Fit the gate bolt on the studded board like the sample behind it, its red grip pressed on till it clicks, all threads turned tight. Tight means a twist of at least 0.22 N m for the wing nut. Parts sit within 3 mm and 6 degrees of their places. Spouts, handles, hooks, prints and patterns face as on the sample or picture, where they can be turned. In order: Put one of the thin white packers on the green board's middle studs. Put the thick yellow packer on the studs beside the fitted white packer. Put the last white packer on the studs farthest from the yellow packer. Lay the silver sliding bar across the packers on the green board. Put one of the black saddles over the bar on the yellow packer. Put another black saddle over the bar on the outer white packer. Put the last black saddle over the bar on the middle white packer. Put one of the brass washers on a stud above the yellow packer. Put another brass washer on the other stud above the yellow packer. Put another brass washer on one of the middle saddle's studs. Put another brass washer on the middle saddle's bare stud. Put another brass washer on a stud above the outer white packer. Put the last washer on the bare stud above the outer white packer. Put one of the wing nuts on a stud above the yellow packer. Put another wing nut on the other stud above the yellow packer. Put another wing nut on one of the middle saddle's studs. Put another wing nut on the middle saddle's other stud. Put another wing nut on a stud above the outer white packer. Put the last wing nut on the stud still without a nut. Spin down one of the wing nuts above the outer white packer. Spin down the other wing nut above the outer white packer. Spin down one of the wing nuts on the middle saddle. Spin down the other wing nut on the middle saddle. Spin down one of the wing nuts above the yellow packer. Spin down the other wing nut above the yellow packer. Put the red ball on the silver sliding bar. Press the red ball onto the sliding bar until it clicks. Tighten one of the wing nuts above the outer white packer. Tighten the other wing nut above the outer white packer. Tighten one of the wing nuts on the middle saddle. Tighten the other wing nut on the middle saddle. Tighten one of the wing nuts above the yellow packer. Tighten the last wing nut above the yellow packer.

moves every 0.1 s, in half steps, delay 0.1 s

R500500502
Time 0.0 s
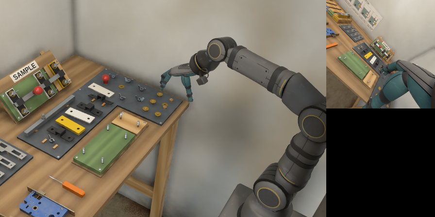C540 R532683485500600500414500551081t513490603i518589604m503590605e610642418

B504499500
B513496500
B526492500
B539488500
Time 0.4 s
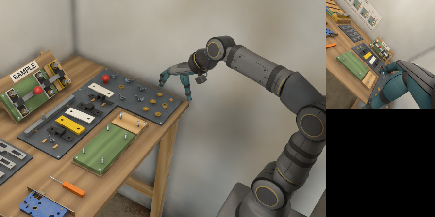C540 R530682488500600500414500551081t513490603i518589604m503590605e608642420

B549485500
B556484500
B560483500
B561482500
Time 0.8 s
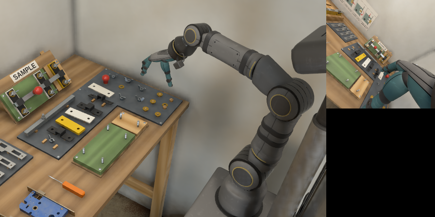C540 R515683504500600500414500551081t513490603i518589604m503590605e594642435

B559482500
B554484500
B546486500
R500498498 B535490500
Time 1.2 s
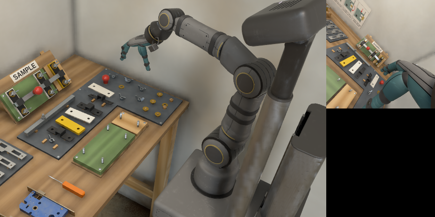C540 R499683521500600500414500551081t513490603i518589604m503590605e577642454

B522493500
B510497500
hold
hold
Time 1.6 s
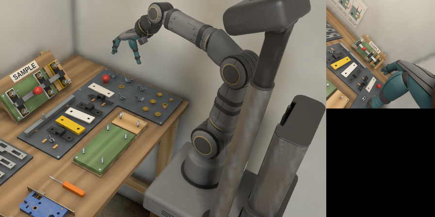C540 R491683530500600500414500551081t513490603i518589604m503590605e569642462

hold
hold
hold
R500508502e500508500
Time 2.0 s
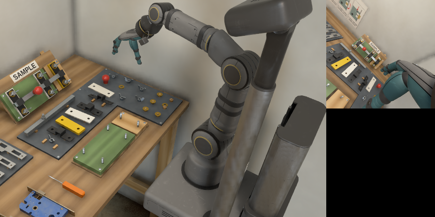C540 R492683529500600500414500551081t513490603i518589604m503590605e569642462

R500522502e500522500
R498538502e500538500
R498554500e500550500
R498566500e500556500
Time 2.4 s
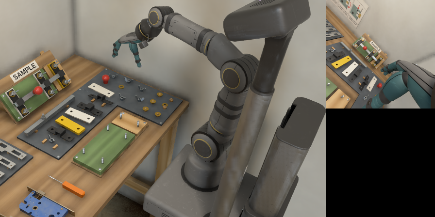C540 R492686529500600500414500551081t513490603i518589604m503590605e569644462

R500568500e500558500
R500562502e500558500
R500558502e500558500
R500558502e500558500
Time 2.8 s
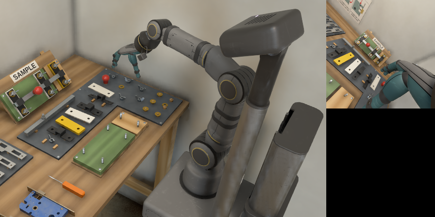C540 R492697529500600500414500551081t513490603i518589604m503590605e569654462

R500556502e500558500
R500556502e500558500
R498554502e500558500
R498550500e500558500
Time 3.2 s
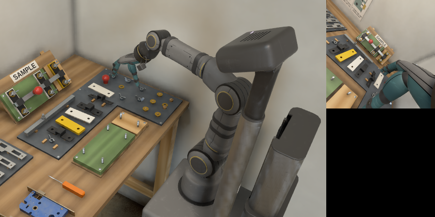C540 R492705529500600500414500551081t513490603i518589604m503590605e569663462

R498536500e500548500
R500520500
hold
hold
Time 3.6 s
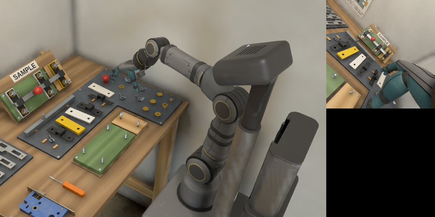C540 R492712529500600500414500551081t513490603i518589604m503590605e569671462

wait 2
Ri499500500m500492500
Ri497500500m500471494
Ri496500500m501454476
Ri496500500m502459464
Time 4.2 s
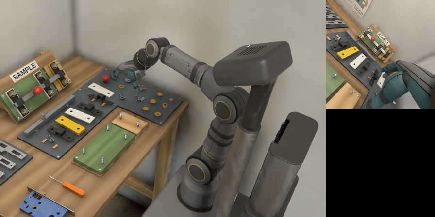C540 R492712529500600500414500551077t513490603i516589604m503569603e569671462

Rm503477468
hold
Rm500498493
Rm500499495
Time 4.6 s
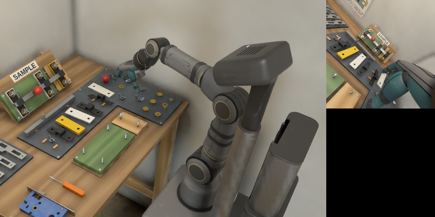C540 R492712529500600500414500551060t513490603i513588604m505537567e569671462

R497502505500504500500t500503501i500496501m500500496
R492510515500514500500t500508501i500491498
R484518529498530500500t500511497i500488492
R474530546496550503500t500512492i500490489
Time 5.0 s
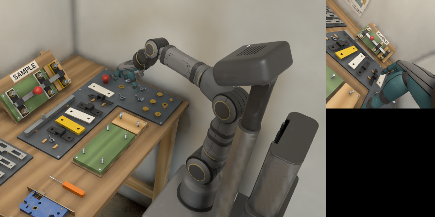C540 R491713530500600500416500554051t513495604i513579605m505537562e569671462

R464540560496566503500t500511487i500493488
R459546568497576505500t500506492i500497494
R458550571499580504500t500504494i500498497
R456548573499582506500t500505500i501495499
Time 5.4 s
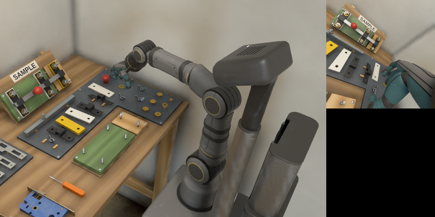C540 R486719539499600498441501580033t513508594i513570592m505537562e562671466

R456550573501584506500t500499500i500500499
R456550573501584506500t500502499i500499500
R456550573501584506500t499500498i499502500
R456550573501584506500t500500498
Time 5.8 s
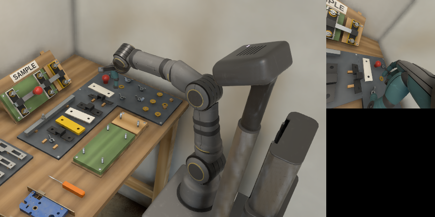C540 R479727551495600498483501599030t513510592i513568592m505537562e551673476

R456550573503584506500
R456550573503584506500
R458550571503582506500
R461548566505576503500
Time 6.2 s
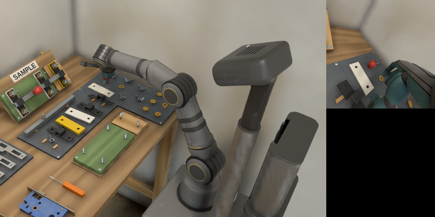C540 R471735563492600502530501596031t513509591i513569592m505537562e534681487

R468546555505564503500
R477544538504546501500
R487536522502528502500
R493522509
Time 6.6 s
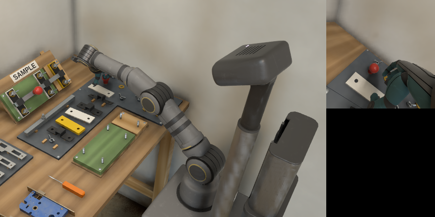C540 R466743571493600506560500580031t513509591i513569592m505537562e519699497

R499510504
hold
R500500502
hold
hold
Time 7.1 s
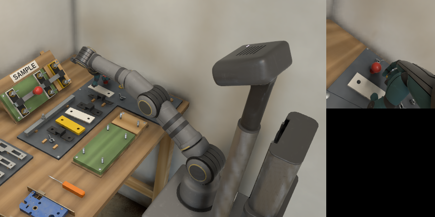C540 R466745572492599507563500578031t513509591i513569592m505537562e517703499

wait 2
R500514502500502502500
R500530502
R500544502
R502548500
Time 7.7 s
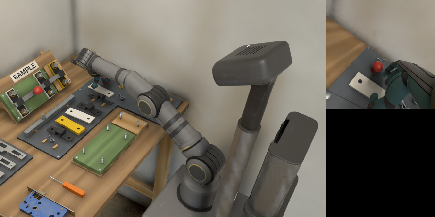C540 R466748572492599507564500577031t513509591i513569592m505537562e517704499

R500540500
R500530500
hold
R500508502
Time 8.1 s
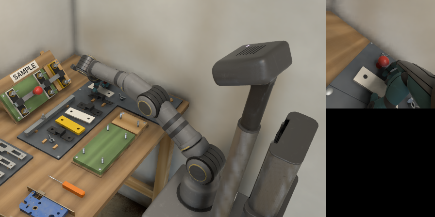C540 R466754572492599507564500577031t513509591i513569592m505537562e517704498

hold
Rt499500500
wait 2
Rt500505500i500496500
hold
Ri501495500
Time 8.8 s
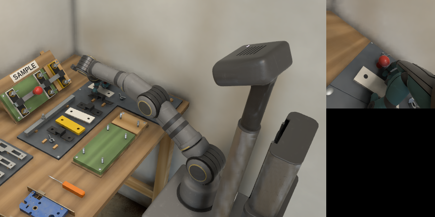C540 R466754572491599507564500577031t513509591i513569592m505537562e517704499

Rt501505500i501495500
Ri501495500
Ri500495500
Rt500503500i500495500
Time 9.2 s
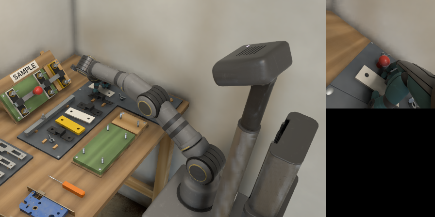C540 R466754573491599507564500577023t514514591i514562592m505537562e516704499

Rt499499500i500499500
R500504500t500501500i501497499m500500498
Rt500503499i501496498m500500497
hold
Rt500504499i500495499m500500497
hold
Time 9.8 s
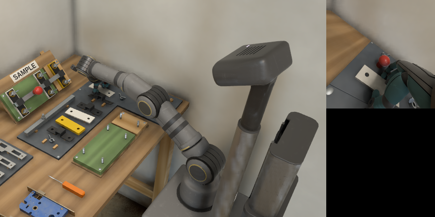C540 R466754573491599507564500577021t514516590i514560591m505537560e516704498

Rm500500497
R502498500i501494499
R502490500
R502472500m500500498
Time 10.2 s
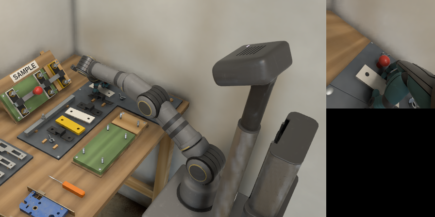C540 R466754572491599507564500577020t514516590i514561591m505537557e516704498

R500450502
R505434491
R510426470i501494498m500501498
R518434441500498500500
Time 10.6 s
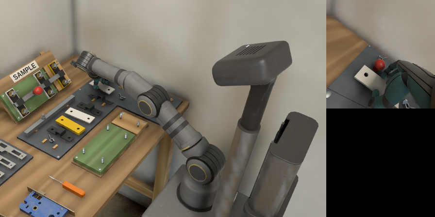C540 R466750572492599507564500577020t514516591i514560592m505537555e517703498

R527452409500496500500
R536474388500494500500
R541488375500492500500
R542496371498492500500
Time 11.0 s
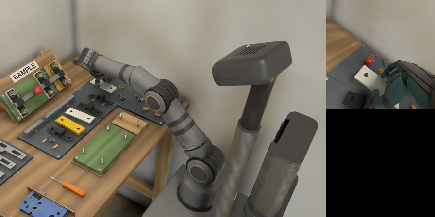C540 R469740563491599507563500578020t514516591i514560592m505538553e523690489

R542500371498494498500
R542500371498494498500
R542500371500494498500
R542500371500494500500
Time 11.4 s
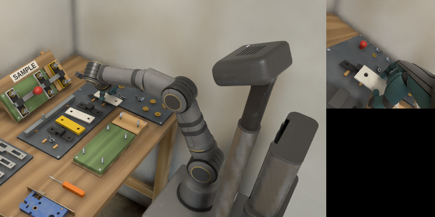C540 R475739542491599507559500580020t514516591i514560592m505538553e535678477

R542500371500494500500
R541504375498494500500
R536508386498494498500
R529514409
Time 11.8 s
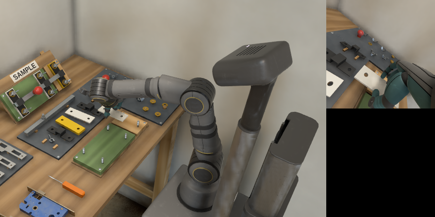C540 R483739518490599507556500583020t514517591i514560592m505538553e548673470

R519522439
R512522468500498498500
R504516487
hold
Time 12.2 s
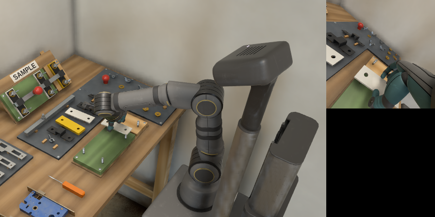C540 R487742506491599506554500584020t514517591i514560592m505538553e553672467

R500502500498500500500
hold
hold
R500500500506500501500
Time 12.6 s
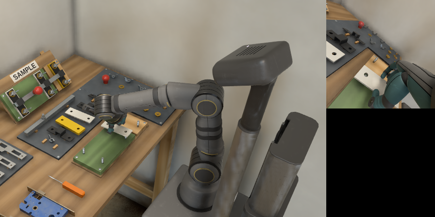C540 R487743505491599506554500584020t514517591i514560592m505538553e553672467

R500502498514500502500
R500506498517498504500
R500510498513498504500
R502516500
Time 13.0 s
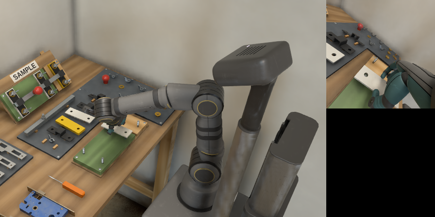C540 R487743505490599511554496584020t514517591i514560592m505538553e553672467

R500524502
R500530500
R500532500
R502524500
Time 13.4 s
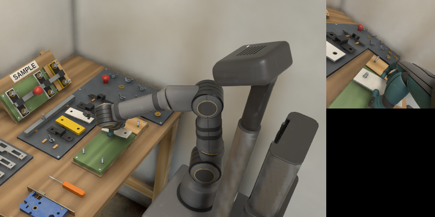C540 R487747505488598514553494584020t514517591i514560592m505538553e552672467

R500520500
hold
hold
R500504500502500500500t499503500i501492498
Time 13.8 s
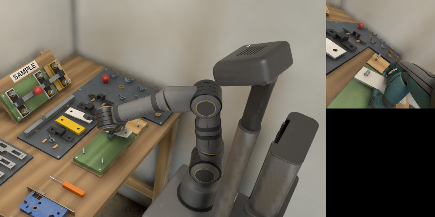C540 R487749505488598515553494584020t514517590i514561591m505538553e551672467

R500500502t499504500i501491498
R500496502505500505500
R500494500505500509500t500505499
R500494500508500513500i501491497
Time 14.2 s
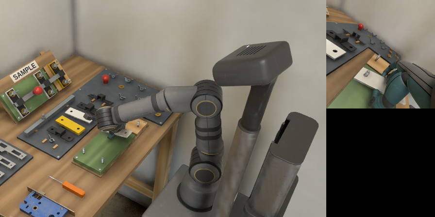C540 R487748505487598516553493584020t514517590i514560592m505538553e552672467

R500494500508500515500
R502492500508500515500
R502492500508500515500
R502492500508500515500
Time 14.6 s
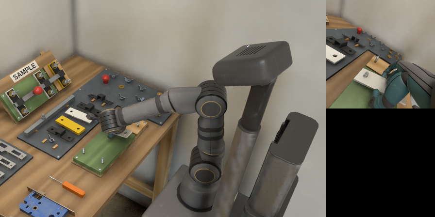C540 R487747505479596521554494584020t514517591i514560592m505538553e555671466

R500494502508500515500
hold
hold
hold
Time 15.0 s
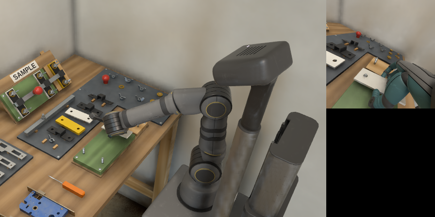C540 R487746505472593524554494584020t514517591i514560592m505538553e558671465

hold
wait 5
R501498504503498504500
R501496504503496508500
hold
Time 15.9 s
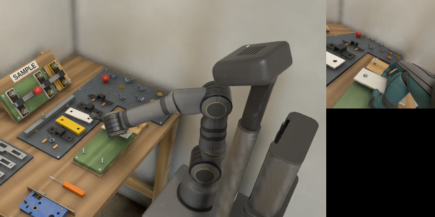C540 R487746505472593525554494584020t514517591i514560592m505538553e558671465

R502498502501496504500
R500500502501496504500
R500500502503496504500
R500502502503498504500
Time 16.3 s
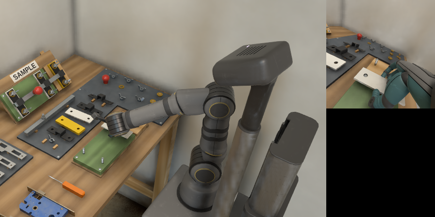C540 R487746506468591525552495585020t514517591i514560592m505538553e560671465

R500502502503500504500
R500504502
R500506502501502504500
R500506500
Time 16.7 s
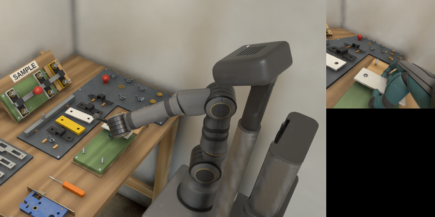C540 R487746506466590526552495585020t514517591i514560592m505538553e561671465

R500506500
hold
R500502502
hold
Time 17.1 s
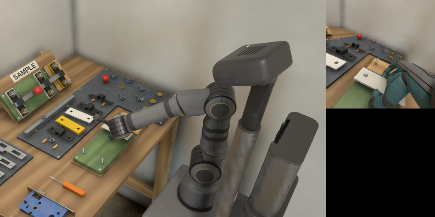C540 R487747506465590526552495585020t514517591i514560592m505538553e561671465

hold
R500506502
R500512502
R500516502
R498516502
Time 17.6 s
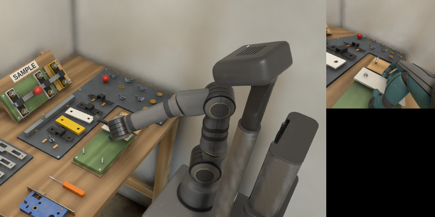C540 R487748506465590527552495585020t514517591i514560592m505538553e560671465

R498512500
hold
hold
hold
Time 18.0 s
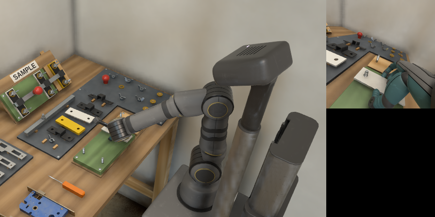C540 R487750506465590527552495585020t514517591i514560592m505538553e559671465

Rt500503499i501496499
Rt499500500i500499500
Rt500499500i500501500
Rt500498500i500501500
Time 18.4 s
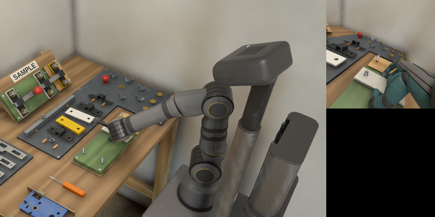C540 R487750506465590526552495585021t514517590i514562592m505538553e559671465

Rt500497500i500501499
Rt499496500i500502499
R500500502t497492501i499507499m500499503
Rt497492501m500499506
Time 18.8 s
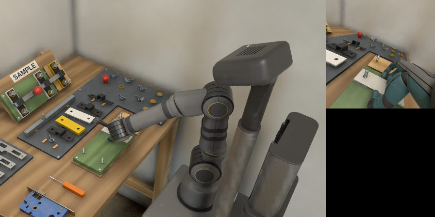C540 R487750506465590526552495585025t514514590i514564591m505538553e559671465

Rt498493501i499504500m500499506
Rt498494500m500500505
R498492500m500500504
R498470500
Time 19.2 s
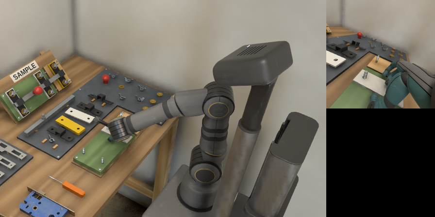C540 R487750506465590526552496585032t513508591i513569591m505536560e559671465

R492444503497500494500
R485422506492500487500t500503499
R473424510485500478500t501504499
R459444512478500471500
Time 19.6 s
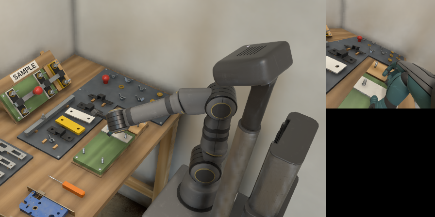C540 R486741506469592524552496585034t512507591i513569591m505536562e561671465

R451468513473500464500
R447488514470500462500
R452498515471500464500
R459506512475500469500
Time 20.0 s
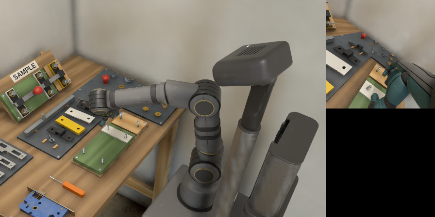C540 R479736507488599510552498585031t512510591i513569591m505536562e551672467

R471508508483500478500
hold
R492504503
R498502502498500498500
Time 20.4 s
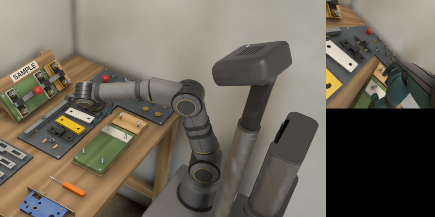C540 R475737508500600500552500586031t512510591i513569591m505536562e540675470

hold
hold
R500498502
Rt501499503i500502505m500500504
Rt502494509i502509511m499504519
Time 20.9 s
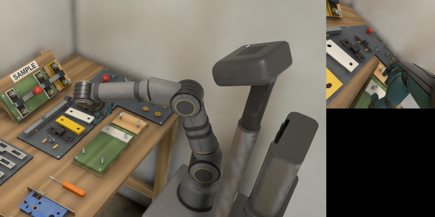C540 R474737508500600500552500586031t512509591i513569591m505536562e539676470

Rt501487512i503515512m499519535
Rt500484509i504516507m500546537
Rt500487504i505507503m501548523
Rt499492500i505503500m501533506
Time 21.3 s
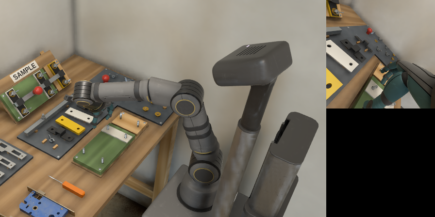C540 R474737508500600500552500586061t514497603i515586604m504554598e539676470

Rm501515500
hold
hold
R482500505t500511502i500491501m500492500
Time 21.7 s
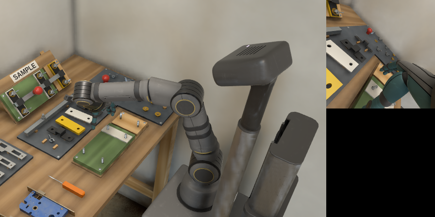C540 R474737508500600500552500586081t513490603i520589604m505589605e539676470

R461502510t500517502i500485501m500488500
R428502516t500516501i500486501m500489500
R402504520500502500500t500512500i500488500m500489500
R384504525t500504500i500495500m500488500
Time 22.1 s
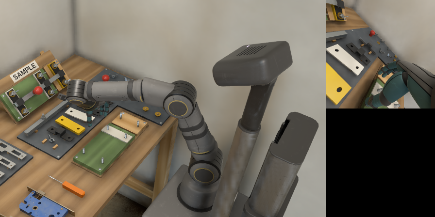C540 R469737509500600500552500585061t513504605i520575605m505579606e534678471

R376506526t500505500i500496500m500495500
R388516524i500497500m500495500
R406528520t500504500i500498500m500500499
R437538513t500501500i500498500m500498500
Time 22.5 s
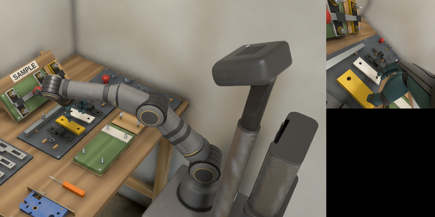C540 R448738514501600499553500585045t513511605i520568605m505569606e516692475

R465536507t500503500i500498500m500498500
R484526502t500499500i500499500m500499500
Rt500499500
hold
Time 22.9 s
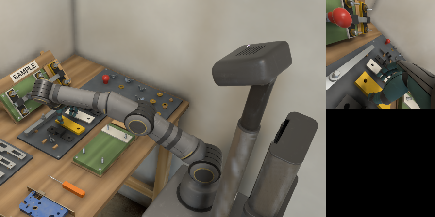C540 R442744515500600500553500585042t513512605i520567605m505567605e507703476

hold
R502498502
hold
hold
hold
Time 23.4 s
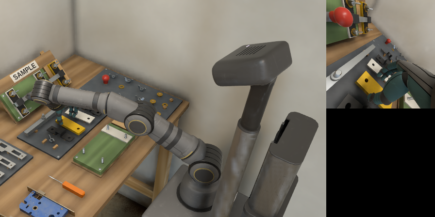C540 R442744515500600500553500585043t513511605i520567605m505567605e507703476

hold
R500512502
R500522502
R500528502
R500524500
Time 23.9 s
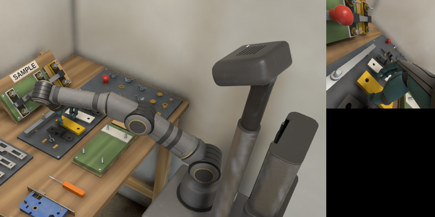C540 R442746515500600500553500585043t513511605i520567605m505567605e507703476

hold
hold
hold
R500500502
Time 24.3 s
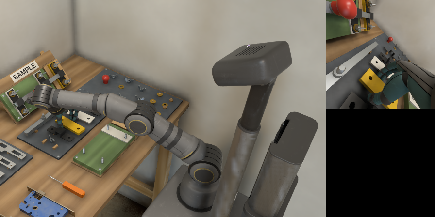C540 R442749515500600500553500585043t513511605i520567605m505567605e507703476

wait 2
Rt500505500i500495500m500495500
hold
Rt500505500i500495500m500495500
Rt500505500i500494500m500495500
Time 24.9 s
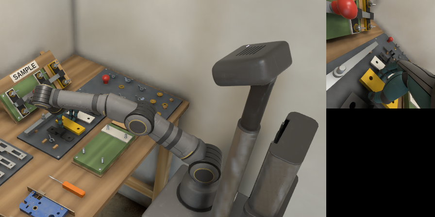C540 R442749515500600500553500585036t513515605i520563606m505563605e507703476

Rt500499500i500499500m500495500
Rt500503500i500498500m500499500
Rt500510498i499496499m500498499
Rt501517496i499493498m500495498
R502492502t501518496i499492498m500493498
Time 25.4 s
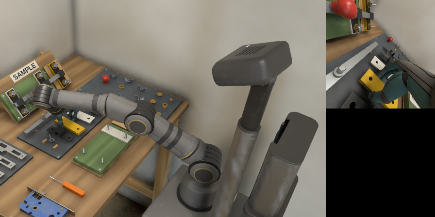C540 R442749515500600500553500585033t513515605i520561606m505561605e507703476

R502482502i499490498m500491498
R504462501
R508446503
R529438508t502517496m499492497
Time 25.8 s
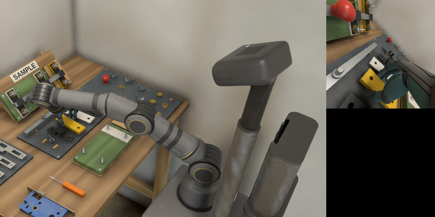C540 R442747515500600500553500585031t513517604i520560605m506561606e508703476

R563446515
R596460521500498500500e595392500
R619478523500496500500e615390498
R629490526
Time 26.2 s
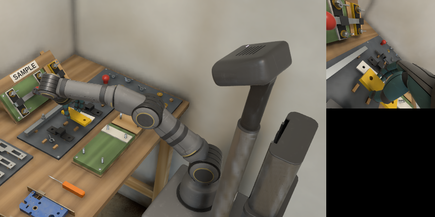C540 R450738516500600500552500585031t513517605i520560605m505560605e515693476

R633496525500496500500
R633500527500496498500
R633500527500496498500
R627504526500496498500
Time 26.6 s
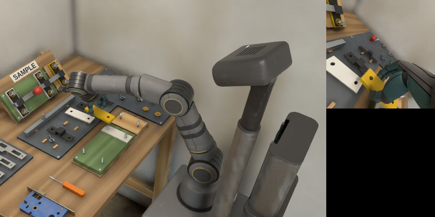C540 R470737520499600500550500587031t513517605i520560605m505560605e534678474

R616506522
R594512519
R565518513500498498500
R536518509
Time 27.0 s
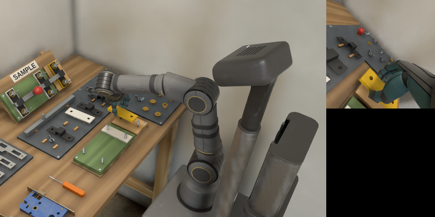C540 R490737524499600500548500588031t513517605i520560605m505560605e550673471

R517512504
hold
hold
hold
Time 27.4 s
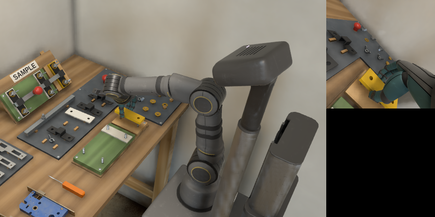C540 R494740525500600500548500588031t513517605i520560605m505560605e553672470

hold
R498504502498498500500
R498508502t500517496
R498512502500496500500
R498516502500498500500
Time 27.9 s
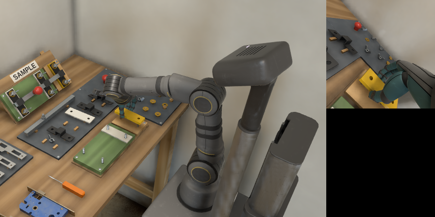C540 R494740525500600500547500588031t513517605i520560605m505560605e553672470

R498524500
R500532502
R500534502
R500532502
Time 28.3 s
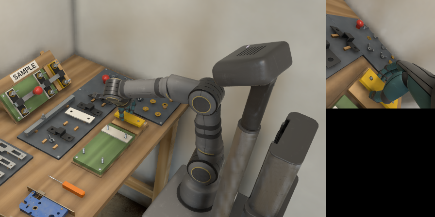C540 R494745525500600500546500589031t512517604i520560605m505561605e552672470

R500522500
hold
hold
hold
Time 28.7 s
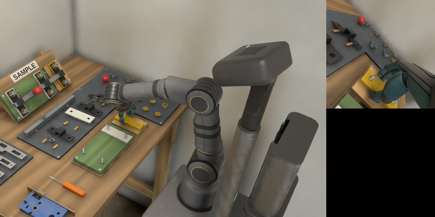C540 R494748525500600500546500589031t512517604i520560605m505561605e551672471

hold
Rt501509499i500495499m500496499
R500500502t501500500i500499500m500499500
Rt500499500i500501500m500501500
Rt500499500i500502500m500502500
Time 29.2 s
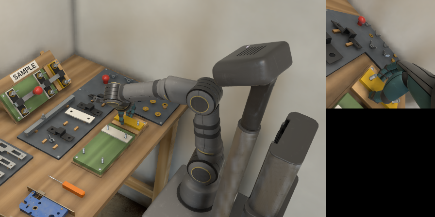C540 R494748525500600500546500589033t513516605i520561605m505561605e551672471

Rt500499500i500503500m500503500
Rt500498500i500503500m500503500
Rt500495500i500506500m500505500
Rt500496500i500506500
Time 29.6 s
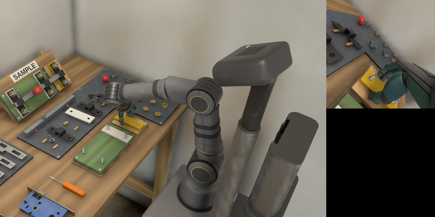C540 R494748525500600500546500589038t513514605i520564606m505564605e551672471

Rt500498500
Ri500501500
R500490502t500501500i500499500
R498472502
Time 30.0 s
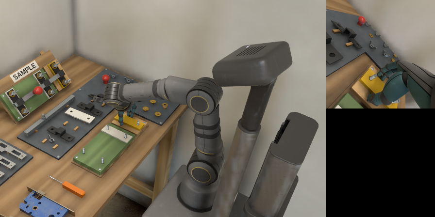C540 R494748525500600500546500589045t513511605i520569606m505567605e551672471

R482456503
R454446505500498500500i500499500
R422450507
R394466509500496500500
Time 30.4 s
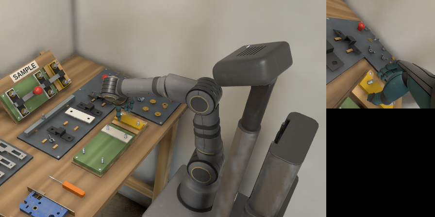C540 R490741526500600500546500589044t513512605i520567606m505568605e550672471

R378482511500496500500
R370494513500496500500
R370498513500496502500
R368500513500496502500
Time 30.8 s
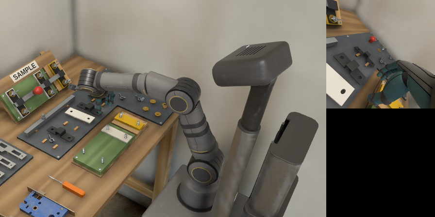C540 R471738527501600500544500590044t513512605i520567606m505568605e536677475

R380508511500496502500
R396526509
R426538507500496502500
R456540504
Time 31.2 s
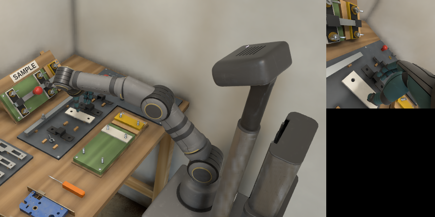C540 R452740529500600499543500590044t513512605i520567606m505568605e519690480

R478532503
hold
R498508502
hold
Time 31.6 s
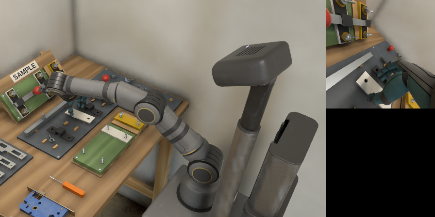C540 R448745529500600500542500591044t513512605i520567606m505568605e514695481

hold
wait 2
R500512500
R500522500500502500500
R500526500
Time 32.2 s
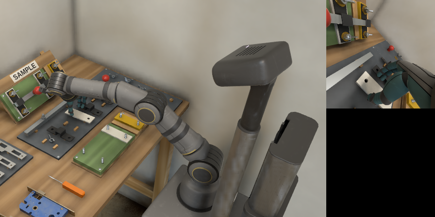C540 R448745529500600500542501591044t513512605i520567606m505568605e514695481

R500522502
R502514502
hold
hold
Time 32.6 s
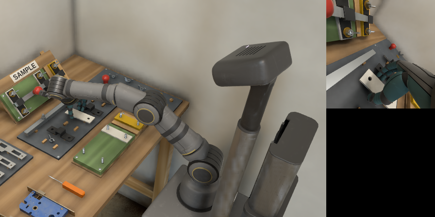C540 R448749529500600500543500591044t513512605i520567606m505568605e514696481

hold
Rt500503500i500497500m500497500
Rt500505500i500495500m500495500
Ri500495500m500495500
Rt500505500i500494500m500495500
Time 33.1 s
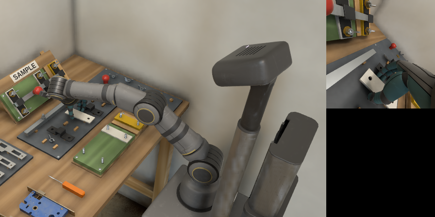C540 R448750529500600500543500591041t513513605i520566606m505566605e514696481

Rt500505500i500494500m500495500
Rt500501500i500499500m500499500
Rt500507498i499497499m500498499
Rt501514497i499494498m500495498
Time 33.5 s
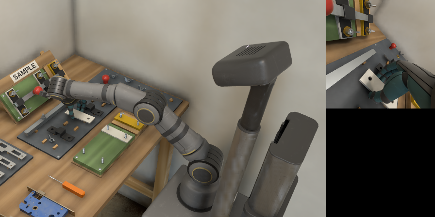C540 R448750529500600500543500591034t513515605i520561606m505561606e514696481

R500498502t502518496i499491498m500493498
R500486502m500493498
R500472500i499491498m500492498
R503452493
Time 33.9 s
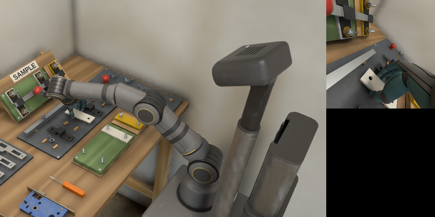C540 R448750529500600500542500591032t513517604i520561605m505561605e514696481

R507438481
R519442451
R531454419500502500500
R541472391500504498500
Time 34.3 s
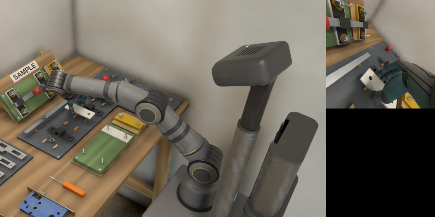C540 R448742528499600500543500590031t513517605i520561605m506561605e516693479

R547486378
R550494374500504498500
R550498372500504500500
R550500372500506500500
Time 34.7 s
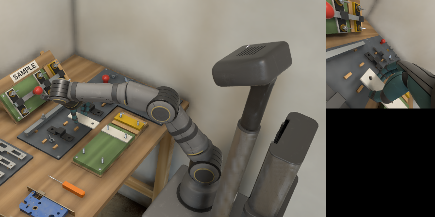C540 R455738508500600500544500590031t513517605i520561605m506561605e524684472

R548500374
R546502382
R541504395498504498500
R531512423
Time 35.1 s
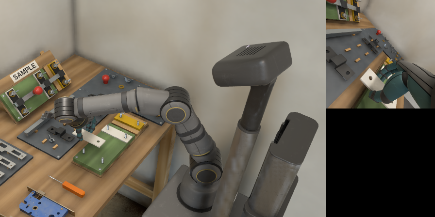C540 R463738487499600500546500589031t513517605i520561605m506561605e531679466

R521518448
R511516476
hold
hold
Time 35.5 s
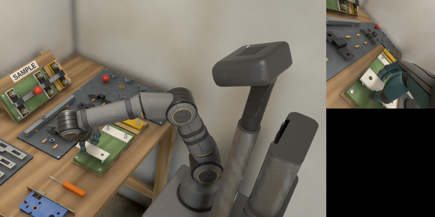C540 R467740477500600500547500588031t513517605i520561605m506561605e534678463

hold
R500500502
hold
R500502502500500498500
R498508502499500494500
R498514502
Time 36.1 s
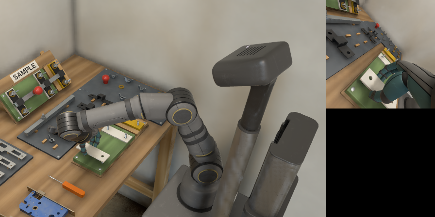C540 R468741476500600500547500588031t513517605i520561605m506561605e533678463

R498518502
R500524502
R500530502
R500528502
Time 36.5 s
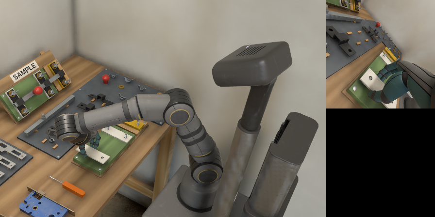C540 R467743476503600499547499588031t513517605i520561605m506561605e532679463

R500518502
hold
hold
hold
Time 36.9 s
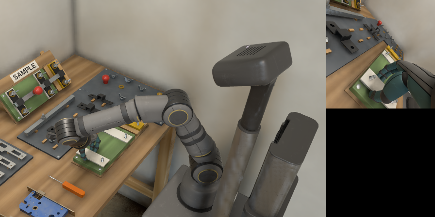C540 R467747476502600499547499588031t513517605i520561605m506561605e531679463

Rt500509499i500496500m500496499
Rt501500500i500499500m500499500
Rt500499500i500501500m500501500
Rt500498500i500502500m500502500
Rt500498500i500503500m500502500
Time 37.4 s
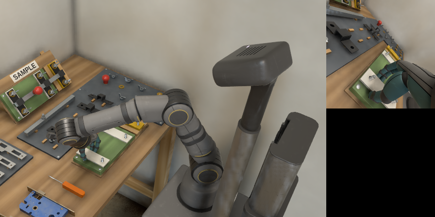C540 R467747476502600499548500588034t513516605i520561605m506562605e531679463

Rt500497500i500503500m500503500
Rt500495500i500505500m500504500
Rt500494500i500505500
Ri500505500
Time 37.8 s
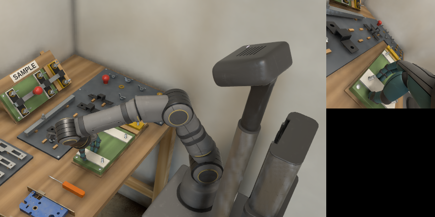C540 R467747476502600499547499588038t513515604i520565605m506565606e531679463

Rt500495500
R500490502
R500470502
R490450514500488500500t499500500i500499500
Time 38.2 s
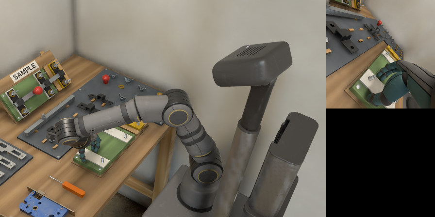C540 R467747476502600499547499588045t513510604i520569605m506567605e531679463

R472440532500470500500t500502500i500498500
R453448555500450500500t500503500
R438466574500432500500
R429482585500422502500
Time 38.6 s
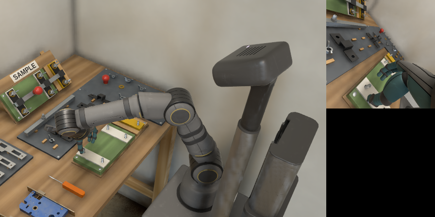C540 R464739480503600499536500593045t513510604i520568605m506567605e533678464

R424492590500416502500
R422496592500416502500
R420498592501414504500
R421500594501414504500e496504543
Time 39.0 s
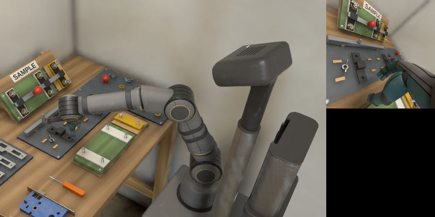C540 R452737494503600500492500600044t513511604i520567605m506567605e533678467

R423500594501414504500
R422500592499414504500
R422500592498414502500
R424500588499418504500
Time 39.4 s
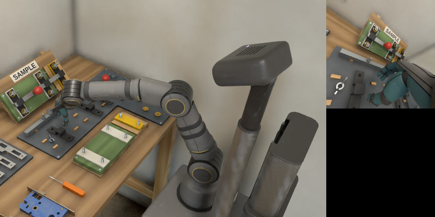C540 R439737508502600500447501585044t513511604i520567605m506567605e532680475

R431504581499426504500
R447512566499442504500
R464522546499462504500
R481524525501478504500
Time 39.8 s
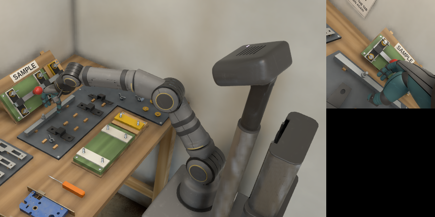C540 R428738521501600500417501556044t513511604i520567605m506567605e526686486

R492518511500490502500
hold
hold
hold
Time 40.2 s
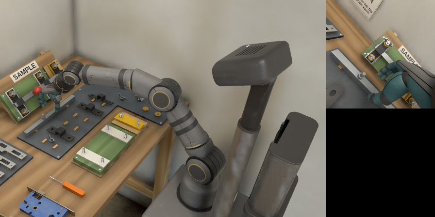C540 R426741524500600500412500547044t513511604i520567605m506567605e524689490

hold
R500512500t500505500i500495500m500495500
R500524500
R500534500i500495500
R500536500t500503500i500498500
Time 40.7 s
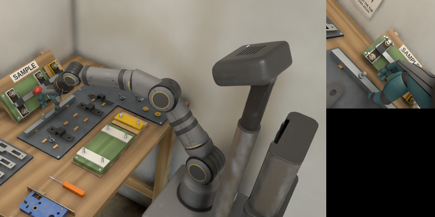C540 R425742524500600500412500547037t513514604i520564605m506564605e524689490

R500532500t500508499i500496499m500496499
R500524500t500501500i500499500m500499500
hold
Ri500501500
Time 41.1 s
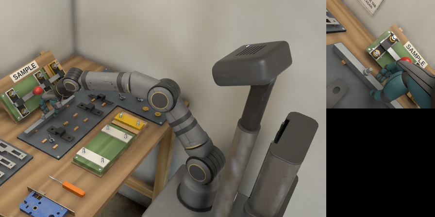C540 R425748524500600500412500547028t513520604i520560605m506560605e524690490

Ri500501500m500501500
R502500500
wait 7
Rt500505500i500495500m500495500
hold
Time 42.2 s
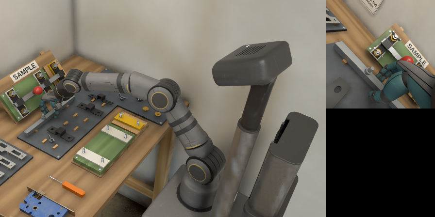C540 R425749524500600500412500547032t513517604i520562605m506562605e524690490

Rt500505500i500495500m500495500
Rt500504500i500495500m500495500
Rt500504500i500495500m500495500
Rt500504500i500495500m500495500
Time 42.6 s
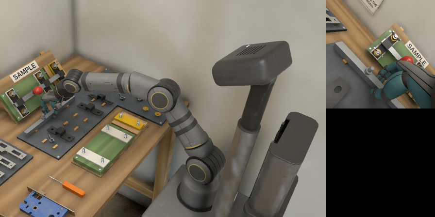C540 R425749524500600500412500547022t513522604i520556605m506556605e524690490

Rt500504500i500495500m500495500
Rt500504500i500499500m500499500
Rt500503499i499498499m500498499
Rt501510497i499495498m499495497
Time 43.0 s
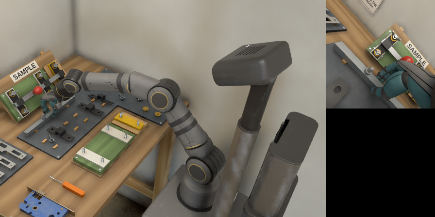C540 R425748524500600500412500547014t513526605i520552606m506552606e524690490

Rt501515494i499491497m499491496
Rt501516494i499491497m499491496
R502490500t501516494i498490497m499491496
R502474500
R508456497i498491497
R521438493
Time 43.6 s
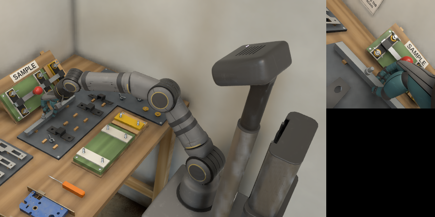C540 R426748524500600500412500547011t513527604i520551605m505551605e524690490

R549434479
R586448463
R614466451
R631484443
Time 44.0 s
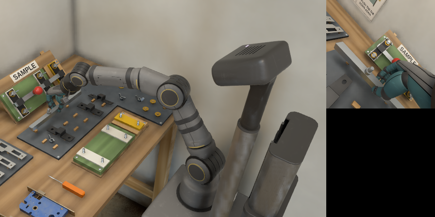C540 R434738520500600500412500547011t513527604i519551605m504551605e531683487

R639492440
R641496439
R641498441
R641498439
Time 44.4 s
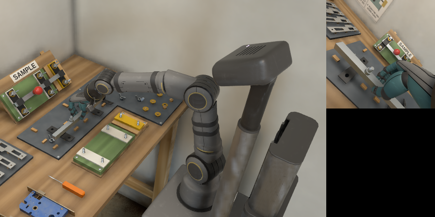C540 R456737510499600500412499547011t513527604i519551605m504551605e549673474

R635502442
R626508446
R601518457
R567528472
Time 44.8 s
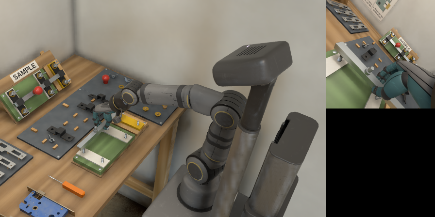C540 R477738501499600501412499547011t513527604i519551605m504551605e567672457

R536528485
hold
hold
hold
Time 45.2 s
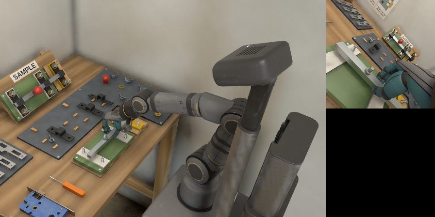C540 R484743498500600500412500547011t513527604i519551605m504551605e574673451

hold
R500500502
R498504502
R500506500500498500500
R500506500
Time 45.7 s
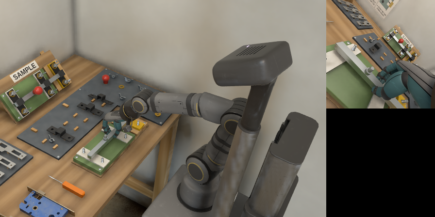C540 R484743498500600500412500547011t513527604i519551605m504551605e574673451

hold
R500500500500498500500
hold
hold
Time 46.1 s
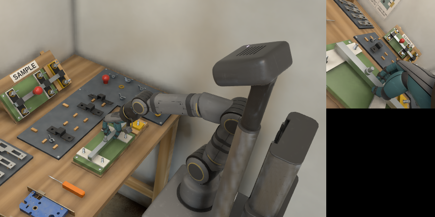C540 R484744498500600500412500547011t513527604i519551605m504551605e574673452

Rt500516494m500492497
hold
hold
R498498502
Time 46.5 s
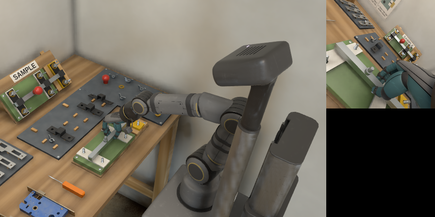C540 R484745498500600500411500546011t512527604i519551605m505551605e574673452

R498500502
R500502502
R500502502
hold
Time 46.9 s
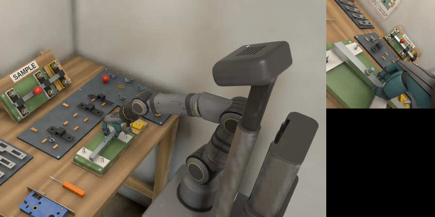C540 R484745498500600500411500546011t512528604i519551605m505551606e573673452

hold
hold
R500500502t501508497i500495498m500495498
Rt499500500i500499500m500499500
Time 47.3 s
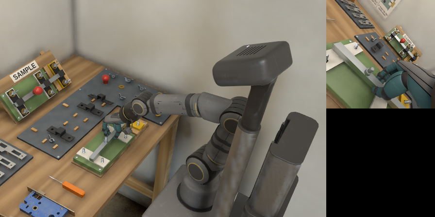C540 R484745498500600500411500546011t512527604i519551605m505551606e573673452

Rt500499500i500501500m500501500
Rt500499500i499502500m500502500
Rt500499500i500503500m500503500
Rt500498500i500503500m500503500
Rt501492500i500508500m500508500
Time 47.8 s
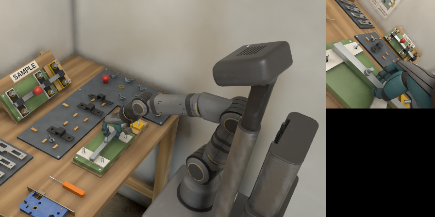C540 R484745498500600500411500546017t511525604i519554605m505554606e573673452

hold
Ri500506500
hold
hold
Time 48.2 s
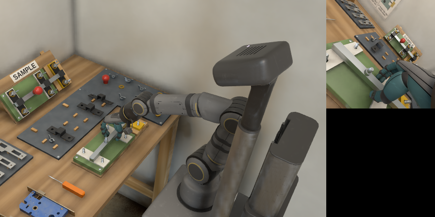C540 R484745498500600500411500546032t512517604i520561605m505561606e573673452

hold
R498488502
R500470502
R493450491
R482436472500502500500e505508477
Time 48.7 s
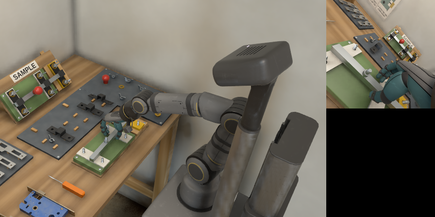C540 R484743498500600500411500546032t512517604i520562605m505561606e574673452

R466442446
R450462422
R448498419498502500500
R456532434
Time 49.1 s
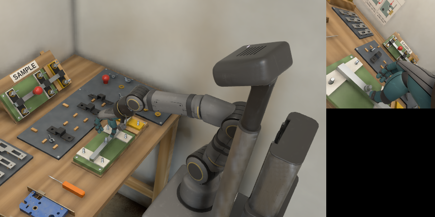C540 R480735491500600501412499547032t512517604i520562605m505561606e574674448

R472550458498502500500
R485550480
R493538493
R496524501
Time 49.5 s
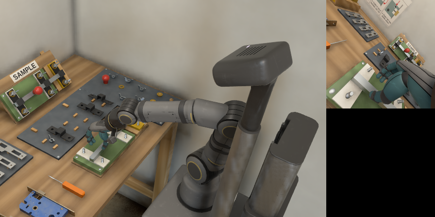C540 R474742482500600500412500548032t512517604i520562605m505561606e570674449

R498516502
R498510502
R497508505
R495504505
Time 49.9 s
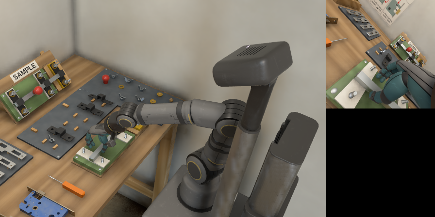C540 R473744482500600500412500548033t512516604i520562605m505561606e569673449

R493504505t501501500
R491502505
R495500505t501502500
R498500502
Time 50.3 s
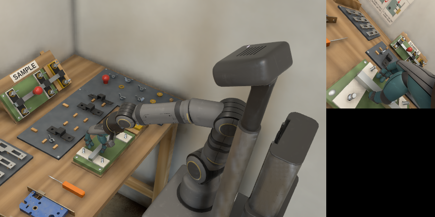C540 R472745482500600500412500548034t513515604i520562605m505561606e568673450

R502500502t500503500
hold
hold
Rt500502500
hold
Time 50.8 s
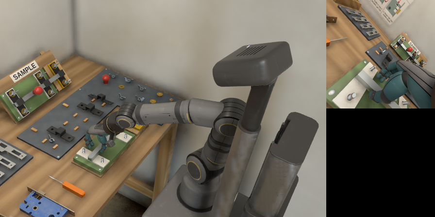C540 R473745482500600500412500548032t513517605i520562605m505561606e568673450

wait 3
R498500502
hold
hold
R498480502
R503460508
R516442526
R534440552
R552452579t500499500
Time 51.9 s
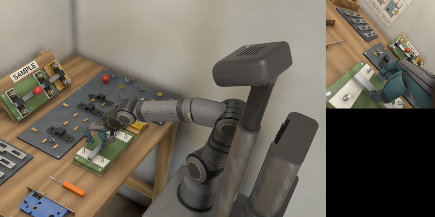C540 R473740483500600500412500548031t513518605i520562605m505561606e570673450

R565470600
R573486611
R575498614
R570512605
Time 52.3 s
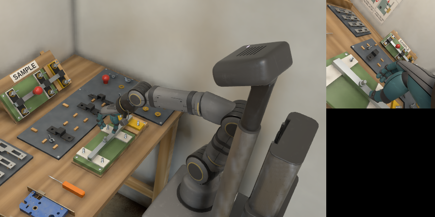C540 R481734495500600500412500548032t513518605i520562605m505561606e574674450

R560526592
R541544563
R524554537
R510548515
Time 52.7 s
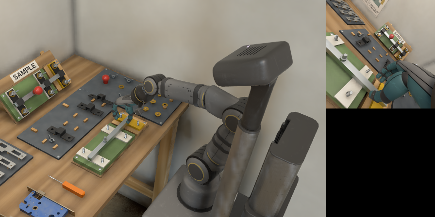C540 R492736511499600499412500548032t513517605i520562605m505561606e575673453

R505534505
R502520502
R500512502
R502510500
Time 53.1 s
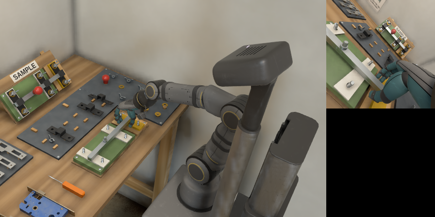C540 R494743514500600500412500548032t513517605i520562605m505561606e574673455

R502508500
R504504497
R504502497m501500499
R502500500
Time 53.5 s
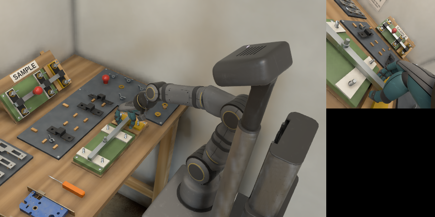C540 R494745514500600500412500548032t513517605i520562605m505562606e574673455

R498500502
hold
hold
hold
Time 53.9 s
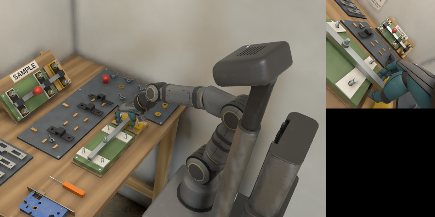C540 R495745514500600500412500548033t513517605i520562605m506562605e575673455

hold
R497482505
R487466510
R461458526
R434464546
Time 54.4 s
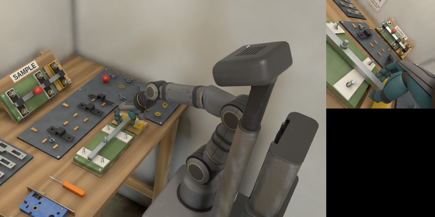C540 R494743514500600500412500548032t513517605i520562605m506562605e574673455

R408478564
R393488574
R388496577
R388500577
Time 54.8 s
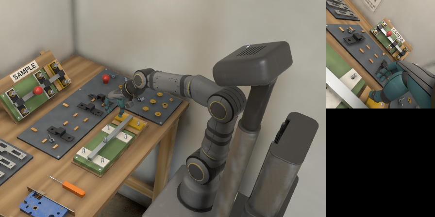C540 R484738521500600500412500548032t513517605i520562605m506562605e564671464

R393506572
R406512564
R430520546
R456524529
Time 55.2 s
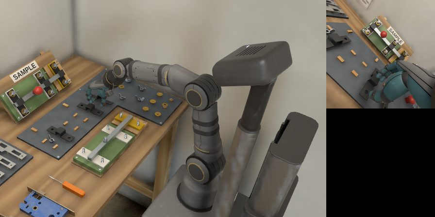C540 R464739535501600499412501548032t513517605i520562605m506562605e548674478

R478520515
hold
hold
hold
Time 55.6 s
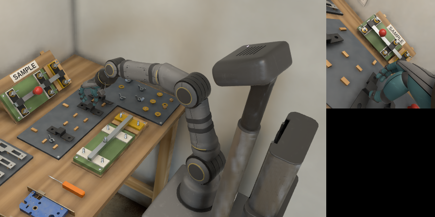C540 R459742538500600500412500548032t513517605i520562605m506562605e543676482

hold
hold
hold
R502500500
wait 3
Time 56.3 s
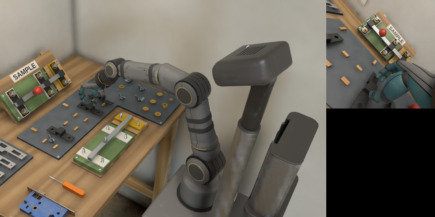C540 R459742538500600500412500548032t513517605i520562605m506562605e543676482

R502512500500496500500
R502524500500494500500
R502532500500494500500
R502528500
hold
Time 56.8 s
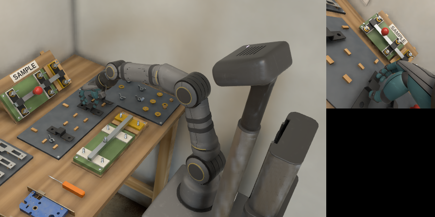C540 R459744538500600500411500546032t513517605i520562605m506562605e543676482

R500508500
hold
hold
hold
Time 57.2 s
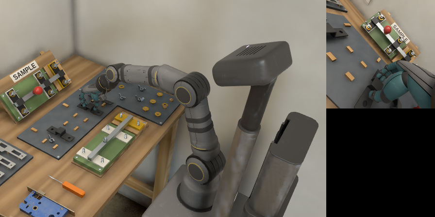C540 R459747538500600500411500545032t513517605i520562605m506562605e543677483

Rt500503500i500497500m500498500
Rt500505500i500495500m500496500
Rt500505500i500495500m500496500
Rt500505500i500495500m500496500
Rt500505500i500494500m500496500
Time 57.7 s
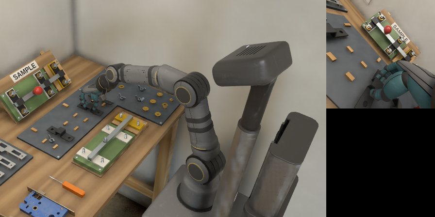C540 R459747538500600500411500545024t513522605i520557605m506558605e543677483

Rt499500500i500499500m500496500
Rt500501499i500498499m499500500
Rt501508498i500496499m499498499
Rt501515496i499493498m499496498
Rt502518495i499492498m500493498
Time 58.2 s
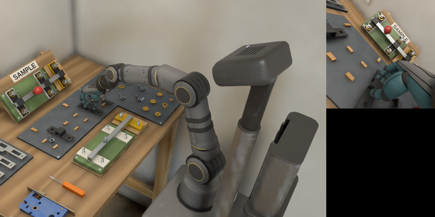C540 R459747538500600500411500545022t513522605i520555605m505556605e543677483

R500498502
R500488502i499491497m500493497
R502474502
R506454499
R514440496
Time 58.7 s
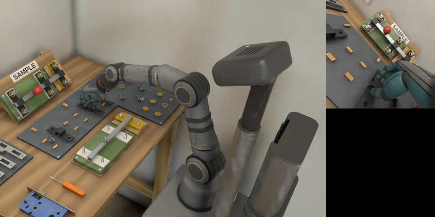C540 R459746538500600500411500545019t513524604i520555605m505555605e543676483

R540440484
R571452474500502500500
R600470463
R613484457
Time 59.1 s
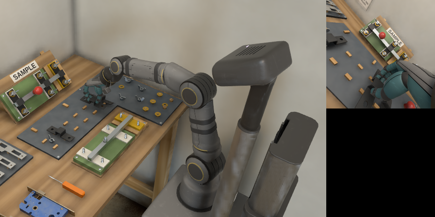C540 R463738537500600500411500545019t513524604i520555605m505555605e549674478

R619494455500502498500
R619498455500504498500
R611502456
R598508462
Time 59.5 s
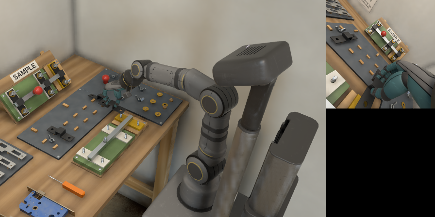C540 R483735529499600501411499547019t513524604i520555605m505555605e562671466

R573516473
R546520483
R523516493
hold
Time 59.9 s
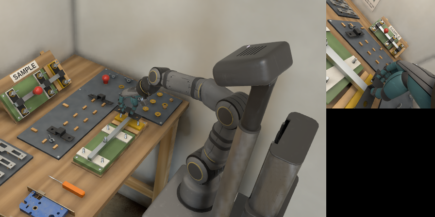C540 R496737524500600501412499547019t513524604i520555605m505555605e571672457

hold
hold
hold
R500504500498504500500
R498508500498506500500
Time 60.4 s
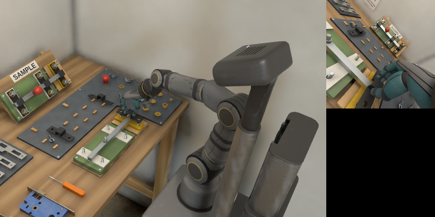C540 R498738523500600500412500547019t513524604i520555605m505555605e572672456

R498510500
R498510500
R498508502
hold
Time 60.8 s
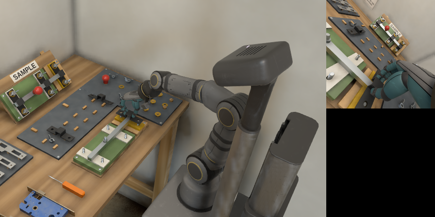C540 R497740523500600500413500550019t513524604i520555605m505555605e572672456

R498504502
R498504502
R500508500
R502510500
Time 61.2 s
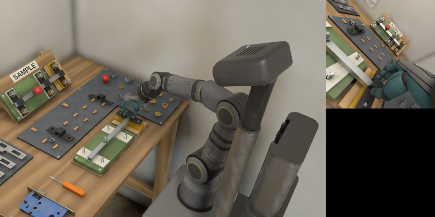C540 R497741523500600500413500550019t513524604i520555605m505555605e571672457

R502516500
R502520500
hold
R500510502
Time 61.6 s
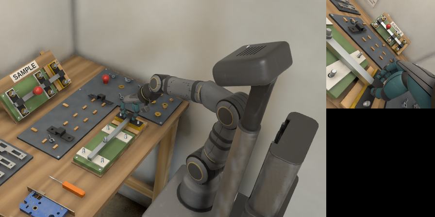C540 R498743523500600500413500550019t513524604i520555605m505555605e571672457

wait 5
Rt501508498i499495499m500497499
Rt499500500i500499500m500499500
Rt500499500i500501500m500501500
Rt500499500i500502500m500502500
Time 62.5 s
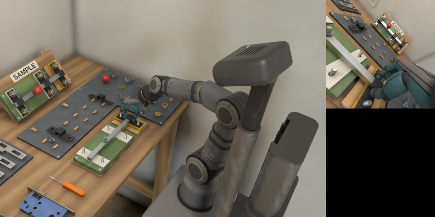C540 R498744523500600500413500550021t513522605i520555605m505556605e571672457

Rt500499500i500502500m500502500
Rt500498500i500503500m500503500
Rt500495500i500504500m500504500
Rm500503500
hold
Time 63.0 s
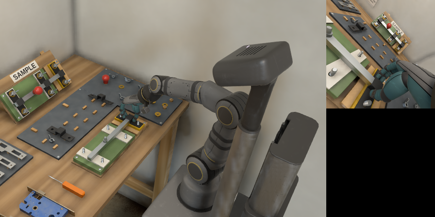C540 R498744523500600500413500550029t513519605i520560605m506560605e571672457

Rt500499500i500501500
R498492500
R494476499
R475466492
R443464480
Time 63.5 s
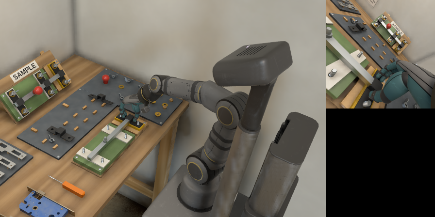C540 R497743523500600500413500550032t513517605i520561605m506561605e571672457

R413474468
R391486461500498500500
R381494457
R374498455
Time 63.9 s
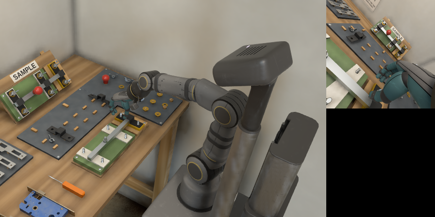C540 R486738519500600500413500550032t513517605i520561605m506561605e567672459

R374498453
R374500453500498502500
R374500453
R374500453
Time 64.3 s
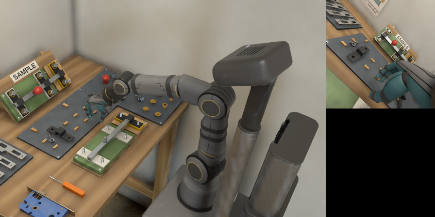C540 R466738511501600500413501549032t513517605i520561605m506561605e557671467

R381502457
R391508461
R415514470500498502500
R443522480
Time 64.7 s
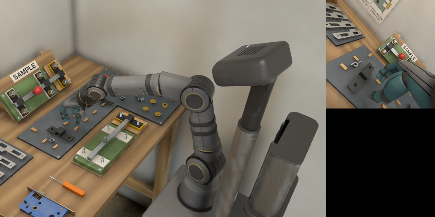C540 R448738505501600500412501548032t513517605i520561605m506561605e545674475

R470522490
R487516496
hold
hold
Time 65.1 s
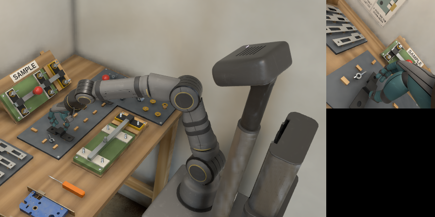C540 R439741501500600500412500548032t513517605i520561605m506561605e539677478

hold
hold
R500514502
R500526502
R500532502
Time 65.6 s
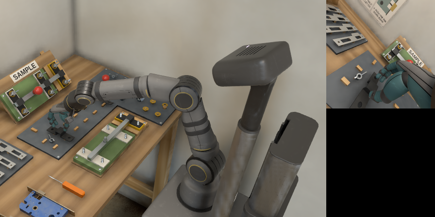C540 R439742501500600500412500547032t513517605i520561605m506561605e538677478

R500526502
R500516502
hold
hold
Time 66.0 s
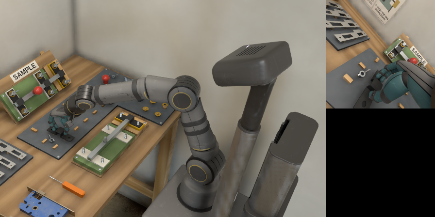C540 R439747501500600500412500548032t513517605i520561605m506561605e537678478

hold
hold
Rt500506500i500494500m500496501
hold
Rt500506500i500494500m500495500
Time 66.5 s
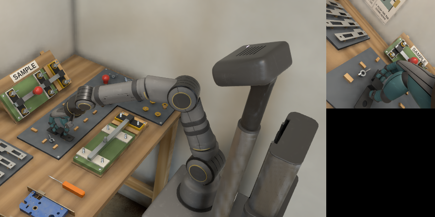C540 R439747501500600500412500547027t513520605i520558606m506560606e537678478

Rt500505500i500494500m500494500
Rt500500499i500499500m500494500
Rt500502499i500497499m500499499
Rt501510497i499495498m500497498
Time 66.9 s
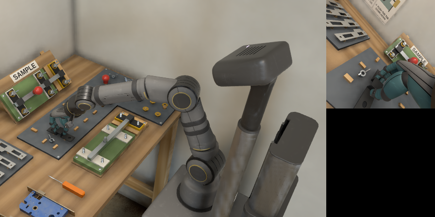C540 R439747501500600500412500547021t512521605i520555606m506555606e537678478

Rt502517496i499493498m499495497
Rt502519495i499492498m499493497
hold
R500492502i498491497
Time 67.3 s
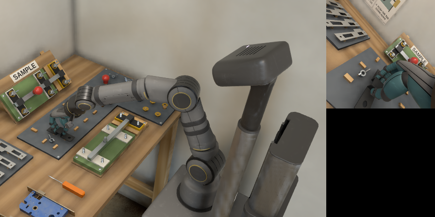C540 R439747501500600500412500547019t513523604i520554605m505555605e537678478

R500480502
R502458500
R506432497
R522422483
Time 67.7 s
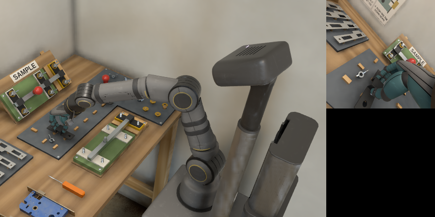C540 R439744501500600500412500547019t513523604i519554605m505555605e538677478

R549428461
R574448439
R594470422
R603486416
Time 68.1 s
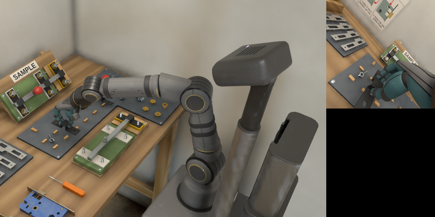C540 R445733496500600500412499547019t513523604i519554605m505555605e546674473

R607496412
R603506416e600500423
R592518424
R573528443
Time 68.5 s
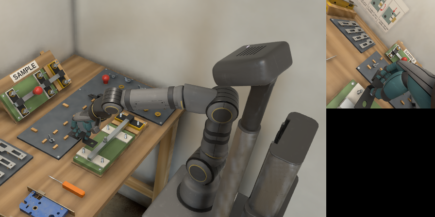C540 R463732480499600501412499547019t513523604i519554605m505555605e562671461

R545536463
R524532482
Rt500517495
R502508500
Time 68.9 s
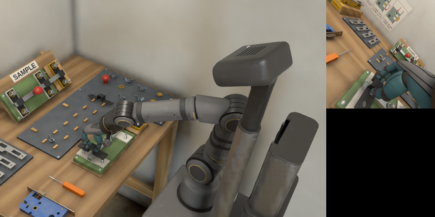C540 R471737474500600500412499548019t513523604i519554605m505555605e571673454

hold
hold
hold
R500504502498504502500
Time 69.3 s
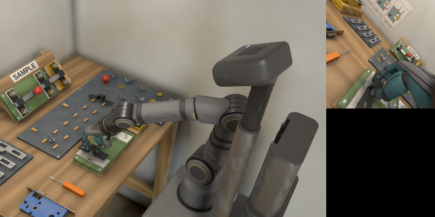C540 R471738474500600500412500548019t511524604i519554605m505555605e571673454

R500508502
R498510502498504502500
R498510502
R498508502500502502500
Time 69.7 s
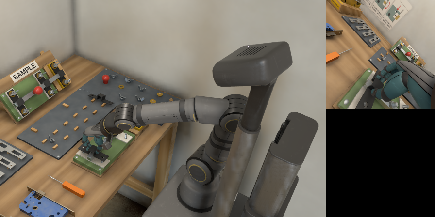C540 R471739474499600500413499549019t511524604i519554605m505555605e571673454

R498506502
R498504502
R498504502t503517495m500492497
R500506500
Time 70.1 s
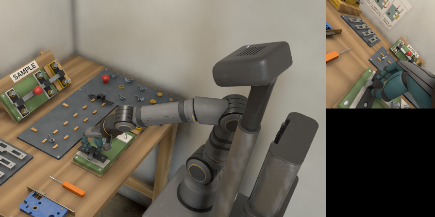C540 R471740474498600500413498550019t511524604i519554605m505555605e571673454

R502510500
R502516500
R502520502
R500516502
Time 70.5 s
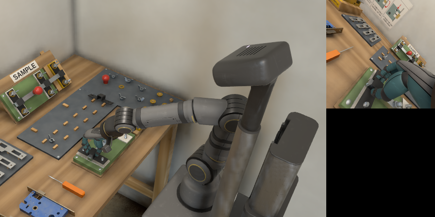C540 R471742474498600500413498550019t512523604i519554605m505555605e570673454

hold
hold
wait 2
R500500502t501509498i500496499m500496499
Rt499500500i500499500m500499500
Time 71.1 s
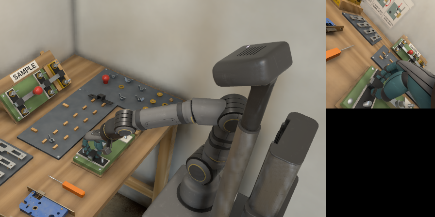C540 R471744474498600500413498550019t512523604i519554605m505555605e570672454

Rt500499500i500501500m500501500
Rt500499500i500502500m500502500
Rt500498500i500502500m500502500
Rt500498500i500503500m500503500
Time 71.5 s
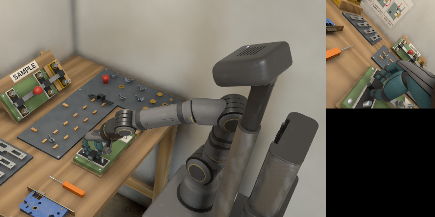C540 R471744474498600500413498550023t512521605i520556606m505557606e570672454

Rt501495500i500505500m500505500
Rt501496500m500504500
hold
Rt500499500
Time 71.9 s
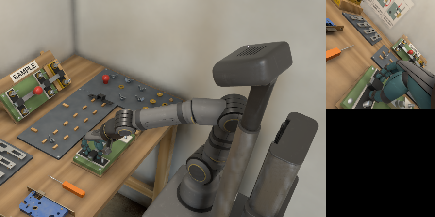C540 R471744474498600500413498550032t512517605i520561606m505562606e570672454

R500488502
R501470504
R499452520498500500500
R497442551494498503500
R496448583490498503500
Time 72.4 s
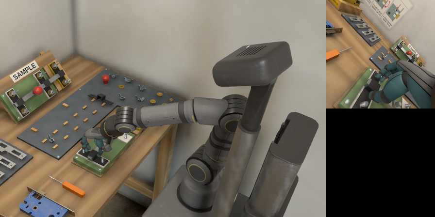C540 R471742474498600500413498550033t512516605i520562606m505562606e571673454

R496464614487496506500
R495482630485496506500
R496494640485496508500
R497498644487498508500
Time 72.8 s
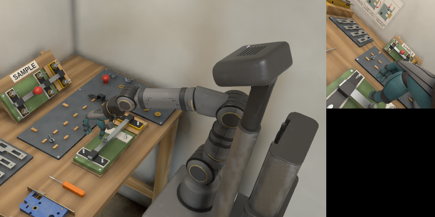C540 R470734487496600494413499549033t512516605i520562606m505562606e569672459

R497500646487498508500
R497500644487496508500
R495500644485496508500
R495500644485496508500
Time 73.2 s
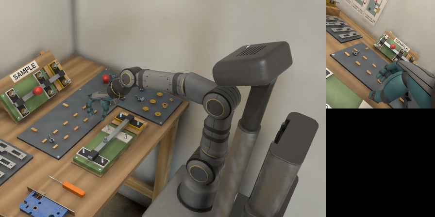C540 R469733512492598484412500547033t512516605i520562606m505562606e561671467

R495502644485496508500
R496502642487496508500
R496502642487496508500
R496510630487498508500
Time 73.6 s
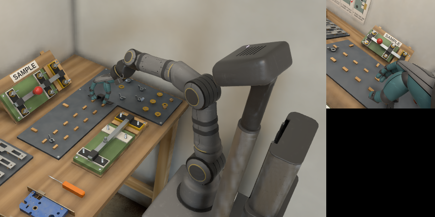C540 R468733532488596476411500545033t512516605i520562606m505562606e548674479

R498528611489498506500
R497540579491498505500
R499546547
R499536522
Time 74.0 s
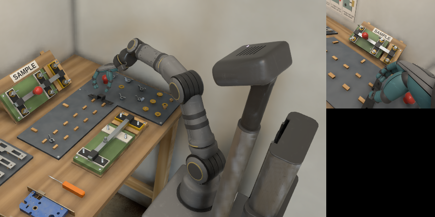C540 R468736552486594469410501543033t512516605i520562606m505562606e539682493

R499522508
R500510502
hold
hold
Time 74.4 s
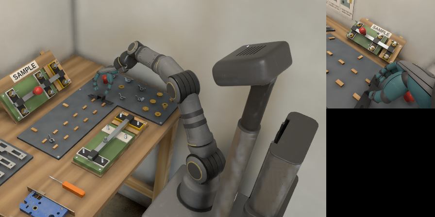C540 R468741557485593467410500543033t512516605i520562606m505562606e538684496

hold
R498510500
R498522500
R498532500
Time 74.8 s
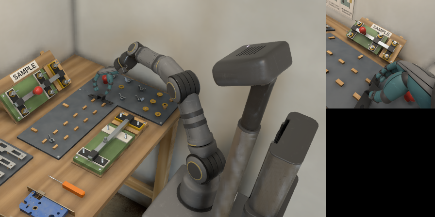C540 R468742557485593468410500543033t512516605i520562606m505562606e538684496

R500534500502500500500
R500528500
R500522502
hold
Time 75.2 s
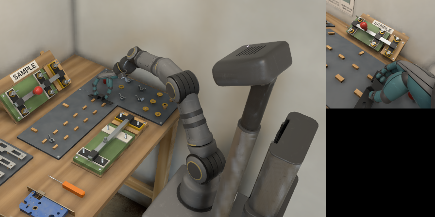C540 R467747557485594468410500543033t512516605i520562606m505562606e537685497

hold
R500502500
hold
hold
hold
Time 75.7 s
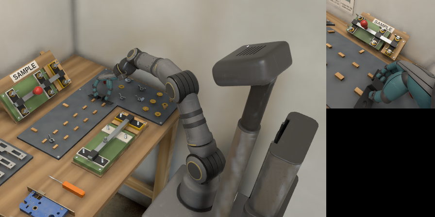C540 R467749557485594468410500543033t512516605i520562606m505562606e537685497

Rt500506500i500494500m500494500
hold
Rt500506500i500494500m500494500
Rt500506500i500494500m500494500
Rt500500499i500496500m500494500
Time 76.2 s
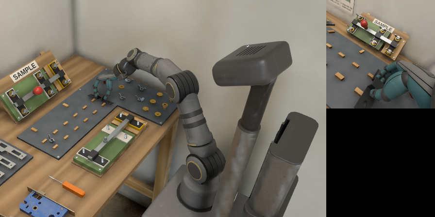C540 R467749557485594468410500543023t512521605i520556606m505556606e537685497

Rt501505499i500497499m500498499
Rt501512496i499496498m500496497
Rt502519495i499494498m500495497
R500492500t502518495i499493498m499493497
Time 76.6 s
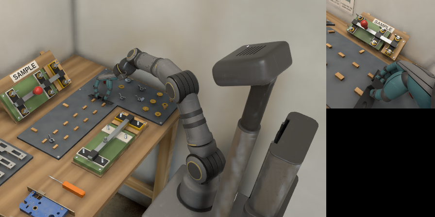C540 R467749557485594468410500543020t513522605i520554605m506554605e537685497

R500478500i499492498m499492497
R502458498i499491497
R503436493
R512428472504500497500
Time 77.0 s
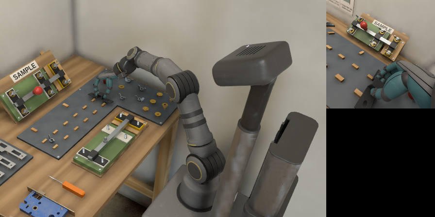C540 R467746557485594468410500543019t513523604i520555605m505554605e538685497

R523436438511502494500
R535452404517504491500
R544472383521504489500
R548486372523504489500
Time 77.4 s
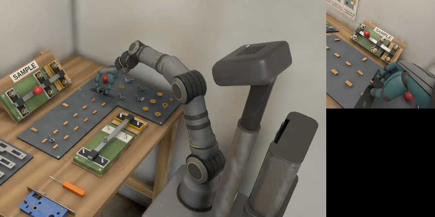C540 R470736549487595473410500544019t513523604i520554605m505554605e543678488

R550494370523502489500
R550498368523502489500
R550500368522502487500
R548502374520502487500
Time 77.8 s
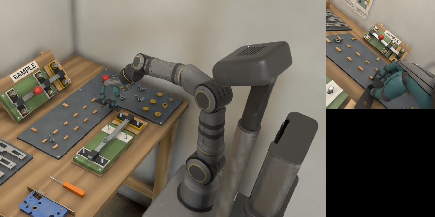C540 R478734528492599486411499546019t513523604i520554605m505554605e559671470

R544504385518502487500
R535512408515502490500
R524522440511502492500
R512524468
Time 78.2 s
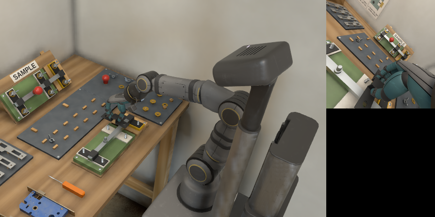C540 R486735509498600497412500547019t513523604i520554605m505554605e574673457

R504516487
hold
R500502500
hold
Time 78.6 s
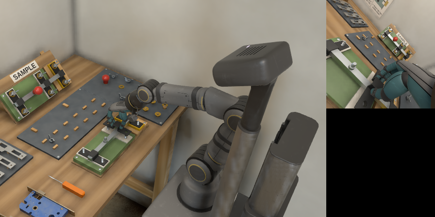C540 R488738505500600500412500548019t513523604i520554605m505554605e576673454

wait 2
R498504502
R498508502500498500500
R498512502
R498512500
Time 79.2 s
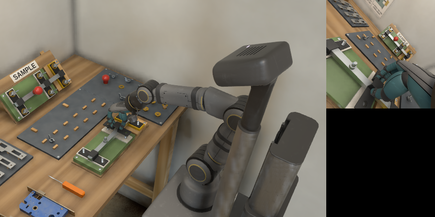C540 R488739505500600500412500547019t513523604i520554605m505554605e576673455

R498514500
R500516500
R500520502
R500522502
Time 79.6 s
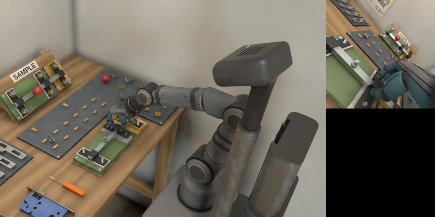C540 R487741505500600500412500547019t513523604i520554605m505554605e576673455

R500518502
hold
hold
hold
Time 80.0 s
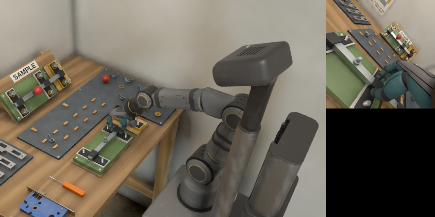C540 R488744505500600500412500547019t513523604i520554605m505554605e575673456

hold
Rt500508498i499496499m500496499
Rt500499500i500499500m500499500
Ri500501500m500501500
Rt500499500i500502500m500502500
Rt500499500i500502500m500502500
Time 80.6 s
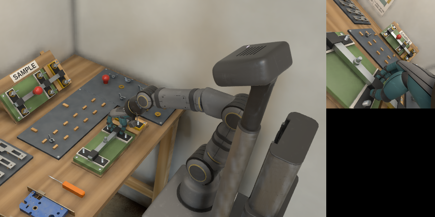C540 R488744505500600500412500547022t512521605i520555606m505555606e575673456

Rt500498500i500503500m500503500
Rt500495500i500505500m500505500
Rt500497500
hold
Rm500502500
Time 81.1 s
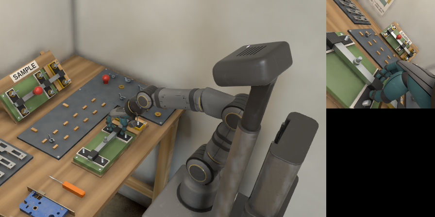C540 R488744505500600500412500547029t512518605i520560605m505559606e575673456

Rm500502500
Rm500503500
R498492502
R498476502m501503500
R504460512500494500500
R514450524500486500500m500499500
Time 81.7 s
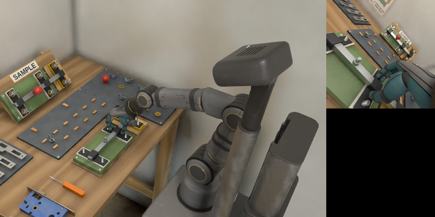C540 R488743505500600500412500547033t512517605i520561605m505563605e575673456

R524456541500476500500
R530472552500470500500
R530490552500470500500
R524502543500474500500
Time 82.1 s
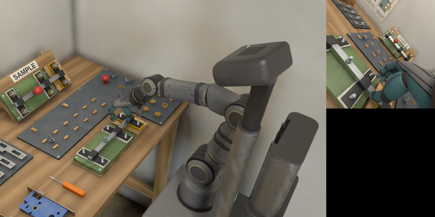C540 R491736510500600500407500537032t512517605i520561605m505562605e578673457

R516506528
R508506515500490500500
hold
hold
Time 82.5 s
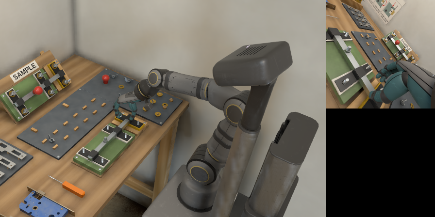C540 R494736515500600500404500527032t512517605i520561605m505562605e577673461

R498500502
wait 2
Rt500497501i499504501m500497498
Rt500489501i497513501m499486489
Rt500480500i495522500m499476473
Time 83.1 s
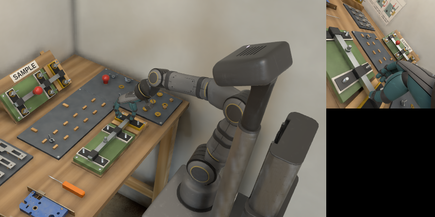C540 R494737516500600500403500525032t512517605i520562606m505562605e577673461

Rt501477498i495522498m500480465
Rt501482498i496514497m501490471
Ri497506498m501498487
Rm500499495
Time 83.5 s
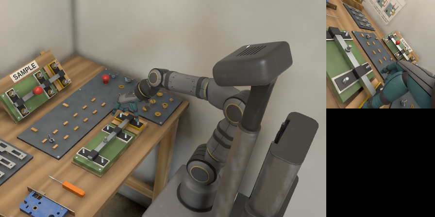C540 R494737516500600500403500525056t513493604i515587605m505537569e577673461

Rm500500497
R501500504t500502501i500497501m500500497
R509502517500492500500t500508501i500492500
R519506534500480500500t500511498i500489496
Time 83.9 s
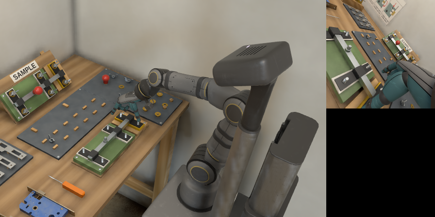C540 R494737516500600500403500525061t513490603i513589604m505536564e577673461

R532508554500468500500t500512494i500488490
R540510569500458500500i500489487
R546512578500454500500i500490491
R548512584500450500500t496497492i500490496
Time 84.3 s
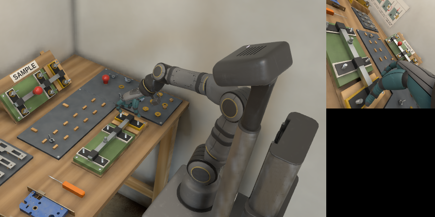C540 R498738523500600500401500511034t516508603i513571596m505536563e574672465

R548512584500450500500i501495499
R548514584502450500500t499499488i501495500
R546524578502452500500t500507492
R541536571502456500500t501511495
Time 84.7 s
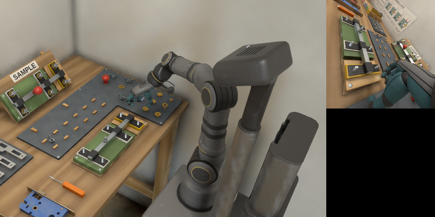C540 R506740536500600499401500484031t513507596i514563592m505536563e559672474

R529544550500470500500t500505499i500498499
R516544530500482500500t499501500i500496499m500500499
R508532513t500503499i500501500m500500499
Rm500501500
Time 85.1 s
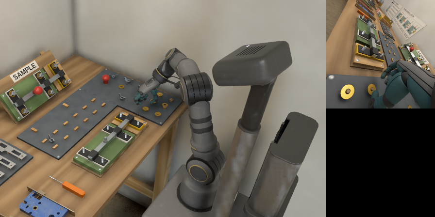C540 R512746545500600500406500465021t513514592i514559591m505536562e545676484

Rt501501499i500500499m500500501
Rt501501500i500501500
Rt500501500
hold
R498506500
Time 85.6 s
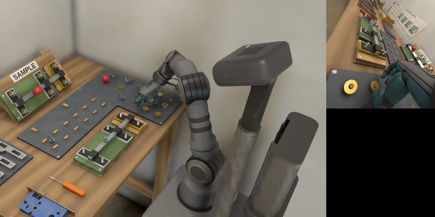C540 R512748546500600500407500464019t514518591i514561591m505537563e544677485

R498516500
R498524500
R500524500
R500518500
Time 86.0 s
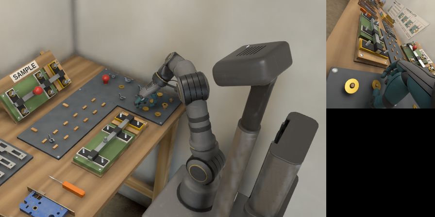C540 R512750546500600500407500464018t514518590i514561591m505536563e544677485

R500510500
hold
hold
hold
Rt500502500i500497500
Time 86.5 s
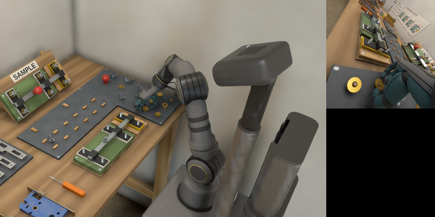C540 R512753545500600500407500464018t514518590i514561591m505536563e543677486

Rt500505500i500495500
Rt501504500
Rt501503500i501495500
Ri501495500
Rt500502500i500495500
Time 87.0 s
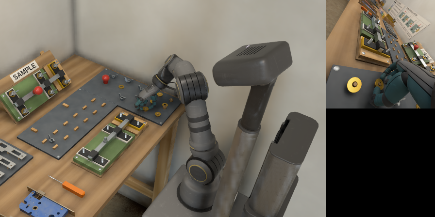C540 R512753545500600500407500464012t514522591i514556591m505536563e543677486

Rt500499499i500499499m500500499
Rt500502499i501497498m500500498
Rm500500497
Rt500504499i500496499m500500497
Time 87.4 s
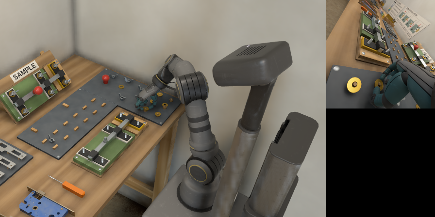C540 R512752545500600500407500464011t514522590i515554591m505536562e543677486

Ri500496499m500500497
Rm500500497
hold
R500492500t500501499i501496498m500500497
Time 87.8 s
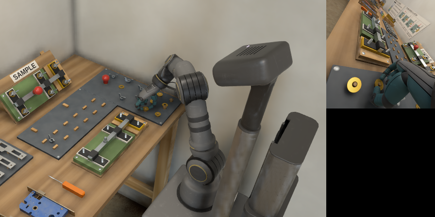C540 R512752545500600500407500464011t515523590i514555592m505537559e543677486

R500482500i501497499
R500462500m500501500
R497448496500498500500m500500501
R492442475500494500500
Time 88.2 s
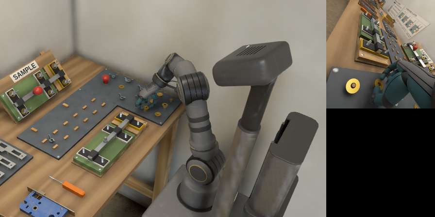C540 R512750545500600500407500464011t515523590i515555592m505537556e544677485

R487446449500490500500
R480460416500484500500
R477476394500480500500
R474492387498478500500
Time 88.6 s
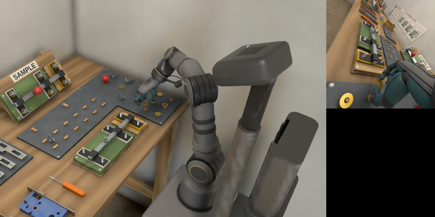C540 R510741539500600500409500459011t515523590i515555592m505537557e551674479

R477502396498480500500
R483512422498486500500i500496498
R489516449500490500500
R494516475i500497499
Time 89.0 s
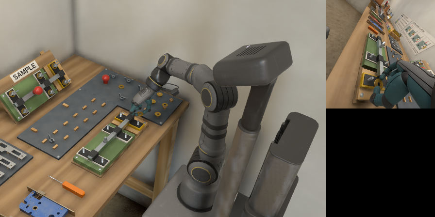C540 R507741523500600500413500450011t515523590i515555592m505537557e562671472

hold
hold
hold
hold
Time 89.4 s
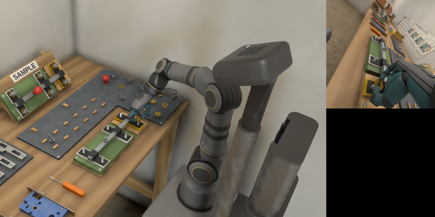C540 R506743518500600500415500448011t515523590i514554592m505537557e564671471

hold
R500504500
R500510500
R498514500
R498516500
R500522500
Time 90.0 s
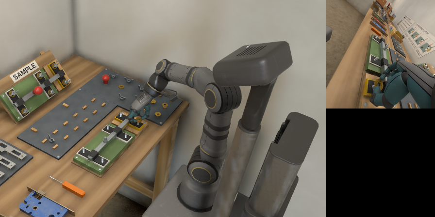C540 R506744518500600500415500448011t515523590i514554592m505537557e563671471

R500524500
R500520502
hold
hold
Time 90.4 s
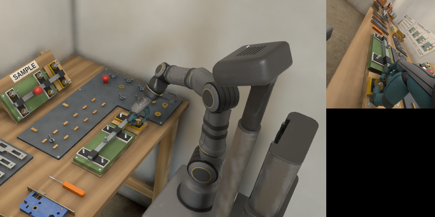C540 R506747518500600500415500448011t515523590i514554592m505537557e562671472

hold
hold
Rt499500500i500498499
Rt499500500i500499500
Rt500499500i500501500
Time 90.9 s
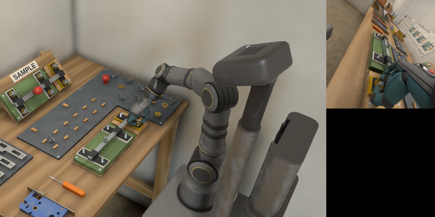C540 R506748518500600500415500448011t515522590i515554592m505537557e561671472

Rt500498500i500502500
Rt500497500i499504500
Rt499495500i499507500m500500503
Rm500500504
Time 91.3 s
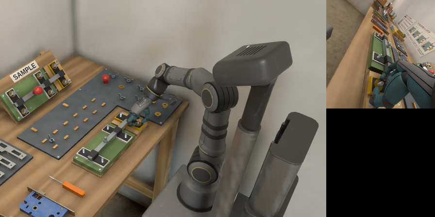C540 R506748518500600500415500448015t514520590i514557592m505537557e561671472

Rm500500504
Rm500500503
hold
R500490502
R503474506500502500500
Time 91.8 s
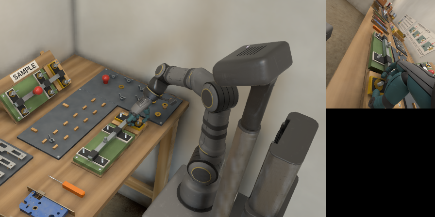C540 R506748518500600500415500448020t514517590i514562592m505536562e561671472

R517464520500506500500
R539462543500512500500
R560470568500516500500
R575482586500520500500
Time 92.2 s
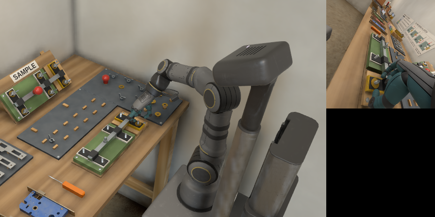C540 R508744521500600500413500450020t514517590i514562592m505536562e563671471

R575500588500520500500
R570520579500518500500
R551532559500514500500
R532538538
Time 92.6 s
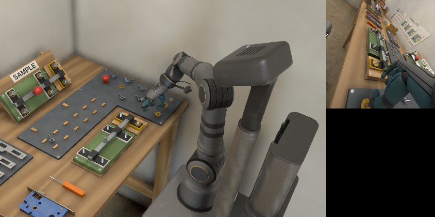C540 R520743534500600500409500460020t514517590i514562592m505536562e558672475

R517532518
R505520507
hold
hold
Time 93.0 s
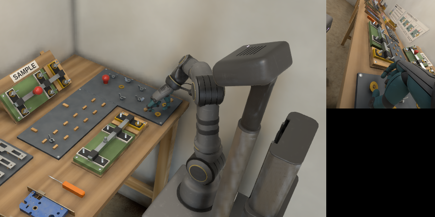C540 R524748539500600500407500463020t514517590i514562592m505536562e554673479

hold
R500500500
R500500500500504500500t500501500i500499499
R500500500502516500500
R500500500506534501500i500499500
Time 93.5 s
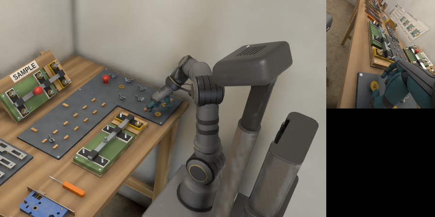C540 R524748539500600500407500463020t514517590i514562592m505536562e554673479

R500498500510552501500
R500498500514568500500
R498498500516576498500
R498498498516580498500
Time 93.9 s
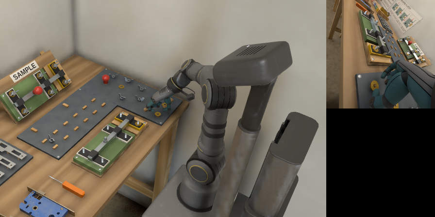C540 R524748539501600505401501487019t514517590i514561592m505536562e564671473

R498498500516582496500
R498498500515582494500
R496498501515582492500
R496498501515582490500
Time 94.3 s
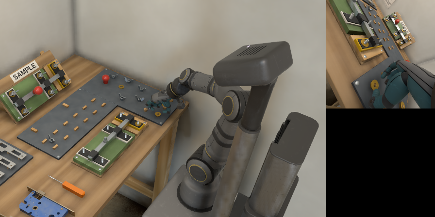C540 R524748539507599511405503532019t514517590i514561592m505536562e576673461

R494498503513582490500
R494500503512582488500
R494500503510582486500
R494500503508582487500
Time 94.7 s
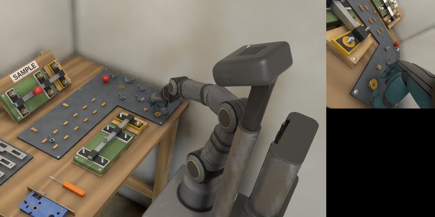C540 R525748539519597513430505571019t514517590i514561592m505536562e571673452

R495500505506582485500
R495502505504582485500
R497500507502582486500
R497500507502578486500
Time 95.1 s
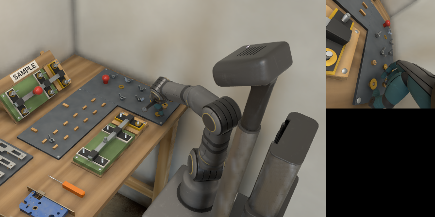C540 R524748539532595504469507595019t514517590i514561592m505536562e560673452

R497502507502564488500
R497506505501546492500
R498506502501528496500
hold
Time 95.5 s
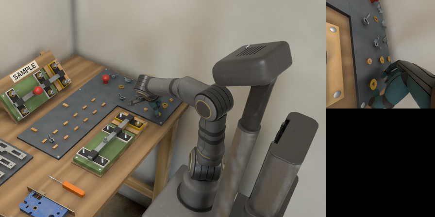C540 R524748539538592491506507600019t514517590i514561592m505536562e556671464

hold
hold
hold
R500502502501500510500
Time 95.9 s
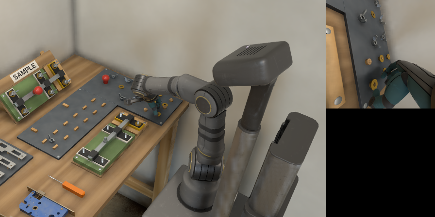C540 R524749539538592489513506599019t514517590i514561592m505536562e556671467

R502502500505502520500
R504502499509502531500
R504502499511504537500e496506430
R504502501512504539500
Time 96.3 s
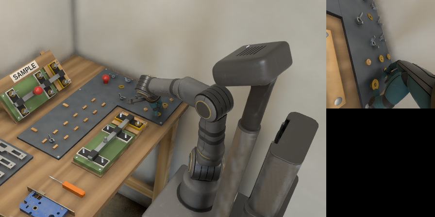C540 R524749539530595491513505599019t514517590i514561592m505536562e557671463

R504504501512504539500
R502506502511504535500
R502510500511504531500
R502514500
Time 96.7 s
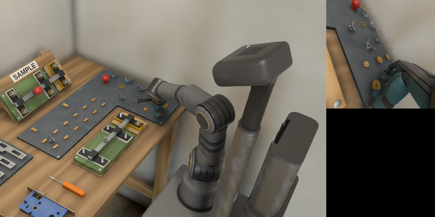C540 R524750539507600498514501599019t514517590i514561592m505536562e556673452

R500514500
R500512502501500504500
hold
hold
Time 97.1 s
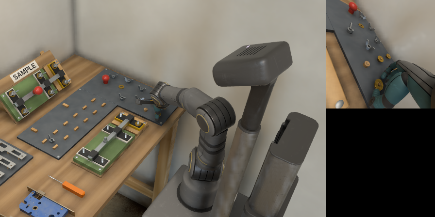C540 R524752539500600500515500599019t514517590i514561592m505536562e557673450

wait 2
Rt501505500i501495500
hold
Ri501495500
Rt500502500i500495500
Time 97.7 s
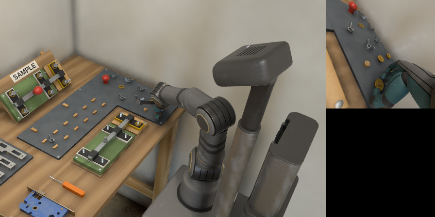C540 R524753539500600500515500599016t514520591i514558592m505536562e557673450

Rt500502500i500495500
Rt500501500i500497500
Rt500500499i500498498
Rt500502499i501497498m500500498
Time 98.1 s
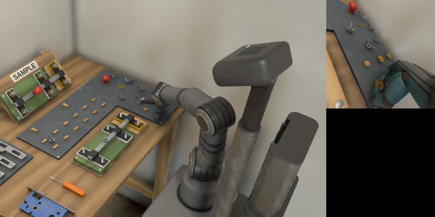C540 R524753539500600500515500599010t514522591i515554592m505536562e557673450

Rm500500497
Rt500504499i500496499
Ri500496499m500500497
Rt500503499
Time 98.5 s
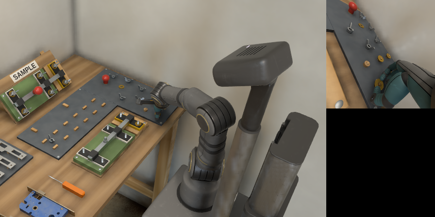C540 R524753539500600500515500599010t514523590i515553591m505537560e557673450

R500496500m500500497
R500488500
R500474502
R498456502m500501498
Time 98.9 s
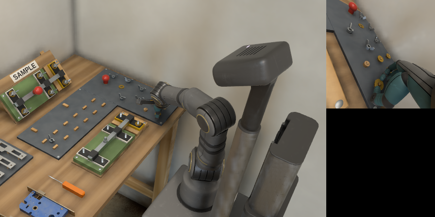C540 R524752539500600500515500599009t514523591i515553592m505537556e557673450

R486444498
R466442491
R439450481
R411466472
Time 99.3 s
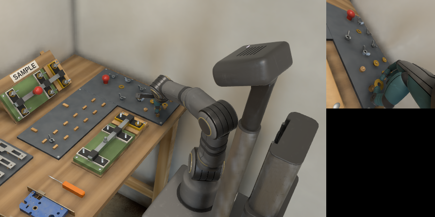C540 R522744539500600500515500599010t514523591i515553592m505538554e558674447

R390482465
R379492463
R381500463
R390504465
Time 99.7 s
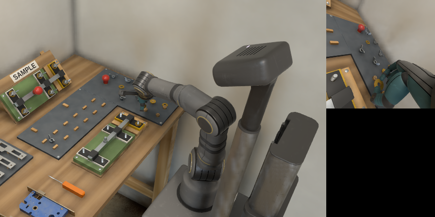C540 R509740534500600500515500599010t514523591i515553592m505538554e557673452

R411510472
R439516483
R464516489
R483512496
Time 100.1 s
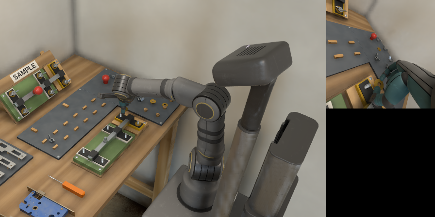C540 R491741529500600500515500599010t514523591i515553592m505538554e555672465

hold
R498502500
hold
hold
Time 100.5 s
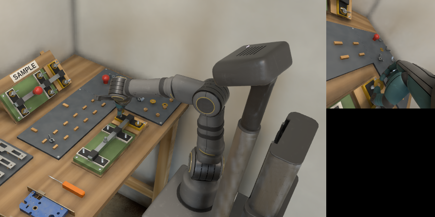C540 R489743528500600500515500599010t514523591i515553592m505538554e555672469

R500506502499500504500
R500512502497500508500
R500514502
R500516502
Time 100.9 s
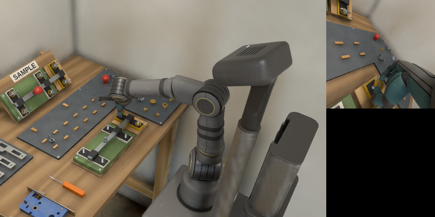C540 R489744528497600499515501599010t514523591i515553592m505538554e555672468

R500520502
R500526502
R500522500
hold
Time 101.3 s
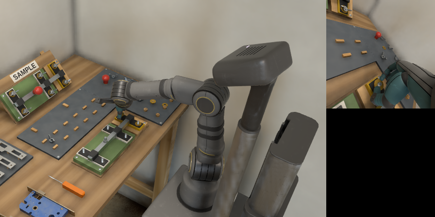C540 R489747528496600499515502599010t514523591i515553592m505538554e555672469

hold
hold
hold
Rt500502499i500498500
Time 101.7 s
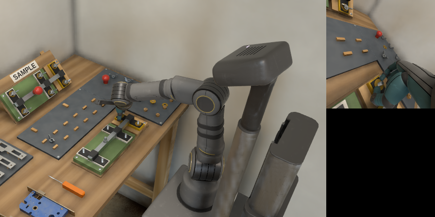C540 R489748528496600499515502599010t514523591i515553592m505538554e555672470

Rt500499500i500499500
Ri500501500
Rt500498500i500502500
Rt500497500i500503500
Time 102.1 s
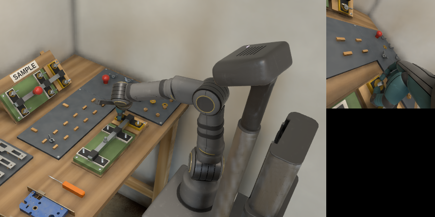C540 R489748528496600499515502599011t514523591i515553592m505538554e555672470

Rt499494500i499507500m500499503
Rt499496500i499507500m500500505
Rm500500505
Rm500500505
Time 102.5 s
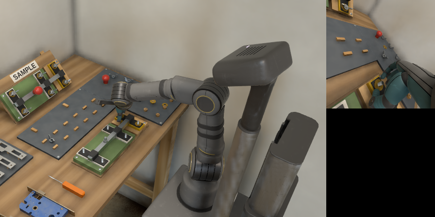C540 R489748528496600499515502599019t513517591i514560592m505537558e555672470

hold
R501490504
R503472506m500500501
R519460521e497500452
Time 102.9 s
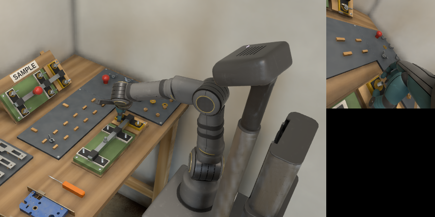C540 R489748528496600499515502599020t513517591i514562592m505537562e555672470

R543460546e496500446
R567470571502500498500e496500458
R584484589501500496500e499500480
R593492596e504500501
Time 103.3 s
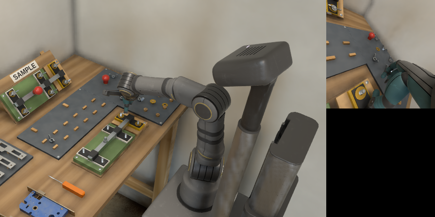C540 R495742534496600499515502599020t513517591i514562592m505537562e555672463

R597498599501500496500e507500517
R593504596501500496500
R586514589
R567524569502500498500
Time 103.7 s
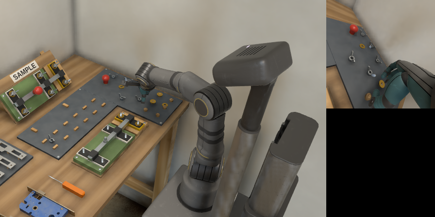C540 R511742551499600499515501599020t513517591i514562592m505537562e556672464

R543532544502500498500
R521530521
R507520509
hold
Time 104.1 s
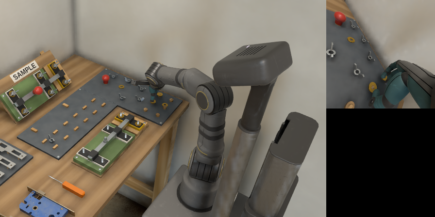C540 R519746558500600500515500599020t513517591i514562592m505537562e557672470

hold
hold
R500514500t500501499i500499499
R500528500t501501500
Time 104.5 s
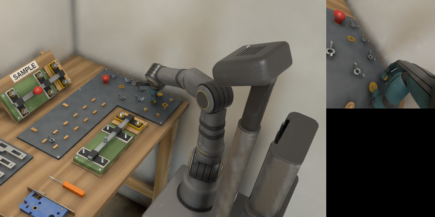C540 R519747559500600500515500599020t513517591i514562592m505537562e558672471

R500534498i500499500
R498530500
R498518500
hold
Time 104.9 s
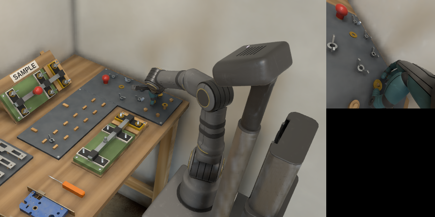C540 R519752558500600500515500599019t514518591i514561592m505537562e558672473

hold
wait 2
Rt500504500i500495500
hold
Rt500504500i500495500
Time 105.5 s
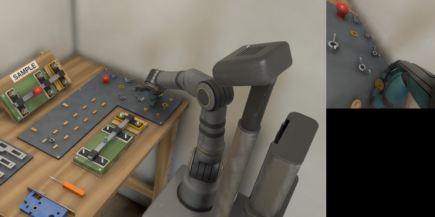C540 R519753558500600500515500599017t514519591i514560592m505537562e558672474

Ri501495500
Rt501502500i501495500
Rt501502500i501495500
Rt500500499i500498499
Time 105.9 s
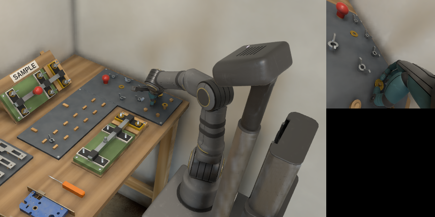C540 R519753558500600500515500599011t514522591i515554592m505537562e558672474

Rt499502498i500497498m500500497
hold
Rt501504499i501496498
Rt501504499m500500497
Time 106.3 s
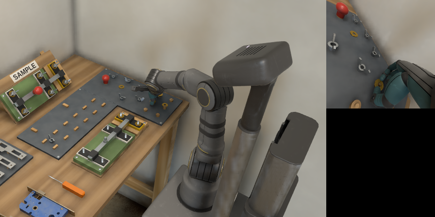C540 R519753558500600500515500599010t514523590i515553592m505537560e558672474

hold
Rm500500497
hold
Rm500500498
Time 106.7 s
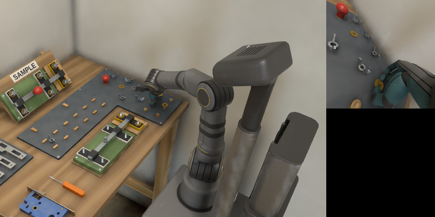C540 R519752558500600500515500599009t514523591i515553592m505537556e558672474

hold
R500500502
R500492502
R500480500
R500460500
R497446494
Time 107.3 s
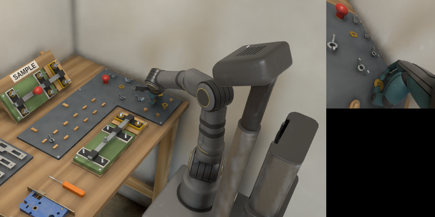C540 R519751558500600500515500599009t515523591i515553592m505537555e558672473

R488440473e499496454
R476446445
R463460412
R456478391
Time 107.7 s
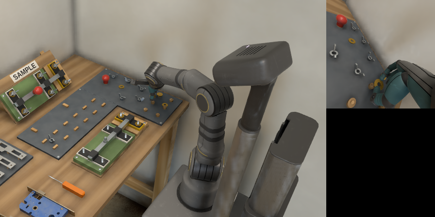C540 R518744556500600500515500599009t515523591i515553592m505537555e557671466

R452490380
R450498376
R450500376
R449500374
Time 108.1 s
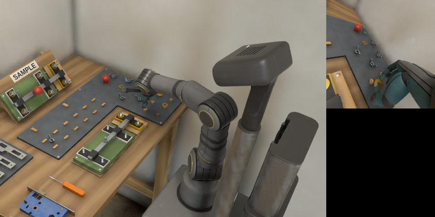C540 R510740536500600501515500599009t515523591i515553592m505537555e559672453

R449500374
R452500376e515518447
R455502385
R461508400
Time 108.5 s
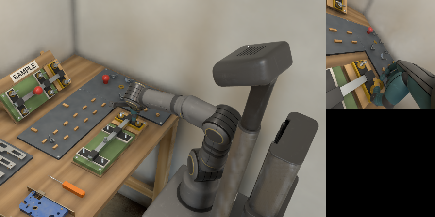C540 R503740518500600501515499599009t515523591i515553592m505537555e561675443

R469514428
R481520454
R491516477
hold
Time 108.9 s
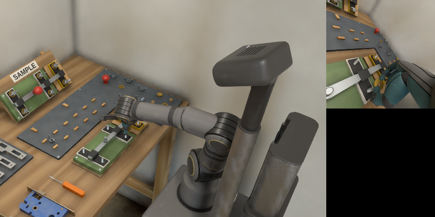C540 R497741503500600501515499599009t515523591i515553592m505537555e562677439

hold
R498500502
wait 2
R500504502
R500510502
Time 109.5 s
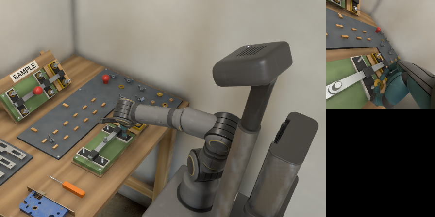C540 R496743501500600500515500599009t515523591i515553592m505537555e562677439

R500514502
R498514502
R498518502
R498524502
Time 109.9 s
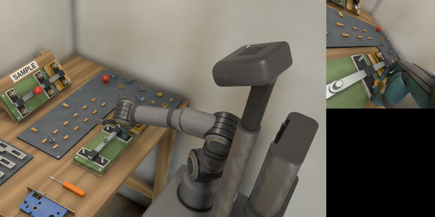C540 R496744501500600500515500599009t515523591i515553592m505537555e562676439

R500524502
hold
hold
hold
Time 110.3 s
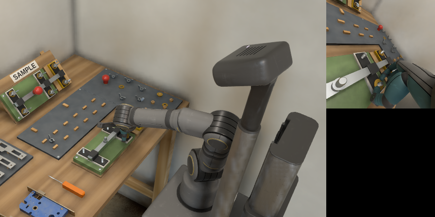C540 R496748501500600500515500599009t515523591i515553591m505537555e561676440

hold
Rt500503498i500497499m500500499
Rt500501500i500499500m500500499
Rt500499500i500501500m500500501
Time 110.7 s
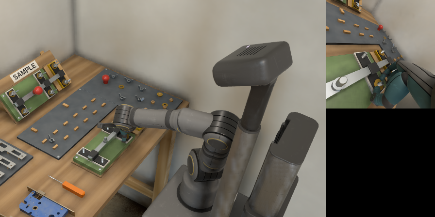C540 R496748501500600500515500599009t515523591i515553591m505537555e561676440

Rt500498500i500501500m500500501
Rt500497500i500502500
Rt499495500i499506500m500500502
Rt499495500i499508500m500500504
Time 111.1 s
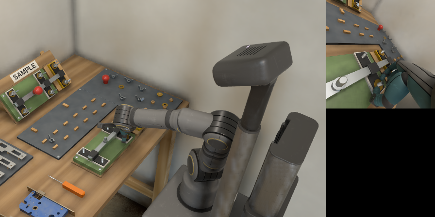C540 R496748501500600500515500599012t514521591i515554592m505537555e561676440

Rm500500505
Rm500500504
Rm500500503
R500496502m500500502
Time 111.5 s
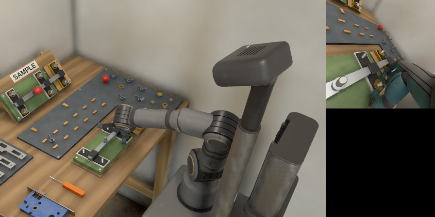C540 R496748501500600500515500599020t514517591i514561592m505537560e561676440

R499480508
R497464521500498500500
R492460556500496500500
R487466591500494500500
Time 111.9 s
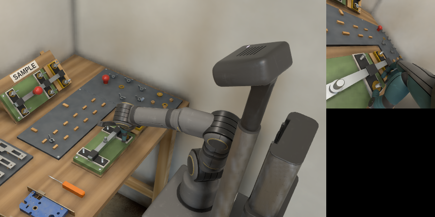C540 R496746502500600500515500599021t513516591i514562592m505537562e561676440

R485480621500494500500
R483490638500492500500
R482498644500492500500
R481500646500490502500
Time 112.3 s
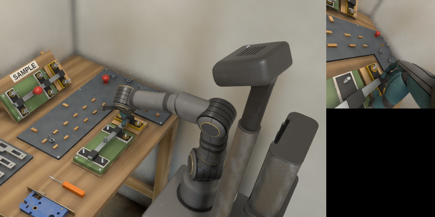C540 R494742518500600500511500599021t513516591i514562592m505537562e557673451

R481500646500490502500
R481500646502490502500
R481500648502490502500
R481502648502492502500
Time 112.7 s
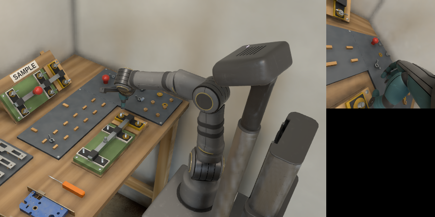C540 R491741541500600499506501600021t513516591i514562592m505537562e556672475

R481502646502492500500
R480504642502492500500
R483512634502492500500e482562602
R484520615502492500500
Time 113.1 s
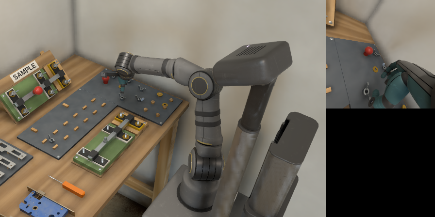C540 R488741565500600499501501600021t513516591i514562592m505537562e554679496

R490530582
R493534548
R497526521
hold
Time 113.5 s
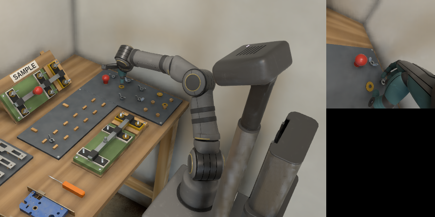C540 R486745580501600500498500600021t513516591i514562592m505537562e551688508

hold
hold
hold
R498512500t500501499i500499499
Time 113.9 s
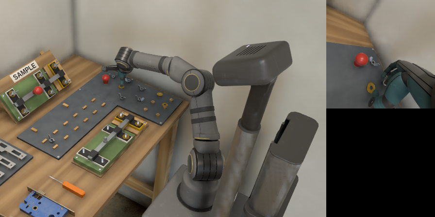C540 R486747581500600500498500600021t513516591i514562592m505537562e551688508

R498524498i500499500
R498536498
R500538500t500501500
R500532500
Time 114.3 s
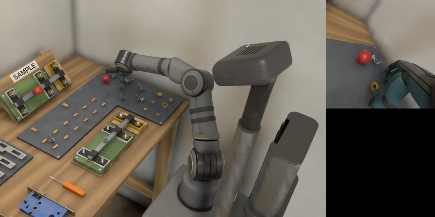C540 R485751581500600500498500600020t514517590i514561592m505537562e551689509

R500524500
R500514500
hold
hold
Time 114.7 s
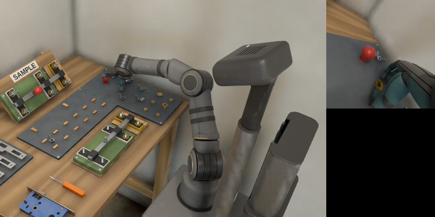C540 R485754581500600500498500600019t514518590i514561591m505537562e550689509

R500504500t500502500i500497500
Rt501505500i501495500
hold
Ri500496501
Ri500496501
Rt500502500i500496501
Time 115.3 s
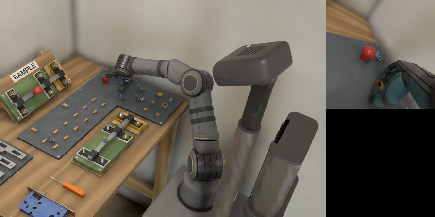C540 R485755581500600500498500600012t514522590i515556591m505537562e550690509

Rt500502500i500496500
Rt500500499i500499500
Rt500502499i500497499m500500498
Rm500500497
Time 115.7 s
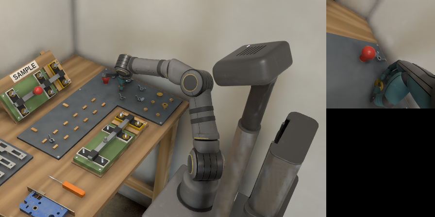C540 R485754581500600501498499600011t514522591i515554591m505537562e550690509

Rt500504499
Ri500496499m500500497
hold
Ri501496499m500500497
R500502500
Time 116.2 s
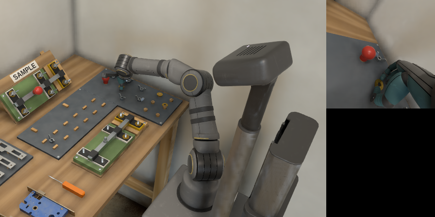C540 R485754581500600500498500600010t514523591i515554591m505537558e550690509

R500496500
R500484500m500500498
R498462500
R500442498
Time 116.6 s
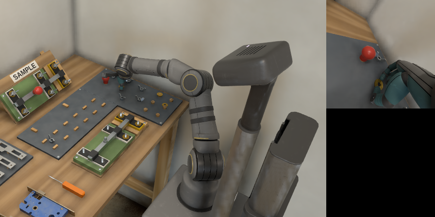C540 R485754581500600500498500600010t514523591i515554591m505537556e550689509

R499430478e509482480
R495432454500502500500
R492448418500506500500
R491466392500508500500
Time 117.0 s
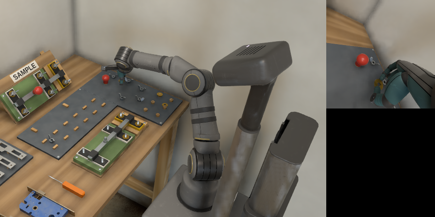C540 R485744578500600500498500600010t514523591i515554592m505537554e552687506

R490484374498510500500
R489494366498510500500
R489498364498510500500
R489500364500510500500e504468427
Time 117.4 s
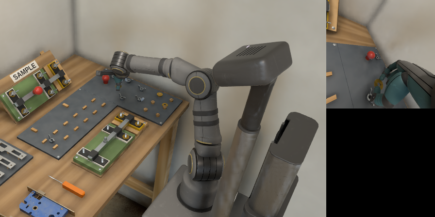C540 R483740559500600500503500600010t514523591i515554592m505537554e553679495

R491500366500510498500
R491500366498510498500
R489500366498510498500
R489500366498508500500
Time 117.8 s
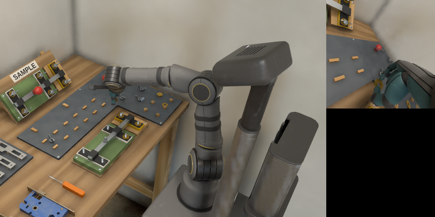C540 R482740537500600501508499600010t514523591i515554592m505537554e553674482

R490502376500508500500
R492506390500508500500
R495514420
R495518448
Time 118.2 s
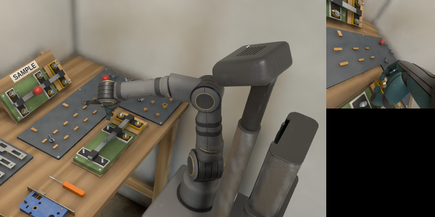C540 R480740519500600501513499599010t514523591i515554592m505537554e553672473

R499516476
hold
hold
Rt501503499m500501500
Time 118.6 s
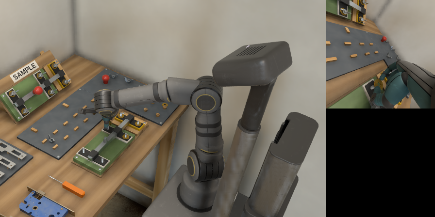C540 R480743510500600501514500599010t514523591i515554592m505537554e553672472

hold
hold
R498504502
R498510500498502500500t501504498i500495498
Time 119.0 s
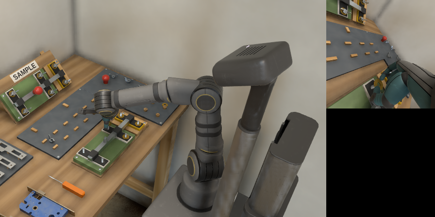C540 R480743510500600500514500599010t515523591i515553592m505538554e553672472

R498514500
R500516500
R500522502
R500524502
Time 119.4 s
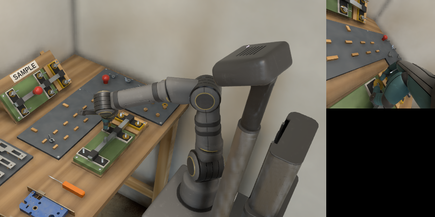C540 R479744510500600500515500599010t515523591i515553592m505538554e552673474

R500520502
hold
hold
hold
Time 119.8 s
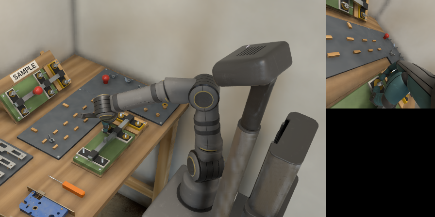C540 R479748510500600499515501599010t515523591i515553592m505538554e551673476

hold
Rt500502499i501498499
Rt499500500i500499500
Rt500499500i500501500
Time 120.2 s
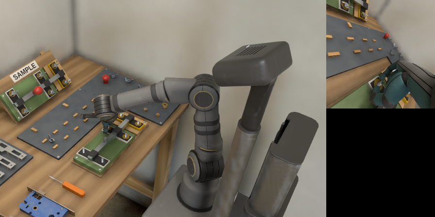C540 R479748510500600499515501599010t516523591i515553592m505538554e551673476

Rt500498500i500502500
Rt500497500i500503500
Rt499494500i499507500m500499504
Rm500499506
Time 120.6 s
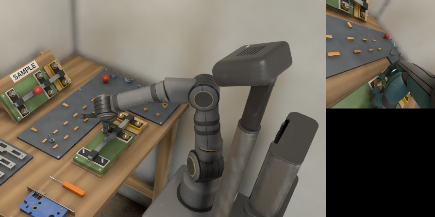C540 R479748510500600500515501599012t515522591i515555592m505538554e551673476

Rt499497500i499505500m500499506
Rm500500504
Rt499500500
R500490502500498500500
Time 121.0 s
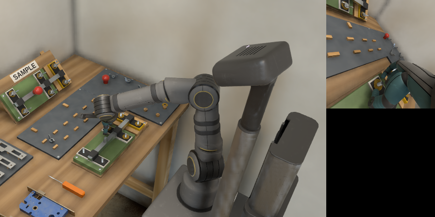C540 R479748510500600499515501599020t514517591i514561592m505536560e551673476

R505472505500496500500m500500501
R519462518500488500500
R542464538500476498500
R561474558500466498500
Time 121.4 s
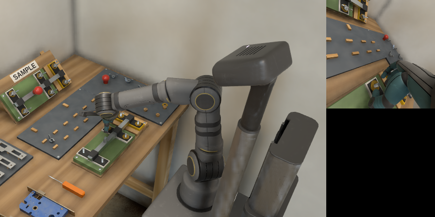C540 R480745510500600499513501599020t514517591i514562592m505537562e553672472

R573484570500458500500
R580490575502454502500
R582494577502452502500
R584496577502450502500
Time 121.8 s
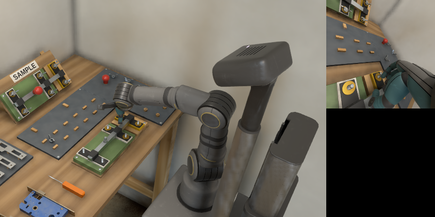C540 R491742520500600499492501600020t514517591i514562592m505537562e559672454

R584498577502450500500
R584498577502450500500
R584500577502452500500
R586502577500452500500
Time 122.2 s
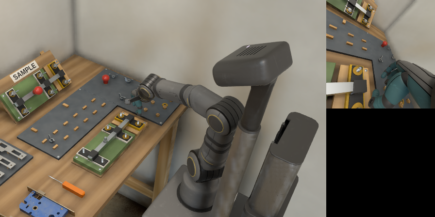C540 R504741532499600500465500594020t514517591i514562592m505537562e565673452

R586502579502452498500
R586500579502452498500
R586502579502452498500
R579510573502454500500
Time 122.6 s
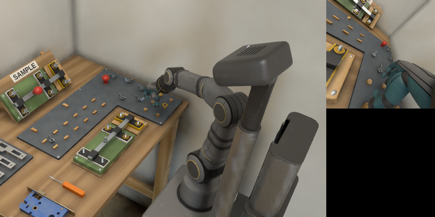C540 R516741543499600499444500583020t514517591i514562592m505537562e569672459

R568528565502460500500
R549542547502470500500
R530546528
R514538514
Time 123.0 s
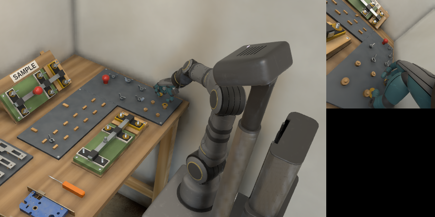C540 R529745555500600499424500565020t514517591i514562592m505537562e566671469

hold
R500510502500498500500
hold
hold
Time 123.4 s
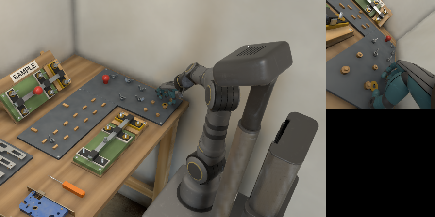C540 R531750557500600500422500563020t514517591i514562592m505537562e564671472

hold
R500514500t500501500i500499500
R500526500
R500530500
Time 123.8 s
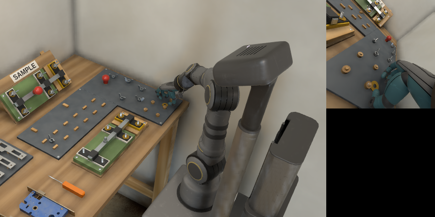C540 R531750557500600500422500562020t514517591i514562592m505537562e563671472

R498526502
hold
hold
R500504500
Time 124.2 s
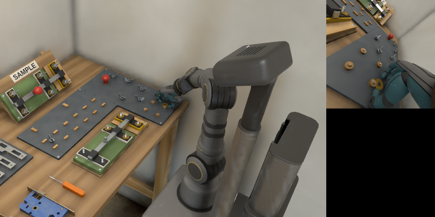C540 R531754557500600500422500562019t514517591i514561591m505537562e562672474

hold
Rt500501500
hold
Rt501504500i501496501
Rt501504500
Ri500495501
Rt500503500i500495500
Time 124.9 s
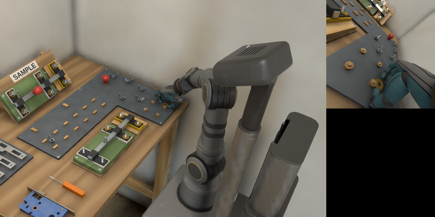C540 R531754557499600500422500562016t514520591i514559591m505537562e562672474

Ri500495500
Rt500502500i500496501
Rt500502500i500498501
Rt500500499i500499500
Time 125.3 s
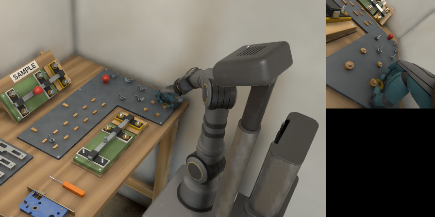C540 R531754557499600500422500562010t514523591i515554591m505537562e562672474

Rt500502499i501497499m500500497
hold
Rt500504499i500496499
Rt500503499i500496499m500500497
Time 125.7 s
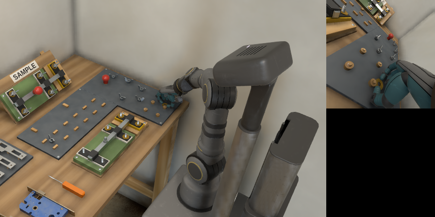C540 R531754557499600500422500562010t515523590i515554591m505537560e562672474

hold
Rm500500497
R500498500
R500490500m500500498
R498468500
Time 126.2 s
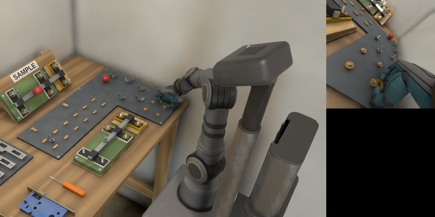C540 R531754557500600500422500562010t514523590i515554591m505537556e562672474

R498440500
R492420489500504500500m500501499
R482414470500510500500
R463426441500518500500
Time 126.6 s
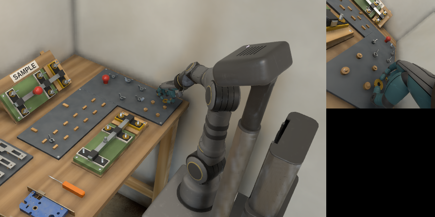C540 R531747556500600500422500563010t514523591i515554592m505537555e565671471

R445450411500526498500e547510408
R431472389500532500500e538516398
R426488377500536500500
R425496373500536500500
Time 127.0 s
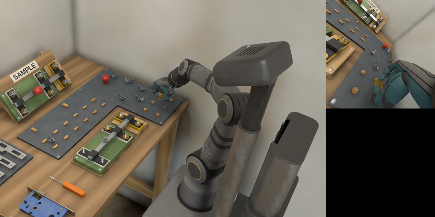C540 R523737544500600500430500572010t514523591i515554592m505538554e573672457

R423500374500538500500
R423502374498538500500e503530421
R423502374498538500500e510526442
R425502373498538500500e515518465
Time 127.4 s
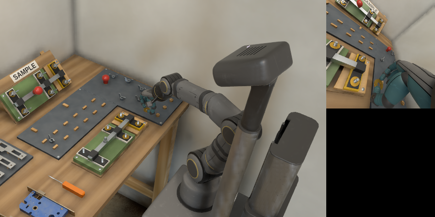C540 R511737523500600500446500584010t514523591i515554592m505538554e574677441

R425500373500538500500e510508486
R423500374500538500500e498498502
R423500374500538502500e484490512
R421500374498538502500
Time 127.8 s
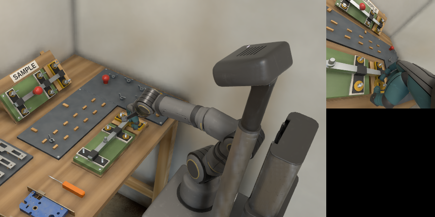C540 R499737502501600501465500594010t514523591i515554592m505538554e575679437

R423498374498538502500
R426504379498536502500e435490509
R433514388498532502500e430494504
R447526413498524502500e437500499
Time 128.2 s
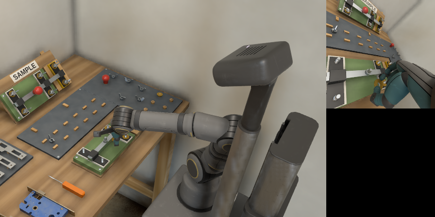C540 R488737484501600501483499599010t514523591i515554592m505538554e568677439

R465534442498516500500
R482532472
R492522489
R498510498
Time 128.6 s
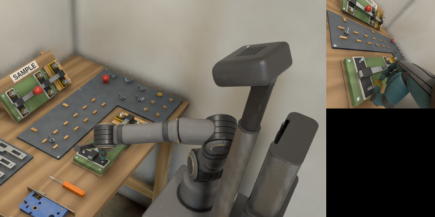C540 R480742470500600501497499600010t514523591i515554592m505538554e559677438

hold
hold
hold
R498506502
R498510502
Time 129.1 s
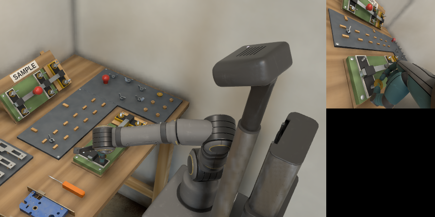C540 R479743470500600500498500600010t514523591i515554592m505538554e559677438

R498514502
R500516502
R500520502
R500524502
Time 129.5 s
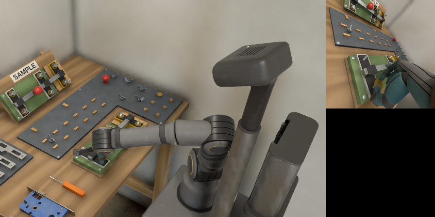C540 R479745470500600500497500600010t514523591i515554592m505538554e558677438

R500520502
hold
hold
hold
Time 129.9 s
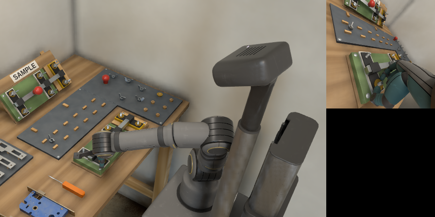C540 R479748470500600500497500600010t514523591i515554592m505538554e557678437

hold
Rt500501500i500498499
Rt501500500i500499500
Rt500499500i500501500
Rt500498500i500502500
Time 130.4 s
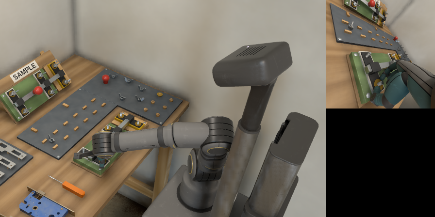C540 R479748470500600500497500600010t515523591i515554592m505538554e557678437

Rt499497500i499503500
Rt499494500i499507500m500499503
Rm500499505
Rm500499506
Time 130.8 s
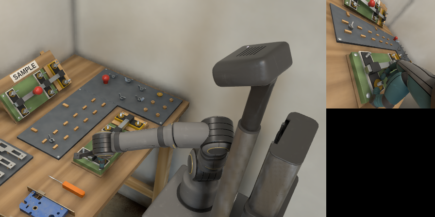C540 R479748470500600500497500600015t514520591i514557592m505537555e557678437

Rt500499500m500500505
hold
R500488502
R501466504
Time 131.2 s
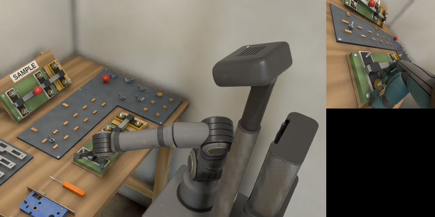C540 R479748470500600500497500600020t514517591i514561592m505536562e557678437

R509448523498496500500
R522440553498490500500
R539450587500484500500
R551468614500478500500
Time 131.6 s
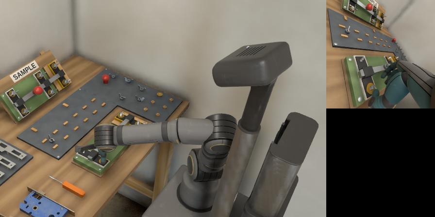C540 R481742473500600500496500600020t514517591i514561592m505537562e561677439

R559484629500474500500
R562494637500474500500
R562498639500474500500
R562500639502474500500
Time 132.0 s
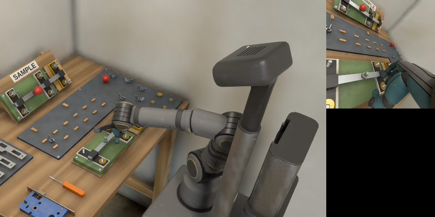C540 R489738492500600499482501598020t514517591i514561592m505537562e569676440

R564500638502474500500
R564500638502474500500
R564500638502474500500
R562500639502472500500
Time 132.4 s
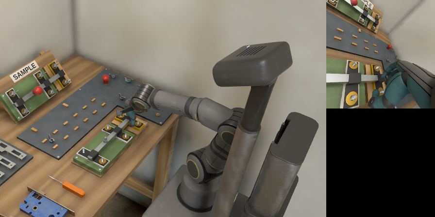C540 R499737514500600499468501595020t514517591i514561592m505537562e572675444

R562500639502472500500
R562500639502474500500
R565502640502474500500
R565502640502474500500
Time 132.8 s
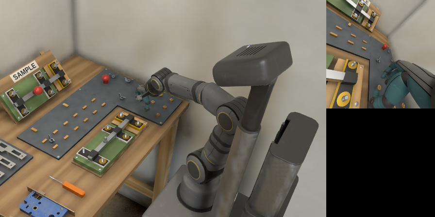C540 R509737536500600499453501588020t514517591i514561592m505537562e571673454

R564502638502474500500
R564502636504474499500
R558516621504476499500
R545538599504480499500
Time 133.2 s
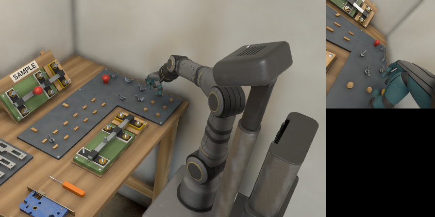C540 R518738555499600498443501582020t514517591i514561592m505537562e565671468

R530554566
R515558536
R506546515502498500500
R503528504
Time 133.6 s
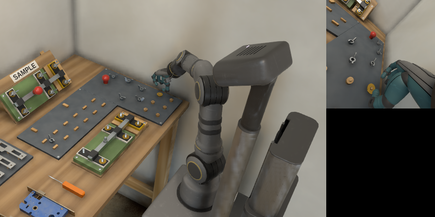C540 R525745571500600500434500575020t514517591i514561592m505537562e556673480

hold
hold
hold
hold
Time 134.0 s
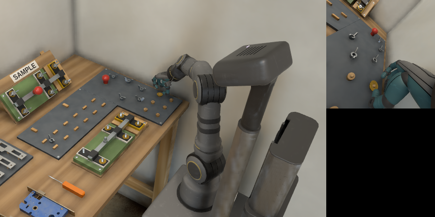C540 R526748571500600500434500575020t514517591i514561592m505537562e555673481

hold
hold
R498500500
R498500498
hold
hold
R498500500
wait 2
R500512500t500501500i500499500
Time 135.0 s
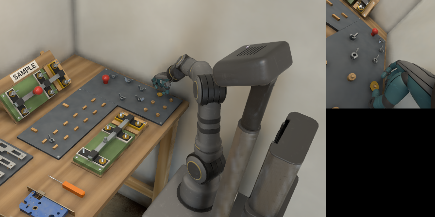C540 R525748571500600500434500575020t514517591i514561592m505537562e556673481

R500522500
R500526500
R500522500t500501500
R500514500
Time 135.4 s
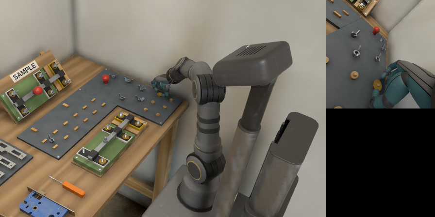C540 R525751571500600500434500575019t514517591i514561592m505537562e555674482

hold
hold
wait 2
Rt501505500i501495500
hold
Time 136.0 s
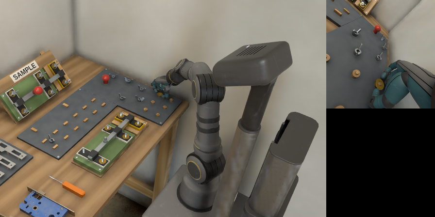C540 R526753571500600500434500575019t514518591i514561592m505537562e555674482

Rt500504500i500495500
Rt500502500i500495500
Rt500502500i501495500
Rt499498499i500499499
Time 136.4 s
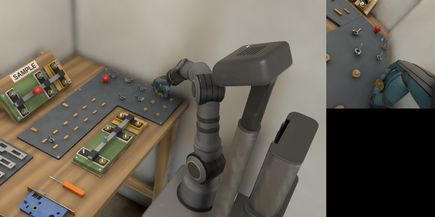C540 R526753571500600500434500575011t514522591i514555592m505537562e555674482

Rt500500499i501498499m500500499
Rt500502498i500497498m500500497
Rt500503499i500496498
Rt500503499m500500497
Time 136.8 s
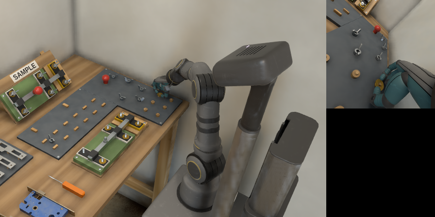C540 R525753571500600500434500575011t514522590i515553591m505537561e555674482

Ri501495499m500500497
hold
R498496502t500502499m500500497
R498486502
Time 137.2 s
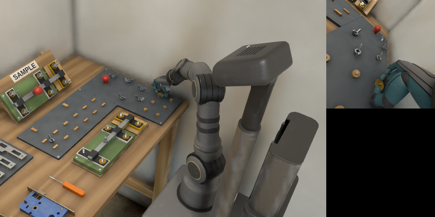C540 R526753571500600500434500575010t514523590i515553592m505537557e555674482

R498468500
R500444500
R490428487
R475424465500504500500
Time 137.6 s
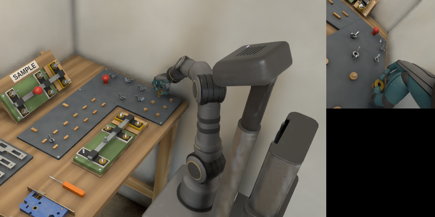C540 R525748571500600500434500575009t514523591i515553592m506537555e556673481

R454438436500510500500
R437460410500516500500
R426480393500518500500
R419490386500520500500
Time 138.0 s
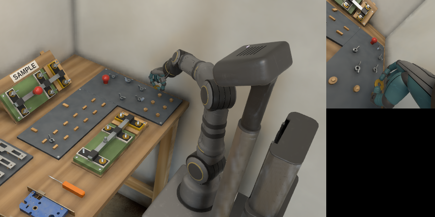C540 R520738562500600500437500578009t514523591i515553592m506537555e562671472

R418496382500520500500
R418498382500520500500
R418498380500520500500
R418500380498520500500
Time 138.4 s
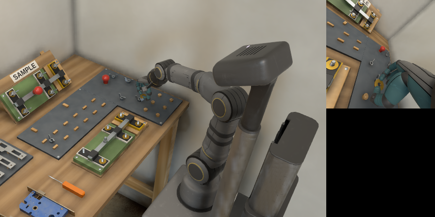C540 R507737543500600500446500584009t514523591i515553592m506537555e569671462

R418500382498520500500
R416500383498520502500
R416500383498520502500
R418500380500520500500
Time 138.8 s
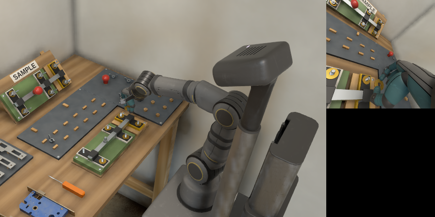C540 R493737524500600500456500590009t514523591i515553592m506537555e569672457

R418500380500520500500
R418500380498520500500
R416498381498520502500
R416498383498520502500
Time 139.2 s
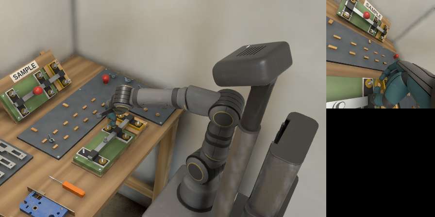C540 R482737507501600501464500593009t514523591i515553592m506537555e564672458

R421504388500520502500
R429514397498518500500
R444526419498514500500
R464534449
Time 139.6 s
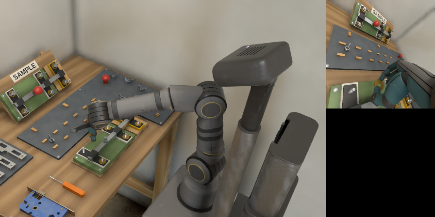C540 R467738486500600500476500597009t514523591i515553592m506537555e552672467

R482532474
R495522491500502502500
hold
hold
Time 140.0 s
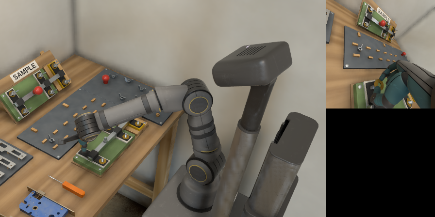C540 R462742479500600500480500598009t514523591i515553592m506537555e544674471

hold
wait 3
R501498504
hold
hold
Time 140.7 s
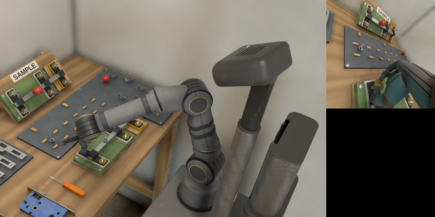C540 R462743479500600500480500598009t514523591i515553592m506537555e544674471

hold
R500506502498500502500
R500512502
R501516504498500502500e499500508
R500516502
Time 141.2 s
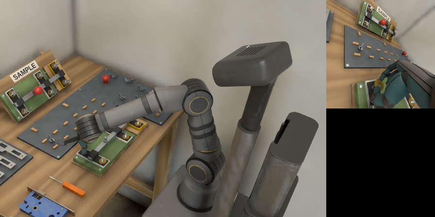C540 R462744479499600499480500598009t514523591i515553592m506537555e544674470

R500520502
R500526502
R500522502
hold
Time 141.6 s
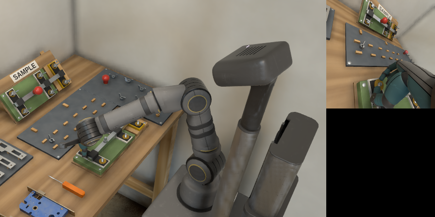C540 R462747479499600499480500598009t514523591i515553592m506537555e543674472

hold
hold
Rt500502499i501497498m500501499
Rt500501500i500499500m500500499
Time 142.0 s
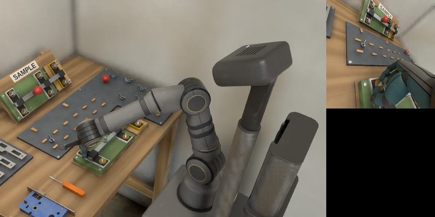C540 R462748479498600499480500598009t514523591i515553592m506537555e543675472

Rt500499500i500501500m500499500
Rt500498500m500499501
Rt500497500i500502500
Rt499496500i499505500m500500501
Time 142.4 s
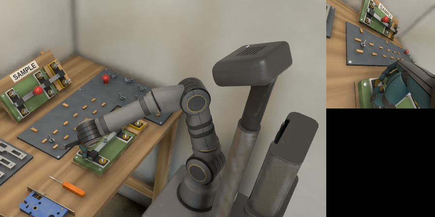C540 R462748479498600499480500598011t514522591i515554592m506536555e543675472

Rt499495500i498508500m500500504
Rm500500505
Rt500498500m500500505
hold
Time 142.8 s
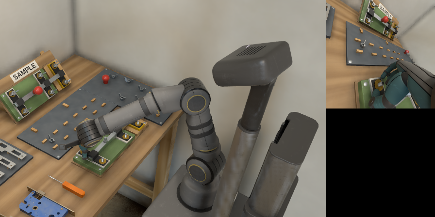C540 R462748479498600499480500598019t513517591i514561592m506536558e543675472

R500496502m500501502
R500478502
R500454502m500500501
R503422508500502500500
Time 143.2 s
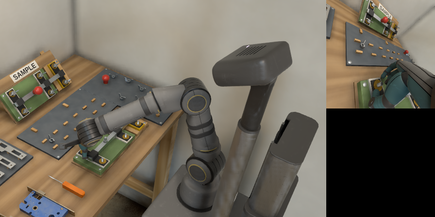C540 R462748479499600499480500598021t514517591i514562592m506537562e543674472

R507406517500506500500
R512418541500514500500
R519446562502520498500
R520478566501522496500
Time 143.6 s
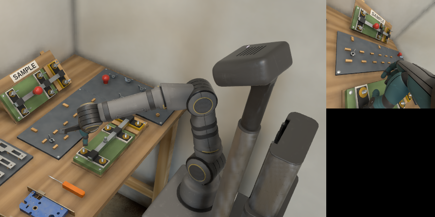C540 R464734483498600499485500599020t514517591i514562592m506536562e547673470

R516498554501518496500
R511504533500512498500
R505504518
hold
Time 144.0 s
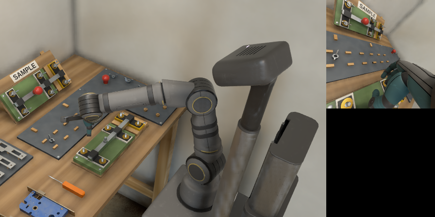C540 R466733491500600500494500600020t514517591i514562592m506536562e548673470

hold
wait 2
Rt500499503i499503504
Rt501492510i499511511
Rt501481513i499520512
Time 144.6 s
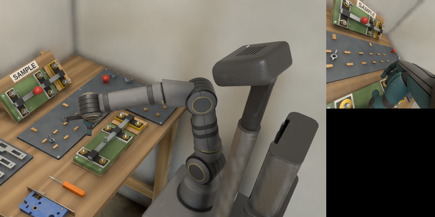C540 R466733491500600500494500600022t514516593i513564595m506536562e548673470

Rt501477509i501522506
Rt499481503
Rt498490499
Ri500502500
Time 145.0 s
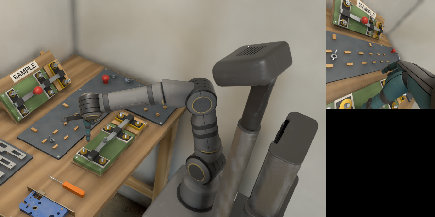C540 R466733491500600500494500600058t514491604i513588604m506536562e548673470

hold
hold
R507500517500506500500t500510501i500489501
R512500539500512500500t500515501i499488501
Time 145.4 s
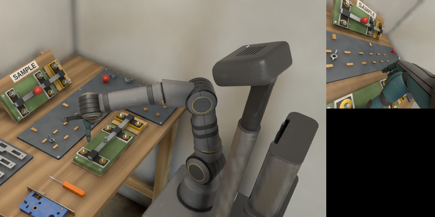C540 R466733491500600500494500600061t513490603i513589604m506536562e548673470

R522500570500524500500t500515501i499489501
R530500597500532500500t500513500i500490500
R537502614500538500500t500514500i500487500
R540502626500542500500t500513500i500489500
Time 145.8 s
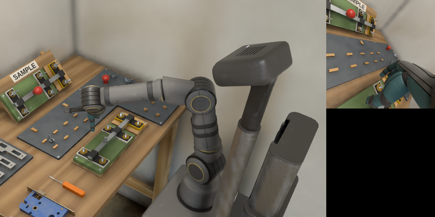C540 R470733502500600500508500600034t513508604i513572605m506536562e548673472

R541504628500544500500t500506500i500492500
R541502629500544500500i500497500m500500499
R541502629500544500500t500498500i500498500m499500500
R541502629502544500500t500503500i500496500e480520557
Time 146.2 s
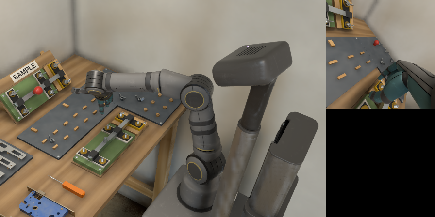C540 R476733523500600499531501595021t513517605i513563605m505536562e546674477

R543502631502544500500i500495499
R543504629502544500500t500502500i500498500
R541504628500544500500t500502500i500498500m501500500
R537510618500542500500t501506499i501494499m501500498
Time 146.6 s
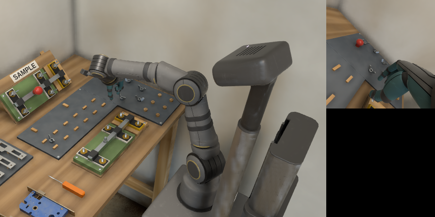C540 R482734541500600500551500586017t513519605i513560605m505536562e542678486

R532528596500534500500t500502500i500499500m500500501
R524546571502524500500t500499500m500500501
R514552542
R505546520502506500500
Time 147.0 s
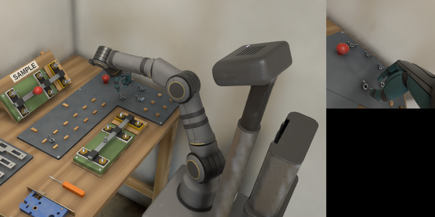C540 R487737558500600499568501574014t513521604i513558605m505536562e538684495

R501530506
hold
R500506500
hold
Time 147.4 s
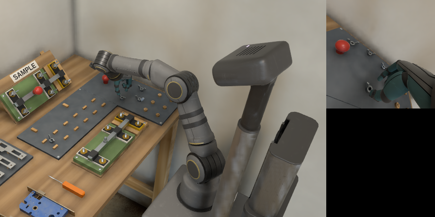C540 R488743560500600500570500572016t513519604i513559605m505536562e537685497

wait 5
R500498498
hold
hold
R500500500
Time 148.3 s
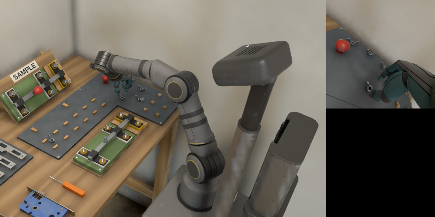C540 R488743560500600500570500572016t513519604i513559605m505536562e537685497

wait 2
R500512502500498500500
R500524500
R500534502
R500534500
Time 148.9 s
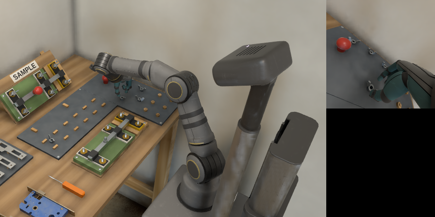C540 R488746560500600500569500572016t513519604i513559605m505536562e537685497

R500530500
R500522500
hold
hold
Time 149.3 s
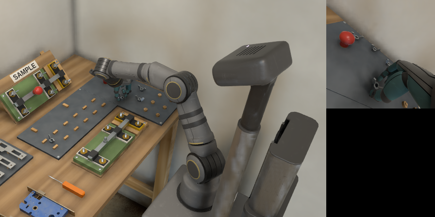C540 R488750560500600500569500572016t513519604i513559605m505536562e536686498

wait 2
Rt500505500i500496500
hold
Rt500505500i500495500
Rt500504500i500495500
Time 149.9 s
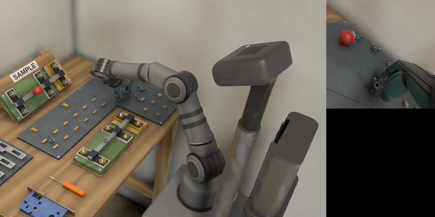C540 R488751560500600500569500572012t513523604i513557605m505536562e536686498

Rt500504500i500495500
Rt500504500i501495500
Rt500502500
Rt500503499i501496499m500500499
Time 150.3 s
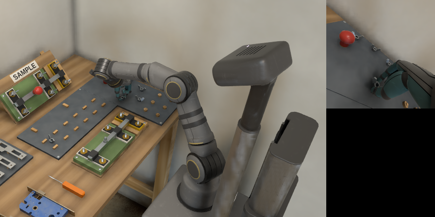C540 R488751560500600500569500572006t513526605i513553606m505536562e536686498

Rt500505498i500494498m500500498
Rt500507498i500493498m500500497
R500494502m500500497
R500482502m500500497
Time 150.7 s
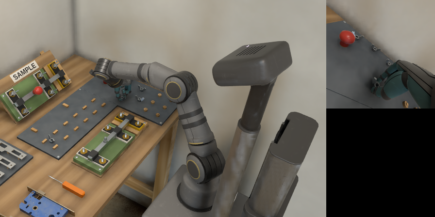C540 R488751560500600500569500572005t513526604i513551605m505536561e536686498

R502460498500498500500m500500497
R501438492
R502428469500490500500
R501436437500480500500
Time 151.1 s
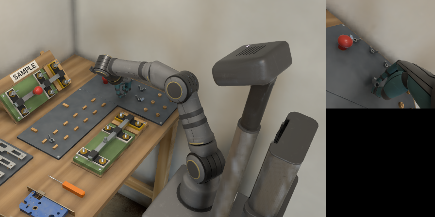C540 R488747560500600500569500573005t513527604i513551606m506536557e537685496

R504456404500470500500t501505499i501495499m500501499
R505474380500462500500
R506490376498462498500t502506499
R505500382498464498500i501494498
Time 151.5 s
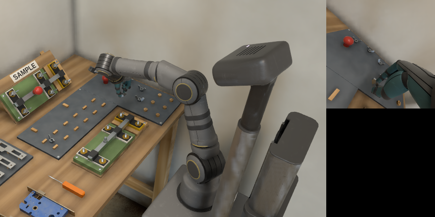C540 R488737547499600501558500582005t512527604i513551606m506537556e544677486

R505510406498470498500
R503518435498480500500
R503518463500488500500
hold
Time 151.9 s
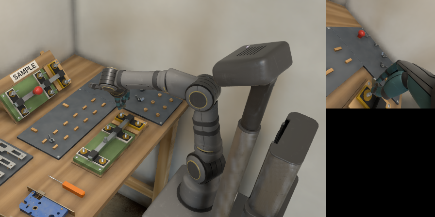C540 R489738530500600500542500591005t513527605i513551606m506537556e551673475

R499506494
R500502500498500500500
hold
R500500502
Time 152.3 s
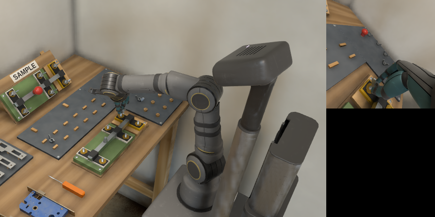C540 R489740528500600500540500592005t513527605i513551606m506537556e551673473

R500500502500502500500
R500500500500508500500
R500502500500514500500
R500502500500518500500
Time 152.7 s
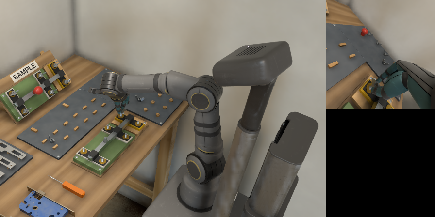C540 R489740528500600500541500591005t513527605i513551606m506537556e551673474

R500504500500520500500
R500506502500516500500
R500508502
R500512502
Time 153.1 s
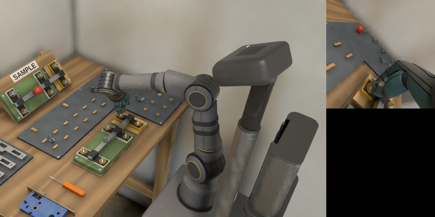C540 R489740528500600500550500587005t513527605i513551606m506537556e549673476

R500514500500502500500
R500512500
hold
hold
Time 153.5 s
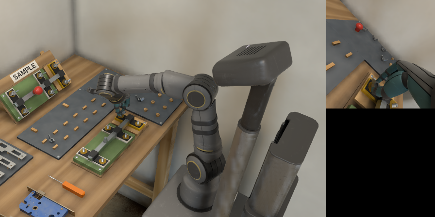C540 R489743528500600500552500585005t513527605i513551606m506537556e548674477

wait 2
Rt500503499i500497499
Rt500499500i500499500
Ri500501500
Rt500498500i500502500
Rt500498500i500502500
Rt500497500i500503500
Rt500494500i500506500m500500502
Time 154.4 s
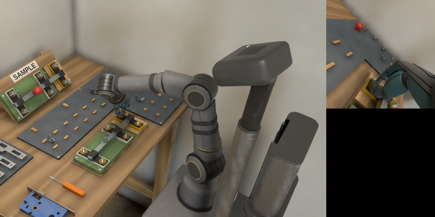C540 R489743528500600500552500585009t513524605i513553606m506537556e548674477

Rt500496500m500499503
Rm500499503
Rm500500504
hold
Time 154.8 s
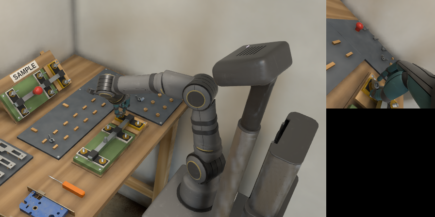C540 R489743528500600500552500585015t513520605i513559606m506537559e548674477

Rm500500503
R502490502
R503472506
R511458523500496500500
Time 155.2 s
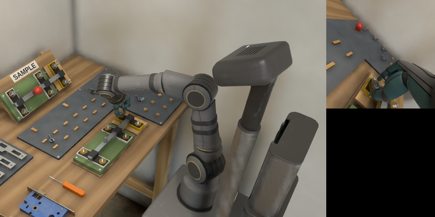C540 R489743528500600500552500585016t513520605i513559606m506536562e548674477

R524454551500490500500
R540464579500484500500
R551478602500480500500
R557490615500478500500
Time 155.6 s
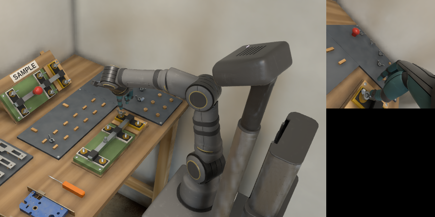C540 R492736534500600500548500588016t513520605i513559606m506536562e551673475

R558498619500478500500
R554510609502480500500
R545530588502482500500
R531544562
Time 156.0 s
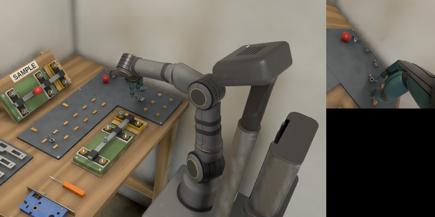C540 R502735552500600499537501593016t513520605i513559606m506536562e553673477

R517548536
R506538515500496500500
R503522506500498500500
hold
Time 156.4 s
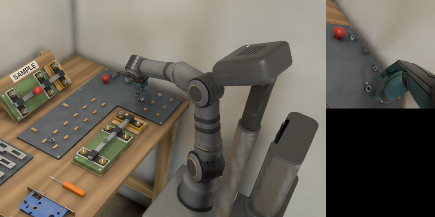C540 R506742560500600500532500595016t513520605i513559606m506536562e552674481

hold
hold
hold
R498512500500498500500e505502507
R498524500500496500500
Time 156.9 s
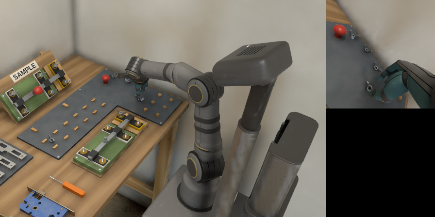C540 R506743560500600500532500595016t513520605i513559606m506536562e552674481

R498534500
R500536500
R500530500
R500522500
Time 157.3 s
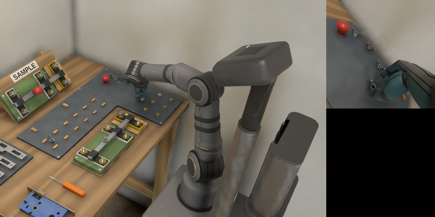C540 R505748560500600500530500595016t513520605i513559606m506536562e553674482

hold
hold
hold
hold
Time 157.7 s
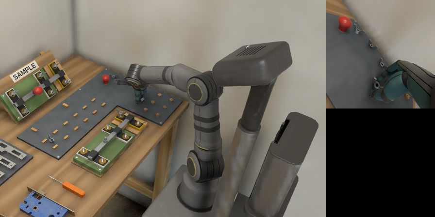C540 R506751560500600500530500595016t513520605i513559606m506536562e552675483

Rt500506500i500494500
hold
Rt500506500i500493500
Rt500506500i500493500
Rt500506500i500493500
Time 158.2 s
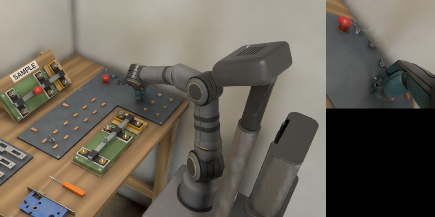C540 R506751560500600500530500595008t513525605i513554606m506536562e552674483

R500502500t500502499i500496499
Rt500506498i501493497m500500499
Rm500500497
R500494502t500508498i501492498
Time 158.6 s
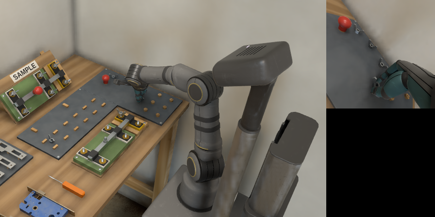C540 R506751560500600500530500595005t513527605i513551606m506537562e552674483

R500482502m500500497
R500458500m500500497
R499432496
R499420476500502500500
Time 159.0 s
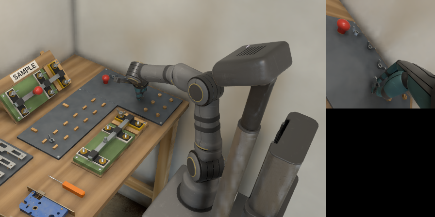C540 R506747560500600500530500595005t513527605i513550606m506537558e553674482

R500426443500504500500m500500498
R501444409500506500500
R501466383500508500500
R502484370500510500500
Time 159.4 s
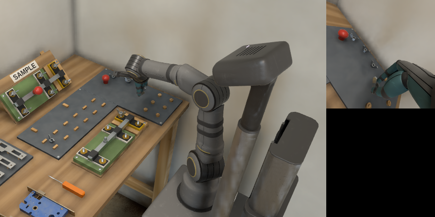C540 R506737553500600500532500595005t513527605i513550606m506537556e555672474

R503496364498512498500
R501504368498510498500
R501512381498510498500
R503522407
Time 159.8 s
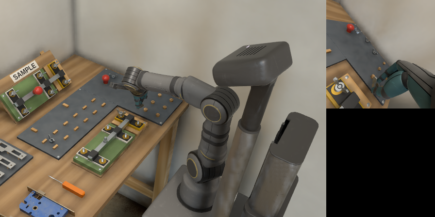C540 R506735529500600500538500593005t513527605i513550606m506537556e561671461

R501530439
R502528469
R498518488500502500500
hold
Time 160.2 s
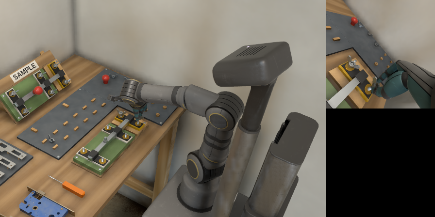C540 R506739519500600500540500592005t513527605i513550606m506537556e563672455

hold
R500502502
hold
R500500502498498500500
R500500502498492500500
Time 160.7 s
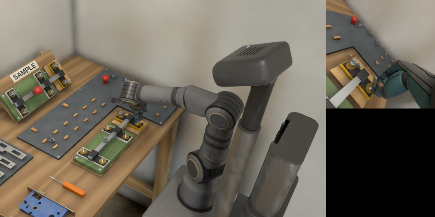C540 R506740519500600500540500592005t513527605i513550606m506537556e563672455

R500502502500486500500
R500504502500480500500
R500504502500478500500
R500506502500480500500
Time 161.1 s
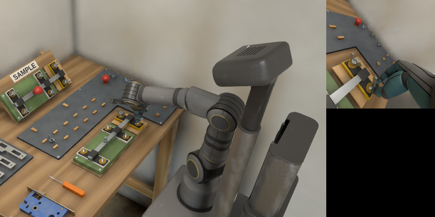C540 R506740519500600500533500594005t513527605i513550606m506537556e564672454

R500508502500486500500
R498514502
R498516502
hold
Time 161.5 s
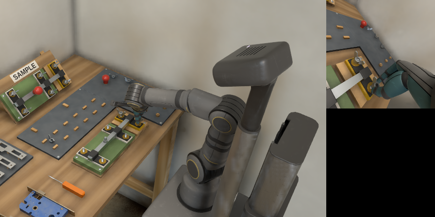C540 R506741519500600500526500597005t513527605i513550606m506537556e566673453

hold
R500502502
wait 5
R501500504
hold
hold
R500500502t500504499i500497499
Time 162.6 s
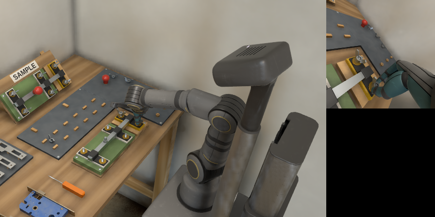C540 R506743519500600500526500597005t513526605i513550606m506537556e565672453

Rt500501500i500501500
Rt500499500
Rt500499500i500502500
Rt500498500i500502500
Rt500498500i499503500
Rt500493499i499508499m500500502
Rt500495499m500501503
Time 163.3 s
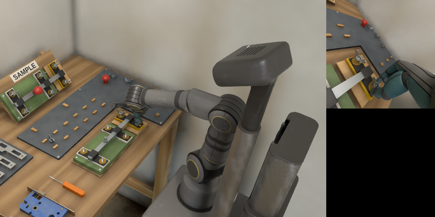C540 R506743519500600500526500597010t513523605i513553606m506537556e565672453

Ri500505500m500501503
Rt500499500m499501503
R499490504t500501500
R499472506t500501500i500499500
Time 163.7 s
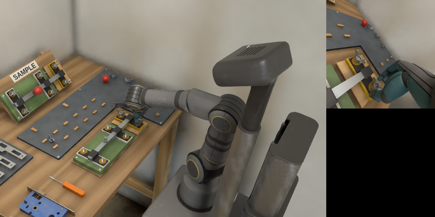C540 R506743519500600500526500597018t512519604i512560606m505538560e565672453

R500460526500504500500m500500501
R502454556500508500500
R501464591500512500500m500500501
R502476615500516500500
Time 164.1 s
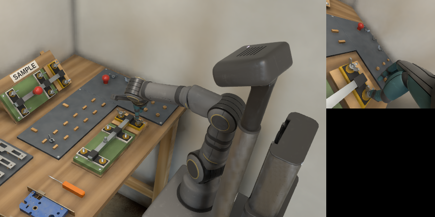C540 R506737524500600500528500596017t513520604i513559606m505538561e565672454

R502490629500518500500
R501498635500520500500m500499501
R502500637502520500500
R502502637502520500500
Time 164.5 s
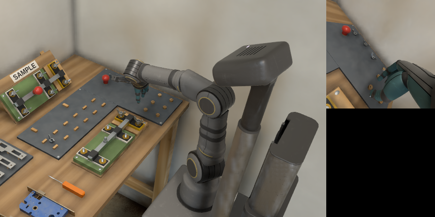C540 R506735541500600499536501593017t513520604i513559606m505537561e558671467

R504502637502520500500m500500501
R504502637502520500500
R504514623502518500500
R502532601502516500500e474540585
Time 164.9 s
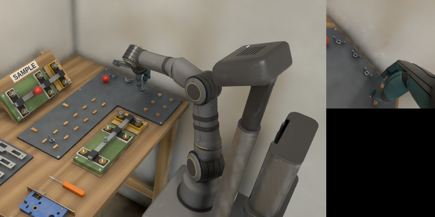C540 R507735566500600499548500588016t513520604i513559606m505537562e551675484

R500546569
R499548538
R498536516
R499522506
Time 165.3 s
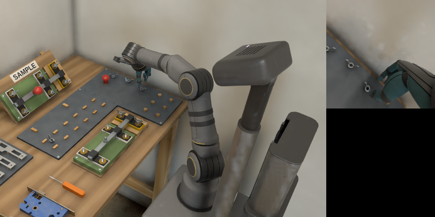C540 R507742577500600500553500585016t513520604i513559606m505537562e547681496

hold
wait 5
R500498498
hold
hold
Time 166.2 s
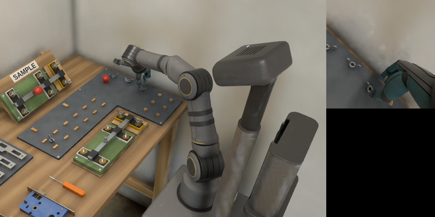C540 R507744578500600500553500585016t513520604i513559606m505537562e547681497

hold
hold
R500512500
R500522500
R500534498500502500500
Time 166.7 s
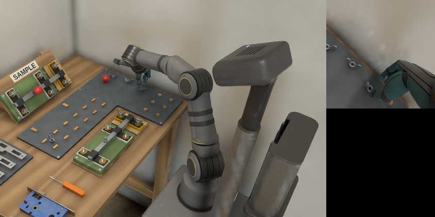C540 R507744577500600500553500585016t513520604i513559606m505537562e547681497

R500536498
R500530500
R500522502
hold
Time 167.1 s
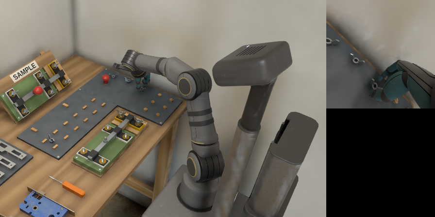C540 R507749577500600500553500585016t513520604i513559606m505537562e546682497

R500506500
hold
hold
Rt500502500i500496499
Rt500505500i500493500
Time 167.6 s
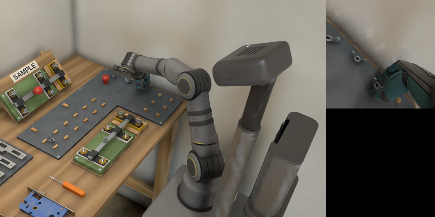C540 R507751577500600500553500585016t513520604i513559606m505537562e546682498

Ri500494500
Rt500504500i500495500
Rt500504500i501493500
Rt500504500i501494500
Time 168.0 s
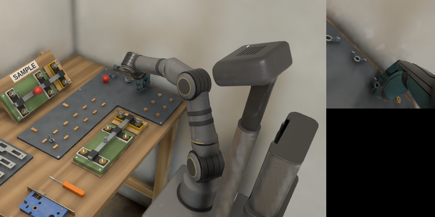C540 R507751577500600500553500585008t513525604i513553606m505537562e546682498

Rt500504500i501493500
Rt500503499i501495498m500500499
R500500500t500505498i501492497m500500497
R500486500i501493497
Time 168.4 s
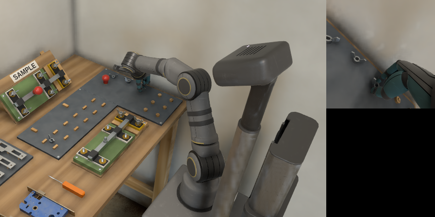C540 R507750577500600500553500585006t513526605i513551607m505537562e546682498

R500468500t501509498i501492498m500500497
R497438494t501507499i501495499m500500497
R493418483500498500500
R478420449500496500500i501494498
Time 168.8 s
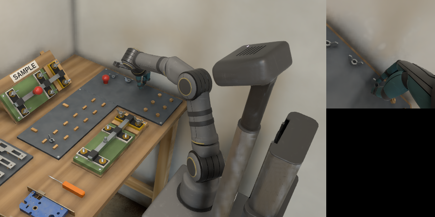C540 R507745577500600500553500585005t512526605i513550606m505537558e547681497

R463438414500494500500
R451462384498492500500
R447482368498492500500
R444492363498492500500
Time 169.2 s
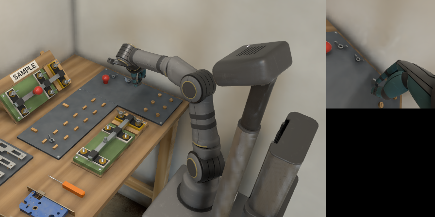C540 R502736566500600500551500586005t512526605i513550606m505537558e548677489

R444498361500492500500
R444500363500492500500
R444500361500492500500t502507498
R444500363498492500500i501493498m500500499
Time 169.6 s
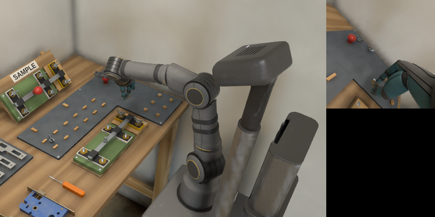C540 R492735540500600501546500589005t512526605i513550606m505537557e549674479

R444500363498492500500t502508498
R447506370498492498500
R453514384t501507498
R466524418500496500500t501506499i501494499
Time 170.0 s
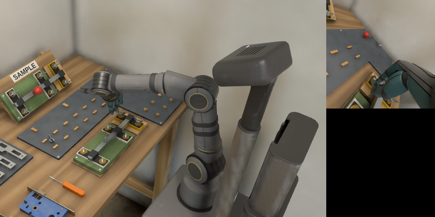C540 R483735518500600500542500591005t513526605i513550606m505537557e549673474

R481530450
R491526477498498500500
hold
hold
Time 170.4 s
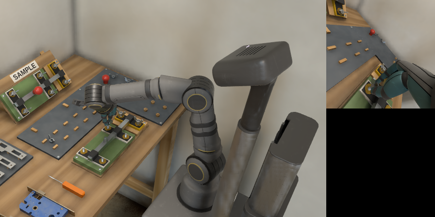C540 R479739510500600500541500591005t513526605i513550607m505537557e547674474

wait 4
R501500504
hold
hold
R503500504500508500500
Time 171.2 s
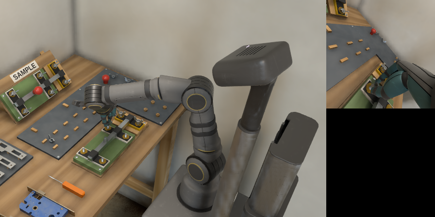C540 R479740509500600500541500591005t513526605i513550607m505537557e546674474

R505502503500514500500e494504515
R504504501500516500500
R502508502500512500500
R500512500
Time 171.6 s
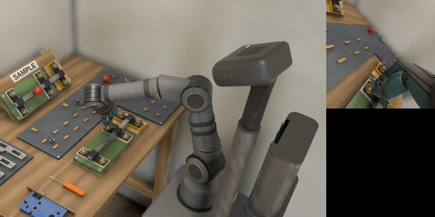C540 R480740510500600500546500589005t513526605i513550607m505537557e546674475

R500514502
R500512502
hold
hold
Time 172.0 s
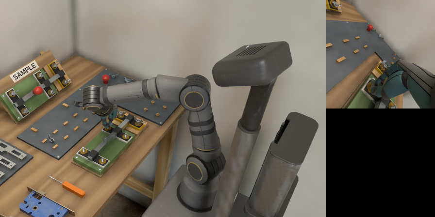C540 R480742510500600500548500588005t513526605i513550606m505537557e545675477

hold
R500500502
hold
Rt500503499i500497499
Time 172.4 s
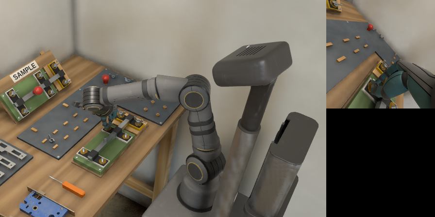C540 R480743510500600500548500588005t513525605i514549606m505537557e545675477

Rt500501500i500501500
Rt500499500
Rt500499500i500502500
Rt501498500i500502500
Rt501498500i500503500
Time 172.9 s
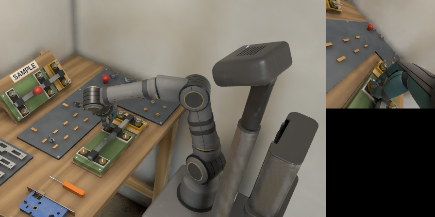C540 R480743510500600500548500588008t513523605i513551606m505537557e545675477

Rt500493499i499509499m500500502
Rt499495499m500499503
Rt499498499m500499503
Ri500502500m500499503
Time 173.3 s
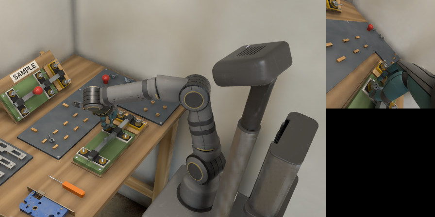C540 R480743510500600500548500588017t513518605i513559605m505536559e545675477

R501490504t500501500m500500502
R501472506t500501500
R500458526500496500500i500499500m500501501
R498456559500488500500m500501501
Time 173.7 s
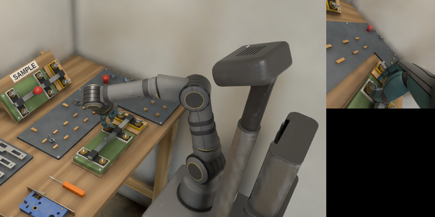C540 R480740510500600500548500588017t513519604i513560606m505536561e545675476

R495466594500480500500
R495480618500476500500m500500501
R493490632500474500500
R494498638500472500500
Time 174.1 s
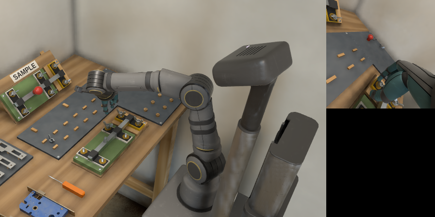C540 R479735525500600499539501592016t513519604i513559606m505536562e546675478

R494500640502470500500
R494500640502470502500
R494500640502470502500
R494500640502472502500
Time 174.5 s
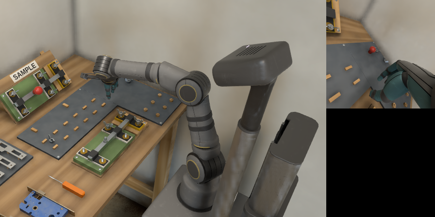C540 R478735544500600499525501597016t513519604i513559606m505536562e544677485

R494500640502472500500
R494500638502472500500
R494500638500470502500e483556581
R494500638500470502500e482570585
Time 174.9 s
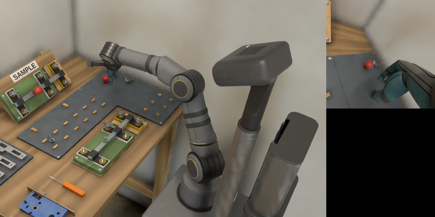C540 R477735569501600499508500600016t513519604i513559606m505536562e541683496

R493506632500472502500e475580582
R493514620502476502500e468586573
R495524594502482502500
R498532559502488502500
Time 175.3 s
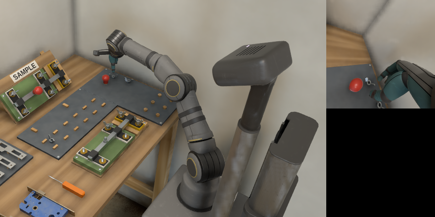C540 R476735588500600499494501600016t513519604i513559606m505536562e537695509

R498528531
R500518512
hold
hold
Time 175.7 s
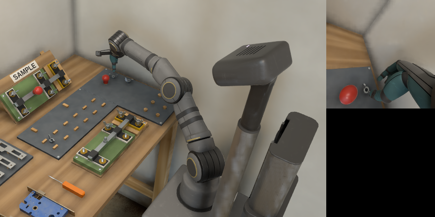C540 R476740596500600500489500599016t513519604i513559606m505536562e535701513

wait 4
R500500498
hold
hold
hold
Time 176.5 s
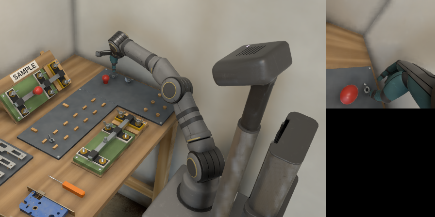C540 R476740596500600500489500599016t513519604i513559606m505536562e536701513

R500514498500498500500
R500530498
R500546498
R500552498
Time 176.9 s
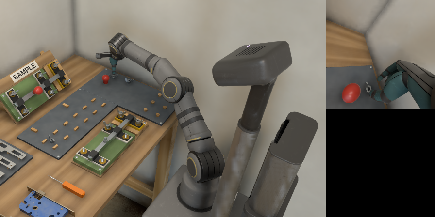C540 R475742595500600500488500599016t513519604i513559606m505536562e536701513

R500546500
R502534500
hold
R500508500
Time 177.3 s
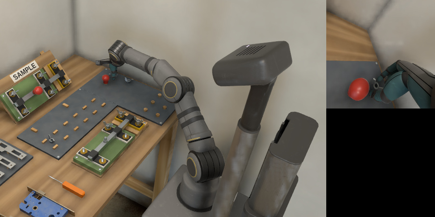C540 R475750595500600500488500599016t513519604i513559606m505536562e537701514

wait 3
Rt500502500i500497500
Rt500505500i500494500
hold
Rt500504500i500494500
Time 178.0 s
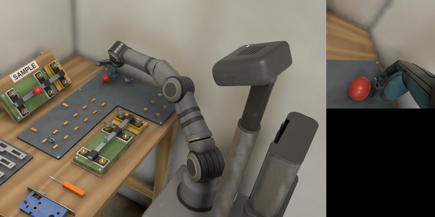C540 R475751595500600500488500599015t513520604i513558606m505536562e537701514

Rt500504500i501493500
Ri501493499
Rt500504500i501492499
Rt500502499i500495498
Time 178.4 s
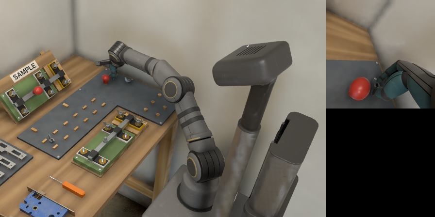C540 R475751595500600500488500599006t513525605i513551606m505536562e537701514

R500498500t501506498i501493498m500500498
R500486500i501494498m500500497
R502468498t500507498i501494498
R501438494t500505499i501495499m500500497
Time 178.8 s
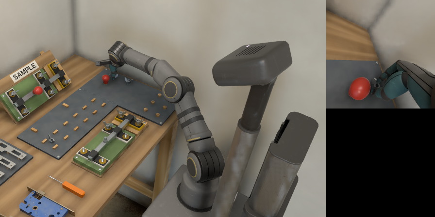C540 R475750595500600500488500599005t513525604i513550606m505536561e537701514

R503418481500502500500t500504499
R511420448500508500500m500500498
R519436408500514500500t500505499
R527460377500520498500
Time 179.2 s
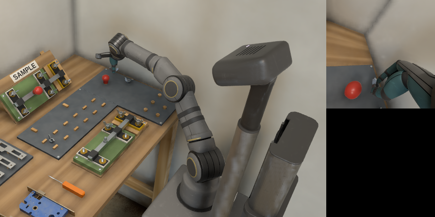C540 R476740592500600500489500599006t513525604i514550606m505537558e537697511

R533480362500524498500e549410408
R534494356498526498500
R535500353498526500500
R535502351498524500500i500494498
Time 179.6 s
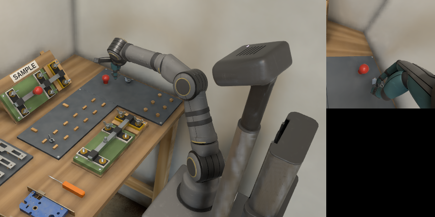C540 R480735572500600500501500600006t513525604i514550606m505537557e545682497

R533500352498524500500t501506499m500500499
R533500352498526498500
R533500354498526498500i501494498
R533500354500526498500m500500499
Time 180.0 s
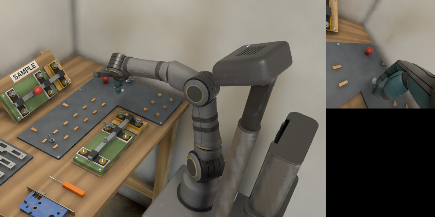C540 R486735548499600500514500599006t513525605i513549606m505537557e551674480

R533500354500524498500
R531500352498524498500
R531502354498524498500
R529506363498524500500
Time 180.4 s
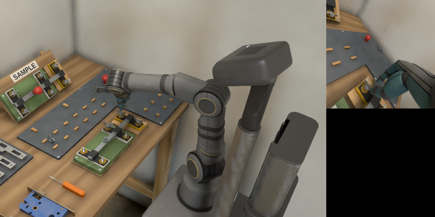C540 R491735524500600501528499596006t513525605i513549606m505537556e556671466

R527514379498522500500
R520524412498516500500
R510532446498510498500
R504526475
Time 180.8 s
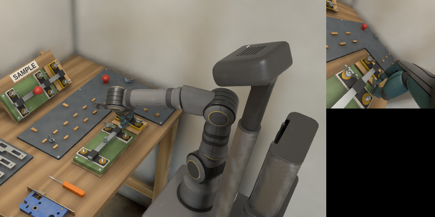C540 R495736504499600501539500592006t513525605i513549606m505537556e561671458

Rt500505499i501496499
hold
Rm500500501
hold
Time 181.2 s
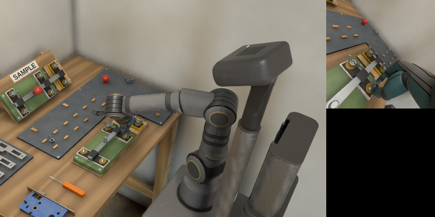C540 R496740500500600500541500591006t513525605i513549606m505537556e561671458

hold
hold
hold
R499500504
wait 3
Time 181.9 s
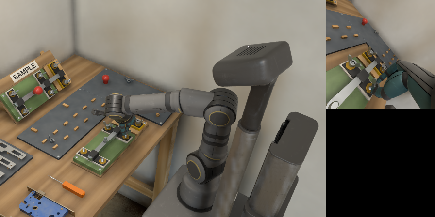C540 R496740501500600500541500591006t513525605i514550606m505537557e561671458

hold
R500502502500492500500
R503506504500486500500
R503508504500486500500
R503510504500490500500
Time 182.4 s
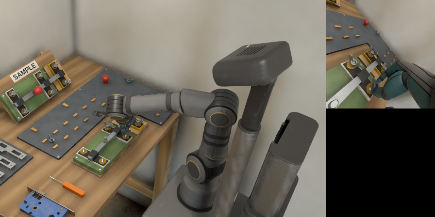C540 R496740501500600500537500593006t513525605i514550606m505537557e562671457

R500514502
R498516502
hold
hold
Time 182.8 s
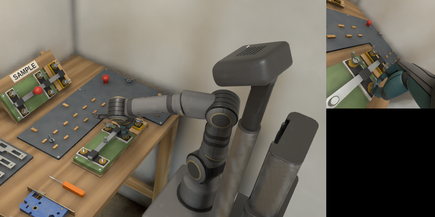C540 R496742501500600500534500594006t513525605i514550606m505537557e562672457

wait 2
Rt500503499i500498499
Rt500501500i500500501
Rt500499500i500501500
Rt500498500i500502500
Rt500498500i500502499
Rt500497500i500503500
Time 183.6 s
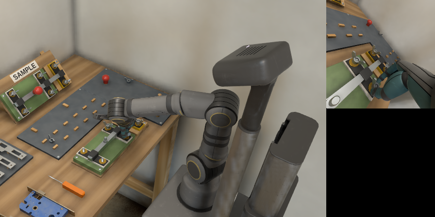C540 R496743501500600500534500594009t513523605i514551606m505537557e562672457

Rt500494500i500509500m500500502
Rt500496500i499508500m500499503
Rt500499500m500500504
Rm500500502
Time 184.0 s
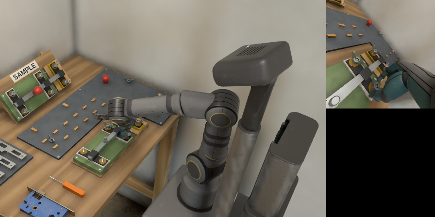C540 R496743501500600500534500594017t513518605i513559606m506536559e562672457

Rm500500502
hold
R500490500500498500500i500499500
R498470500500496500500
R486454500500482500500
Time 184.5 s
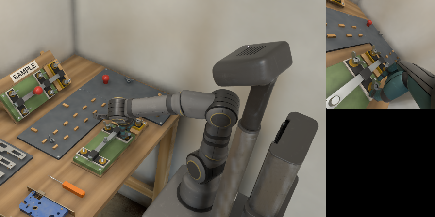C540 R496742501500600500534500594016t513519605i513559606m506536562e562672457

R469448498500462500500
R451456497500440500500
R441474494500424500500
R434486493500416500500
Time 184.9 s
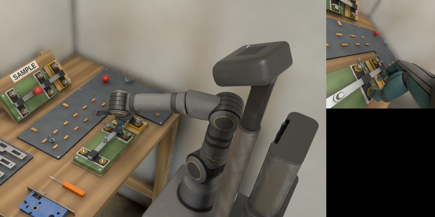C540 R491735500500600500512500599016t513519605i513559606m506536562e565672455

R432496492500414500500
R432498492500414502500
R432500494500414502500
R432500494500412502500
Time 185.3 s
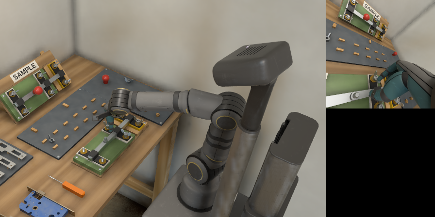C540 R480734499500600500465501594016t513519605i513559606m506536562e566672455

R432500494500412502500
R432498494500412502500
R432500494500414502500
R432500494500414500500
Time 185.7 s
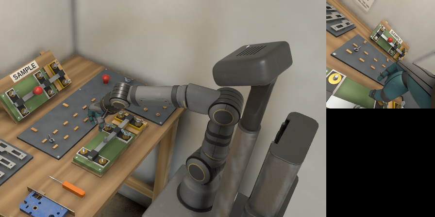C540 R469734497500600500425501566016t513519605i513559606m506536562e565671459

R432500494500414500500
R431500496500412502500
R431500496500412502500
R432500494500412502500
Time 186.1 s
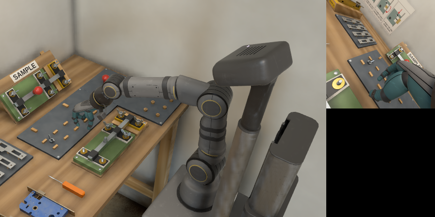C540 R460734496501600499404501530016t513519605i513559606m506536562e558671466

R432498494500412502500
R432498492500412502500
R432498492500412502500
R432500494500412502500e408556576
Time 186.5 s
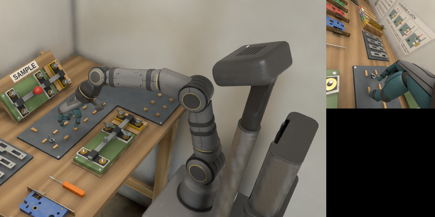C540 R447734495501600500403501475016t513519605i513559606m506536562e545674475

R432500494498412502500
R439512495498418502500
R447532498498432502500
R464548499500452502500
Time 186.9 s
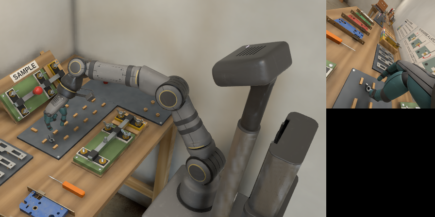C540 R436735493501600500426500433016t513519605i513559606m506536562e530684487

R478552499500472502500
R490542499
hold
R500510500
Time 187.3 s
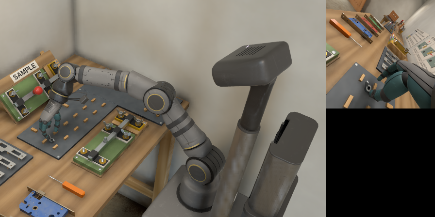C540 R433743493500600500438500421016t513519605i513559606m506536562e521693491

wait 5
R502498500
hold
hold
hold
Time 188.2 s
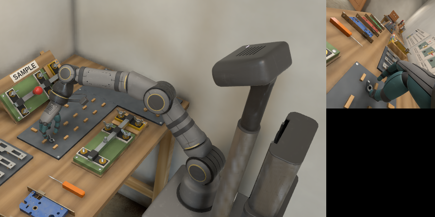C540 R433743493500600500438500421016t513519605i513559606m506536562e521693491

R500510502500498500500
R500522502500496500500
R500534500
R500536500500496500500
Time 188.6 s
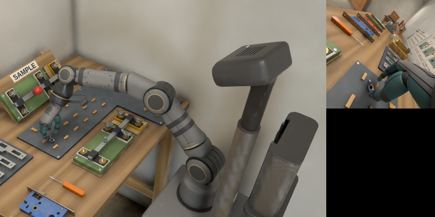C540 R433745493500600500439500421016t513519605i513559606m506536562e521694492

R500532500
R500522502
hold
R502506500
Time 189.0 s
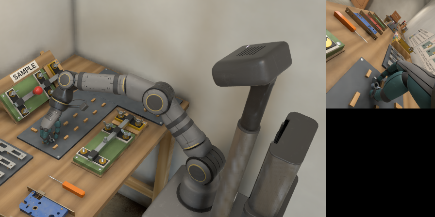C540 R433750493500600500440500420016t513519605i513559606m506536562e520695492

hold
R500500500
hold
Rt499501499
Rt499507500i500494500
Rt500506500
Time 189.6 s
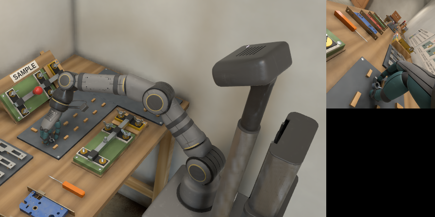C540 R433751493500600500440500420016t513519605i513559606m506536562e520695492

Rt500505500i500493500
Rt500506500i501492500
Ri501492500
Rt500505500i501491499
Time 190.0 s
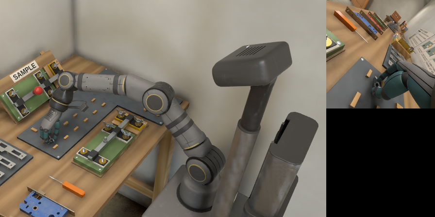C540 R433751493499600500440500420007t513525605i513553606m506536562e520695492

Rt500504498i501493497
Rt501507498i501492497m500500498
R502494502t501507497m500500497
R502480502i501494498
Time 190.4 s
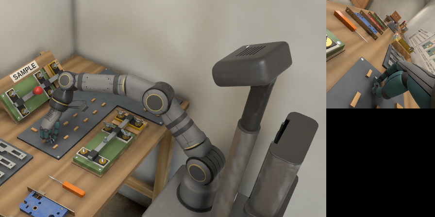C540 R433751493500600500440500420004t513526605i513550606m506536561e520695492

R504458499m500500497
R508434497500496500500
R530428486500488498500
R563436473500476498500t500506499i501493498m500501498
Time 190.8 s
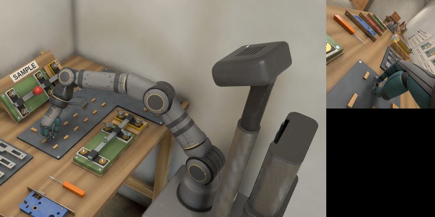C540 R433747493500600500440500420004t513527604i513550606m506536558e521694492

R593456458500464500500
R612474450498456500500
R616490447498454500500
R610500450500456498500
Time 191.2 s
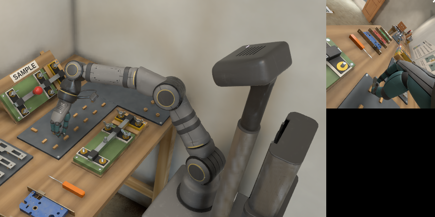C540 R445737487499600500454500411005t513526605i513550606m506537556e529686489

R591510459500464498500
R564518471500474498500
R538520482
hold
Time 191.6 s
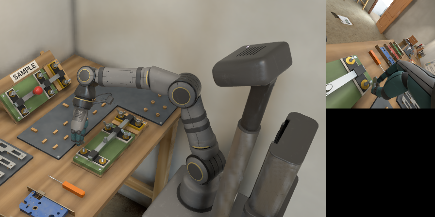C540 R461738480500600500474500403005t513526605i513550606m506537556e539679484

hold
R502502502500498500500
R502500502
hold
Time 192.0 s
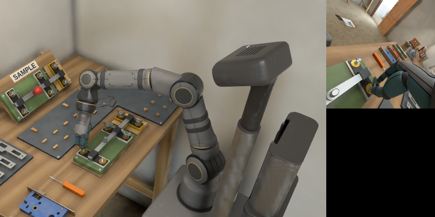C540 R463740478500600500477500403005t513526605i513550606m506537556e540678484

hold
R498502500500496500500
R498506500500492500500
R498508500500492500500
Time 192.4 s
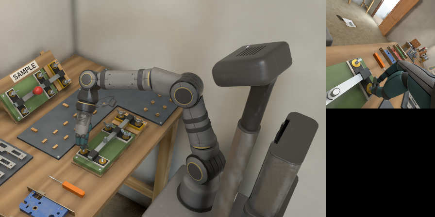C540 R463740478500600500478500402005t513526605i513550606m506537556e540678484

R498510500500494500500
R500512502
R500514502
hold
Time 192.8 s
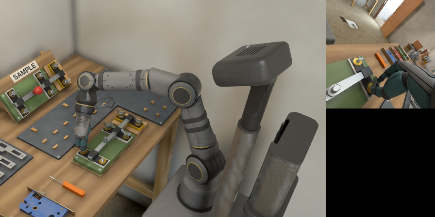C540 R463742478500600500482500402005t513526605i513550606m506537556e538679485

R500506502
hold
hold
hold
Rt501505499i501495499
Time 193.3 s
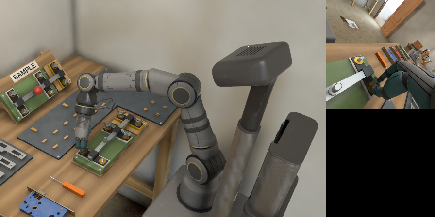C540 R463743478500600500482500402005t513527605i513550606m506537556e538679485

Rt500501500i500498500
Rt500499500i500500499
Rt500498500i500501500
Rt500498500i500502500
Rt500497500i500502500
Rt500495500i499506500m500500501
Rt501494499i500507499m500500502
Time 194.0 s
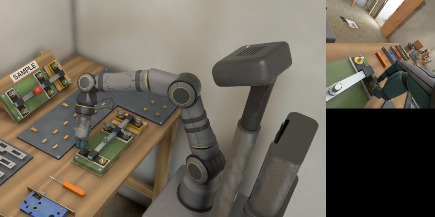C540 R463743478500600500482500402008t512524605i513552606m506537556e538679485

Rt501497499m500501503
Rt500499500
R500496500m500500502
R500480502500502500500m500499503
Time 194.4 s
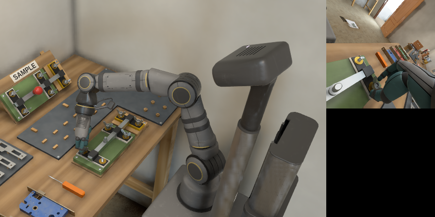C540 R463743478500600500482500402017t513519604i513559605m506538559e538679485

R503460510500506500500m500499503
R509450531500524500500
R516450556500546500500
R522466580500564500500
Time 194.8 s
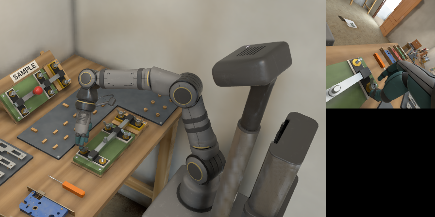C540 R463738480500600500478500402016t513520605i513560605m506537562e540678484

R526480593500576500500
R527492603500582500500
R527498605500584500500
R529500605500584500500
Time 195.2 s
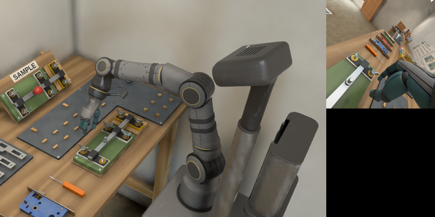C540 R466734491500600501447500415016t513520605i513560605m506537562e547675480

R529500605500584500500
R529498605500584500500
R527498605500586500500
R527498605500586500500
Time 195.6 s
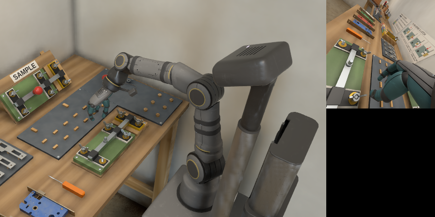C540 R471734510500600500411500454016t513520605i513560605m506537562e553673477

R527500603500584500500
R527500603500584500500
R529500603502584500500
R529498605502584500500
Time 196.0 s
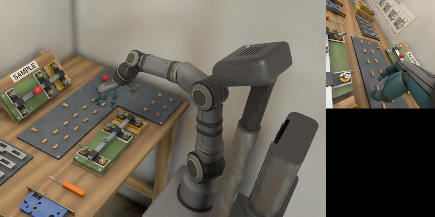C540 R476734527500600499400500500016t513520605i513560605m506537562e555672475

R527498603502584500500
R527498605502584502500
R527500603502586502500
R527500605500586500500
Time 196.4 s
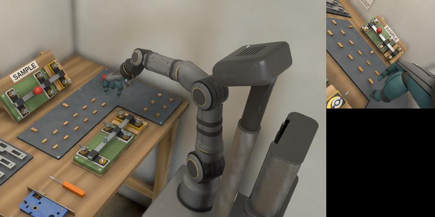C540 R480734544500600500411501546016t513520605i513560605m506537562e555673476

R525500603500586500500
R525500605502584500500
R525500603502584500500
R527500603502584500500
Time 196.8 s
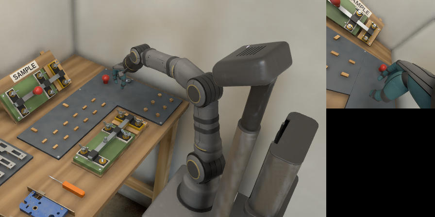C540 R485734561500600499442501582016t513520605i513560605m506537562e551674481

R527500603502586500500
R527500603502586498500
R526506599502582498500
R522524584502568500500
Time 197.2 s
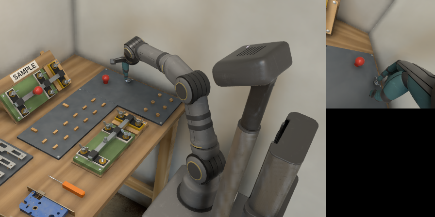C540 R489734578500600499486501599016t513520605i513560605m506537562e542679490

R515544562502552500500
R509552537502532500500
R505550518
R503534508
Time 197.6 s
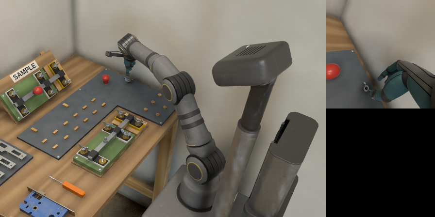C540 R492739589500600500519500598016t513520605i513560605m506537562e534688498

R500518502
hold
hold
hold
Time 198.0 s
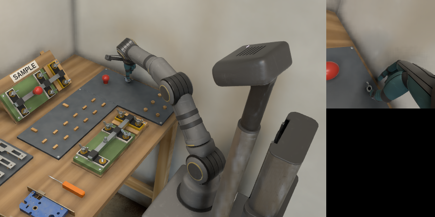C540 R493743590500600500522500598016t513520605i513560605m506537562e533689499

R500510500500498500500
R500522498500496500500
R500532498
R500534500
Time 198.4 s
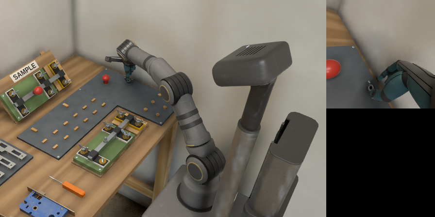C540 R493745590500600500520500598016t513520605i513560605m506537562e533689499

R500530500
R500522500
R500514500
hold
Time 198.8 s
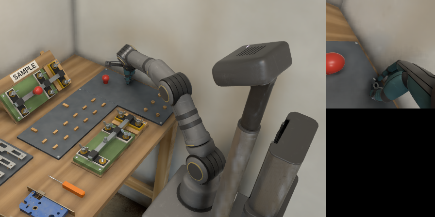C540 R493750590500600500520500598016t513520605i513560605m506537562e532689499

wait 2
Rt500504500i500498500
Rt500506500i500496500
Ri500496500
Rt500505500i500496500
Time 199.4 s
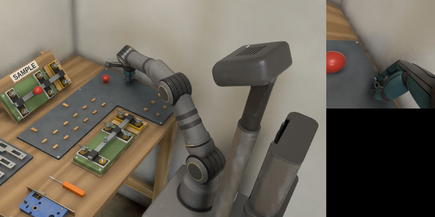C540 R493751590500600500520500598013t513522605i513558605m506537562e532689499

Rt500505500i500496500
Rt500505500i500496500
Rt500506500i500495500
Rt500503499i500498499
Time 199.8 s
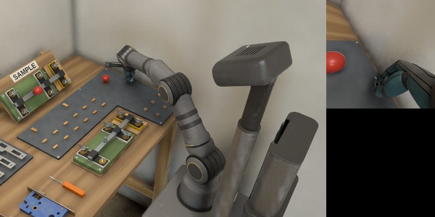C540 R493751590500600500520500598006t513527605i513554605m506537562e532689499

Rt501506497i501495498m500500498
Rt501505498m500500497
R500496500t500505498
R500486500t500505499m500500497
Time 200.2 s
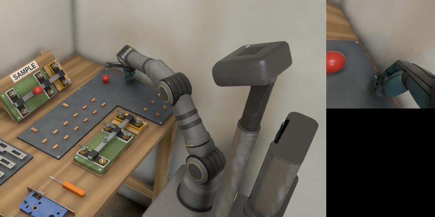C540 R493751590500600500520500598004t513528604i513553605m506537560e532689499

R500468500i500495499
R500442498
R499420490
R497418462500502500500
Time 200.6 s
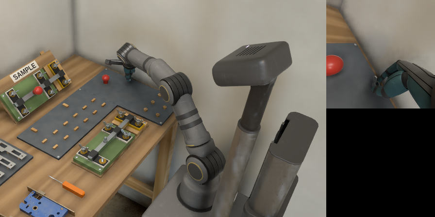C540 R493747590500600500520500598004t513528605i513553605m506537558e533689499

R492430428500504500500
R489452396500506500500
R488474376500506500500
R487490367498506498500
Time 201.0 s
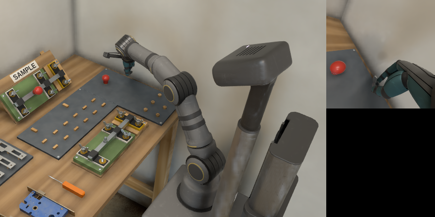C540 R491735581500600501521500598004t513528605i513553605m506537557e536683492

R486496363498506498500
R486500361498508498500
R486500361500508500500t500506499i501494499
R486500361500508500500m500500499
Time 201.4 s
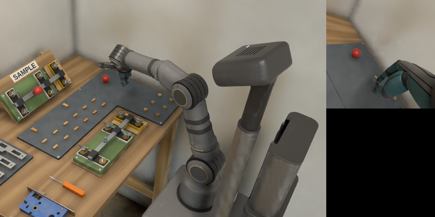C540 R489733562500600500524500597004t513528605i513553605m506537557e542676479

R486500361500508500500
R484500361498508498500
R486500361498508498500t499506498m500500499
R484500361
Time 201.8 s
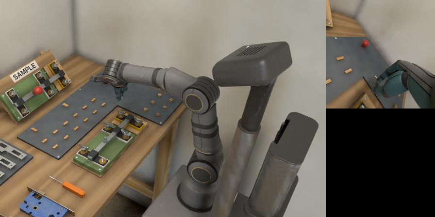C540 R487733536499600501529499596004t513529605i513553606m506537557e549673472

R484500361498506500500
R484500361498506500500
R484500361498508500500
R486500361500508498500
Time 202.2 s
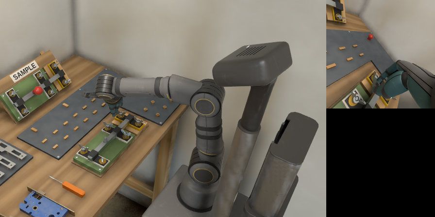C540 R484733516500600500532500595004t512529605i513553606m506537556e553672468

R486500361500508498500
R484500361498508498500
R484502363498506500500
R486510375498506500500
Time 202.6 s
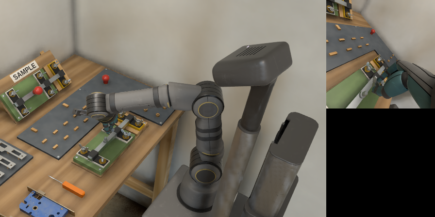C540 R482733491500600501537499593004t512529605i513553606m506537556e552672466

R489522393
R493532426498504500500
R496534458
R500526484
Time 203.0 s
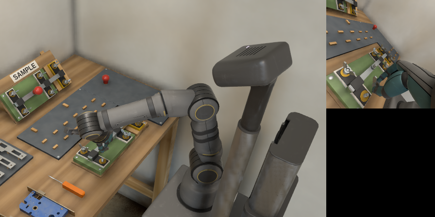C540 R480736472500600500539500592004t512529605i513553606m506537556e547673463

R499514496
Rt501506499
hold
hold
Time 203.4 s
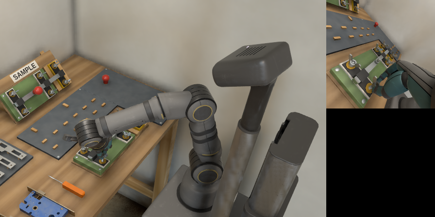C540 R479740470499600500540500592004t512529605i513553606m506537556e546674463

hold
hold
hold
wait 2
R498502502500494498500
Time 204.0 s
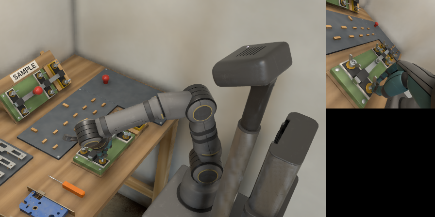C540 R479740470499600500540500592004t512529605i513553606m506537556e546674463

R498502502500488498500
R500504500500482500500
R500504500500482500500
R500506500500486500500
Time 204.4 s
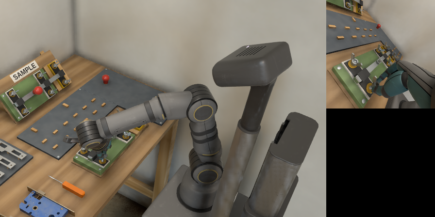C540 R479740470500600500533500594004t512529605i513553606m506537556e546673463

R500508502500492500500
R500512502
R500514502
hold
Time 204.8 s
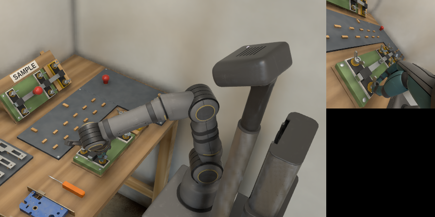C540 R479742469500600500529500596004t512529605i513553606m506537556e547673463

R500506502
R500502502
Rt501507497
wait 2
Rt500503499i500497499
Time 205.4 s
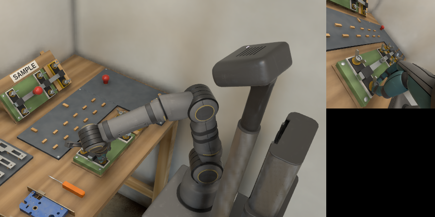C540 R479743469500600500529500596004t513528605i513552606m506537556e547673463

Rt500500501i500500501
Rt500499501i500501500
Rt500499500i500502500
Rt500498499i500502499
Rt500497500i500503500
Rt500492500i500507500m500500502
Rt500494500i500505500m500499503
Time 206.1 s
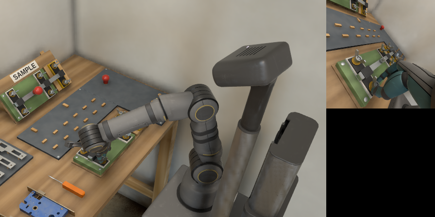C540 R479743469500600500529500596009t513525605i513555606m506537556e547673463

Rm499500505
hold
Ri500499500m500500503
hold
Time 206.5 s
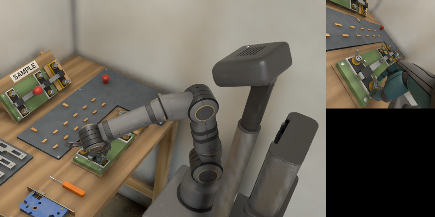C540 R479743469500600500529500596017t512520605i513560606m505537560e547673463

R500490502
R500474502m500500501
R500456502
R501442504500498500500
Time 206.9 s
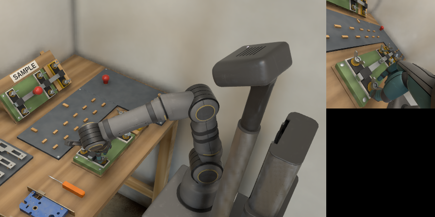C540 R479741469500600500529500596016t512519605i513559606m506536562e547673463

R499446510500496500500
R500462514500494500500
R500482516
hold
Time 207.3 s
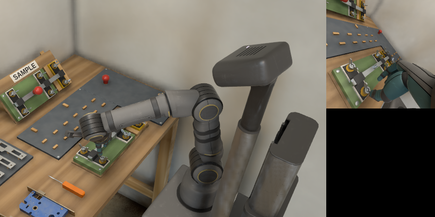C540 R479733471500600500527500596016t512519605i513559606m506536562e550673463

R499498506500498500500
hold
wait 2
Rt504502500i500502500m500500501
Rt524513498i500516500m499500512
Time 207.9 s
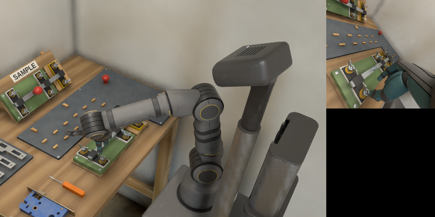C540 R479733472500600500526500597016t512519605i513559606m506536562e550672463

Rt540530487i502539493m497525538
Rt539545473i506552481m496569536
Rt517551463i508541479m499585512
Rt495543467i507521485m501565488
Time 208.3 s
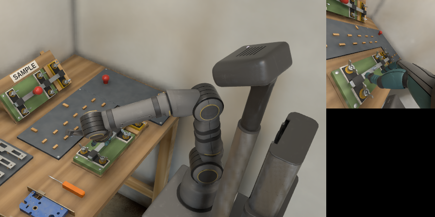C540 R479733471500600500526500597021t552545594i515596600m503560601e550672463

Rt490524481i504508493
Rt494508494i501500501m501507494
Rt498494506i495481515m500482510
Rt494482511i492454523m499442512
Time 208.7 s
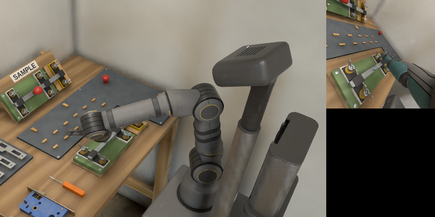C540 R479733471500600500526500597023t551585563i522617585m504624591e550672463

Rt484470510i494434517m501420484
Rt474463501i498443505m502436462
Rt476468496m502471465
Rt484481495
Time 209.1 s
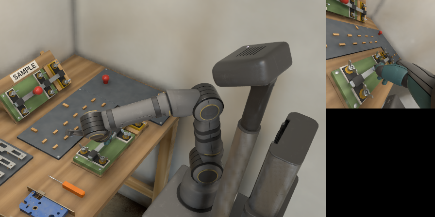C540 R479733471500600500526500597000t535558574i514555608m504543582e550672463

Rt491491496i500497499m500498494
Ri500497499m500499496
R501504506500498500500t498498498
R501510510500496500500t499499499
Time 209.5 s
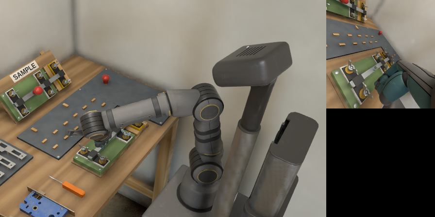C540 R479733471500600500526500597000t519538569i514541605m505536564e550672463

R500516514500494500500t499500499
R500520514
R499516510
R499510506500498500500
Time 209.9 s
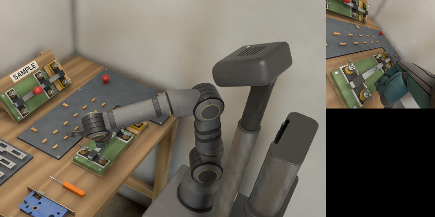C540 R479735473500600500523500597000t518537568i515540604m505536563e551672463

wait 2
R500500502
hold
R500502502
R502518502
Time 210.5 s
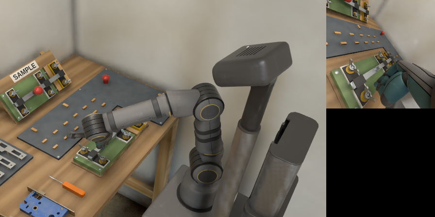C540 R479736474500600500522500597000t518537568i515540604m505536563e551672464

R506534501
R523532495
R540520484
R533506461
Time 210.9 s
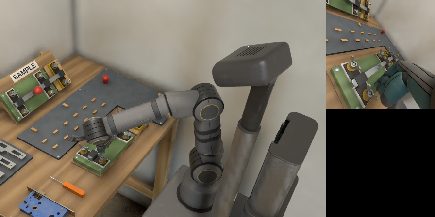C540 R480740473500600500522500597000t518537568i515540604m505536563e551672463

R508502444
R471500450
R443502472
R439500511
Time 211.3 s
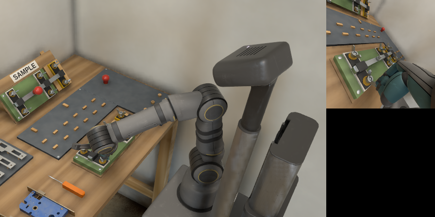C540 R483741466500600500522500597000t518537568i514541605m505536563e552672463

R452502543
R489500564
R525500561
R554500535i500501500
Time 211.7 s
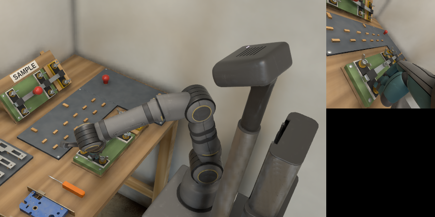C540 R475741470500600500522500597000t518537568i515538604m505536563e545674463

R564500499
R547500463
R518500441i499505502
R478500445i499504501
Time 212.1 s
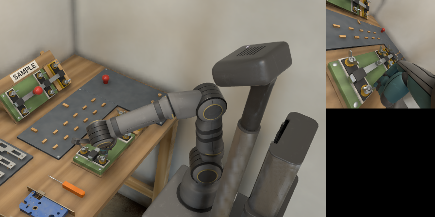C540 R483741472500600500522500597000t518537568i515538604m505536563e553672463

R446500463
R438500505
R449502540
R483502563
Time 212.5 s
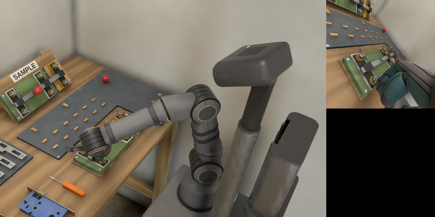C540 R478741465500600500522500597000t518537568i514540605m505536563e547673462

R519500564
R550500537i499503501
R565500503i499506502
R549500465i499504501
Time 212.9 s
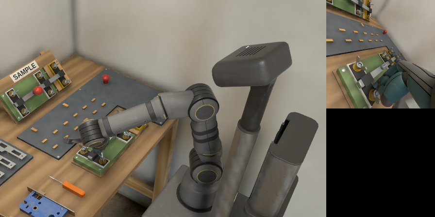C540 R478742474500600500522500597000t518537568i515538604m505536563e549673464

R522500442i499504501
R482500444
R450500461i500501500
R439500499
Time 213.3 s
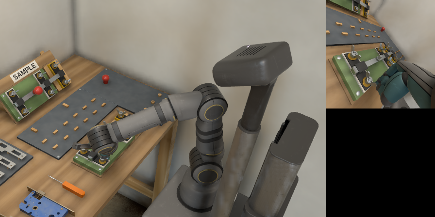C540 R483742467500600500522500597000t518537568i514542605m505536563e552672463

R444500534i500499499
R479500562
R516500566
R548500542i500502500
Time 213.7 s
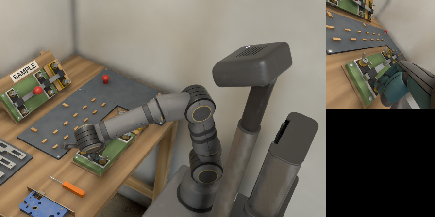C540 R475742469500600500522500597000t518537568i515538604m505536563e545674463

R564500509i499503501
R552500468i499504501
R526500444i499504501
R486500441i499505501
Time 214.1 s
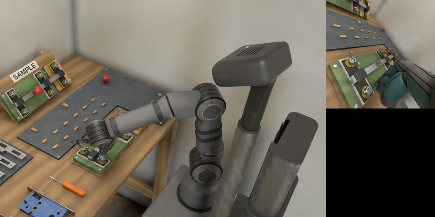C540 R482742473500600500522500597000t518537568i515538604m505536563e553672463

R454500458i499505501
R439500495
R444502530
R474502558i500502500
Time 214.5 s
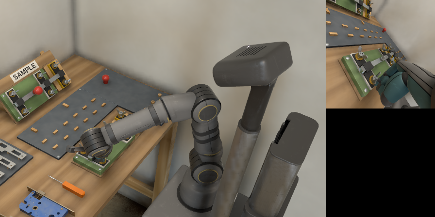C540 R480742465500600500522500597000t518537568i514543605m505536563e547673462

R510500567i500503500
R545500546i499505501
R563500515i499505501
R549500477i499506501
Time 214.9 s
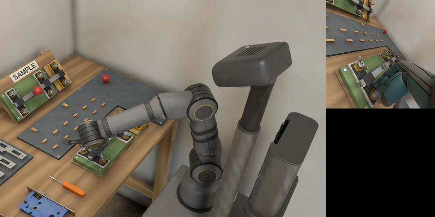C540 R478742473500600500522500597000t518537568i515539604m505536563e548673464

R526500454i499506501
R506500457
Ri499504500
Ri500502500
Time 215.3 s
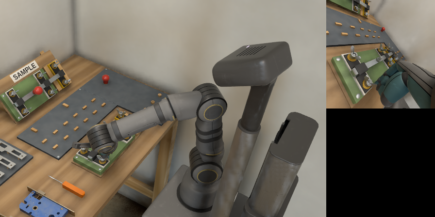C540 R483742469500600500522500597000t518537568i514544606m505536563e552672463

Ri500501499
Ri500500499
Ri500499499
R498498500i500499499
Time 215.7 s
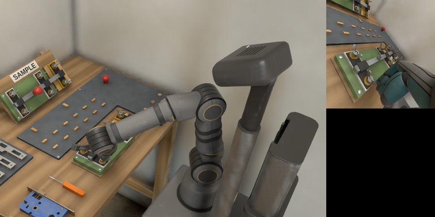C540 R483742467500600500523500597000t518537568i514545606m505536563e552672463

R498486500i500499499
R494470503i500499499
R478456515500502500500i500498499
R456450533500504500500i500498499
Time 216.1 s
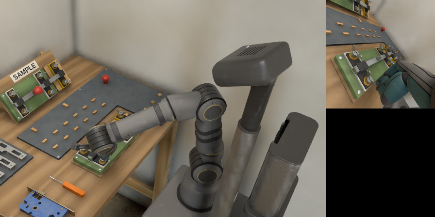C540 R483741467500600500523500597000t518537568i514545606m505536563e552672463

R433460552500508500500i500499500
R418476564500510500500
R415490567500510500500
R422502562500508500500
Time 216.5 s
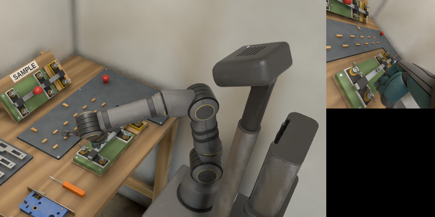C540 R476734472500600500525500597000t518537568i514540604m505536563e546673464

R440510549500506502500
R460516532500504502500
R481514519
R491508509
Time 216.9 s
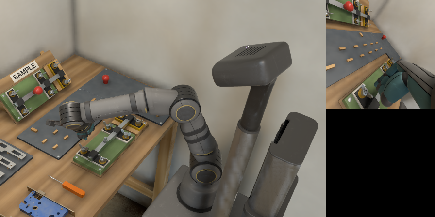C540 R464735482500600500530500595000t518537568i514541605m505536563e535677465

hold
hold
hold
R500518500
R504534499
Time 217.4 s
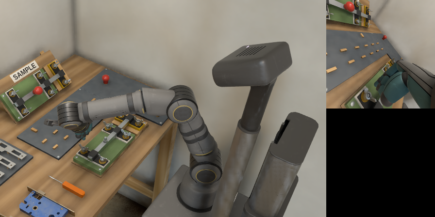C540 R462736483500600500530500595000t518537568i514541605m505536563e534678466

R523534493
R542520484
R535508463
R512502446
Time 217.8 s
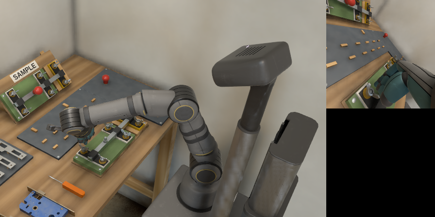C540 R465741482500600500530500595000t518537568i514541605m505536563e536677465

R474502449
R447500469
R438500507i501497499
R449500540i501496499
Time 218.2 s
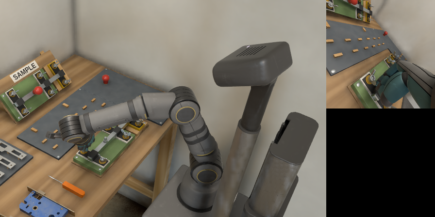C540 R464741474500600500530500595000t518537568i514543606m505536563e534678464

R485500561i501496499
R521502564
R552500537
R565500503
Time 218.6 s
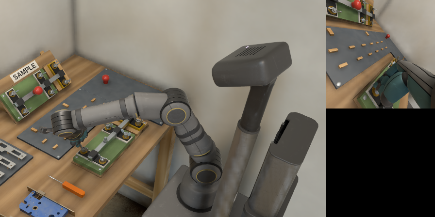C540 R459741481500600500530500595000t518537568i515536603m505536563e531680465

R549500465i499503501
R522500442i499503501
R482500444i499502501
R450500463
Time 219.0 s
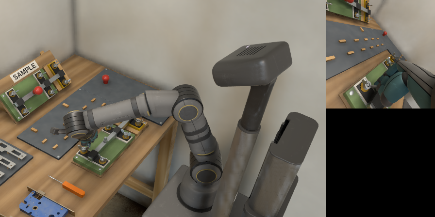C540 R467741478500600500530500595000t518537568i514541605m505536563e537676465

R439500501
R447500536i500497499
R478500560i500498499
R515500564
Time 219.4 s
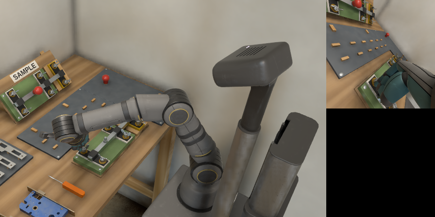C540 R460741475500600500530500595000t518537568i515540604m505536563e530680464

R548500542i500501500
R564500509i499501501
R552500470i499502501
R526500444i499503501
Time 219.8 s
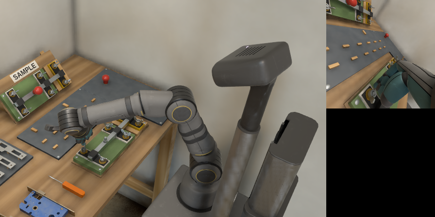C540 R464741483500600500530500595000t517537568i515537603m505536563e535677466

R486500441i499504501
R453500456
R439500497i499500500
R444500532
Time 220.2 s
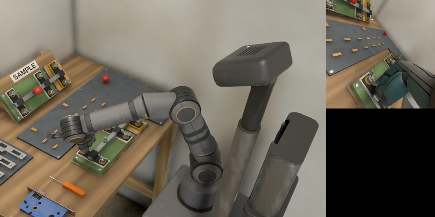C540 R466741475500600500530500595000t518537568i514544606m505536563e534678464

R474502558i500497499
R507502566
R545500546i500498499
R565500515i500499500
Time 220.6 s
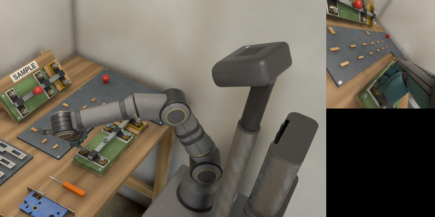C540 R459742479500600500530500595000t518537568i515540604m505536563e530680465

R555500474
R530500445
R489500441i499502501
R455500456
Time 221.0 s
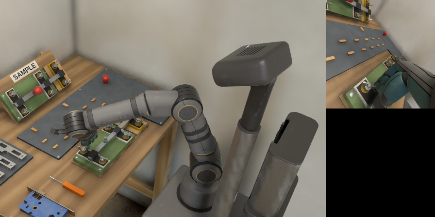C540 R467742479500600500530500595000t518537568i514540605m505536563e537676465

R440500492e442528504
R443500526
R472500557
R506500568
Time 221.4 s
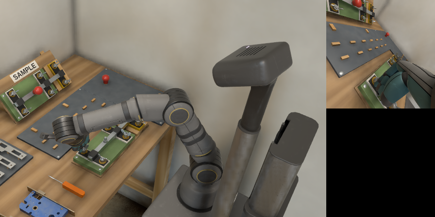C540 R460742475500600500530500595000t518537568i514540604m505536563e530680464

R543500548i500501500
R563500517
R552500480i499502501
R528500456i499505502
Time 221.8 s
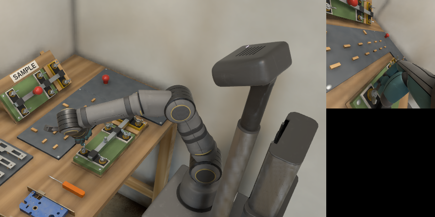C540 R463742483500600500530500595000t518537568i515537603m505536563e534678466

R508500456i499503501
Ri499501500
hold
Ri500497499
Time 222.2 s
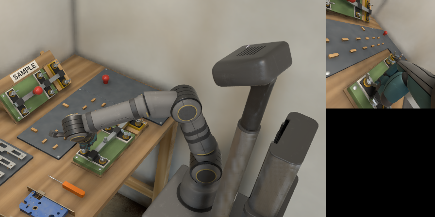C540 R467742477500600500530500595000t518537568i514544606m505536563e536677465

Ri500497499
Ri500497499
hold
hold
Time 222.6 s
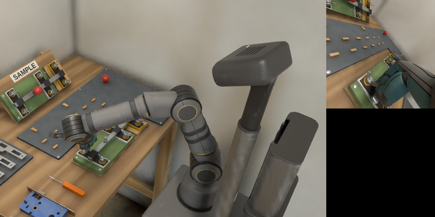C540 R467742477500600500530500595000t518537568i514543605m505536563e536677465

R500482502
R501464508i500497499
R511450533
R519448562i500497499
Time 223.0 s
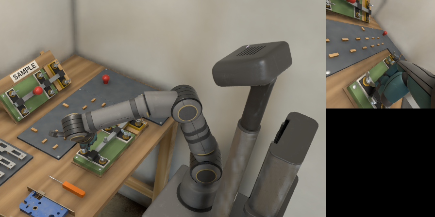C540 R467740477500600500530500595000t518537568i514541605m505536563e537676465

R532462592i500501500
R536476612
R540490622
R542496623
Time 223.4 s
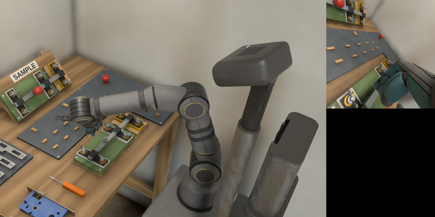C540 R471733489500600500530500595000t518537568i515539604m505536563e543674467

R539502616i500501500
R535506602
R525512575i500501500
R517518548i500501500
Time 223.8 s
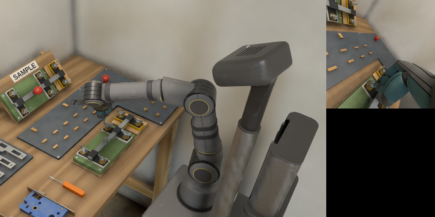C540 R477733507500600500530500595000t518537568i515538604m505536563e548673469

hold
R503510510i500501500
R501504504500502500500
hold
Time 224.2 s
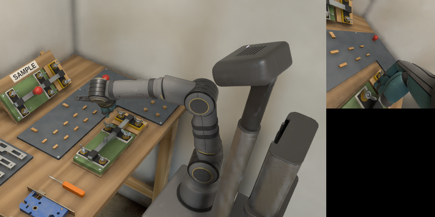C540 R479736513500600500530500595000t518537568i515538604m505536563e549673469

Ri500501500
hold
R498508500
R498526500
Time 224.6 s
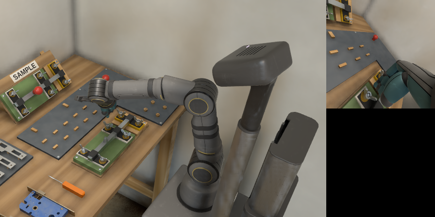C540 R479736513500600500531500595000t518537568i515537604m505536563e548673469

R510534499
R534528495
R542512480
R530502455
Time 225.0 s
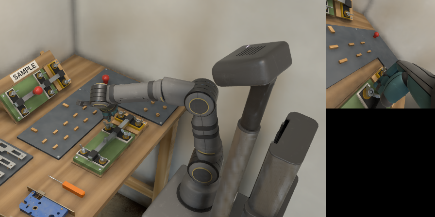C540 R480740513500600500531500595000t518537568i515537604m505536563e549673469

R498500444
R463502451
R443502480
R438502517i499500500
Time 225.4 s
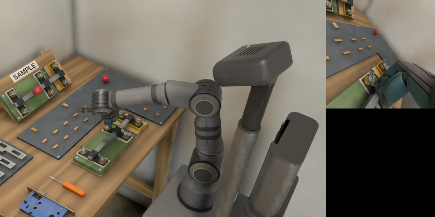C540 R481741505500600500531500595000t518537568i515539604m505536563e551672468

R460500548
R495500565i499502501
R532500556
R561500528i499504501
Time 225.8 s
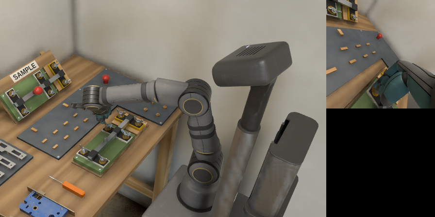C540 R476741511500600500531500595000t518537568i515536603m505536563e544674470

R561500489
R544500453
R508500440
R468500446i499502501
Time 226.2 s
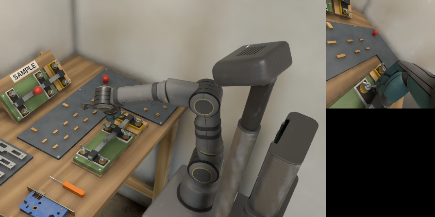C540 R484741511500600500531500595000t518537568i514541605m505536563e552672468

R444500476i499501500
R437502513i500499500
R456502545
R489502564i500497499
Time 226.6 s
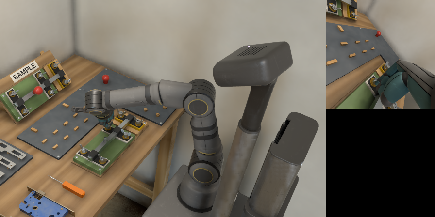C540 R477741506500600500531500595000t518537568i514544606m505536563e547673469

R527502559i500497499
R557500532
R562500495
R547500459i499504501
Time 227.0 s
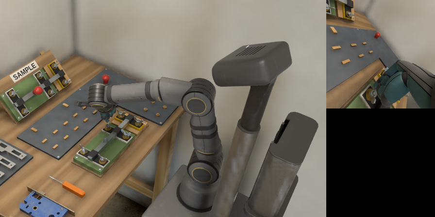C540 R480741513500600500531500595000t518537568i515537604m505536563e547673470

R512500442i499502501
R472500445i500501500
R445500472
R436500507i501495499
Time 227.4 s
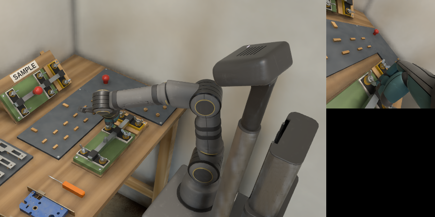C540 R482741505500600500531500595000t518537568i514544606m505536563e552672468

R451500541i501495499
R485500565
R521502562
R554500537
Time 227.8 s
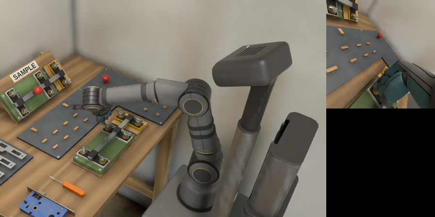C540 R475741511500600500531500595000t518537568i515537603m505536563e544674470

R563500499
R551500462i499503501
R518500443i499503501
R477500441i499502500
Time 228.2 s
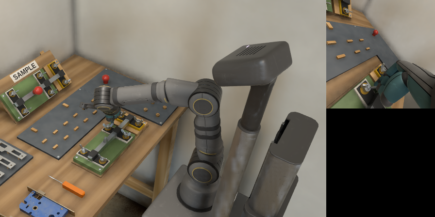C540 R483741512500600500531500595000t518537568i515540604m505536563e551672468

R449500467
R434502503
R449502538500500500500
R481502563
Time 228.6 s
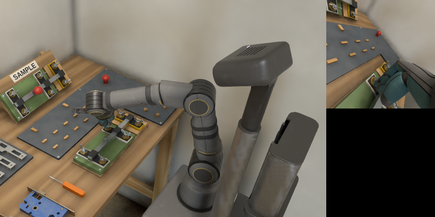C540 R477741506500600500531500595000t518537568i515540604m505536563e547673469

R519500562i499502500
R552500539i499502501
R559498504i499505502
R544500469
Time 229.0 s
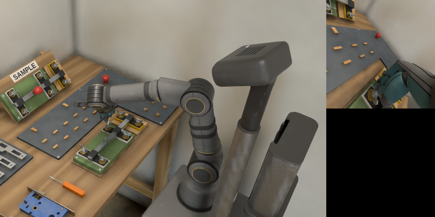C540 R479742514500600500531500595000t518537568i515537604m505536563e546673470

R522500456i499504501
R507500465
R503500481
Ri500499500
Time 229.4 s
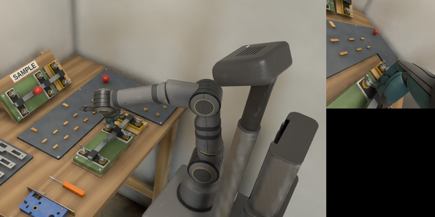C540 R483742509500600500531500595000t518537568i514543605m505536563e552672468

hold
hold
R502478498i500497499
R512460496i500496499
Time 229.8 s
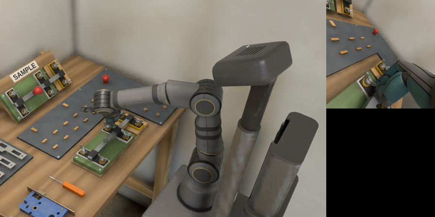C540 R484742508500600500531500595000t518537568i514544606m505536563e552672468

R537454491
R562464485i500497499
R568484484i500499500
R559498487
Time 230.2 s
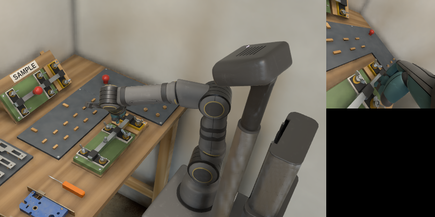C540 R490735506500600500531500595000t518537568i514540605m505536563e558671466

R535504493
R518504497
hold
hold
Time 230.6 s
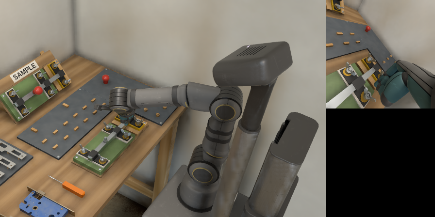C540 R496735504500600500531500595000t518537568i515540604m505536563e565671464

hold
R500518502
R504534499
R523534495
R538520484
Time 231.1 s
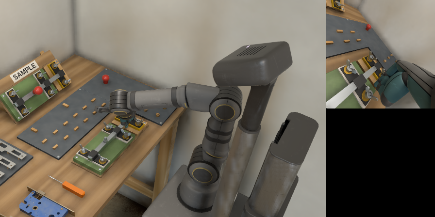C540 R496739504500600500531500595000t518537568i514540604m505536563e565671464

R533508463
R508502444
R471502450
R445500470
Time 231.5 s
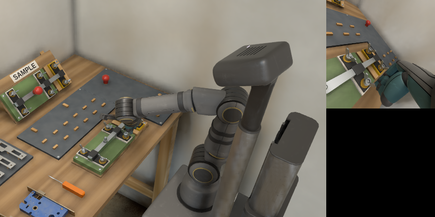C540 R501740499500600500531500595000t518537568i514541605m505536563e570672462

R439500509
R451500541
R485500563i500497499
R523500563
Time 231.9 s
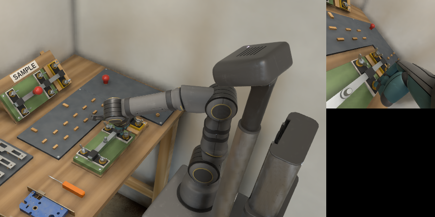C540 R493740497500600500531500595000t518537568i515539604m505536563e562671464

R554502535500498500500
R565500501
R547500463i499504501
R520500441i499504501
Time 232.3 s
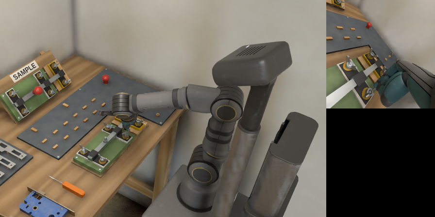C540 R499741504500600500530500595000t518537568i515538604m505536563e566671463

R478500443i500502501
R448502463i500499500
R438502503i500498499
R447502538i501496499
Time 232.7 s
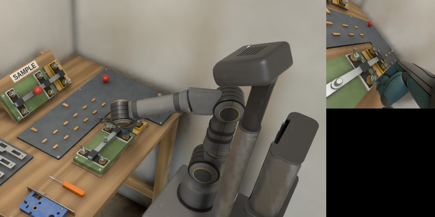C540 R496741496500600500530500595000t518537568i514545606m505536563e567671463

R481502561i501497499
R517500564
R550500539
R563500505i499503501
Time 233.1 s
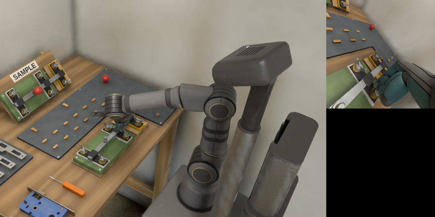C540 R494741503500600500530500595000t518537568i516535603m505536563e561671464

R550500467
R524500442i499503501
R484500442
R452502460i499501501
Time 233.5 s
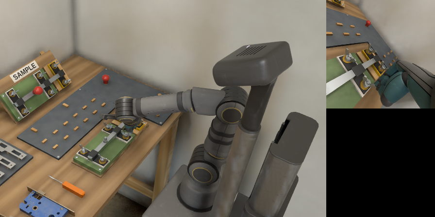C540 R501741499500600500530500595000t518537568i514542605m505536563e569672462

R437502499i500498500
R444502534i500497499
R476500558
R511500565
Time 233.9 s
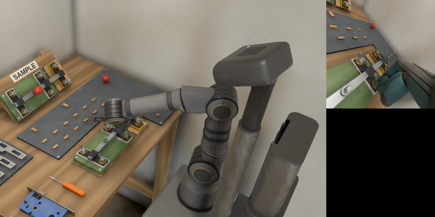C540 R492741498501600500530500595000t518537568i514540604m505536563e562671464

R546500542i500502500
R564500511i499503501
R555500472
R528500445i499506502
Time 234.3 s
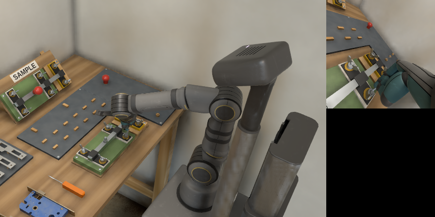C540 R498741504500600500530500595000t518537568i515539604m505536563e565671463

R487502441
R453502456i499503500
R439502495i500497499
R442500531i501493498
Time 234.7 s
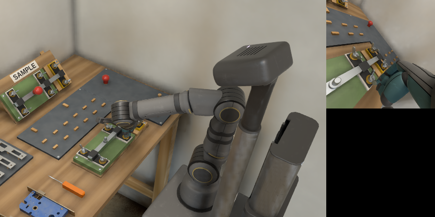C540 R497741496500600500530500595000t518537568i513547606m505536563e567671462

R472500557i501491497
R503500566i501491497
R541502547i500499500
R561500515i500499500
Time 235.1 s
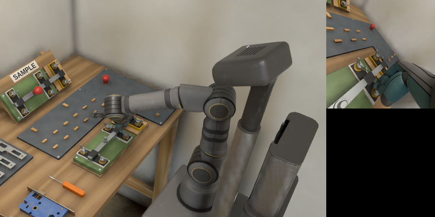C540 R493741502501600500530500595000t518537568i516535602m505536563e561671464

R549500479
R528500456
R510500458
Ri499503501
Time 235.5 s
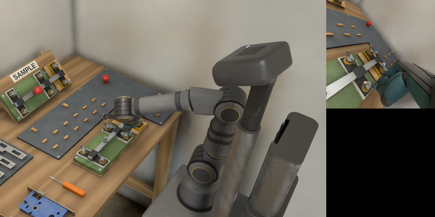C540 R500741501500600500530500595000t518537568i516532601m505536563e568671462

R499500490i499505502
Ri499506503
hold
hold
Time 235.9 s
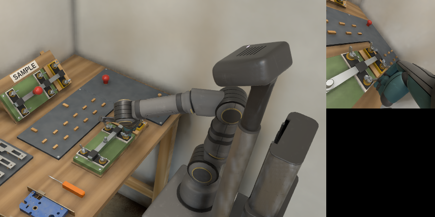C540 R500741498500600500530500595000t518537568i515539604m505536563e569672461

hold
R501484504
R501468510
R507454531500498500500
R512452555500496500500
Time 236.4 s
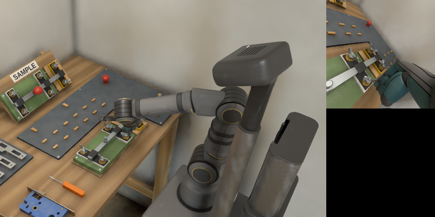C540 R500740498500600500530500595000t518537568i515540605m505536563e569672461

R518464584500492500500
R522480600500490500500
R523492602500490500500
R523502592500492500500
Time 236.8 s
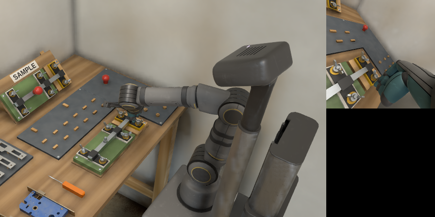C540 R503733509500600500527500596000t518537568i515540605m505536563e572672461

R518510568
R511516545
R505514523502498500500
hold
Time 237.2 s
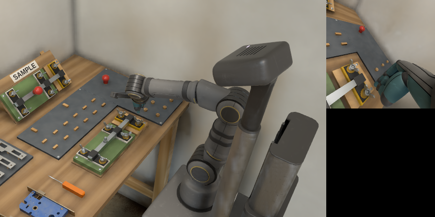C540 R506734521500600499524501597000t518537568i515540605m505536563e571672461

hold
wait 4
R498500500
hold
hold
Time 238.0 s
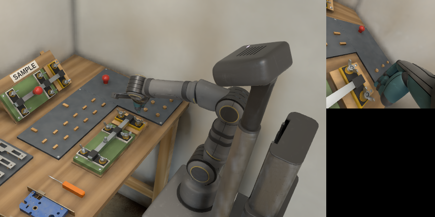C540 R506735522500600500523500597000t518537568i515540605m505536563e571672461

R498510500
R498518502
R498530502498500502500
R502534502
R521526495
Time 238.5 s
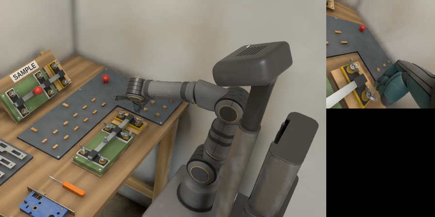C540 R506737522500600500523500597000t518537568i515540605m505536563e570672462

R540514484
R533504463
R510502446
R473500449
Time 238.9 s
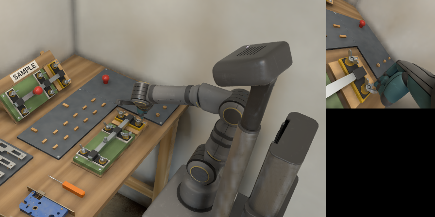C540 R509741521499600500523500597000t518537568i515540605m505536563e574672460

R445500468i500499500
R438500505
R447502540i500497499
R483502561
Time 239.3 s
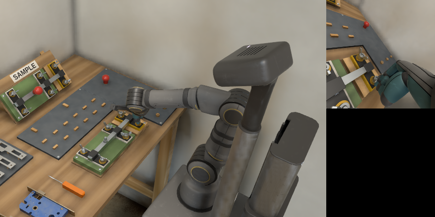C540 R505741514500600500523500597000t518537568i514541605m505536563e571672461

R521502562
R552500535i500501500
R565500501
R549500465i500501500
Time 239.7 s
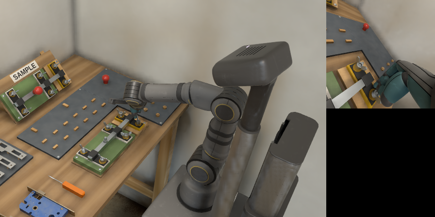C540 R503741522500600499523501597000t518537568i515537603m505536563e569671462

R522500442i499504502
R480502442i499504501
R448502463
R437500501
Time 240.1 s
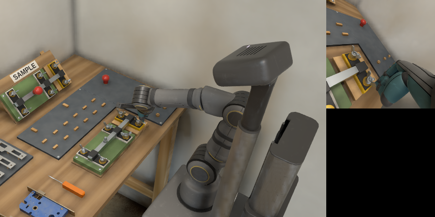C540 R510741516499600500523500597000t518537568i514541605m505536563e575673458

R447500536
R480502559
R517502564i499502501
R548502540
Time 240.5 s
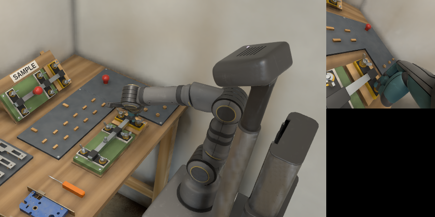C540 R502741518500600500523501597000t518537568i515538604m505536563e567671462

R563500505i499503501
R552500466i499505501
R526500442
R486502441i500501500
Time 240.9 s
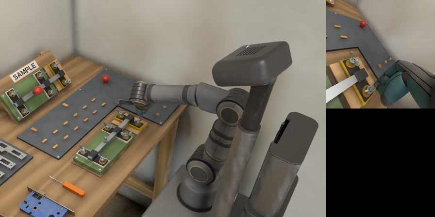C540 R509741521499600500523500597000t518537568i514540605m505536563e573672459

R452500458i500499500
R437500499i500498500
R442502533
R474502558i500497499
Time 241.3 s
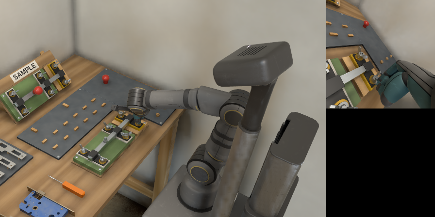C540 R505741514500600500523500597000t518537568i513546606m505536563e572672460

R507502566i500497499
R545500544i500498499
R562500511
R554500470i500501500
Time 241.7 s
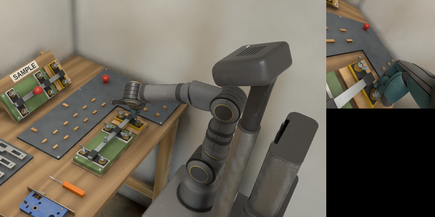C540 R504742522499600499523501597000t518537568i515537604m505536563e568671462

R530500445e550510481
R489500441i500502501
R455502456i499502501
R438500493i499502501
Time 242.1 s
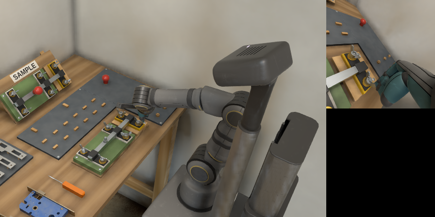C540 R511742517499600500523500597000t518537568i515539604m505536563e575673458

R441502527i500499500
R470500555
R505502566
R543502546
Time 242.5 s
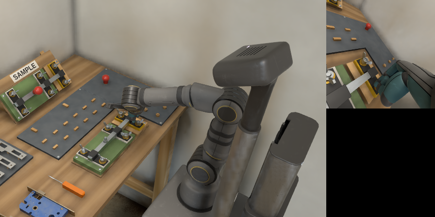C540 R502742517500600500523500597000t518537568i515539604m505536563e567671462

R563502515
R551500478
R528500456i499503501
R508500458i499502501
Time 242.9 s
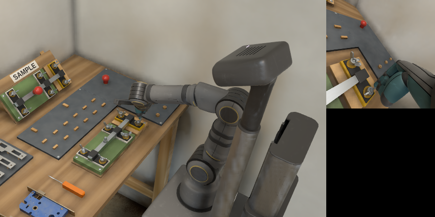C540 R509742521499600500523501597000t518537568i515539604m505536563e572672460

R500500474
hold
Ri500498499
Ri500497499
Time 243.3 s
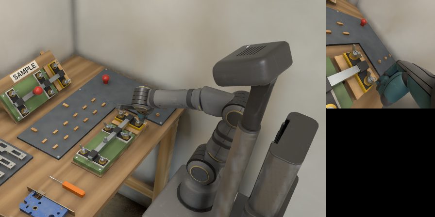C540 R510742516499600500523500597000t518537568i514544606m505536563e575673458

hold
Ri501496498
hold
R496486501i501495498
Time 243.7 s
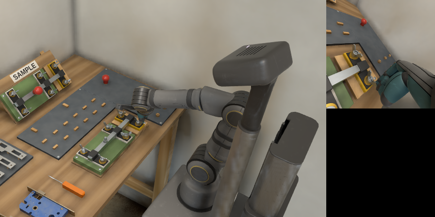C540 R510742516499600500523500597000t518537568i514543605m505536563e575673458

R494470501
R476456514500498500500
R454452531500496500500
R432462550500494500500i500501500
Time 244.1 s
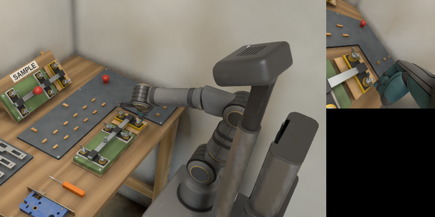C540 R509739516499600500523500597000t518537568i515538604m505536563e575673458

R418476564500494500500i499502501
R414490565500494500500i499503501
R420502560i500501501
R438510547502496500500i500501500
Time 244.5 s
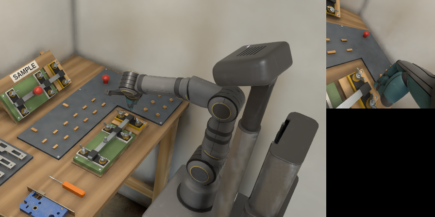C540 R497734525500600499520501598000t518537568i515539604m505536563e564671465

R460516532i500501500
R478514517500498502500
R491510507500498502500i500499500
hold
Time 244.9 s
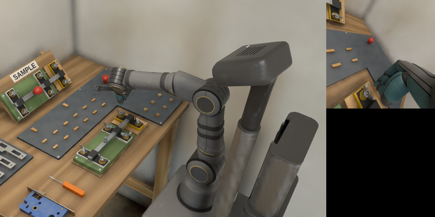C540 R489736531500600500518500598000t518537568i515540604m505536563e555672469

Ri500499500
Ri500501500
hold
R500506502
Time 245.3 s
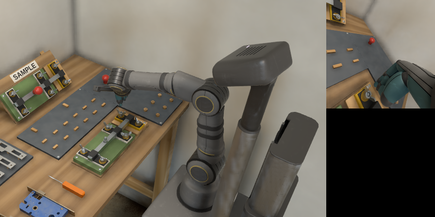C540 R489736531500600500518500598000t518537568i515539604m505536563e555672470

R500522502
R510534501
R529530494
R542516480
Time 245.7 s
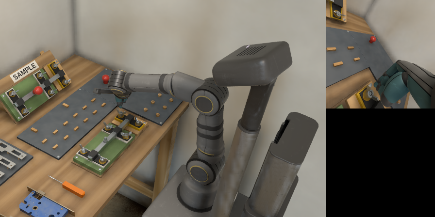C540 R490740531500600500518500598000t518537568i515538604m505536563e555672470

R530504457
R502500443
R465500453
R442502476i500502501
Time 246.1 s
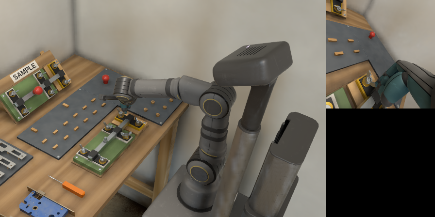C540 R493741525499600500518500598000t518537568i515540604m505536563e560671467

R438502517
R456502547
R495502563i499500500
R530502556i499501500
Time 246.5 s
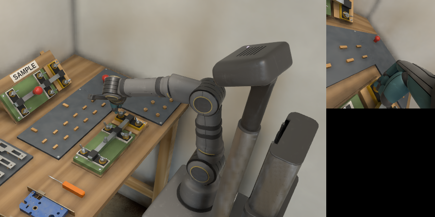C540 R485741525500600500518500598000t518537568i515540604m505536563e553672470

R559500528
R561500491
R544500455
R512500440i499503501
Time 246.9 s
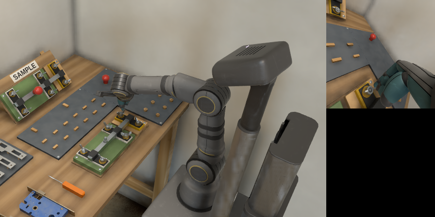C540 R492741530499600500518500598000t518537568i515539604m505536563e556672469

R472500445i499502501
R445500472i499502500
R439500511i500499500
R452500543i500497499
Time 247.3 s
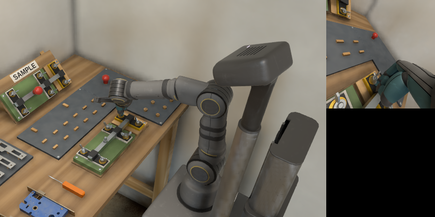C540 R489741523500600500518500598000t518537568i514544606m505536563e557671467

R485502563
R523502559i500501500
R555502532i499502501
R564500497
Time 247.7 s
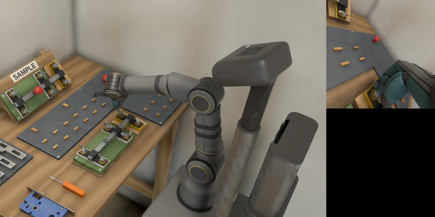C540 R487741531500600500518500598000t518537568i515537603m505536563e552672471

R547500459
R516500441
R474500443
R447500467
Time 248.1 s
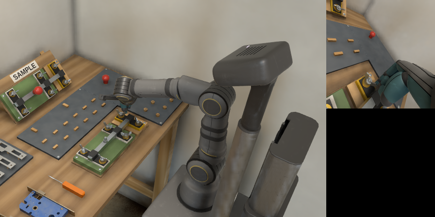C540 R494741526499600500518500598000t518537568i514543606m505536563e559671467

R436500507
R449502540i501496499
R483502561i500496499
R521502562i500499500
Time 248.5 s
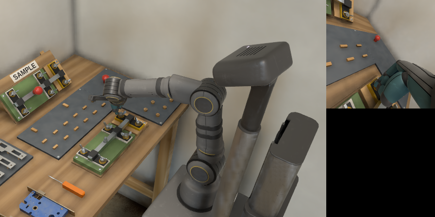C540 R486741525500600500518500598000t518537568i515539604m505536563e553672470

R554500537
R563500501
R549500463
R520500441
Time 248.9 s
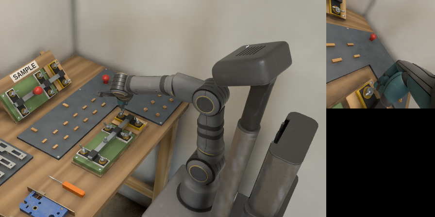C540 R492742531499600500518500598000t518537568i515538604m505536563e555672469

R479500440i499502501
R450500465
R438502503
R449502536
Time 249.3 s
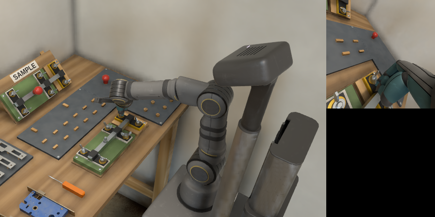C540 R490742523500600500518500598000t518537568i514543606m505536563e558671467

R478502560
R515502562i500499500
R550500541
R560500508
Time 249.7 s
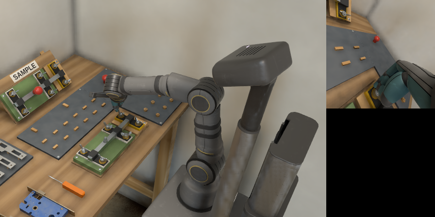C540 R487742531500600500518500598000t518537568i515537603m505536563e552672471

R544500471i499503501
R522500454i499503501
R506500461
hold
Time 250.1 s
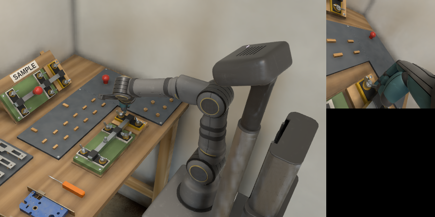C540 R493742527499600500518500598000t518537568i514542605m505536563e558671468

hold
hold
hold
Ri501496499
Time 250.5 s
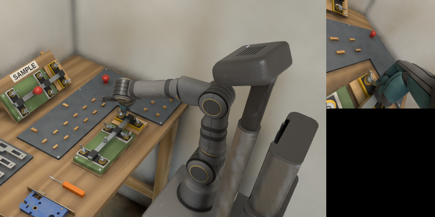C540 R494742525500600500518500598000t518537568i514544606m505536563e559671467

Ri501495498
R498492500i501494498
R498478500i501495498
R493460509i500496499
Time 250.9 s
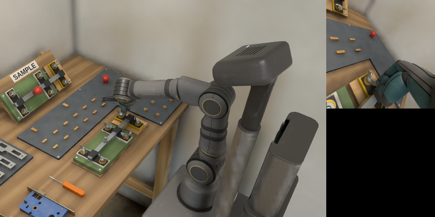C540 R494742525500600500518500598000t518537568i514543605m505536563e559671467

R487450522500498500500
R482454541500496500500i501496499
R478470556500494500500i500499500
R478488558
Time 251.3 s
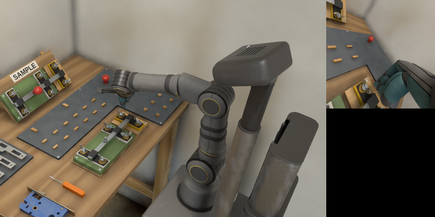C540 R492735528500600500517500599000t518537568i515540604m505536563e559671467

R481502549500496500500i500501500
R486506532
hold
R497502508
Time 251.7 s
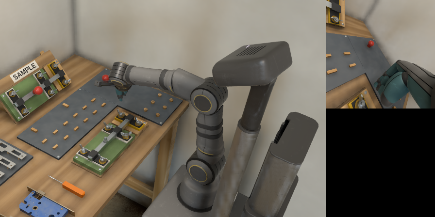C540 R489734536500600499514501599000t518537568i515538604m505536563e554672471

Ri500501500
R500500502
Ri500501500
Ri499502501
Rt500500507i499509503m500500503
Rt499494523i499525504m499505518
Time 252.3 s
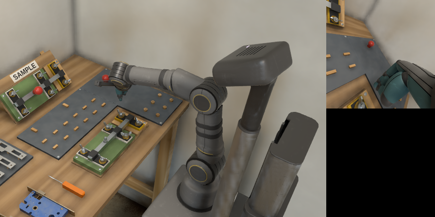C540 R489734537500600500514500599000t518537568i515538604m505536563e554672471

Rt497474535i502538503m499520535
Rt496455528i505540499m501546537
Rt497461514i504529496m503544524
Rt498475501i503517496m500532506
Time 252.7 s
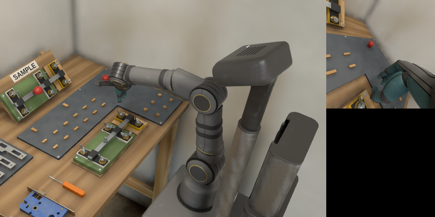C540 R489734537500600500514500599036t515515603i516572608m505555598e554672471

Rt499490498i502508498m500516500
hold
Rm500504500
R496500513500498500500t500508501i501494501m500492500
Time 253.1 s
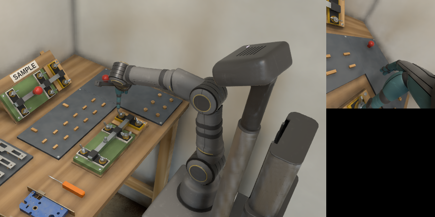C540 R489734537500600500514500599081t513491604i519588605m505588606e554672471

R486502532500496500500t500511501i500488501m500488500
R474502560500494500500t500513500i500488500m500489499
R462504590500490500500t500511500i500490500m500489500
R454504614500488500500i500495500
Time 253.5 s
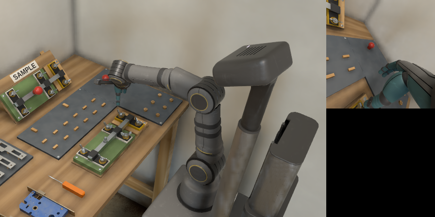C540 R487734541500600500513500599065t513501605i520577606m505579605e551673473

R448504629500488500500t500505500m500496500
R445504635502488500500m500498500
R445504637502486500500t500504500i500497500m500496500
R446506633502486502500t500503500
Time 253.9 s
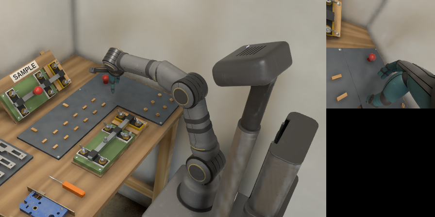C540 R480735557500600499507501600052t513508605i520572606m505572605e540678484

R451508624502488502500i500496500
R460514601502490502500t500503500i500499500
R472520571t500506500i500499500m500497500
R484520541500496502500t500499500i500499500m500499500
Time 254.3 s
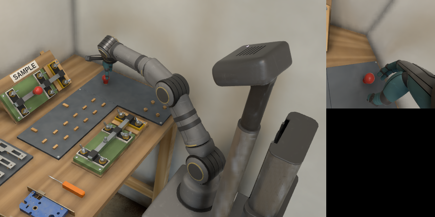C540 R471736580501600500500500600045t513511604i520569606m505568606e529691499

R493514519t500498500
Rm500501500
hold
hold
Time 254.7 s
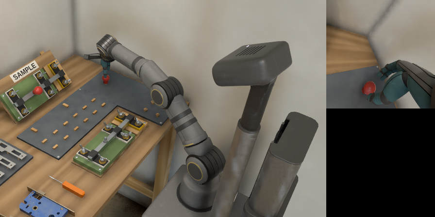C540 R469739585500600500498500600044t513512604i520568606m505567606e527697503

hold
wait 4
R502510500
R502522500
R502530500
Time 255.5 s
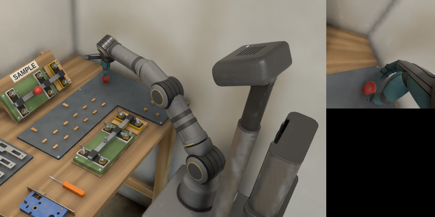C540 R469740585500600500498500600044t513511604i520568606m505567606e527696503

R500534500
R500528500
R500522500
hold
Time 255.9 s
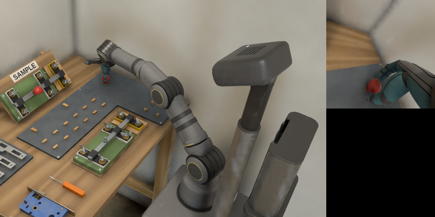C540 R469745585500600500498500600044t513511604i520568606m505567606e527696502

hold
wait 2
Rt500505500i500495500m500495500
hold
Rt500505500i500495500m500495500
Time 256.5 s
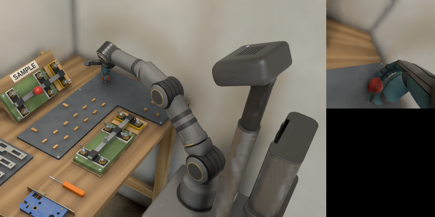C540 R469746585500600500498500600044t513511604i520568606m505567606e527696502

Rt500504500i500494500m500494500
Rt500504500i500494500m500494500
Rt500504500i500494500m500494500
Rt500501500i500493500m500494500
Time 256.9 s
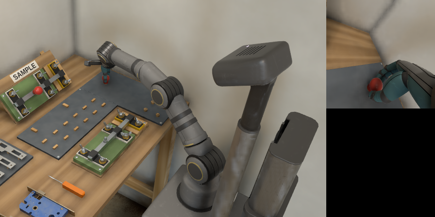C540 R469746585500600500498500600030t513517605i520560606m505559606e527696502

Rt500505499i500496499m500497499
Rt501516496i499493497m500494497
Rt502526492i498489496m500490495
R500494500t503528490i498488496m499489495
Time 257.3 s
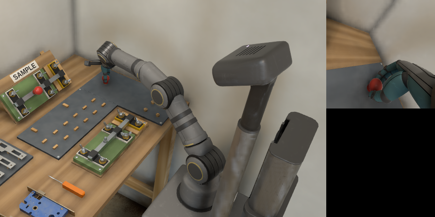C540 R469746585500600500498500600026t513518605i520556605m505556605e527696502

R500486500i498486496m499488495
R500468500
R500444500t502526491
R501426490
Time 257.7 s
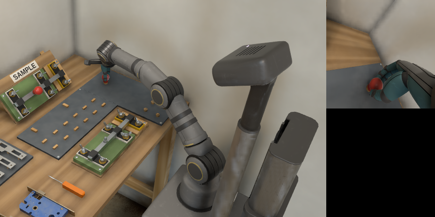C540 R469744585500600500498500600024t513520604i519557605m505556605e527696502

R504416471
R508426440
R511446407
R515468381
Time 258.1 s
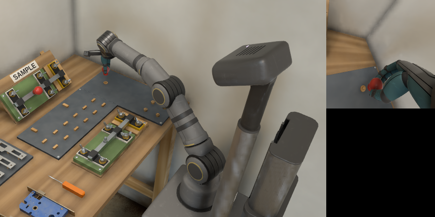C540 R469734583500600500498500600024t513520604i519557605m505556605e528693500

R517484366
R518494360
R516498360
R516500360
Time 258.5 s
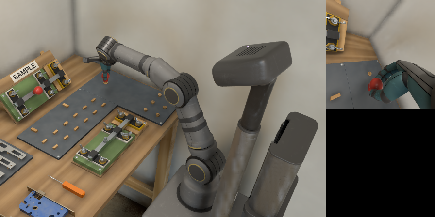C540 R471728564499600500498500600024t513520604i519557605m505556605e536680486

R516500360
R518500360
R518500360
R516500360
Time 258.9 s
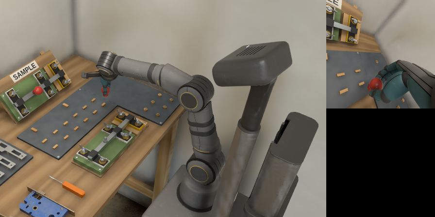C540 R474728541499600500498500600024t513520604i519557605m505556605e546674474

R516500360
R516500360
R516500360
R515500366
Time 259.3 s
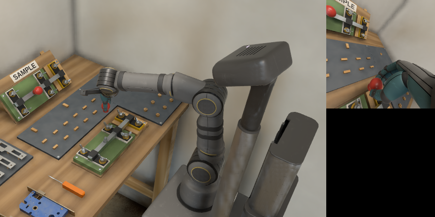C540 R477728515499600500498500600024t513520604i519557605m505556605e555672467

R515502377
R512508399t501526491m500489496
R508516428
R504518459
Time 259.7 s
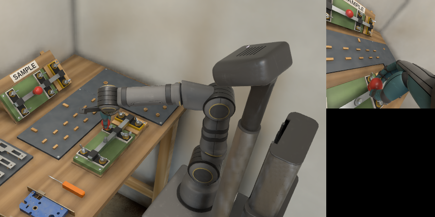C540 R479729495499600500498500600024t513520604i519557605m505556605e560671464

hold
hold
hold
hold
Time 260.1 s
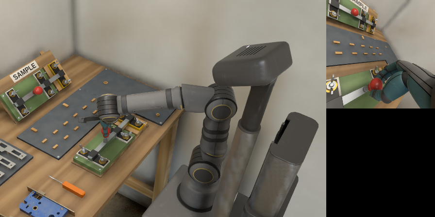C540 R480731489500600500498500600024t512520604i519557605m505556605e561671464

hold
hold
R498500502
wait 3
R498504502
R498510502
R498514502
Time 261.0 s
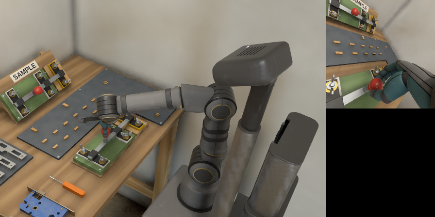C540 R479731489500600500498500600024t512520604i519557605m505556605e560671464

R500514502
R500516502
R500518502
hold
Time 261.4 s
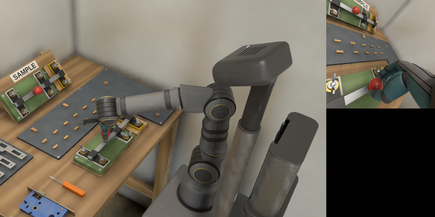C540 R479733489500600500498500600024t512520604i519557605m505556605e560671464

hold
hold
hold
Rt501520494i499489497m500491497
Rt500507499i500496499m500497499
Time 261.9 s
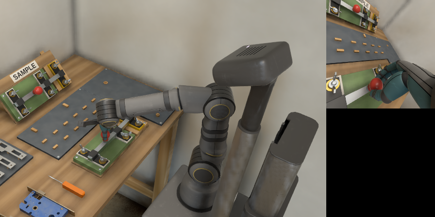C540 R479735489500600500498500600024t512520604i519557605m505556605e560671464

Rt500499500i500501500m500501500
Rt500499500
Rt500499500i500502500m500502500
Rt500499500i500502500m500502500
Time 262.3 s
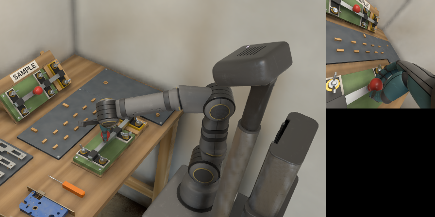C540 R479735489500600500498500600028t512518604i520558606m505557605e560671464

Rt500495500i500506500m500506500
Rt500492500i500509500m500509500
Rt501494500i500507500
hold
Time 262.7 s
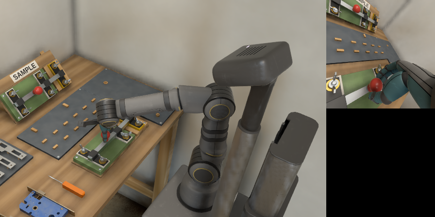C540 R479735489500600500498500600038t512514605i520564606m505563605e560671464

hold
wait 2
R500488502
R502478502
R502470502
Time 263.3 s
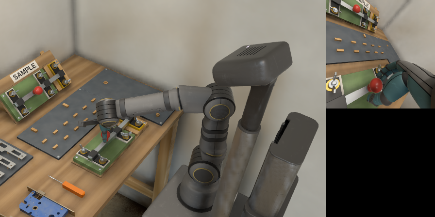C540 R479735489500600500498500600045t513511605i520568606m505568605e560671464

R502472502
R502480502
R500490502
hold
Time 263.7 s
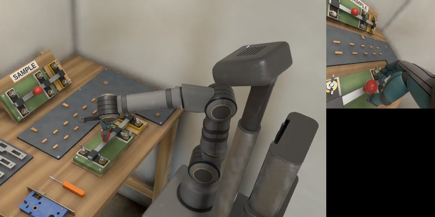C540 R480731489500600500498500600045t513511605i520568606m505568605e561671464

hold
hold
Rt500507500i500495500m500494500
R500500502t500512500i500489500m500489500
Rt500513500i500488500m500488500
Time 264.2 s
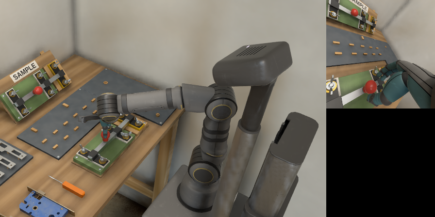C540 R480730489500600500498500600043t513512605i520567606m505566605e561671464

Ri500491500
Rt501514496i499492498m500493497
Rt499500500i500497500m500498500
Rt500503499i500497499m500498499
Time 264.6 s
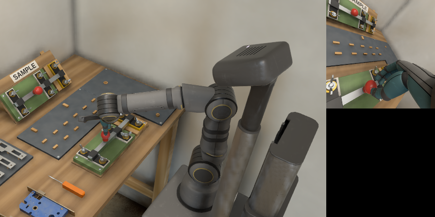C540 R480730489500600500498500600016t513526604i520554605m505554605e561671464

Rt502521490i499487495m500489495
Rt500498501i501500500m500499501
Rt501506498i500497499m500497499
R500504502t501509497i499495499m500496499
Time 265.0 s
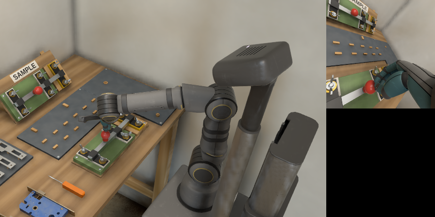C540 R480730489500600500498500600000t514537600i519546603m505547602e561671464

R500510502500498498500t499493503i500504502m500503502
R500514502t499489504
R498516502m500506502
R498520502500500500500t500492502
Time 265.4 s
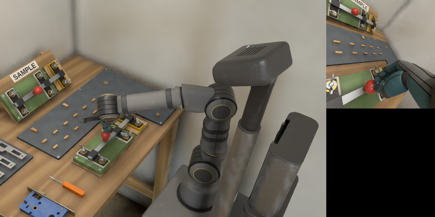C540 R480731489500600500497500600001t513535602i520548605m505548604e561671464

R498524502t499492502
R500528502t499491502
R500532502t498491502
R500534502t498490502
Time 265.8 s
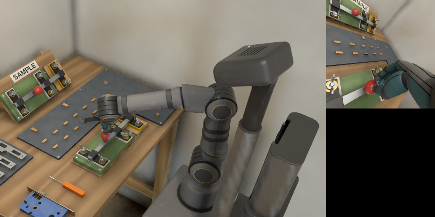C540 R480731489499600500497500600009t514531603i520552606m505552605e561671464

Rt498489503
R501528504t498488504
R501516504t499490503i500499499m500499500
R501506504t500504500i499494498m500494498
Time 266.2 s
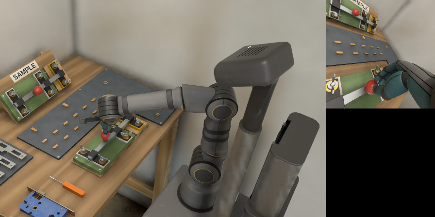C540 R480732489498600499497501600009t513531602i520552606m505552605e561671464

R501498504t501514495i498489496m500490496
R500494502t502516493m499490495
R500494502t499491503i501504501m500505502
Rt499486505
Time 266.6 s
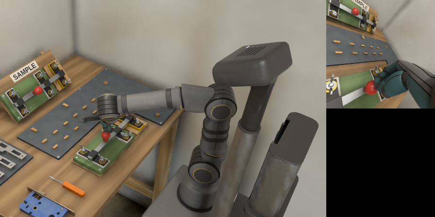C540 R480731490500600500497500600000t514539600i519546604m505544602e561671464

Rt499488504
hold
Rt500499500
Rt500498500i500502500m500503500
Rt500492500i500507500m500508500
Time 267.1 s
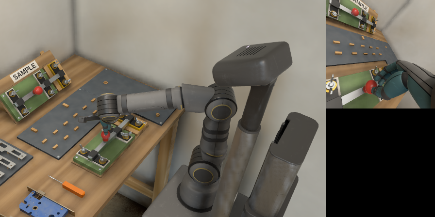C540 R480731490500600500497500600014t513526604i520553605m505552605e561671464

Rt500487500i500512500m500513500
Rt500487500i500513500m500513500
hold
hold
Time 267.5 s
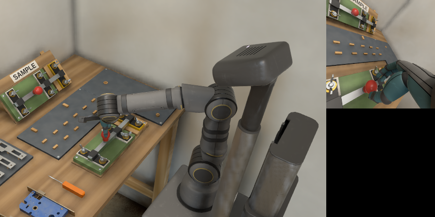C540 R480731489500600500497500600036t513516605i520563606m505564605e561671464

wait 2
R500502502
R498512502
R498524500
R496530501
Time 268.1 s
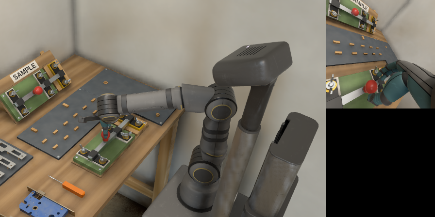C540 R480731490500600500497500600044t512511604i520568605m505568605e561671464

R496530501
R498520500
hold
hold
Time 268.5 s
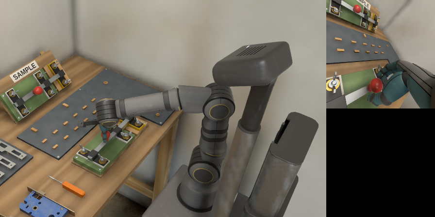C540 R479735489500600500497500600044t512511604i520568605m505568605e559671464

hold
hold
Rt500506500i500495500m500495500
hold
Rt500506500i500495500m500495500
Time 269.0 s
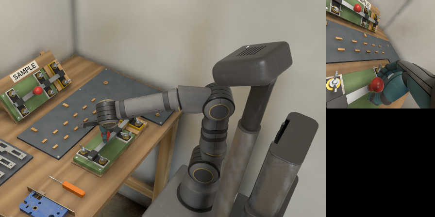C540 R479736489500600500497500600039t513514605i520565606m505565605e559671464

Rt500504500i500495500m500495500
Rt500504500i500494500m500495500
Rt500504500i500494500m500495500
Rt500504500i500494500m500495500
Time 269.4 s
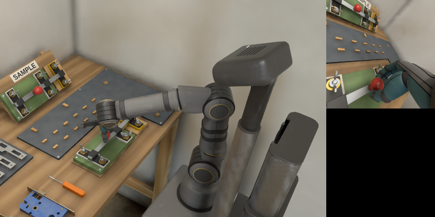C540 R479736489500600500497500600028t513519605i520559606m505559605e559671464

Rt500501500i500498500m500499500
Rt501505499i499497499m500499499
Rt501510497i499495498m500497498
Rt501512497i499494498m500496498
Rm500496499
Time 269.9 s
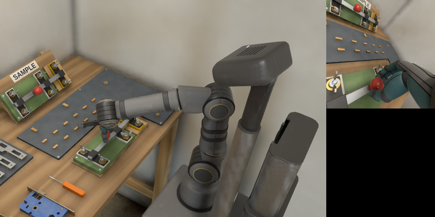C540 R479736489500600500497500600026t513520605i520558606m505558605e559671464

Ri499493499m500495499
R500496502
R500494502
hold
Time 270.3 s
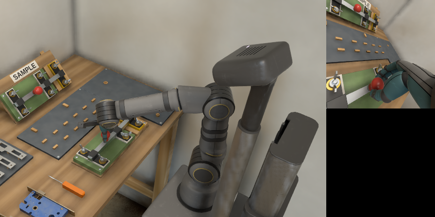C540 R479736489500600500497500600025t513521604i520558606m505558605e559671464

hold
hold
R498494502t501513497i499492498m500494498
R498488502t502520494i498489497m500491497
R500482502t502521494i498488497
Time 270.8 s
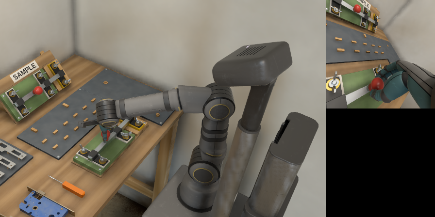C540 R479735489500600500497500600025t513520604i520557606m505557605e559671464

R500482502t502522493i498488496m499490496
R500486502
hold
hold
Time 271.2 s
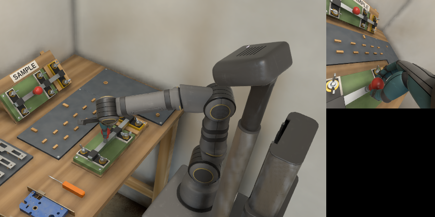C540 R479733489500600500497500600023t513521604i520557605m505557605e560671464

hold
R500504502
R500508502
R500510502
R498512500
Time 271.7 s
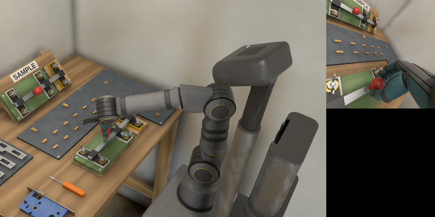C540 R479733489500600500497500600023t513521604i520557605m504556605e560671464

R498514500
R500516500
R500514502
R500508502
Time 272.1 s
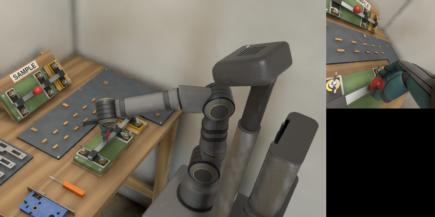C540 R479735489500600500497500600023t513521604i520557605m504556605e559671464

hold
hold
hold
Rt500511498i499494499m500495499
Rt501500500i500499500m500499500
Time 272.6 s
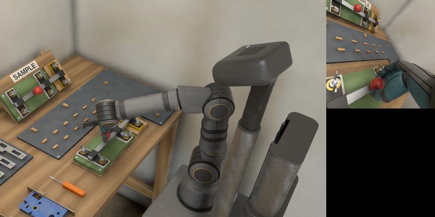C540 R479736489500600500497500600023t513521604i520557605m504557605e559671464

Rt500499500i500501500m500501500
Rt500499500i500502500m500502500
Rt500499500i500502500m500502500
Rt500498500i500503500m500503500
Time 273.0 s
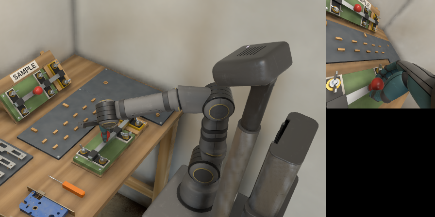C540 R479736489500600500497500600028t513519605i520559606m504559605e559671464

Rt500492500i500508500m500508500
hold
Rm501506500
Rt500498500
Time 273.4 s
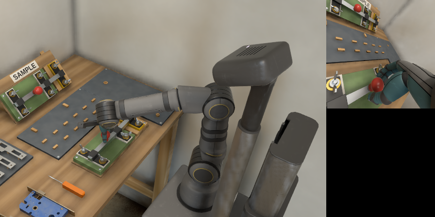C540 R479736489500600500497500600040t513513605i520566606m504565605e559671464

hold
hold
R500492502
R502480502
R502468502
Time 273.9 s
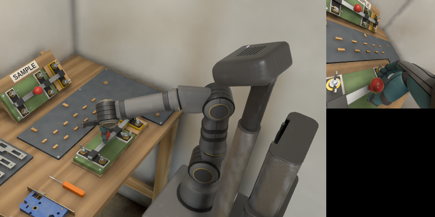C540 R479736489500600500497500600044t513511605i520567606m505568605e559671464

R505466503
R503472504
R502482502
R500492502
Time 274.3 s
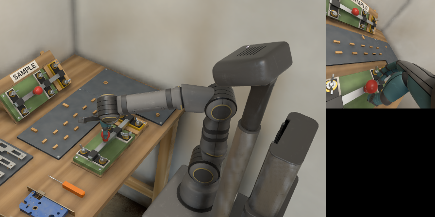C540 R480731489500600500497500600044t513511605i520567606m505568605e561671464

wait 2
Rt500504500i500497500m500497500
Rt500509500i500491500m500492500
Rt500513500i500488500m500488500
Rt500512500i500488500m500488500
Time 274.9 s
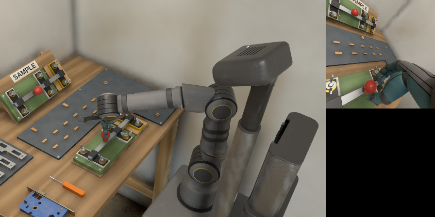C540 R480730489500600500497500600041t513513605i520566606m505566605e561671464

Rt500507499i499495499m500497499
Rt503525490i498486495m499488495
Rt500502500i500498500m500497500
Rt501512495i499493498m500493498
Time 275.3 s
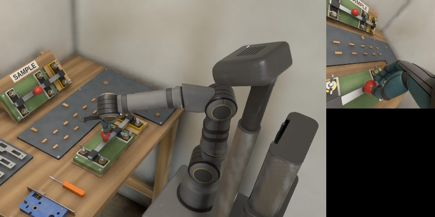C540 R480730489500600500497500600016t513526604i520553605m505555605e561671464

Rt499490504i501505502m501503503
hold
Rt499491503m500503502
R500506502
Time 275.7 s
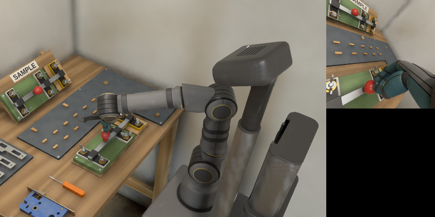C540 R480730489500600500497500600008t513530604i519551605m506551605e561671464

R500512502
R500518502
R498518502
R498518500
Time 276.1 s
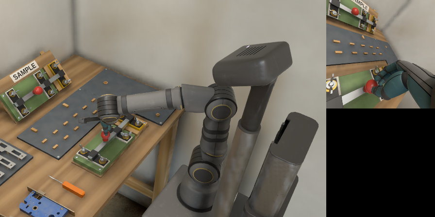C540 R480731489500600500497500600013t513527604i520552605m505552605e561671464

R498520500
R500522500
R500526502
Rm500498499
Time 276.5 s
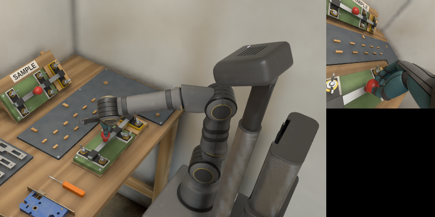C540 R480733489500600500497500600014t512526604i520552605m505554606e560671464

Ri500499500
Rt501501500m500497499
Rt501506499i499497499m500495498
hold
R498522500
hold
R498524500
R498526500
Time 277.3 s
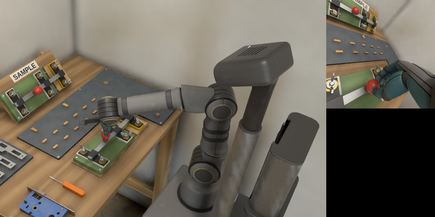C540 R480733490499600500497500600015t512527604i520553605m505554605e560671464

R498528500
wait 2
R498522500
R498510500
R500498500
R500488502
R500484502
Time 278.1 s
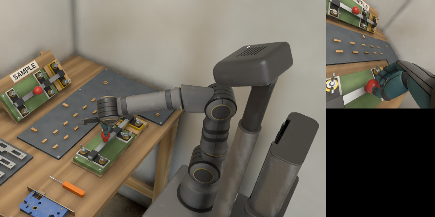C540 R480733489500600500497500600014t512527604i520553605m505554606e560671464

hold
Ri500498500
Rt500495501i501502501m500503501
hold
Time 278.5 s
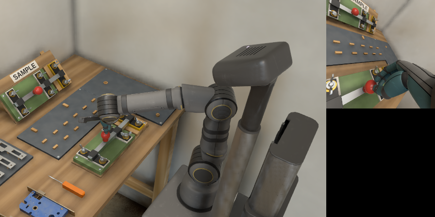C540 R480731489500600500497500600005t513532603i519550604m505549604e561671464

hold
Rt500493501i500506500m500506501
Rt500488500i500511500m500511500
Rt500485500i500515500m500514500
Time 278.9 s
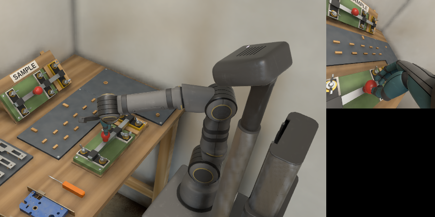C540 R480731489500600500497500600015t512526604i520553605m505553605e561671464

Ri500511500
hold
hold
hold
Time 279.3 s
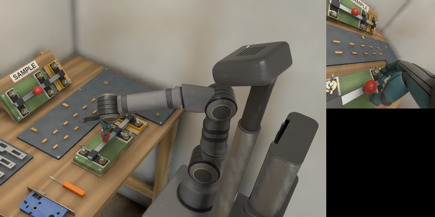C540 R480731489500600500497500600043t512512604i520567605m505567605e561671464

hold
R498504500
R498516500
R496526501
R496530501
R498524502
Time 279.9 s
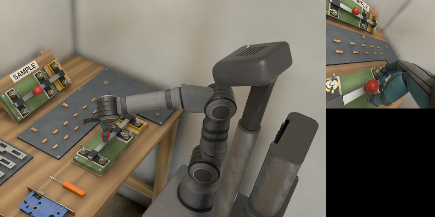C540 R480732489500600500497500600044t512511604i520568605m505567605e560671464

R498516502
hold
hold
hold
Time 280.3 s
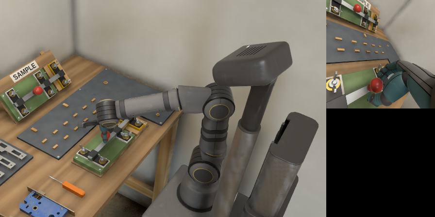C540 R479736489500600500497500600044t512511604i520568605m505567605e559671464

hold
Rt500506500i500495500m500495500
hold
Ri500495500m500495500
Rt500504500i500495500m500495500
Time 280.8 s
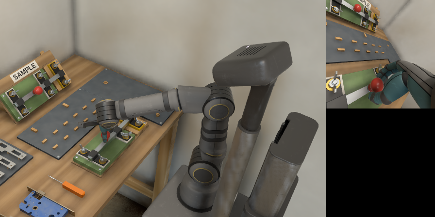C540 R479736489500600500497500600036t512515604i520564605m505563605e559671464

Rt500504500i500495500m500495500
Ri500495500m500495500
Rt500504500i500495500m500495500
Rt500501500i500499500m500499500
Rt501505499i499498499m500498499
Rt501510498i499496499m500497498
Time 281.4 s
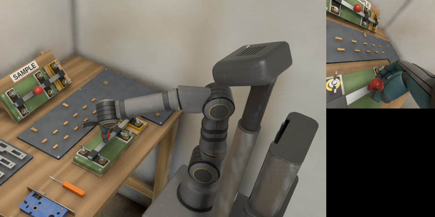C540 R479736489500600500497500600027t513519604i520558605m505558605e559671464

R500498500t501510498i499495499m500496498
R500494502t501511498i500494499m500494499
Rm500494499
R500494502
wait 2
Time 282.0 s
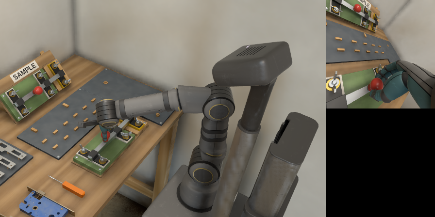C540 R479736489500600500497500600026t513520604i521558605m505558606e559671464

Rt500505499i499497499m500497499
Rt500499500i499500500m500499500
Ri500501500m500501500
Rt500499500i500502500m500502500
Rt500498500i500502500m500502500
Rt500497500i500503500m500503500
Rt500492500i500508500m500509500
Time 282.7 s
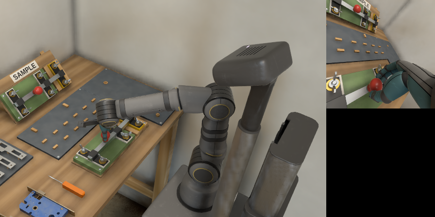C540 R479735489500600500497500600030t512518605i520560606m505560606e559671464

Rt500494500i500507500m500507499
hold
hold
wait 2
R500488502
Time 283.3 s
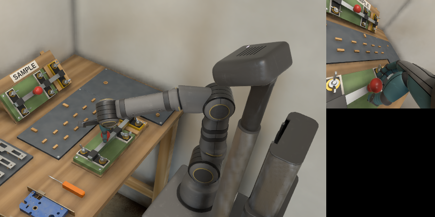C540 R479735489500600500497500600044t512511605i520568606m505567605e559671464

R498470500500498500500
R496454499500486500500
R489446495500466500500
R484452490500444500500
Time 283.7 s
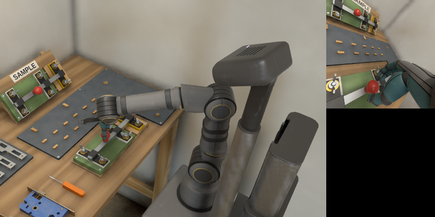C540 R479731489500600500493500600044t512511605i520568606m505567605e560671464

R478466489500430500500
R476482487500422500500
R476492487500420500500
R476498485500420500500
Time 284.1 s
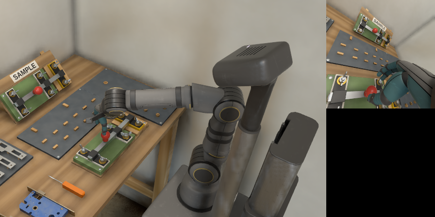C540 R476726487501600500456500590044t512511605i520568606m505567605e567671463

R476500485500422500500
R478502489500432502500
R485504492500448502500
R489506495500466502500
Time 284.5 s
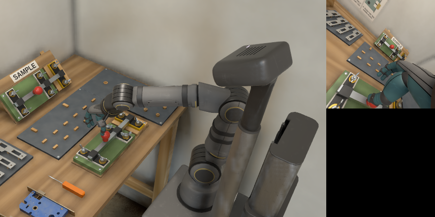C540 R472726484500600500424500565044t512511605i520568606m505567605e571672463

R494504499500482500500
hold
hold
R500500502
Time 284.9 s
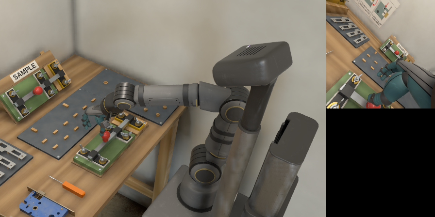C540 R471726484500600500417500556044t512511605i520568606m505567605e572672464

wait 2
Rt501498500i499503500m500496499
Rt500491501i497510501m499485491
Rt500484500i494517500m499474476
Rt500482499i494517498m500475465
Rt500487498m501487470
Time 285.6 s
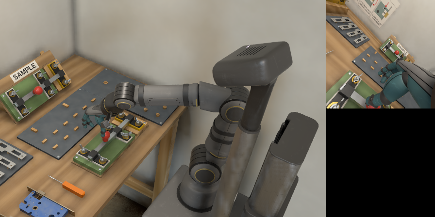C540 R471726484500600500417500556048t512506605i518575606m505557599e572672464

Rm501495482
Rm500499493
Rm500499497
R498500500500498500500t500502501i499498501
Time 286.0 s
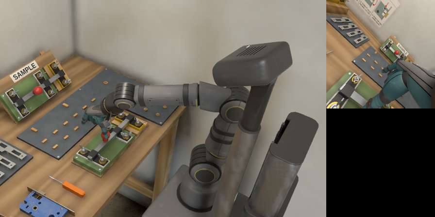C540 R471726484500600500417500556060t512490603i513589604m505537564e572672464

R496500499500484500500t500508501i499492501m500500499
R489502495500468500500t500512501i499489501
R485502492498448500500t500511500i500487500
R478502489498434500500t500509500i500488500
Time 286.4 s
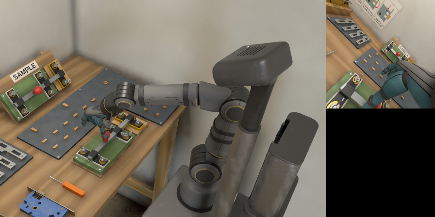C540 R470726484500600501413500550051t512496604i512581605m505537563e572672464

R476502487500424500500i500488500
R474504486500420500500t500504498i500487500
R474504486500416500500t500508500i500488500
R474510488500418500500t500511500i500489500
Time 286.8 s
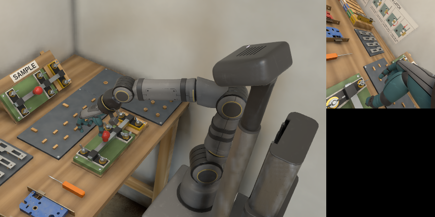C540 R467727481501600500401501513033t512505604i512565605m505537563e570672467

R478526489500430502500t500511500i500495500
R482546490500444502500t500510500i500496500
R489554495500464502500t500501500
R493550497t501503499i501493498m500500499
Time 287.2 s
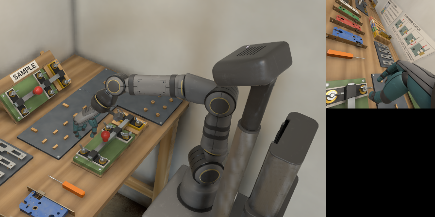C540 R463731479501600500404501473017t512518605i513556605m505537563e562671469

R498532500t500502500i500499500m500500499
Rt500505500i500501500m500499500
R500506502
Ri500498500
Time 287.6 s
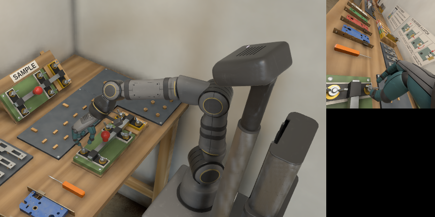C540 R462737478500600500406500465012t513521604i513553605m505537562e559671469

Rt501506498i501494498m500500498
Rt500501500i500499500m500501500
R500504502i500503501
R500510502
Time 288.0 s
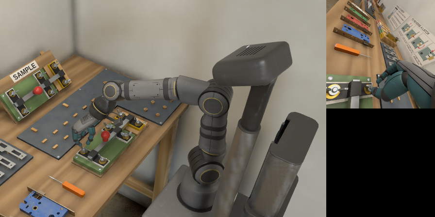C540 R462737479500600500406500465006t513525604i514550604m505536561e558671469

R500520502
R500530502
R500528502498508500500
R500520502500524500500i499500500
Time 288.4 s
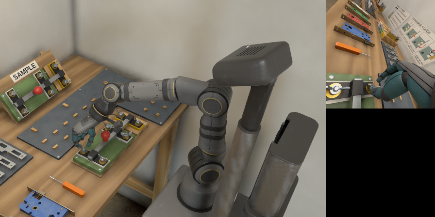C540 R463740479500600500406500465010t513524604i513554606m505537562e558671469

R500510502500546500500
R500502500500570500500
R500500500500588500500
R500498500500596500500
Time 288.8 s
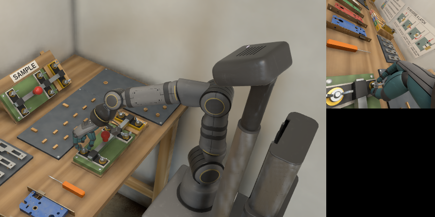C540 R463743479501600500402501480010t513524604i513554606m505537562e560671468

R498496500500600502500
R496496503500604502500
R497496505503608504500
R497496507503612504500i500499499
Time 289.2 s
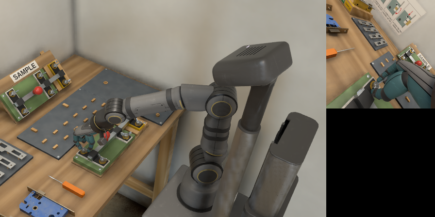C540 R463743478502600499407502538010t512523604i513555606m505537562e562671466

R497496507503612504500
R499496506503604504500t502502500
R501498504502592502500
R501498504502582502500t503503500
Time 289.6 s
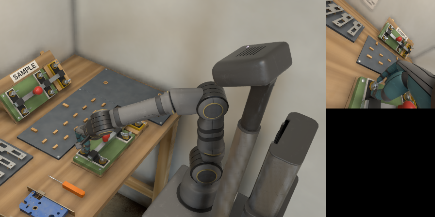C540 R462743478501600500446501584011t511522605i513554605m505537562e553672465

R502498502500574500500t504504500
R502498502500570500500
R503498504500568500500t506505499i499501500
R503498504500566500500
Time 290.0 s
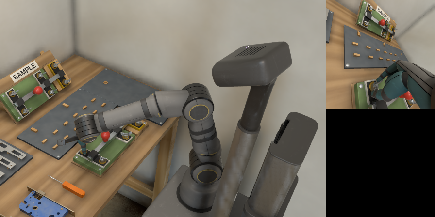C540 R462743479500600500486500599012t510522605i514554605m505537562e543674464

R503498504500564500500t507505499i498500500
R502498502500556500500t508506499
R502498502500544500500t509506499
R502498502500528500500t510506499
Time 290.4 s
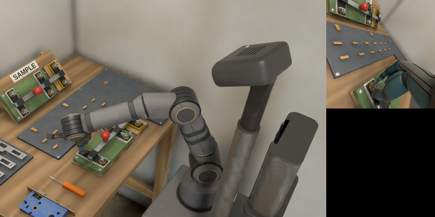C540 R462743479500600500521500598011t509522605i514554605m505537562e535677463

Rt511506499i498500500
Ri497500500
Rt513507499
hold
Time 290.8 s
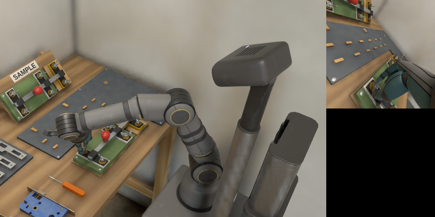C540 R462743479500600500532500595011t508523604i514555605m505537562e532679463

Rt514507498
R505498503500492498500t515507498
R505496503500474498500t516508498
R505494503498454500500i497500499
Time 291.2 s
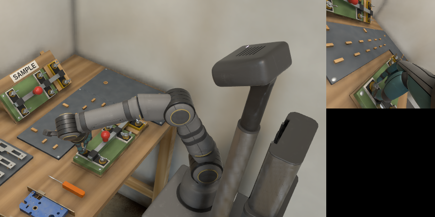C540 R462743479500600500532500595011t509523604i513555606m505537562e533678463

R503492504498438500500t515508498
R503480504498440500500t514509498
R500462502500452500500
R502444502500462500500
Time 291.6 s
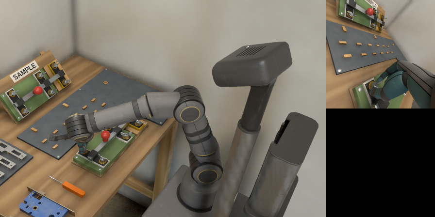C540 R463742479501600500503500600011t516523605i512555605m505537562e540675464

R504432499500462500500i498498500
R511440494500452500500t495500500i499499500
R521454489500436500500t491494501i500499500
R524474486498424500500t489494502
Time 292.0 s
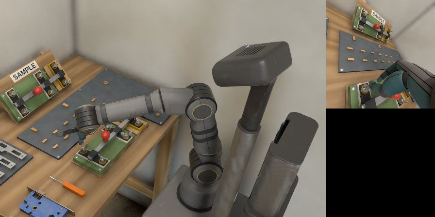C540 R464733478501600500480500598003t524531603i512555605m505537562e548673464

R529488488498416500500
R529494488500414500500
R529498488500414500500
R528498486500414500500
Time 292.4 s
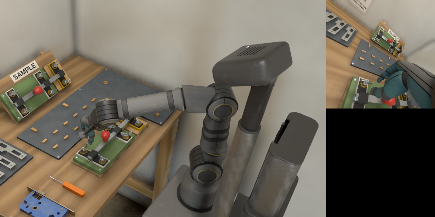C540 R468730476501600500440501580009t513525605i513554605m505537562e563671465

R528500486500414500500
R528498486500414500500
R526498486500414500500
R526498486498414500500
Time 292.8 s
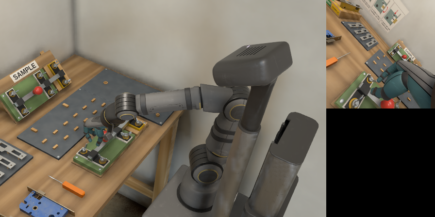C540 R472730473501600500410501543009t513524605i513554605m505537562e575672466

R526500486498414500500e531514558
R527510488500418500500e521514562
R523528489500424500500
R517540493500442500500
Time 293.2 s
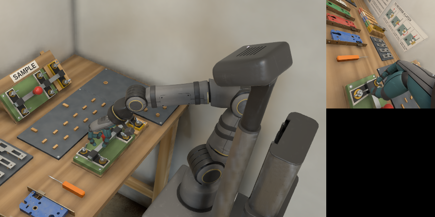C540 R477730471500600500400500497009t513524605i513554605m505537562e581674474

R510546497500464500500
R506536499500482500500
R502522500
hold
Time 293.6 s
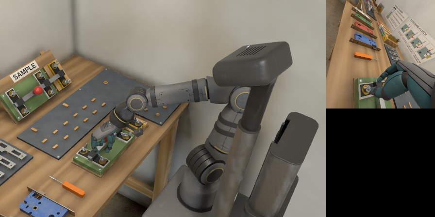C540 R479735470500600500404500472009t513524605i513554605m505537562e580675480

hold
hold
R500502502
R500508502
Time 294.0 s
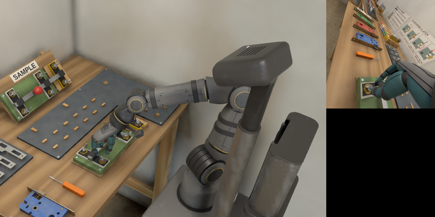C540 R479737469500600500405500470009t513524605i513554605m505537562e580675480

R500518502
R500526500
R500532500500504500500
R498524500500516500500
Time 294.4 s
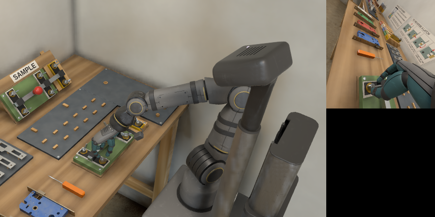C540 R479740469500600500405500470009t513524605i513554605m505537562e580675480

R500514502500534500500
R500504502500558500500
R500502502500582500500
R498500502500598500500
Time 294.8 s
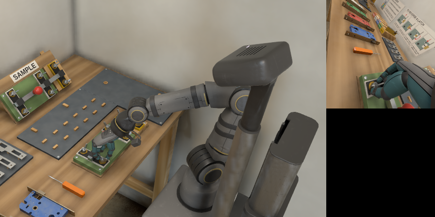C540 R479743470501600500400501491009t513524605i513554605m505537562e580674476

R498502502500606500500
R498500500500610502500
R498500502500610502500t500500499
R498500502500610502500e442490474
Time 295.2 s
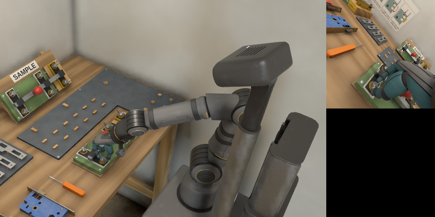C540 R479743469501600500412501547009t512524605i513555605m505537562e579673463

R498500502500608502500
R500500502500600502500t501500500
R500500502500590502500
R500498502500578502500t502501500
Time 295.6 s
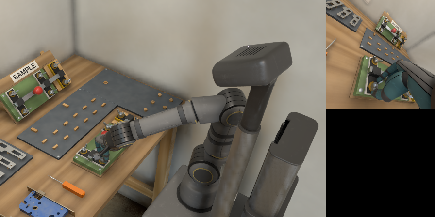C540 R479743469501600500452500588010t511523604i513554605m505537562e569672460

R500500502500572500500t503501500i499501500
R502500502500568500500t504502500
R502500502500566500500
R502500502500566500500t505502500
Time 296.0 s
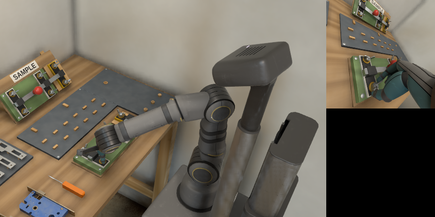C540 R479743470500600500491500600011t510523604i513555605m505537562e558671462

R502500502500564500500t506502500
R502500502500556500500t507503500
R502500502500544498500t508503500
R502500502500528498500t509503500i498500500
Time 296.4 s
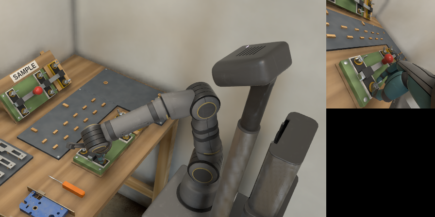C540 R479743470500600500524500597011t509523604i514555605m505537562e548673465

Rt510504500
Rt511504500
hold
Rt512504499i497500500
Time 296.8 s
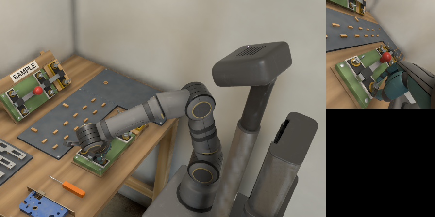C540 R479743470500600500532500595011t509523605i514555605m505537562e545674466

Rt513505499
R502498502500492500500
R502498502500476500500t514505499i497500500
R502496502498456500500
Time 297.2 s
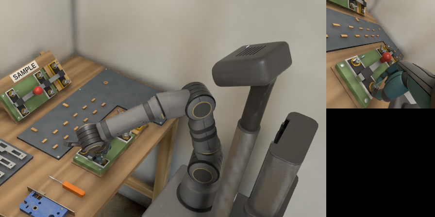C540 R479743470500600501530499595011t510523604i513555606m505537562e545674466

R502494502498440500500t514506499
R502482502498438500500
R500464502500452500500
R501440508500464500500i498499499
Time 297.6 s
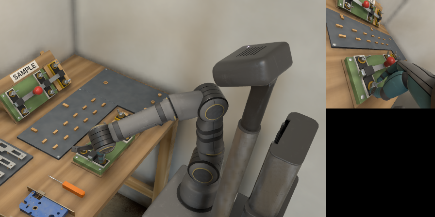C540 R480742469500600500503500600011t516523605i512555606m505537562e553672463

R504422516500468500500
R514426528500458500500t495500500i499499499
R522444543500442500500t491497501i500500499
R530466556500426500500t490496501i500501500
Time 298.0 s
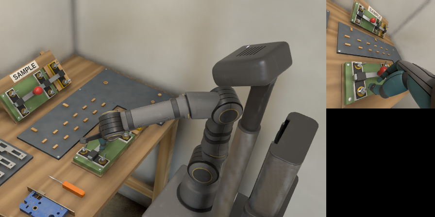C540 R481730472500600500478500598006t521527604i513554605m505537562e563671461

R533484562500418500500i500501500
R534494566500414500500
R534498566500412502500
R534498566500412502500
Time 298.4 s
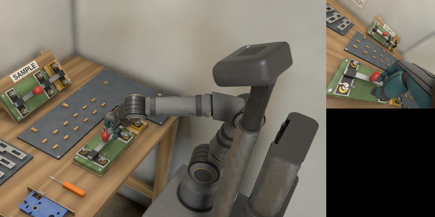C540 R485728480501600500443501582009t513524605i513555605m505537562e580674458

R534500566500412500500
R534500566500412500500e555524571
R534502566502412500500e545524585
R531514560502418500500e533524586
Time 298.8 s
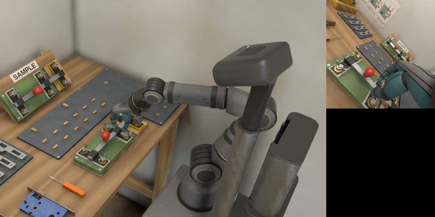C540 R491727492500600499408500539010t513524605i513555605m505537562e592678465

R526538553502432500500e521522576
R518554538500452500500
R509556523500472500500
R503544510
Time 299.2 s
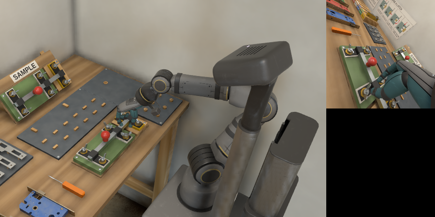C540 R495732499500600500400500506010t513524605i513555605m505537562e596682478

R501526504
hold
hold
hold
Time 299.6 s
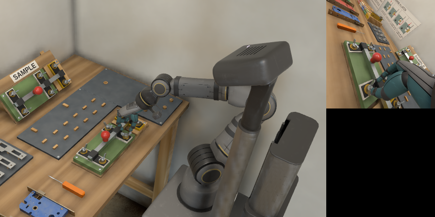C540 R496737500500600500400500500010t513524605i513555605m505537562e596682480

hold
R500508500
R500516500
R500528502
R498532502500504500500
R500528502500516498500
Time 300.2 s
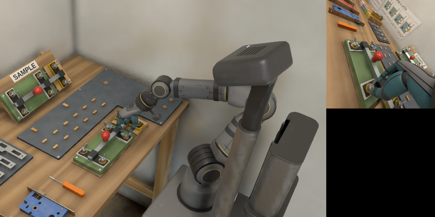C540 R496739500500600500400500501010t513524605i513554605m505537562e596682480

R498528502500532498500i500500501
R500526502500558498500
R500526502500582498500t501504499
R502526502498598498500t502509498i500496499m500499498
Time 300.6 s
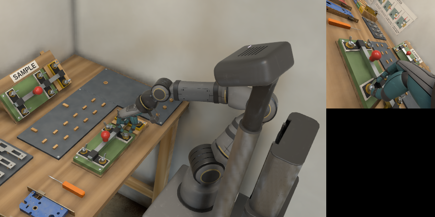C540 R496739500499600500401499516010t511523605i513553605m505537562e595680474

R502528502498606498500t502510497i500494498m500500497
R502528502497610496500t502509498i500495499m500500497e439482414
R502526502497610496500t503511497i501494498m500500497e432482437
R503526504497600496500i501492498m500500497
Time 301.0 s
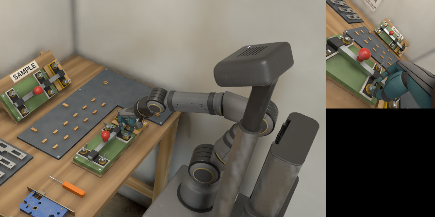C540 R496739500499600500424499566009t510524604i513553604m505537560e589677457

R505526503500590498500t504510497
R504526501500580498500t504510498m500500497
R504526501498574498500
R504526501497570496500
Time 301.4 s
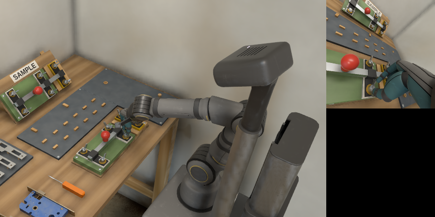C540 R495739500499600501467499594007t509526603i514553604m505537557e579675452

R504526501497568496500m500500498
R506526501497566496500
R506526501498564498500
R506526501498556498500m500501498
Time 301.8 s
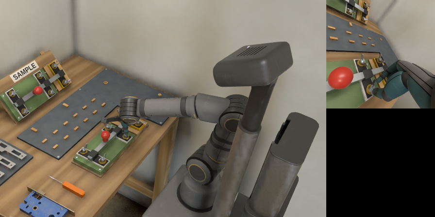C540 R495739500499600501500499600006t509527603i514553604m505537554e570672455

R506526499498544498500
R503524504498528498500t504495502i499506502m500499509
Rt505491503m500499510
Rt505490504
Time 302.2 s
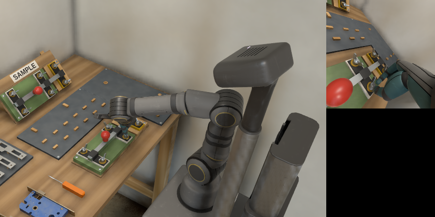C540 R496740499500600500528500596000t509532602i514546603m505538553e564671458

Rt506489504m500500502
Rt507489503m500500501
Rt508488503
R500524502502508500500t509487503
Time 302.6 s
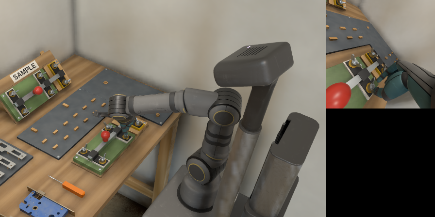C540 R496740500500600499532501595004t509529603i513554605m505536562e564671459

R500522502502520500500t509487504
R498522500502534500500t510486504
R498514502502546500500t503496501
R500500500502552500500t497505499
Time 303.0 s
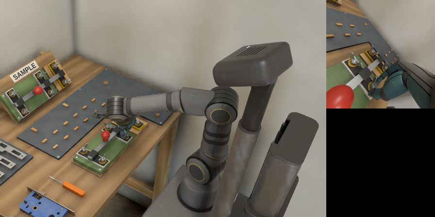C540 R496743500500600499540500592016t517517606i513554605m505536562e561671461

R500498502500556500500t495507498
R498500502500556500500
R500500502500556500500t498503499
R500500502500552500500
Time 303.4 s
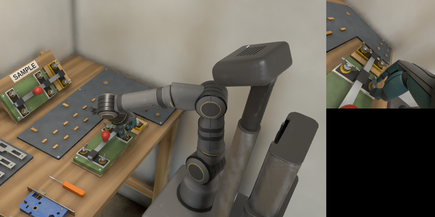C540 R496743500500600500562500578011t514522605i513554605m505536562e555672467

R500500502500542500500
R500500500500530500500
hold
hold
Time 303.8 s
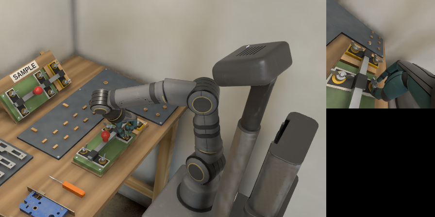C540 R496742500500600500581500558010t513524604i513554605m505536562e550673471

hold
hold
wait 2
R500500502500482500500
R500498502500464500500
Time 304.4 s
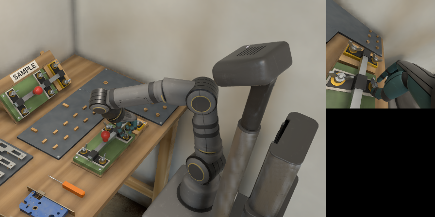C540 R496742500500600500584500554009t513524604i513554605m505536562e549673471

R500496502500444500500
R500492502500434500500
R500480502500442500500
R500468502500452500500
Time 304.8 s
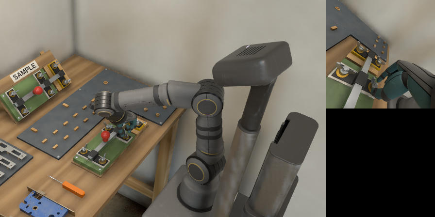C540 R496742500500600500568500573009t513524604i513554605m505536562e554672467

R498464502500452500500
R498470500500440500500
R500480500500428500500
R500490500500418500500
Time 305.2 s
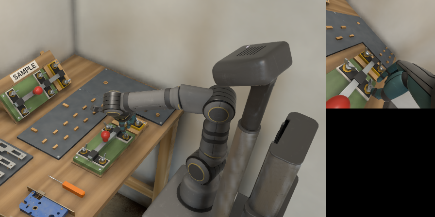C540 R496737500500600500543500590009t513524604i513554605m505536562e562671460

R500496502500414500500
R500500502500412500500
R500500502500412500500
R500500502500412500500
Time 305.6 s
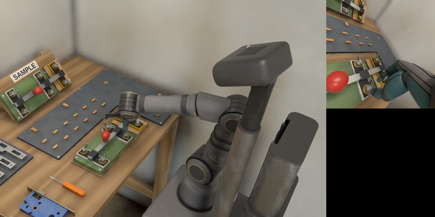C540 R496736500500600500498500600009t513524604i513554605m505536562e573673453

R500500502500412500500
R500500502500412500500
R498500502500412500500
R498498502500412500500
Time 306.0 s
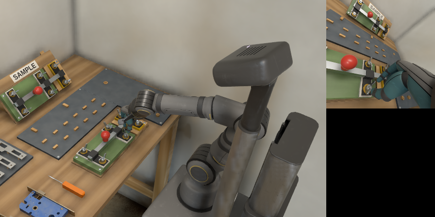C540 R496736500500600499451501587009t513524604i513554605m505536562e584676452

R498498502500412502500
R500500502500412500500
R500500502502412500500
R498502502502412500500e528516593
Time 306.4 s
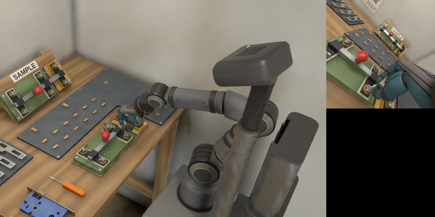C540 R496736500500600499419500558009t513524604i513554605m505536562e592678460

R498502502500410500500
R498502502500410500500
R500502502500410500500
R500500502500412500500
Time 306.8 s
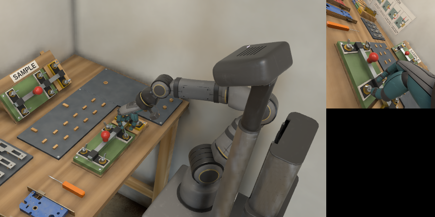C540 R496736500500600500401500513009t513524604i513554605m505536562e595681475

R498500502500412500500
R498500502500412500500
R498502500500412500500e461524591
R498502500500412500500
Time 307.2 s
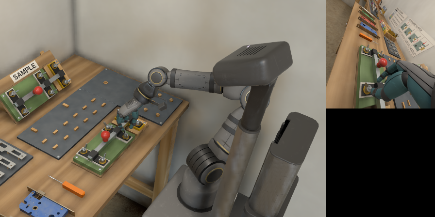C540 R496736500500600500409500458009t513524604i513554605m505536562e593684490

R498502500500412500500
R498502500500416500500
R498506502500432500500
R500510502500450500500
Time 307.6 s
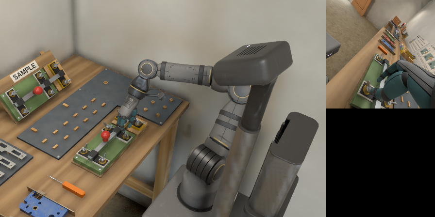C540 R496736500500600500440500420009t513524604i513554605m505536562e585688504

R500508500500470500500
R500504500
hold
hold
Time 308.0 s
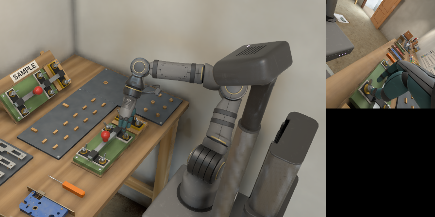C540 R496737500500600500459500409009t513524604i513554605m505536562e580690509

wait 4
R500500498
hold
hold
hold
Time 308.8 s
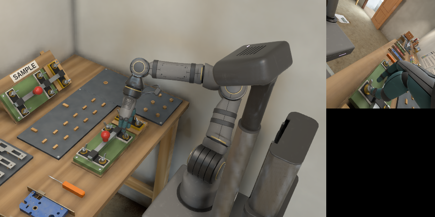C540 R496737500500600500460500408009t513524604i513554605m505536562e580690509

R498508502
R498516502
R500526502
R500530500500504500500
R500524500500518500500
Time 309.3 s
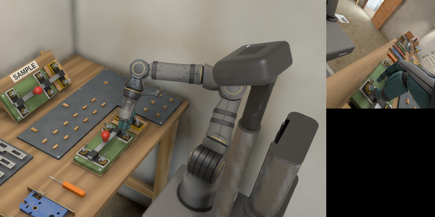C540 R496739500500600500460500408009t513524604i513554605m505536562e580691509

R500514500500536500500
R498504502500564500500
R500500502500588500500
R500500502500606500500
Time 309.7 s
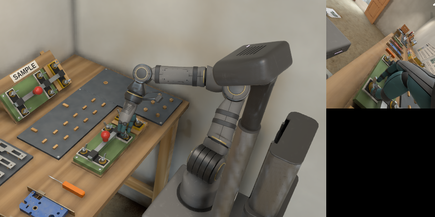C540 R496742500500600500445500416009t513524604i513554605m505536562e584689506

R500500500500614500500e555464389
R498502500500616500500
R498502500500616500500
R498502502500616500500
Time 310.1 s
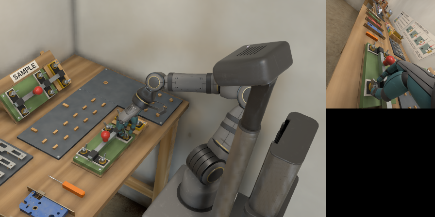C540 R496742500500600500407501463009t513524604i513554605m505536562e593683489

R500502502498616500500
R500502502498618502500
R500502502500618502500
R498500502500618502500
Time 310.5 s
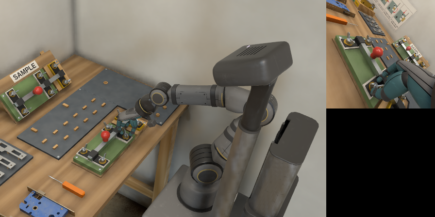C540 R496742500501600500404501527009t513524604i513554605m505536562e593678467

R498502502500616500500e439488414
R498500502500610500500
R498500502500602502500
R498500502500590502500i499500500
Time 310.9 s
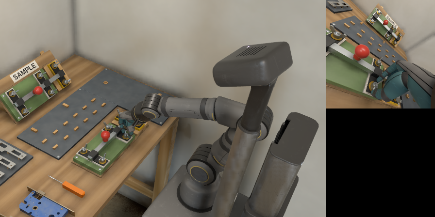C540 R496742500501600500439501580010t511523604i513555605m505536562e584676451

R500500502500580502500t503501500
R500500502500574500500
R500500502500570500500t505502500i498500500
R500500502500570500500
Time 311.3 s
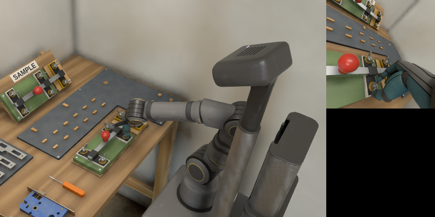C540 R496742500500600500483500598011t509523604i514555605m505536562e574674450

R502500502500568500500t507502501
R502500502500560500500
R502500502500548500500t509503500
R502500502500532500500t510504500
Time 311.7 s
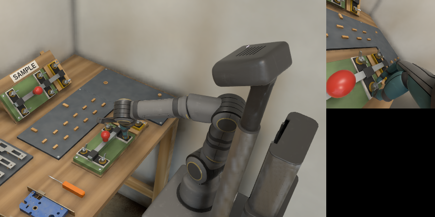C540 R496742500500600500519500598011t508522605i513555605m505536562e566672454

Ri498500500
Rt512504499
Rt513505499i497500500
Rt514505499
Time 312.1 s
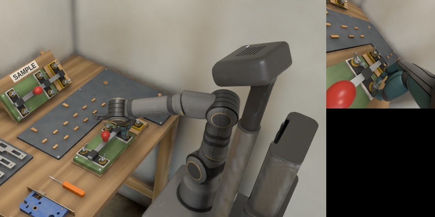C540 R496742500500600500532500595011t508522605i514555606m505536562e563672457

Rt515505499i497500499
Rt516506499i497500499
R504500499498490500500
R502498500498472500500t516506498
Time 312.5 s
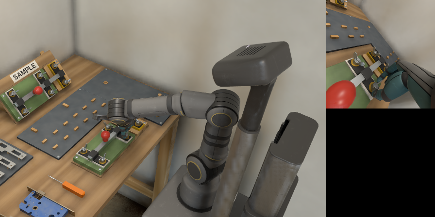C540 R496743500500600500532500595011t509523605i513555605m505536563e563672457

R502496502500452500500t516507498
R502492502500438500500i497499500
R500480502500442500500t514507498
R498464502500454500500
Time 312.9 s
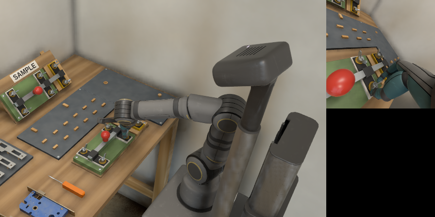C540 R496742500500600500510500599010t515523605i512555605m505536563e568673452

R494446503500464500500t509507498
R491432505500466500500i498498499
R487440508498456500500t494499501i500499500
R481454511500440500500t490495502
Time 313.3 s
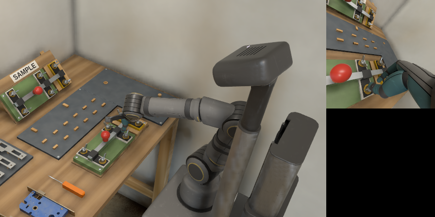C540 R496735500500600500486500599004t525529603i512555606m505536563e575674449

R478476513500426500500t489495501
R476488516500418500500
R474496516500416500500
R474498516500416500500
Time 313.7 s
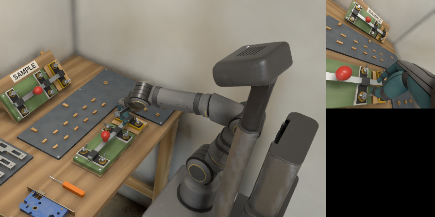C540 R492730502501600500451500587009t514525604i513554606m505536563e580675451

R474500516500416502500
R474500516500416502500
R474500518500416502500
R474500518502414500500
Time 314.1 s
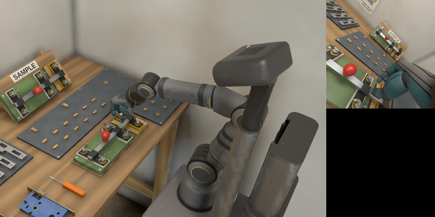C540 R489729504500600499420501560009t513524604i513554606m505536563e582674459

R474500516502414500500
R474500516502414500500
R474500516500416502500
R474502516500416502500
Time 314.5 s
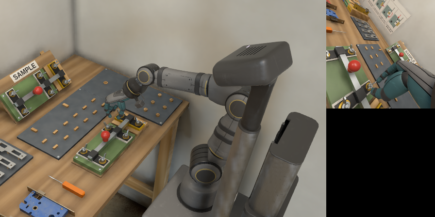C540 R484729506501600500401501510009t513524604i513554606m505536563e578673469

R476514516500422502500
R478530513500430502500
R483540510500450502500
R491542505500470502500
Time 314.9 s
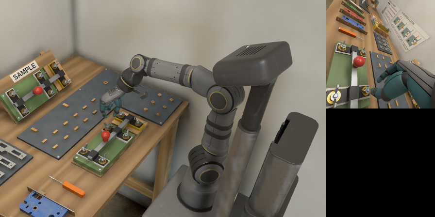C540 R480731508501600500406501467009t513524604i513554606m505536563e564671472

R496532503
R500520502
R500508502500498500500
hold
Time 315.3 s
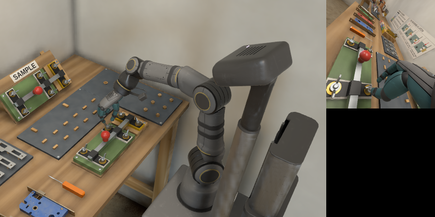C540 R479737509500600500411500455009t513524604i513554606m505536563e556672471

hold
hold
R500508502
R500516502
R500526502
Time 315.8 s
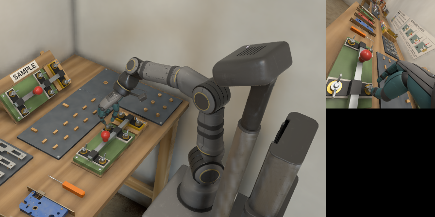C540 R479737509500600500411500454009t513524604i513554606m505536563e555672471

R498530502500504500500
R498524502500516500500
R500514502500536500500
R502506502500564498500
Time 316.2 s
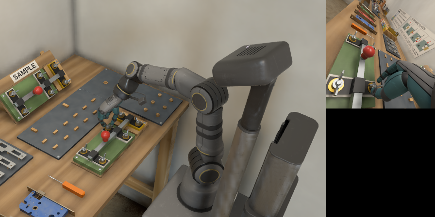C540 R479741509500600500411500455009t513524604i513554606m505536563e554672471

R502502502500588498500
R500500500502604500500
R498496500502612502500
R496494501503614504500i500500499
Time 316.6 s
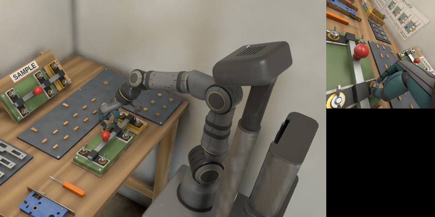C540 R480743509502600499400502497009t513524604i512555606m505536563e566672472

R496494503503614504500
R496496503503614504500
R496498503502614502500
R496498503503610504500
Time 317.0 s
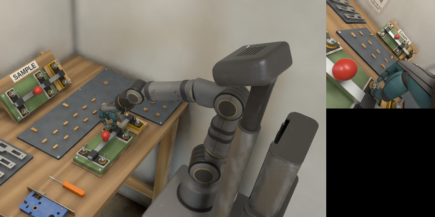C540 R480743509502600500413502550010t512523604i513555605m505536563e570671465

R499496504503602504500t501505499i500496499m500500499
R499496504503590504500t502509498i501492498m500500497
R501498504500580502500t503512497i501490497
R500498502500574500500m500500497
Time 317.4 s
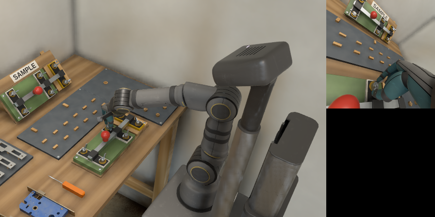C540 R479743509500600500462500592009t510524604i513554605m505536561e563671464

R502498502500572500500m500500497
R502498500500570500500
R502496500502568500500
R502496500500560500500t506506499m500500497
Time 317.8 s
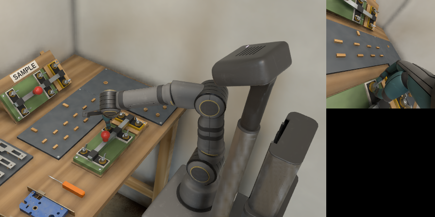C540 R479743509500600500496500600005t507528603i514553605m506537558e554672467

R502496500500550500500
R504496499500532500500t508505499i500493498
Rt508503500i500495499m500500498
Rt508501501i499497499m500501498
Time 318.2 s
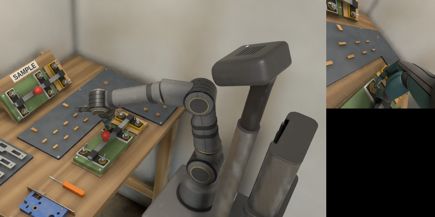C540 R479743510500600500529500596004t505529602i515552605m506537555e548673470

Rt508499501i498499499m500501499
Rt508498501i498500499m500500501
Ri498500500m500500503
R504498497498508500500
R504498497500518500500t509503501i499496499m500500502
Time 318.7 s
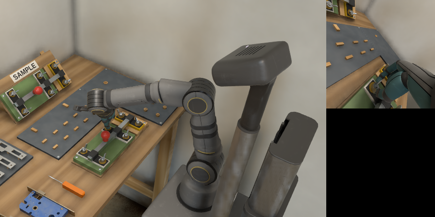C540 R479743510500600500532500595005t504528602i515553605m506537555e547673470

R504498497500528500500t509503500i499495498m500500499
R504498497500530500500t508501501i498497499
R504498497498526500500t509499501i498499499m500500499
Rt509498501m500500501
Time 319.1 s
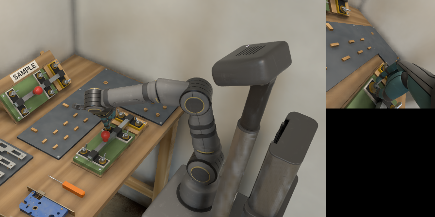C540 R479743510500600501542499591004t504529602i515553605m506537555e545674471

R504500497498510498500t509497502i498500500m500500502
Rm500500502
Rt509501501i498498499
Rt510500501i498499499
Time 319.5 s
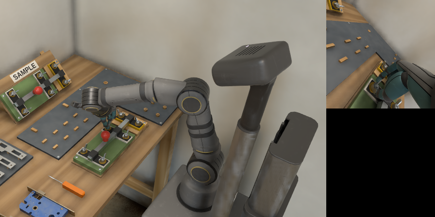C540 R479743510500600500548500588006t503527603i515553605m506537557e543674472

R504498497500500500500t510499501i498500499
R504498497500486500500t510498501m500500501
R504496497500468500500i498500500
R504494497498446500500t509501500i498497499
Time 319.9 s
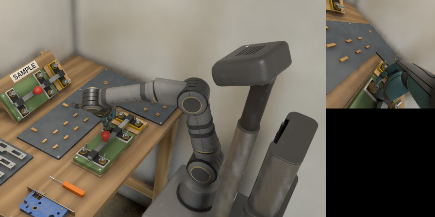C540 R479743510500600500544500590006t504528603i515553605m506537558e544674472

R504492497498432500500t509506499i499493498m500500499
R502484498500432500500t507507499i499492498m500500497
R502476500500438500500
R503462504500448500500t504504499
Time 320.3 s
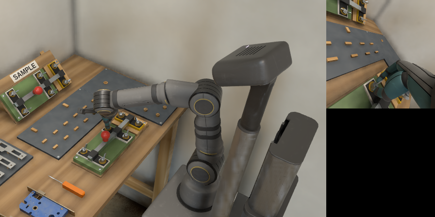C540 R479743509500600500515500599004t509529603i514554605m506537557e552672468

R505460509500452500500t503500500i500496499m500500498
R509468517500444500500t500491503i499507502m500499507
R511480523500430500500i499508502
R514490528500420500500t500493502
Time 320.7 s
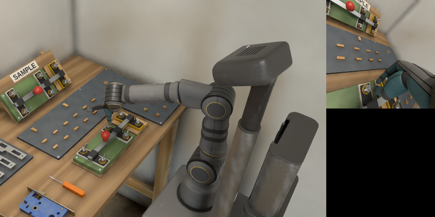C540 R480736511500600500481500598003t513529604i513551605m506536558e560671465

R516494530500414500500
R516496530500412500500
R514498530500412500500
R515498532502412502500
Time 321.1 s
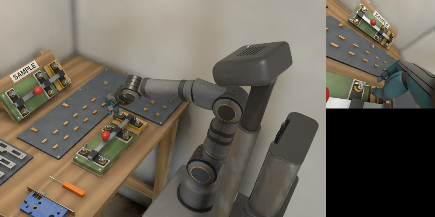C540 R483735515501600499438501578009t513524605i513555605m506536562e569671463

R515500532502412502500
R515498532502410502500
R515500532500410500500
R515500532500410500500e472498542
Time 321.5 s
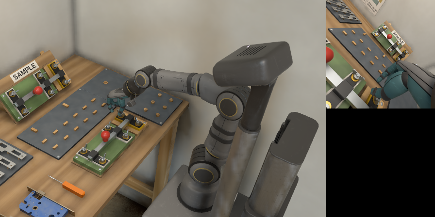C540 R485735520501600500408501540009t513524605i513555605m506536562e572672467

R514500530500410500500
R514500530500412502500
R514500530500416502500
R510504525503430504500
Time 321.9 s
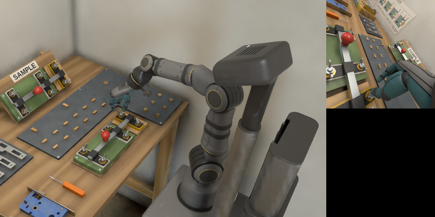C540 R487736524501600499400501497009t513524605i513555605m506536562e565671472

R507510519503448504500
R504512512500470502500
hold
hold
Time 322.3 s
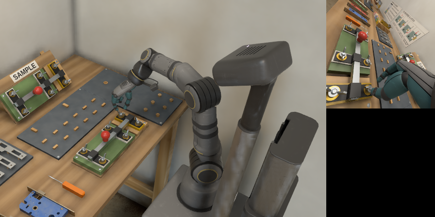C540 R489737527500600500407500464009t513524605i513555605m506536562e549673473

hold
hold
R500508500
R500516500
R500526502
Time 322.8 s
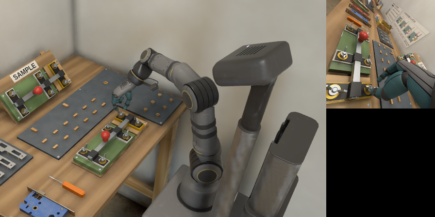C540 R489737527500600500407500463009t513524605i513555605m506536562e548673473

R500530502500502500500
R500524502500516500500
R500514502500534500500
R502504502500562500500
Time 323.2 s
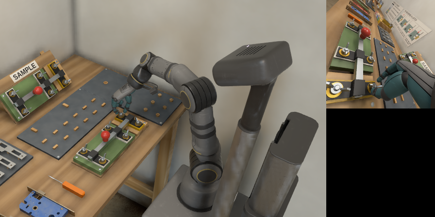C540 R489742527500600500406500465009t513524605i513555605m506536562e547673473

R502502500500584498500
R500502500500600500500
R496498501502608502500
R494494503505610503500
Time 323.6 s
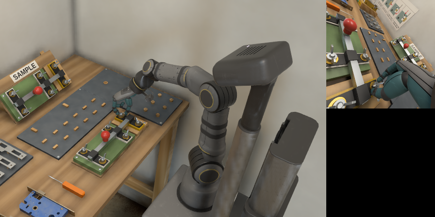C540 R490743527502600499400502498009t513524605i513555605m506536562e563671473

R494492503505610503500
R496494503503608504500
R496496503502608502500
R498498502502602502500t502502500i499499500
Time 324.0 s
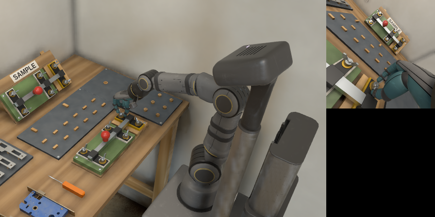C540 R489743527501600499421501561011t511523605i513555606m506536562e570671468

R499498504502594502500t503502499
R499496504502584502500
R501498504502576502500t504503499i499498499
R501498504502572502500t505503499
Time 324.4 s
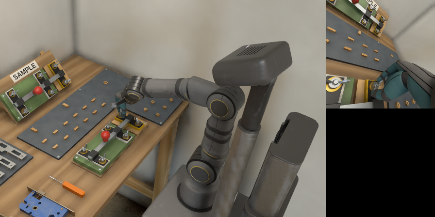C540 R489743527501600500463501593011t510522604i513555606m506536562e565671465

R500498502500570502500
R502498502500568500500t506504500
R502498502500568500500t504504500i499498500
R502498502500560500500t504508499i500494499m500500499
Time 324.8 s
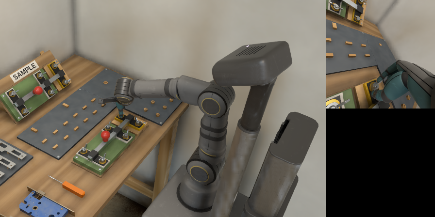C540 R489743527500600500497500600011t510522604i513554605m506536562e558671468

R502498502500548500500t505512497i501490497m500500497
R504498499500532500500t506511498i500492497
Rt507507499i499494498m500500497
Rt508503500i499496499m500500497
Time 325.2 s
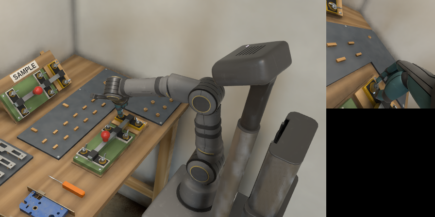C540 R489743528500600500529500596006t505526603i514552605m506536560e552672470

Rt508501500i499497499
Rt508501501m500501498
Rt508501501i499498499m500501500
R504498499498506500500t508500501i499499500m500500501
R504498499498516500500m500500502
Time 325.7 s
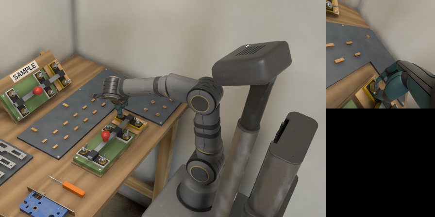C540 R489743528500600501532500595007t505525603i515553605m506537556e551672471

R504498499500526498500i498499500m500500502
R504498499500530498500i498500500m500500502
R504500497500526498500
R504500497500518500500i498500499
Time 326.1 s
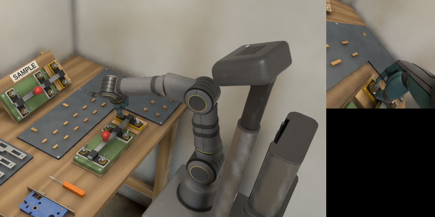C540 R489743528500600500539500592008t505525603i515553606m506537559e549673472

Rm500500501
Ri498498499
hold
Rt509503500i498496499
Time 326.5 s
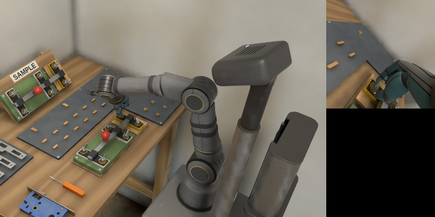C540 R489743528500600501547499588008t504525603i515553605m506537560e548673472

R504498497t509502501i498497500m500500499
R504498497498488500500
R504496497498472498500i498498499
R504496497498450498500
R504494497498434498500m500500501
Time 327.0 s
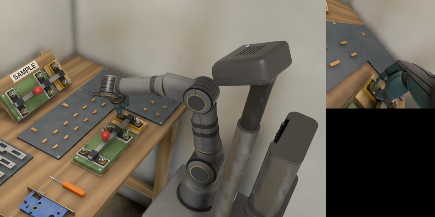C540 R489743528500600501539500592008t505525604i514553606m506537559e549673472

R504486499500430500500
R502478500500436500500t505501500
R504466497500446500500
R507462495500454500500i499500500
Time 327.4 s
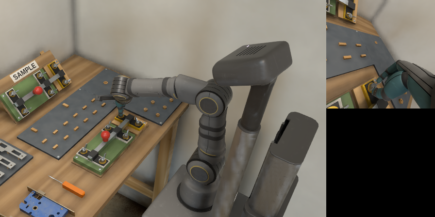C540 R489741528500600500507500600008t511525604i513553605m506537560e557671468

R513468494500448500500t501498500i500503500m500500502
R519478491498434500500
R525488488498422500500
R526494486500416500500
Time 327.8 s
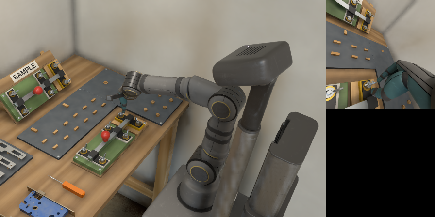C540 R491736526501600500472500596009t513524604i513554605m506537562e566671464

R526498486500414502500
R527498488500412500500
R525500488500412500500e569518532
R525500488500412500500
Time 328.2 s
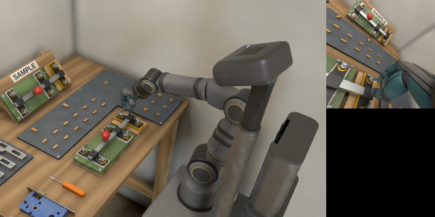C540 R496735524500600500431500572010t513524604i513555605m506537562e577673462

R524502486500412500500
R526500486500412500500
R526500486500412500500
R527500488500412500500
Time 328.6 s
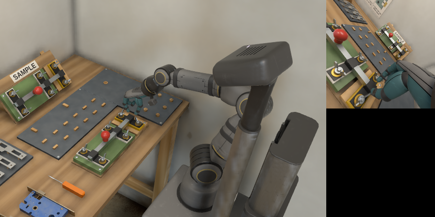C540 R500735521500600500405500531010t513524604i513555605m506537562e588676470

R525502488500414500500
R525504488500416500500e525534577
R519508491500430500500e516530568
R515512494500448500500
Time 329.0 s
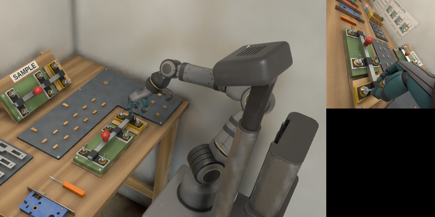C540 R504735519500600500401500489010t513524604i513555605m506537562e594681482

R508512497500468500500
R504508497
hold
hold
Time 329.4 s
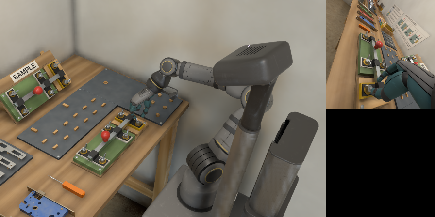C540 R506737518500600500406500466010t513524604i513555605m506537562e595685489

hold
R498508502
R498516502
R500528502
R500532500500504498500
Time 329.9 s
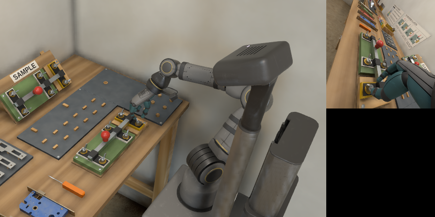C540 R506739518500600500406500466010t513524604i513555605m506537562e595685489

R500524500500516498500
R498514500500534500500
R500504500500560500500
R500502502500584500500
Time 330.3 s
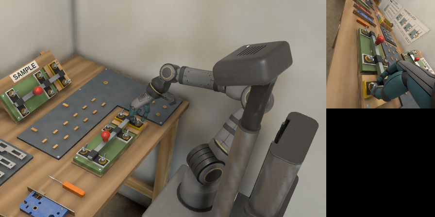C540 R506742518500600500403500476010t513524604i513555605m506537562e595684487

R500500502500600500500
R498502500500608500500
R498502500500610500500
R498502500500610500500
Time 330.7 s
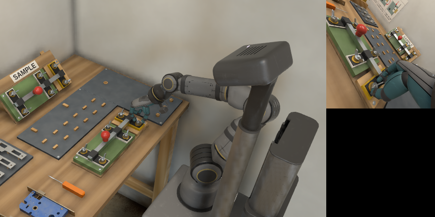C540 R506742518500600500403500523010t513524604i513555605m506537562e594679471

R498502502500610502500t501501500i500501500
R498502502500610502500t502506499i500497499
R498502502500602502500t502510498i500492498m500500497e435492439
R498502502500592500500t502506499i500496499
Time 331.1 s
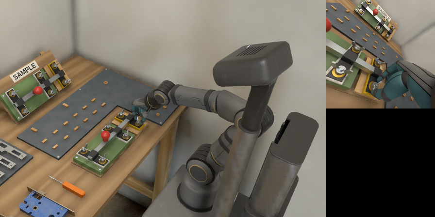C540 R506742518500600500434500575010t511524604i513555605m506537562e584676453

R498500502500580500500t502503500i500497500
R500500502500574500500t503503499m500500497
R500500502500570502500t503505499i500496499
R500500502500568502500i500495499m500500497
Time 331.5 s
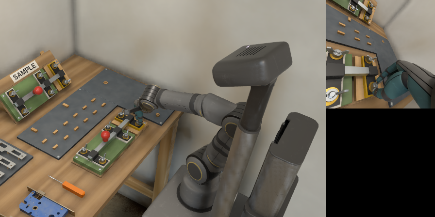C540 R506742518501600500480500598007t509526604i514554605m506537558e575675448

R502500502500568500500t504504499
R502500500500566500500i499496499
R502500500500556500500t505503500i499497499
R502500500500544500500t506502500i499498499
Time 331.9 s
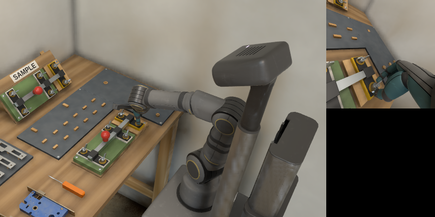C540 R505742519500600500517500599007t507526603i514553605m506537556e568673451

R504500499500528500500m500500501
R504500499t506501501i498499500m500500502
Rt507504500i499497499
Rt507507499i499493498m500500499
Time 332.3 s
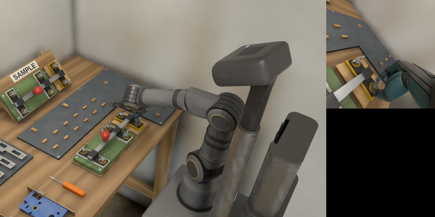C540 R505742519500600501531499595008t506525604i515553605m506537557e565672454

Rt508505499i499495499
Rt507503499i498497499
R504500499498508498500t507501500i498498499
R504500499498518498500i498499500m500500501
R504500499498526500500t507503500i498497499m500500502
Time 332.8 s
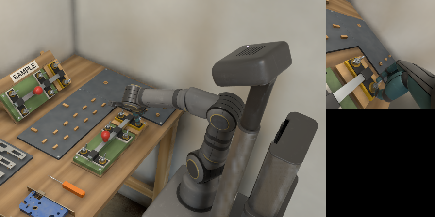C540 R505742519500600501532499595007t506526603i515553605m506537556e564672454

R504500499498530500500t508507499i499494498m500500501
R504500499500524500500m500501498
R504500497t508504500i499496499m500500498
Rt508502500i498497499
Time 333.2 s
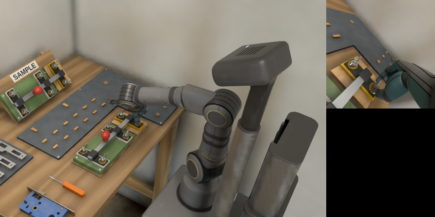C540 R505742519500600501544500590005t505528603i515552605m506537557e562672458

R504500497498504498500t508501501i498498500
Rt509500501i498499499m500500501
Rt509499501m500500502
R504500497498504500500i498500500
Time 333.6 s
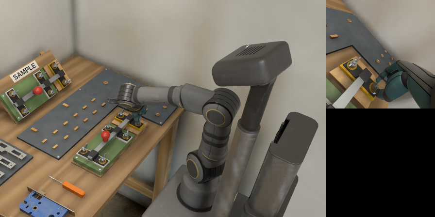C540 R505742519500600501546499589005t504527603i515553605m506537555e561672458

R504500497498512500500m500500502
R504500497498518500500t509503500i498496499
R504500497498522498500t509505500i498494498m500500499
R504502497498522498500t509503501i498496499
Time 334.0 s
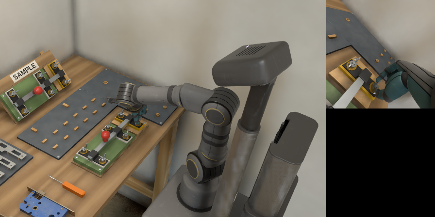C540 R505742519499600501549500587006t504527603i516553605m506537558e561671459

Rt509501501i498497499
Rt509500501i498498499
Rt510499501i498499499m500500501
hold
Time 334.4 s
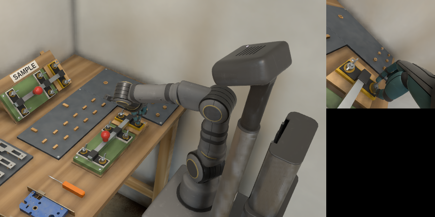C540 R505742519500600501557500582005t503527603i516553605m506537556e559671461

Rm500500502
Ri497500500
R504500497498494498500t509496502i498502501m500500502
R504498497498478498500t509483504i497515503m500500502
R504498497498456500500t508469501i498531500m499500503
R504498499500436500500t508467499i498535498m499500503
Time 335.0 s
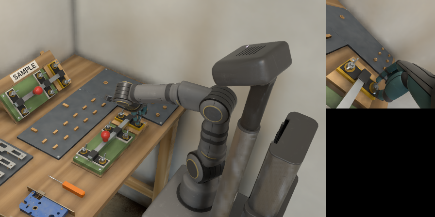C540 R505742519500600500553500585011t504523604i515554606m506537559e560671461

R504494499500428500500t504477497i498527495
R500492500500428500500t502489498i499510497m500500501
R500472500500442500500
R498440502500462500500
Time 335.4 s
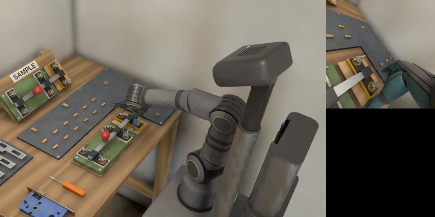C540 R506742518500600500520500598061t512490603i513589604m505537562e567673452

R498406502500480500500i500501500
R496380501500490500500
R487382494500488500500
R471406480500478500500
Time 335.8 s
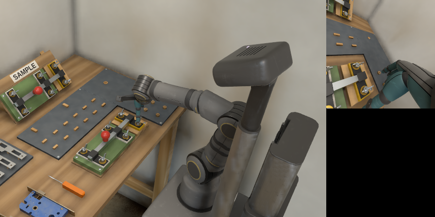C540 R506732518500600500503500600061t513490603i513588604m505537562e572674448

R453438468500466500500
R442468462500458500500
R442490464500458500500
R453506470498466500500
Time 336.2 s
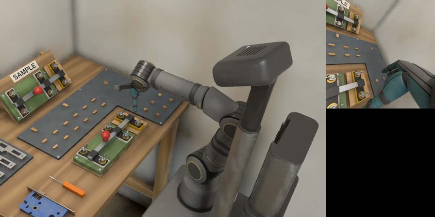C540 R501717515500600500490500600061t513489603i513589604m505537562e573674449

R469510480498476500500
R482508490
hold
hold
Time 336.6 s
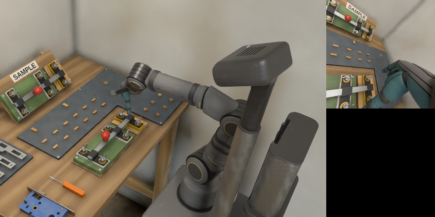C540 R494718510500600500471500596061t513489603i513589604m505537562e573674450

hold
hold
hold
hold
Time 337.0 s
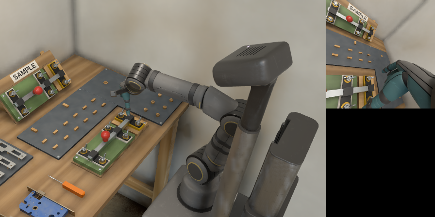C540 R493718510500600500470500596061t513489603i513589604m505537562e573674450

hold
hold
hold
hold
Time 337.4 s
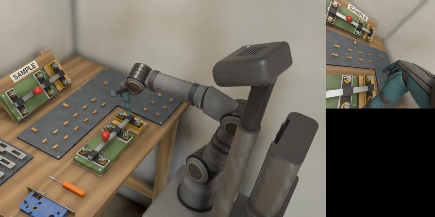C540 R493718510500600500471500596061t513489603i513589604m505537562e573674450

done
